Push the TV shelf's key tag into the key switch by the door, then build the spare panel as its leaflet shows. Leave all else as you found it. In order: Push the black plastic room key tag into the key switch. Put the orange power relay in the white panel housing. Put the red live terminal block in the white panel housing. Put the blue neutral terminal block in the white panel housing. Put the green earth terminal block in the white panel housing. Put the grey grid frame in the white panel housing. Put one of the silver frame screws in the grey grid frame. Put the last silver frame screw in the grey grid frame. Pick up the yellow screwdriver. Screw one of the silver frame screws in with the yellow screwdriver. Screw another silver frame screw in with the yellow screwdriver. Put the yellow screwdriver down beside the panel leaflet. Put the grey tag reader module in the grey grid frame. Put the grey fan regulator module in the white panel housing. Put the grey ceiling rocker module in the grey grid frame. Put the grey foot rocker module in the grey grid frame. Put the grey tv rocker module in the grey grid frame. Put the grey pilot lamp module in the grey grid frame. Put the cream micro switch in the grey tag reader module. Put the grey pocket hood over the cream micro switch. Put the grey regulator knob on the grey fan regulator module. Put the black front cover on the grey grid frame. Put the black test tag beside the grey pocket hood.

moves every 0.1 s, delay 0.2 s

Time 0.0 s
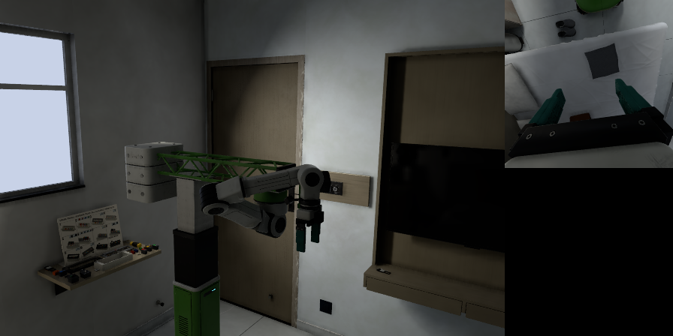C510 R546622565500600500556500583094e466587585

hold
R501500500
R503502497500499499500
R508505493501497497500
R513509489501495494500
R519514485501494492500
R524519481501492491500
R531523478501491489500e512529479
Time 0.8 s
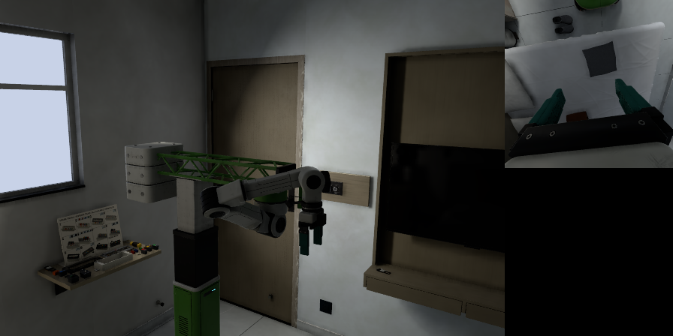C510 R549625562504600501553497585094e467591582

R537529477501490488500e514534478
R542535477501488487500e519540476
R547542477500487487500
R552548480500486487500
R557554485499485487500
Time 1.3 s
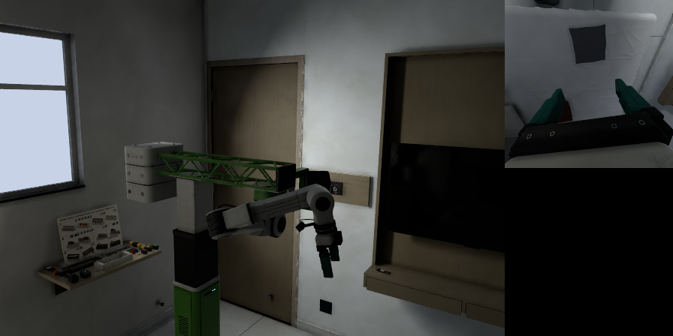C510 R567638551523597507535485592094e475608571

R561561492499485487500
R562566500498485488500
R563570508497484489500
R562573518496483490500
R559575527496483491500
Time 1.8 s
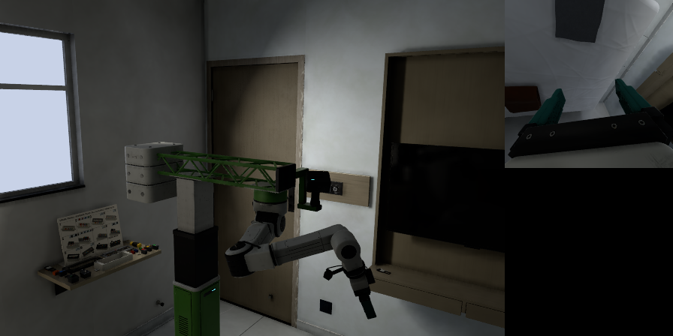C510 R597668546541590516505480598094e493636561

R555573536496483492500
R550570542495483493500
R544566547495484494500
R537561550495485494500
R530554550495486495500
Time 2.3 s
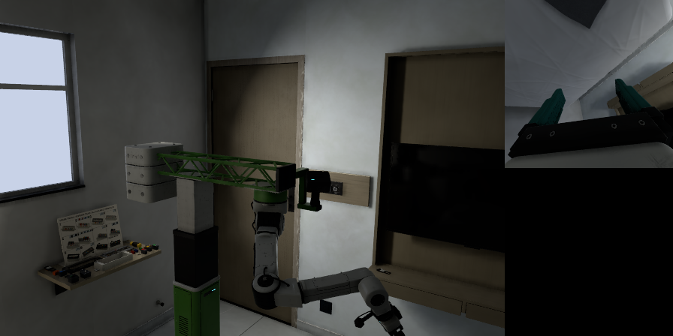C510 R626706562547585525472487595094e515664565

R524545547496487495500
R518537541497489496500
R513529534497491497500e513521516
R509520525498494498500
R504511515499496499500
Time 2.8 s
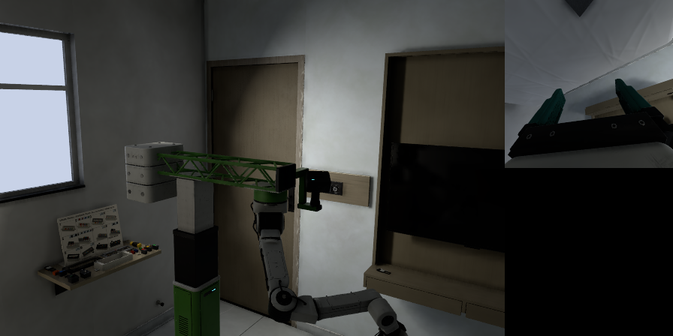C510 R641733586547582531448497586094e527681574

R501504506
hold
hold
hold
hold
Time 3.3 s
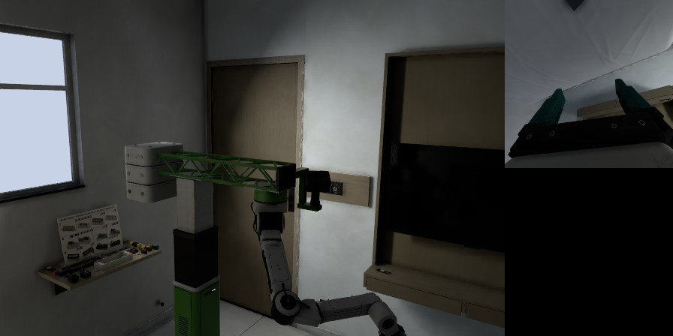C510 R643739594547582533443500582094e530685577

hold
B502501504
R500500500 B505504512
B508507522
B511510531
B514512540
B517515548
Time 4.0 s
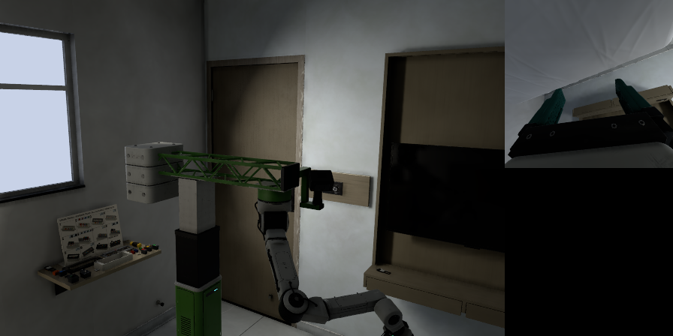C510 R652739604545582535439500579094e537685581

B519518556
B522521563
B524522568
B525523573
B526525577
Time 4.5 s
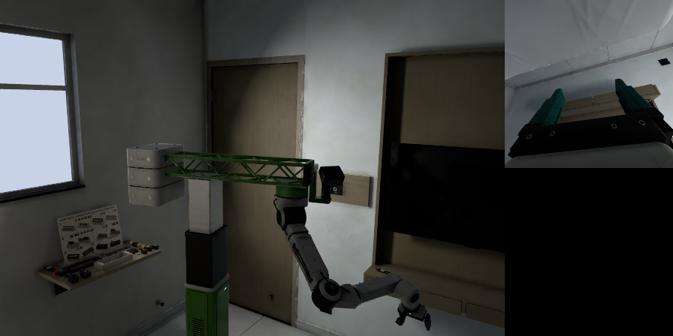C510 R680739651537582544424500565094e571685603

B527526579
B528527580
B528526580
B527526579
B526525576
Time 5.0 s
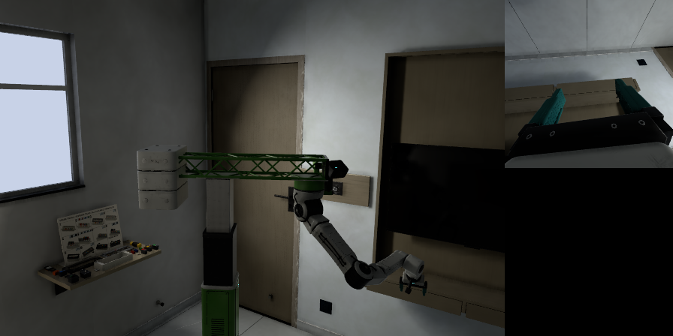C510 R704739726522582553408500539094e613685647

B525524572
B524522568
B522520562
B519518555
B517515548
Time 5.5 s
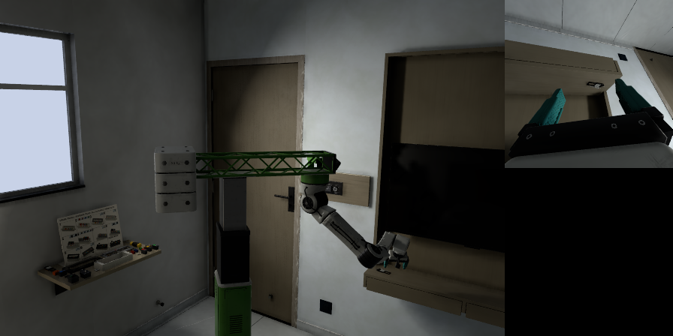C510 R704739799507582557401500513094e639685699

B514512539
B511509530
B508507521
B504504511
hold
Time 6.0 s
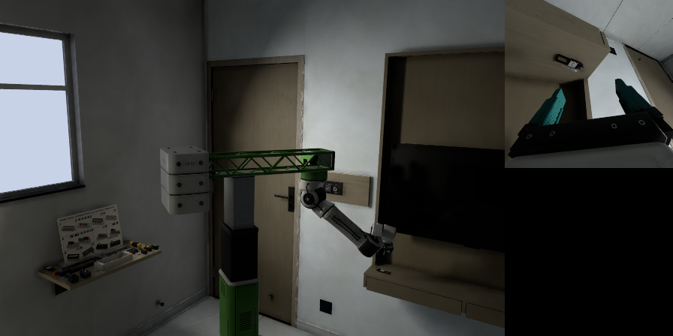C510 R696739838498582557400500497094e647685733

hold
hold
hold
hold
R501510502491492496460 B500500500
R503520503482483491460
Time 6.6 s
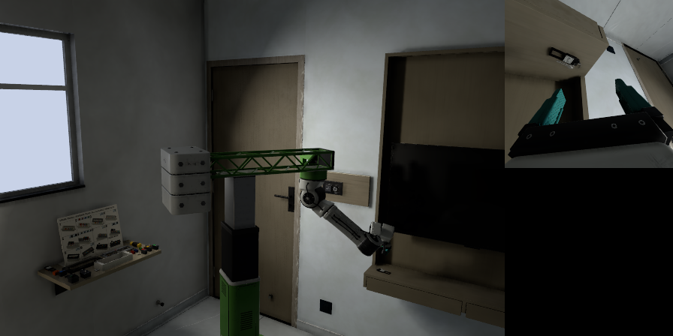C510 R695739841498582557400500496094e648685737

R504526505477477489460
R505527504475475488500
R506528504473473487500
R508528505473474486460e518481555
R512529508476477487500
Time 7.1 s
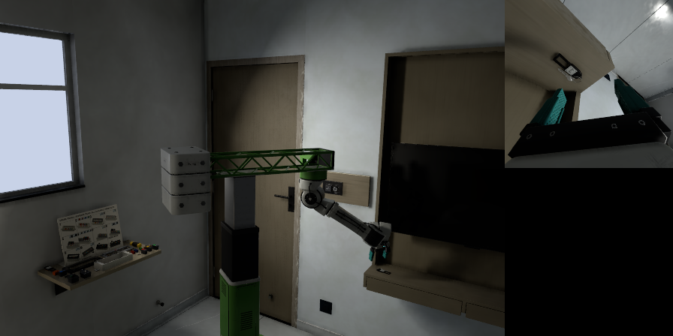C510 R697749843498596530407509465086e658676751

R515529511480480490500
R514524511487488494500
R512516510494495497500
R507509506
R502503503500500499500
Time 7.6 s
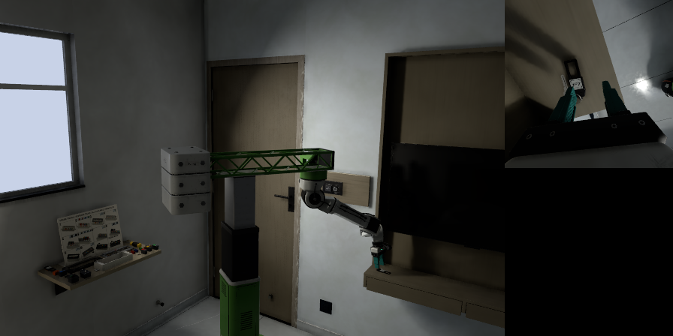C510 R703764848513599493429505430046e661672780

R500500500
hold
hold
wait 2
R505505504
R509510508500499500500
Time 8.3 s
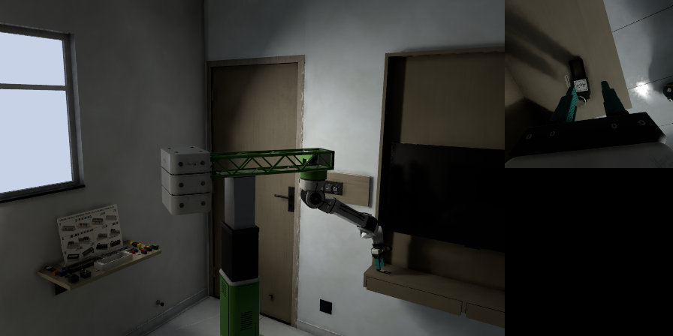C510 R705766849515599492430505429046e660673785

R507511508
R505510505501499500500
R503510503
R501508501
R500504500
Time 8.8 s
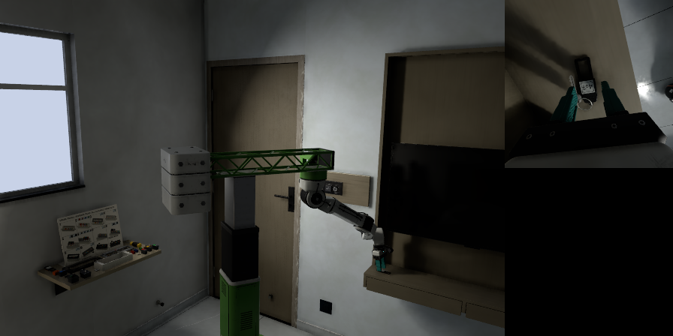C510 R708771852514599493430505428046e657674792

hold
hold
R500500500500500500483
hold
hold
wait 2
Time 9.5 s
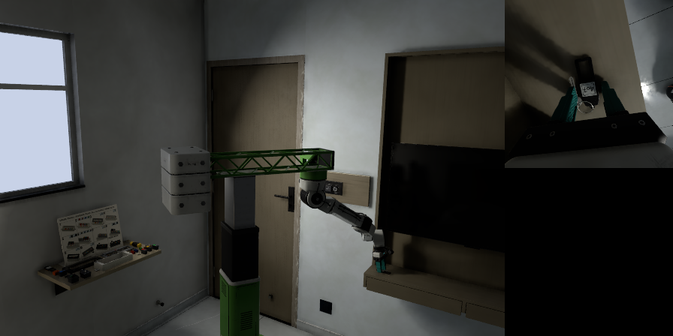C510 R708773852514599493431505428046e655676794

hold
hold
hold
R500500498
R499500491501500502500
R499500483502500505500
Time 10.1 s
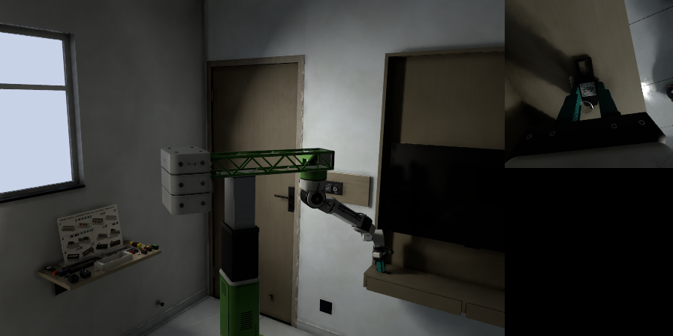C510 R708773852514599493431505428032e655676794

R499501478505500509500
R499501480506500512510
R499501487504500509504
hold
R499502499501500502500
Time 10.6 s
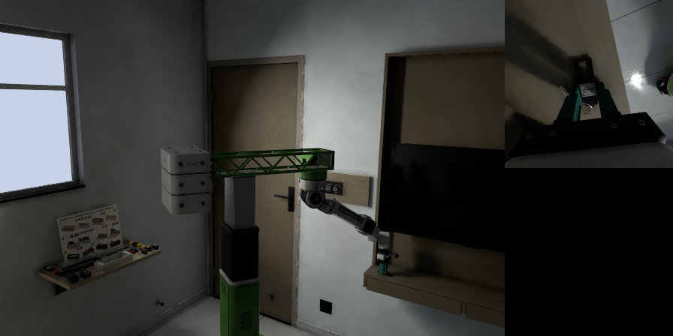C510 R708773844501600499430500428032e658676786

R500503500
R500502500501500501500
hold
hold
R500502500500500500464
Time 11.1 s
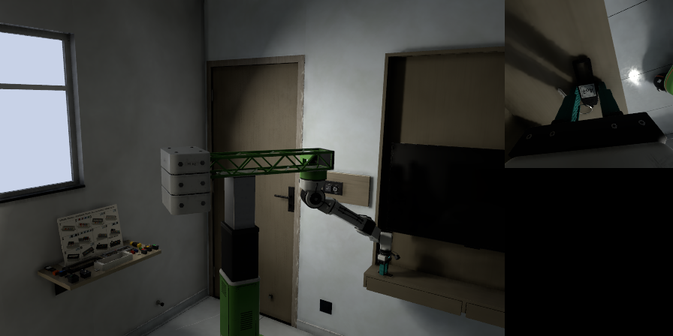C510 R708774843498600501430500428036e657676786

hold
hold
hold
hold
hold
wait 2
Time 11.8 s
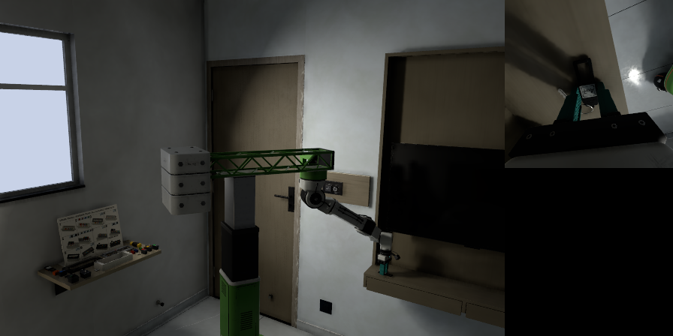C510 R708774844499600501430500428032e657676786

R496492498e506493488
R491481495
R482470491
R471465491502501500500
R466457502507505501500
R467448519514510502500e501493458
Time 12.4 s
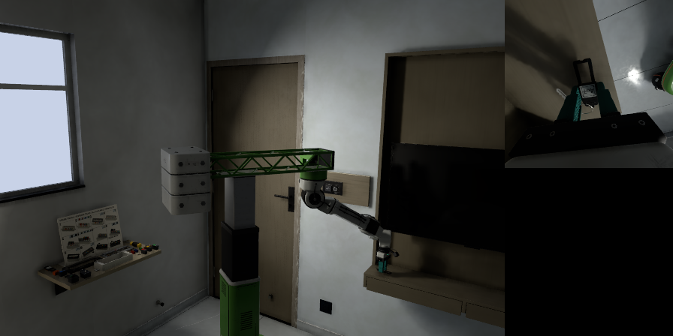C510 R704767842499600501430500428032e661673776

R470442533520513502500e498497466
R473440540524515502500e494504472
R475439543525516503500
R476438544525516503500
R476438544526516502500
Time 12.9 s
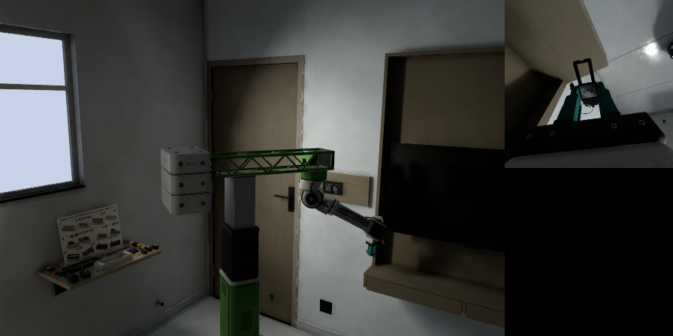C510 R688740852499596528419516444032e662671754

R477437544526517502500
R477437543526517502500
R477436543526516502500e483528518
R477436542526516502500e482528527
R478436542526516502500e480528536
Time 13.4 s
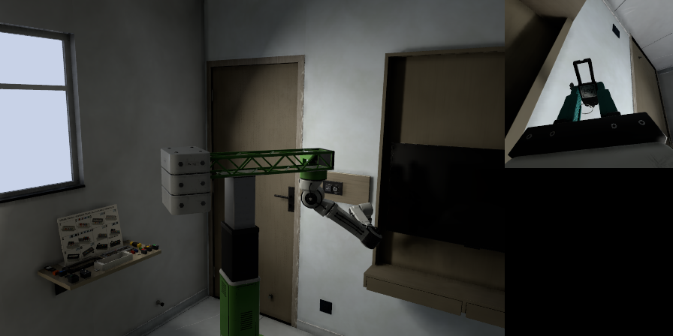C510 R675708874509575566406529481032e654683753

R478436541526517502500e479527544
R477435540526517501500
R477435540526517501500
R478436539526517501500e481508559
R478438537525516502500e484500559
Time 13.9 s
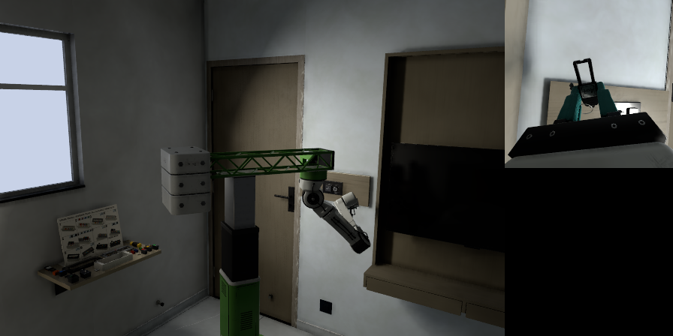C510 R663674894530540587405524521032e645695771

R479440534524516501500e485493558
R482451528520513501500e487491549
R486465520515509500500e491491535
R492481511508505500500e495495519
R497492504503502500500
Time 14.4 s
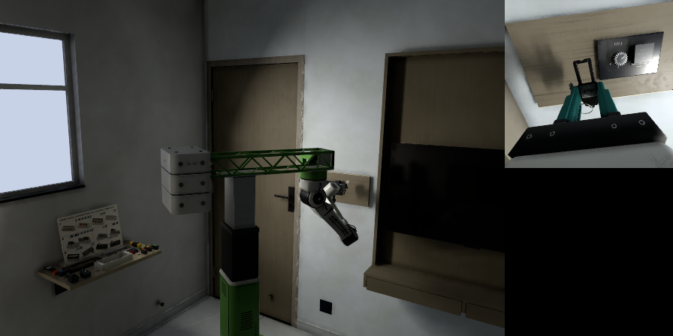C510 R652644912553506585415504553032e636694800

hold
R500500500
hold
R496499504
R488497514
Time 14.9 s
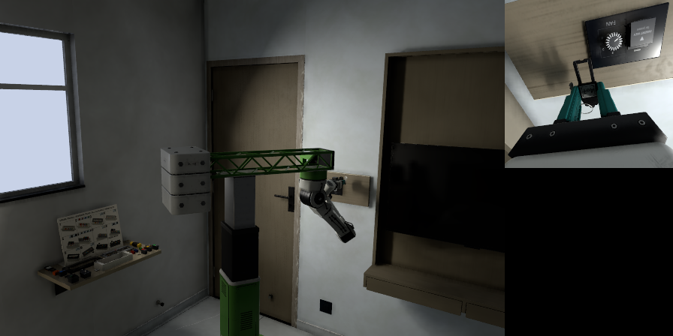C510 R650639915557500582418500557032e635693805

R478495524
R470494531501501499500
R468494534e490484533
R473495534501501499500e491483530
R483496530e492484524
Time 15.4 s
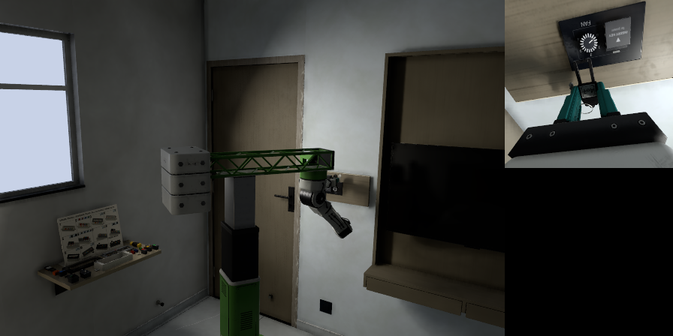C510 R640637925557499582418500557032e632689814

R491499526e494488517
R498501521
R502501518
R503501514
hold
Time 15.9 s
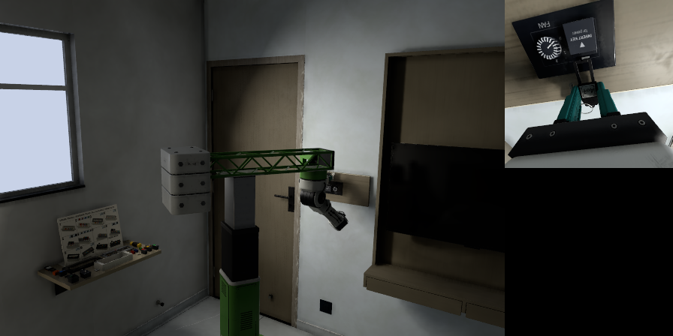C510 R634636939558498581419500558032e628682826

R501500502
R500500500
hold
hold
hold
R501502500
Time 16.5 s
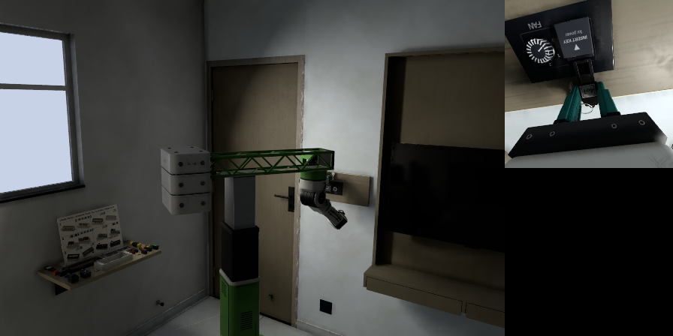C510 R634636942558498582418500558032e627680828

R503505501500499500500
R502507501
R501506500
R500504500
hold
R500500500
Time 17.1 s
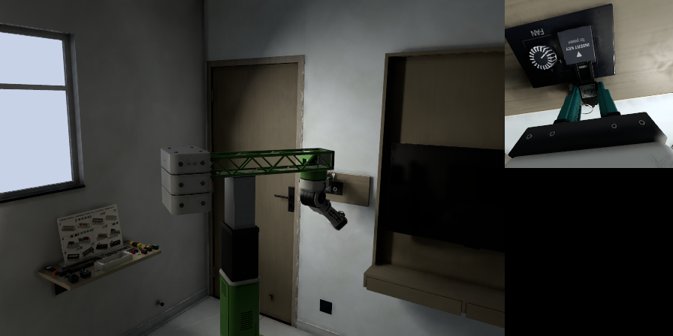C510 R635639943557499582418500557032e627682827

hold
hold
hold
R499505499
R499511498
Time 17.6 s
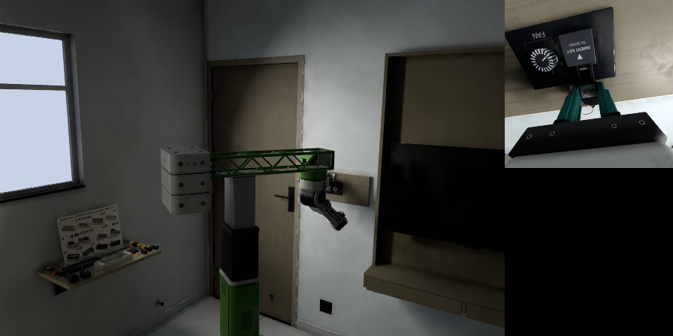C510 R635640942557499582418500557032e627682827

R499514499
R499513499
R500513500
R500513500e500504496
R500507500
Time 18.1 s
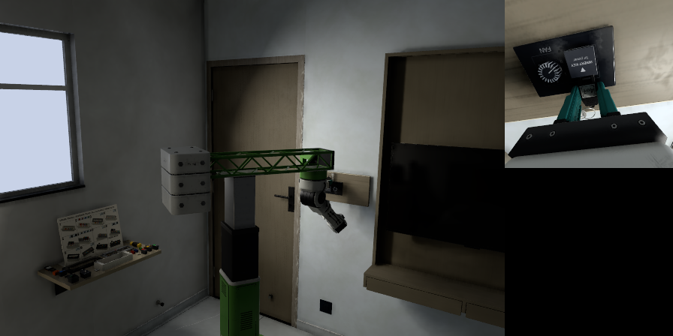C510 R634645942557498582418500557032e626685825

hold
hold
hold
R500502501500500500500
hold
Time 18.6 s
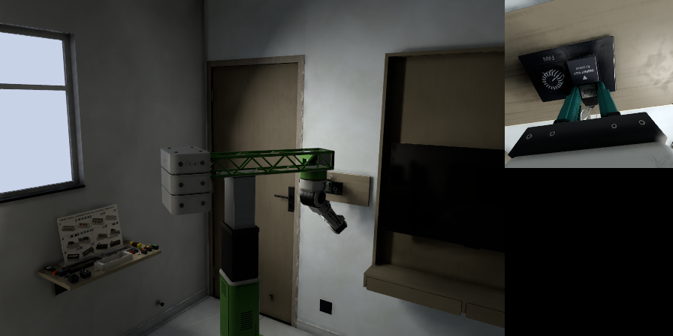C510 R634647942557498582418500557032e626686823

hold
hold
hold
hold
hold
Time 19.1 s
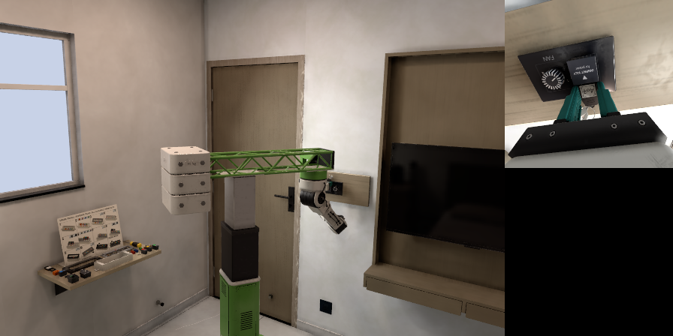C510 R634647942557498582418500557032e626686823

hold
hold
hold
hold
hold
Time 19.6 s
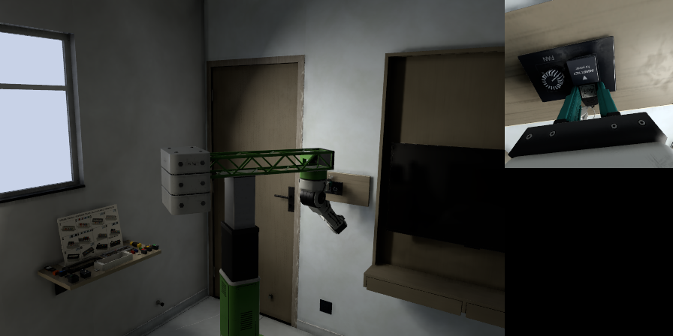C510 R634647942557497582418500557032e626686824

hold
hold
hold
hold
hold
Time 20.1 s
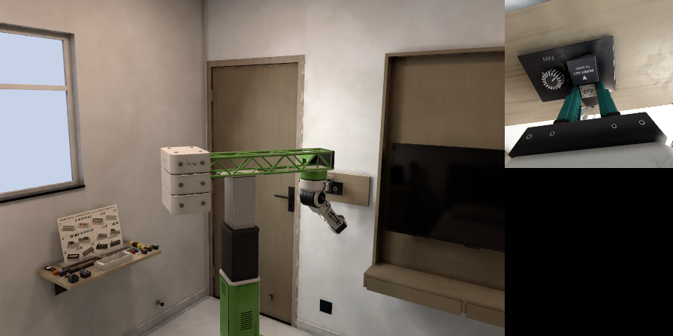C510 R634647942557497582418500557032e626686823

hold
hold
hold
hold
R500502500
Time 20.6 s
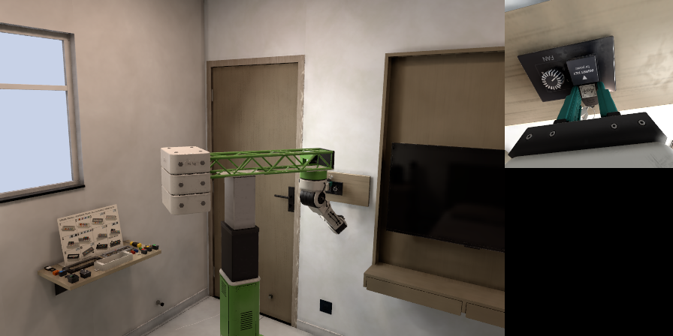C510 R634647942557497582418500557032e626686823

hold
hold
hold
hold
hold
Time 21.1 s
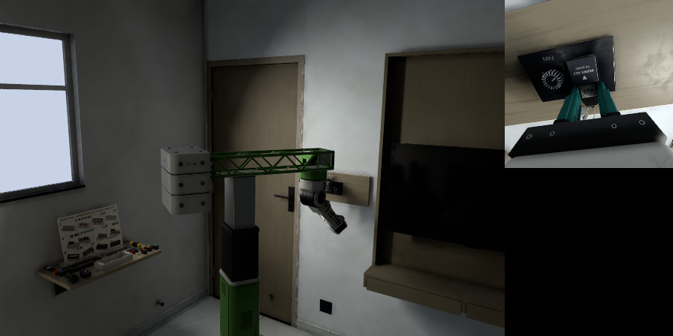C510 R634647942557497582418500557032e626686823

hold
hold
hold
hold
hold
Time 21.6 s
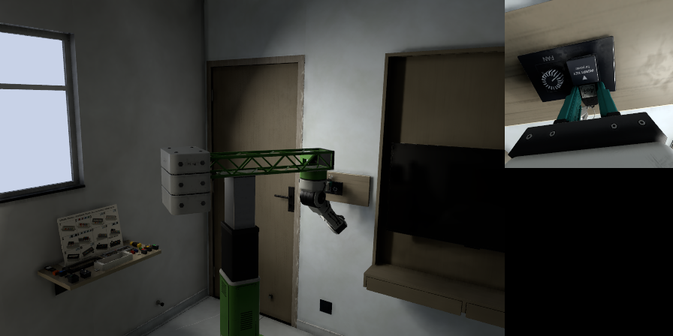C510 R634647942557497582418500557032e626686823

hold
hold
hold
hold
hold
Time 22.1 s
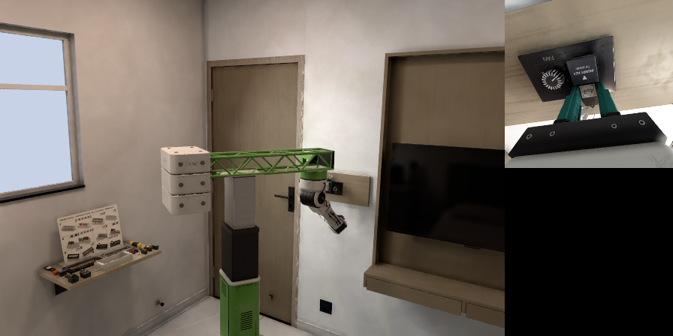C510 R634647942557497582418500557032e626686823

hold
hold
R501502501499500500518
hold
hold
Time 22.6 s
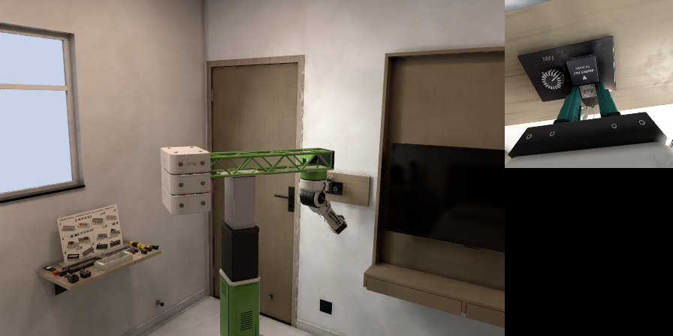C510 R634647942557497582418500557032e626686823

hold
R500500500500500500500
hold
hold
hold
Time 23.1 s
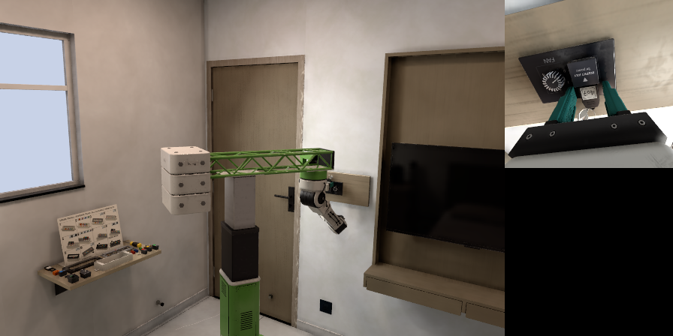C510 R634648942557498582418500557050e626686823

R496498494
R489498484
R487500474499501501464
R492504468497501503500
R506512465493502506500e502515480
R524522461489504509500e506514476
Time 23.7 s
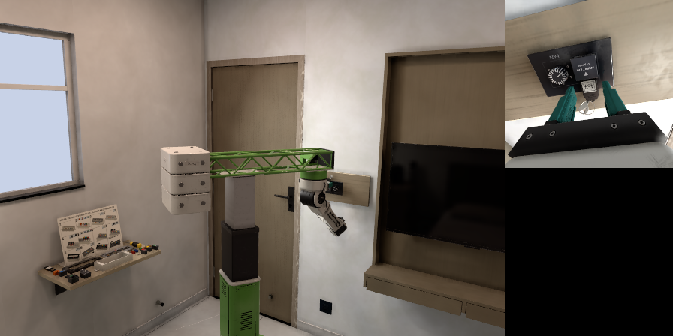C510 R631648936557499582418500557050e625690821

R539530459486505512500e507513473
R546535457484505513500e507512473
R546535455483506514500e507510474
R543535451483506515500e507508475
R538534447483506516500e506507476
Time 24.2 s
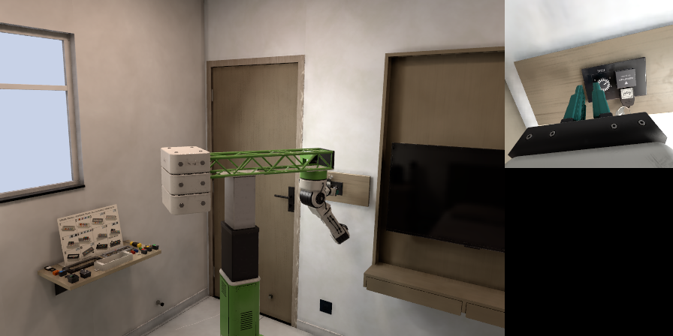C510 R645660916560525576422499562014e628697808

R534532443484506516500e505507477
R526528445485505515500e504506479
R519522450487504513500
R513518456489504511500
R510515459490504510500
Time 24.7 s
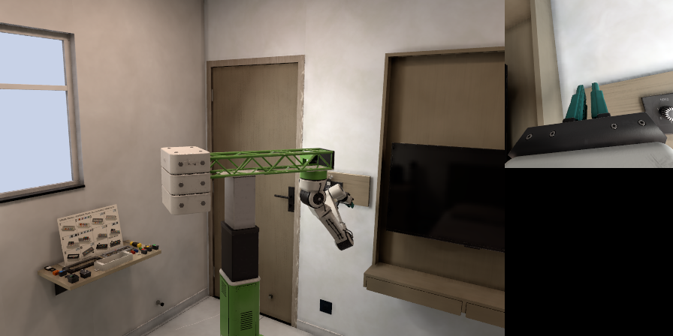C510 R665677888555560558429499570014e631701795

R507513464492504509500
R504509471494503507500
R502507476495502506500
R502505478495502506500e504499492
R502504480495502506500e521490478
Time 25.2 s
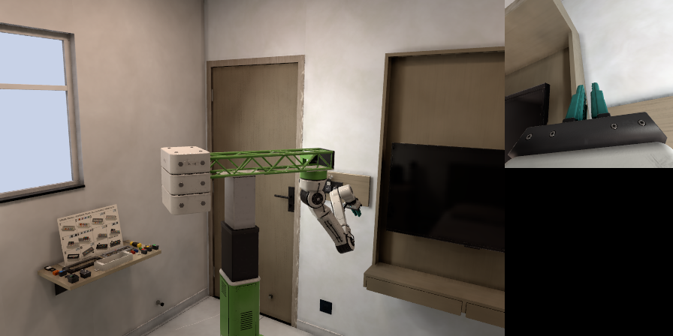C510 R670685868547577543433499574014e630704789

R502505479495502505500e534481463
R501507472494502506500e539475453
R498509461493503510500e539468444
R497510451491504513500e534464440
R494510442489504515500e526462437
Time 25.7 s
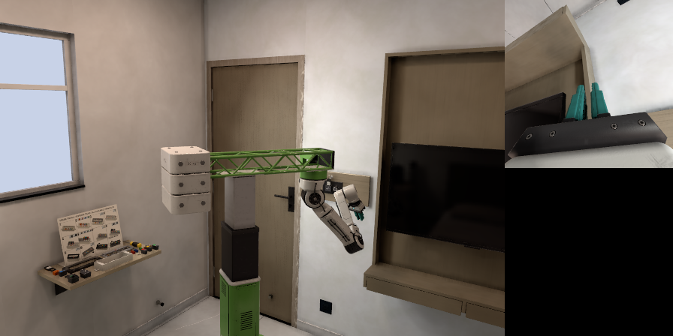C510 R671688856540585535436499577014e642697775

R488509434488504517500e518461435
R484507430488505518500e512457432
R483505431488505519500e506451433
R485504441489504516500e502451443
R488502456492503512500e498462458
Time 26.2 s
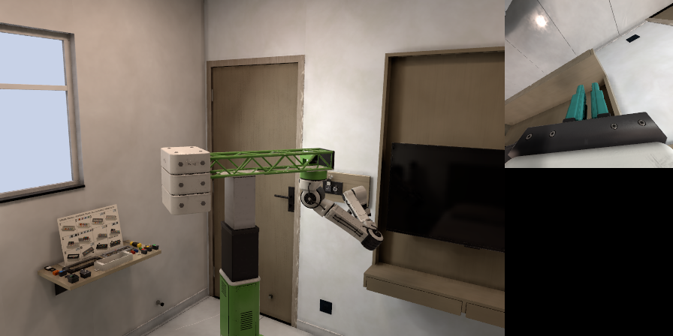C510 R668693825519597514442499582014e655678742

R493501474495502508500e498475475
R497500489e500487490
hold
hold
hold
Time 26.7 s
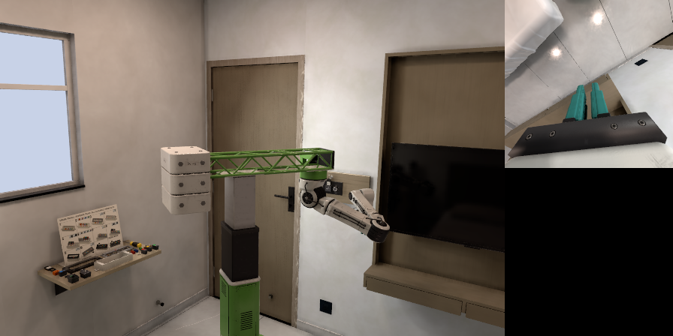C510 R663695805501600501446500584014e655661723

hold
B500501503
B500502508
B500504512
B499506517
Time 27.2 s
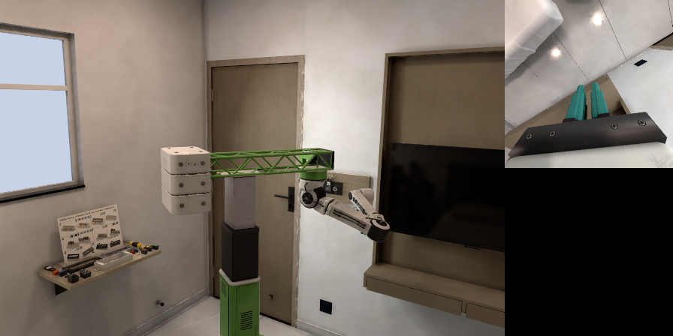C510 R663695807501600501446500584014e655661723

B499507523
B499509528
B499511532
B499512537
B498513542
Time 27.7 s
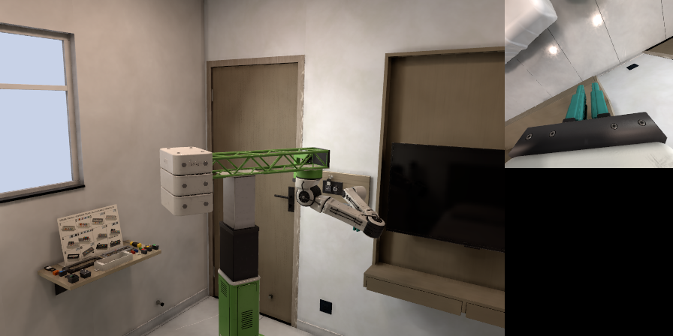C510 R654695823501600501439500579014e654661738

B498515547
B498517551
B498518555
B498519559
B497520563
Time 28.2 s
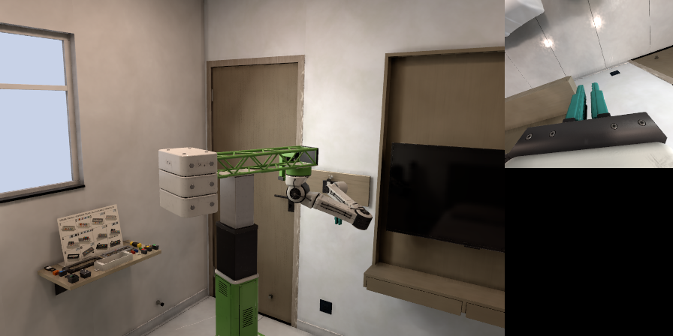C510 R631695855501600501426500567014e647661769

B497521567
B497522570
B497523572
B497524575
B496525578
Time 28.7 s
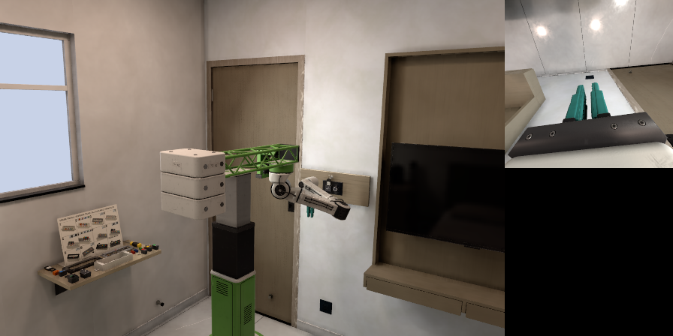C510 R590695893501600501411500546014e627661813

B496525579
B496526581
B496527583
B496527584
B496527585
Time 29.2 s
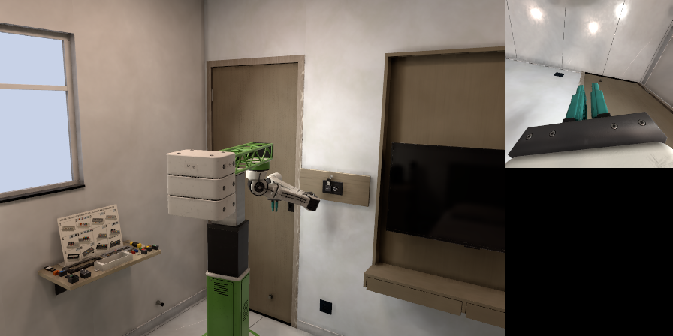C510 R530695923500600502402500518014e590661857

B496527585
B496527585
B496527585
B495527585
B495527584
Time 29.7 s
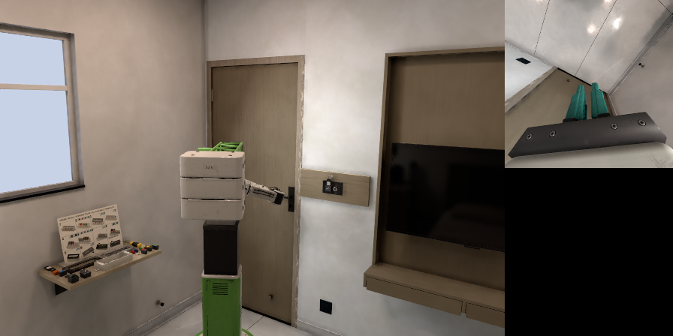C510 R459695934500600501401500485014e537661891

B496527583
B497526582
B496525580
B496525577
B497524575
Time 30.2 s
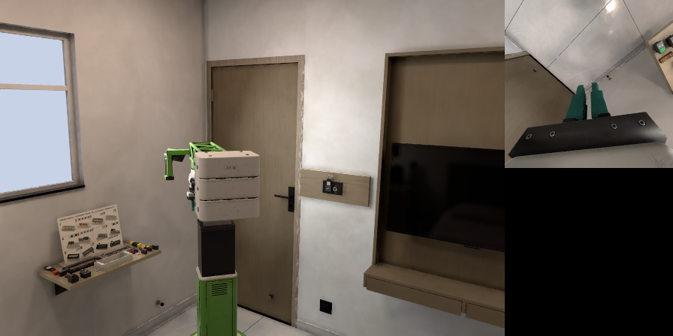C510 R390695921499600501411500455014e477661905

B497523573
B497522570
B497522567
B497521563
B497519559
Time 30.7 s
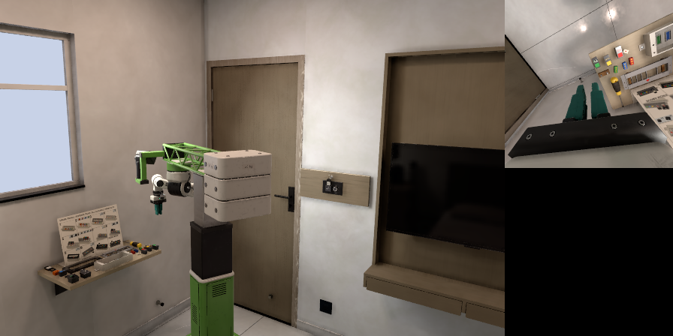C510 R335695893499600501427500432014e422661901

B498517556
B498516552
B498516547
B498514543
B499512538
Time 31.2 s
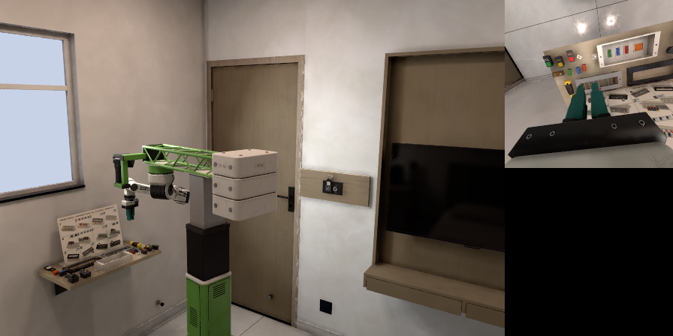C510 R299695861499600501443500418014e381661888

B499511533
B499509529
B499507524
B499506518
B500505513
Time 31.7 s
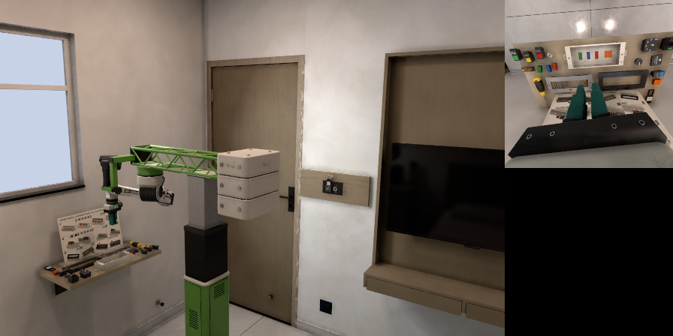C510 R281695838499600501455500411014e358661875

B500503508
hold
hold
hold
hold
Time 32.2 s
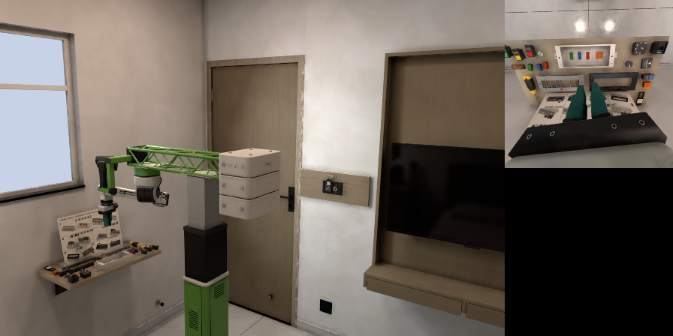C510 R277695832498600501458500409014e351661870

R498500498500499500523
R487502492500497500500e486484505
R473505483500493500500e470469508
R462509476500487500500e455457507
R454514472500481500500e447468500
R450519470500475500500e441489489
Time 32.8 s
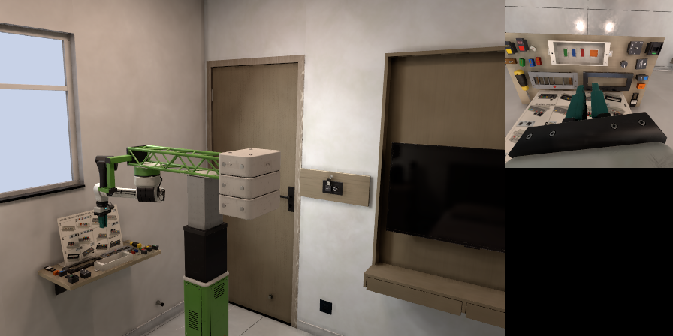C510 R269696827499600500464500407019e344655871

R449523468500470500500e442503482
R450527468499467500500e446508478
R451529469499465500500
R452532470500464501500e453517470
R453535471500463501500
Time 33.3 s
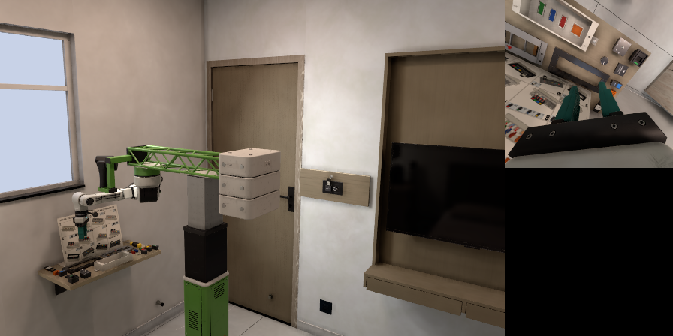C510 R244708811500600499514499401037e315648865

R456539472500464500500
R459542474500465501500
R464547478500469501500
R471548482500474501500
R481542488500482501500e483515474
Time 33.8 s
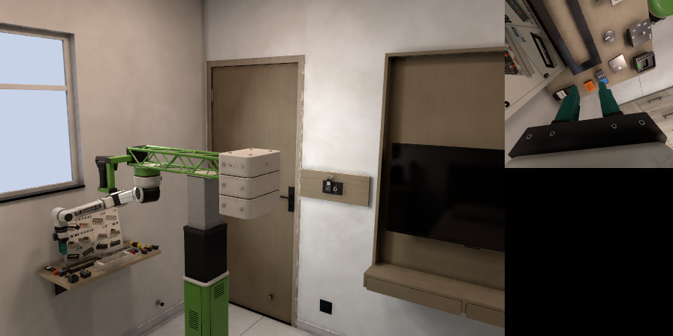C510 R221728796501600499570499429037e292656847

R491531494500490501500
R497517499
hold
hold
hold
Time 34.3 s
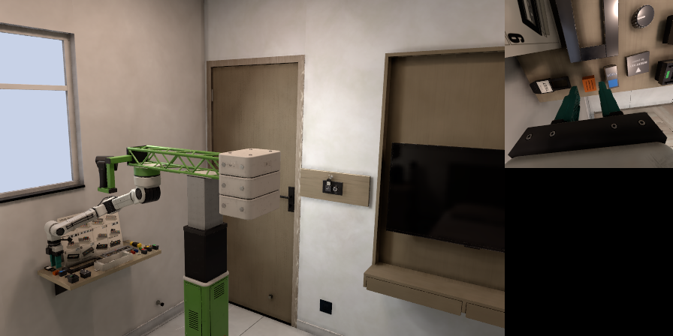C510 R214744792500600499585499447037e285663835

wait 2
R500499499
R500499498
hold
R500500500
hold
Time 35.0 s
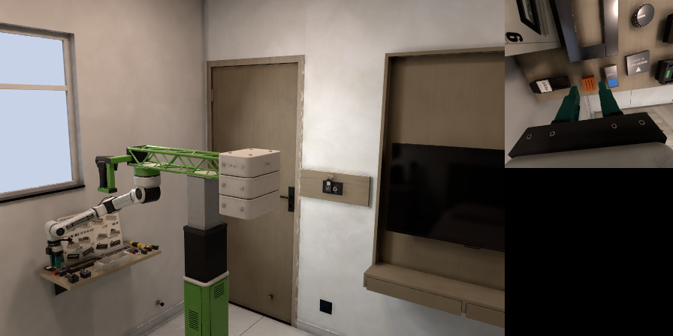C510 R214744791500600499584500446037e285663835

hold
R500511499
R500522498501500500500
R500523498
R500516500
R500509500
hold
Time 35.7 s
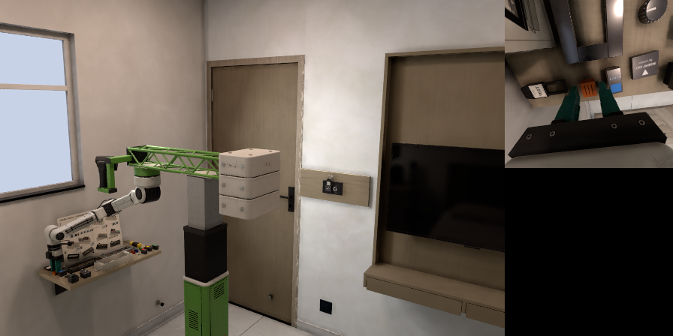C510 R214751791500600500584500446037e285666832

hold
R501499500500500500463
hold
hold
hold
R500500500
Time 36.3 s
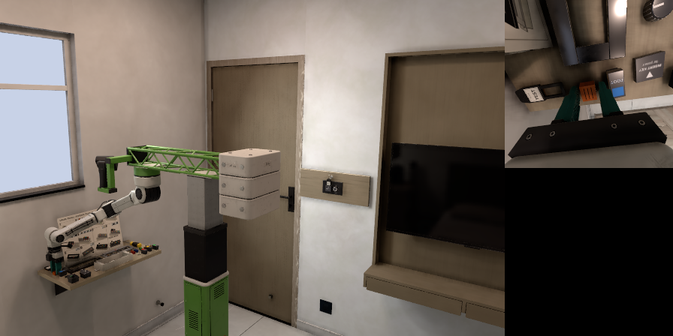C510 R214753791500600500584500446036e285668831

hold
hold
hold
R505484502e502490510
R512468505e507482521
R523458511e516479532
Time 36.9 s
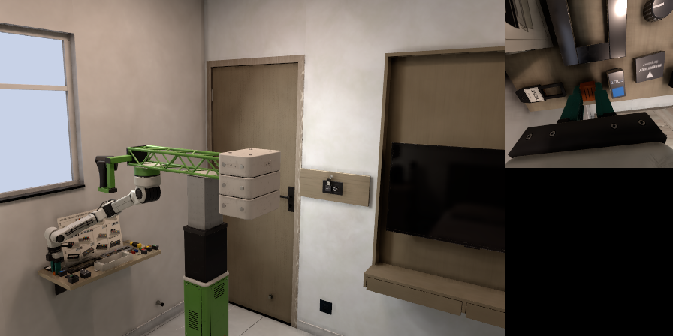C510 R214753791500600500584500446025e285668831

R534458515
R546464520500501499500
R554473523
R559484525500501499500e549492538
R561491526e553493535
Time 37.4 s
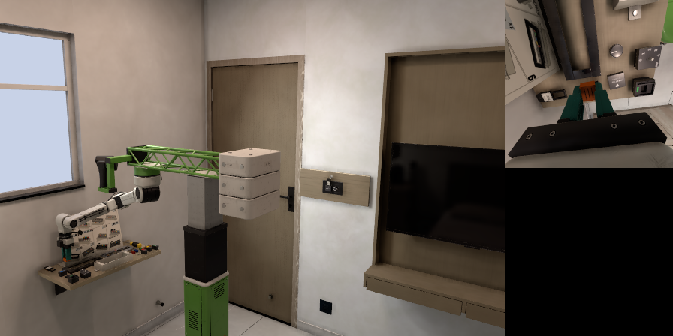C510 R231733798500600500584501446025e295659848

R562500526500501499500e557497530
R561509526500502499500e559501524
R558520524
R552529521
R538534515
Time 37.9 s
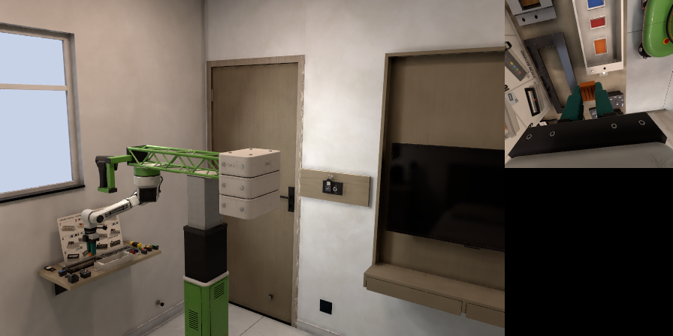C510 R262733813500600500583500444025e323657866

R524535510
R511527505
R504517501
hold
R499502500
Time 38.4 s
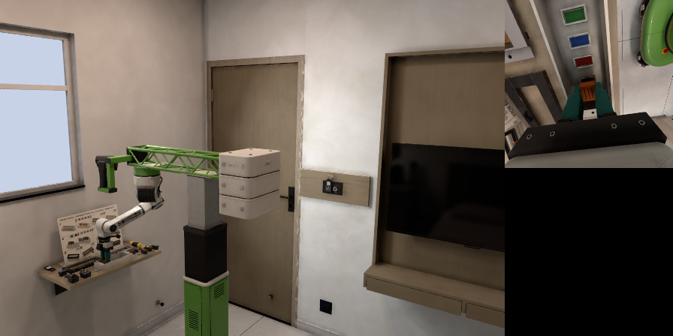C510 R276749819500600500583500444025e342664868

hold
hold
hold
R500502500500501500500
R500504500
R500506500
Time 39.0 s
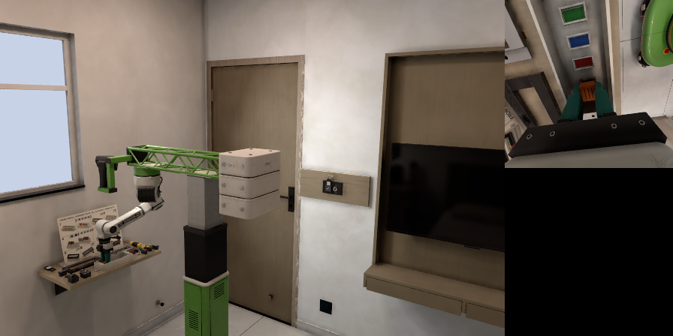C510 R276750819500600500583500444025e342665867

R500506499
hold
hold
R500501500500500500510
R501501500500500500508
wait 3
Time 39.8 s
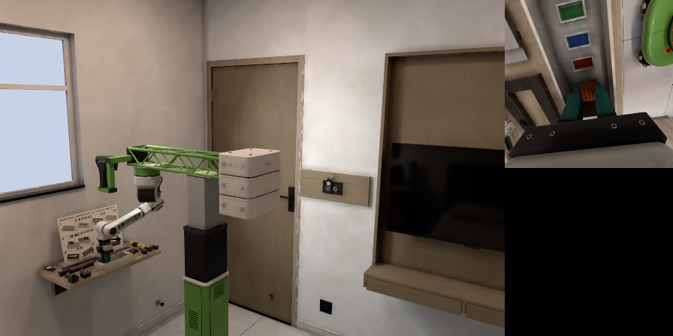C510 R276752819500600500582500443025e342667867

R500500500
R500498500
R500490500
R501481502
R506477513
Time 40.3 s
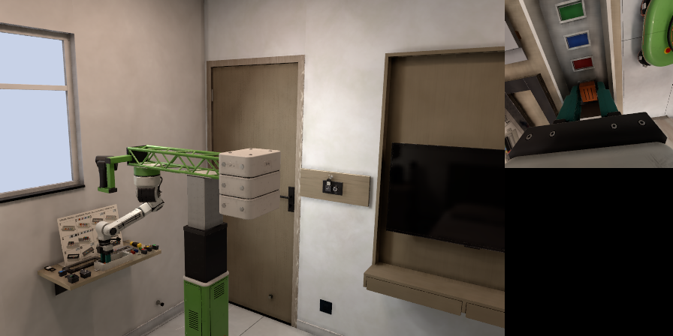C510 R276752819500600500582500443033e342667867

R513479526499501500506e523476511
R520484538e534474511
R524488546500502500500e540473509
R526492550e541474506
R527495551500501500500e539476503
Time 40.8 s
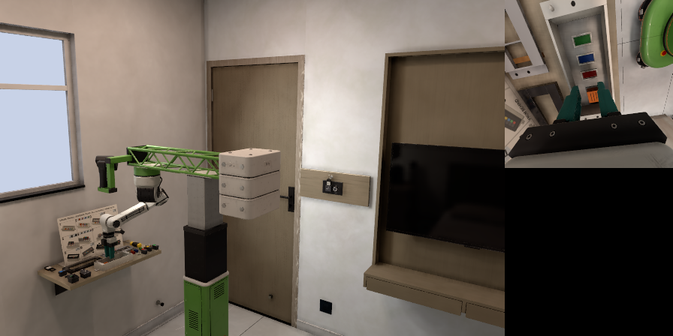C510 R281743829500600500582500442035e350657871

R527498552500502500500e536480500
R527500551500502500500e531483498
R526503549e527486497
R524506545500501500500e521489497
R517509534
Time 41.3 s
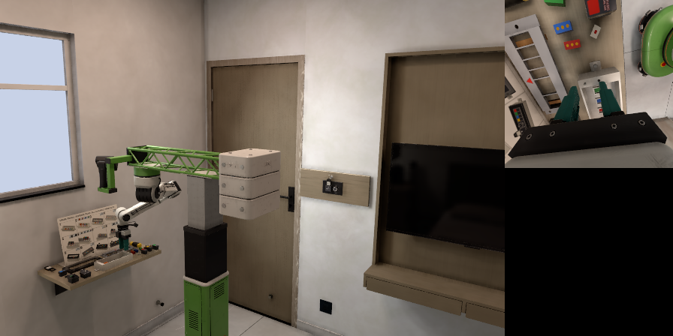C510 R294740856500600500580500440039e370645873

R511511521500501500500
R505508509
hold
hold
hold
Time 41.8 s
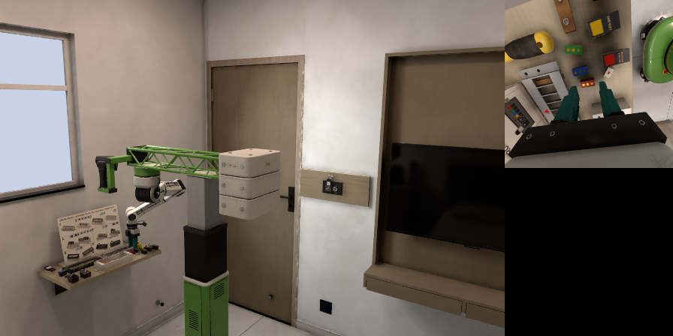C510 R302745872500600499579500439039e376644872

hold
R499511500
R499521500
R499521500
R500515500
R500508500
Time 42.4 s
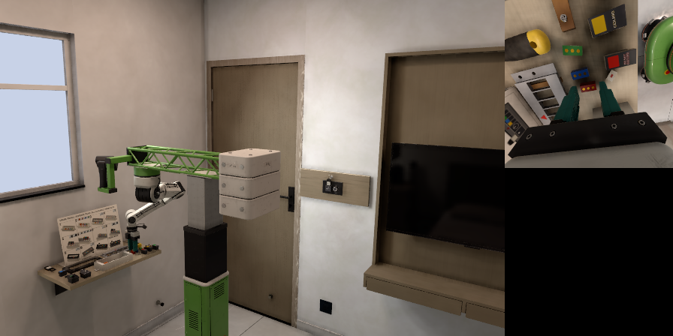C510 R301750872500600499579500439039e375647871

R500503500
hold
R500499500501500500461
R500499500
R500500500500500500500
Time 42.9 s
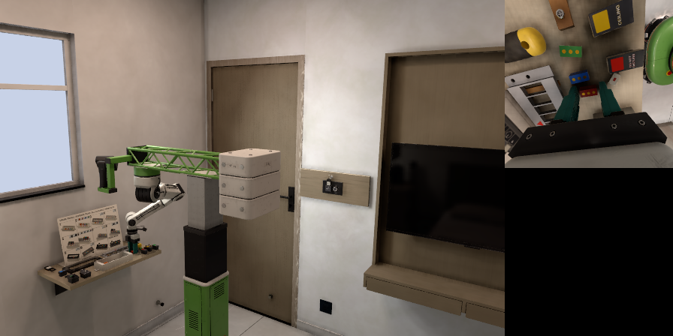C510 R301754872500600500579500439039e375650871

hold
hold
hold
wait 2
R498486494
R495472487
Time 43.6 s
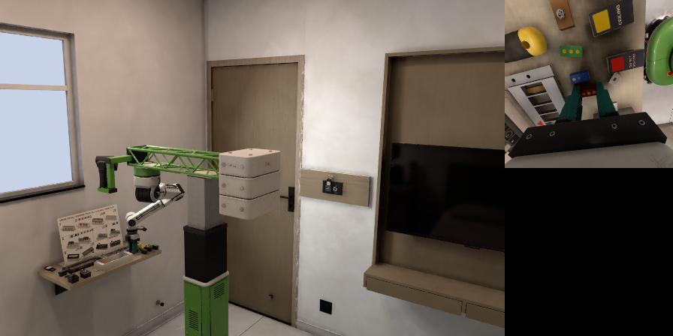C510 R301754872500600500579500439029e375650871

R491466480500499500500
R488470474
R485477469500499500500
R485485467500499500500e484496504
R481491458500498500500
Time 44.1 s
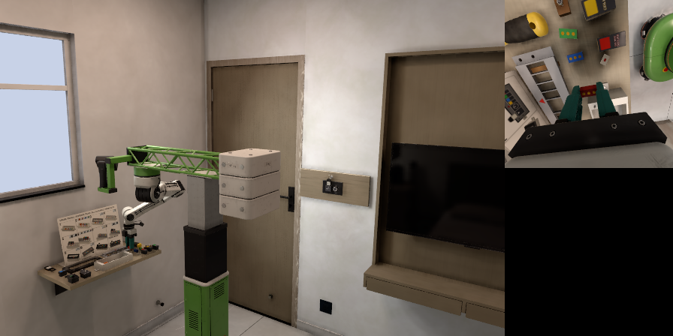C510 R298741864500600500580500439029e374644872

R477497449
R475507446499498500500
R476517450499498500500
R482525462500498500500
R489527476
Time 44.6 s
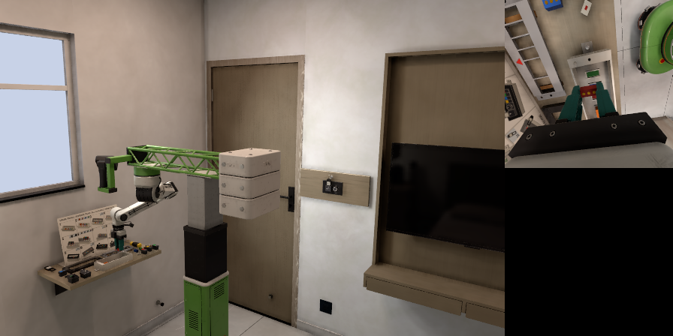C510 R288738840500600500581500442029e361649873

R496522489
R499514496
R500506499
R500502500
hold
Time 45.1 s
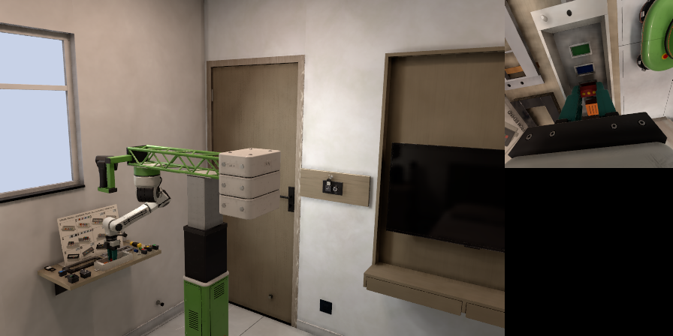C510 R283750829500600500582500443029e352661870

hold
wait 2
R500502501
R500504501
R500506501
R500506500
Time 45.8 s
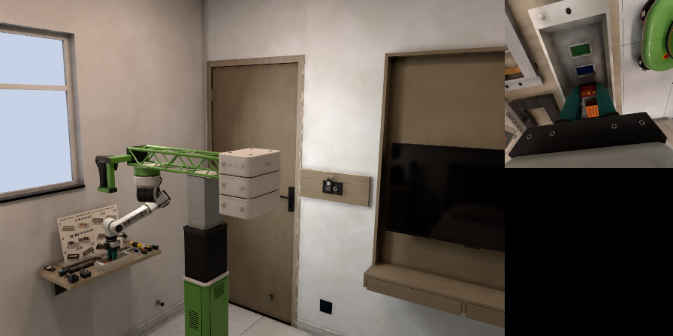C510 R283751829500600500582500443029e352662870

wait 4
R500501500500500500510
R500501500500500500507
hold
hold
hold
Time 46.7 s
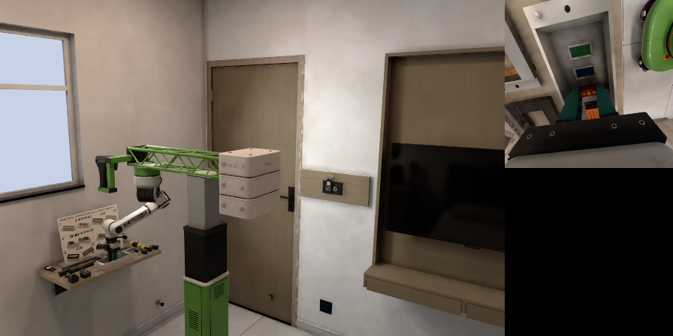C510 R283753829500600500582500443029e352663869

hold
R500491500
R500476500
R505470509
R512475525e518471509
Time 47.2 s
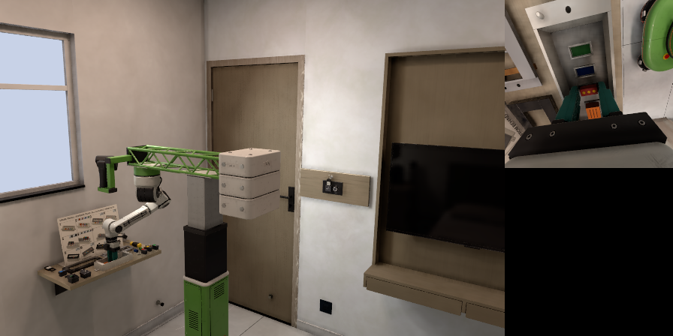C510 R283750829500600500582500443036e352662869

R519484541500500500503
R524490552
R527494557
R527498559
R527501558
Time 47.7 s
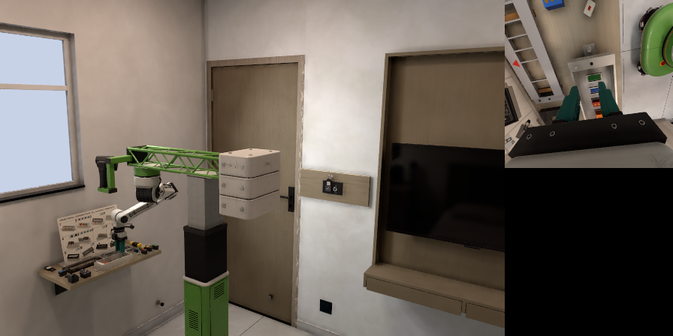C510 R291741848500600500582500443036e363649873

R527504557
R523507548
R516511534e505497499
R508510518
R503505508
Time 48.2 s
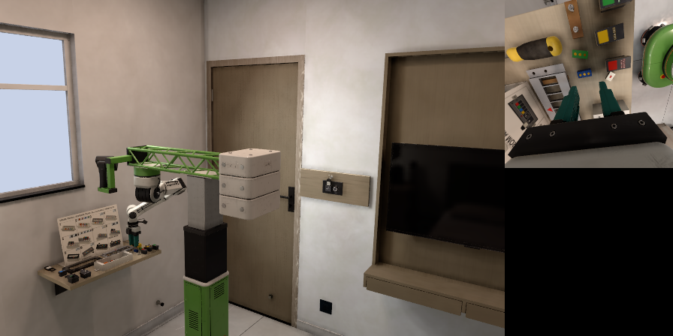C510 R303743876500600500582500443039e377641872

R501501501500500500500
hold
hold
R499511500
R498521500
R498522499
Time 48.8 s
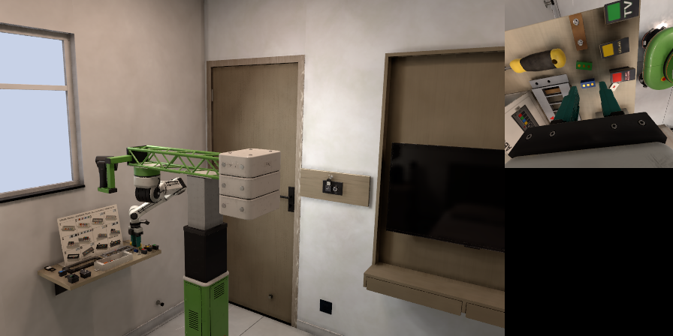C510 R304745879500600500582500443039e377641872

R499515499
R500508500
hold
hold
R500499500500500500461
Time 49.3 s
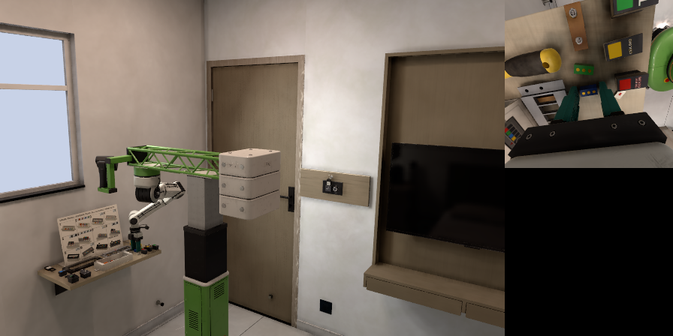C510 R304753879500600500582500443039e375647871

hold
hold
hold
hold
hold
hold
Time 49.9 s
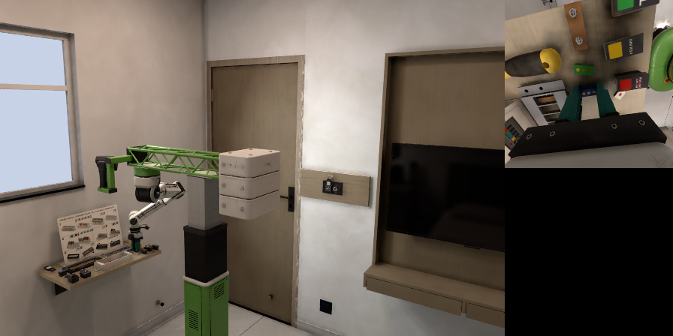C510 R304753879500600500582500443029e375647871

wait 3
R500500500
hold
hold
R499488492
R497477483
R496475475
R496480469
R495485465
R493489462
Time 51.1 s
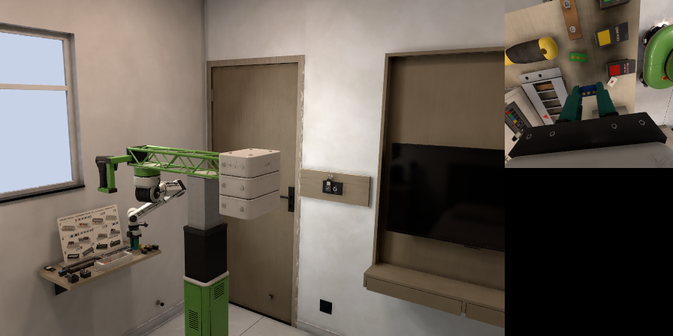C510 R303746873500600500582500443029e377644872

R489493455
R486497447e481513502
R480503446
R475510453
R473515469
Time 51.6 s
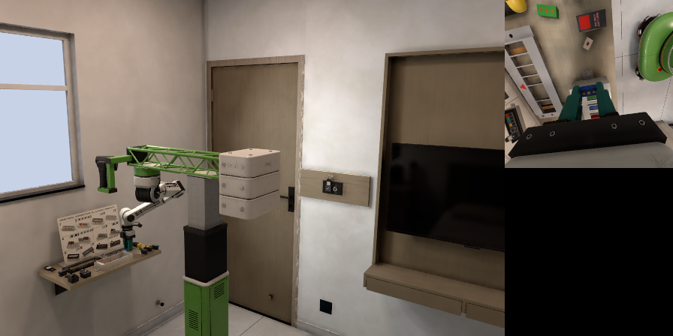C510 R299741850500600500582500443029e374646872

R477517486
R486515496
R495512499
hold
hold
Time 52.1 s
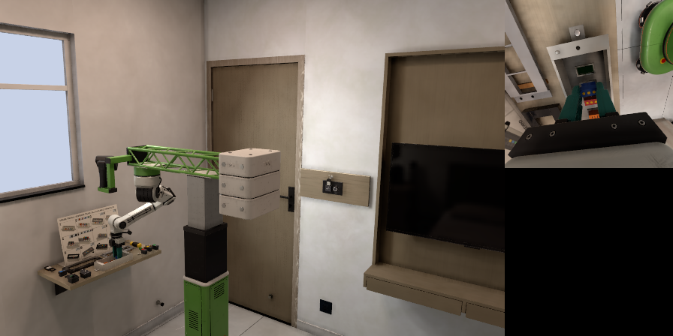C510 R288748836500600500582500443029e359658871

R500500500
hold
hold
R500502500
R500504500
R500506500
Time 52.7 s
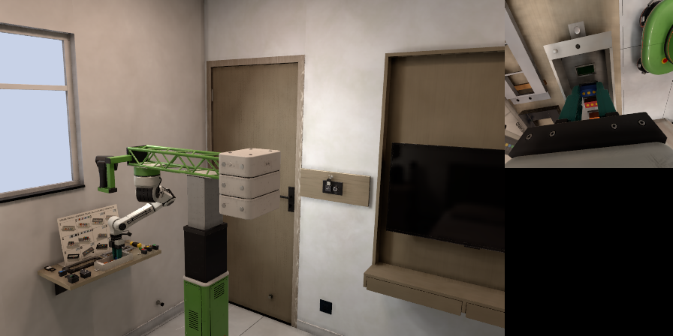C510 R287750836500600500582500443029e359659870

R500506500
R500504500
hold
hold
R500501500500500500510
R500501500500500500507
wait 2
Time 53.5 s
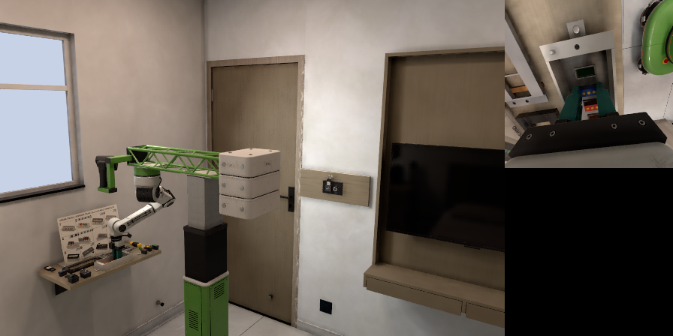C510 R287752836500600500582500443029e359660870

hold
hold
R500494499
R500485499
R504478509500501500500
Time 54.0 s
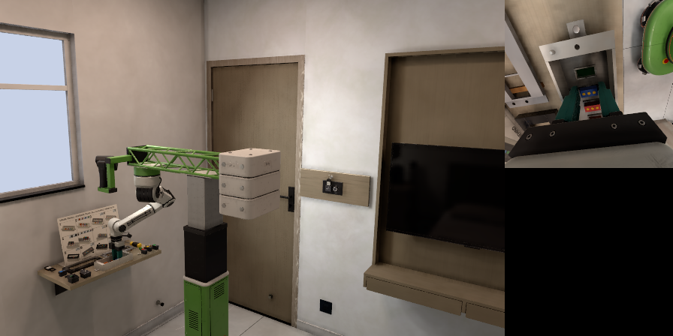C510 R287753836500600500582500443036e359661870

R512476525500503500500
R520479541500506500497
R525485552500509500500
R527491558500510499500
R529496560500510499500e528480497
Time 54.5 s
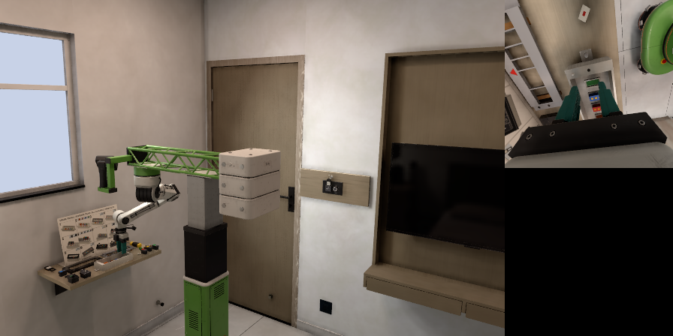C510 R293742848500600500579500438036e367651872

R528499560500510500500e525484496
R528502560500510500500e519489496
R524507551500508500500e511496497
R517511536501505500500
R510511519501503500500
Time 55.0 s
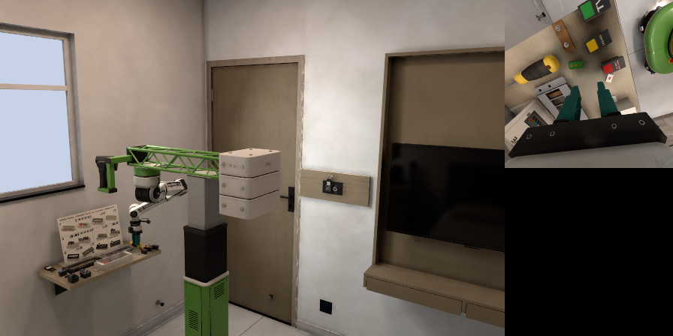C510 R307741880500600499566499425033e381642871

R504506507
hold
hold
hold
R499510500
R498520500
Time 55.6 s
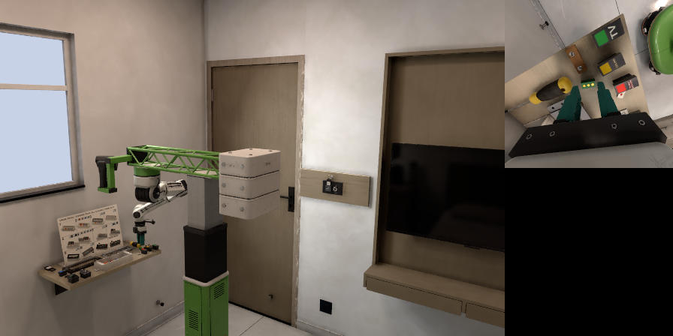C510 R310745887500600500563500423033e383644870

R498522500
R499515500
R500508500
hold
hold
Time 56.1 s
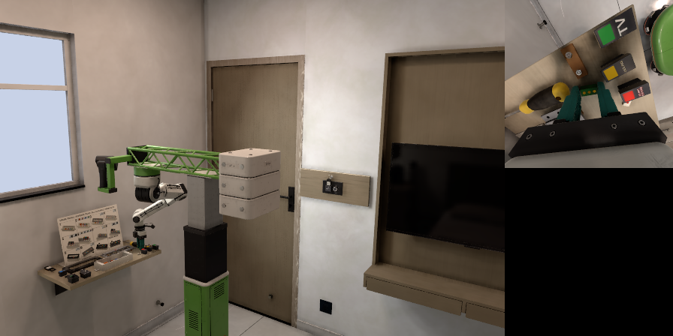C510 R310753888500600500563500423033e381649869

R501499500500500500467
hold
hold
hold
hold
hold
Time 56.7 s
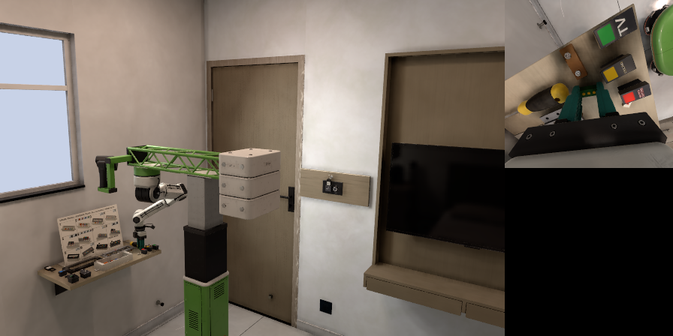C510 R310753887500600500563500423029e381650869

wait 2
R500488500
R499476498
R496469490500498500500e504478503
R492470481500496500500e503477503
R489475475500495500500
R488482472499495500500
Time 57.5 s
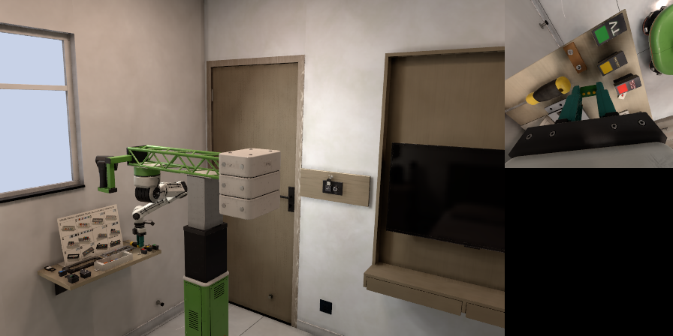C510 R309745886500600500564500423029e382644870

R486487467499494500500
R484491462500493500500
R481497454500492500500
R479504449500491500500
R478513448500490500500e471520504
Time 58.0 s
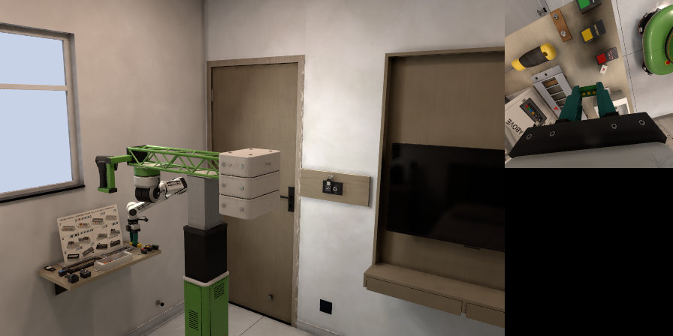C510 R303736870500600500572500430029e380640871

R481521453500491500500e470524502
R486525466499494500500
R491525479499496500500
R496520491
R499513497
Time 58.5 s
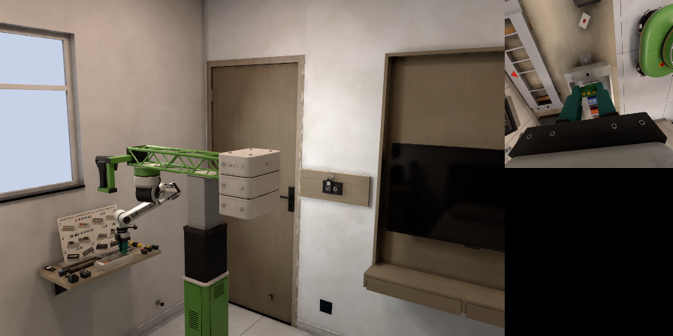C510 R293744846500600500582500442029e367650872

hold
R500501500
hold
R500500500
hold
R500501500
R500503500501500500500
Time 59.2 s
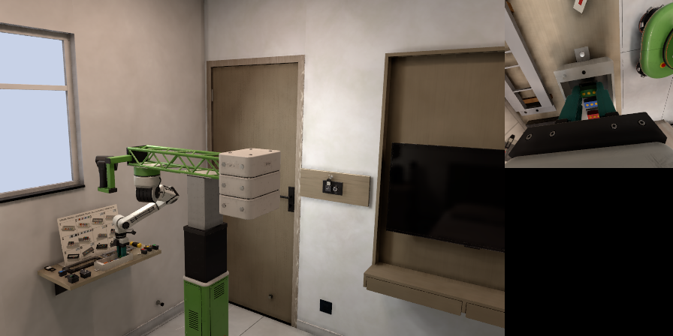C510 R292750843500600500583500444029e365655871

R500505500
R501507500
R501505500
R500502500
R500501500
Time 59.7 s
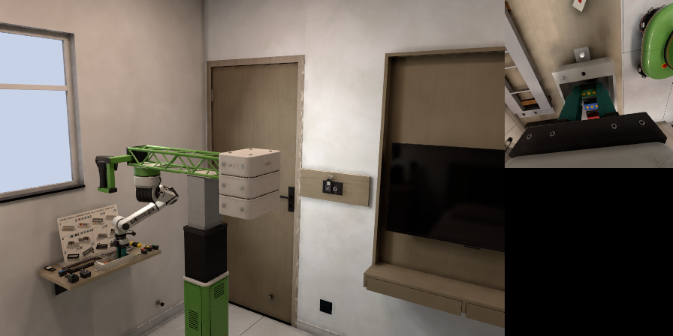C510 R292752843500600500583500444029e365657871

hold
hold
R500501500500500500510
R500501500500500500507
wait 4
R500494500
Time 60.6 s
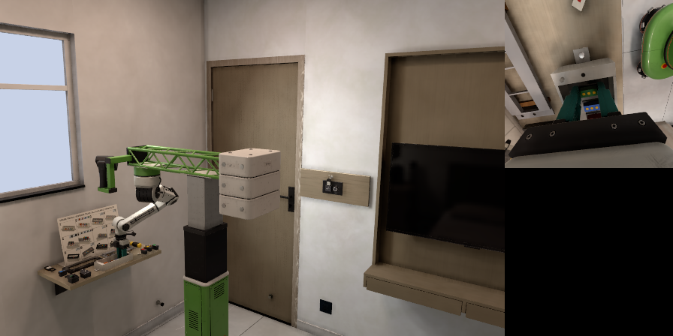C510 R292753843501600500583500444036e364657871

R500485500
R500478500
R500476500
R496479508
R490483521
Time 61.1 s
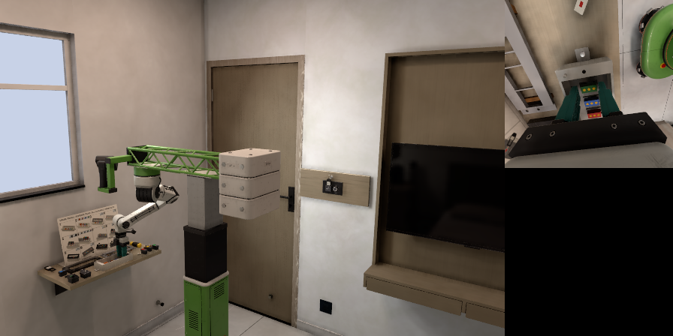C510 R292748843500600500583500444036e365654871

R483489535500500500540
R477494545500500500540
R475500550500500500540
R476505549500500500540e480497502
R481509540500500501540e480501501
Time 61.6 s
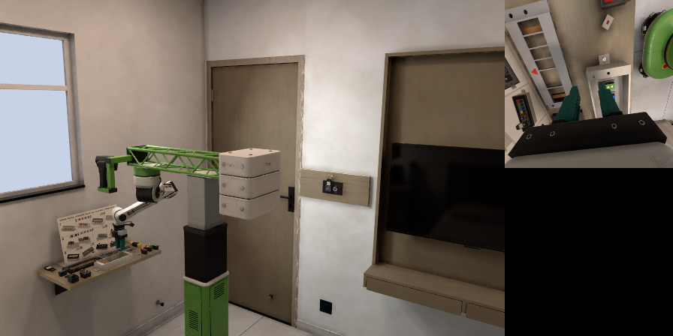C510 R285740856500600500583500444036e362647874

R487512527500500501538
R493511514
R497505506
hold
hold
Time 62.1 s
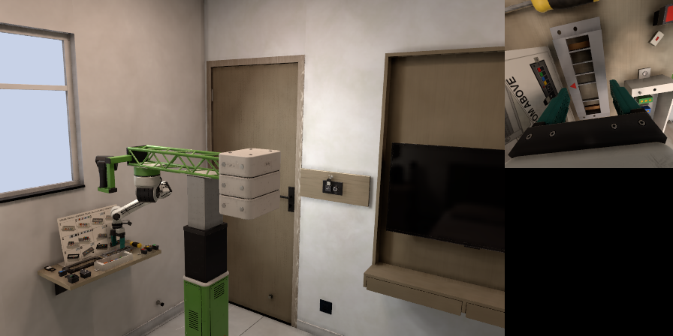C510 R276745874500600500583500444080e353647874

hold
hold
hold
R500511499
R499520499
R499521499
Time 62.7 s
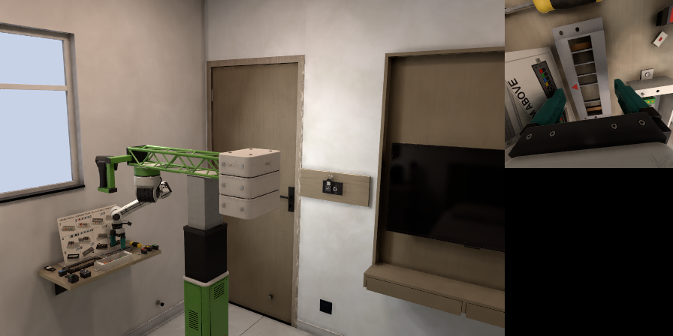C510 R276745874500600500583500444091e353648874

R499514499
R500508500
hold
hold
R500499500500501499460
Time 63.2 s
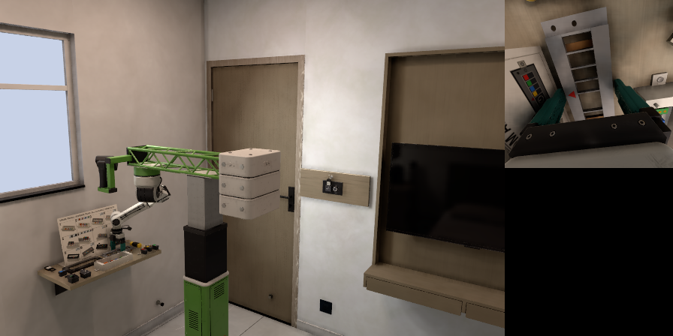C510 R276753874500600500583500444091e351653872

R500499500500501499460
R500500500500500500460
hold
hold
R500499500500500500460
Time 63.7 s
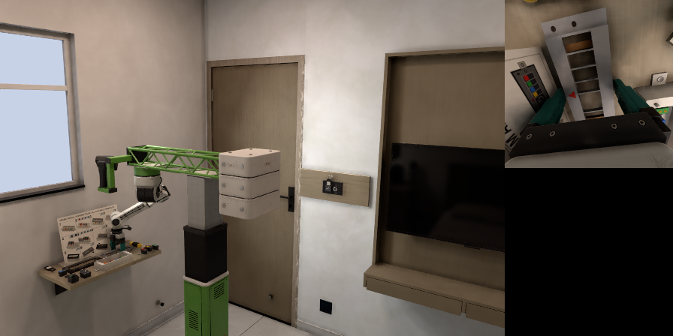C510 R276753874500600500582500443090e351653872

R500499500500500500490
R500499500500500500490
R500499500500500500490
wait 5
R500494500
R501487498
R502477490
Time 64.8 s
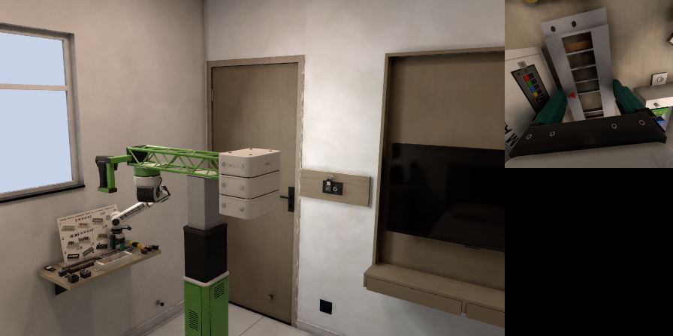C510 R276753874500600500582500443083e351653872

R503471480e508482504
R505471467e508482504
R507475457e507486503
R509482449
R509489445
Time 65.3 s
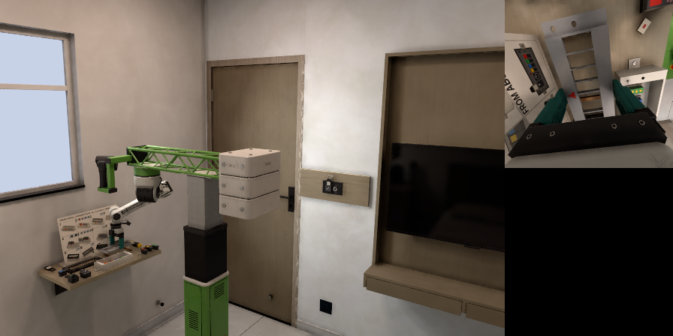C510 R277741864500600500582500443083e354647874

R509496444
R509500446
R507506457
R504511471
R502512486
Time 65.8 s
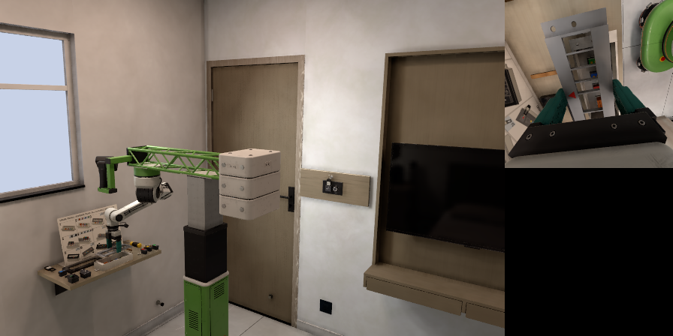C510 R283737836500600500582500443083e355649874

R501510494
hold
hold
hold
R500503501
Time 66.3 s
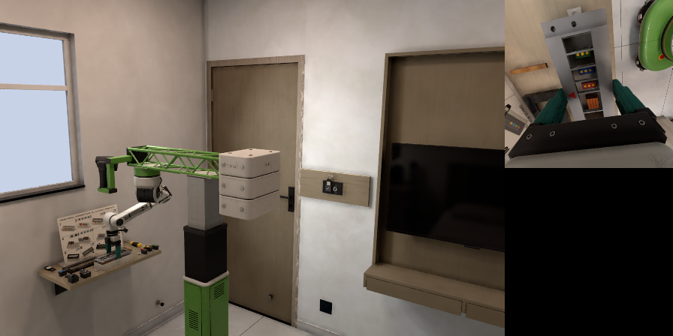C510 R284742830500600500582500443083e353655872

R500506501
R500508500
R500507500
R501505500
hold
hold
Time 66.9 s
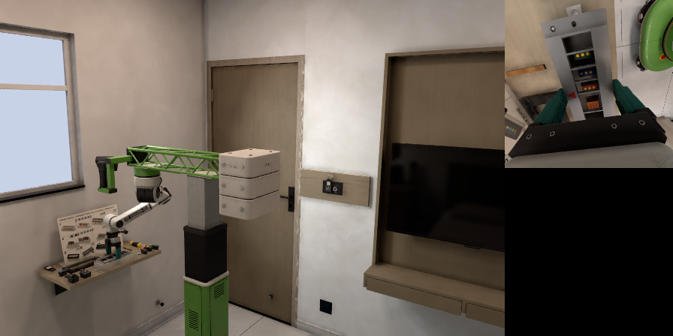C510 R284745831500600500582500443083e353657871

hold
R500501500501500500510
R500501500501500500507
hold
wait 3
R500494500500500500500
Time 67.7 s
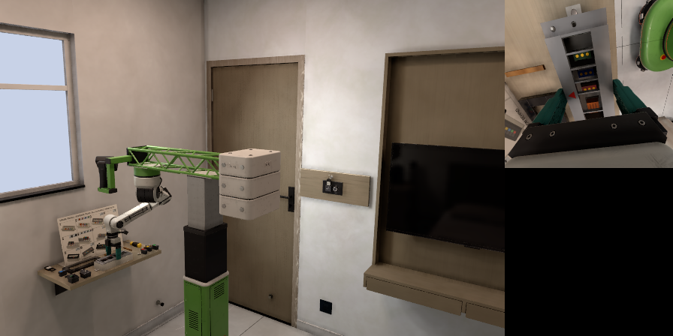C510 R284746831500600500582500443090e353657871

R500485500
R505480509
R513481524
R522486540500500500460e533471504
R528491550500500500460e538471501
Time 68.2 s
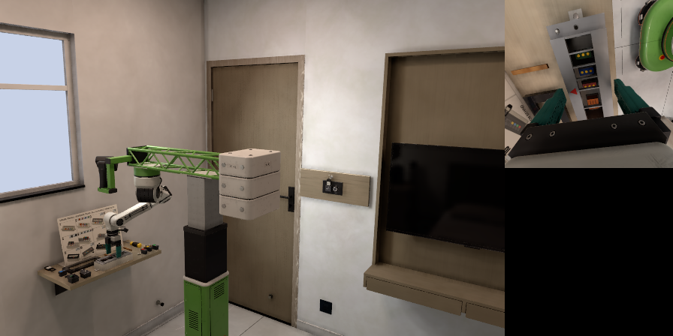C510 R284741832500600501582500443090e354654872

R531495555500500500460e540474498
R532497556e537476496
R532498556
R531500557
R531502557
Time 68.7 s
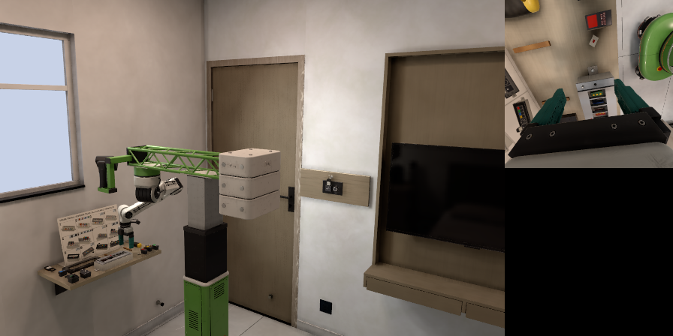C510 R298736858500600500582500443090e373640873

R531503557
R531505556500500500460
R530508554500500500460e506497498
R526511545500500500460
R518514530501500500464
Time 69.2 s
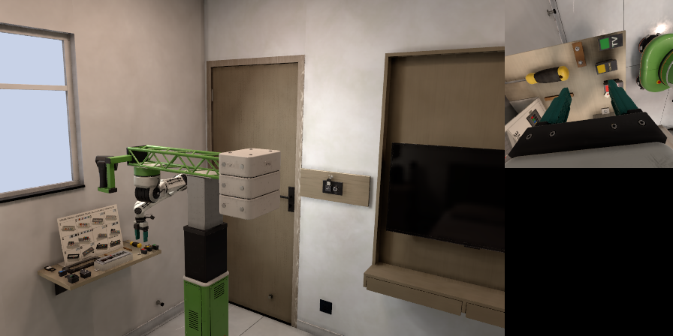C510 R314738888500600500582500443065e385634870

R509513516
R503507506
hold
hold
R499510500
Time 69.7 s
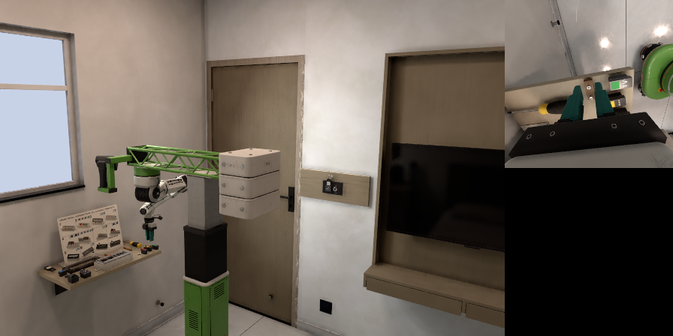C510 R321743903500600500582500443020e385637870

R498519500
R498520499499501500500
R499514499
R500507499500500500500
R500502500
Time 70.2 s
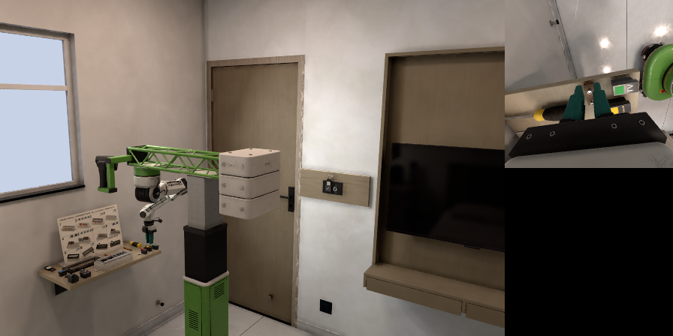C510 R321749903500600500582500443020e383641870

hold
R500500500500500500480
hold
hold
hold
hold
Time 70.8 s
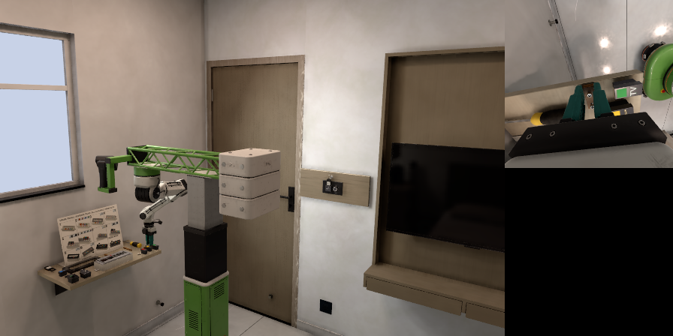C510 R321751903500600500582500443017e383643870

hold
hold
hold
R500492500
R499483498e503486501
R496475490e505480501
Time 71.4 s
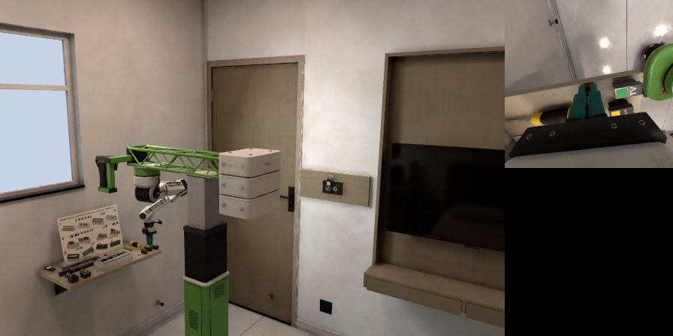C510 R321751903500600500582500443008e383643870

R491472481e505480500
R489476476e503484500
R488482474e502487500
R484487466e499493501
R480488457e495496502
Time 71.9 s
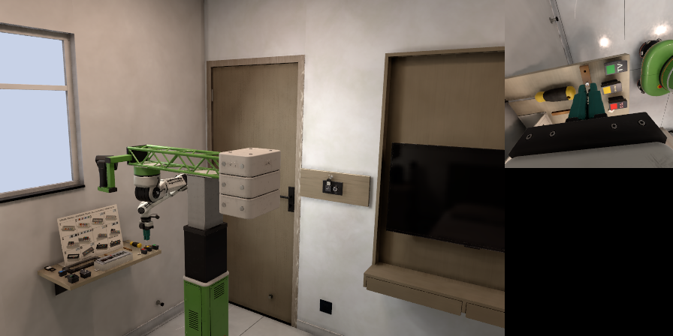C510 R317739895500600500582500443008e385634870

R476491450e492499503
R475494446
R474498445
R475501447
R480508457
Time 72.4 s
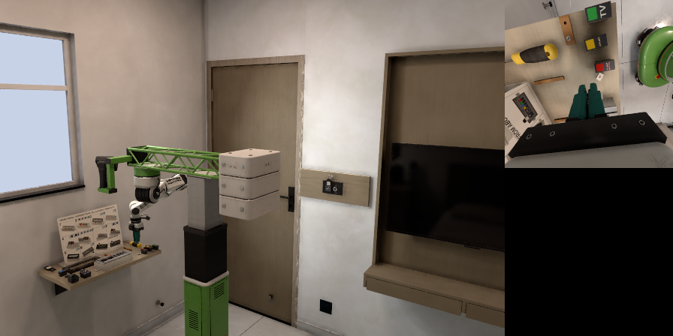C510 R307734870500600500582500443008e382633871

R486512469
R493513483
R498511494
hold
hold
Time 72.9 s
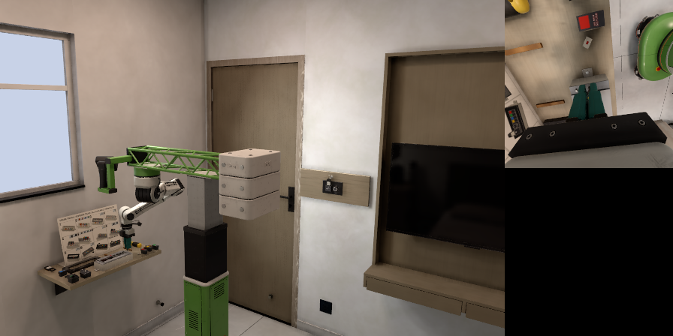C510 R299739853500600500582500443008e374643873

hold
R500502500
R500505501
R500506501
R500505500
hold
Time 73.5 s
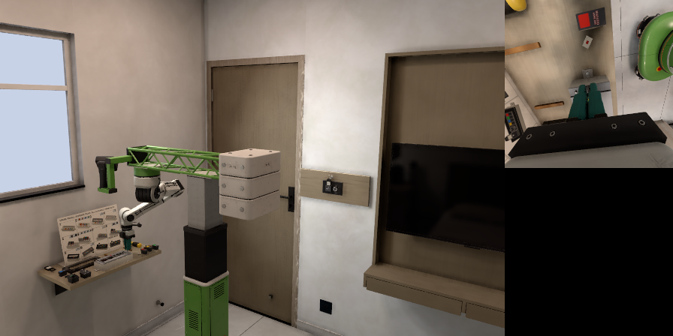C510 R299741853500600500582500443008e374644872

R500501500
hold
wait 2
R500503500
R500506500
R500505500
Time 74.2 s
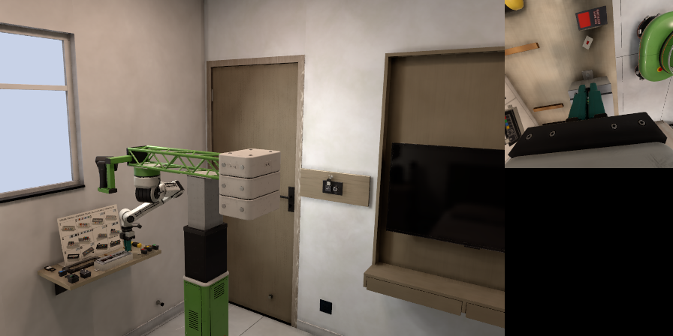C510 R299743853500600500582500443008e373646872

hold
R500500500
hold
hold
R500500500500500500510
R500500500500500500508
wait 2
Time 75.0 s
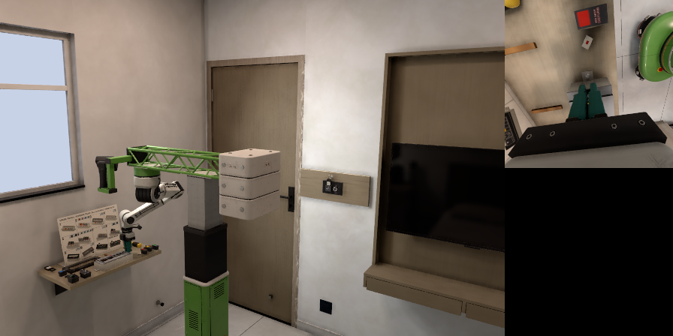C510 R299744853500600500582500443008e373647872

hold
hold
R500495500
R500488500
R505484510
R512484528
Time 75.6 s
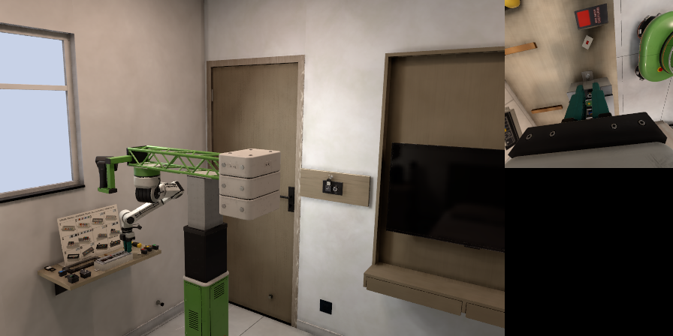C510 R299744853500600500582500443016e373647872

R520488546500500500504e518474498
R524494557e518475497
R527500562
R527505562
R523510552
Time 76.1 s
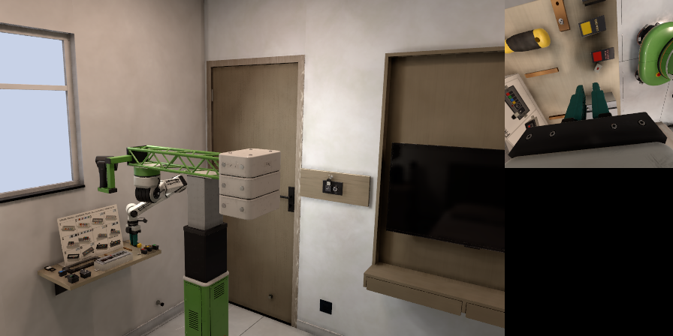C510 R306738870500600500582500443018e380636872

R516515536
R509514519
R503507508
hold
hold
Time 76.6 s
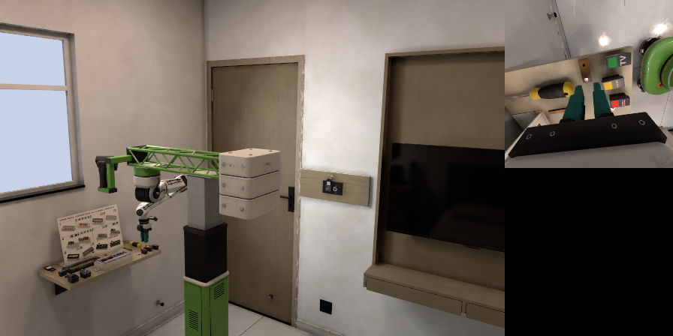C510 R315743894500600499582500443020e383637871

hold
R499510499
R498519499e493513501
R498520499e493511501
R500514500e496510500
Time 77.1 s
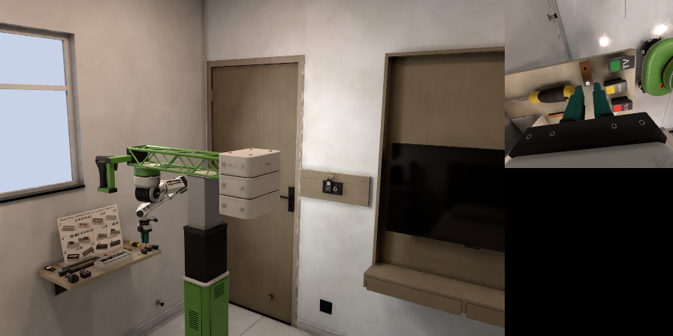C510 R315746894500600500582500443020e383638871

R501508499e500506499
R500502500
hold
R500499500500500500480
hold
hold
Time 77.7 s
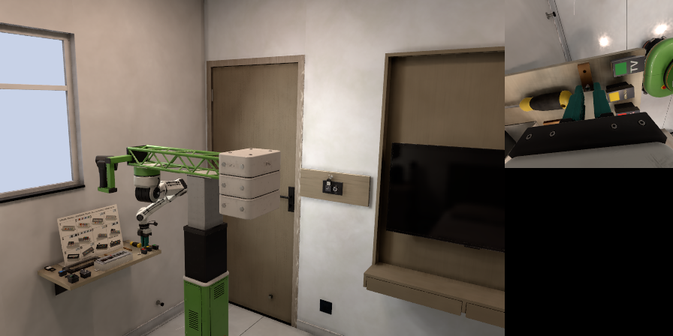C510 R315752894500600500582500443020e381642871

hold
hold
hold
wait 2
R500492500
R499484499
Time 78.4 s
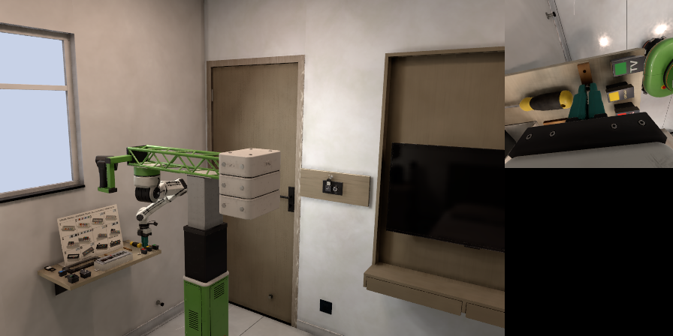C510 R315751894500600500582500443008e381642871

R495477491
R490475482500500500500
R486478476
R484483472
R478486462e489494504
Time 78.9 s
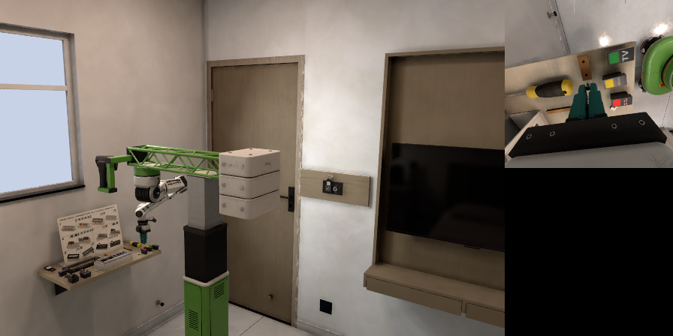C510 R313743890500600500582500443008e382637871

R473487453
R470489448
R469491446
R468493446
R469495446e464511506
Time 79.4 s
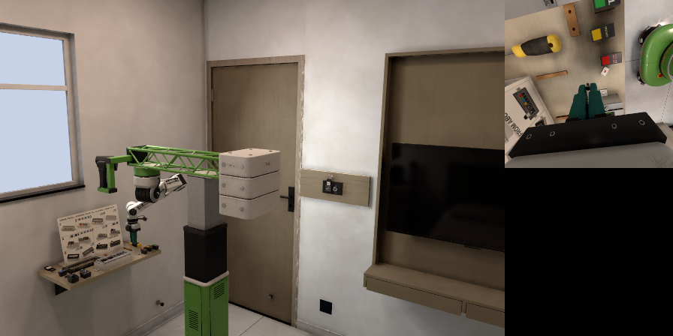C510 R301735869500600500582500443008e377635873

R469497446e459515504
R469498446e456517502
R468499445
R468501445
R469504446
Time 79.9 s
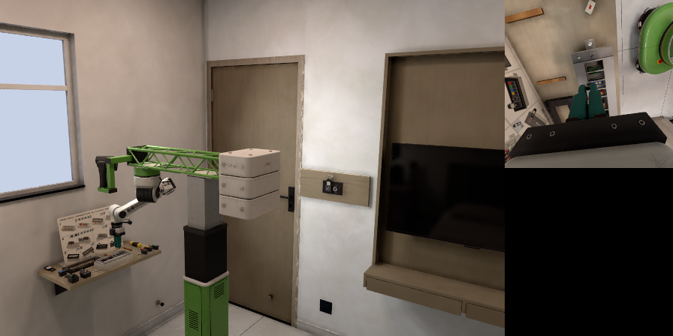C510 R286733840500600500582500443008e357642875

R471506448
R476509458
R482513469
R491513483
R497511495
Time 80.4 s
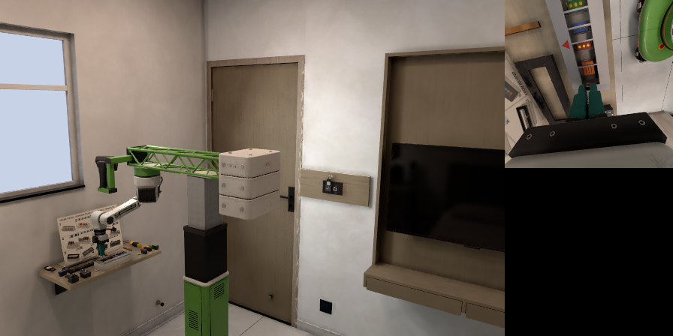C510 R271735813500600500582500443008e332655869

R500506500
hold
hold
hold
R501502500
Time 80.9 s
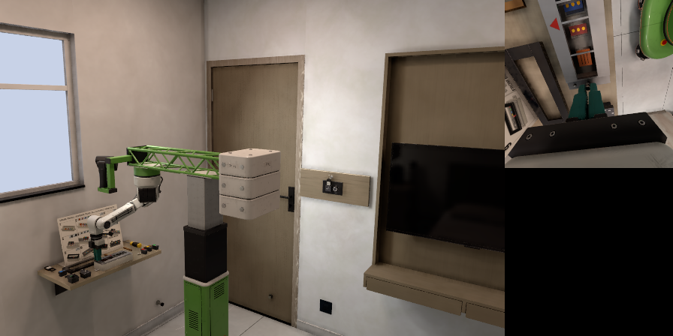C510 R268740808500600500582500443008e328659866

R501504499500499500500
R500505499
R500505499
hold
hold
R501498500
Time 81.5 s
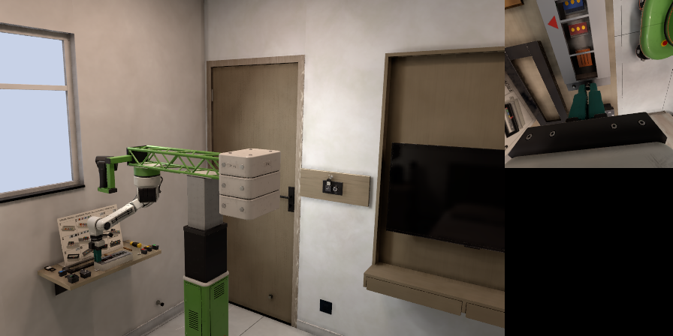C510 R268742808500600500583500444008e328660866

R501496501
R501499501e500496501
R501503500
R500504500
hold
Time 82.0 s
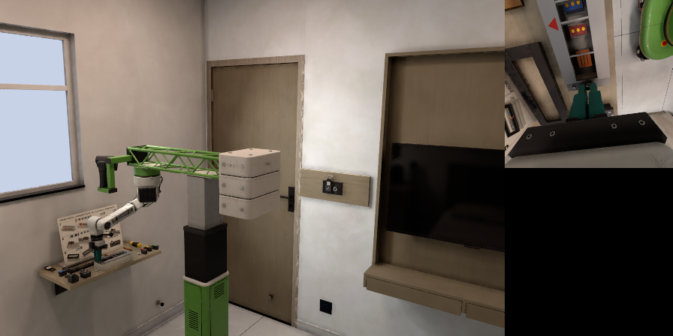C510 R269742809500600500583500444008e328659866

hold
hold
R500503500
R500506500
R500505500
hold
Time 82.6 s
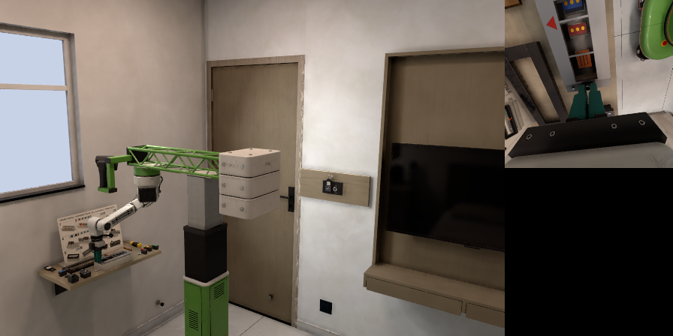C510 R269743808500600500583500444008e328660866

hold
hold
R500499501500500500510
R500499501500500500508
hold
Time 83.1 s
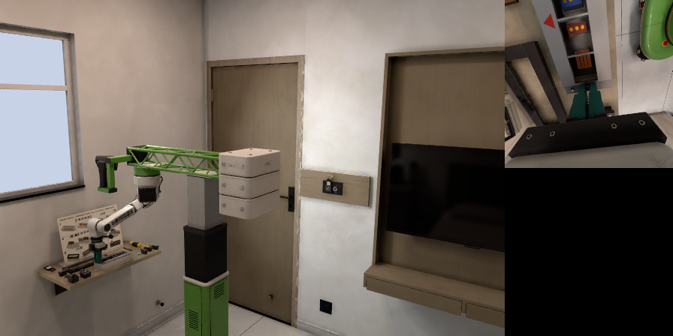C510 R269744808500600500583500444008e328661866

hold
hold
hold
R500496500
R500489500
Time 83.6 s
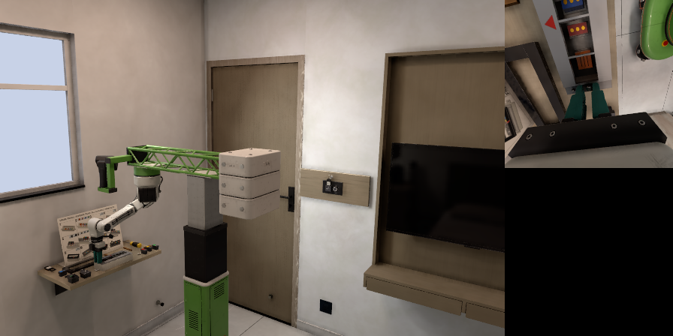C510 R269744809500600500583500444016e328661866

R504483509499505501500
R511483524496513503500
R517486541494521506528
R519490552493527508500
R521494558493530509500e580499501
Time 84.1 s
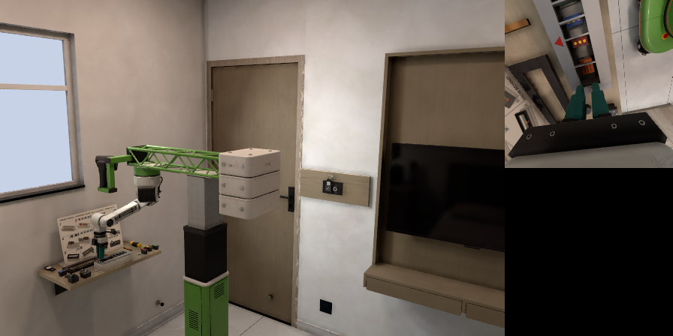C510 R271738816497600496575500434016e335658869

R522496560494531510500e578501493
R522497562495531511500e573505485
R522498562496531512500e566509478
R522500563498530512500
R522500563500530512500
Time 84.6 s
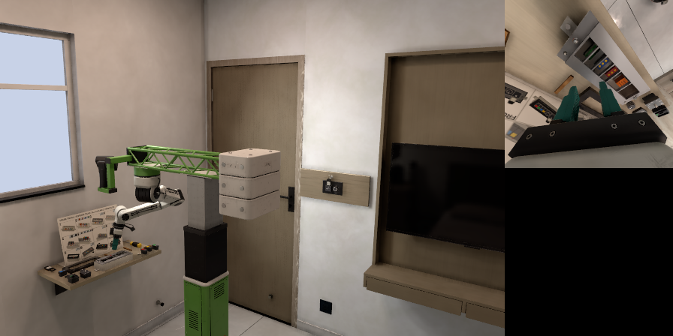C510 R282735847475597492529500404043e375658869

R522501564501531512500
R523502564502531512500
R523504564503530512500
R523507563505530511500e514530471
R520511553505525508500e505529476
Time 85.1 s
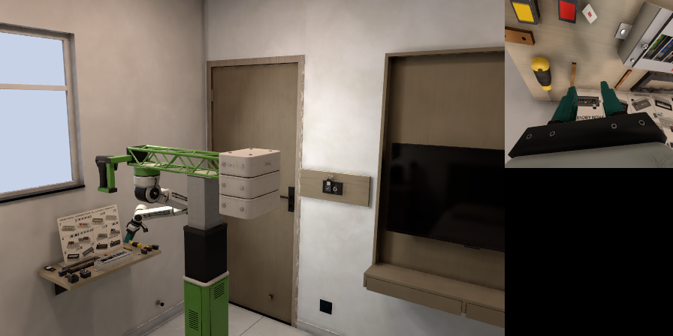C510 R293736881455589512474500404044e399668854

R514514537504517506500
R507512520502510503500
R502506508501504501500
hold
hold
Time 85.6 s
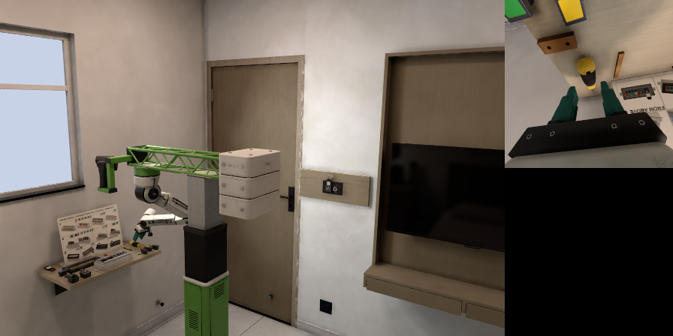C510 R300741902453582532443499418044e403681843

hold
hold
R499508498500500500497
R498517498500500500497
R498522498
R500522499
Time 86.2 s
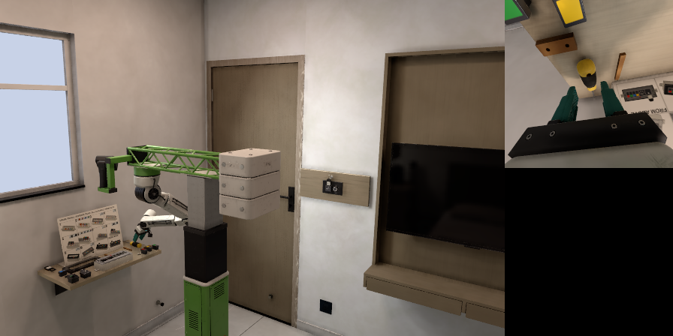C510 R300744902452582532443500418044e402682842

R500518499
R500512500
R500506500
hold
hold
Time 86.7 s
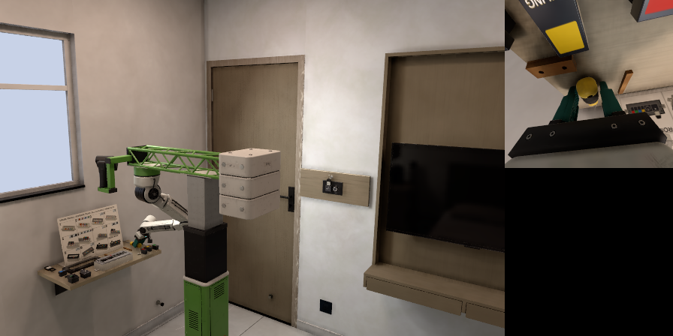C510 R299753901453582532443500418041e399687840

R500499500500500500460
hold
hold
hold
hold
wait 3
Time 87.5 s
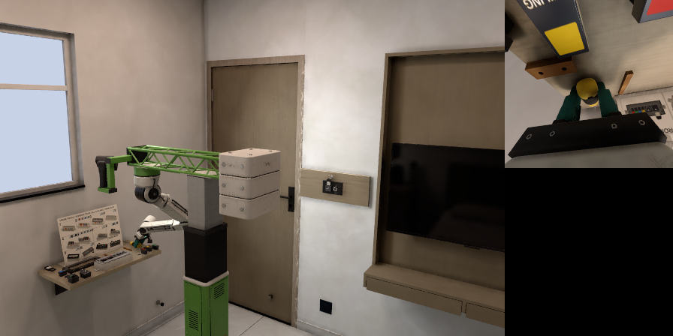C510 R299753901452582532444500417033e399687840

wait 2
R508486493500497499500
R516471487499494498500e524472506
R523457482498491497500
R527449478498488496500
R529444474498485495500
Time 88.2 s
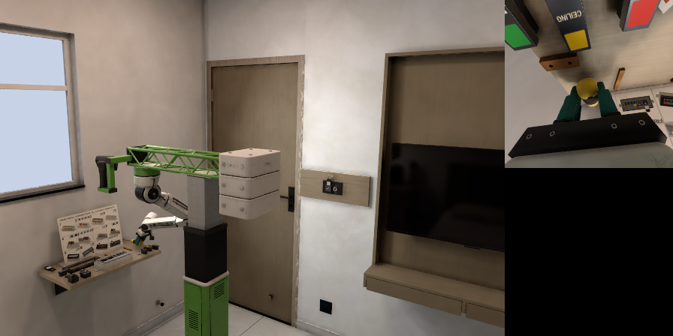C510 R304745898452583529448500415032e404682841

R530444473497482493500
R531446472497474490500e523425508
R531448471497464486500e513420510
R528455472499457483500e499419516
R522464477501454482500
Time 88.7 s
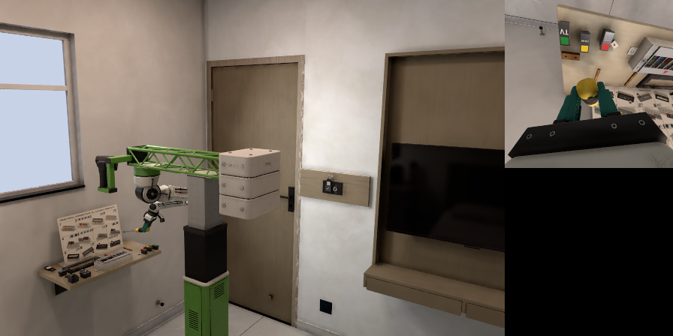C510 R320717885458590510482502402032e421649845

R514477485502458483500
R505490494504463486500
R492508505506464487500
R481522514507463488500e454500535
R473531519507470490500e452510534
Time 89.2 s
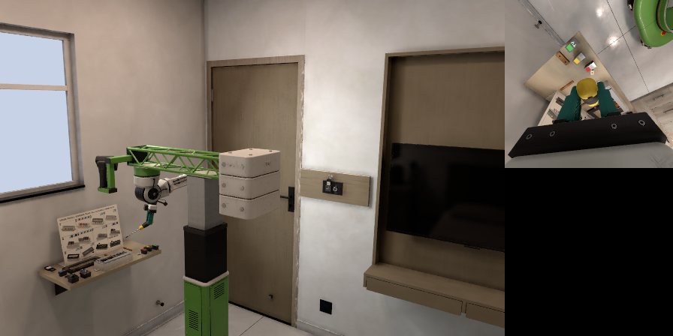C510 R328705877486599493553502415032e414619853

R474533519506480494500e459518526
R481530510504489497500
R489523501
R492505491
R490488486
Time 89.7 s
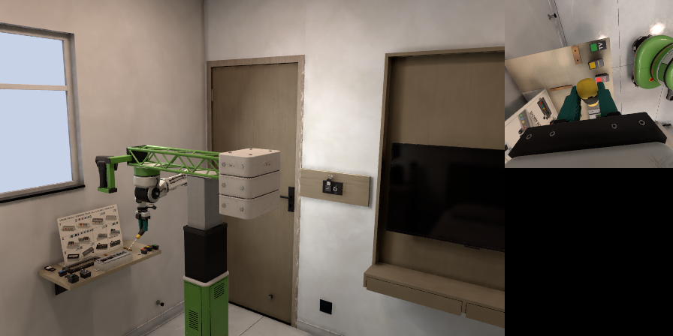C510 R316721884501600500582499443032e393625867

R486481480
R485481478
R485482479
R485484479
R484486478e489491504
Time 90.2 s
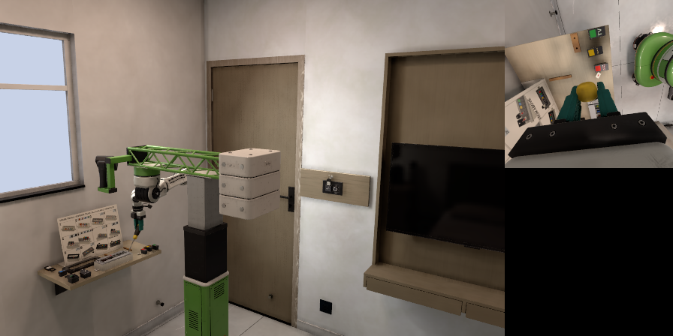C510 R310715876501600501582500443032e390624868

R484488478
R482490477
R482492476
R483494477
R485495479
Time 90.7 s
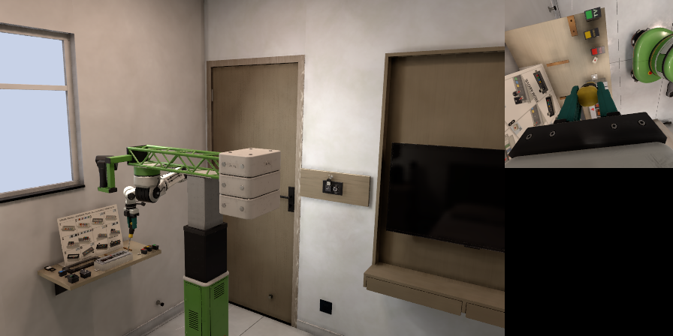C510 R303709865502600502582499443032e383620871

R486497481
R488498484
R492499490
R496499495
hold
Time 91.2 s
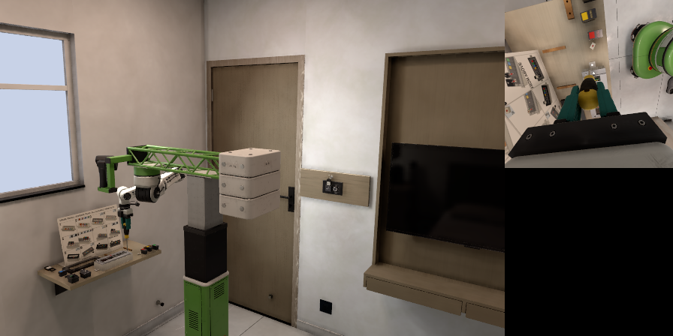C510 R297707856502600502582499443031e376621873

hold
hold
R500490500e507492498
R501481502498497502500e508485496
R501481501498485502500e507484496
R499487499499472500500
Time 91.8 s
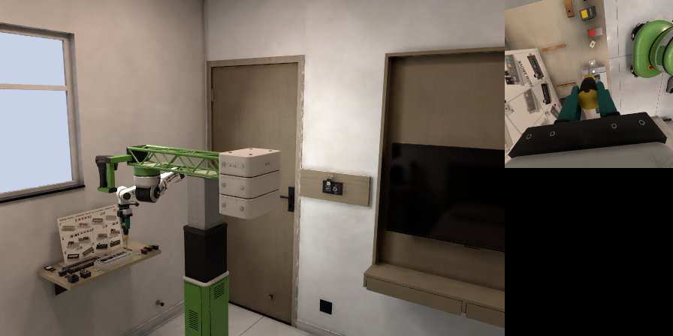C510 R296706856502600501582499443031e375620873

R498492497500460500500
R497496496501452500500
R497497496501448500500e495492500
R497497497500448500500e495492500
R499498497500448500500
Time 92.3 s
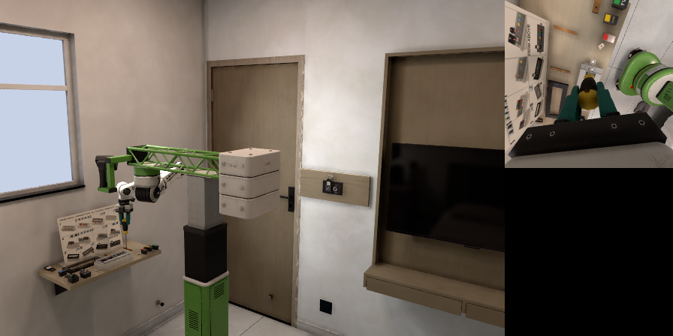C510 R296700855500600500600500495031e376614872

R499498499500448500500
R499500499500448500500e496493499
R500500500500448500500
R501500500500448500500
R501500500500450500500
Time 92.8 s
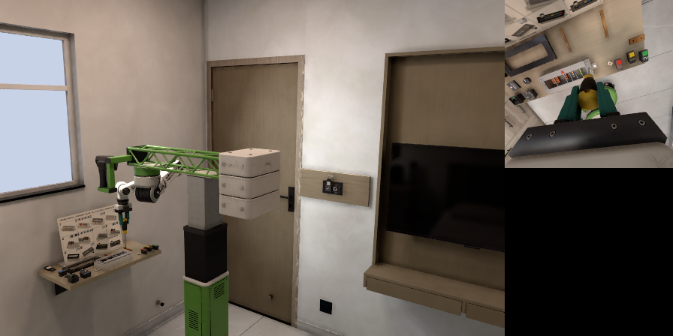C510 R295699854500600500562499579031e374611872

R500501500500459500500e498497500
R500500500500470500500
R500500500500483500500
R500500500
hold
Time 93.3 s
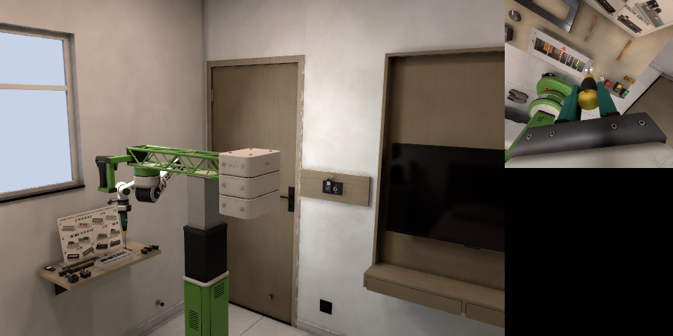C510 R295699854500600501487499599031e373609872

hold
R500499500500500500500
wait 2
R506500495
R510502491499500500500
R509504493
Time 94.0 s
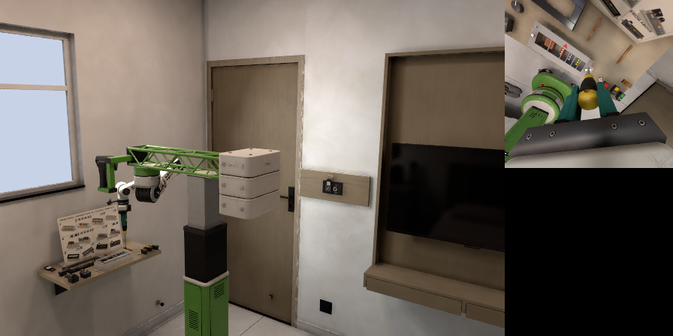C510 R295699854500600501482500598031e373610872

R504506497
R501506499
R500505500
R500503500500504500500
R501503500500511500500
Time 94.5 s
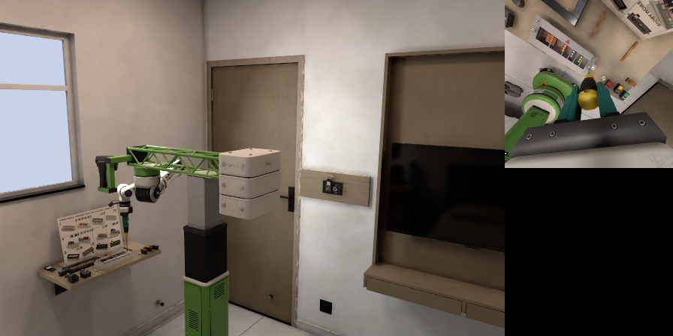C510 R298702852500600500482500598031e376611871

R501504500500529500500
R501504500500547500500e502508500
R501504500500556500500
R501504500500558500500
R501504500500558500500
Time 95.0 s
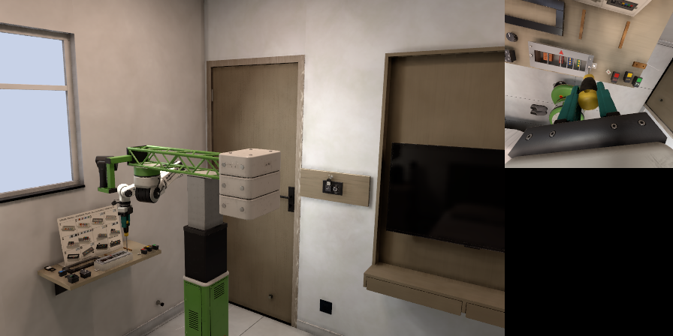C510 R298702852500600499530501595031e377613871

R500504500500559500500
R500504500500559500500e502511501
R500504500500559500500e502510501
R501503500500558500500e502512500
R501503499500558500500
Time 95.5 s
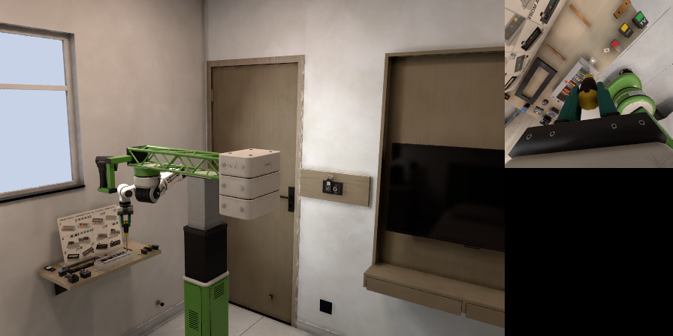C510 R298702852499600500598501520031e379619872

R501503499500558500500
R500503499500559500500
R500503500499559500500e501513500
R500503500499558500500
R500503500500558500500
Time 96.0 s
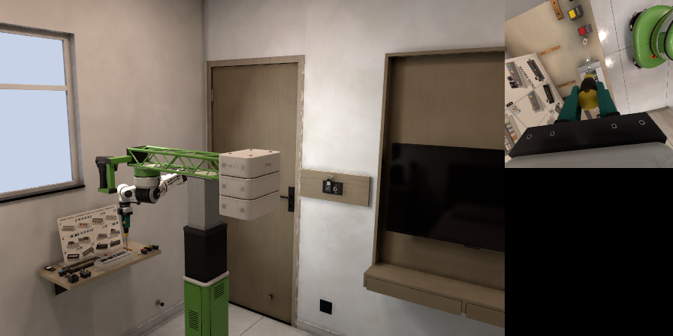C510 R298702852500600501566501425031e380625872

R500503499500559500500e502513500
R500503499500559501500
R500503499500558501500
R500503500500558500500
R499503500500558500500e501514499
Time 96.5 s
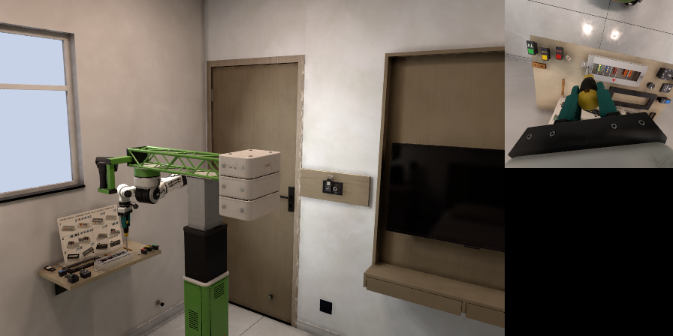C510 R298702851501600501467501405031e380630872

R500503500500559501500
R500503500500559501500e504512498
R500503500500558500500
R499503500500558500500
R500503500500558500500
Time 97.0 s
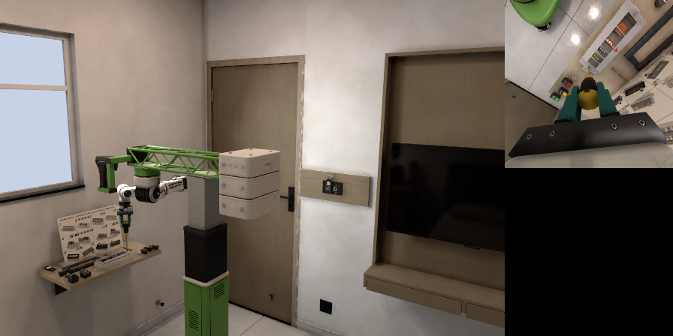C510 R298702851501600500402500482031e381637871

R500503501500555500500
R500503500500535500500
R500503500500514500500
hold
hold
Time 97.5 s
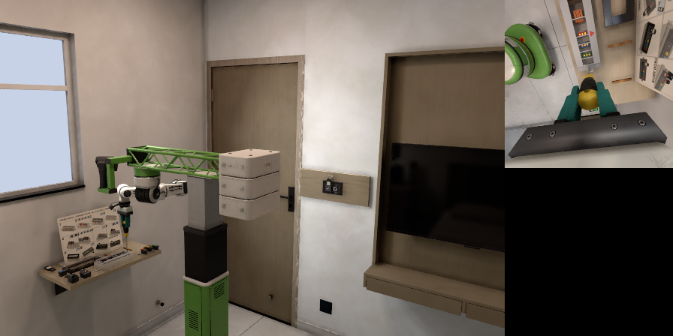C510 R298702851500600499420501560031e382643870

R501498500500490500500e501494500
R501494500500478500500
R500494500500464500500
R500497499500452500500e498489502
R500498500500446501500
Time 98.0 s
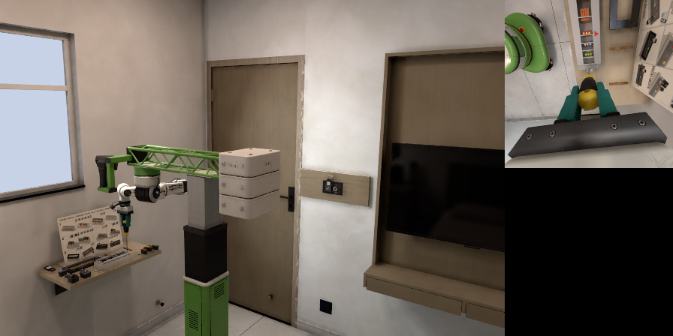C510 R298701852501600499410501543031e382641870

R501499500500444501500e500487501
R500500500500444500500
R500499500501444500500
R500499500500445500500e499490501
R501499500500445500500
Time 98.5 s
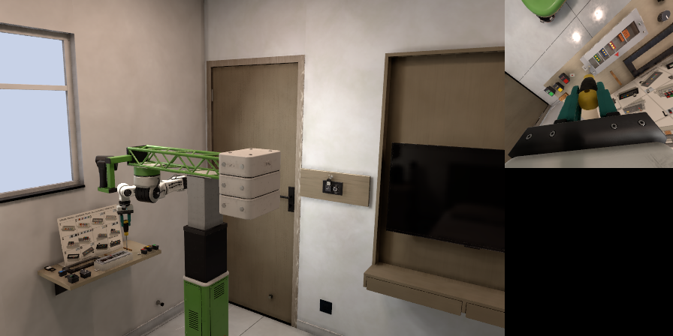C510 R298701851500600500415500448031e381636871

R501500500500444500500
R501500500500444500500e498489501
R500499500500444500500
R500499500500444500500
R500499500500444500500e500489501
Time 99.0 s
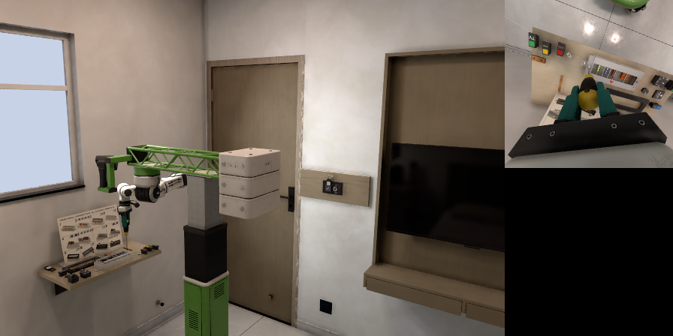C510 R298701852500600500499500400031e381631872

R500500500500444501500
R500500500500444501500
R500500500501445500500e498491500
R500499500501445500500
R500499500500444500500e499488500
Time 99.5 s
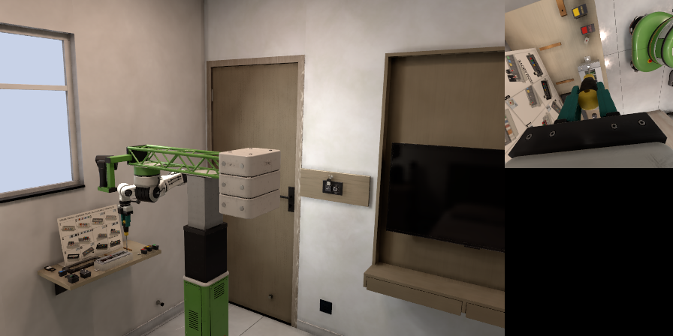C510 R298701852499600500585501447031e381626872

R500499501500444500500
R499500500500444500500
R500500500500444500500
R500499500500444500500e499490500
R500500500500444500500
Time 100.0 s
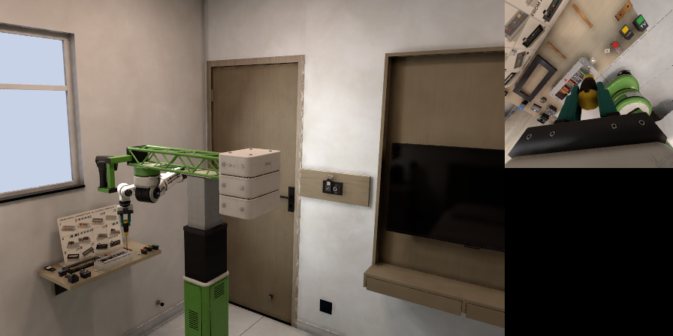C510 R298701852500600500590500544031e379621872

R500502500500449500500
R500505500500471501500
R500506500500498501500
R500505500500526500500e501505501
R500504500500546500500
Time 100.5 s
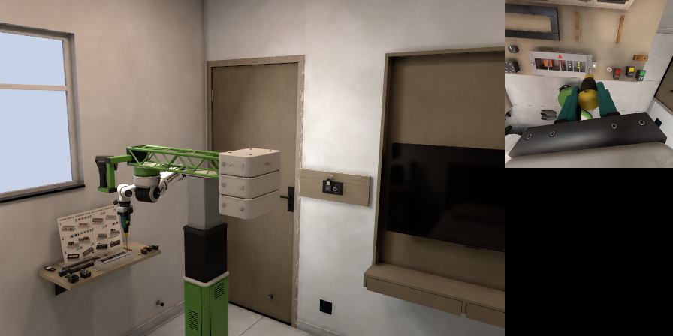C510 R298702852499600499534501594031e378618872

R501504500500556500500
R501503499500558500500
R501503499500558500500e504511500
R501503500499558500500
R501503500499558500500
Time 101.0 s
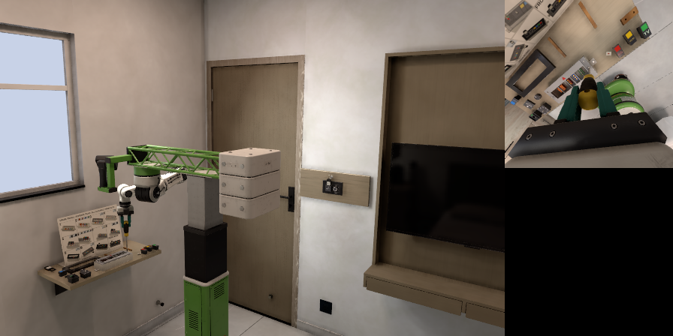C510 R298702852499600501594501535031e380623872

R500503499499558500500
R500503499500558500500
R500503499500558500500e500511500
R500503499499558500500
R500503499499558501500
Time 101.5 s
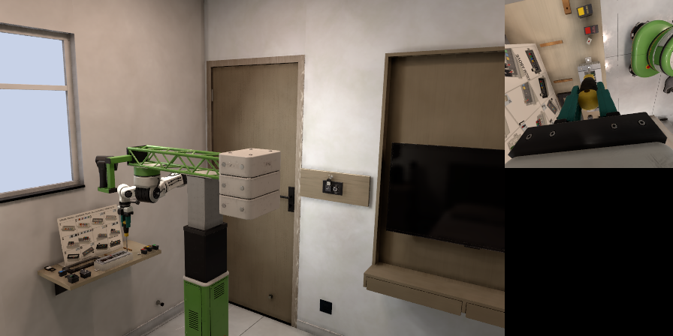C510 R298702852500600501578501437031e381629872

R500503499500558501500
R499503499500558500500e501515499
R499503500500558500500
R499503500500558501500e501515498
R500503500500558501500
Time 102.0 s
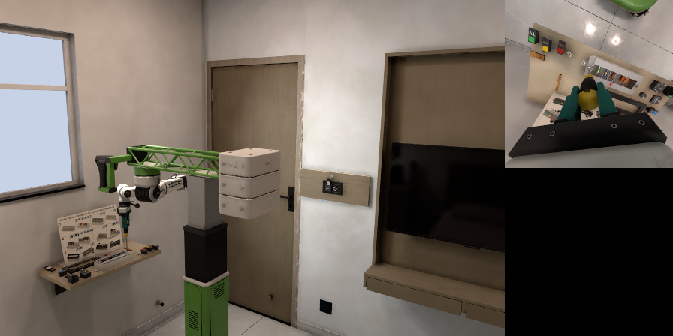C510 R298702851501600500486501401031e381635871

R500503500500558501500
R500503500500558501500e502514497
R499503500501558500500
R499503500501558500500
R500503500501558501500
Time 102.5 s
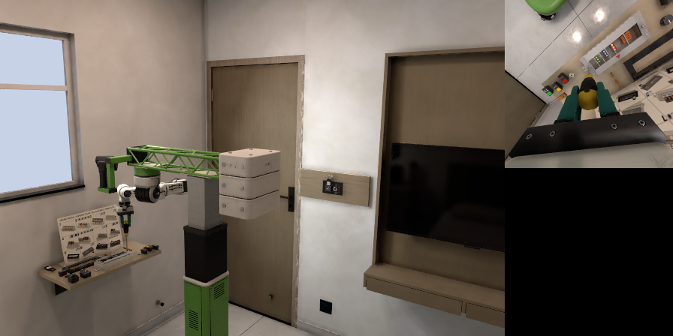C510 R298702851501600499407500462031e382641871

R500503501500558501500e503517495
R500503501500555500500
R500503501500535500500
R501503500501514500500
hold
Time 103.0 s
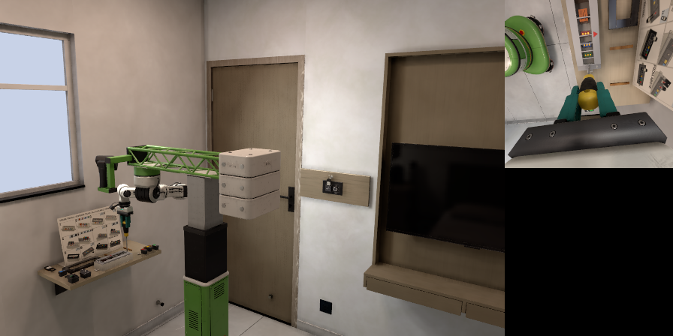C510 R298702851500600499417501556031e382649869

R500503500
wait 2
R500498500500491500500
R500494500500479500500
R500493500501464500500e500485504
R500496500501452500500e500483504
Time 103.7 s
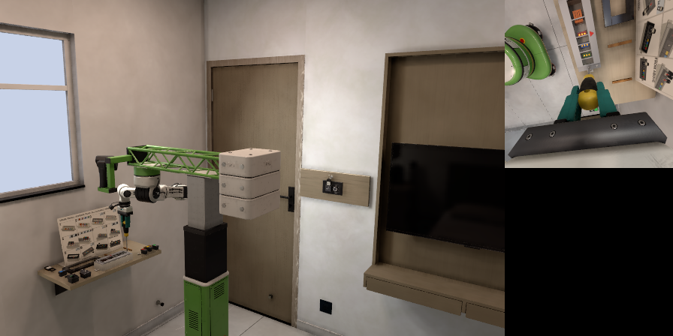C510 R298702851500600499418501557031e382649869

R501499499500446500500e499487502
R501499500499444500500
R501500500500444500500
R500500500500444500500e499489502
R500500500500444500500
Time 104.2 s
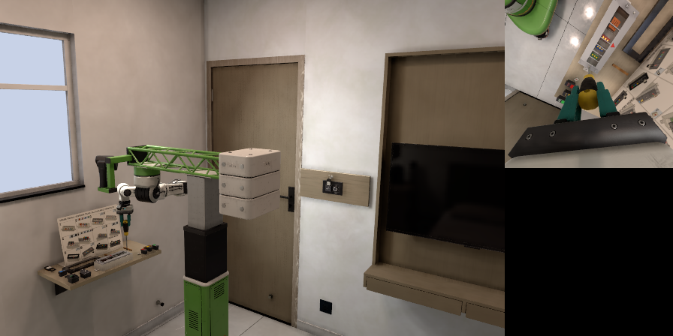C510 R298701851500600500403500476031e382643870

R501499500500444500500e500486502
R501499500500445500500
R500499500500445500500
R500499500500444500500e500488501
R500500500500444500500
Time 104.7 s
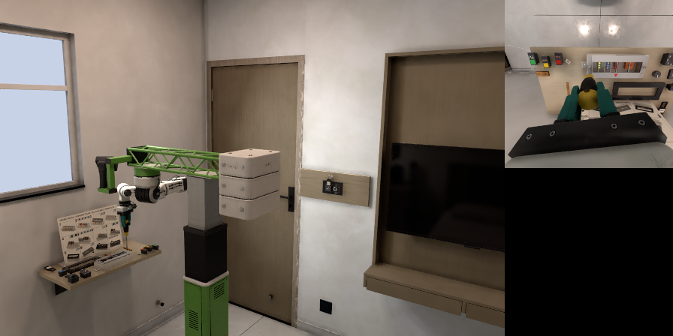C510 R298701851500600500469500405031e382637871

R500500500500444501500
R500500500500444501500e500491500
R501499500501444500500
R500499501501444500500
R499499501500444500500
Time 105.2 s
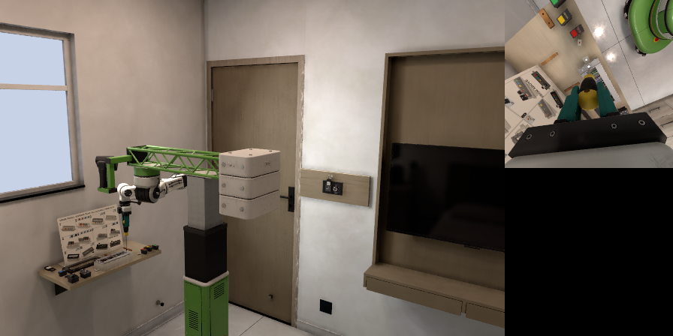C510 R298701852499600500565500424031e382632871

R500499500500445500500e497489500
R500500499500445500500
R500500500500444500500
R500499500500444500500e497490500
R500499500500444501500
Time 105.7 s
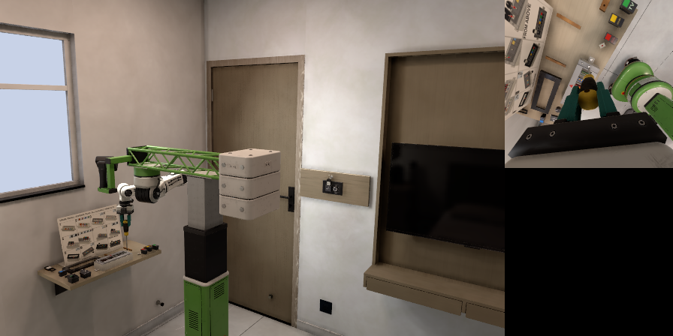C510 R298701852500600500599500515031e381626872

R500501500500444501500
R500502500500449500500e496492500
R500505500500471500500
R500506500500498500500
R500504500500526500500
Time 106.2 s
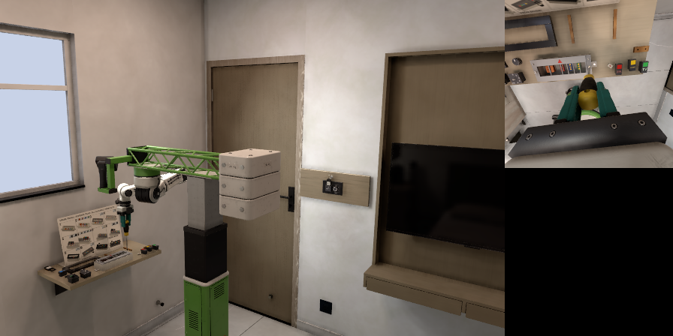C510 R298701852499600500541501591031e380622872

R500504500500546499500
R501504500500556500500
R502503499500558500500
R501503499499558500500e503513500
R500503499499558500500
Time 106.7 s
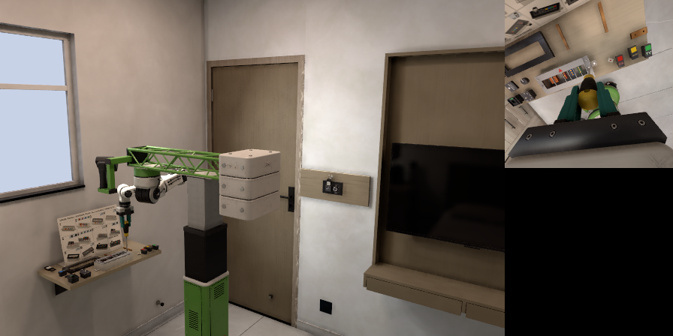C510 R298702852499600500578501562031e380626872

R500503499499558500500
R500503499499558500500
R500503499499558500500e502514499
R500503499499558501500
R500503499500558501500
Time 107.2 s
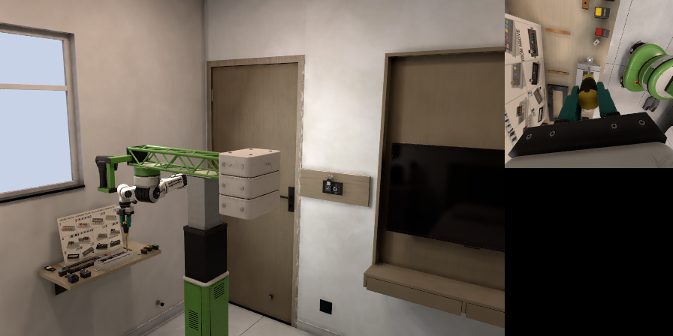C510 R298702852500600501593500464031e381632872

R500503499500558501500e502514498
R500503499500558501500
R500503500500558501500
R499503500500558501500
R499503500500558501500e502516497
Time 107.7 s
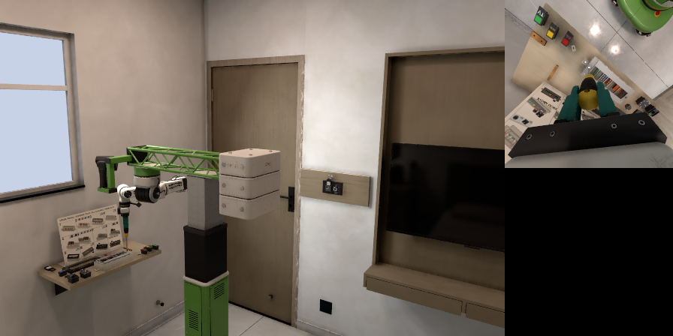C510 R298703851501600501516501401031e382638871

R499503500500558501500
R499503500500558501500
R500503500500558501500e502516496
R500503500501558501500
R500503500501558501500
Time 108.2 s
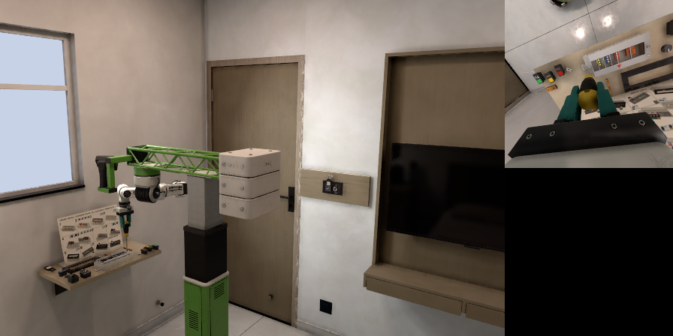C510 R298703851501600500423501436031e382646870

R499503501500558500500
R499503501500558500500e500515496
R500503500501554500500
R500503500501535500500
hold
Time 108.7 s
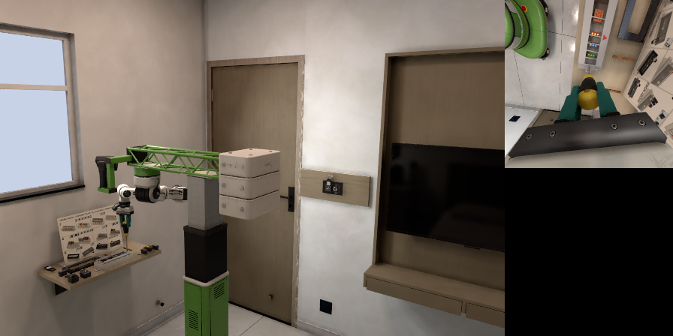C510 R298703851501600499406501533031e382653868

R500503501500504500500
hold
hold
R501503500501500500500
R501500500501495500500
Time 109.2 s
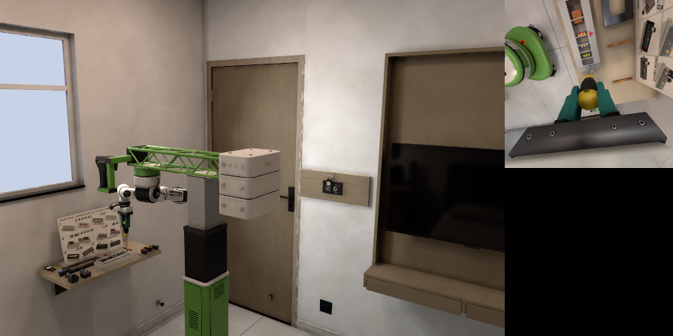C510 R298703852500600499421501561031e382656867

R500495500501486500500
R500493500501472500500
R500495500501457500500
R500498500500448500500e501485504
R501499499500445500500
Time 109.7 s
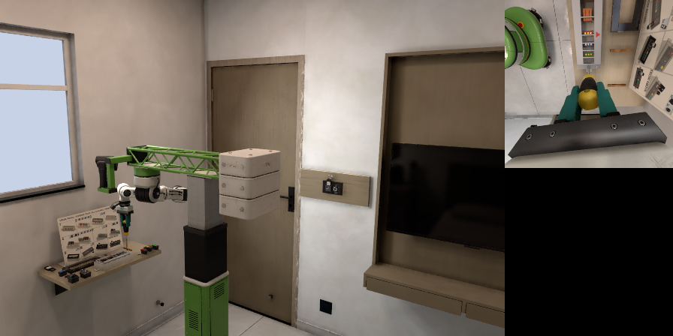C510 R298701852500600500406500535031e382654868

R501499500500444500500
R501500500500444500500e500488502
R500500500500444500500
R500500500500444500500
R500499500500444500500e500485503
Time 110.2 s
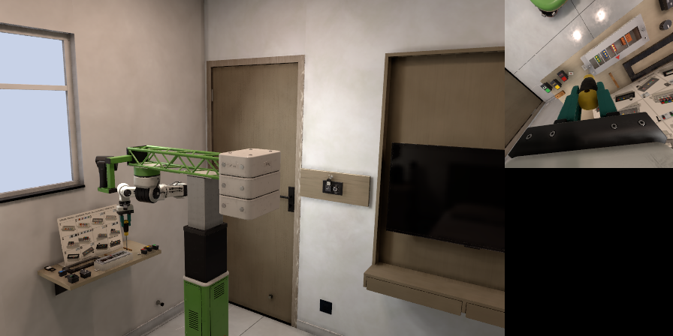C510 R298701851500600500420500440031e382647870

R501499500500445500500
R501499500500444500500
R500500500500444500500
R500500500500444500500e500486502
R500499500501445500500
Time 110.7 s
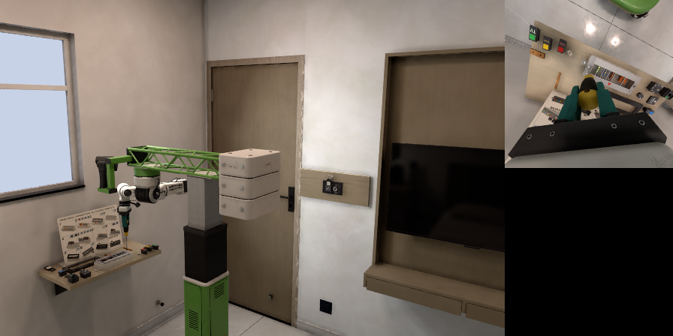C510 R298701852500600500510500400031e382641871

R500499501501445501500
R500500500500444500500
R500500500500444500500e499487501
R500499500500444500500
R500499500500444500500
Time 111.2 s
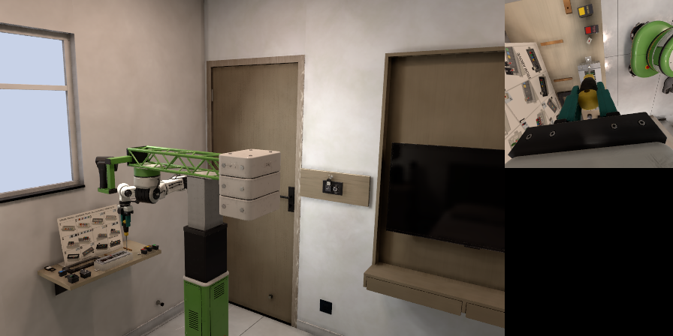C510 R298701852500600500590500456031e382635871

R500499500500444500500
R500500500500444500500e499490501
R500499500500444500500
R500500500500444501500
R499502500500445501500
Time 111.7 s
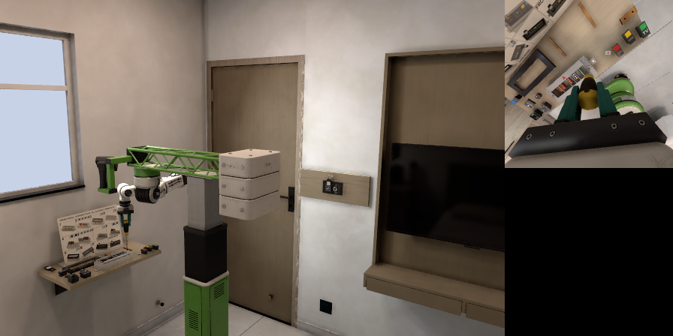C510 R298701852500600500585500553031e381630872

R500503500500459500500
R500506500500484500500e496498500
R500506500500512500500
R501504499500537500500
R501504499500552499500
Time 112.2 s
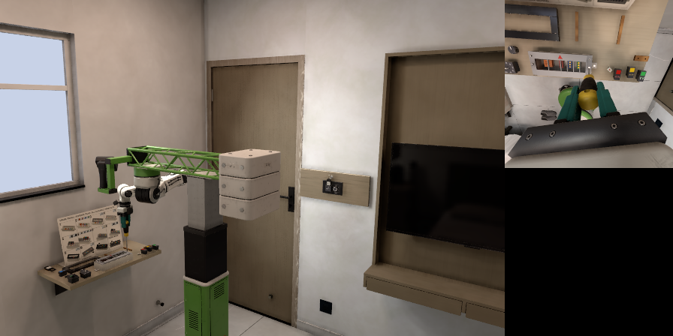C510 R298702852499600499537501593031e381627872

R501503500499558500500
R501503500499558500500
R501503499499558500500
R500503499499558500500
R500503499499558500500
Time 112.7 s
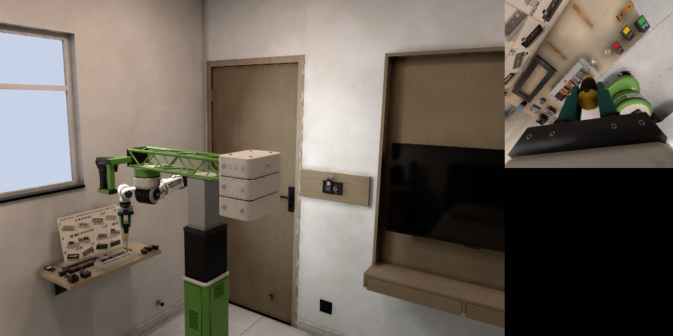C510 R298703852499600501597501526031e382632871

R500503499499558500500
R500503499499558501500
R500503499499558501500
R500503499499558501500
R500503499499559501500e501514496
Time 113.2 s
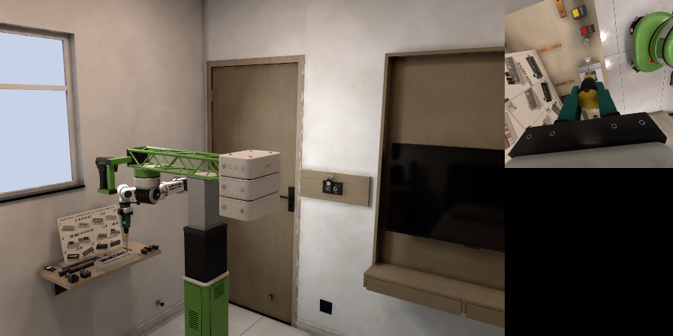C510 R298703852500600501571501430031e382639871

R499503499500559501500
R499503499500558501500
R499503500500558501500
R499503500500558501500
R499503500500558501500e502515496
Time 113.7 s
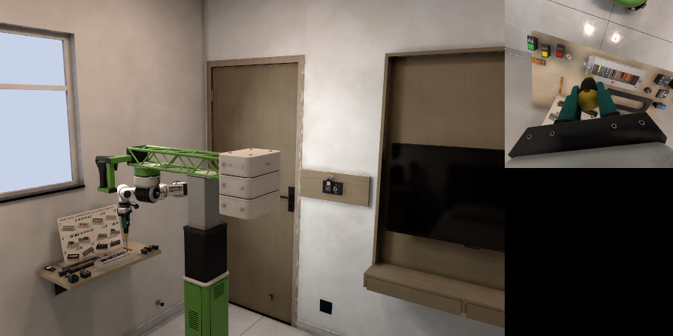C510 R298703851501600501475501403031e382646870

R500503500500558501500
R500503501500558501500e503508497
R499503501501558501500e502498500
R499503500501558500500
R500503500501558500500
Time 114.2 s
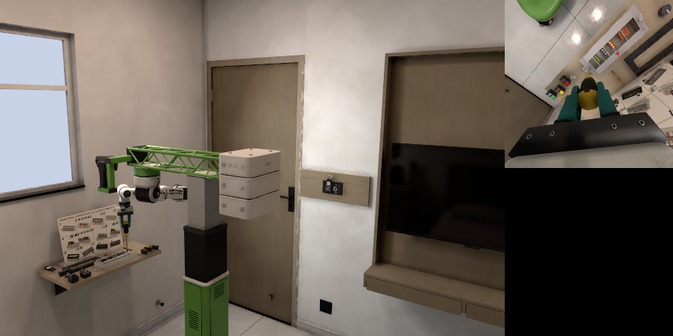C510 R298703851501600499404500472031e382652868

R500503501501558500500e501517495
R500503501501546500500
R500503501501524500500
hold
hold
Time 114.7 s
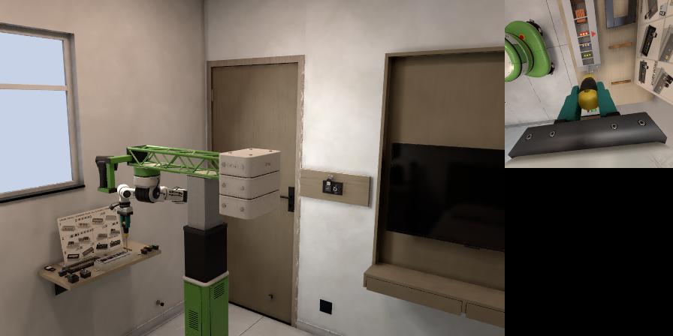C510 R298703851500600499419501559031e382656867

R501498501501491500500
R501494501501479500500
R500493500501464500500
R500496499500452500500e500483505
R500499499500446500500
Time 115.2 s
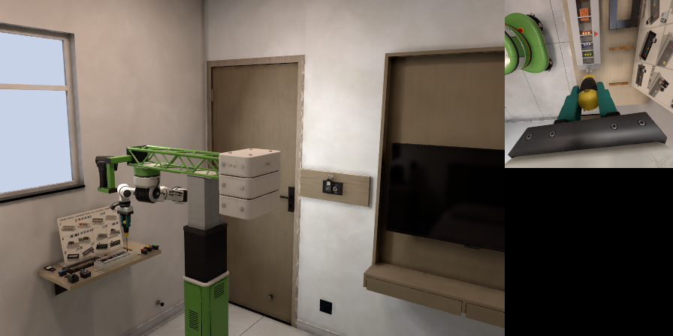C510 R298701852500600500410500543031e382655867

R501499500500444500500
R500499500500444500500
R501500500500445500500e501487502
R501500500500445500500
R501499500500444500500
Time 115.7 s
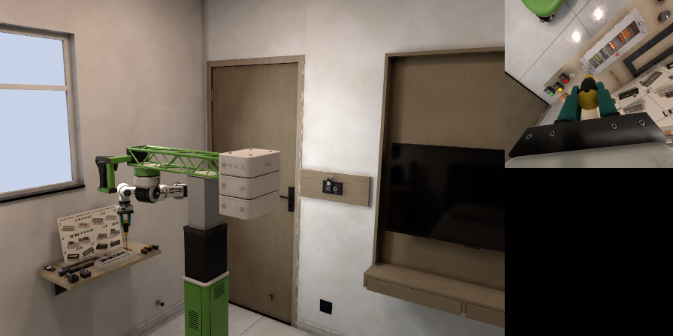C510 R298701851500600500415500448031e382648869

R500499500500444500500e500486503
R500500500500444500500
R500500500500444500500
R500499501500444500500
R500499501500444500500e499488501
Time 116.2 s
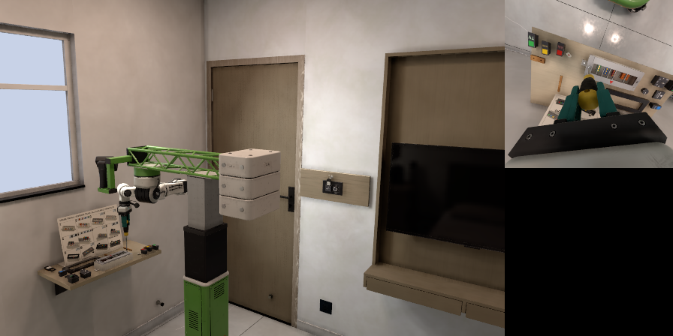C510 R298701851500600500499500400031e382641871

R500499500500444501500
R500500500501445501500
R501500500501445500500e500488501
R500499500500444500500
R500499500500444500500
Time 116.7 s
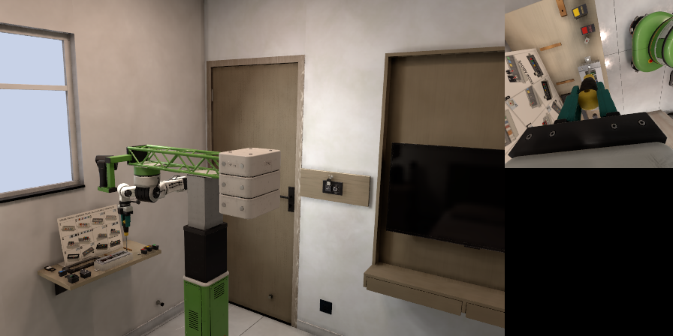C510 R298701852499600501585501447031e382636871

R500500500500444500500
R500499500500444500500
R500499500500444500500
R500500500500444500500
R500501500500444500500e498488501
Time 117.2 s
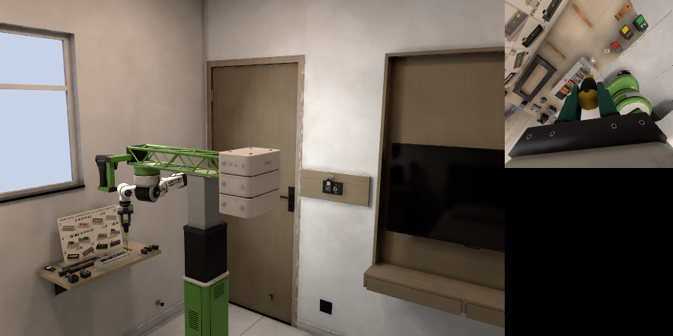C510 R298701852500600500590500544031e381630871

R499502500500449501500
R500504499500471501500
R500506499500498500500
R500505500500526500500
R501504500499546499500
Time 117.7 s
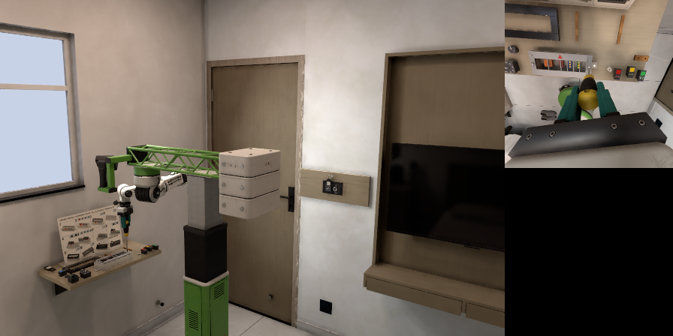C510 R298702852499600500535501594031e381627872

R501504500499556500500
R501503499499558500500e501511499
R501503499499558500500
R500503499499558500500
R500503499499558500500
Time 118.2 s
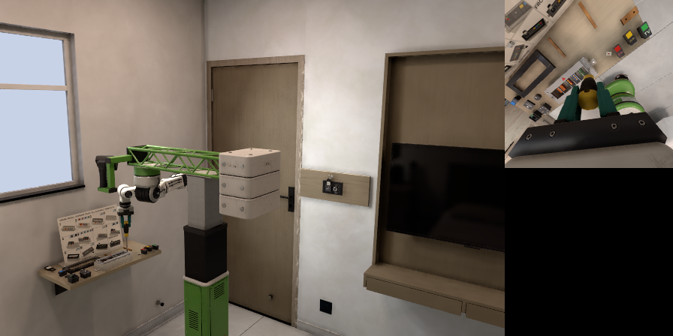C510 R298703852499600500594501535031e382632871

R500503499499558500500
R500503499499558500500
R500503499499558501500
R500503499499558501500e502515497
R500503499499558501500
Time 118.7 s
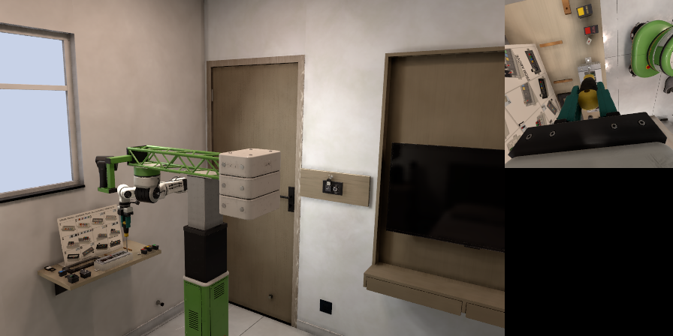C510 R298703852500600501578500437031e382638871

R499503499500558501500
R499503499500558501500
R499503500500558501500e502515497
R500503500500558501500
R500503500500558501500
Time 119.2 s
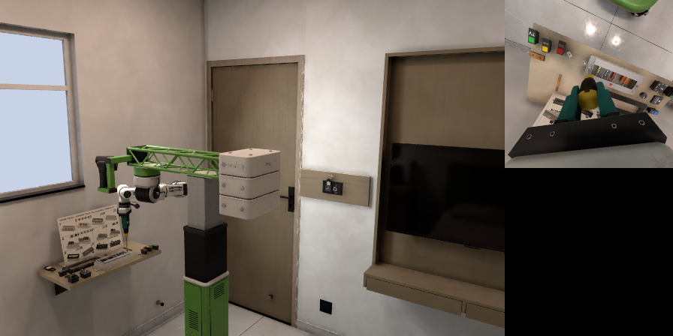C510 R298703851501600501485501401031e382646870

R499503500500558501500
R499503500500558501500e501513496
R499503500501558501500e502498500
R500503500501558501500
R500503501500558500500e501509497
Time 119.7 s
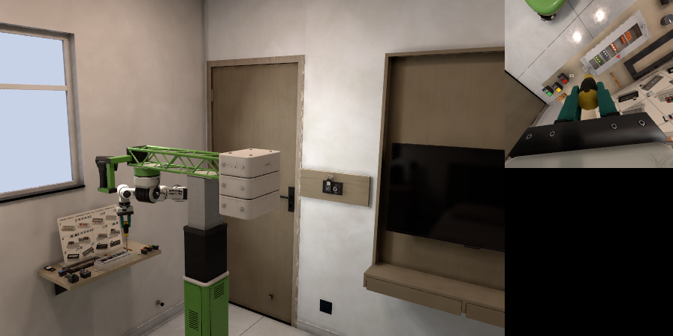C510 R298703851501600499407501463031e382653868

R500503501500558500500
R500503501501554500500
R500503500501535500500
hold
hold
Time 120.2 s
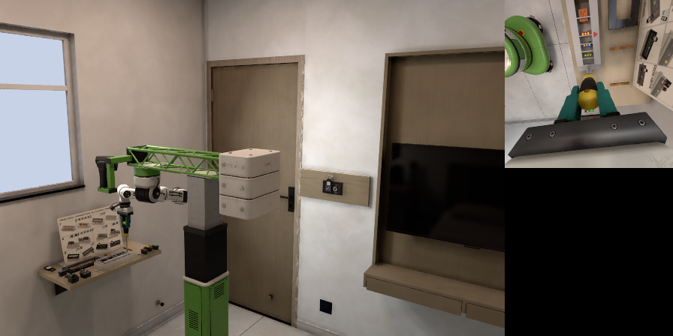C510 R298703851500600499417501556031e382656867

hold
R500498501501491500500
R500494501501479500500
R500493500501464500500e500484505
R500496499500452500500e500483505
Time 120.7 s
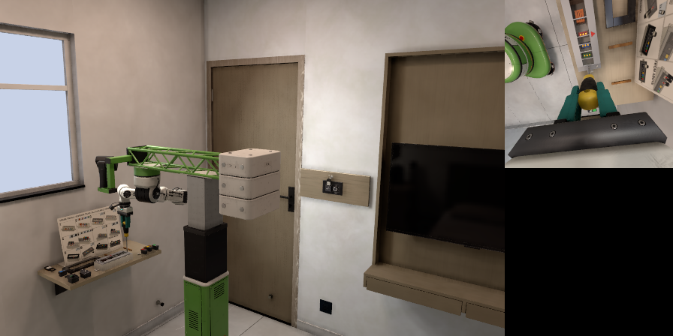C510 R298703851500600499415500553031e382657867

R501499499500446500500e501486503
R501500500500444500500
R500499500500444500500
R500500500500445500500e500486503
R501499500500445500500
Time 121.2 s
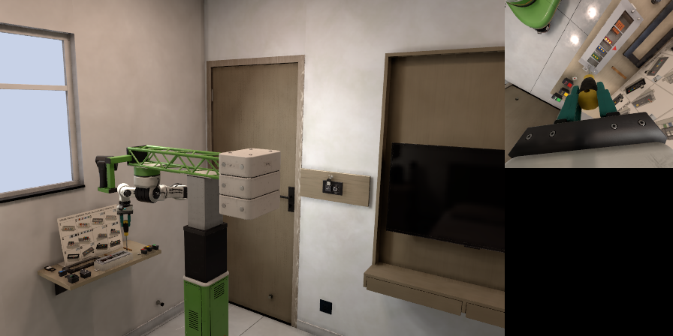C510 R298701851500600500406500466031e382650869

R501499500500444500500
R500499500500444500500
R500500500500444500500e499488502
R501500500500444500500
R501500501501444500500
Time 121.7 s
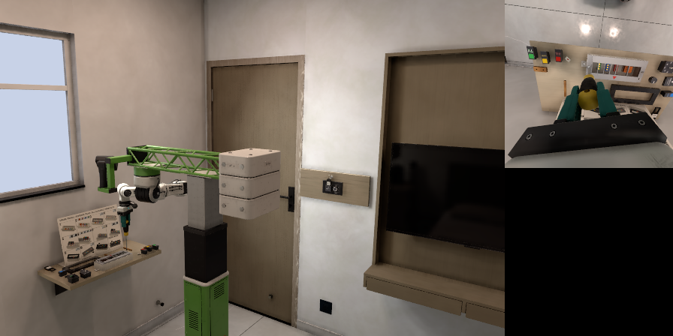C510 R298701851500600500479500402031e382644870

R500499500500444501500e501488501
R500499500500444500500
R500499500500445500500
R500500501500445500500e499489501
R500500500500444501500
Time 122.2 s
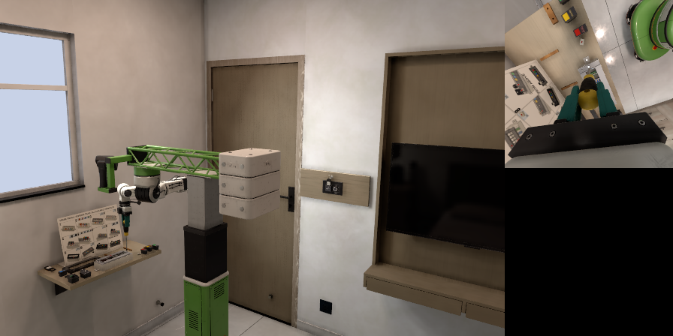C510 R298701852500600500572500431031e382637871

R500499500501444501500
R500499500501444500500
R500499500500444500500
R500500500500444500500e498487502
R500500500500444500500
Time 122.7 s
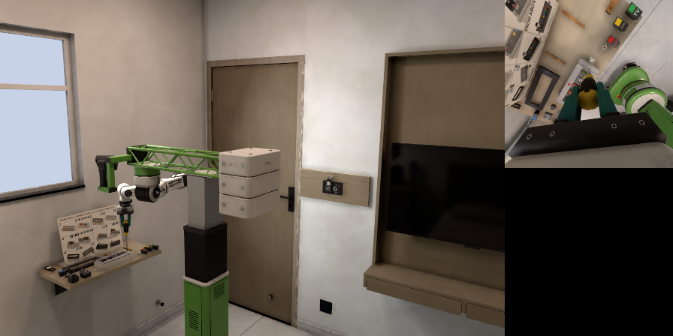C510 R298701852499600500597500525031e382632871

R499500500500444500500
R500502500500449500500
R500505499500471500500
R500506499500498500500
R500506500500526501500
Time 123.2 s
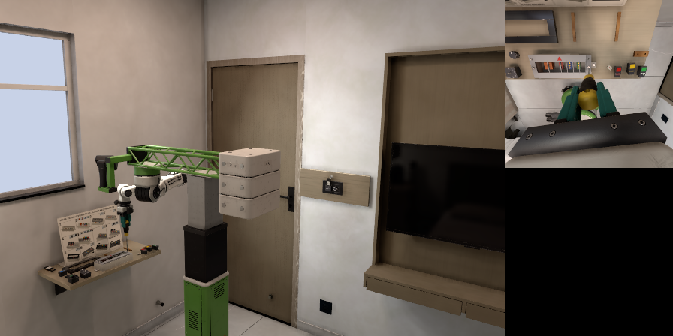C510 R298702852500600500536500593031e381627872

R500506500500546501500e503513499
R500506500500555501500e502513499
R500506500500557500500
R501506500500558501500
R501506500500558501500
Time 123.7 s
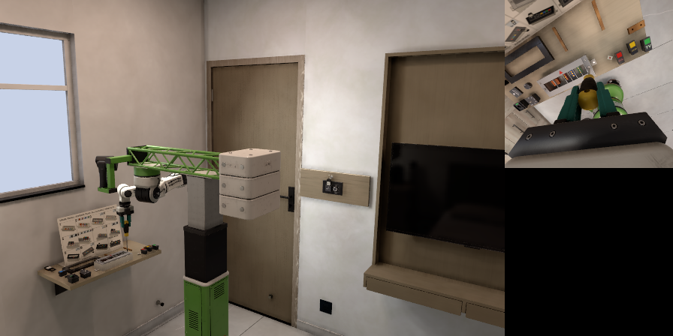C510 R298702852500600500583500555031e381629872

R500506500500558501500
R500506500500558500500
R500506500500558500500
R500506500500555500500e502515498
R500506500500536500500
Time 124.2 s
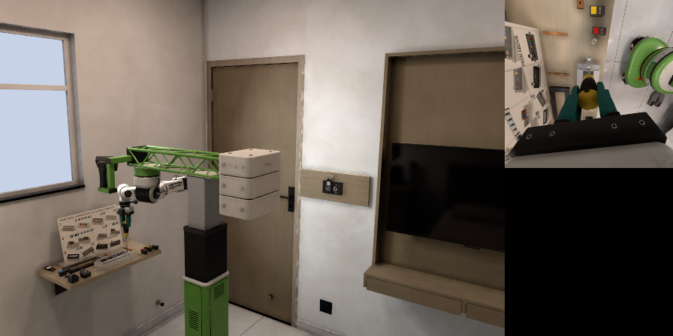C510 R298702852500600500590500457031e382637871

hold
R500502499500503501500
hold
hold
R500503499499521501500
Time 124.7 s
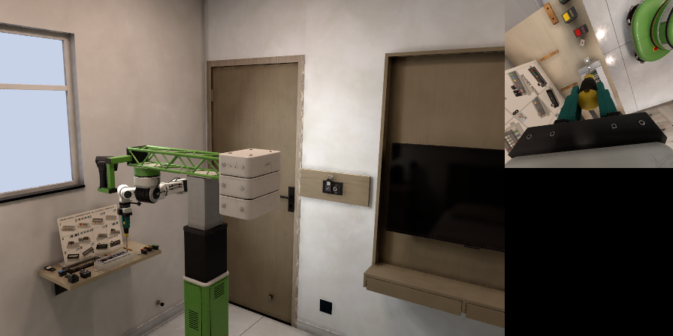C510 R298703852500600501566501424031e382640871

R500503499499542501500
R499503499499551500500
R499503499499553500500
R500503499500553501500
R500503499500553501500e503515496
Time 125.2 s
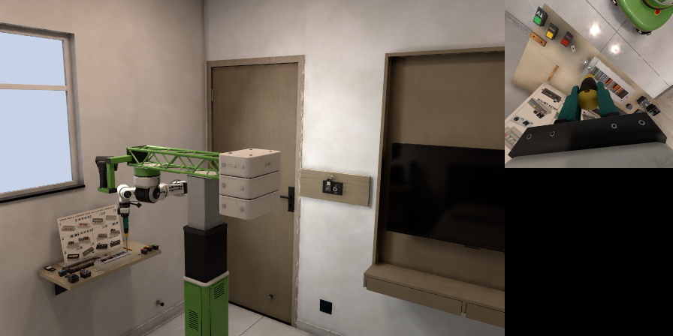C510 R298703852501600501516501401031e382644870

R500503500500554501500
R499503500500551501500
R500503500500534501500
hold
R500503501
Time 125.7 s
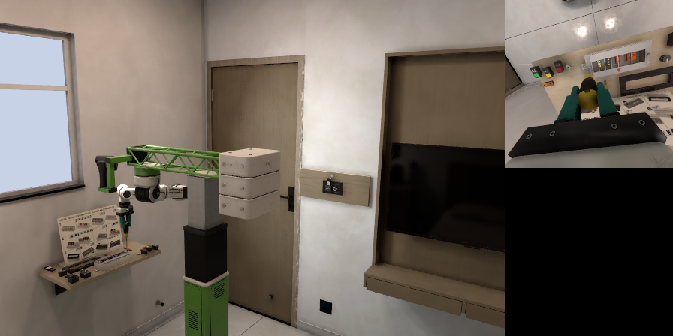C510 R298703851501600500435501424031e382651869

hold
hold
R499503500500497501500
R500502500500491501500
R500498500500489501500
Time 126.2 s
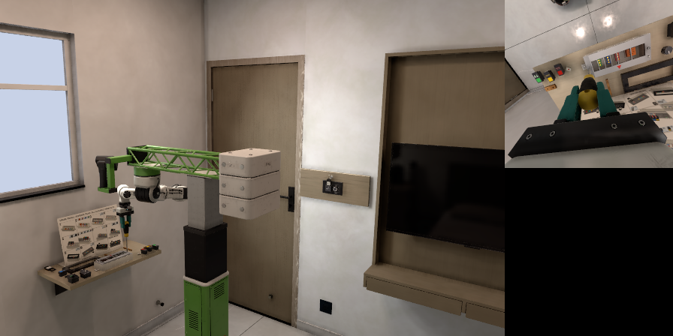C510 R298703851501600500433501426031e382652868

R499494500500490501500
R496489498500487501500e495487504
R493486495500481500500e490486506
R487489491500467500500e482486508
R481495487500454500500
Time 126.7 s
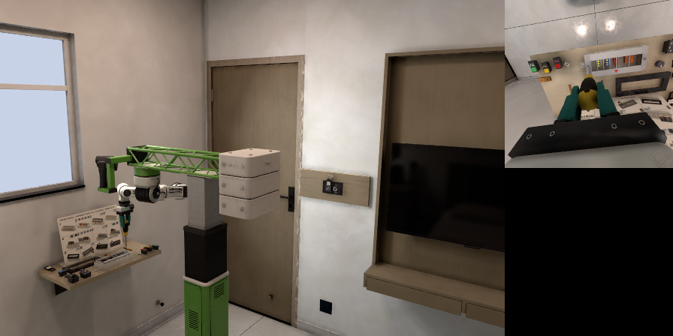C510 R297700851500600500451500413031e382649869

R479499486500448500500
R479499486500446500500
R479499486500446500500
R479500485500446501500e475489506
R481500484500446501500e474490504
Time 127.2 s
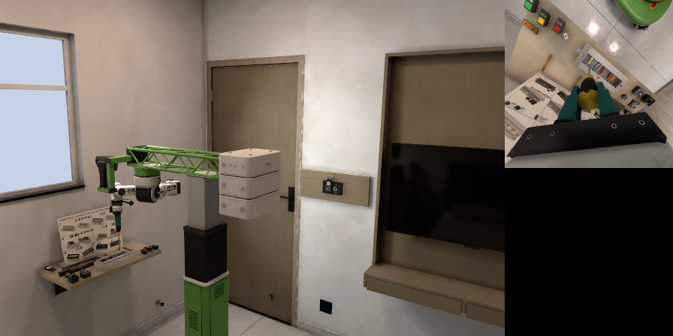C510 R288698844500600500534500406031e370644873

R483499484501446501500e476492503
R484499483501446500500
R485500482500445500500
R485500481500445500500
R485499480500446501500
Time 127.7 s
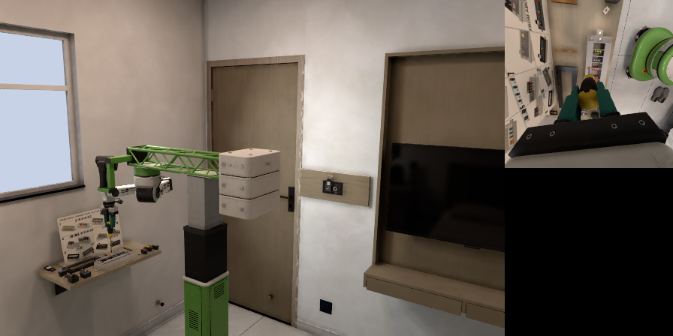C510 R278698835500600501597501477031e356639875

R486499479500446500500
R488499479500446500500e476492499
R489499478500446500500e475490498
R490499477500446500500e475492497
R491500477500446500500e476496496
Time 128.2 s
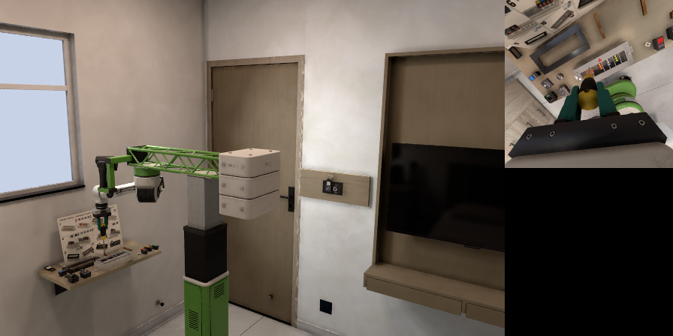C510 R271698824499600500573500569031e343636875

R491501478500447500500e477496496
R492503482499456500500e481498496
R494504487499468500500e485499496
R497503493500483501500
R499501497500494501500
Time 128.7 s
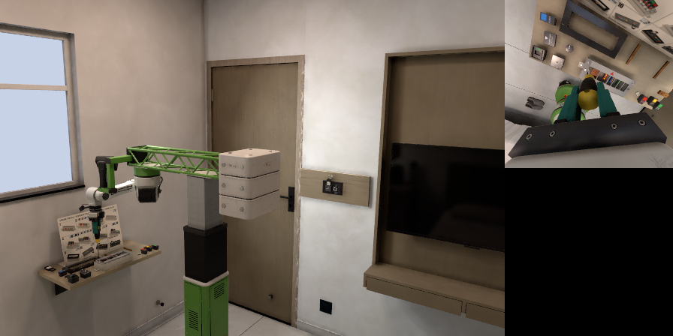C510 R267699813500600499492501600031e330633872

hold
hold
hold
R506500496
R511501493500499500500
R510504494
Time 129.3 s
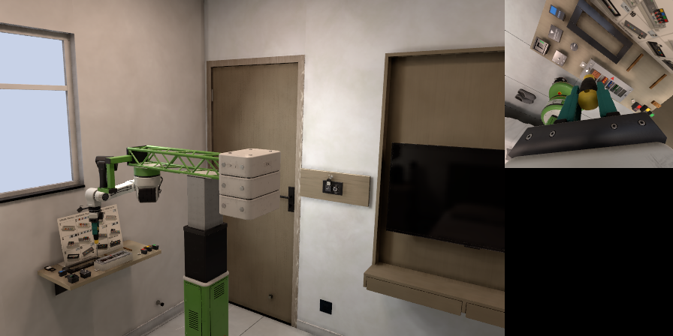C510 R266700812499600499482501598031e328634872

R504506497
R501506499
R500504500499501500500
R500503500499504500500
R500504500500511500500
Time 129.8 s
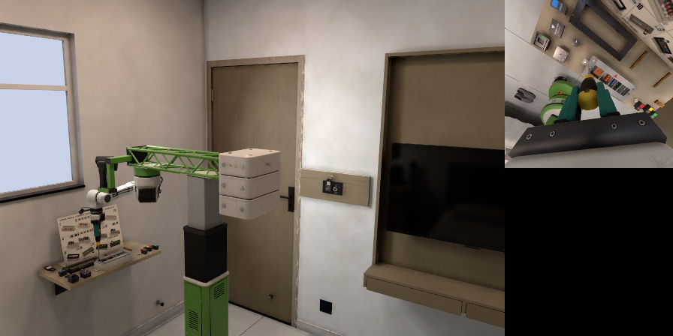C510 R269702810499600499481501598031e329635872

R501504500500528500500
R501504500500546500500
R501504500500555500500
R500504500500557500500
R501504500500558500500
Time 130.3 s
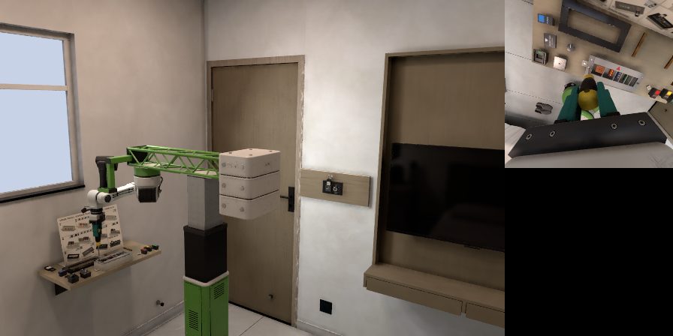C510 R269702810499600499520501598031e330638872

R501504500500558500500e501513498
R501504500500557500500
R500504500500557500500
R500504500500557500500
R500503500500557500500
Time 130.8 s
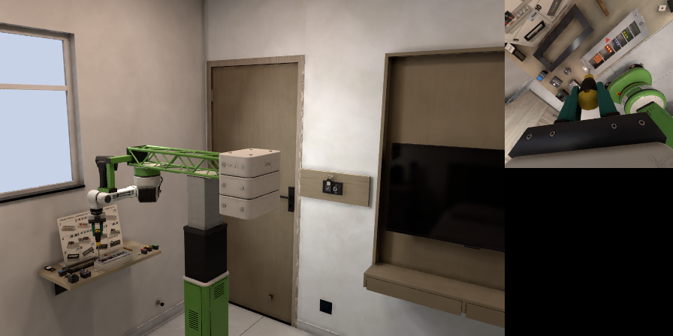C510 R270702810499600501594501534031e331645871

R501503500500558500500
R500503500500558500500e500505499
R500503500500557500500e500495502
R500503500500557500500
R500503500500557500500e501506499
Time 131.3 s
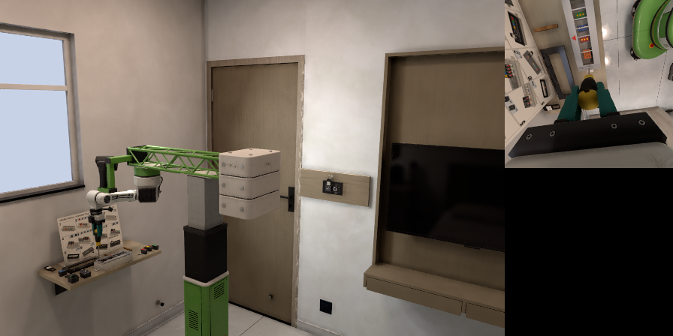C510 R270702810500600502577501436031e330652869

R500503500500557500500e500496501
R500503500500557500500e501498501
R500503500500558500500
R500503500500558500500e503504500
R500503500500557500500e501495501
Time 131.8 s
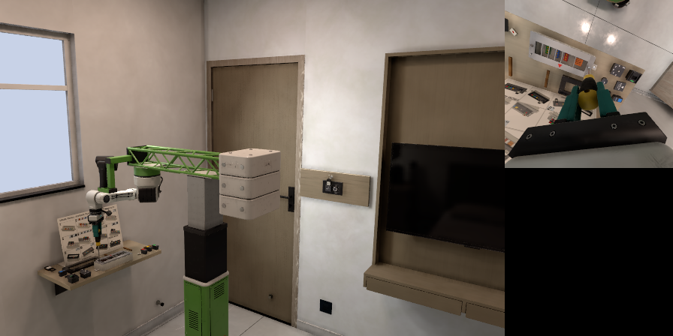C510 R270702810501600500485501401031e330650870

R500503500500557500500
R500503500501557500500e502511498
R500503500500557500500
R500503500500554500500
R500503500500535500500
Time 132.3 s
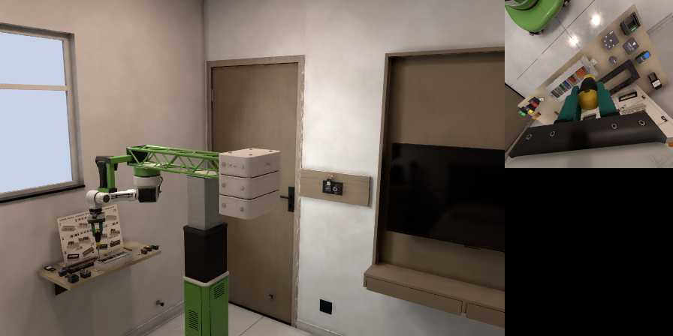C510 R270702810501600499407501462031e330653869

hold
R501503500500503500500
hold
hold
R500498500500490500500e499493502
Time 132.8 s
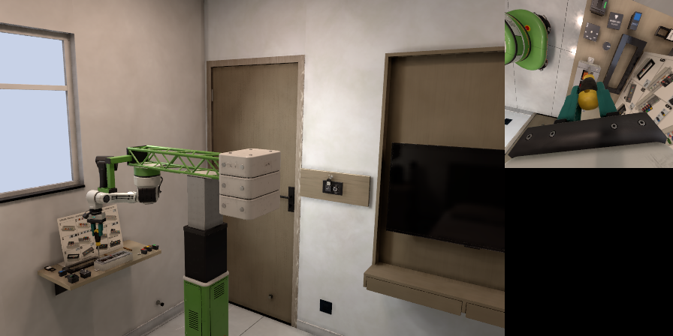C510 R269702810501600499401501513031e331657868

R500494500500478500500
R500494500500463500500
R501497500500452500500
R501499500500446500500e498485503
R501499500500445500500
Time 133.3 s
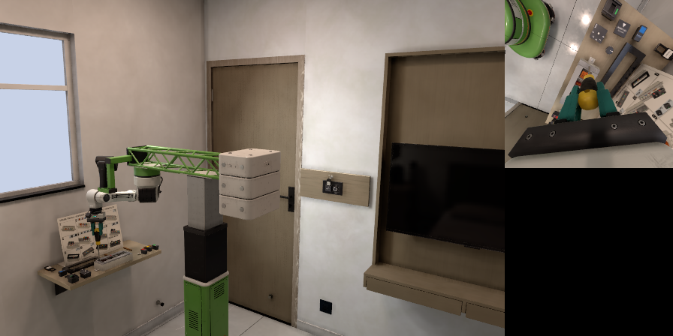C510 R269701810501600499401501483031e331654869

R500499500500444500500
R500500500500444500500e497486502
R501499500500444500500
R501499500500444500500
R500499500500445500500
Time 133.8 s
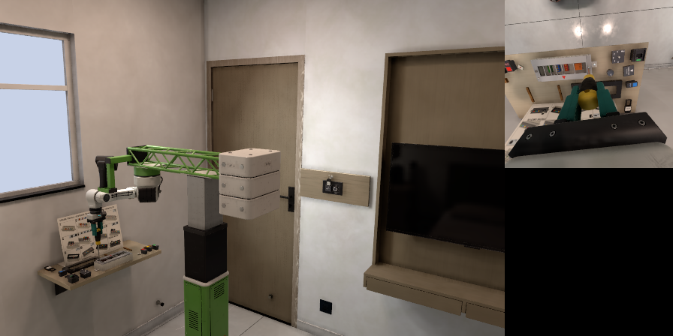C510 R270701810501600500461501408031e329647870

R500500500500445500500e501488503
R500500501500444500500
R500499501500444500500
R500499500500444501500
R500499500500444501500e502488502
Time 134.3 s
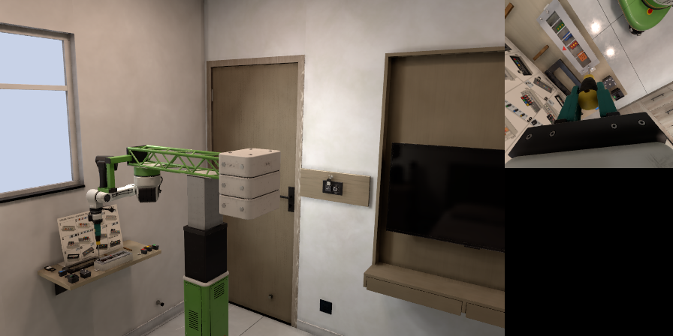C510 R270701810500600501558501419031e329641871

R500500500500444500500
R500500500500444500500
R500500500500445500500
R500499500500445500500e500486501
R500499500500444500500
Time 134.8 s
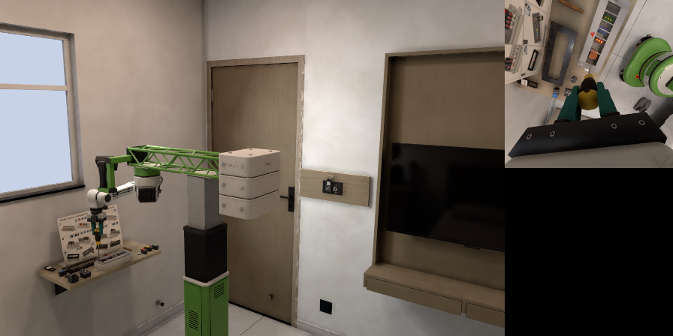C510 R270701810499600501600501507031e329635872

R500499500500444500500
R499499500500444501500
R499500500500444501500
R500501500500444500500
R500502499500449500500e497490499
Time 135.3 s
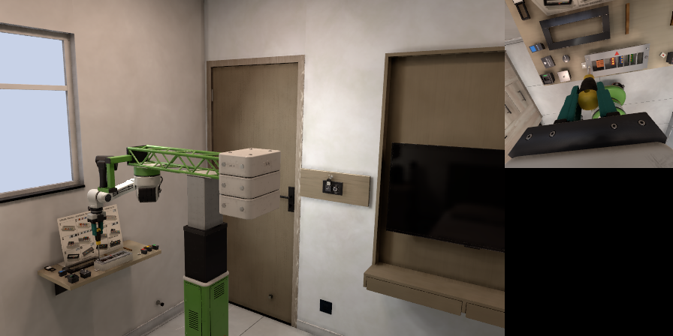C510 R270701810499600499547501588031e329630872

R500504499500471500500
R501506500500498500500
R500505500500526500500
R501504500500546500500
R501504500500556500500
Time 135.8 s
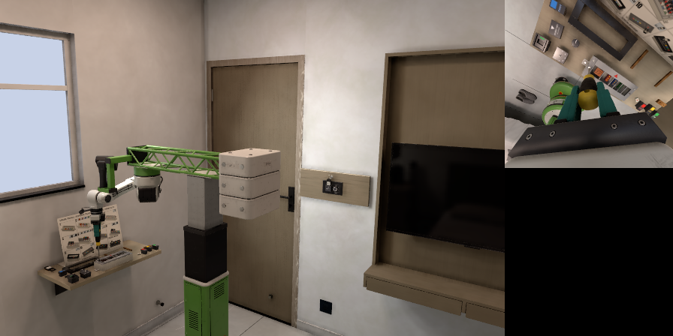C510 R269702810499600499485501599031e328627872

R501503500500558500500e502515500
R500503500499558500500
R500503500499558500500
R501503500499558500500e500514498
R501503500500558500500
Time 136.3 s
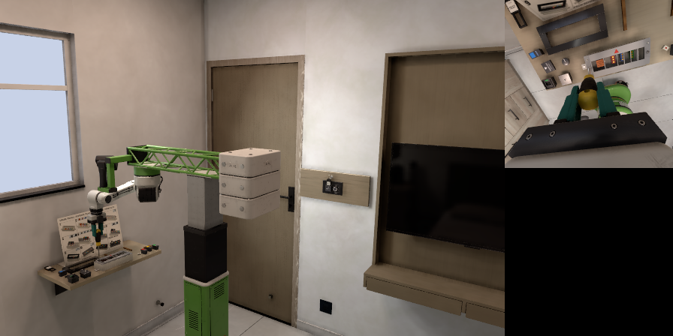C510 R270702810498600500571501570031e329634872

R501503500500558500500
R500503500500558500500
R500503500499558500500
R500503499500558500500e500514498
R500503499500558501500
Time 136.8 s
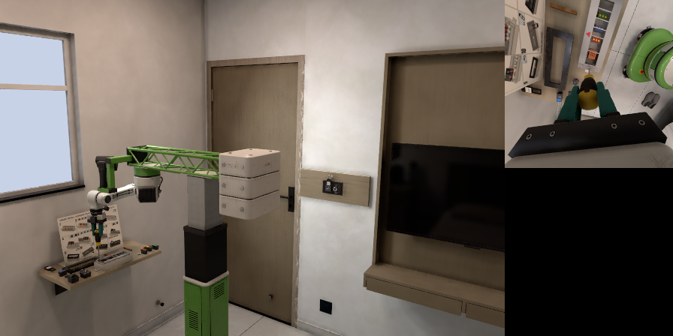C510 R270702810499600501597501475031e329640871

R500503500500558501500
R500503500500558501500
R500503500500558500500e502516497
R500503500500558500500
R500503500500558501500
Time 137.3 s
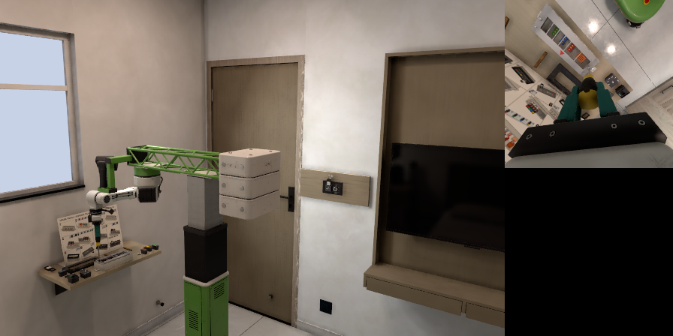C510 R270702810501600501527501404031e330648870

R500503500500558501500e502500500
R500503500500558500500e501494502
R499503500500558500500
R500503500500558500500
R500503501500558500500e504516496
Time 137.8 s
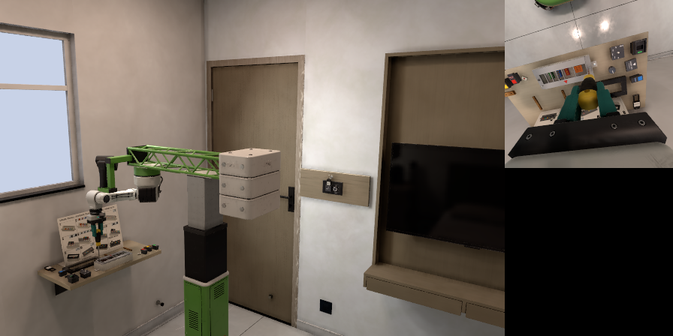C510 R270702810502600500431501428031e330650870

R500503501500555500500
R500503500500535500500
R500503500501514500500
hold
hold
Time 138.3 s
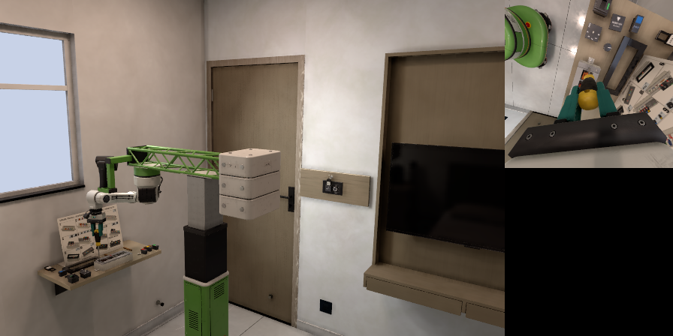C510 R269702810501600498401501510031e331657868

hold
R501498500500491500500
R501494500500479500500e498477506
R501494500500464500500e496466508
R500496500500452501500e496472505
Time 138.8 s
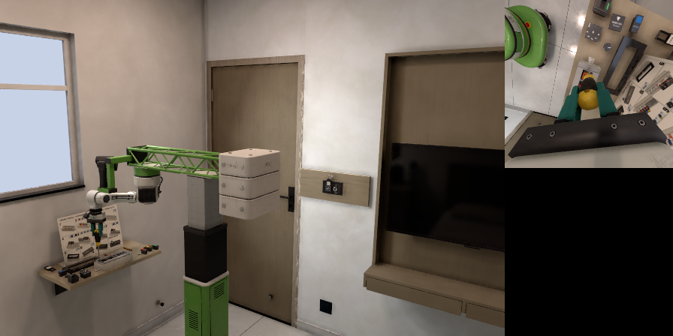C510 R269702810501600499400501503031e331657868

R500499500500446500500e499484504
R501499500500444500500
R501500500500444500500
R500499500500444500500e497488501
R500499501500444500500
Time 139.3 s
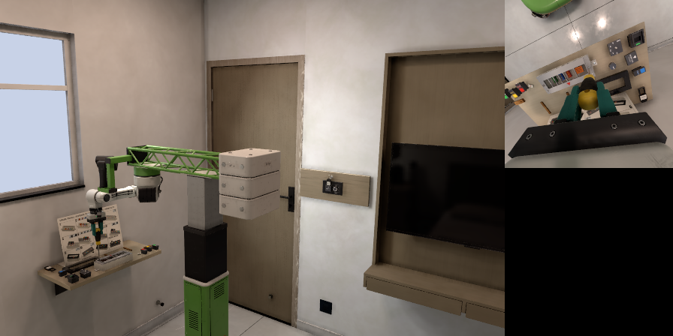C510 R270701810501600500435501424031e330645871

R500499501500444500500
R501500500500445500500e499489501
R500500500500445500500
R500499500500444500500
R500499500500444500500e501497501
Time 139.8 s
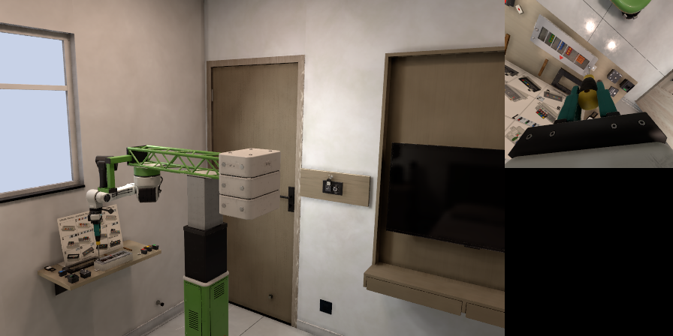C510 R270701810501600501531501405031e329639871

R500499500500444501500
R500500500500444501500
R500500500500444500500
R500500500500444500500e499488500
R500499500500445500500
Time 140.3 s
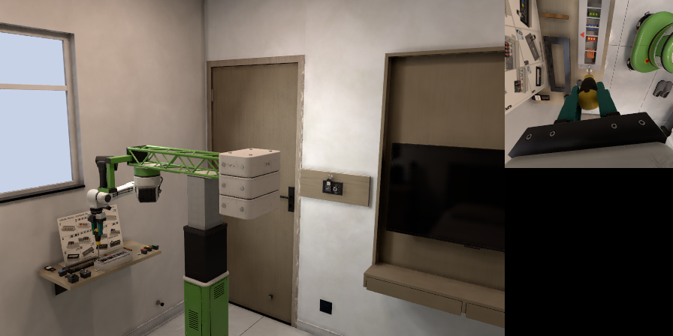C510 R270701810499600501597501477031e329636872

R500499500500445500500
R500500500500444500500
R500499501500444501500
R500499500500444501500e500486500
R500499500500444500500
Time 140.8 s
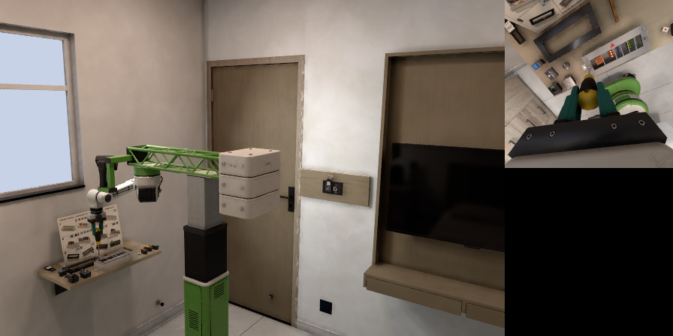C510 R270701810499600500571501570031e329631872

R499501500500444500500
R500503499500449500500
R500504499500471500500
R500506500500498500500
R500505500500526500500
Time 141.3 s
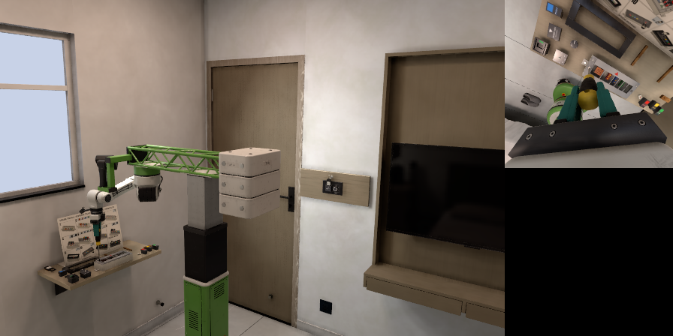C510 R269702810499600499484501599031e328626872

R501504500500546500500
R501504500500556500500e503513501
R501503500500558500500
R501503500499558500500
R501503500499558500500
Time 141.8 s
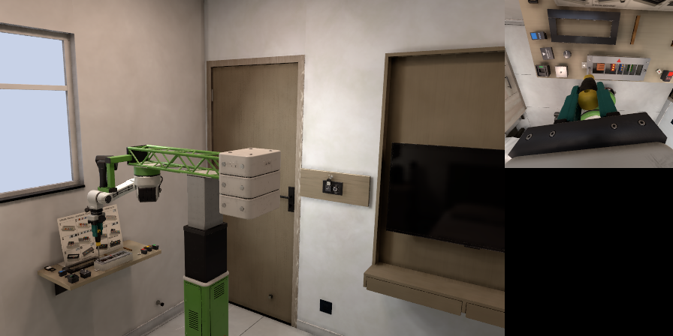C510 R269702810498600500546501589031e329629872

R501503500499558500500
R500503499500558500500e500515499
R500503499500558500500
R500503500499558500500
R501503500499558501500e502510499
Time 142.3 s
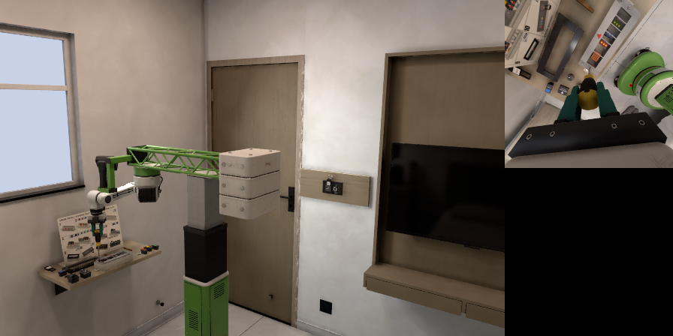C510 R270703810499600502600501506031e329636872

R501503499500558501500e501505500
R500503499500558500500
R499503500500558500500e501512499
R500503500500558501500
R500503500500558501500
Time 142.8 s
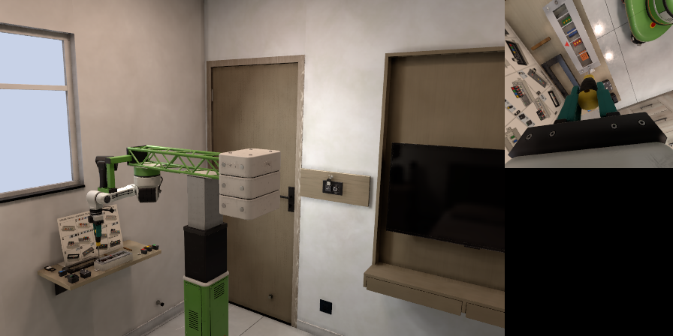C510 R270703810501600501555501417031e329641871

R500503500500558501500e504517498
R499503500500558500500
R499503500500558500500
R500503500500559501500e503516496
R500503500501559501500
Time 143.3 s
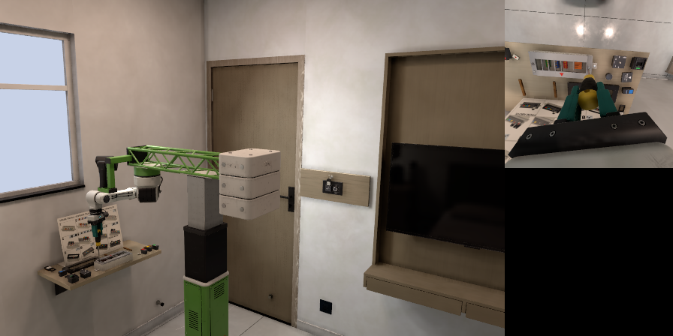C510 R270703810502600500457501410031e330648870

R500503500500558500500e503510498
R499503501500558500500e502498501
R500503501500554500500
R500503501501535500500e502503500
R500503500501514500500
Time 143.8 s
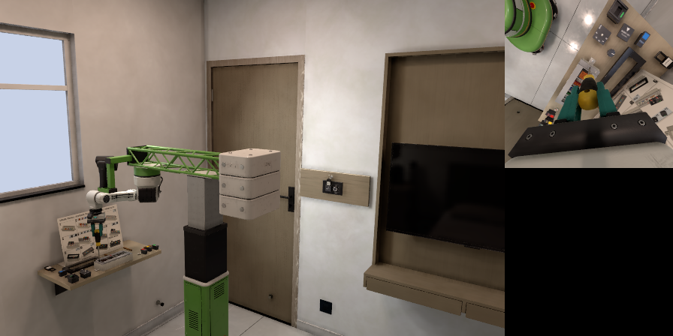C510 R269703810501600498400501492031e331652870

hold
hold
R501503501
R501501501500496500500
R501496501500486500500
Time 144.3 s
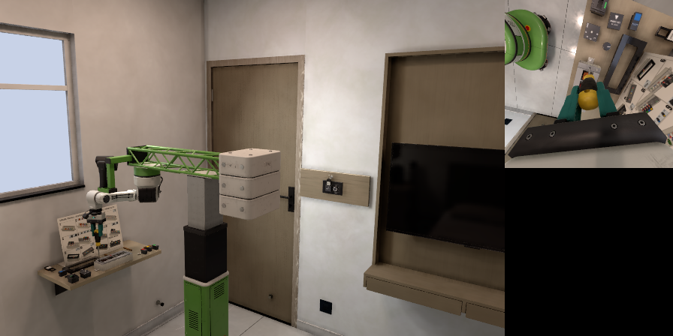C510 R269703810501600499401501512031e331652869

R500494500501472500500
R500495500501457500500e496485503
R501498500500448500500e498485503
R501499500500445500500
R501499500500445500500
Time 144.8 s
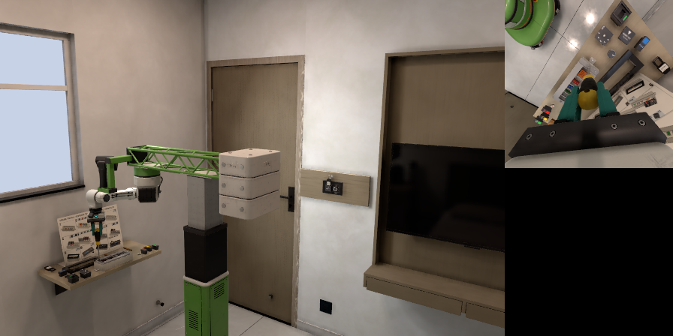C510 R269701810501600500407501464031e330649870

R500499500500444500500e498487502
R500499500500444500500
R500499500500444500500
R501500500500445500500e499488501
R501500500500444500500
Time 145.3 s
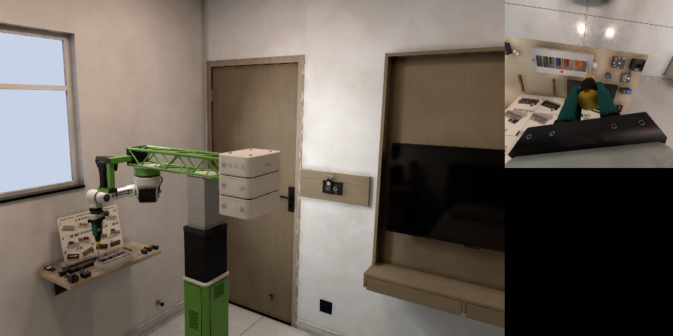C510 R270701810501600501481501402031e329642871

R500499500500444500500
R500500500500444500500
R500500500500444500500e501488502
R500499500500445500500
R500499500500445500500
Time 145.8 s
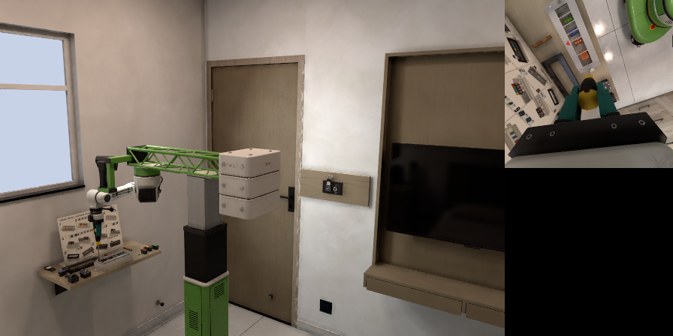C510 R270701810500600501574501432031e329637872

R500499500500444500500e499489500
R500499501500444501500
R500500500500444501500
R500500500500444500500e500488501
R499499500500444500500
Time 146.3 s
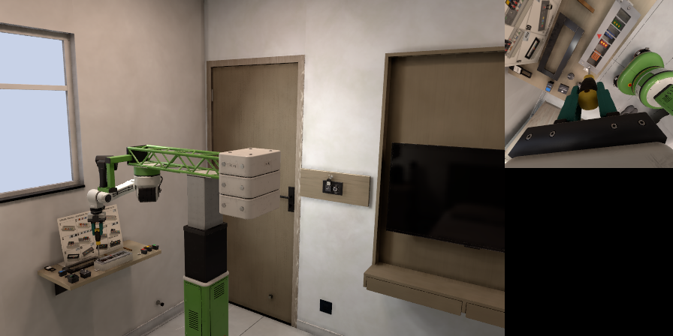C510 R270701810498600501596501527031e329631872

R499499500500444500500
R500499500500444500500
R500500500500445500500e498489499
R500501500500445500500
R500504499500458500500
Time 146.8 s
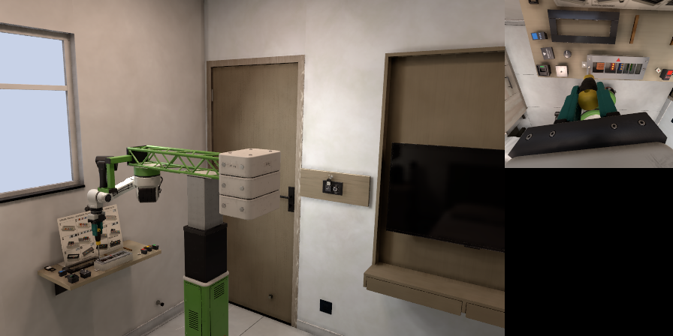C510 R269701810499600499528501596031e328626872

R501506499500483500500
R501506500500513500500
R501504501500538500500
R501504501499552500500e503512502
R501503500500557500500e501512501
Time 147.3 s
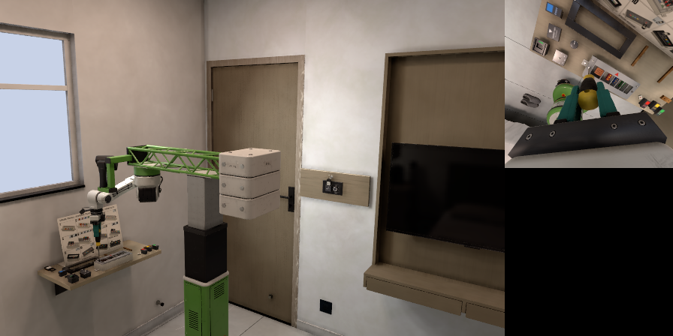C510 R269702810499600499497501600031e328625872

R501503500500558499500
R501503500499558499500
R501503500499558500500
R501503499500558500500e501514500
R500503499500558500500
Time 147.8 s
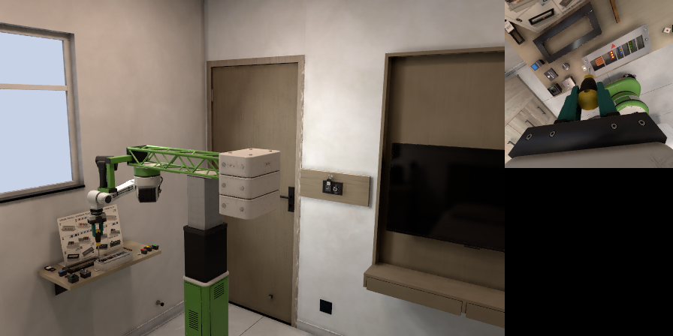C510 R270703810498600500584501555031e329631872

R500503499499558500500
R500503500499558500500e502516499
R500503499499558500500
R500503499500558501500
R500503499500559501500e501514498
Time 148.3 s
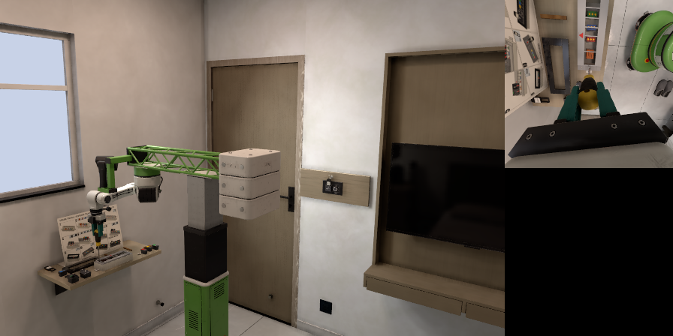C510 R270703810500600501590501456031e329638872

R500503500500559501500
R499503500500558501500
R499503500500558501500
R499503500500558501500e503517497
R500503500500558501500
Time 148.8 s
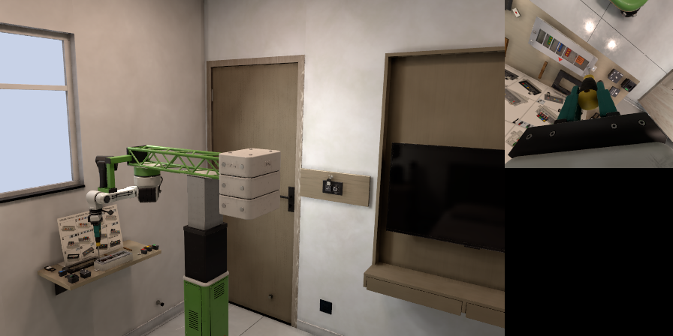C510 R270703810501600501507501400031e329645871

R500503500500558501500
R499503500500558500500e503516497
R499503501500558500500e501500500
R500503501501558500500e502496502
R500503501501558500500
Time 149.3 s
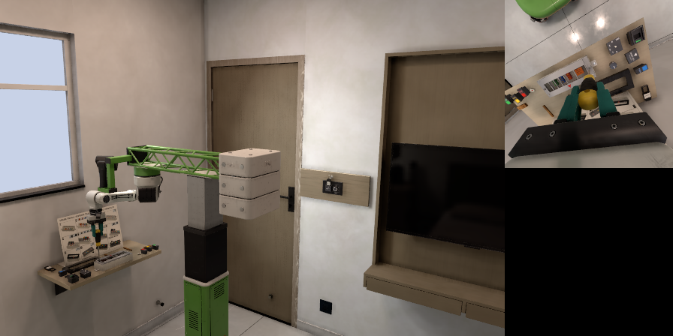C510 R270703810502600499417501444031e330653869

R500503501501546500500e502510498
R500503501501524500500
hold
hold
R500498500501491500500
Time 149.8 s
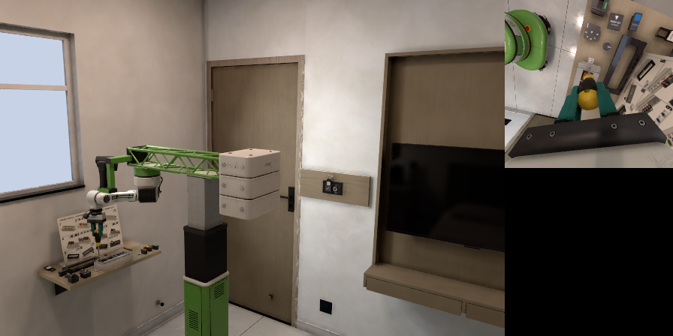C510 R269703810501600498401501512031e331654869

R501494500501479500500
R501494500501464500500
R500496500500452500500e498486503
R500499500500446500500e498484503
R501499500500445500500
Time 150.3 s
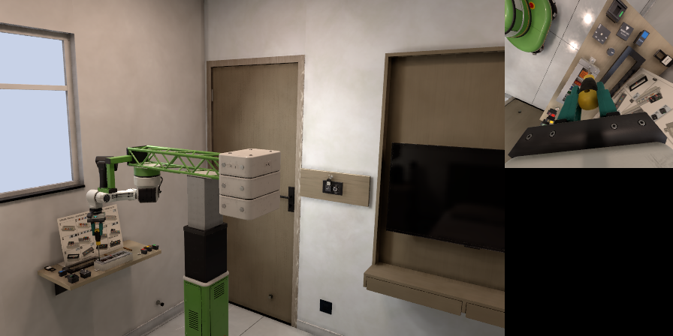C510 R270701810501600500403501474031e330651870

R501500500500444500500
R500499500500444500500
R500499500500444500500e498486502
R501500500500444500500
R501500501500444500500
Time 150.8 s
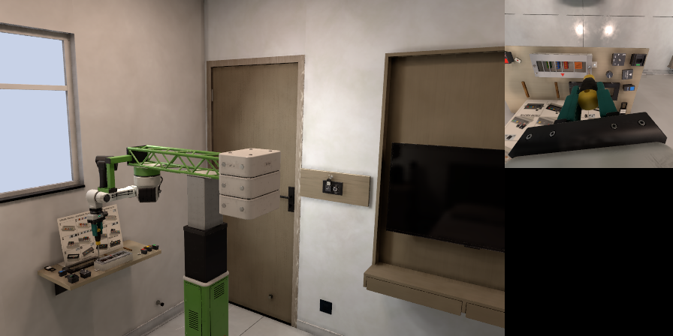C510 R270701810501600501471501404031e329644871

R500499500500445500500
R500499500500445500500e500486502
R500499500500444500500
R500500501500444500500
R500500500500444500500
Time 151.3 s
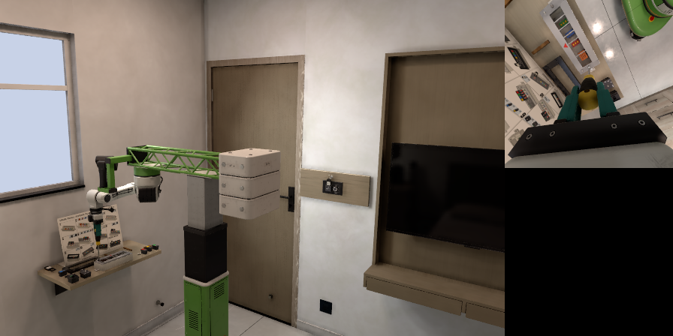C510 R270701810500600501566501425031e329638872

R500499500500444501500e501487501
R500499500500444501500
R500499500500444500500
R499499500500444500500
R499499500500445500500
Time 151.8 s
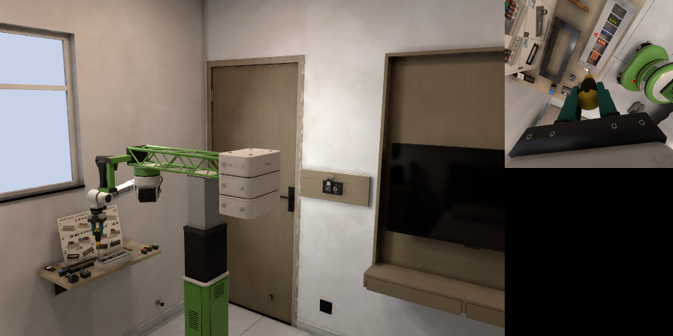C510 R270701810499600501599501517031e329632872

R500500500500445500500e499489500
R500500500500444501500
R500500500500444501500
R500500500500444500500
R500502500500448500500e496489498
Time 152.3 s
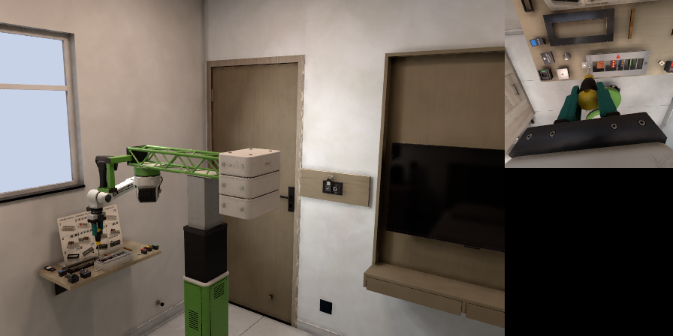C510 R270701810498600499537501593031e329627872

R500505499500471500500
R500507500500498500500
R501505500500526500500
R501504500500546499500
R501504500500556499500
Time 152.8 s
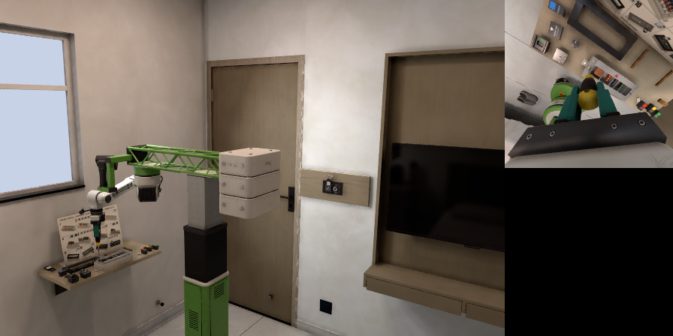C510 R269703810499600499490501599031e327624872

R501503500500558499500
R502503500499558500500e504513501
R502503500499558500500
R501503499499558500500
R500503499500558500500
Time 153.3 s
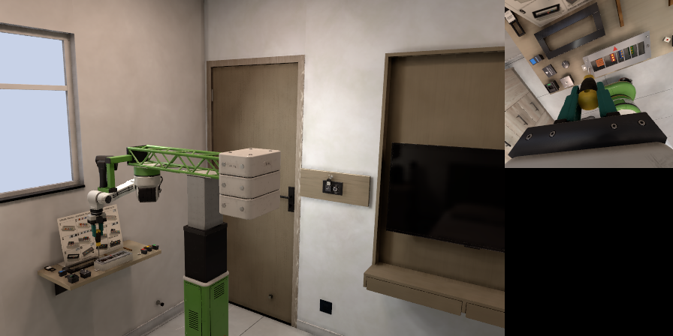C510 R270703810498600500578501563031e329631872

R500503499499558500500
R500503500499558500500e502516499
R500503499499558500500
R500503499500558501500
R500503499500558501500e503516499
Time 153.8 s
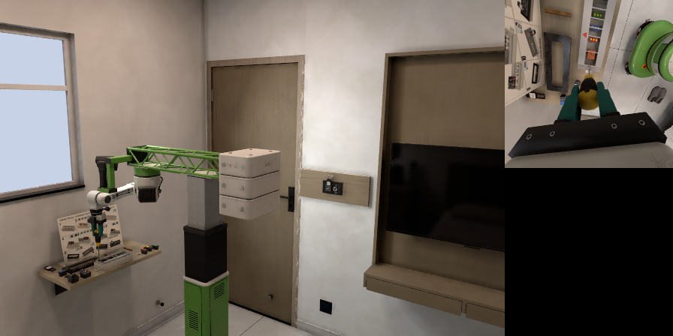C510 R270703810500600501594501465031e329638872

R500503500500558501500
R500503500500559501500
R500503500500559501500e504517498
R499503500500558501500
R499503500500558501500
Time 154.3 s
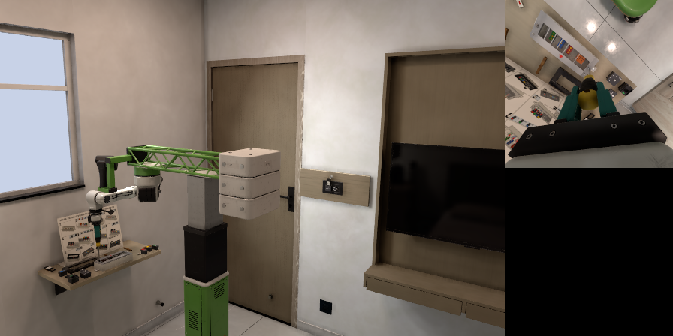C510 R270703810501600501517501401031e329645871

R499503500500558501500e504517497
R499503500500558501500
R499503501501558500500e501505499
R500503501501558500500e501497501
R500503501501558501500
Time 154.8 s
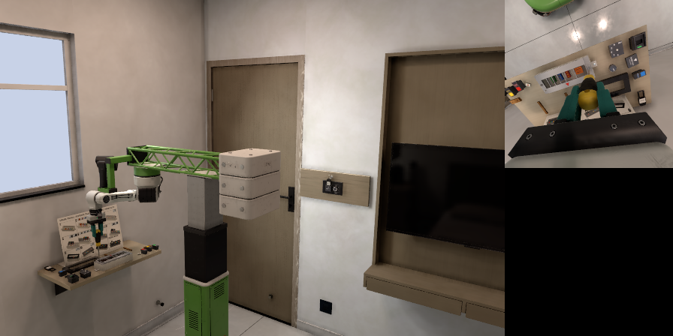C510 R270703809502600499424501435031e330652869

R500503501501555500500e504512498
R500503501501536500500
hold
hold
hold
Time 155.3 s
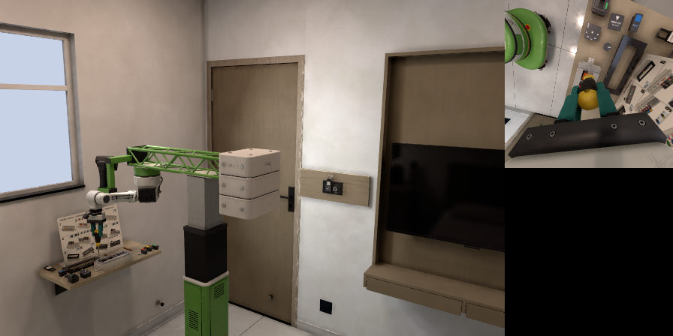C510 R269703809501600498401501512031e331655869

R500498501501491500500
R500494501501479500500
R501493501501464500500e496484503
R501496500500452500500e497484503
R500499500500446500500e498486503
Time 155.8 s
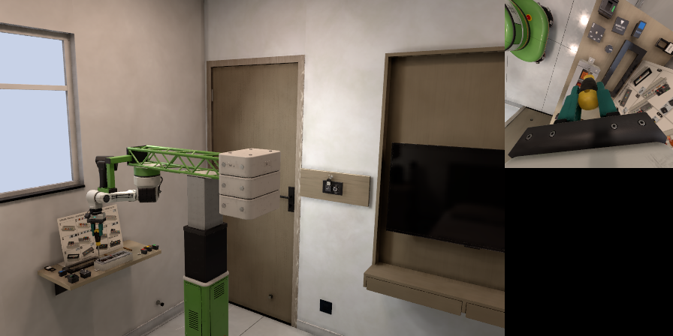C510 R269702810501600499400501492031e331653869

R501500500500445500500
R501500500500444500500
R501499500500444500500e497487501
R500499500500444500500
R500499500500444500500
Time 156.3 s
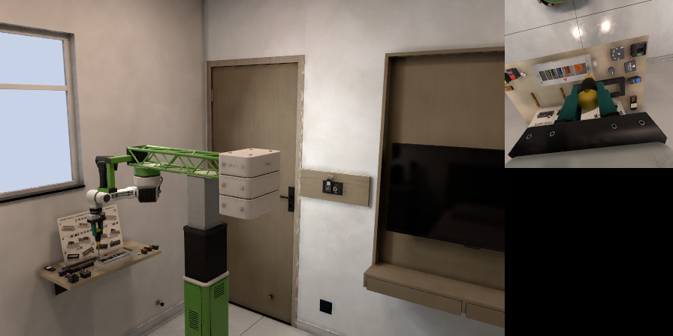C510 R270701810501600500452501412031e330646871

R500500500500444500500e498487501
R500500500500444500500
R500499500500445500500
R500499500500445500500
R501500500500444500500e501487502
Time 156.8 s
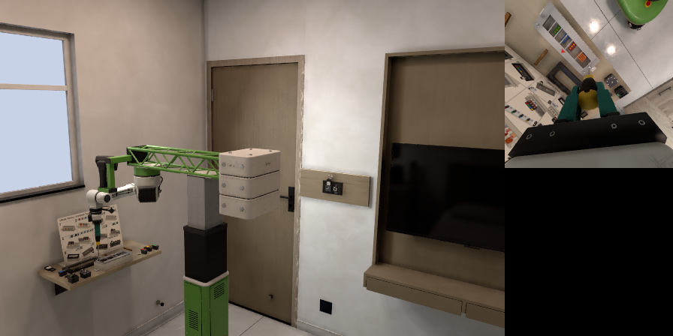C510 R270701810500600501550501413031e329640871

R500500500500444500500
R500499501500444500500
R500499500500444500500
R500499500500444501500e500488500
R500500500500444501500
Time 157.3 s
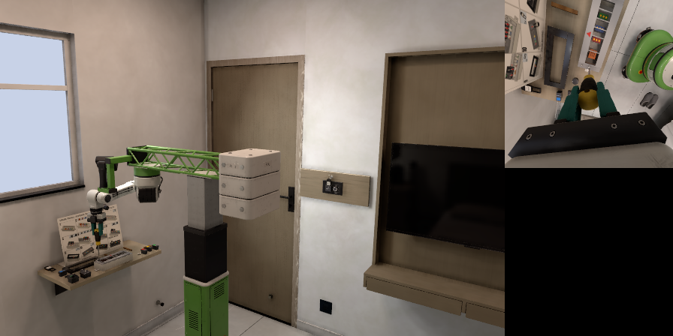C510 R270701810499600501600501497031e329634872

R500499501500445500500
R500500500500445500500
R499499499500444500500
R500500499500444500500e497487499
R500501500500444500500
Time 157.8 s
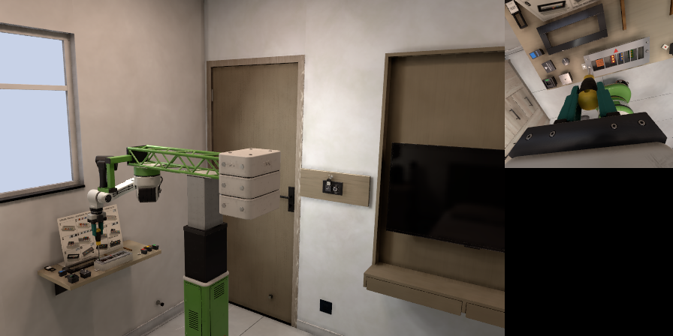C510 R270701810499600500556501583031e329629872

R500502500500448501500
R500504500500471500500
R500506500500498500500
R501505500500527500500
R501504500500548499500
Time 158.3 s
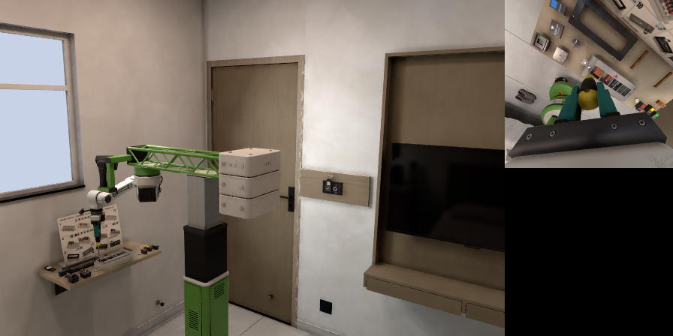C510 R269703810499600499483501599031e328625872

R501504500500558499500e503514501
R501503500499560499500e501512500
R502503500500560500500
R501503499499560500500
R501503499499560500500
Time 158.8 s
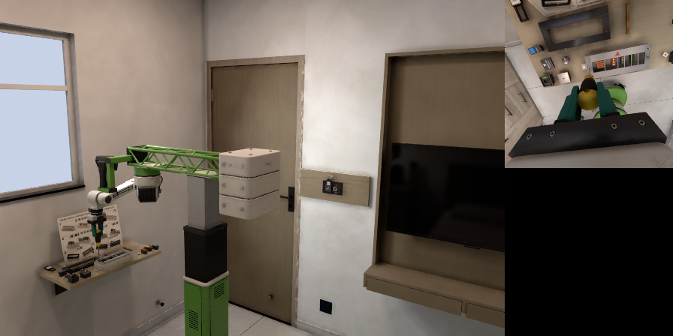C510 R269703810498600500566501576031e329630872

R500503499499560500500
R500503499499560500500e501515499
R500503499499560500500
R500503499499560500500
R500503499499556501500
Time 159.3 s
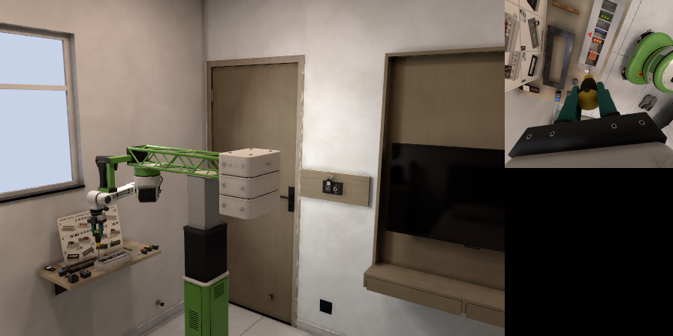C510 R270703810500600502598501478031e329637872

R500503499500536501500
R500503500500515501500
hold
R500503500
hold
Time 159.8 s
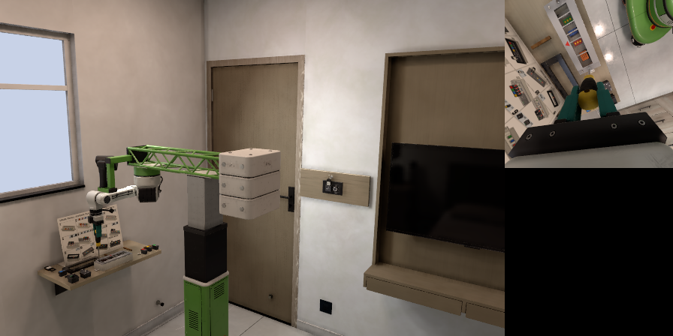C510 R270703810501600502566501424031e329643871

R499503500500512501500e501503500
R500503500500531501500
R500503499500546501500
R500503500500552501500e503515498
R499503500500553501500
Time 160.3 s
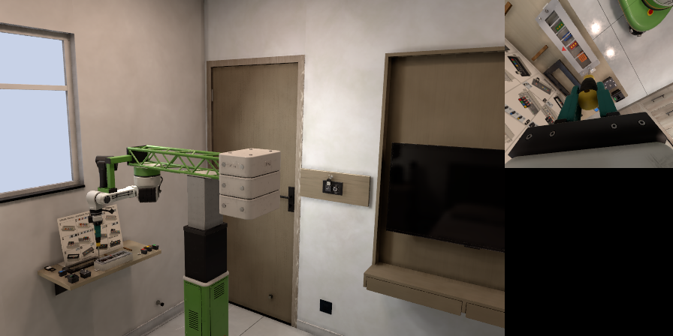C510 R270703810501600501542501409031e329644871

R499503500500553501500
R499503500500553501500
R499503500500554501500e504514497
R499503501500543501500
R500503501500524501500
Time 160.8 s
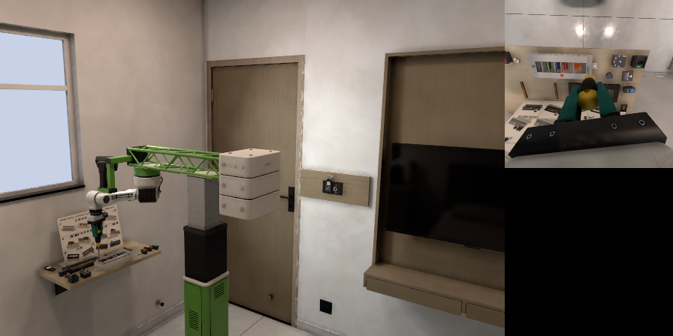C510 R270703809502600500454501411031e330651870

hold
hold
hold
hold
R499503501501516500500e500502500
R499503501501528500500e499492502
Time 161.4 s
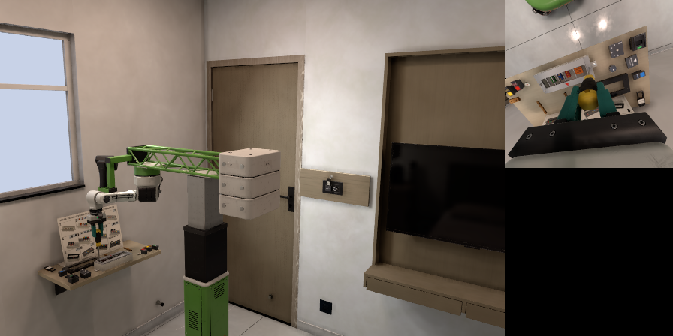C510 R270703810501600499432500427031e331653869

R500503501501534500500e500493502
R500503501501532500500
R500503501500522500500
hold
R500503501500506500500
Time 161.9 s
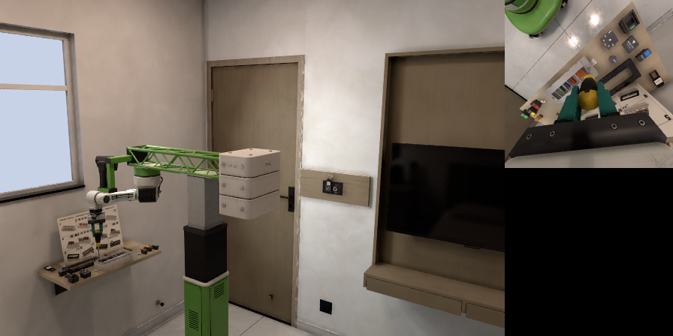C510 R270703810501600499409501459031e331651870

R500503500
hold
R500503500501501500500
R500503501500494500500
R501500501500490500500e501494502
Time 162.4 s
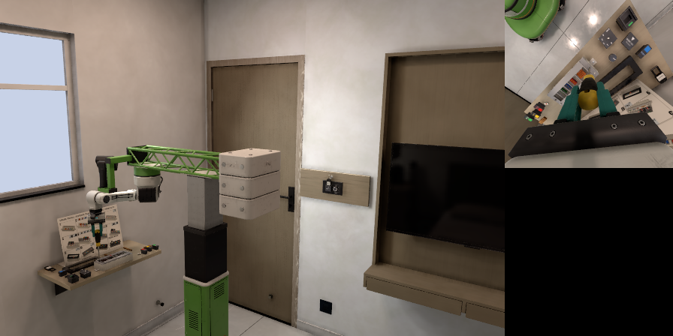C510 R270703809501600499407501462031e331652870

R501496501500490500500
R502491505501493500500
R505488514501495500500
R511490528500494500500
R517492544500491501500
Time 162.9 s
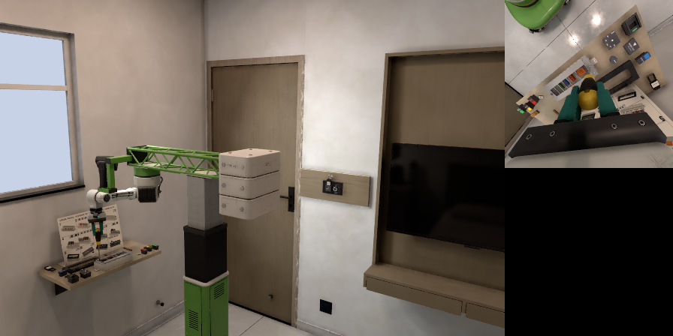C510 R270701811501600500414501450031e331649870

R523494554500490501500
R526495558501490501500e560489504
R529497558502491502500e560489499
R532498556502491502500e560491495
R535499554502492502500e559493491
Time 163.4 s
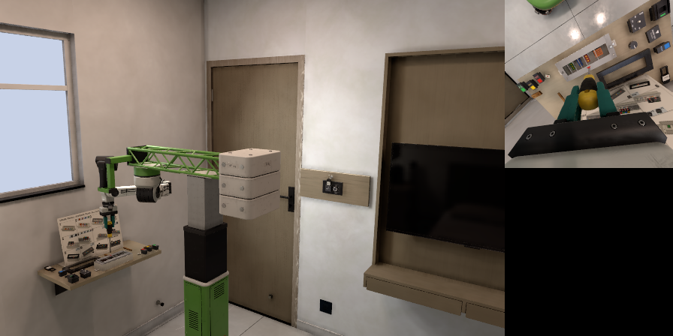C510 R280697837499600500423500436031e355644874

R536499554503493502500
R536500554503493502500
R536500553503493502500
R534502554504493503500e541498482
R529504556505493505500e534500483
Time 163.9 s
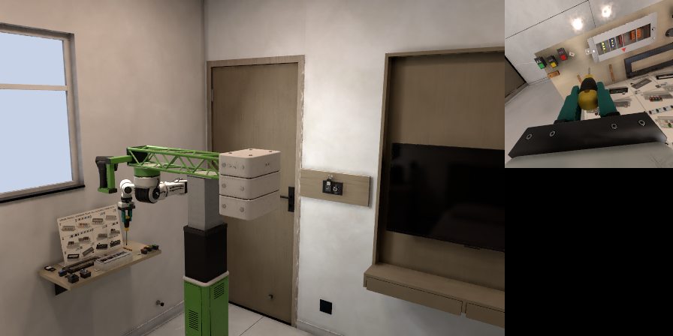C510 R298697866495600503433499426031e384641870

R514511557508493509500e524513485
R493521556513494515500e514531486
R477528550515496519500e504542487
R469530541515498519500e496546488
R466531532513499517500
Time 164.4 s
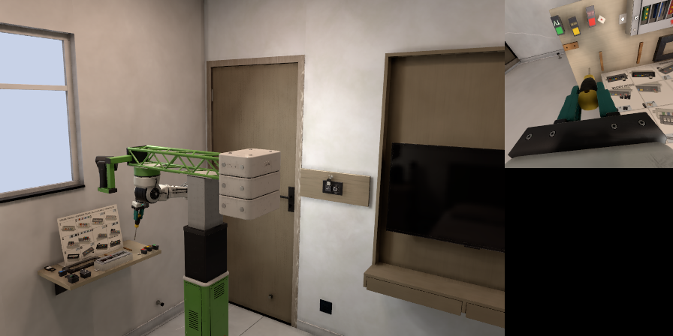C510 R304704896476596516442499419031e400647862

R466531524511499514500
R472527516509500511500
R482521508505500507500
R495517500502500504500
R506518492
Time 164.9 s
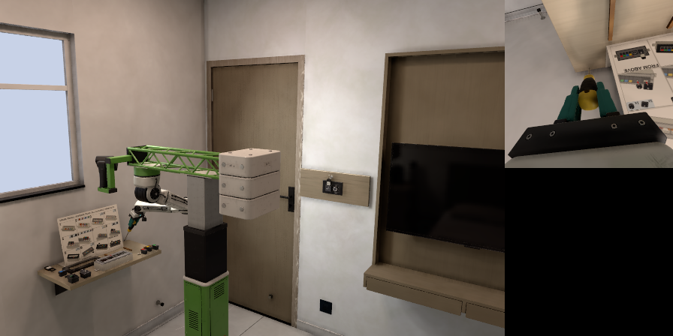C510 R289719910453582532443500418031e395669856

R514519488
R516524486e512510485
R515526487e510509487
R514528488e507510487
R512530489e505510487
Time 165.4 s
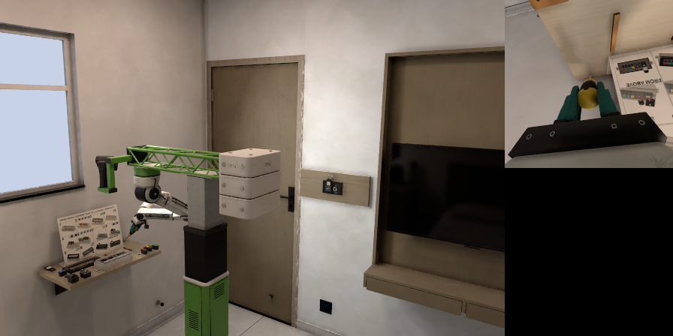C510 R294728906450579534443500418032e399678848

R511530490e503510488
R509531491e501511490
R507531492e499511491
R506531494e497510493
R504529495e496508495
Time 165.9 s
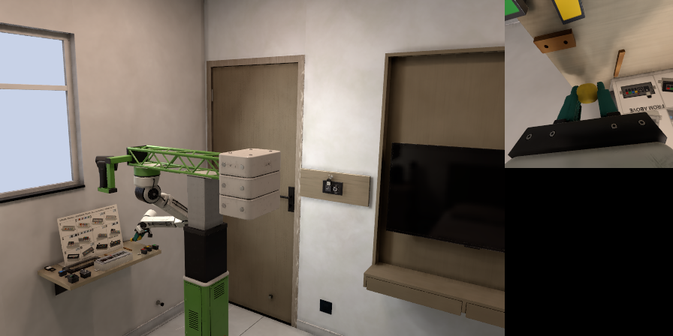C510 R300743901450580534443500418032e403684840

R503522497e495505498
Re496502501
R501504498
hold
hold
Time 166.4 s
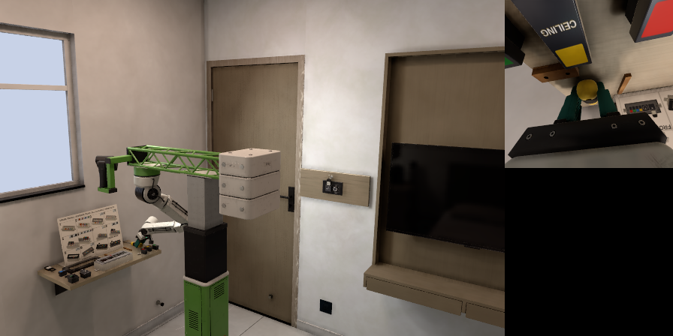C510 R301752900450580534444500417031e402689836

R500501499499500498512
hold
hold
hold
hold
hold
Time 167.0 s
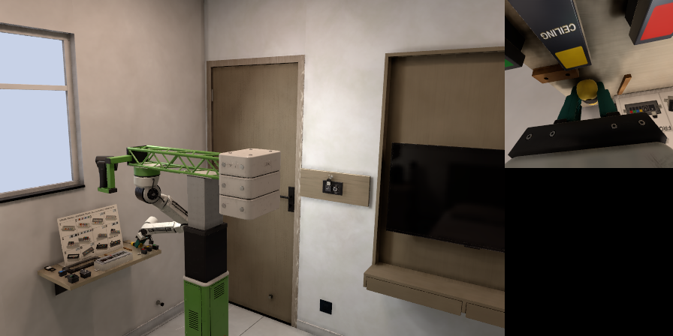C510 R302753900450580534444500417031e402690835

R500497500
R500482500
R499467498
R495464487499496499500e509478513
R489470476498492497512e507477516
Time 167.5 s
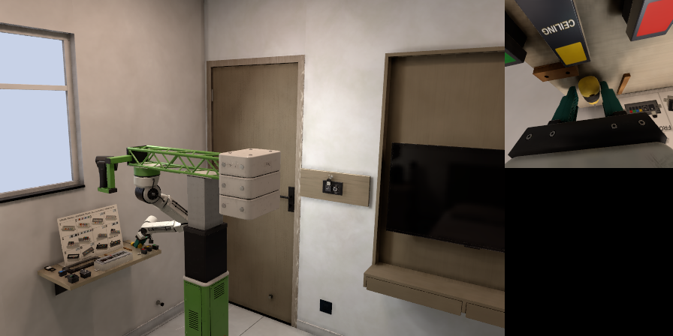C510 R302750900451581533444500417043e402688837

R486478470497490496500
R485485467497489496500
R481487458497486495500
R477488448497482494500
R474490441497480493500
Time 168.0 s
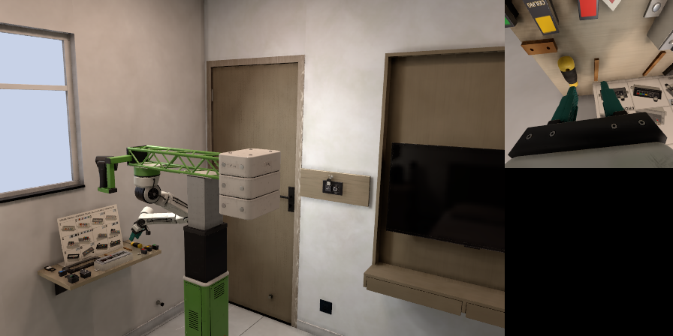C510 R297736888452584525455500411048e405678843

R474492439498479492500e476486526
R474494437498478491500
R474495438499478491500
R474496438499479492500
R474497439500479492500
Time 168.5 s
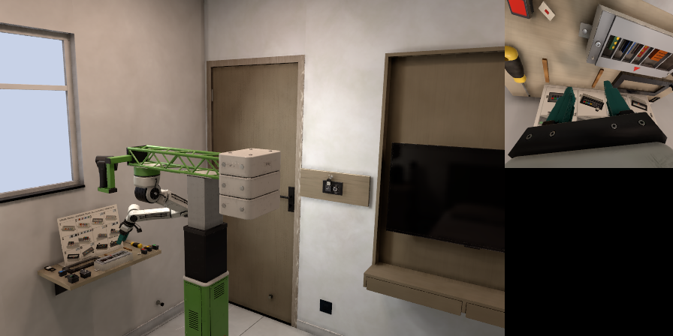C510 R284731857459591505489501401055e394672855

R474498439501479491500
R474499439501479491500e432497517
R475501439501479492500e428498510
R475501441502479492500e424499503
R474502440503479493500e421500494
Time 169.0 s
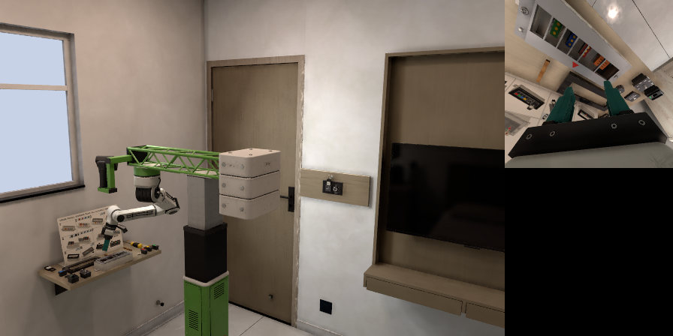C510 R271730824474596493528500404055e364671865

R474503440504479493500
R475506441505479493500
R475507442505479493500
R475510443505479494500
R476513447505481495500e437498460
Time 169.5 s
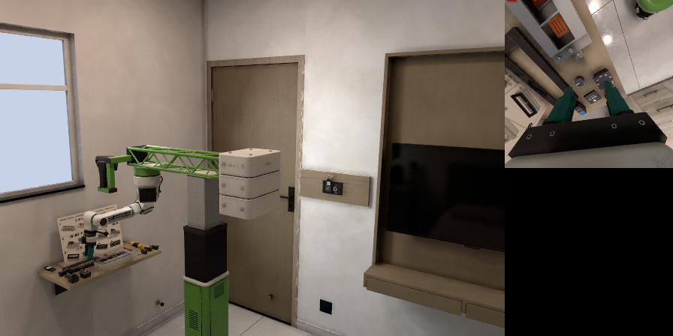C510 R259732793491599493562500421055e323670860

R483517461504486497500e456500467
R489517477502491499500
R495511490
R498503497500499500500
hold
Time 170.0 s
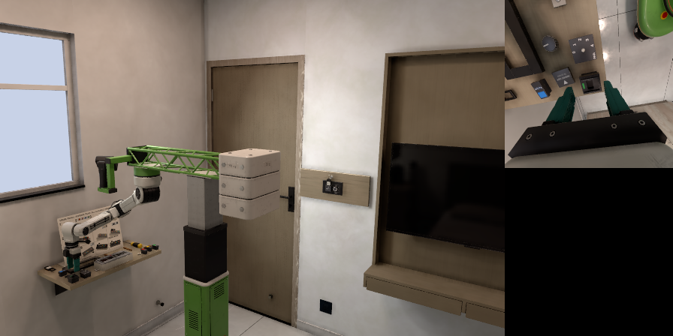C510 R249739770500600500582500443055e295671841

hold
hold
R501513499
R502524498
R501525499
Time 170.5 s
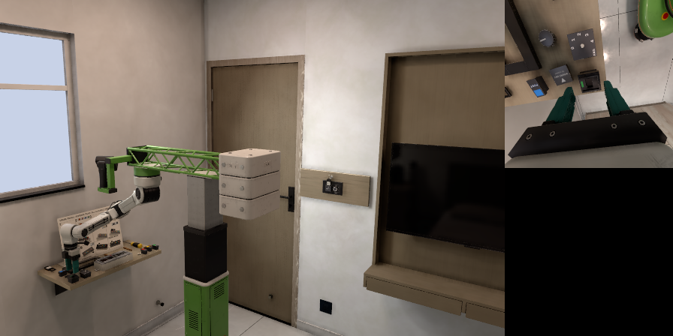C510 R248740769500600500583500444055e295671840

R500518500
R501510500
R500503500
hold
R500500500500500500460
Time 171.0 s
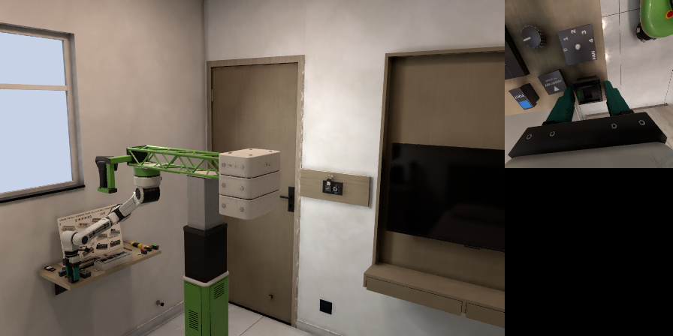C510 R249750768500600500583500444055e296676838

R500500500500500500460
R500500500500500500460
hold
R500499500500500500460
R500499500500500500490
R500499500500500500490
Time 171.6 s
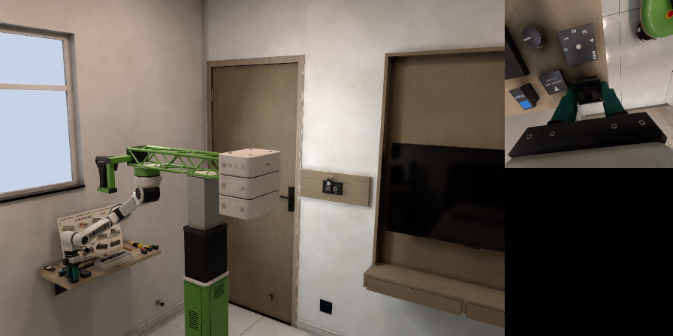C510 R249750768500600500583500444044e296676838

R500500500500500500490
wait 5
R504485506
R508471513e506484518
R511469520e511481523
R514475524e517484524
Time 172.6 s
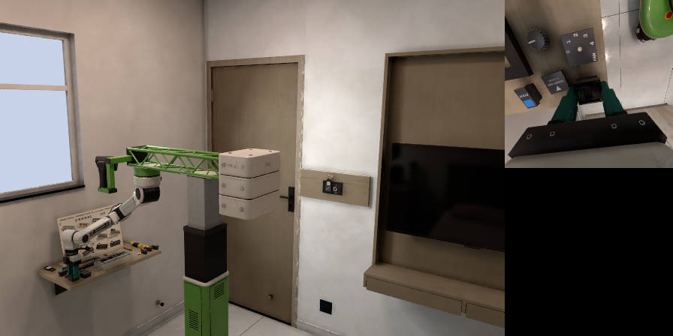C510 R250746770500600500582500443044e297675839

R518479532e524485527
R522481539e532484531
R527485547e542484534
R530488552e550482534
R531493556e556482531
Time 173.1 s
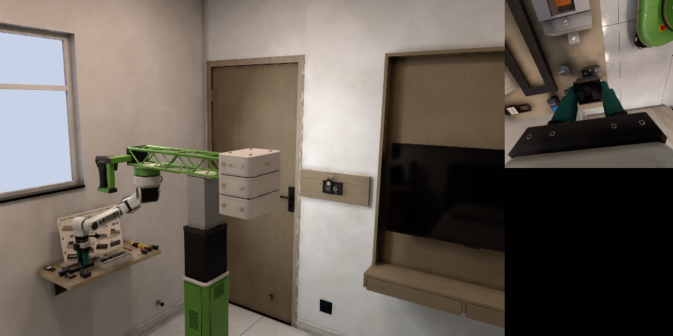C510 R258734787500600500583500444044e307667853

R531498554e555482525
R526505546
R520510535
R511512519
R504511507
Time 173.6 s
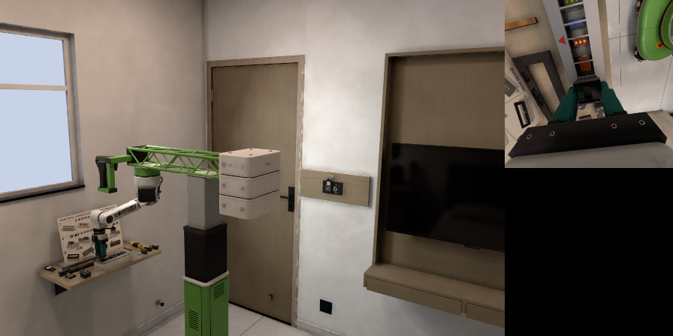C510 R273733814500600500583500444044e334658869

R500506500
hold
hold
R499504500
R499507500
R499509500
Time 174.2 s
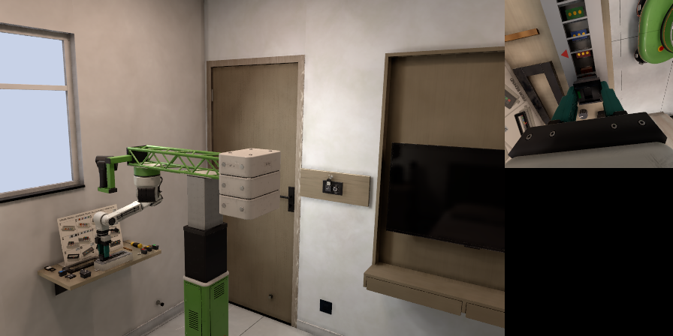C510 R275737817500600500583500443044e339659869

R499509500
R500510500
R500510500
R500510500
R500509500
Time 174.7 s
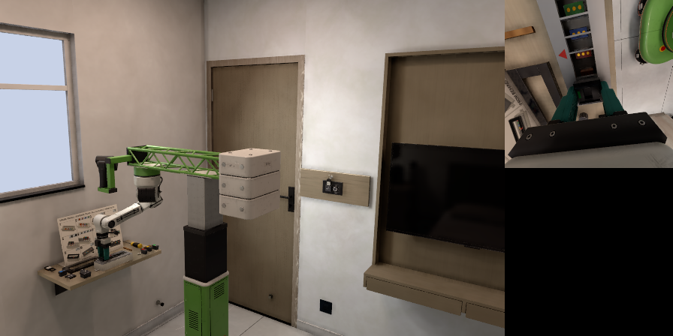C510 R274742817500600500583500444044e339662868

R500509500
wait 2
R500504500
R500499500
R500498500
hold
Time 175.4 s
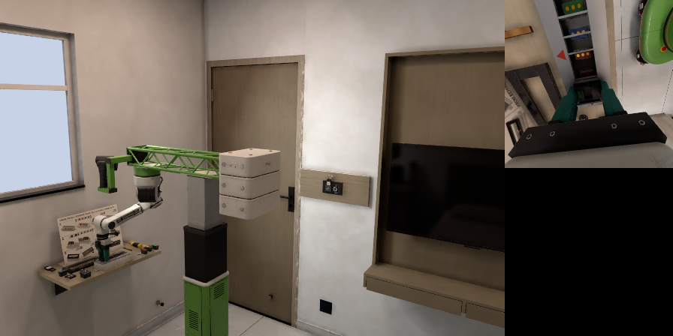C510 R274743817500600500583500444044e339662868

hold
R499499500
R499500500500501501510
R499500500500501501508
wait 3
R500500500500500500500
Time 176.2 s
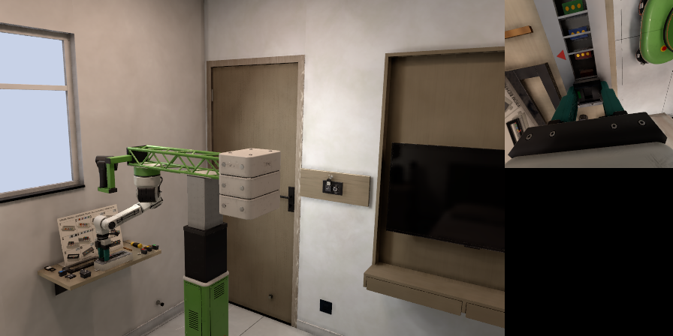C510 R274743817500600500582500443044e340663868

R501498500
R501489500
R499480497
R493480485
R486486471500500500503e470500494
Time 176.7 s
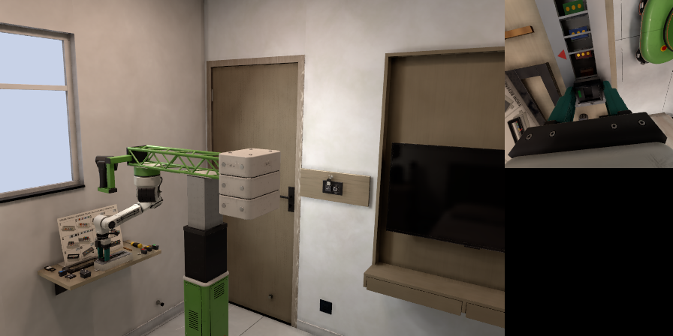C510 R274741817500600500582500443052e340662868

R480492457
R476496451500499500500
R476502449
R478506453
R483509464
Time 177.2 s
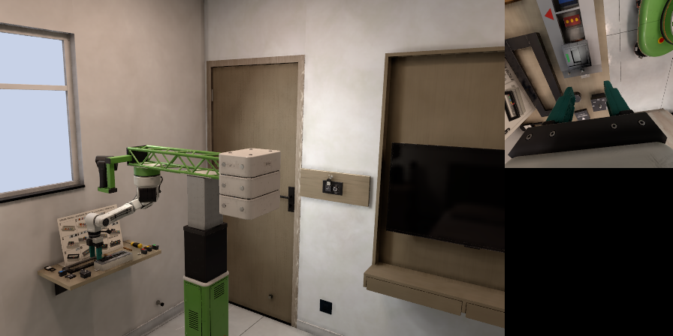C510 R266735800500600500583500444055e324663863

R489511478
R495507490
hold
hold
R500500500
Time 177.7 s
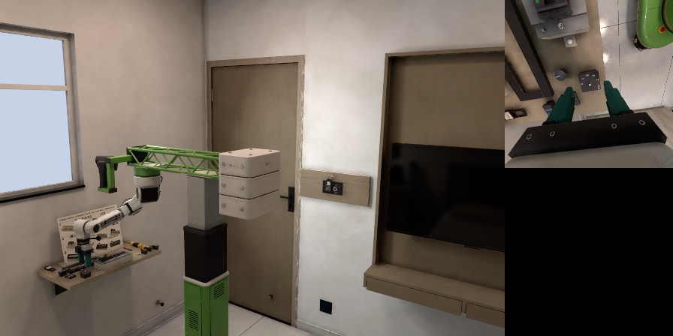C510 R259739784500600500583500444055e310670853

hold
R500505500
R501513500e500503498
R501519499500499500500
R500521499
R500519500
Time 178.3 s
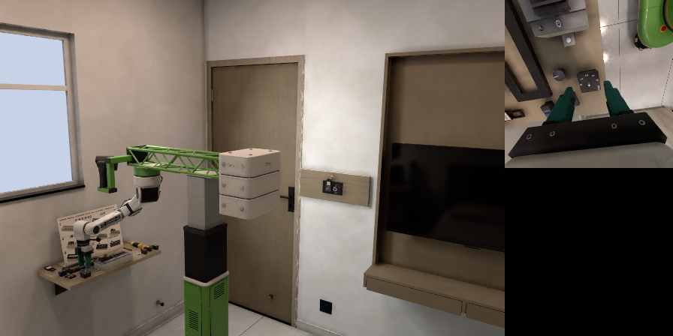C510 R259741784500600500583500444055e310671853

R501515500
R500509500
hold
hold
R500499500500500500460
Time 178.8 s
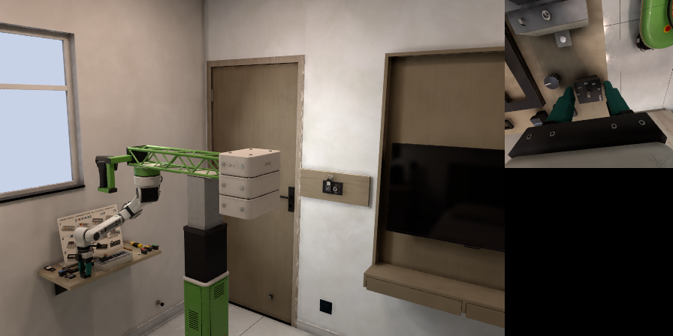C510 R259750784500600500583500445055e310675851

R500499500500500500460
R500500500500500500460
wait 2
R500499500500500500460
R500499500500500500490
R500499500500500500490
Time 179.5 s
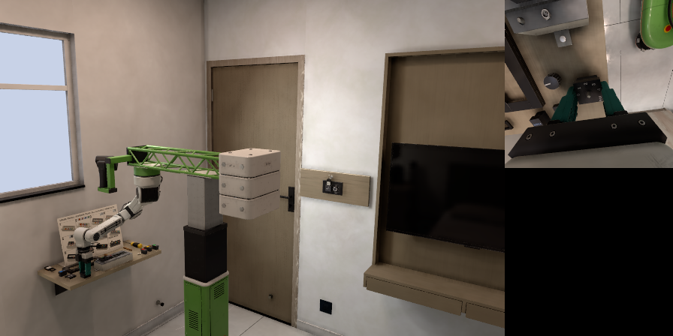C510 R259750784500600500583500445044e310675851

R501500500500500500490
hold
hold
R500499500
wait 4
R503487506
R506474512
R511468520500501500500
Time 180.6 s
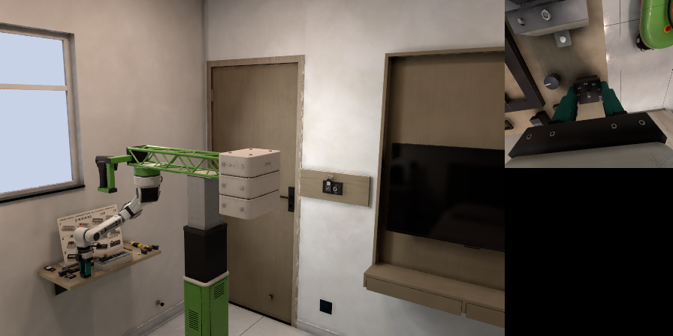C510 R260750784500600500583500445044e311675851

R513470524
R515476528e522479521
R516482529e525480520
R520484537e535479521
R524485545e545477522
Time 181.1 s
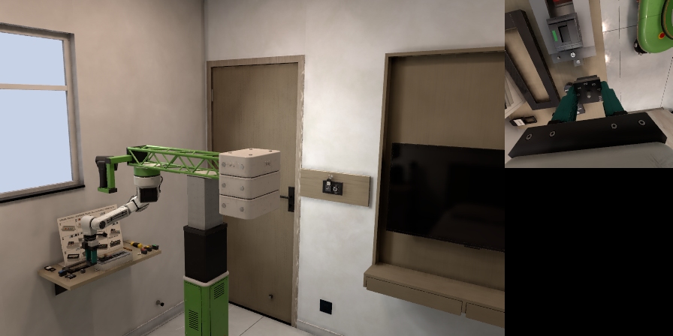C510 R265736796500600500583500444044e319666860

R527489550500501500500e552477520
R527493550
R522500541
R516507529
R508511515
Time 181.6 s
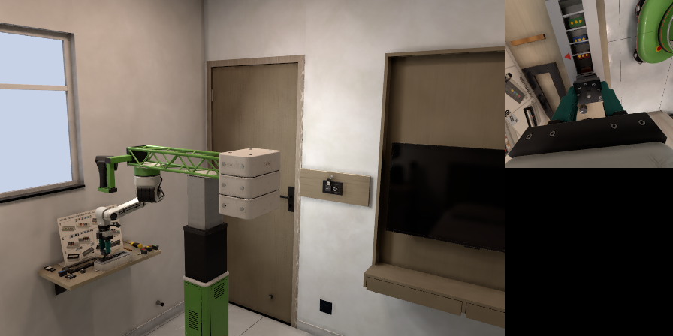C510 R278730820499600500582500443044e342654871

R503510506
R500506501
hold
hold
R500506499
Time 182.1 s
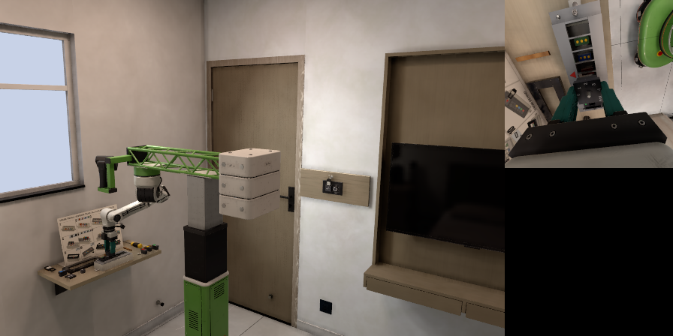C510 R281734826500600500583500443044e350654872

R500512499
R500514499
R500513500
R500512500
R500512500
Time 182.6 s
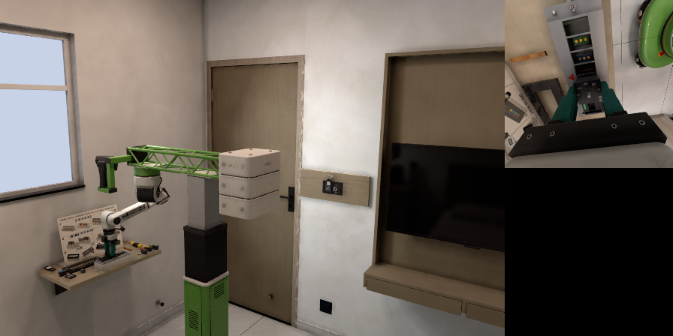C510 R281739826500600500583500444044e350657871

R500512500
R500511500
R500509500
hold
hold
R500504500
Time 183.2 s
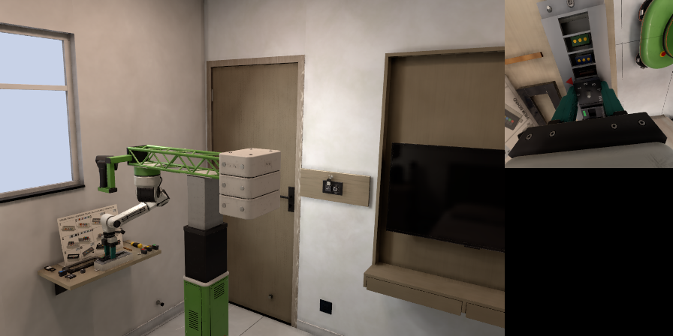C510 R280743826500600500583500444044e350660870

R500499500
R500498500
hold
hold
R500499500
R500500500500500500510
R500500500500500500508
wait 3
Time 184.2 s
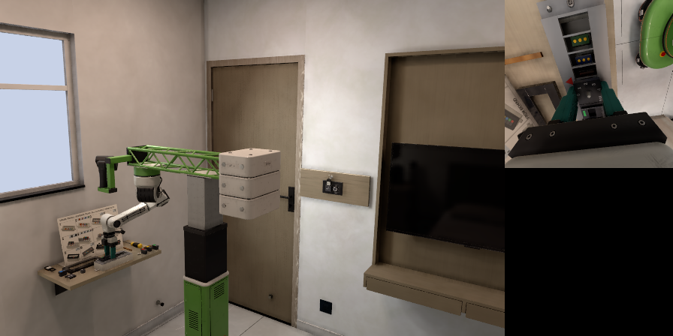C510 R280743826500600500583500444044e350660870

hold
R500499499
R500491499
R502483502
R511482514
R521485526500499500503
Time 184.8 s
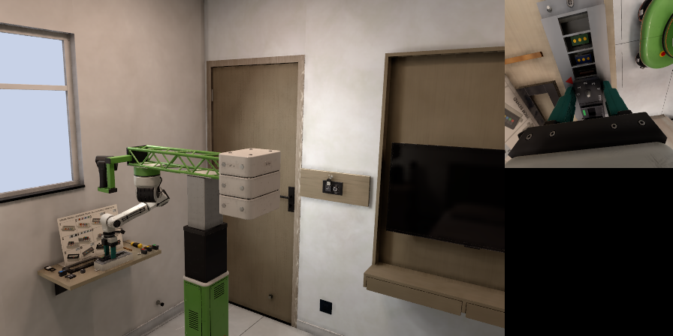C510 R280742826500600500583500444052e350659870

R530489537
R535493543500498500500e544472501
R537497546500498499500
R537498547500498499500
R538500546500498500500
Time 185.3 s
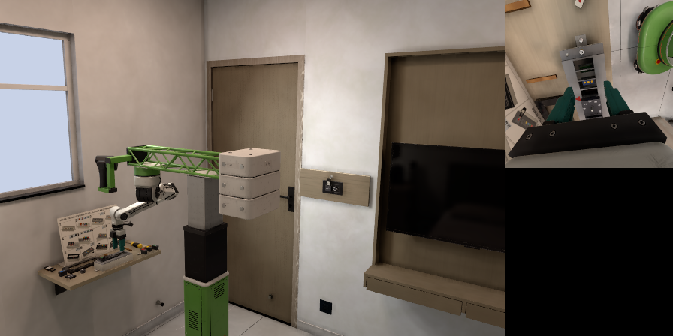C510 R292735841500600500583500445055e366648873

R538501547500498500500
R538503547500498500500
R537504547
R536507544500499500500
R533510541500498500500e514491494
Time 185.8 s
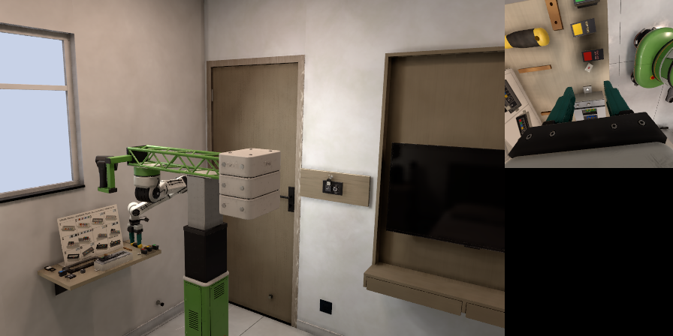C510 R311735866500600500586500448055e387637869

R524513530
R514514518
R506509507
R503503502
hold
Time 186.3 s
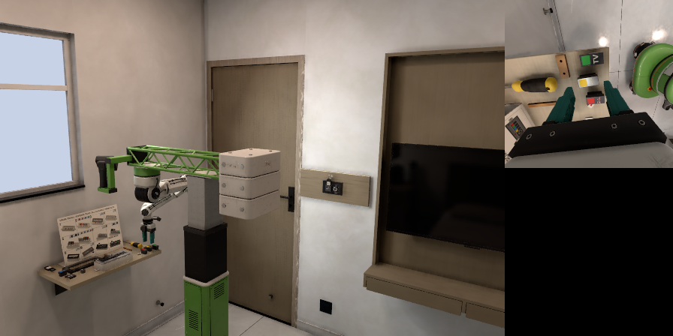C510 R325741884500600499587500450055e394634866

R500500500
hold
R499506500
R498516500501501500500
R497521500501502500500
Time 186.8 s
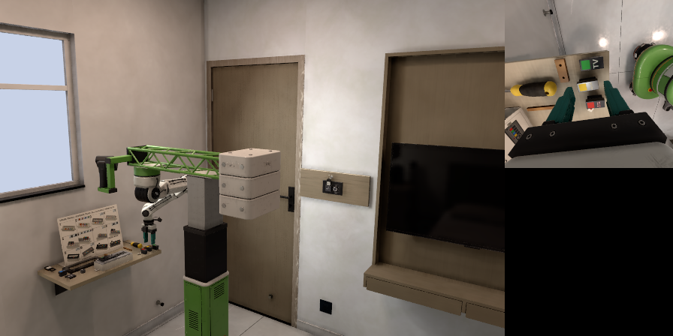C510 R325742885500600499587500450055e394635866

R498518500
R500512499
hold
R500501500
hold
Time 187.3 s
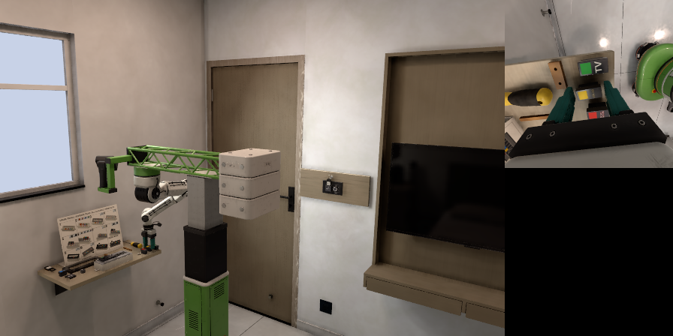C510 R325750885500600500586500449055e393642866

R500500500500500500460
R500499500500500500460
R500499500500500500460
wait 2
R500500500500500500460
R500500500500500500490
R500500500500500500490
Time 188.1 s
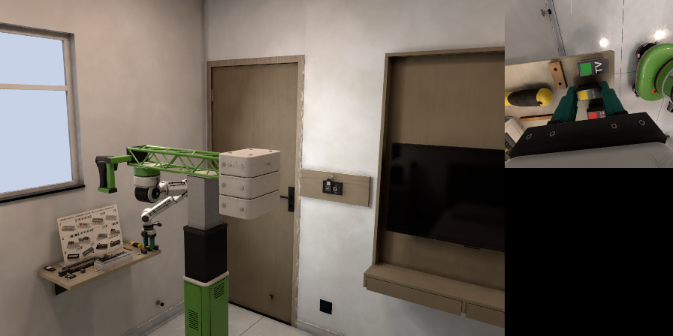C510 R325750885500600500586500448044e393642866

R500500500500500500490
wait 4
R496485494
R489470487
R480464475500501500500
R472467465
R465472457499501499500e479492510
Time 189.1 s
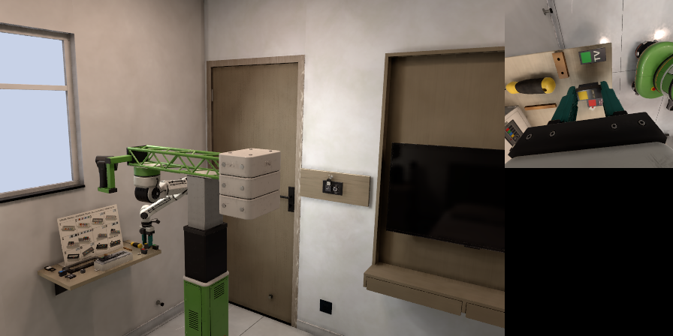C510 R322742881500600501586500448044e393638867

R462478452500502500500e471497512
R460485449500502500500e467507512
R459489449499502500500e463515511
R459493449499502500500e455519510
R460497449500502500500e450521508
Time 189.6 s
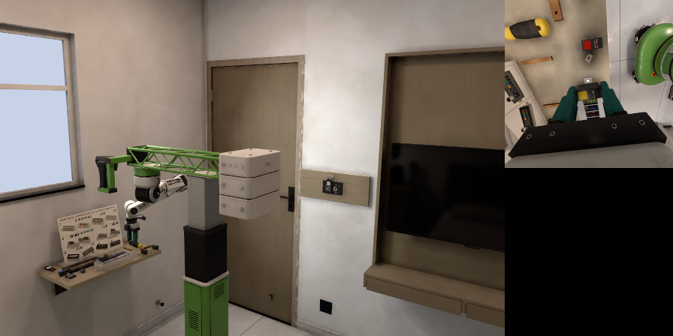C510 R303730856500600501584500446044e382636871

R466504456e454521505
R473509467500501500500
R485512482
R495511493
R500507499
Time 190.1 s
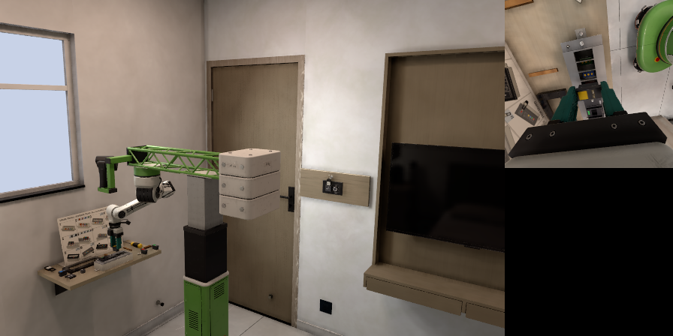C510 R286732834501600500582500443044e359646874

hold
hold
hold
R500505501
R501510501
R501513501500500501500
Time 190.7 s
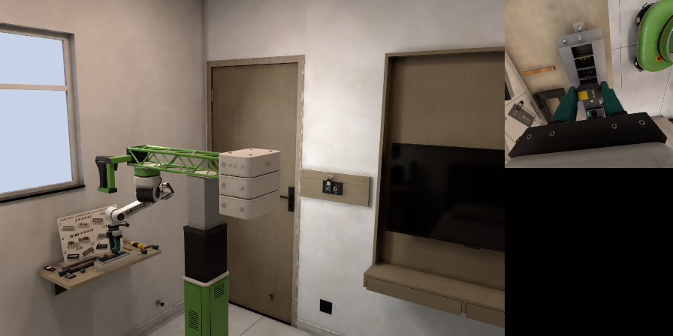C510 R286734833500600500582500443044e357649873

R500512500
R500512500
R500512500
R500513500
R500512500
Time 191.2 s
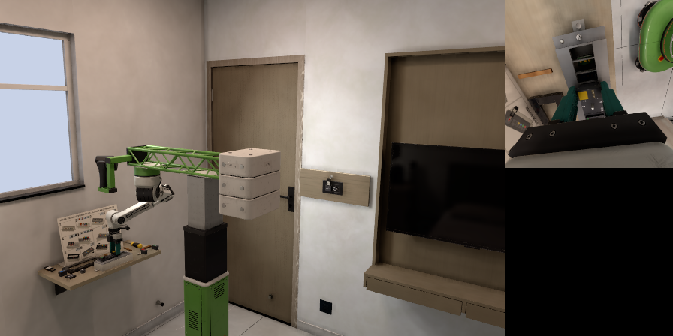C510 R286740834500600500582500443044e357653872

R500511500
hold
hold
R500502500
R500498500
hold
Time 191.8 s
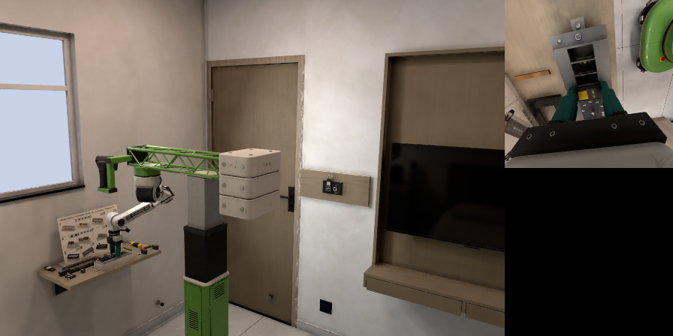C510 R286743834500600500582500443044e357655872

R500497500
hold
hold
R500499500
R500500500500500500510
R500500500500500500508
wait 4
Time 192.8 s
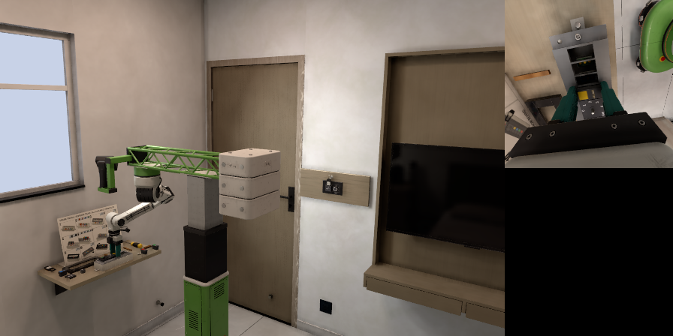C510 R286743834500600500582500443046e357655872

R500498500
R500491500
R498483498500498500500
R487482490500489500500
R472485480500479500503
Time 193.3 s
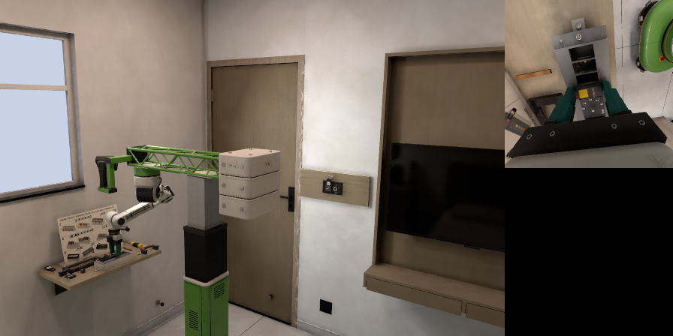C510 R286740834500600500582500443052e357654872

R459490472500470500500
R453493467500464500500e432488494
R450496465500461500500
R450498465500461500500
R450499465500462500500
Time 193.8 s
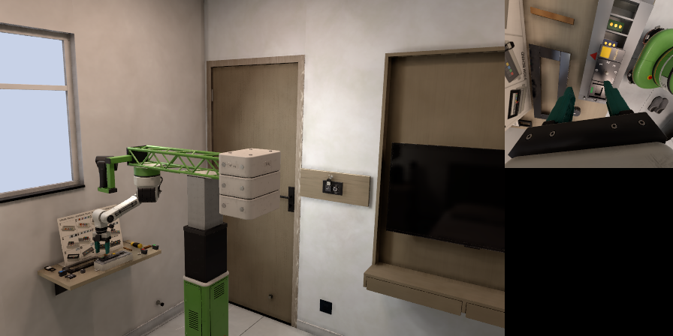C510 R268734821500600500599500488055e335648872

R450500464500462500500
R450502464500461500500
R450505465500461500500e446495465
R451507466500463501500e450496462
R455509468500466501500
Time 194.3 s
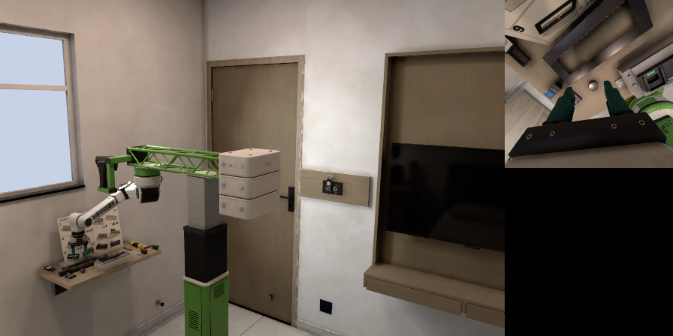C510 R242735801501600500583499556055e302645858

R467513477500474501500
R480515487500484500500
R492510495500493500500
hold
hold
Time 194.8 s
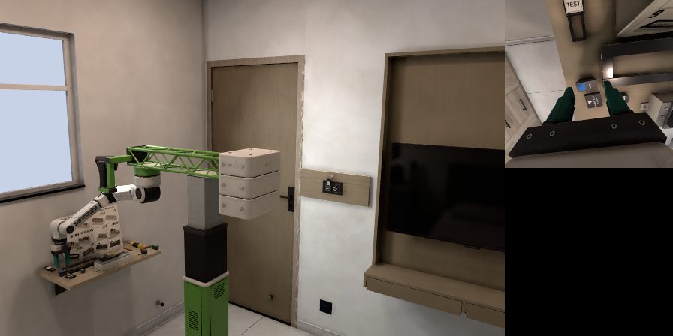C510 R224741788501600501548499587055e283647840

hold
hold
R501500500
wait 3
R501511498
R501521497
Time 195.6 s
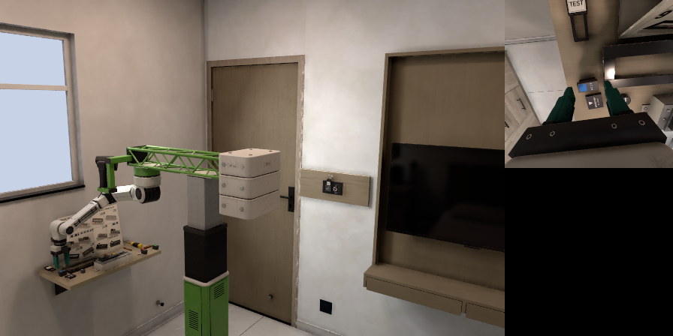C510 R224742788500600501548499588055e283647840

R501522498499500500500
R500515500
R500508500
hold
hold
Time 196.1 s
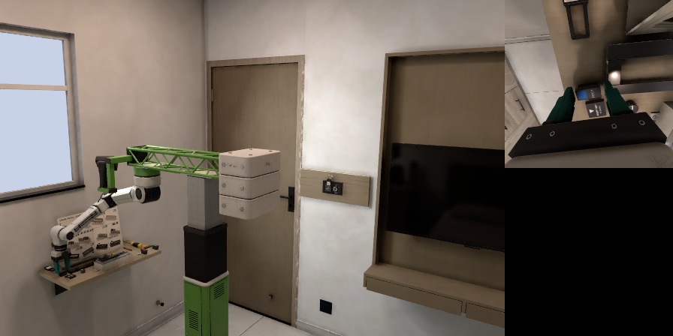C510 R224750788500600500548500588055e283653838

R501500500500501501460
R501500500500500501460
R500500500500500500460
hold
R500499500500500500460
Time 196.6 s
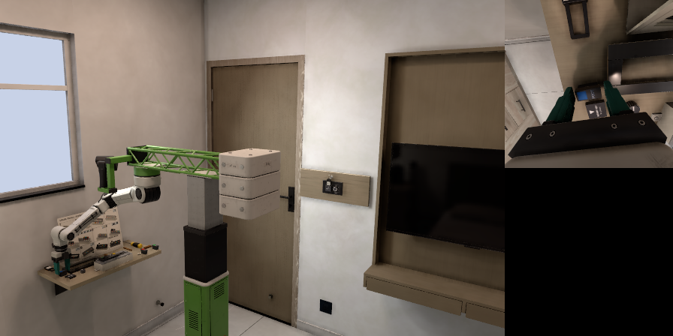C510 R225750788499600500548501588055e284654838

R501499500500500500460
R500499500500500500490
R500500500500500500490
R500500500500500500490
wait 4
R505485504500504500500e503488508
R511472508500508500500
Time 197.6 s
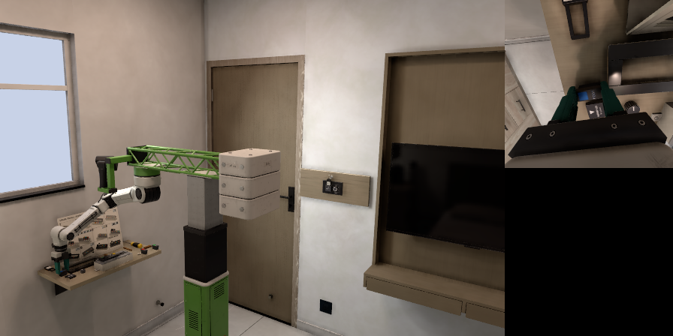C510 R224750788500600500549500587044e284654838

R516469513500511500500
R521476515500515499500
R530478522500521499500
R539478528500528500500e538487535
R546480534500533500500e545488536
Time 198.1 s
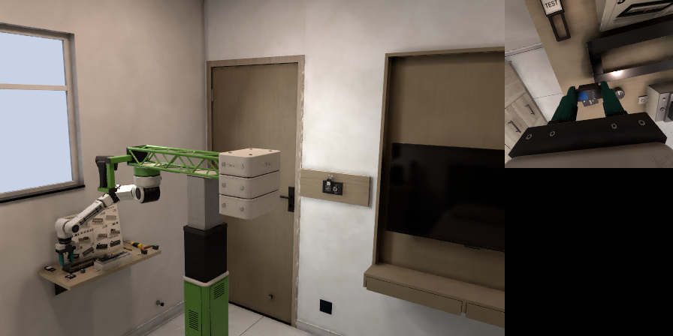C510 R231739793499600500562500579044e289647846

R550485536500536499500
R551488539500537499500
R552491539499537499500
R552494539499538499500e567499523
R553496538500538499500e568500517
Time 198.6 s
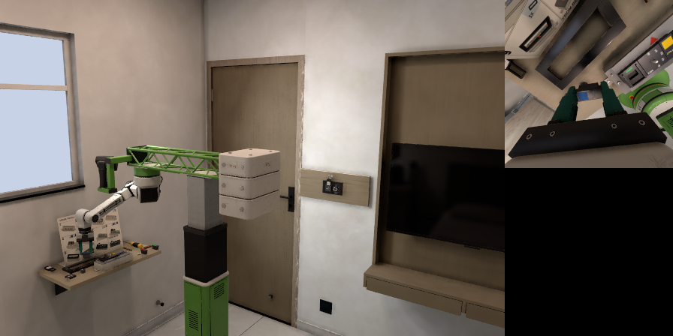C510 R254730811499600500595501530044e314642865

R553499538500538499500e570502511
R551502537500536500500e570503505
R542507531500531500500
R531511524500523500500
R517513513500512499500
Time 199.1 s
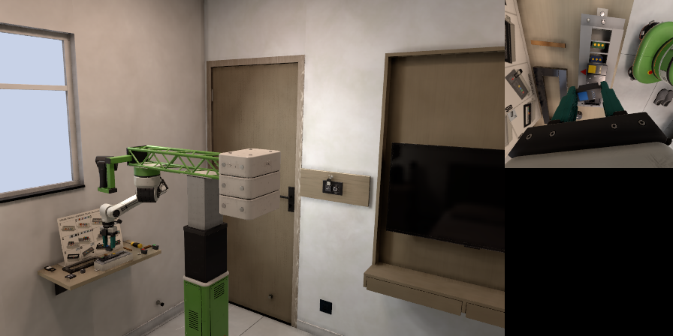C510 R281729832499600499593500463044e351643874

R507512505500504499500
R501507500
R500502500
hold
hold
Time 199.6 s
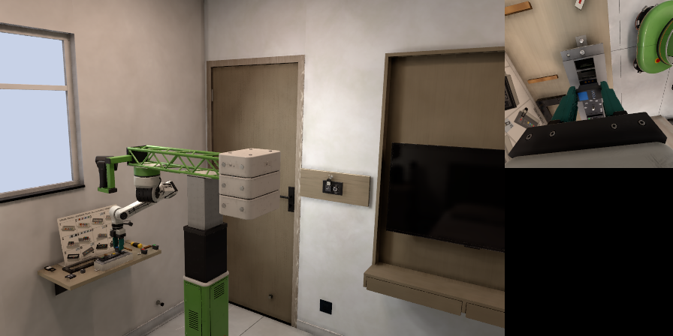C510 R289734839500600499582500443044e363647873

R499505500
R499511500501500500500
R500513500
R500513500
R500512500
R500512500
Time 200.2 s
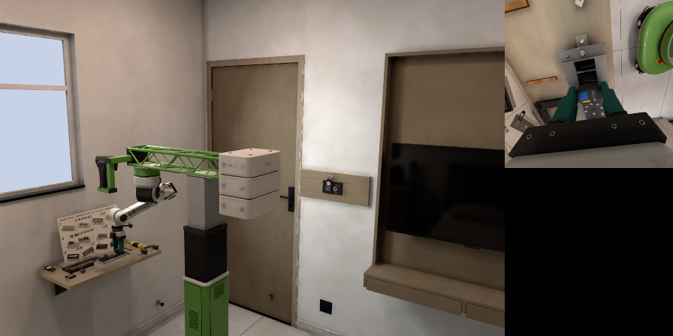C510 R289738839500600500583500444044e362650873

R501513500
R500512500
R501511500
hold
R501507500
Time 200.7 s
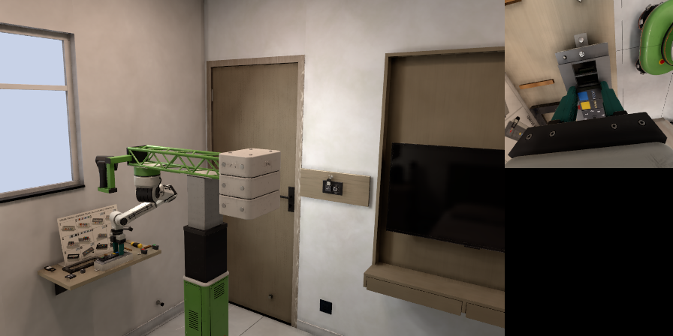C510 R289743839500600500583500444044e362653872

hold
hold
R501503500
R501499500
R501498500
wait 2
R500499500
R500500500500500500510
R500500500500500500508
hold
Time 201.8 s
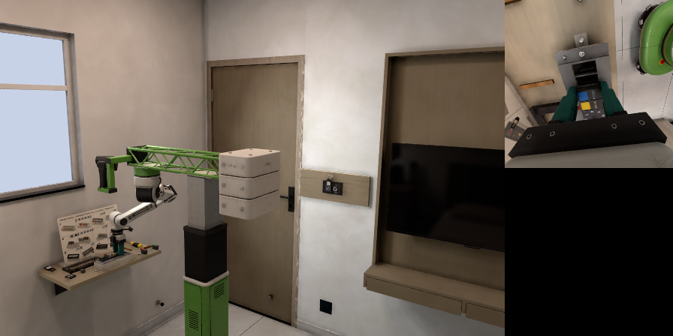C510 R289743839500600500583500444044e362653872

hold
R500499500
R500491500
R503483502
R513481514
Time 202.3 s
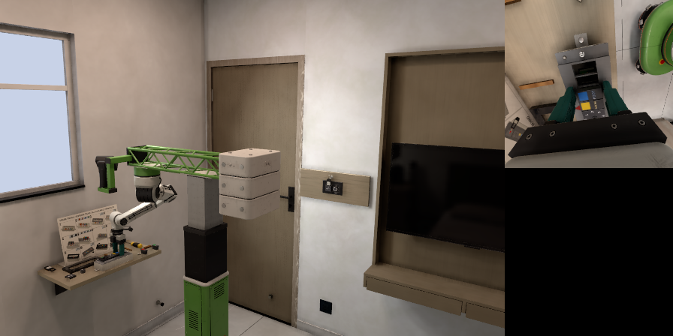C510 R289743839500600500583500444052e362653872

R526485528500500500503
R536490541e543470497
R542494547
R544497550
R545499550
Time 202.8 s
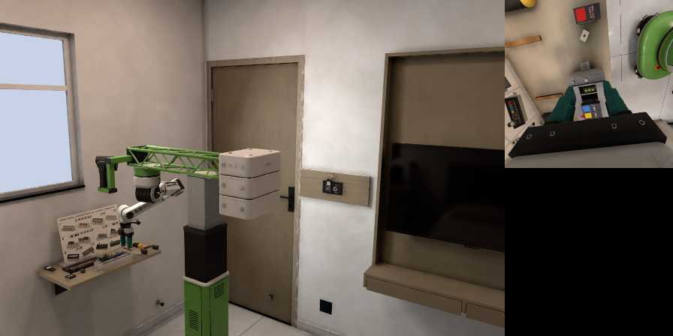C510 R300735852499600500583501444052e374643872

R545501550
R544503550
R543506550
R540510546e514493493
R531514535
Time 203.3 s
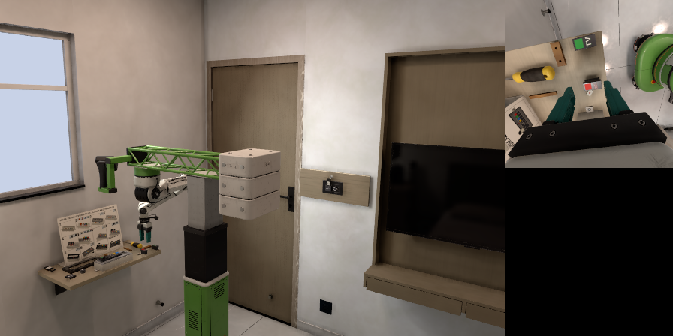C510 R323736879500600500583500444055e394632867

R520515521
R509510509
hold
hold
hold
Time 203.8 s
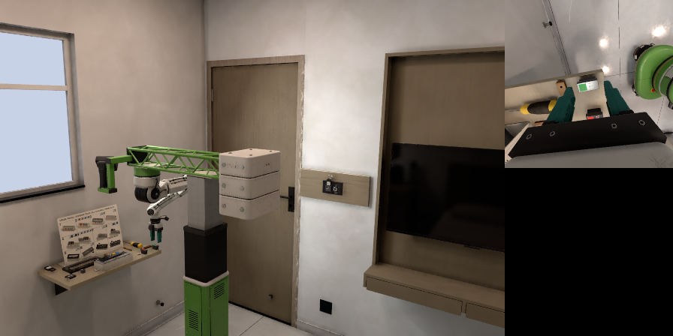C510 R335741893500600500583500444055e399632864

R500500500
R500502500
R498511500
R497520500
R498521500
R500516500e500518498
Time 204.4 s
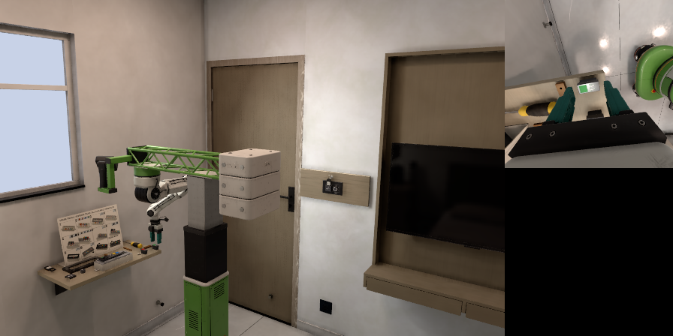C510 R334745893500600500583500444055e398634865

R500508500500500500500e501512498
Re502505498
hold
R501500500500500500460
R500500500500500500460
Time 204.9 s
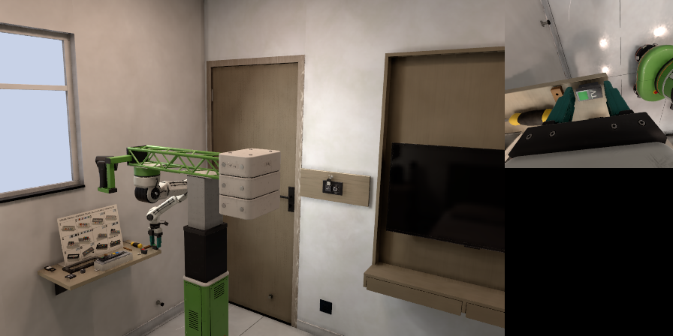C510 R334750893500600500583500444055e397641864

R500500500500500500460
hold
hold
R500500500500500500460
R500500500500500500490
R500500500500500500490
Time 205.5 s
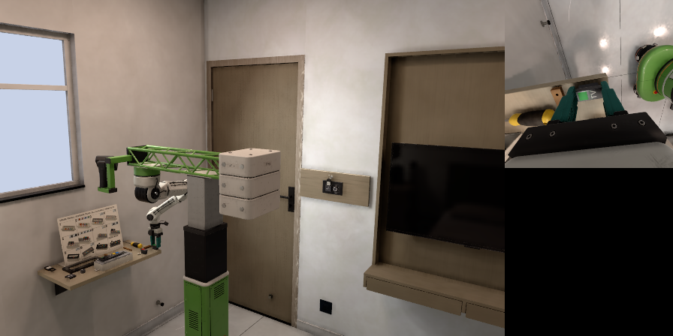C510 R334750893500600500583500444044e397641864

R500500500500500500490
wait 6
R499500500
hold
hold
hold
R496486495
R491473489
R487469484
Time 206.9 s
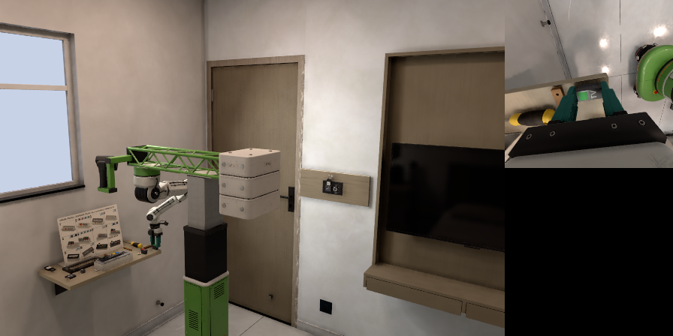C510 R334750893500600500583500444044e397641864

R483474481
R478478475
R472480468
R466482462e483497509
R462484457e476498512
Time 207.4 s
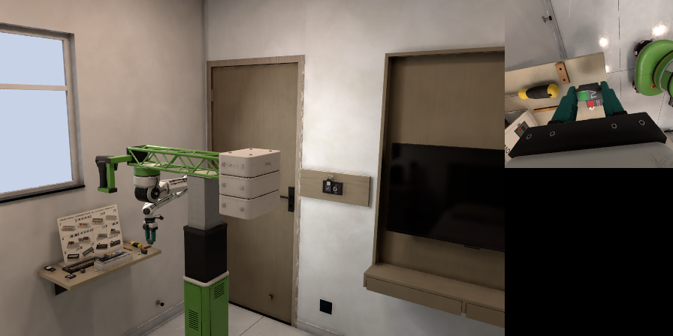C510 R326737884500600500583500444044e397633865

R459488454
R459491453
R459496453
R460499454
R466505462
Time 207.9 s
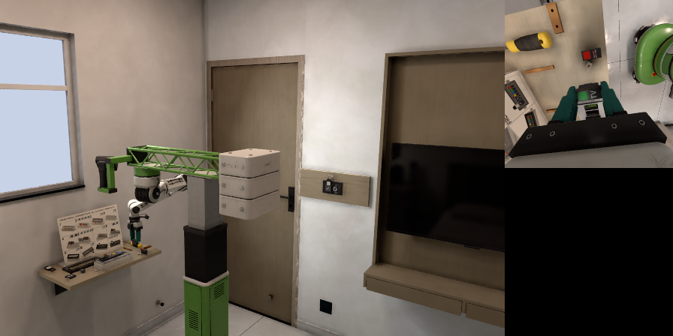C510 R307730861500600500583500444044e384635870

R476510472
R487512485
R496510495
R500506500
hold
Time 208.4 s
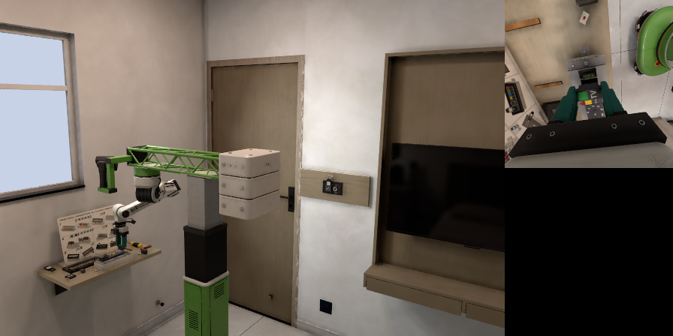C510 R292733843500600500583500444044e367645873

hold
hold
R500505499500501500500
R501511499
R501513500
R500512501
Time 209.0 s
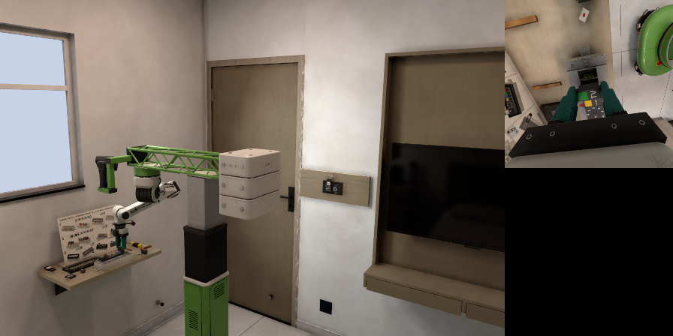C510 R292735843500600500582500443044e367647873

R500512500
R500512500
R500513500
R500512500
R500511500
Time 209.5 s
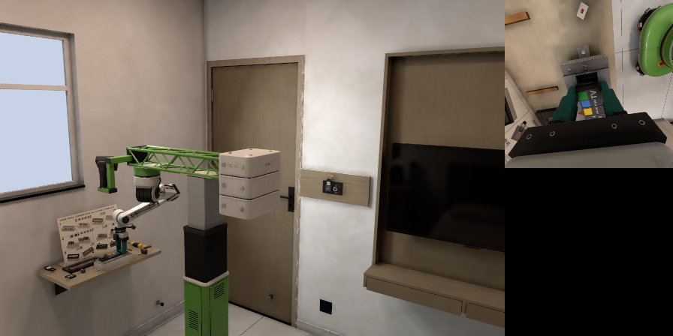C510 R292742843500600500582500443044e367651872

hold
hold
R500503500
R500499500e498496501
R500498500
hold
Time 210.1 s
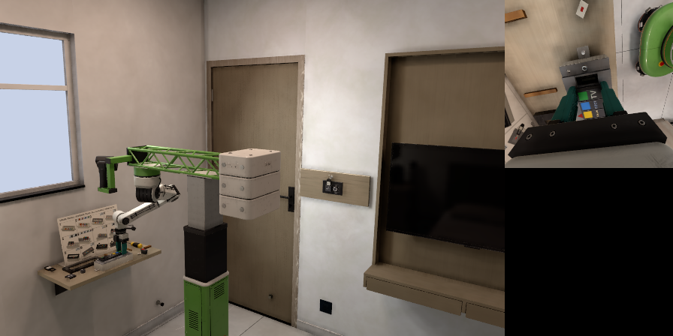C510 R292743843500600500582500443044e367652872

hold
R500499500
R500500500500500500510
R500500500500500500508
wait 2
R500499499
R500491500
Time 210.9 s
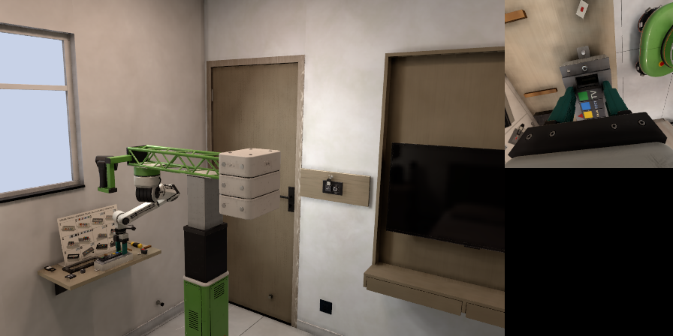C510 R292743843500600500582500443054e366652872

R502483502
R514482513
R527486526500501500500
R538492537499501500503
R543498543
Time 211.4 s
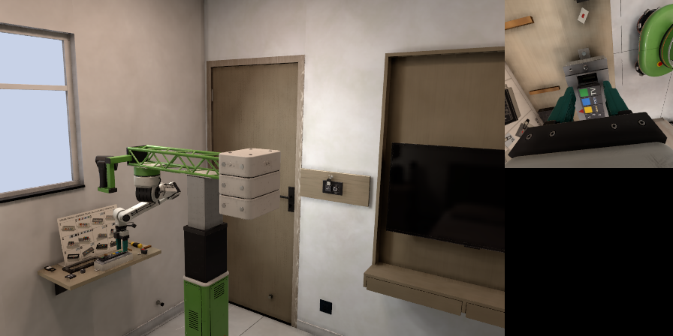C510 R294738845500600500582500443052e369647873

R545504544
R543509541
R532513531
R520514520
R509509509
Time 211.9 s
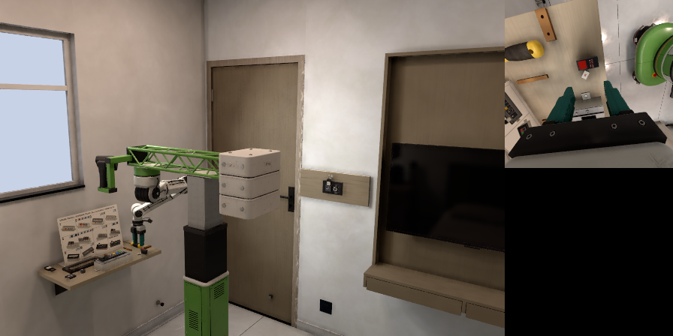C510 R315738867500600499582500442055e391637868

R503503503
Re498499501
R500500500
hold
R500506500
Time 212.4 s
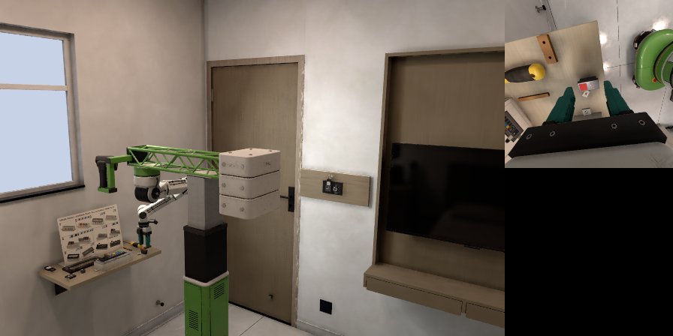C510 R320742873500600499582500442055e394638866

R499516500501500500500
R498521500
R499518500
R500512500
hold
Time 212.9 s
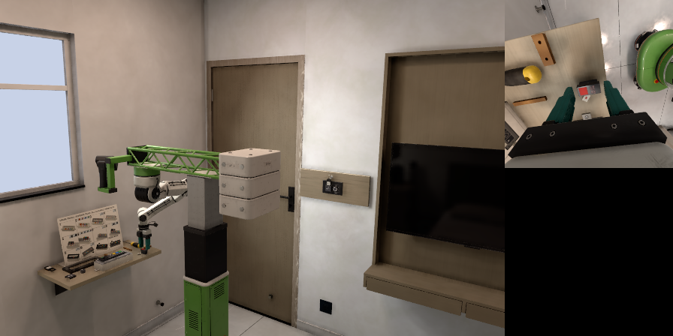C510 R320747873500600500582500442055e392642866

R500501500
hold
R500500500500500500460
R500500500500500500460
R500499500500500500460
hold
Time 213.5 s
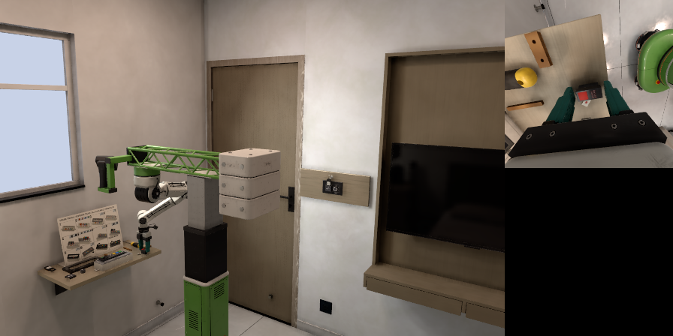C510 R320750873500600500582500442055e392645866

R500499500500500500460
R500500500500500500490
R500500500500500500490
R500500500500500500490
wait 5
R495485495
R489470488
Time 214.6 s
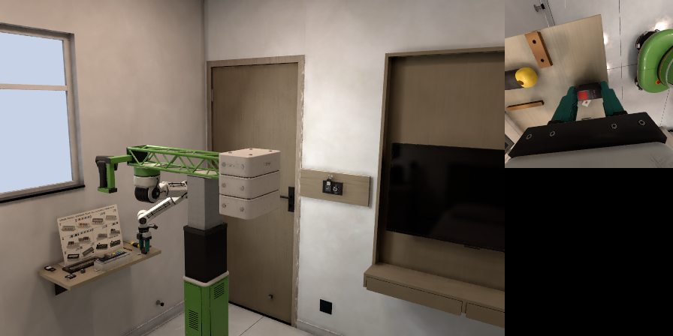C510 R320750873500600500582500442044e392645866

R478462478e490478508
R469462470
R461469463
R459479460
R462492464
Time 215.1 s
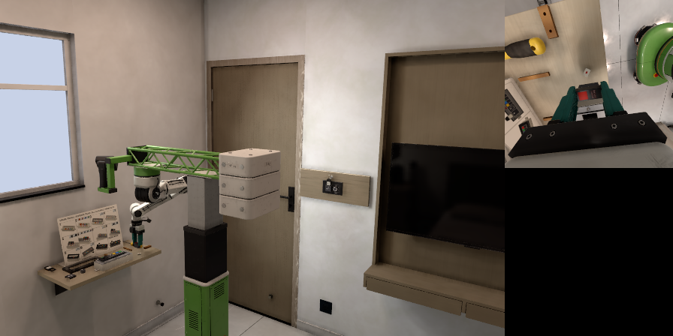C510 R310734862500600500582500442044e388637869

R471501472500499500500
R484507484
R494510494
hold
R500503500
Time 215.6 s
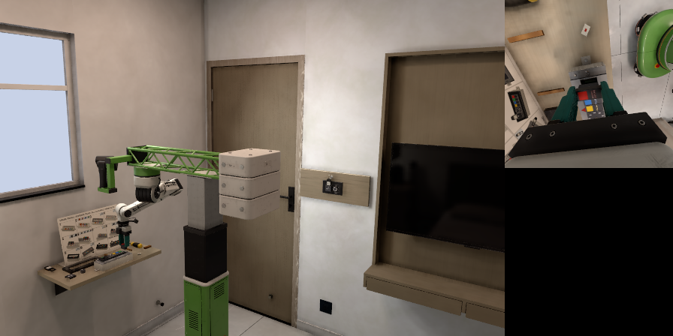C510 R295733848500600500582500443044e371642873

hold
hold
hold
R500505500
R500510500
R500513500
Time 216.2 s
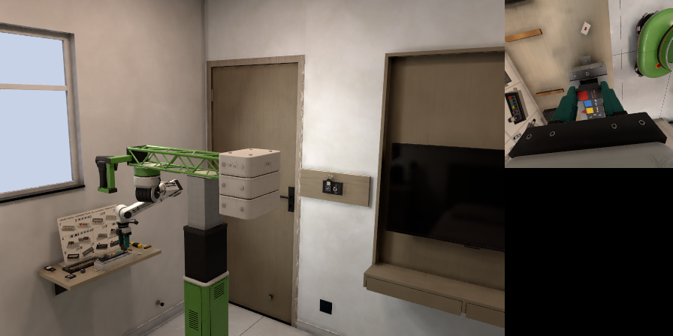C510 R295734848500600500582500443044e371644873

R500512500
R500512500
R500512500500500500500
R500512500
R500510500
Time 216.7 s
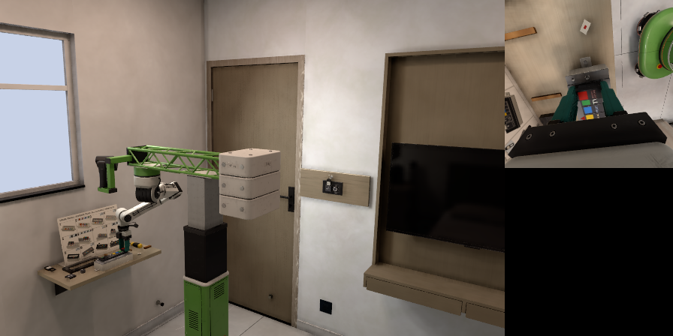C510 R295741848500600500582500443044e370648872

R500508500
hold
hold
R500502500
R500498500e498494502
Re498494502
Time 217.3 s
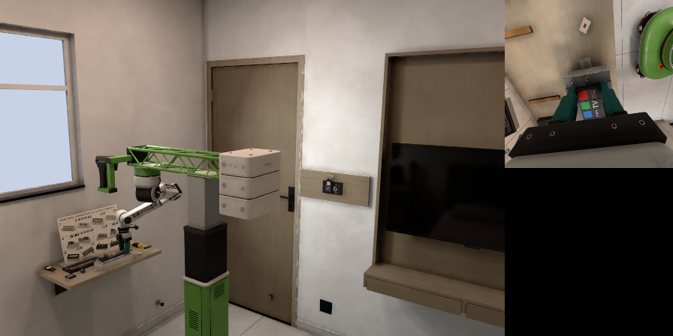C510 R295743848500600500582500443044e370650872

R500497500
hold
hold
R500498500
R500499500500500500510
R500500500500500500508
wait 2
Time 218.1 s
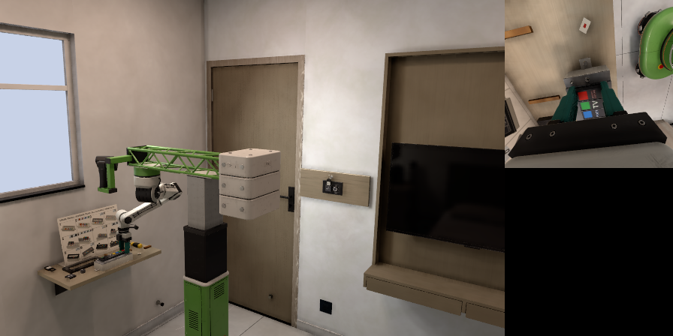C510 R295743848500600500582500443044e370649872

R500498500
R500491500
R503484502500502500500
R515483515500514500500
R527489528499528500469
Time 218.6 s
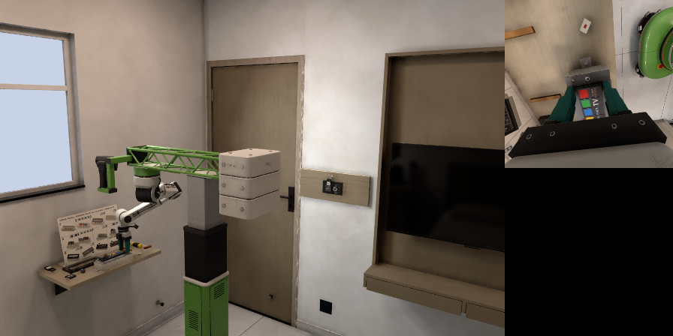C510 R295740848500600500582500443052e370648872

R537503538499538500500
R538516540500540499500
R529524530500530499500
R516524516500517500500
R506515506500507500500
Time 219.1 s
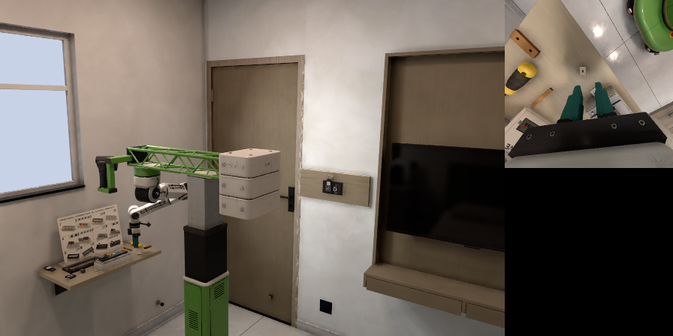C510 R310741864500600499540499408021e388648867

R502505502
hold
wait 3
R500499499
hold
hold
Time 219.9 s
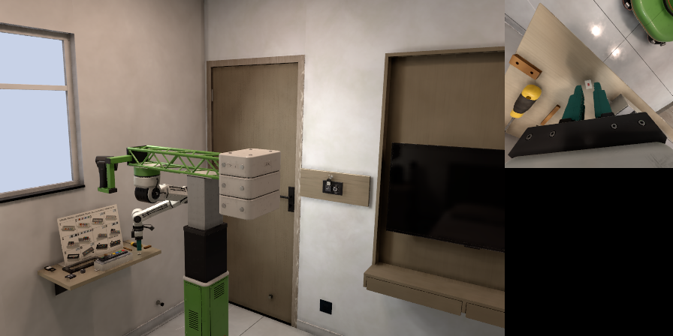C510 R313747867500600499531499405021e391653865

hold
R500509501
R499518501501500500500
R499519500
R500514500
hold
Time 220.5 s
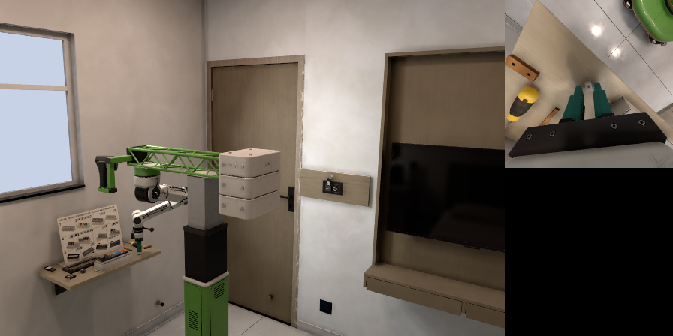C510 R313750867500600500531500405021e390655864

R500502500
hold
R500500500500500500479
hold
hold
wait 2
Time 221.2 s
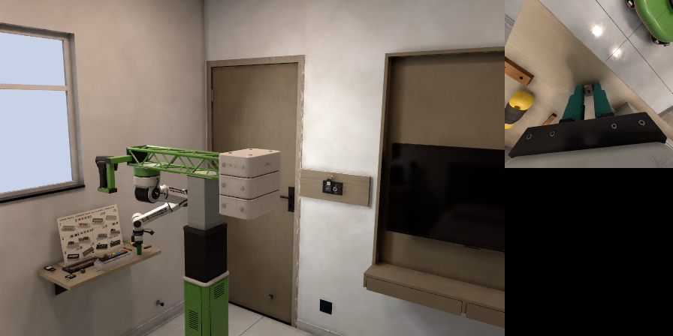C510 R313754867500600500531500405021e390658864

hold
hold
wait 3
R496486495500498500500
R491473489500496500500
R488470484500494500500e493481509
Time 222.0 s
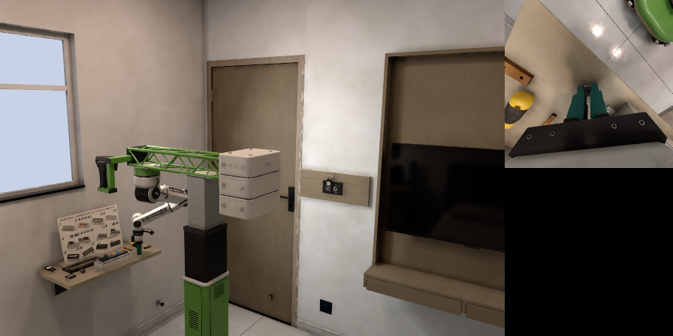C510 R313754867500600500531500405012e390658864

R484474480499493500500
R479477475500490500500
R475480469500488500500
R469482462500485500500
R464484456500483500500
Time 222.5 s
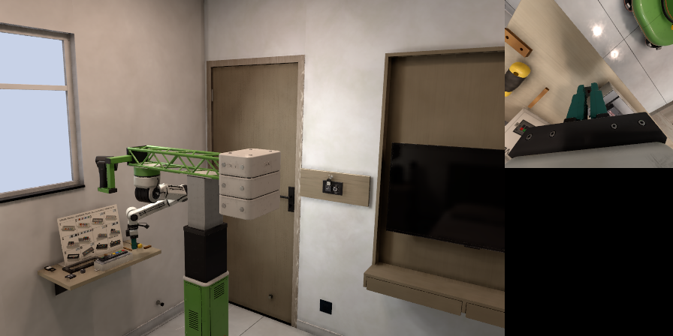C510 R306741858500600500542500409012e385651868

R461488453500482500500
R461491453500482500500
R461495452500482500500e439505504
R462498453499482500500
R469504462500485500500
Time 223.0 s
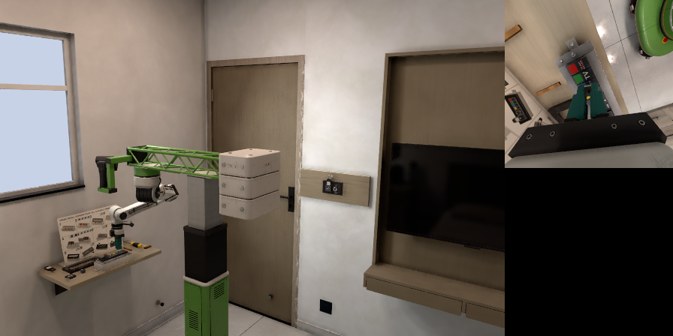C510 R288733835500600501567500426012e361652872

R478509473500489500500
R488511485
R496510495
R500506499
hold
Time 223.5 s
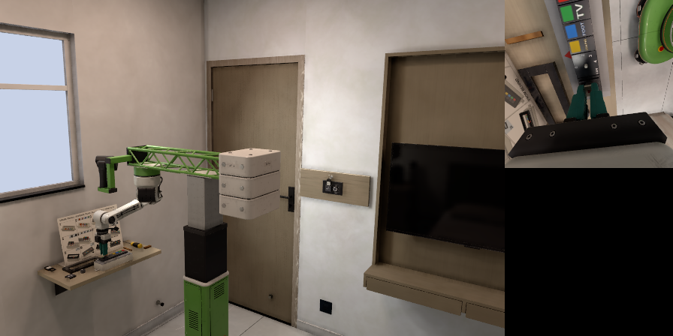C510 R274736818501600501582500443012e338657870

R500500501
hold
hold
hold
R501502499500499500500
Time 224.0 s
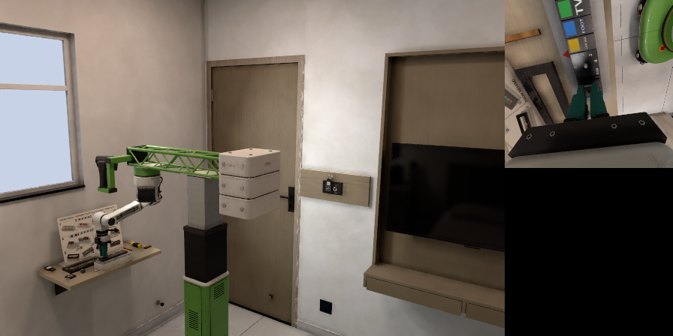C510 R274737817500600500582500443012e338658870

R501505499
R500507499
R500507500
hold
R500505500
hold
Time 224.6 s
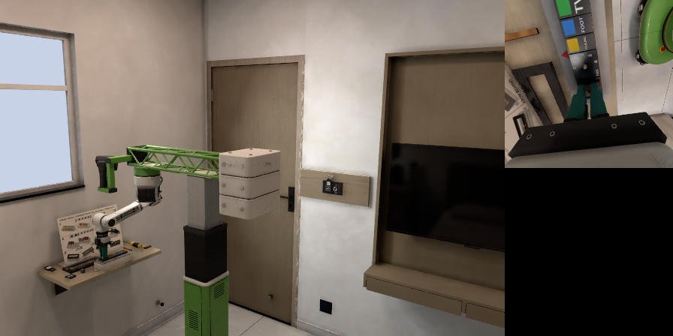C510 R274739817500600501583500444012e338659869

hold
R501497500
R501491500
R500492500
R500499500
hold
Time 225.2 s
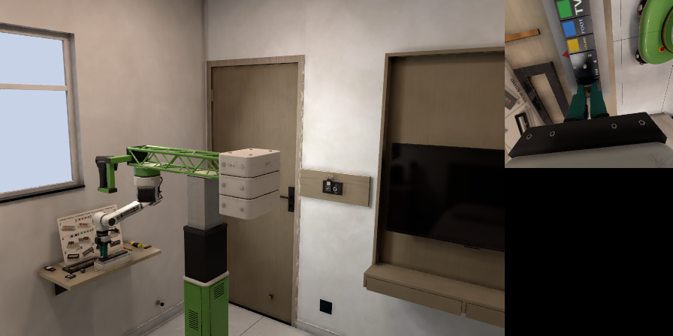C510 R274737817500600500583500444012e339658870

hold
hold
R499502499
R499505499
R500507500
R500507500
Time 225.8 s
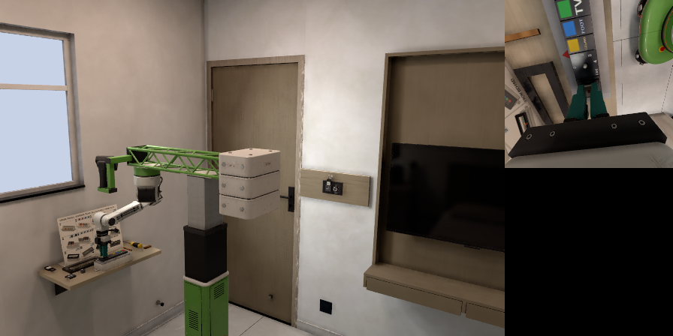C510 R274738817500600500583500444012e338658869

hold
hold
R501500500
hold
hold
hold
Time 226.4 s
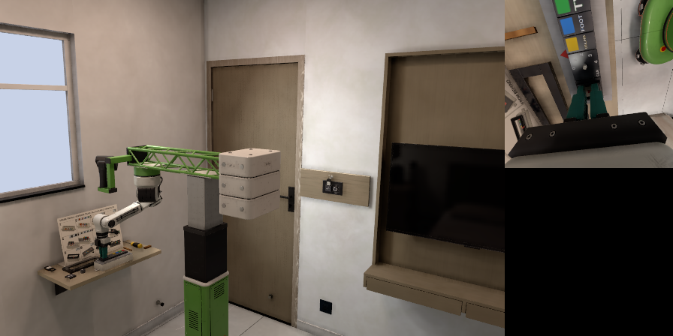C510 R274741817500600500583500444012e338660869

R500499500500500500510
R500499500500500500505
hold
R500500500
R500499500
R501492499
R498485498
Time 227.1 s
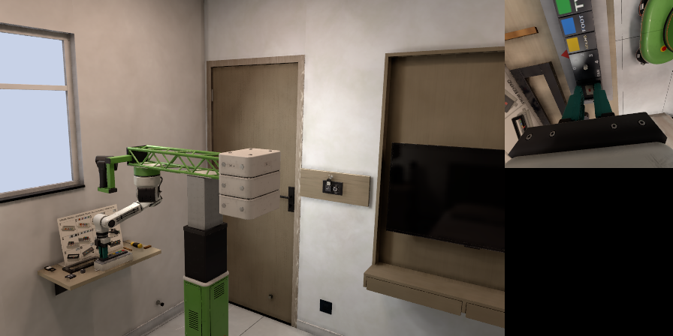C510 R274740817500600500583500444018e338660869

R487484488500499500500
R474487476500498500536
R463493465500497500500e448503485
R457498459500496500500e442505479
R455503456500495500500e441508472
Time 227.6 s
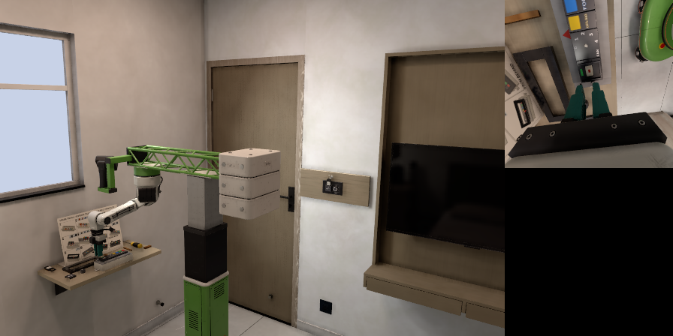C510 R267734810500600500584500445017e331658868

R455508457500495500500e446510468
R458516460500496500500e453513466
R463523465499497501500e462515466
R474524475499498501500
R484521486500499501500
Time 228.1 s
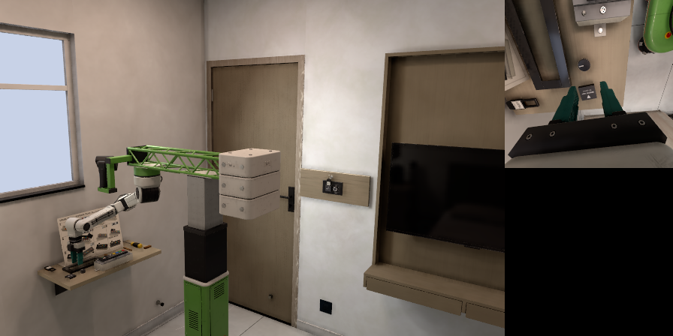C510 R244739788501600500588499452046e302663852

R493513495
hold
R500500501
hold
hold
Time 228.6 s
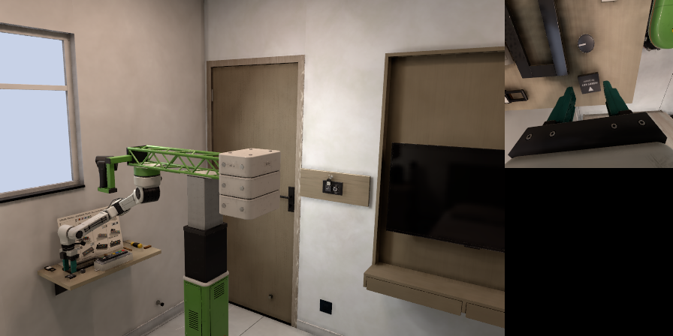C510 R238746782500600500588500453053e295667843

hold
R501510499
R501520498
R501522499
R500516500
R500508500
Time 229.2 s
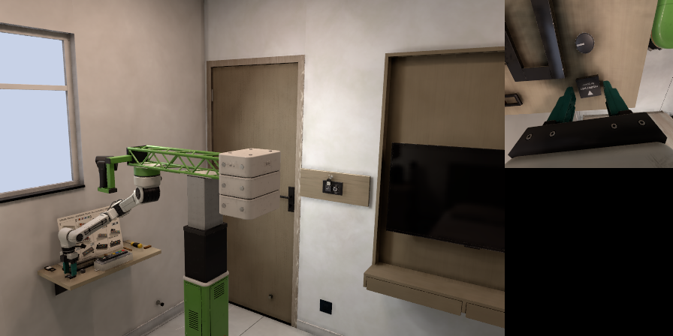C510 R239752782500600500588500453053e296670842

hold
hold
R500499500500499500460
R500499500500499500460
R500500499500500500460
R501500499500500500460
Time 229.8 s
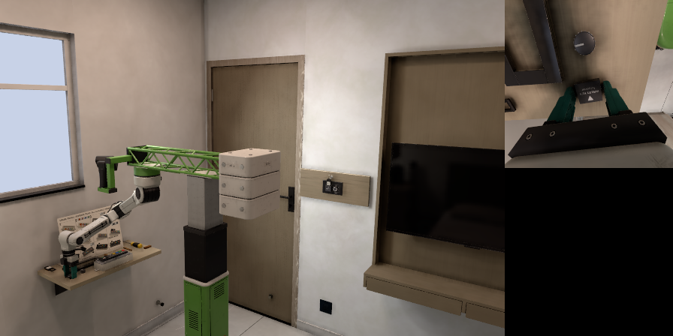C510 R239755782500600500589500454053e296672841

R501500500500500500460
R500500500500500500490
R500500500500500500490
R500500500500500500490
hold
hold
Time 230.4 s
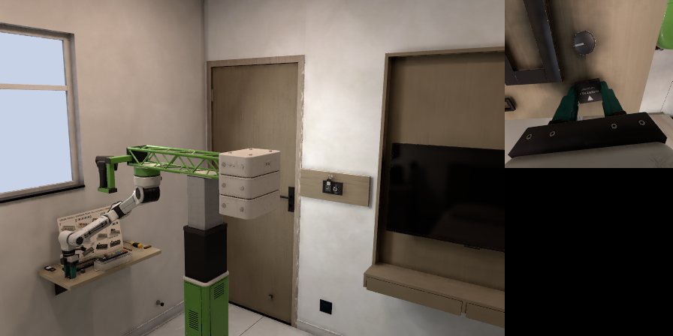C510 R239755782500600500589500454042e296672841

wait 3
R505487505500507500500
R511474510500515500500e512492516
R519465519500526500500e522491524
R527465525500535499500e533497527
R533470530500543499500e543504526
R536476532500547499500e549509523
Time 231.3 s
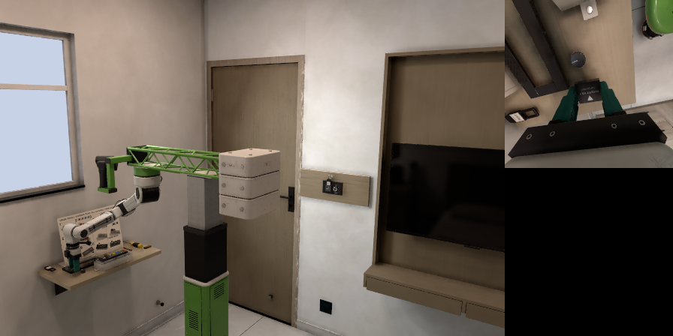C510 R244744788499600500572500431042e301670847

R537483534500548500500e553512518
R537488534500548500500e555515513
R537491534500549499500e555516508
R536495532500547499500e554517503
R530502528500540499500e548516499
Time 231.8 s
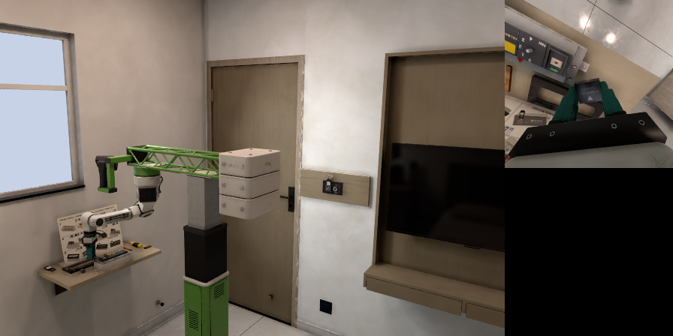C510 R263734805499600500496500400042e327675859

R523508522500531500500e538514495
R513510512500518500500
R505510504
hold
hold
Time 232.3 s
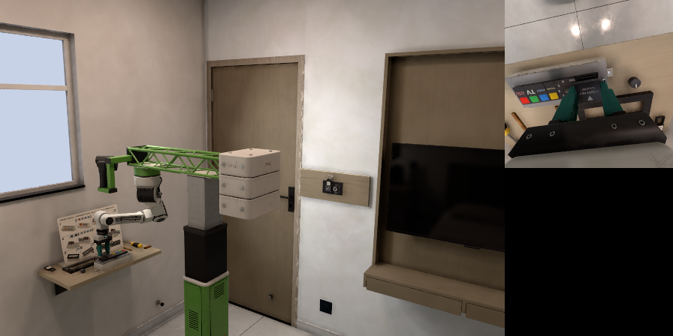C510 R274736817499600500444499417042e349682859

R500500500500500500500
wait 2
R501502499
R502504498500500499500
R502505498
R501505500
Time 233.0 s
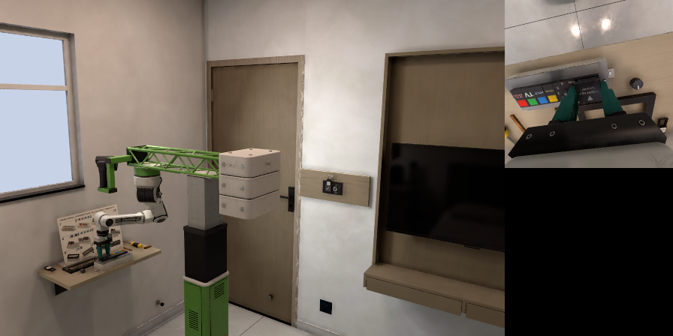C510 R275738816500600500444500417042e350683858

hold
R500501500
hold
hold
R500503500
R500506500
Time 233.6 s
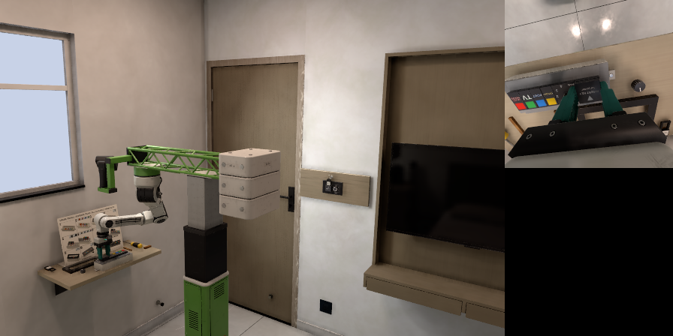C510 R275739816500600500444500417042e350684858

R500508500
R500510500
R500510500
hold
hold
R500504500
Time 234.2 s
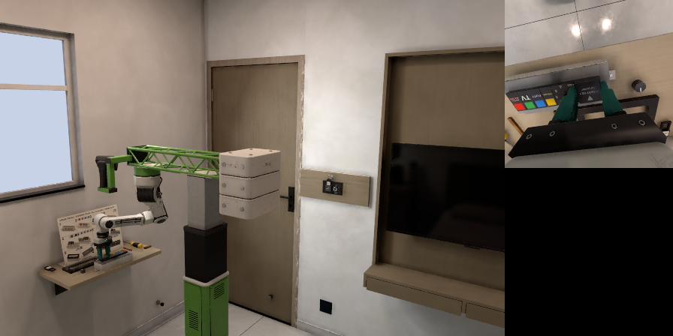C510 R275740816500600500444500417042e350684857

R500499500
R500498500
hold
hold
R500499500
R500500500500500500510
R500500500500500500507
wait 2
R500499500
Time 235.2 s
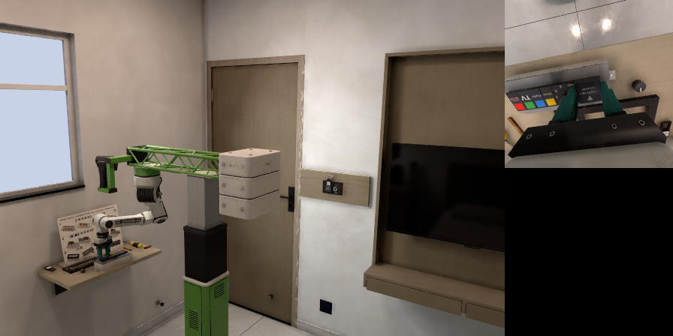C510 R275740816500600500444500417043e350684857

R500491500
R499483498500497500500
R491483493500481500500
R481489486499463500489e467476512
R474494482499451500500
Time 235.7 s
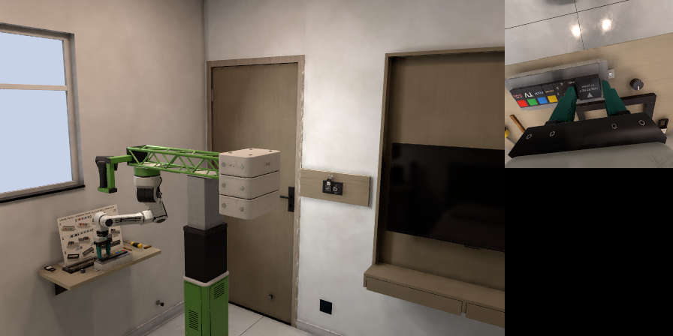C510 R274737816500600500445500417049e349683858

R473498481500447500500
R472502480500446500500
R472506480500445501500
R472512481499445501500e459480495
R473517482499448500500e460483491
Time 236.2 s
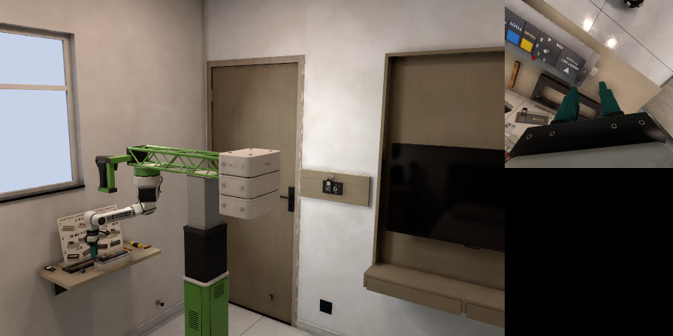C510 R262734807501600500525500403038e328670861

R478521485500458500500e468492489
R485522489500471501500e479498490
R493515495500485501500e491502494
hold
hold
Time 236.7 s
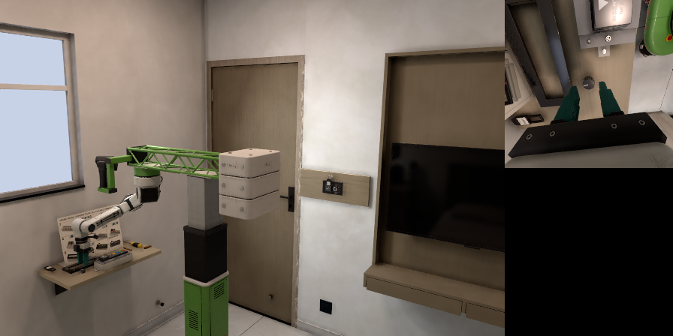C510 R250743798501600500588499453038e310664856

hold
hold
R501513499
R501525498
R501526498
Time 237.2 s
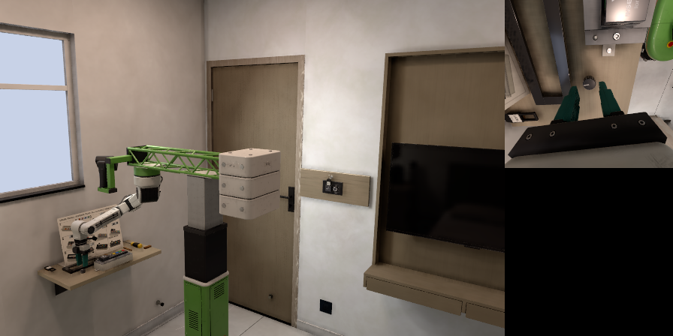C510 R249745798500600500590500456038e309665856

R500518500
R500510500
hold
R500500500
R500500500500500500462
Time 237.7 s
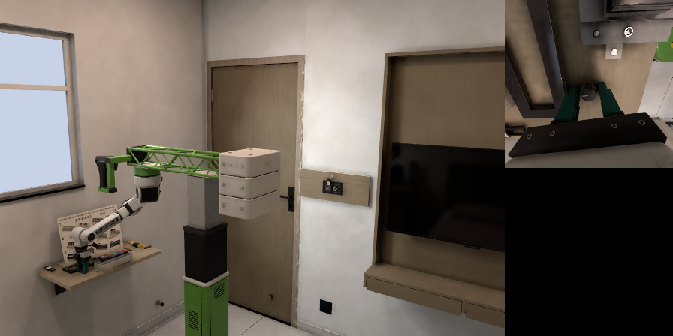C510 R250755798500600500590500456038e310670853

hold
hold
R500499500
hold
hold
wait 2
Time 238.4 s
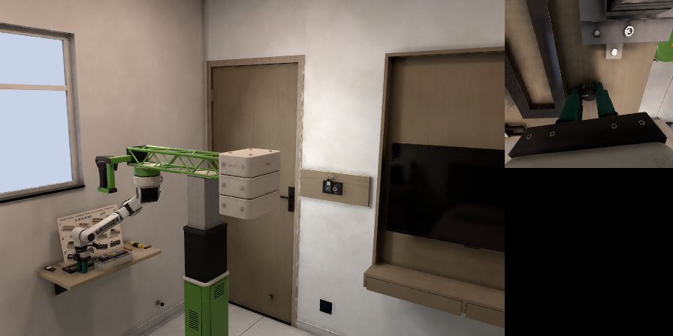C510 R250755798500600500590500456027e310670853

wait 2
R505487505
R512474510500501500500
R520464518500503500500e522479522
R528462524500504500500e530474526
R535466530500505499500e540474527
R540473534500506499500e548478524
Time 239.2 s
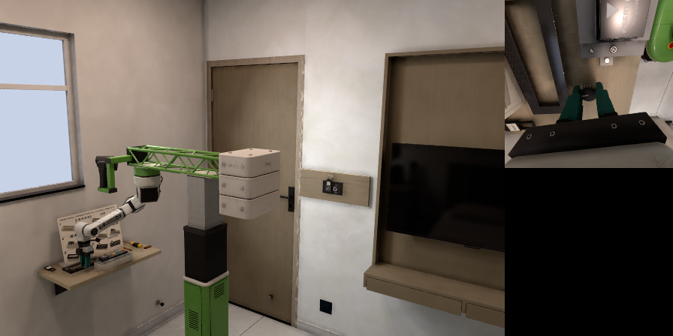C510 R254746802500600500589500455027e315665859

R543481536500506499500e554481521
R543488536500506499500e555483516
R535496529500505499500
R525504521500503499500
R513509511
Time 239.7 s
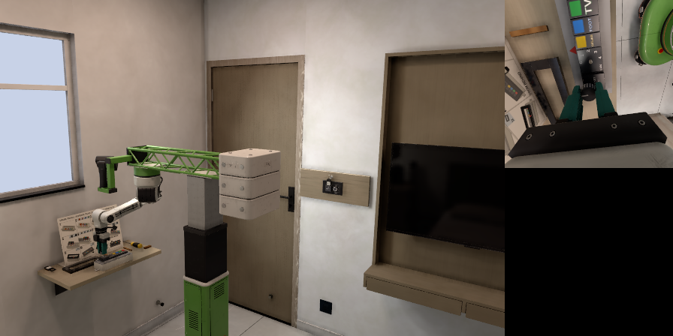C510 R274733820500600500584500446027e340654871

R505509504500501500500
R500505501
R500502500
hold
hold
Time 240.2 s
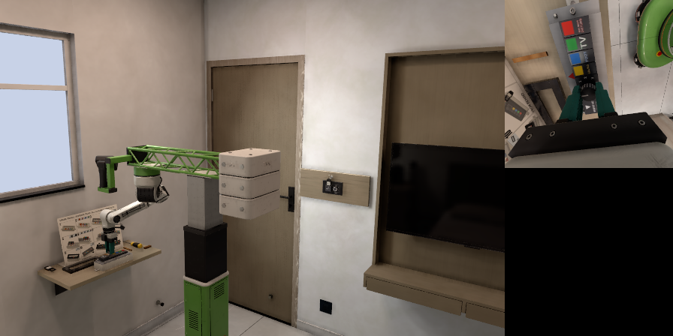C510 R281736826501600500582499443027e349654872

hold
R500502500
R499504500500499500500
R499505500
R500505500
hold
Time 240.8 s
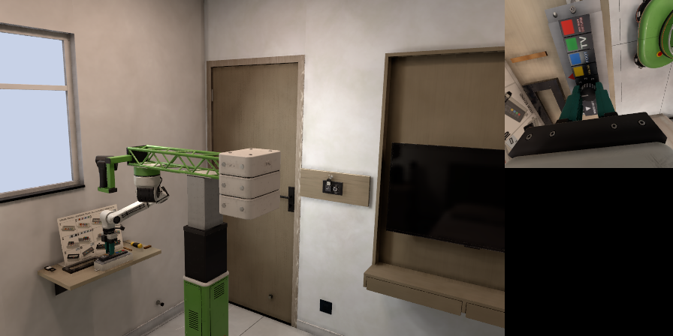C510 R280737826501600500583499444027e349655872

hold
hold
R500503500
R500507500
R500509500
R500508500
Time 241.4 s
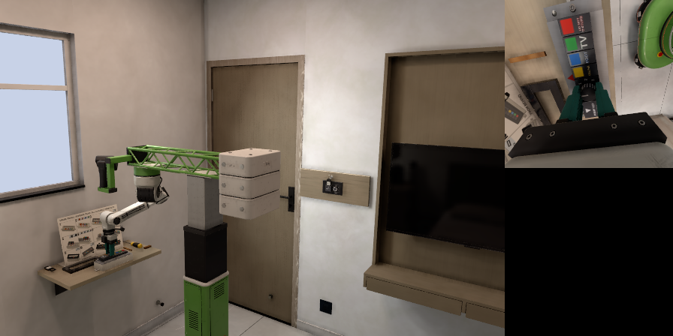C510 R281739826501600500583499444027e349656871

R500509500
hold
hold
R501503500
R501499500
R501498500
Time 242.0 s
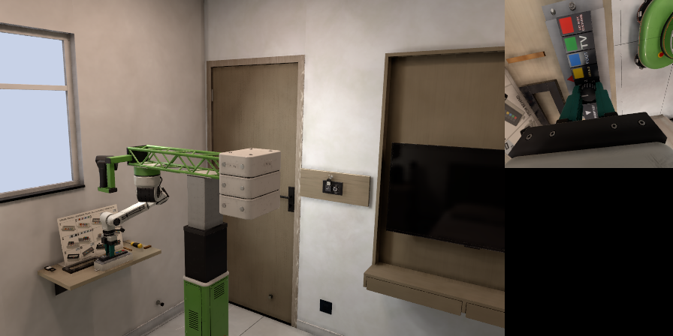C510 R280740826501600500583499444027e349657871

hold
hold
R500499500
R500500500500500500510
R500500500500500500508
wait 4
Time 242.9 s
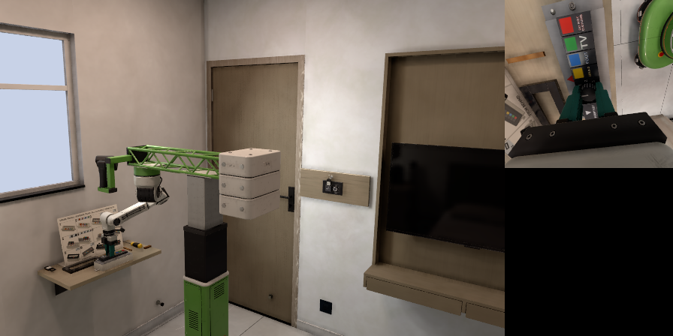C510 R280740826500600500583499444028e349657871

R500498500
R500487500
R497477500
R481477500
R462486499500500500540
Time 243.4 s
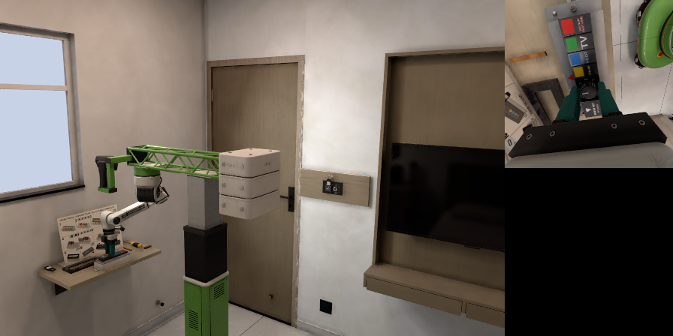C510 R280737826500600500583499444035e349656871

R446496499500500500540e450498494
R439505500500500500540e445502489
R439515500500500500540
R445524500500500501540
R462527500500500501540
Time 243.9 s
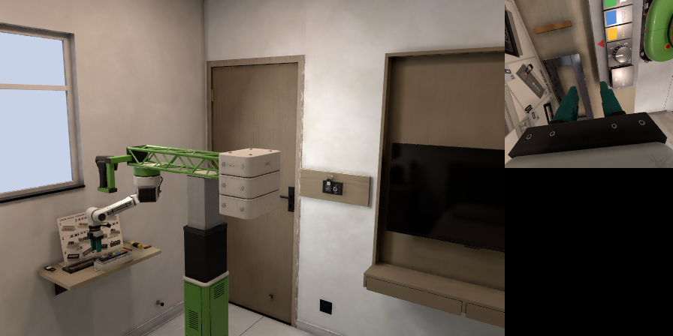C510 R256733825501600500583499444045e330653869

R479525500500500501535
R491515500
hold
hold
hold
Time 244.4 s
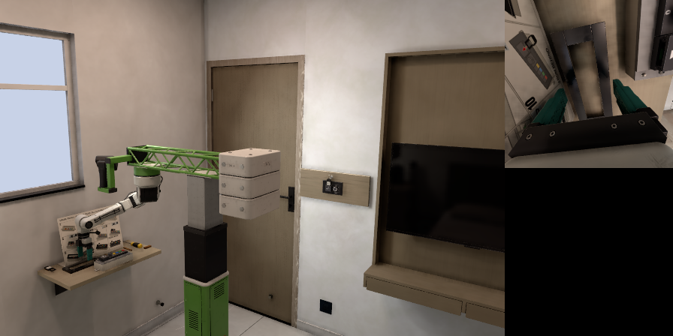C510 R242744825500600499583499444090e316660861

hold
hold
R500500500
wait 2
R500511499
R499522499
R499523499e496510494
R500517500501500500500
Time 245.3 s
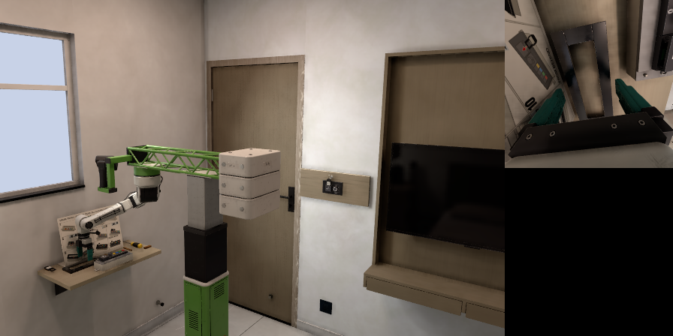C510 R242746825500600499583500444094e316661861

R500509500
hold
hold
R500500500500500500460
R501500500500500500460
R501500500500501500460
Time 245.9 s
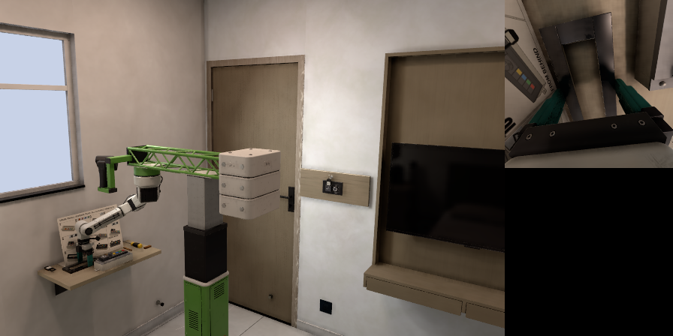C510 R242754825500600500583500444094e315665859

R500500500500501500460
R500500500500500500490
R500500500500500500490
R500500500500500500490
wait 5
R500482500
R502465500
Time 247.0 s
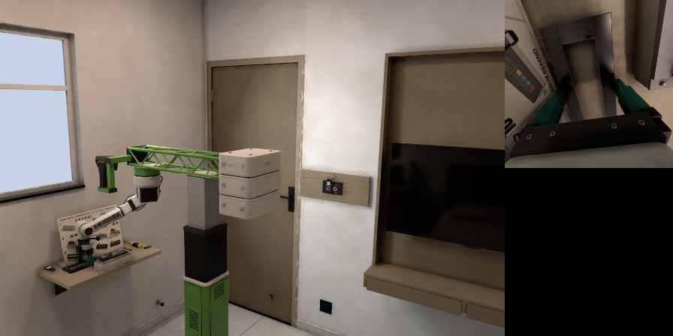C510 R242754825500600500582500443091e315665859

R510456502
R520459503e518475517
R526466505
R531475505
R539482506
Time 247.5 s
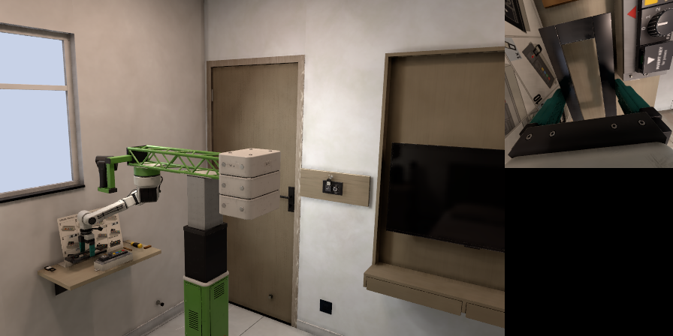C510 R247736826500600500582500443091e319656864

R549486508
R558493510
R561500510500499500500e558492508
R552511508
R538518506
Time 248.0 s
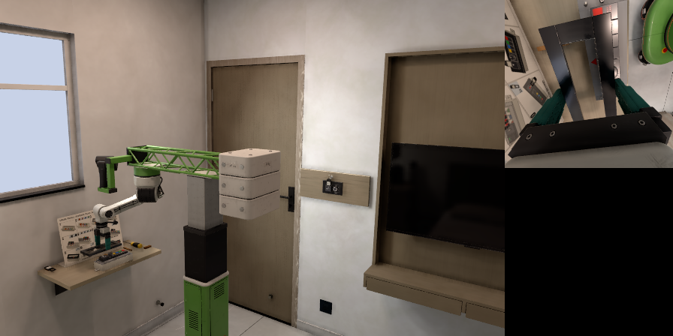C510 R272729831500600500582500443091e341650872

R521519503
R508514500500500499500
R501507499
R499502500
hold
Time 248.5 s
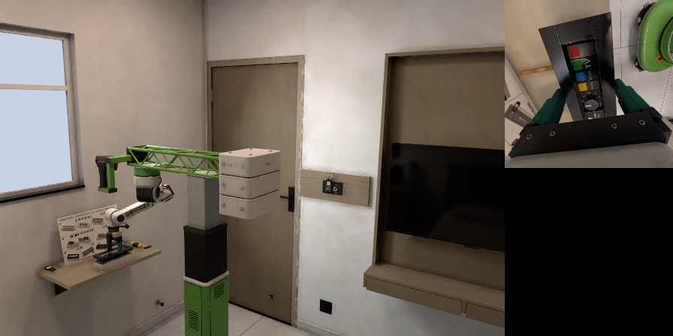C510 R285737833500600500583500444091e357652872

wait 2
R500504500
R500509500
R500511500
R500508500
R500504500
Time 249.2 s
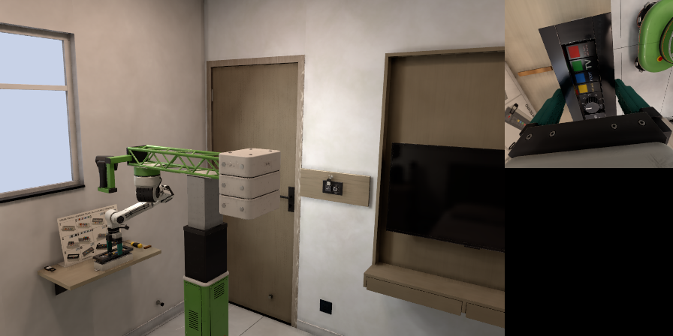C510 R285739833500600500583500444091e357654872

hold
hold
hold
R500504500
R500509500
R500512500
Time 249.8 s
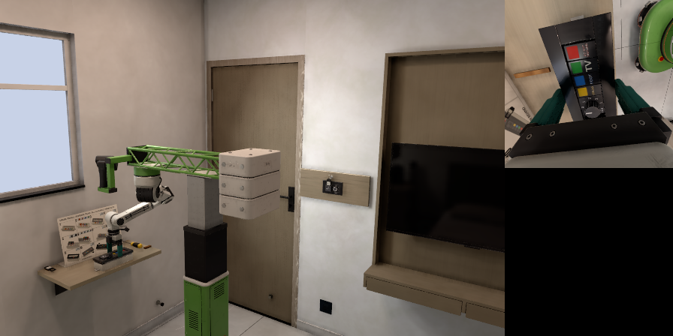C510 R285741833500600500583500444091e357656872

R500511500
R500512500
hold
hold
R501505501
R500499501
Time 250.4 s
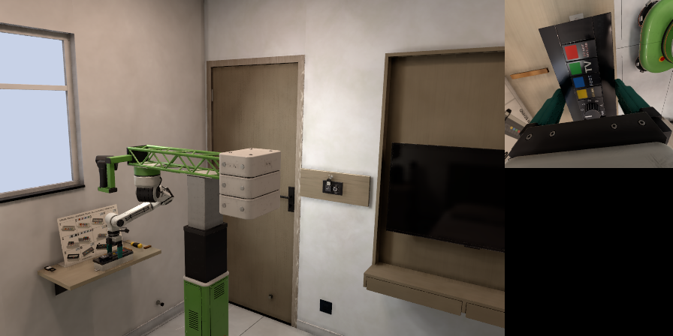C510 R285743833500600500583500444091e356657871

R500498501
R500497501
hold
hold
R500498501
R500500501500500500510
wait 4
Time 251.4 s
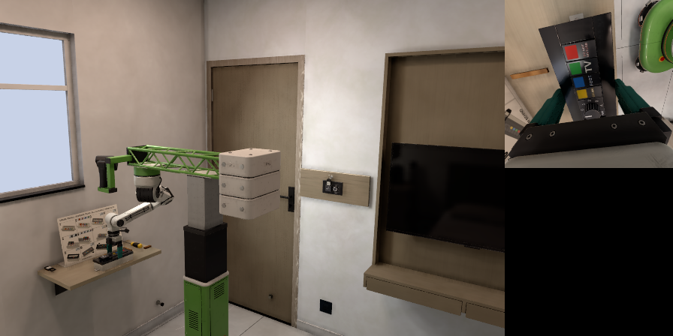C510 R285743833500600500583500444091e356657871

hold
R500489499
R502478497
R508472488500503500500
R513471477499506501460
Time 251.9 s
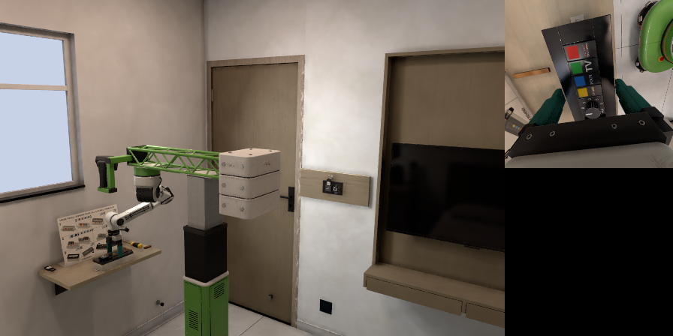C510 R285741833500600500583500444094e357656871

R509469465499513501460
R497469457499520501460e483509499
R480474453498526502500e463519495
R465481455497530503460e451527490
R455488460497532503464
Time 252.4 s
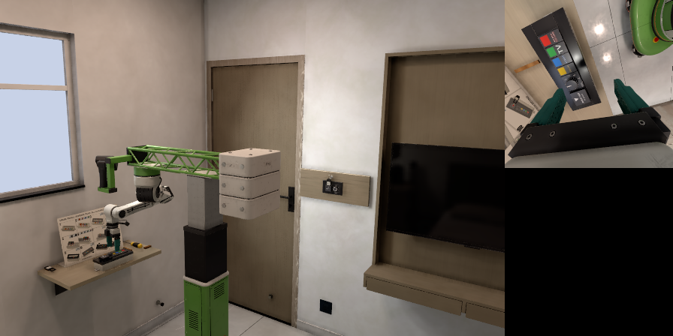C510 R287725817498600499568501426085e356655872

R448493465498533503500
R444498471499532503500
R442502476499531504500
R440506482500529504500e452516472
R439509487500527504500e455511472
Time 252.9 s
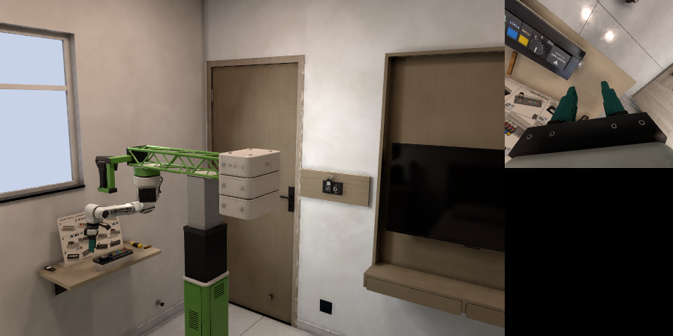C510 R262720798492600498516500401045e328669862

R438512494500525504500e459508472
R439515499501524504500e463506472
R440518505501521503500e466503473
R441521511501518503500e469501474
R443523518501515503500e472498476
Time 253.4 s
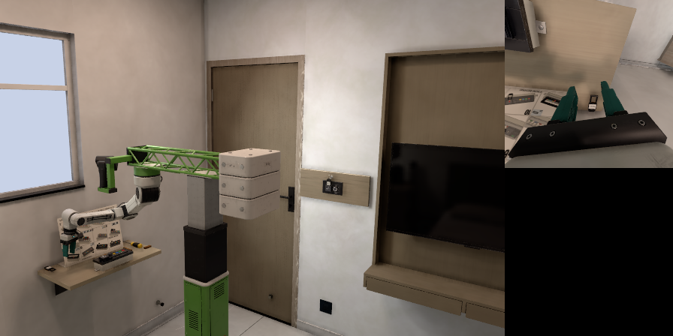C510 R230727792487599504470500405045e305675847

R446525522501513503500e474496476
R450526528501509503500e476495477
R456526530501506502500e478494478
R467521526501503502500
R479516518501502502500
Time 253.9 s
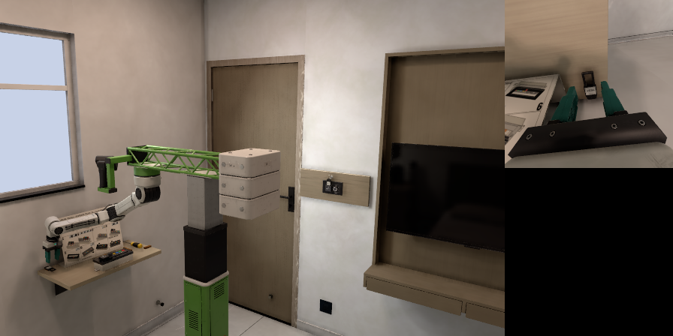C510 R202740801486599508448500415045e290674832

R490508511
hold
R499499502
hold
hold
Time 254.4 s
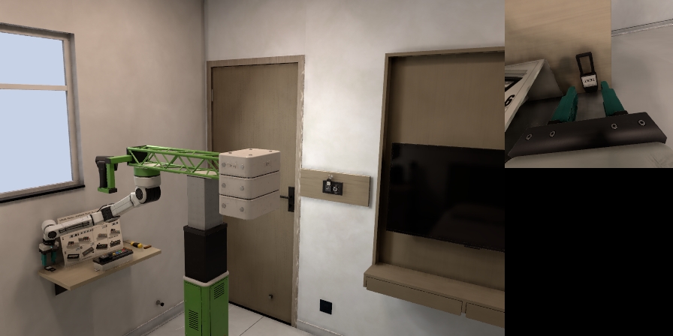C510 R195746807485598509445500416045e285673826

R500510500
R499520498
R499521497
R500514500500500500500
R500507501
R501503500
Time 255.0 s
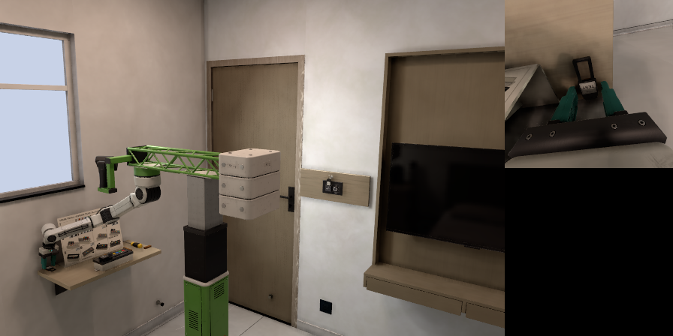C510 R194752806485598509445500416045e284676822

hold
R500500500500500500460
R500499500500500500460
R500499500500500500460
R500499500500500500460
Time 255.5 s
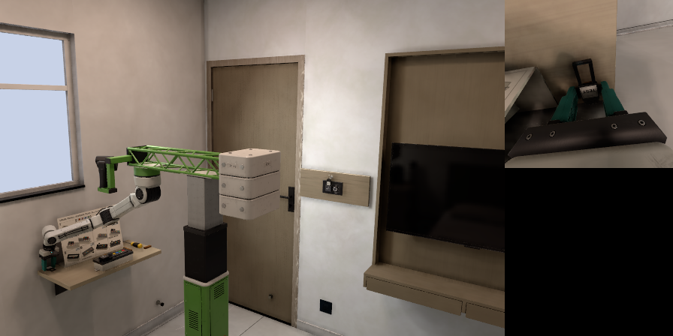C510 R194754807485598509446500416045e284676822

R500500500500500500467
hold
hold
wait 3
R500496500
R503491498
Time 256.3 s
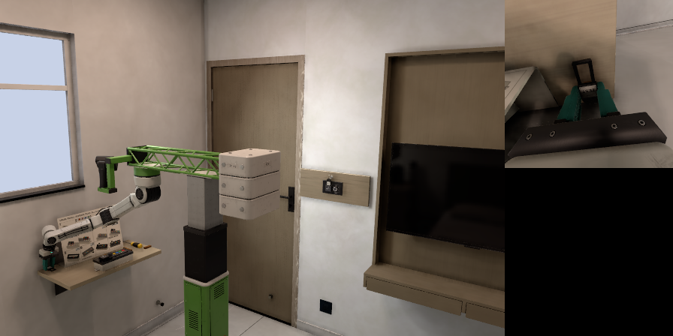C510 R194754807485598509446500416032e284676822

R514483490e510498517
R527478481
R535477482
R538478487
R540481496e527506525
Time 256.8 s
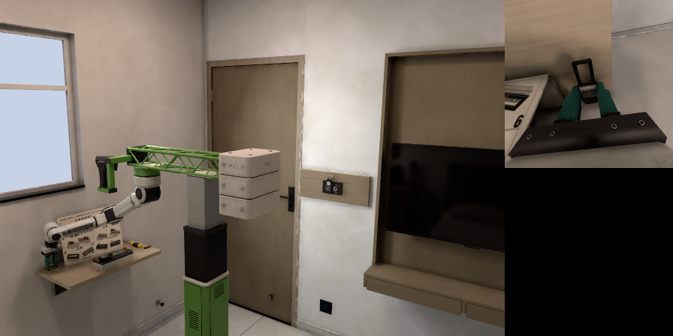C510 R202746802484598509446499416032e288676828

R543483505
R549485517500501499500
R555487526e549508530
R556490534500501499500e555505531
R554494539500501499500e558502528
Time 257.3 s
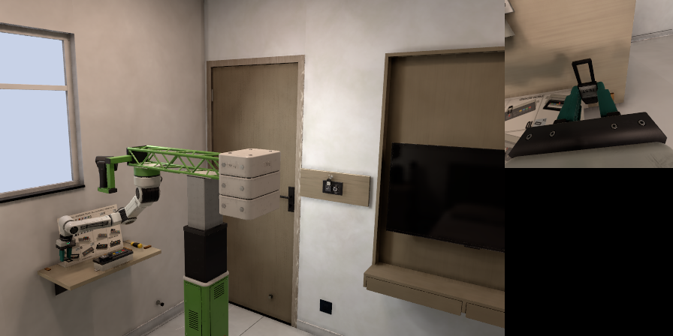C510 R225737805484598509445499416032e305681842

R551499543500501499500e559501523
R547503544e557499519
R535510535e545501511
R524515522e530502504
R515513508e517503500
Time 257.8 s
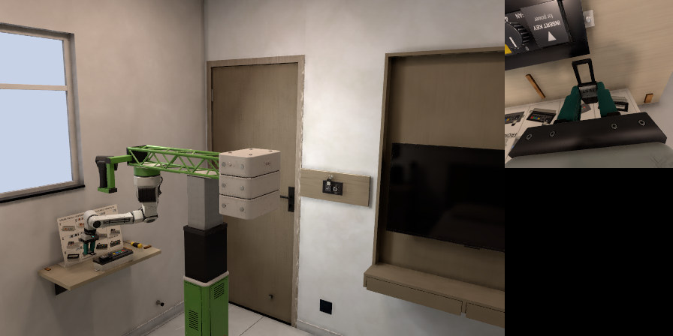C510 R250736826484598510444499417032e334682856

R511508499500501500500e510503499
Re505503499
hold
hold
hold
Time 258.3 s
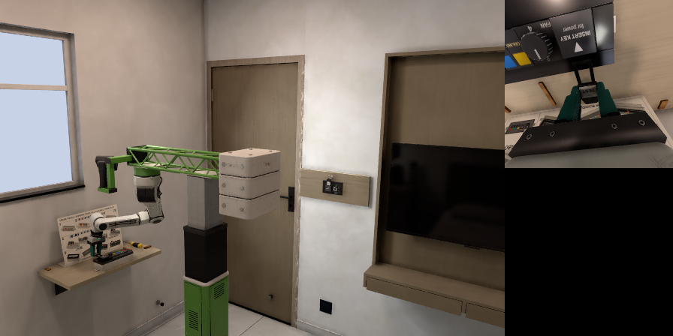C510 R256741829485598510443499418032e344684857

R503500498
R505500496
R506500495
R506500496
R504500498
hold
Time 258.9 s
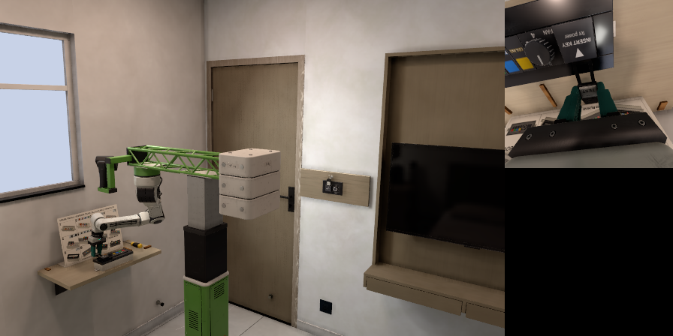C510 R258741828485598510443499418032e345685857

hold
R505499496
R510499493
R512499491
R512500492
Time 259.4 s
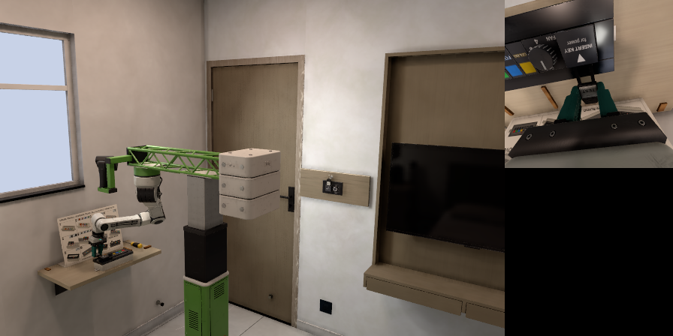C510 R260741827485598510443499418032e346685856

R511500492
R510500492
R506500495
hold
R502500498500499499500
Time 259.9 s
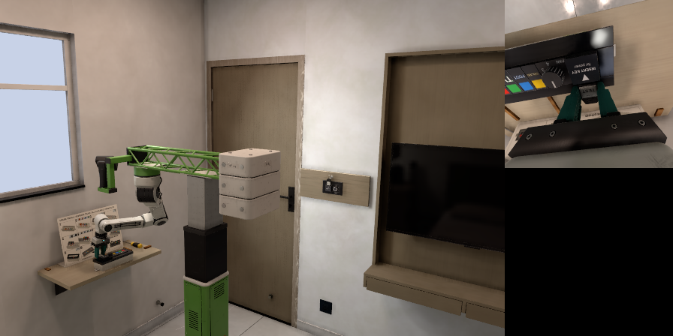C510 R266741823485598510443499418032e351687855

hold
hold
R502500499500500499512
hold
hold
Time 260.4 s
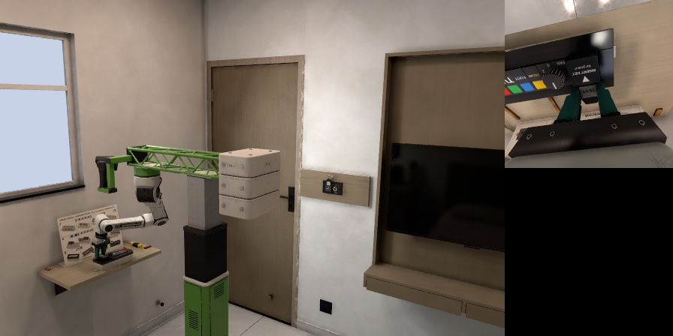C510 R266741823484598510444500417032e351687855

hold
hold
hold
R500494500e498495504
R501482500
R503473505499500499536
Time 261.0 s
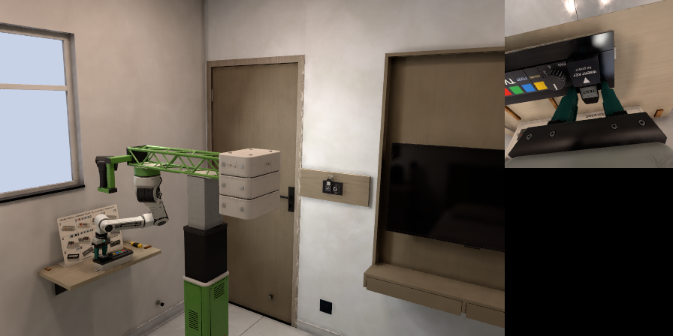C510 R266741822485598510444500417044e351687855

R507469512
R512470522499500498500
R517472530498500497500
R519475535497500497500e524477513
R520476537497500496500
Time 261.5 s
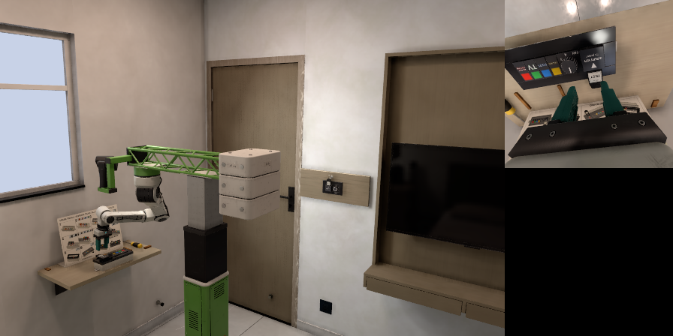C510 R269728827486599509444500417047e353681860

R518478533498500497500
R514483525498501498500
R509490515499501498500
R504495506
hold
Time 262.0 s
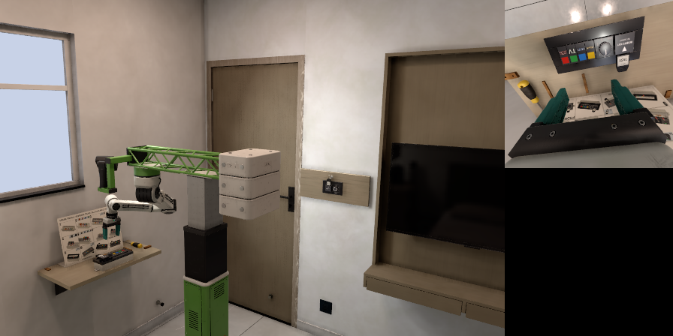C510 R278716844491600505443499418080e364671865

R500500500
hold
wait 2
R502498495500484499460
R504498490499466498460
R506502486499455498460e503480508
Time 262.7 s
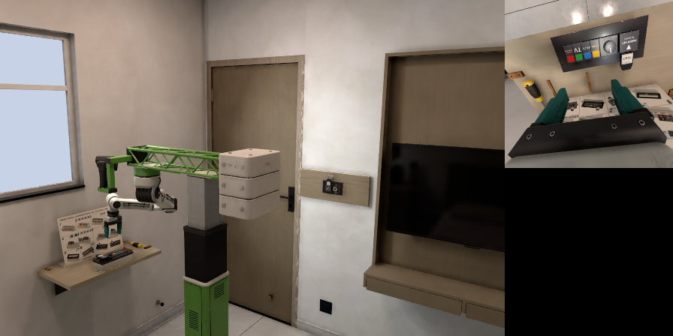C510 R279715846493600505443500418080e365670866

R507509484499450498500
R508514484500447497460
R508519484501447497460
R507526485501448497460
R507533486501451498460
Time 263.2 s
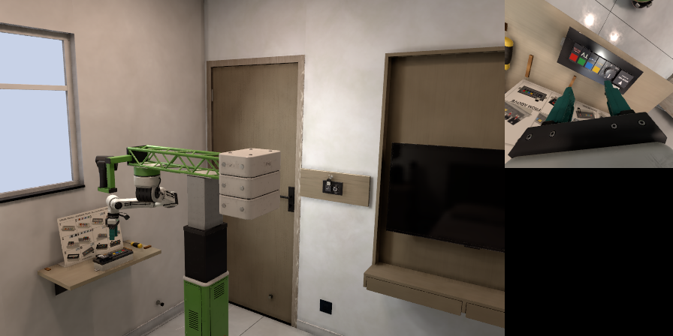C510 R282718839496600499518500402052e365661869

R506533490501462498466e492498502
R504528493501476499500e493501501
R502516497500488500500
hold
R500500500
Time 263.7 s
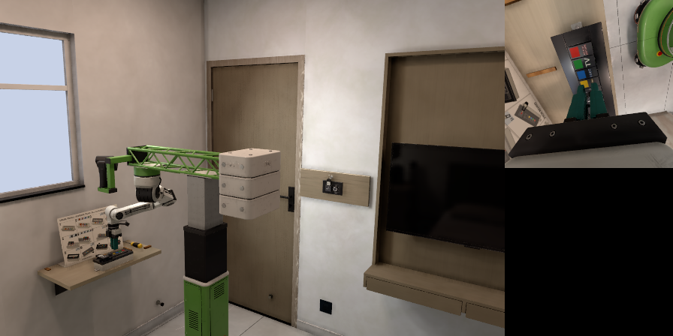C510 R285734833501600500581500441007e361659870

hold
hold
hold
R500507500
R500513500
R500514500
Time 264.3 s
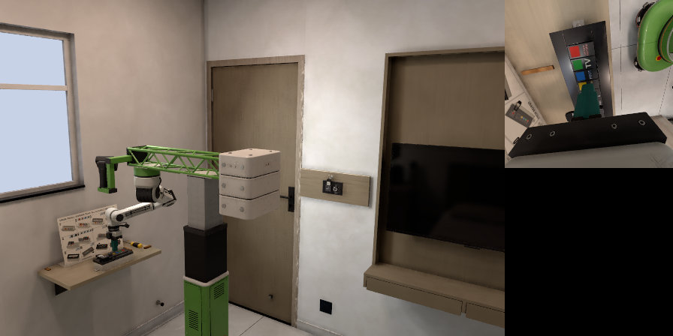C510 R285735833500600500583500444000e361660870

R500511500
R500510499
R500508499
R500509499
hold
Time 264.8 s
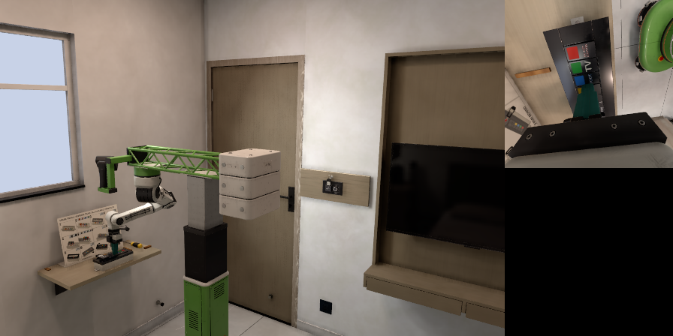C510 R285741833500600500583500444000e361663869

hold
R500503500
R500497499
R500493499
R500490500
R500493500
hold
R501499500
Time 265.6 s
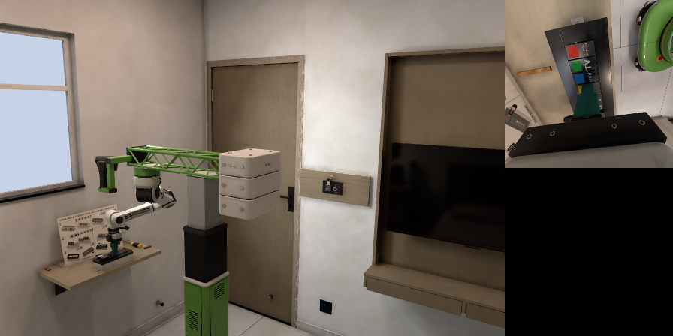C510 R285738833500600500583500444000e361662869

hold
hold
hold
R499485501500504500540
R498472503500510501540
R497471507500524501540
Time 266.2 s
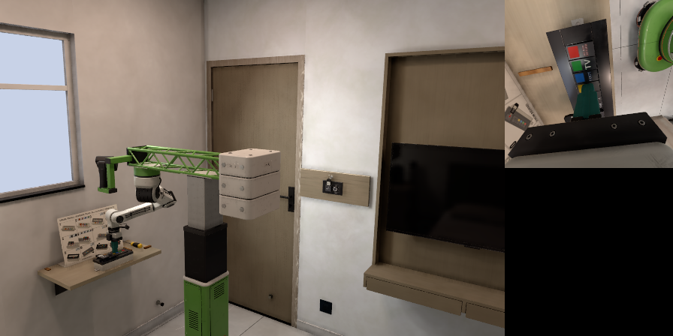C510 R286738833500600500583500444000e361661870

R495479511500537502540
R494483512500543502540
R493484513500544503540
R493485513499544503540e505512494
R494486513499545503540e503512494
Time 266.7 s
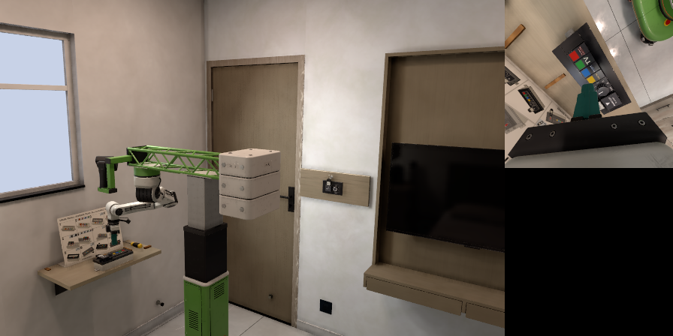C510 R283725837497600500547501412000e364662869

R494486513500545502540e500513494
R494486512500543502540e498514494
R495487511500537502540e498511495
R497491509500529502540e498501500
R498495505500517501536e499495503
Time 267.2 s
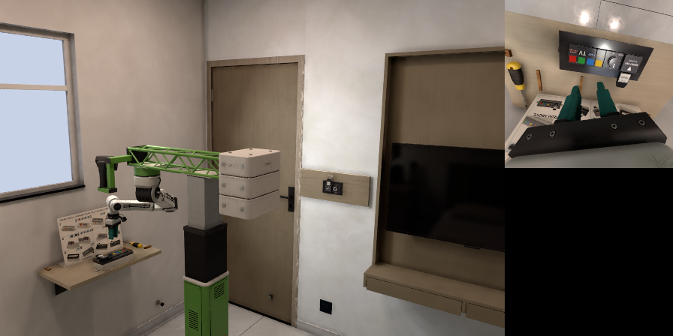C510 R280718844494600503468501405035e366669866

hold
hold
hold
hold
hold
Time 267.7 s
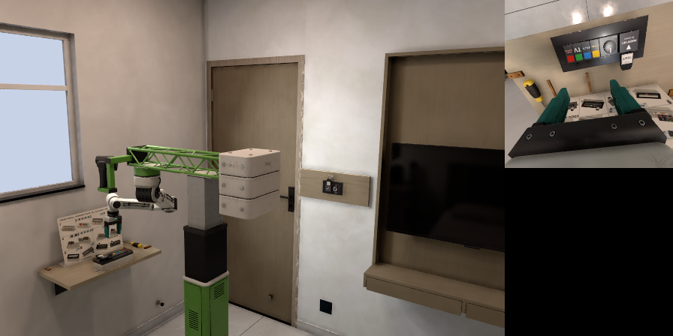C510 R279715846493600505443500418080e365669866

hold
hold
hold
hold
hold
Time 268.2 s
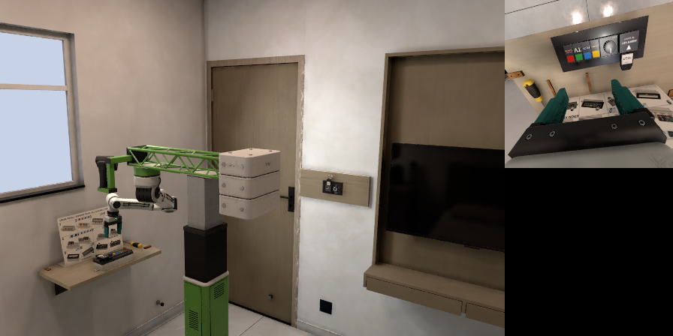C510 R279715846493600505443500418080e365669866

hold
hold
hold
hold
hold
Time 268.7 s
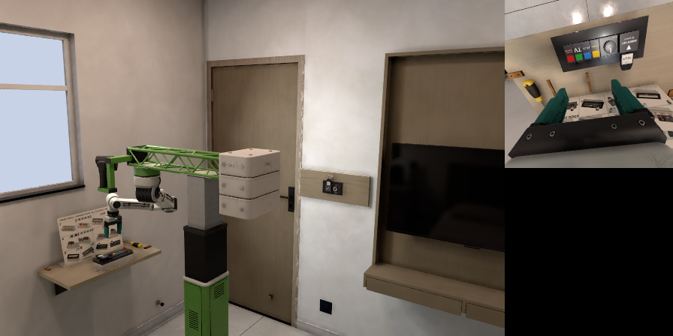C510 R279715846493600505443500418080e365669866

done
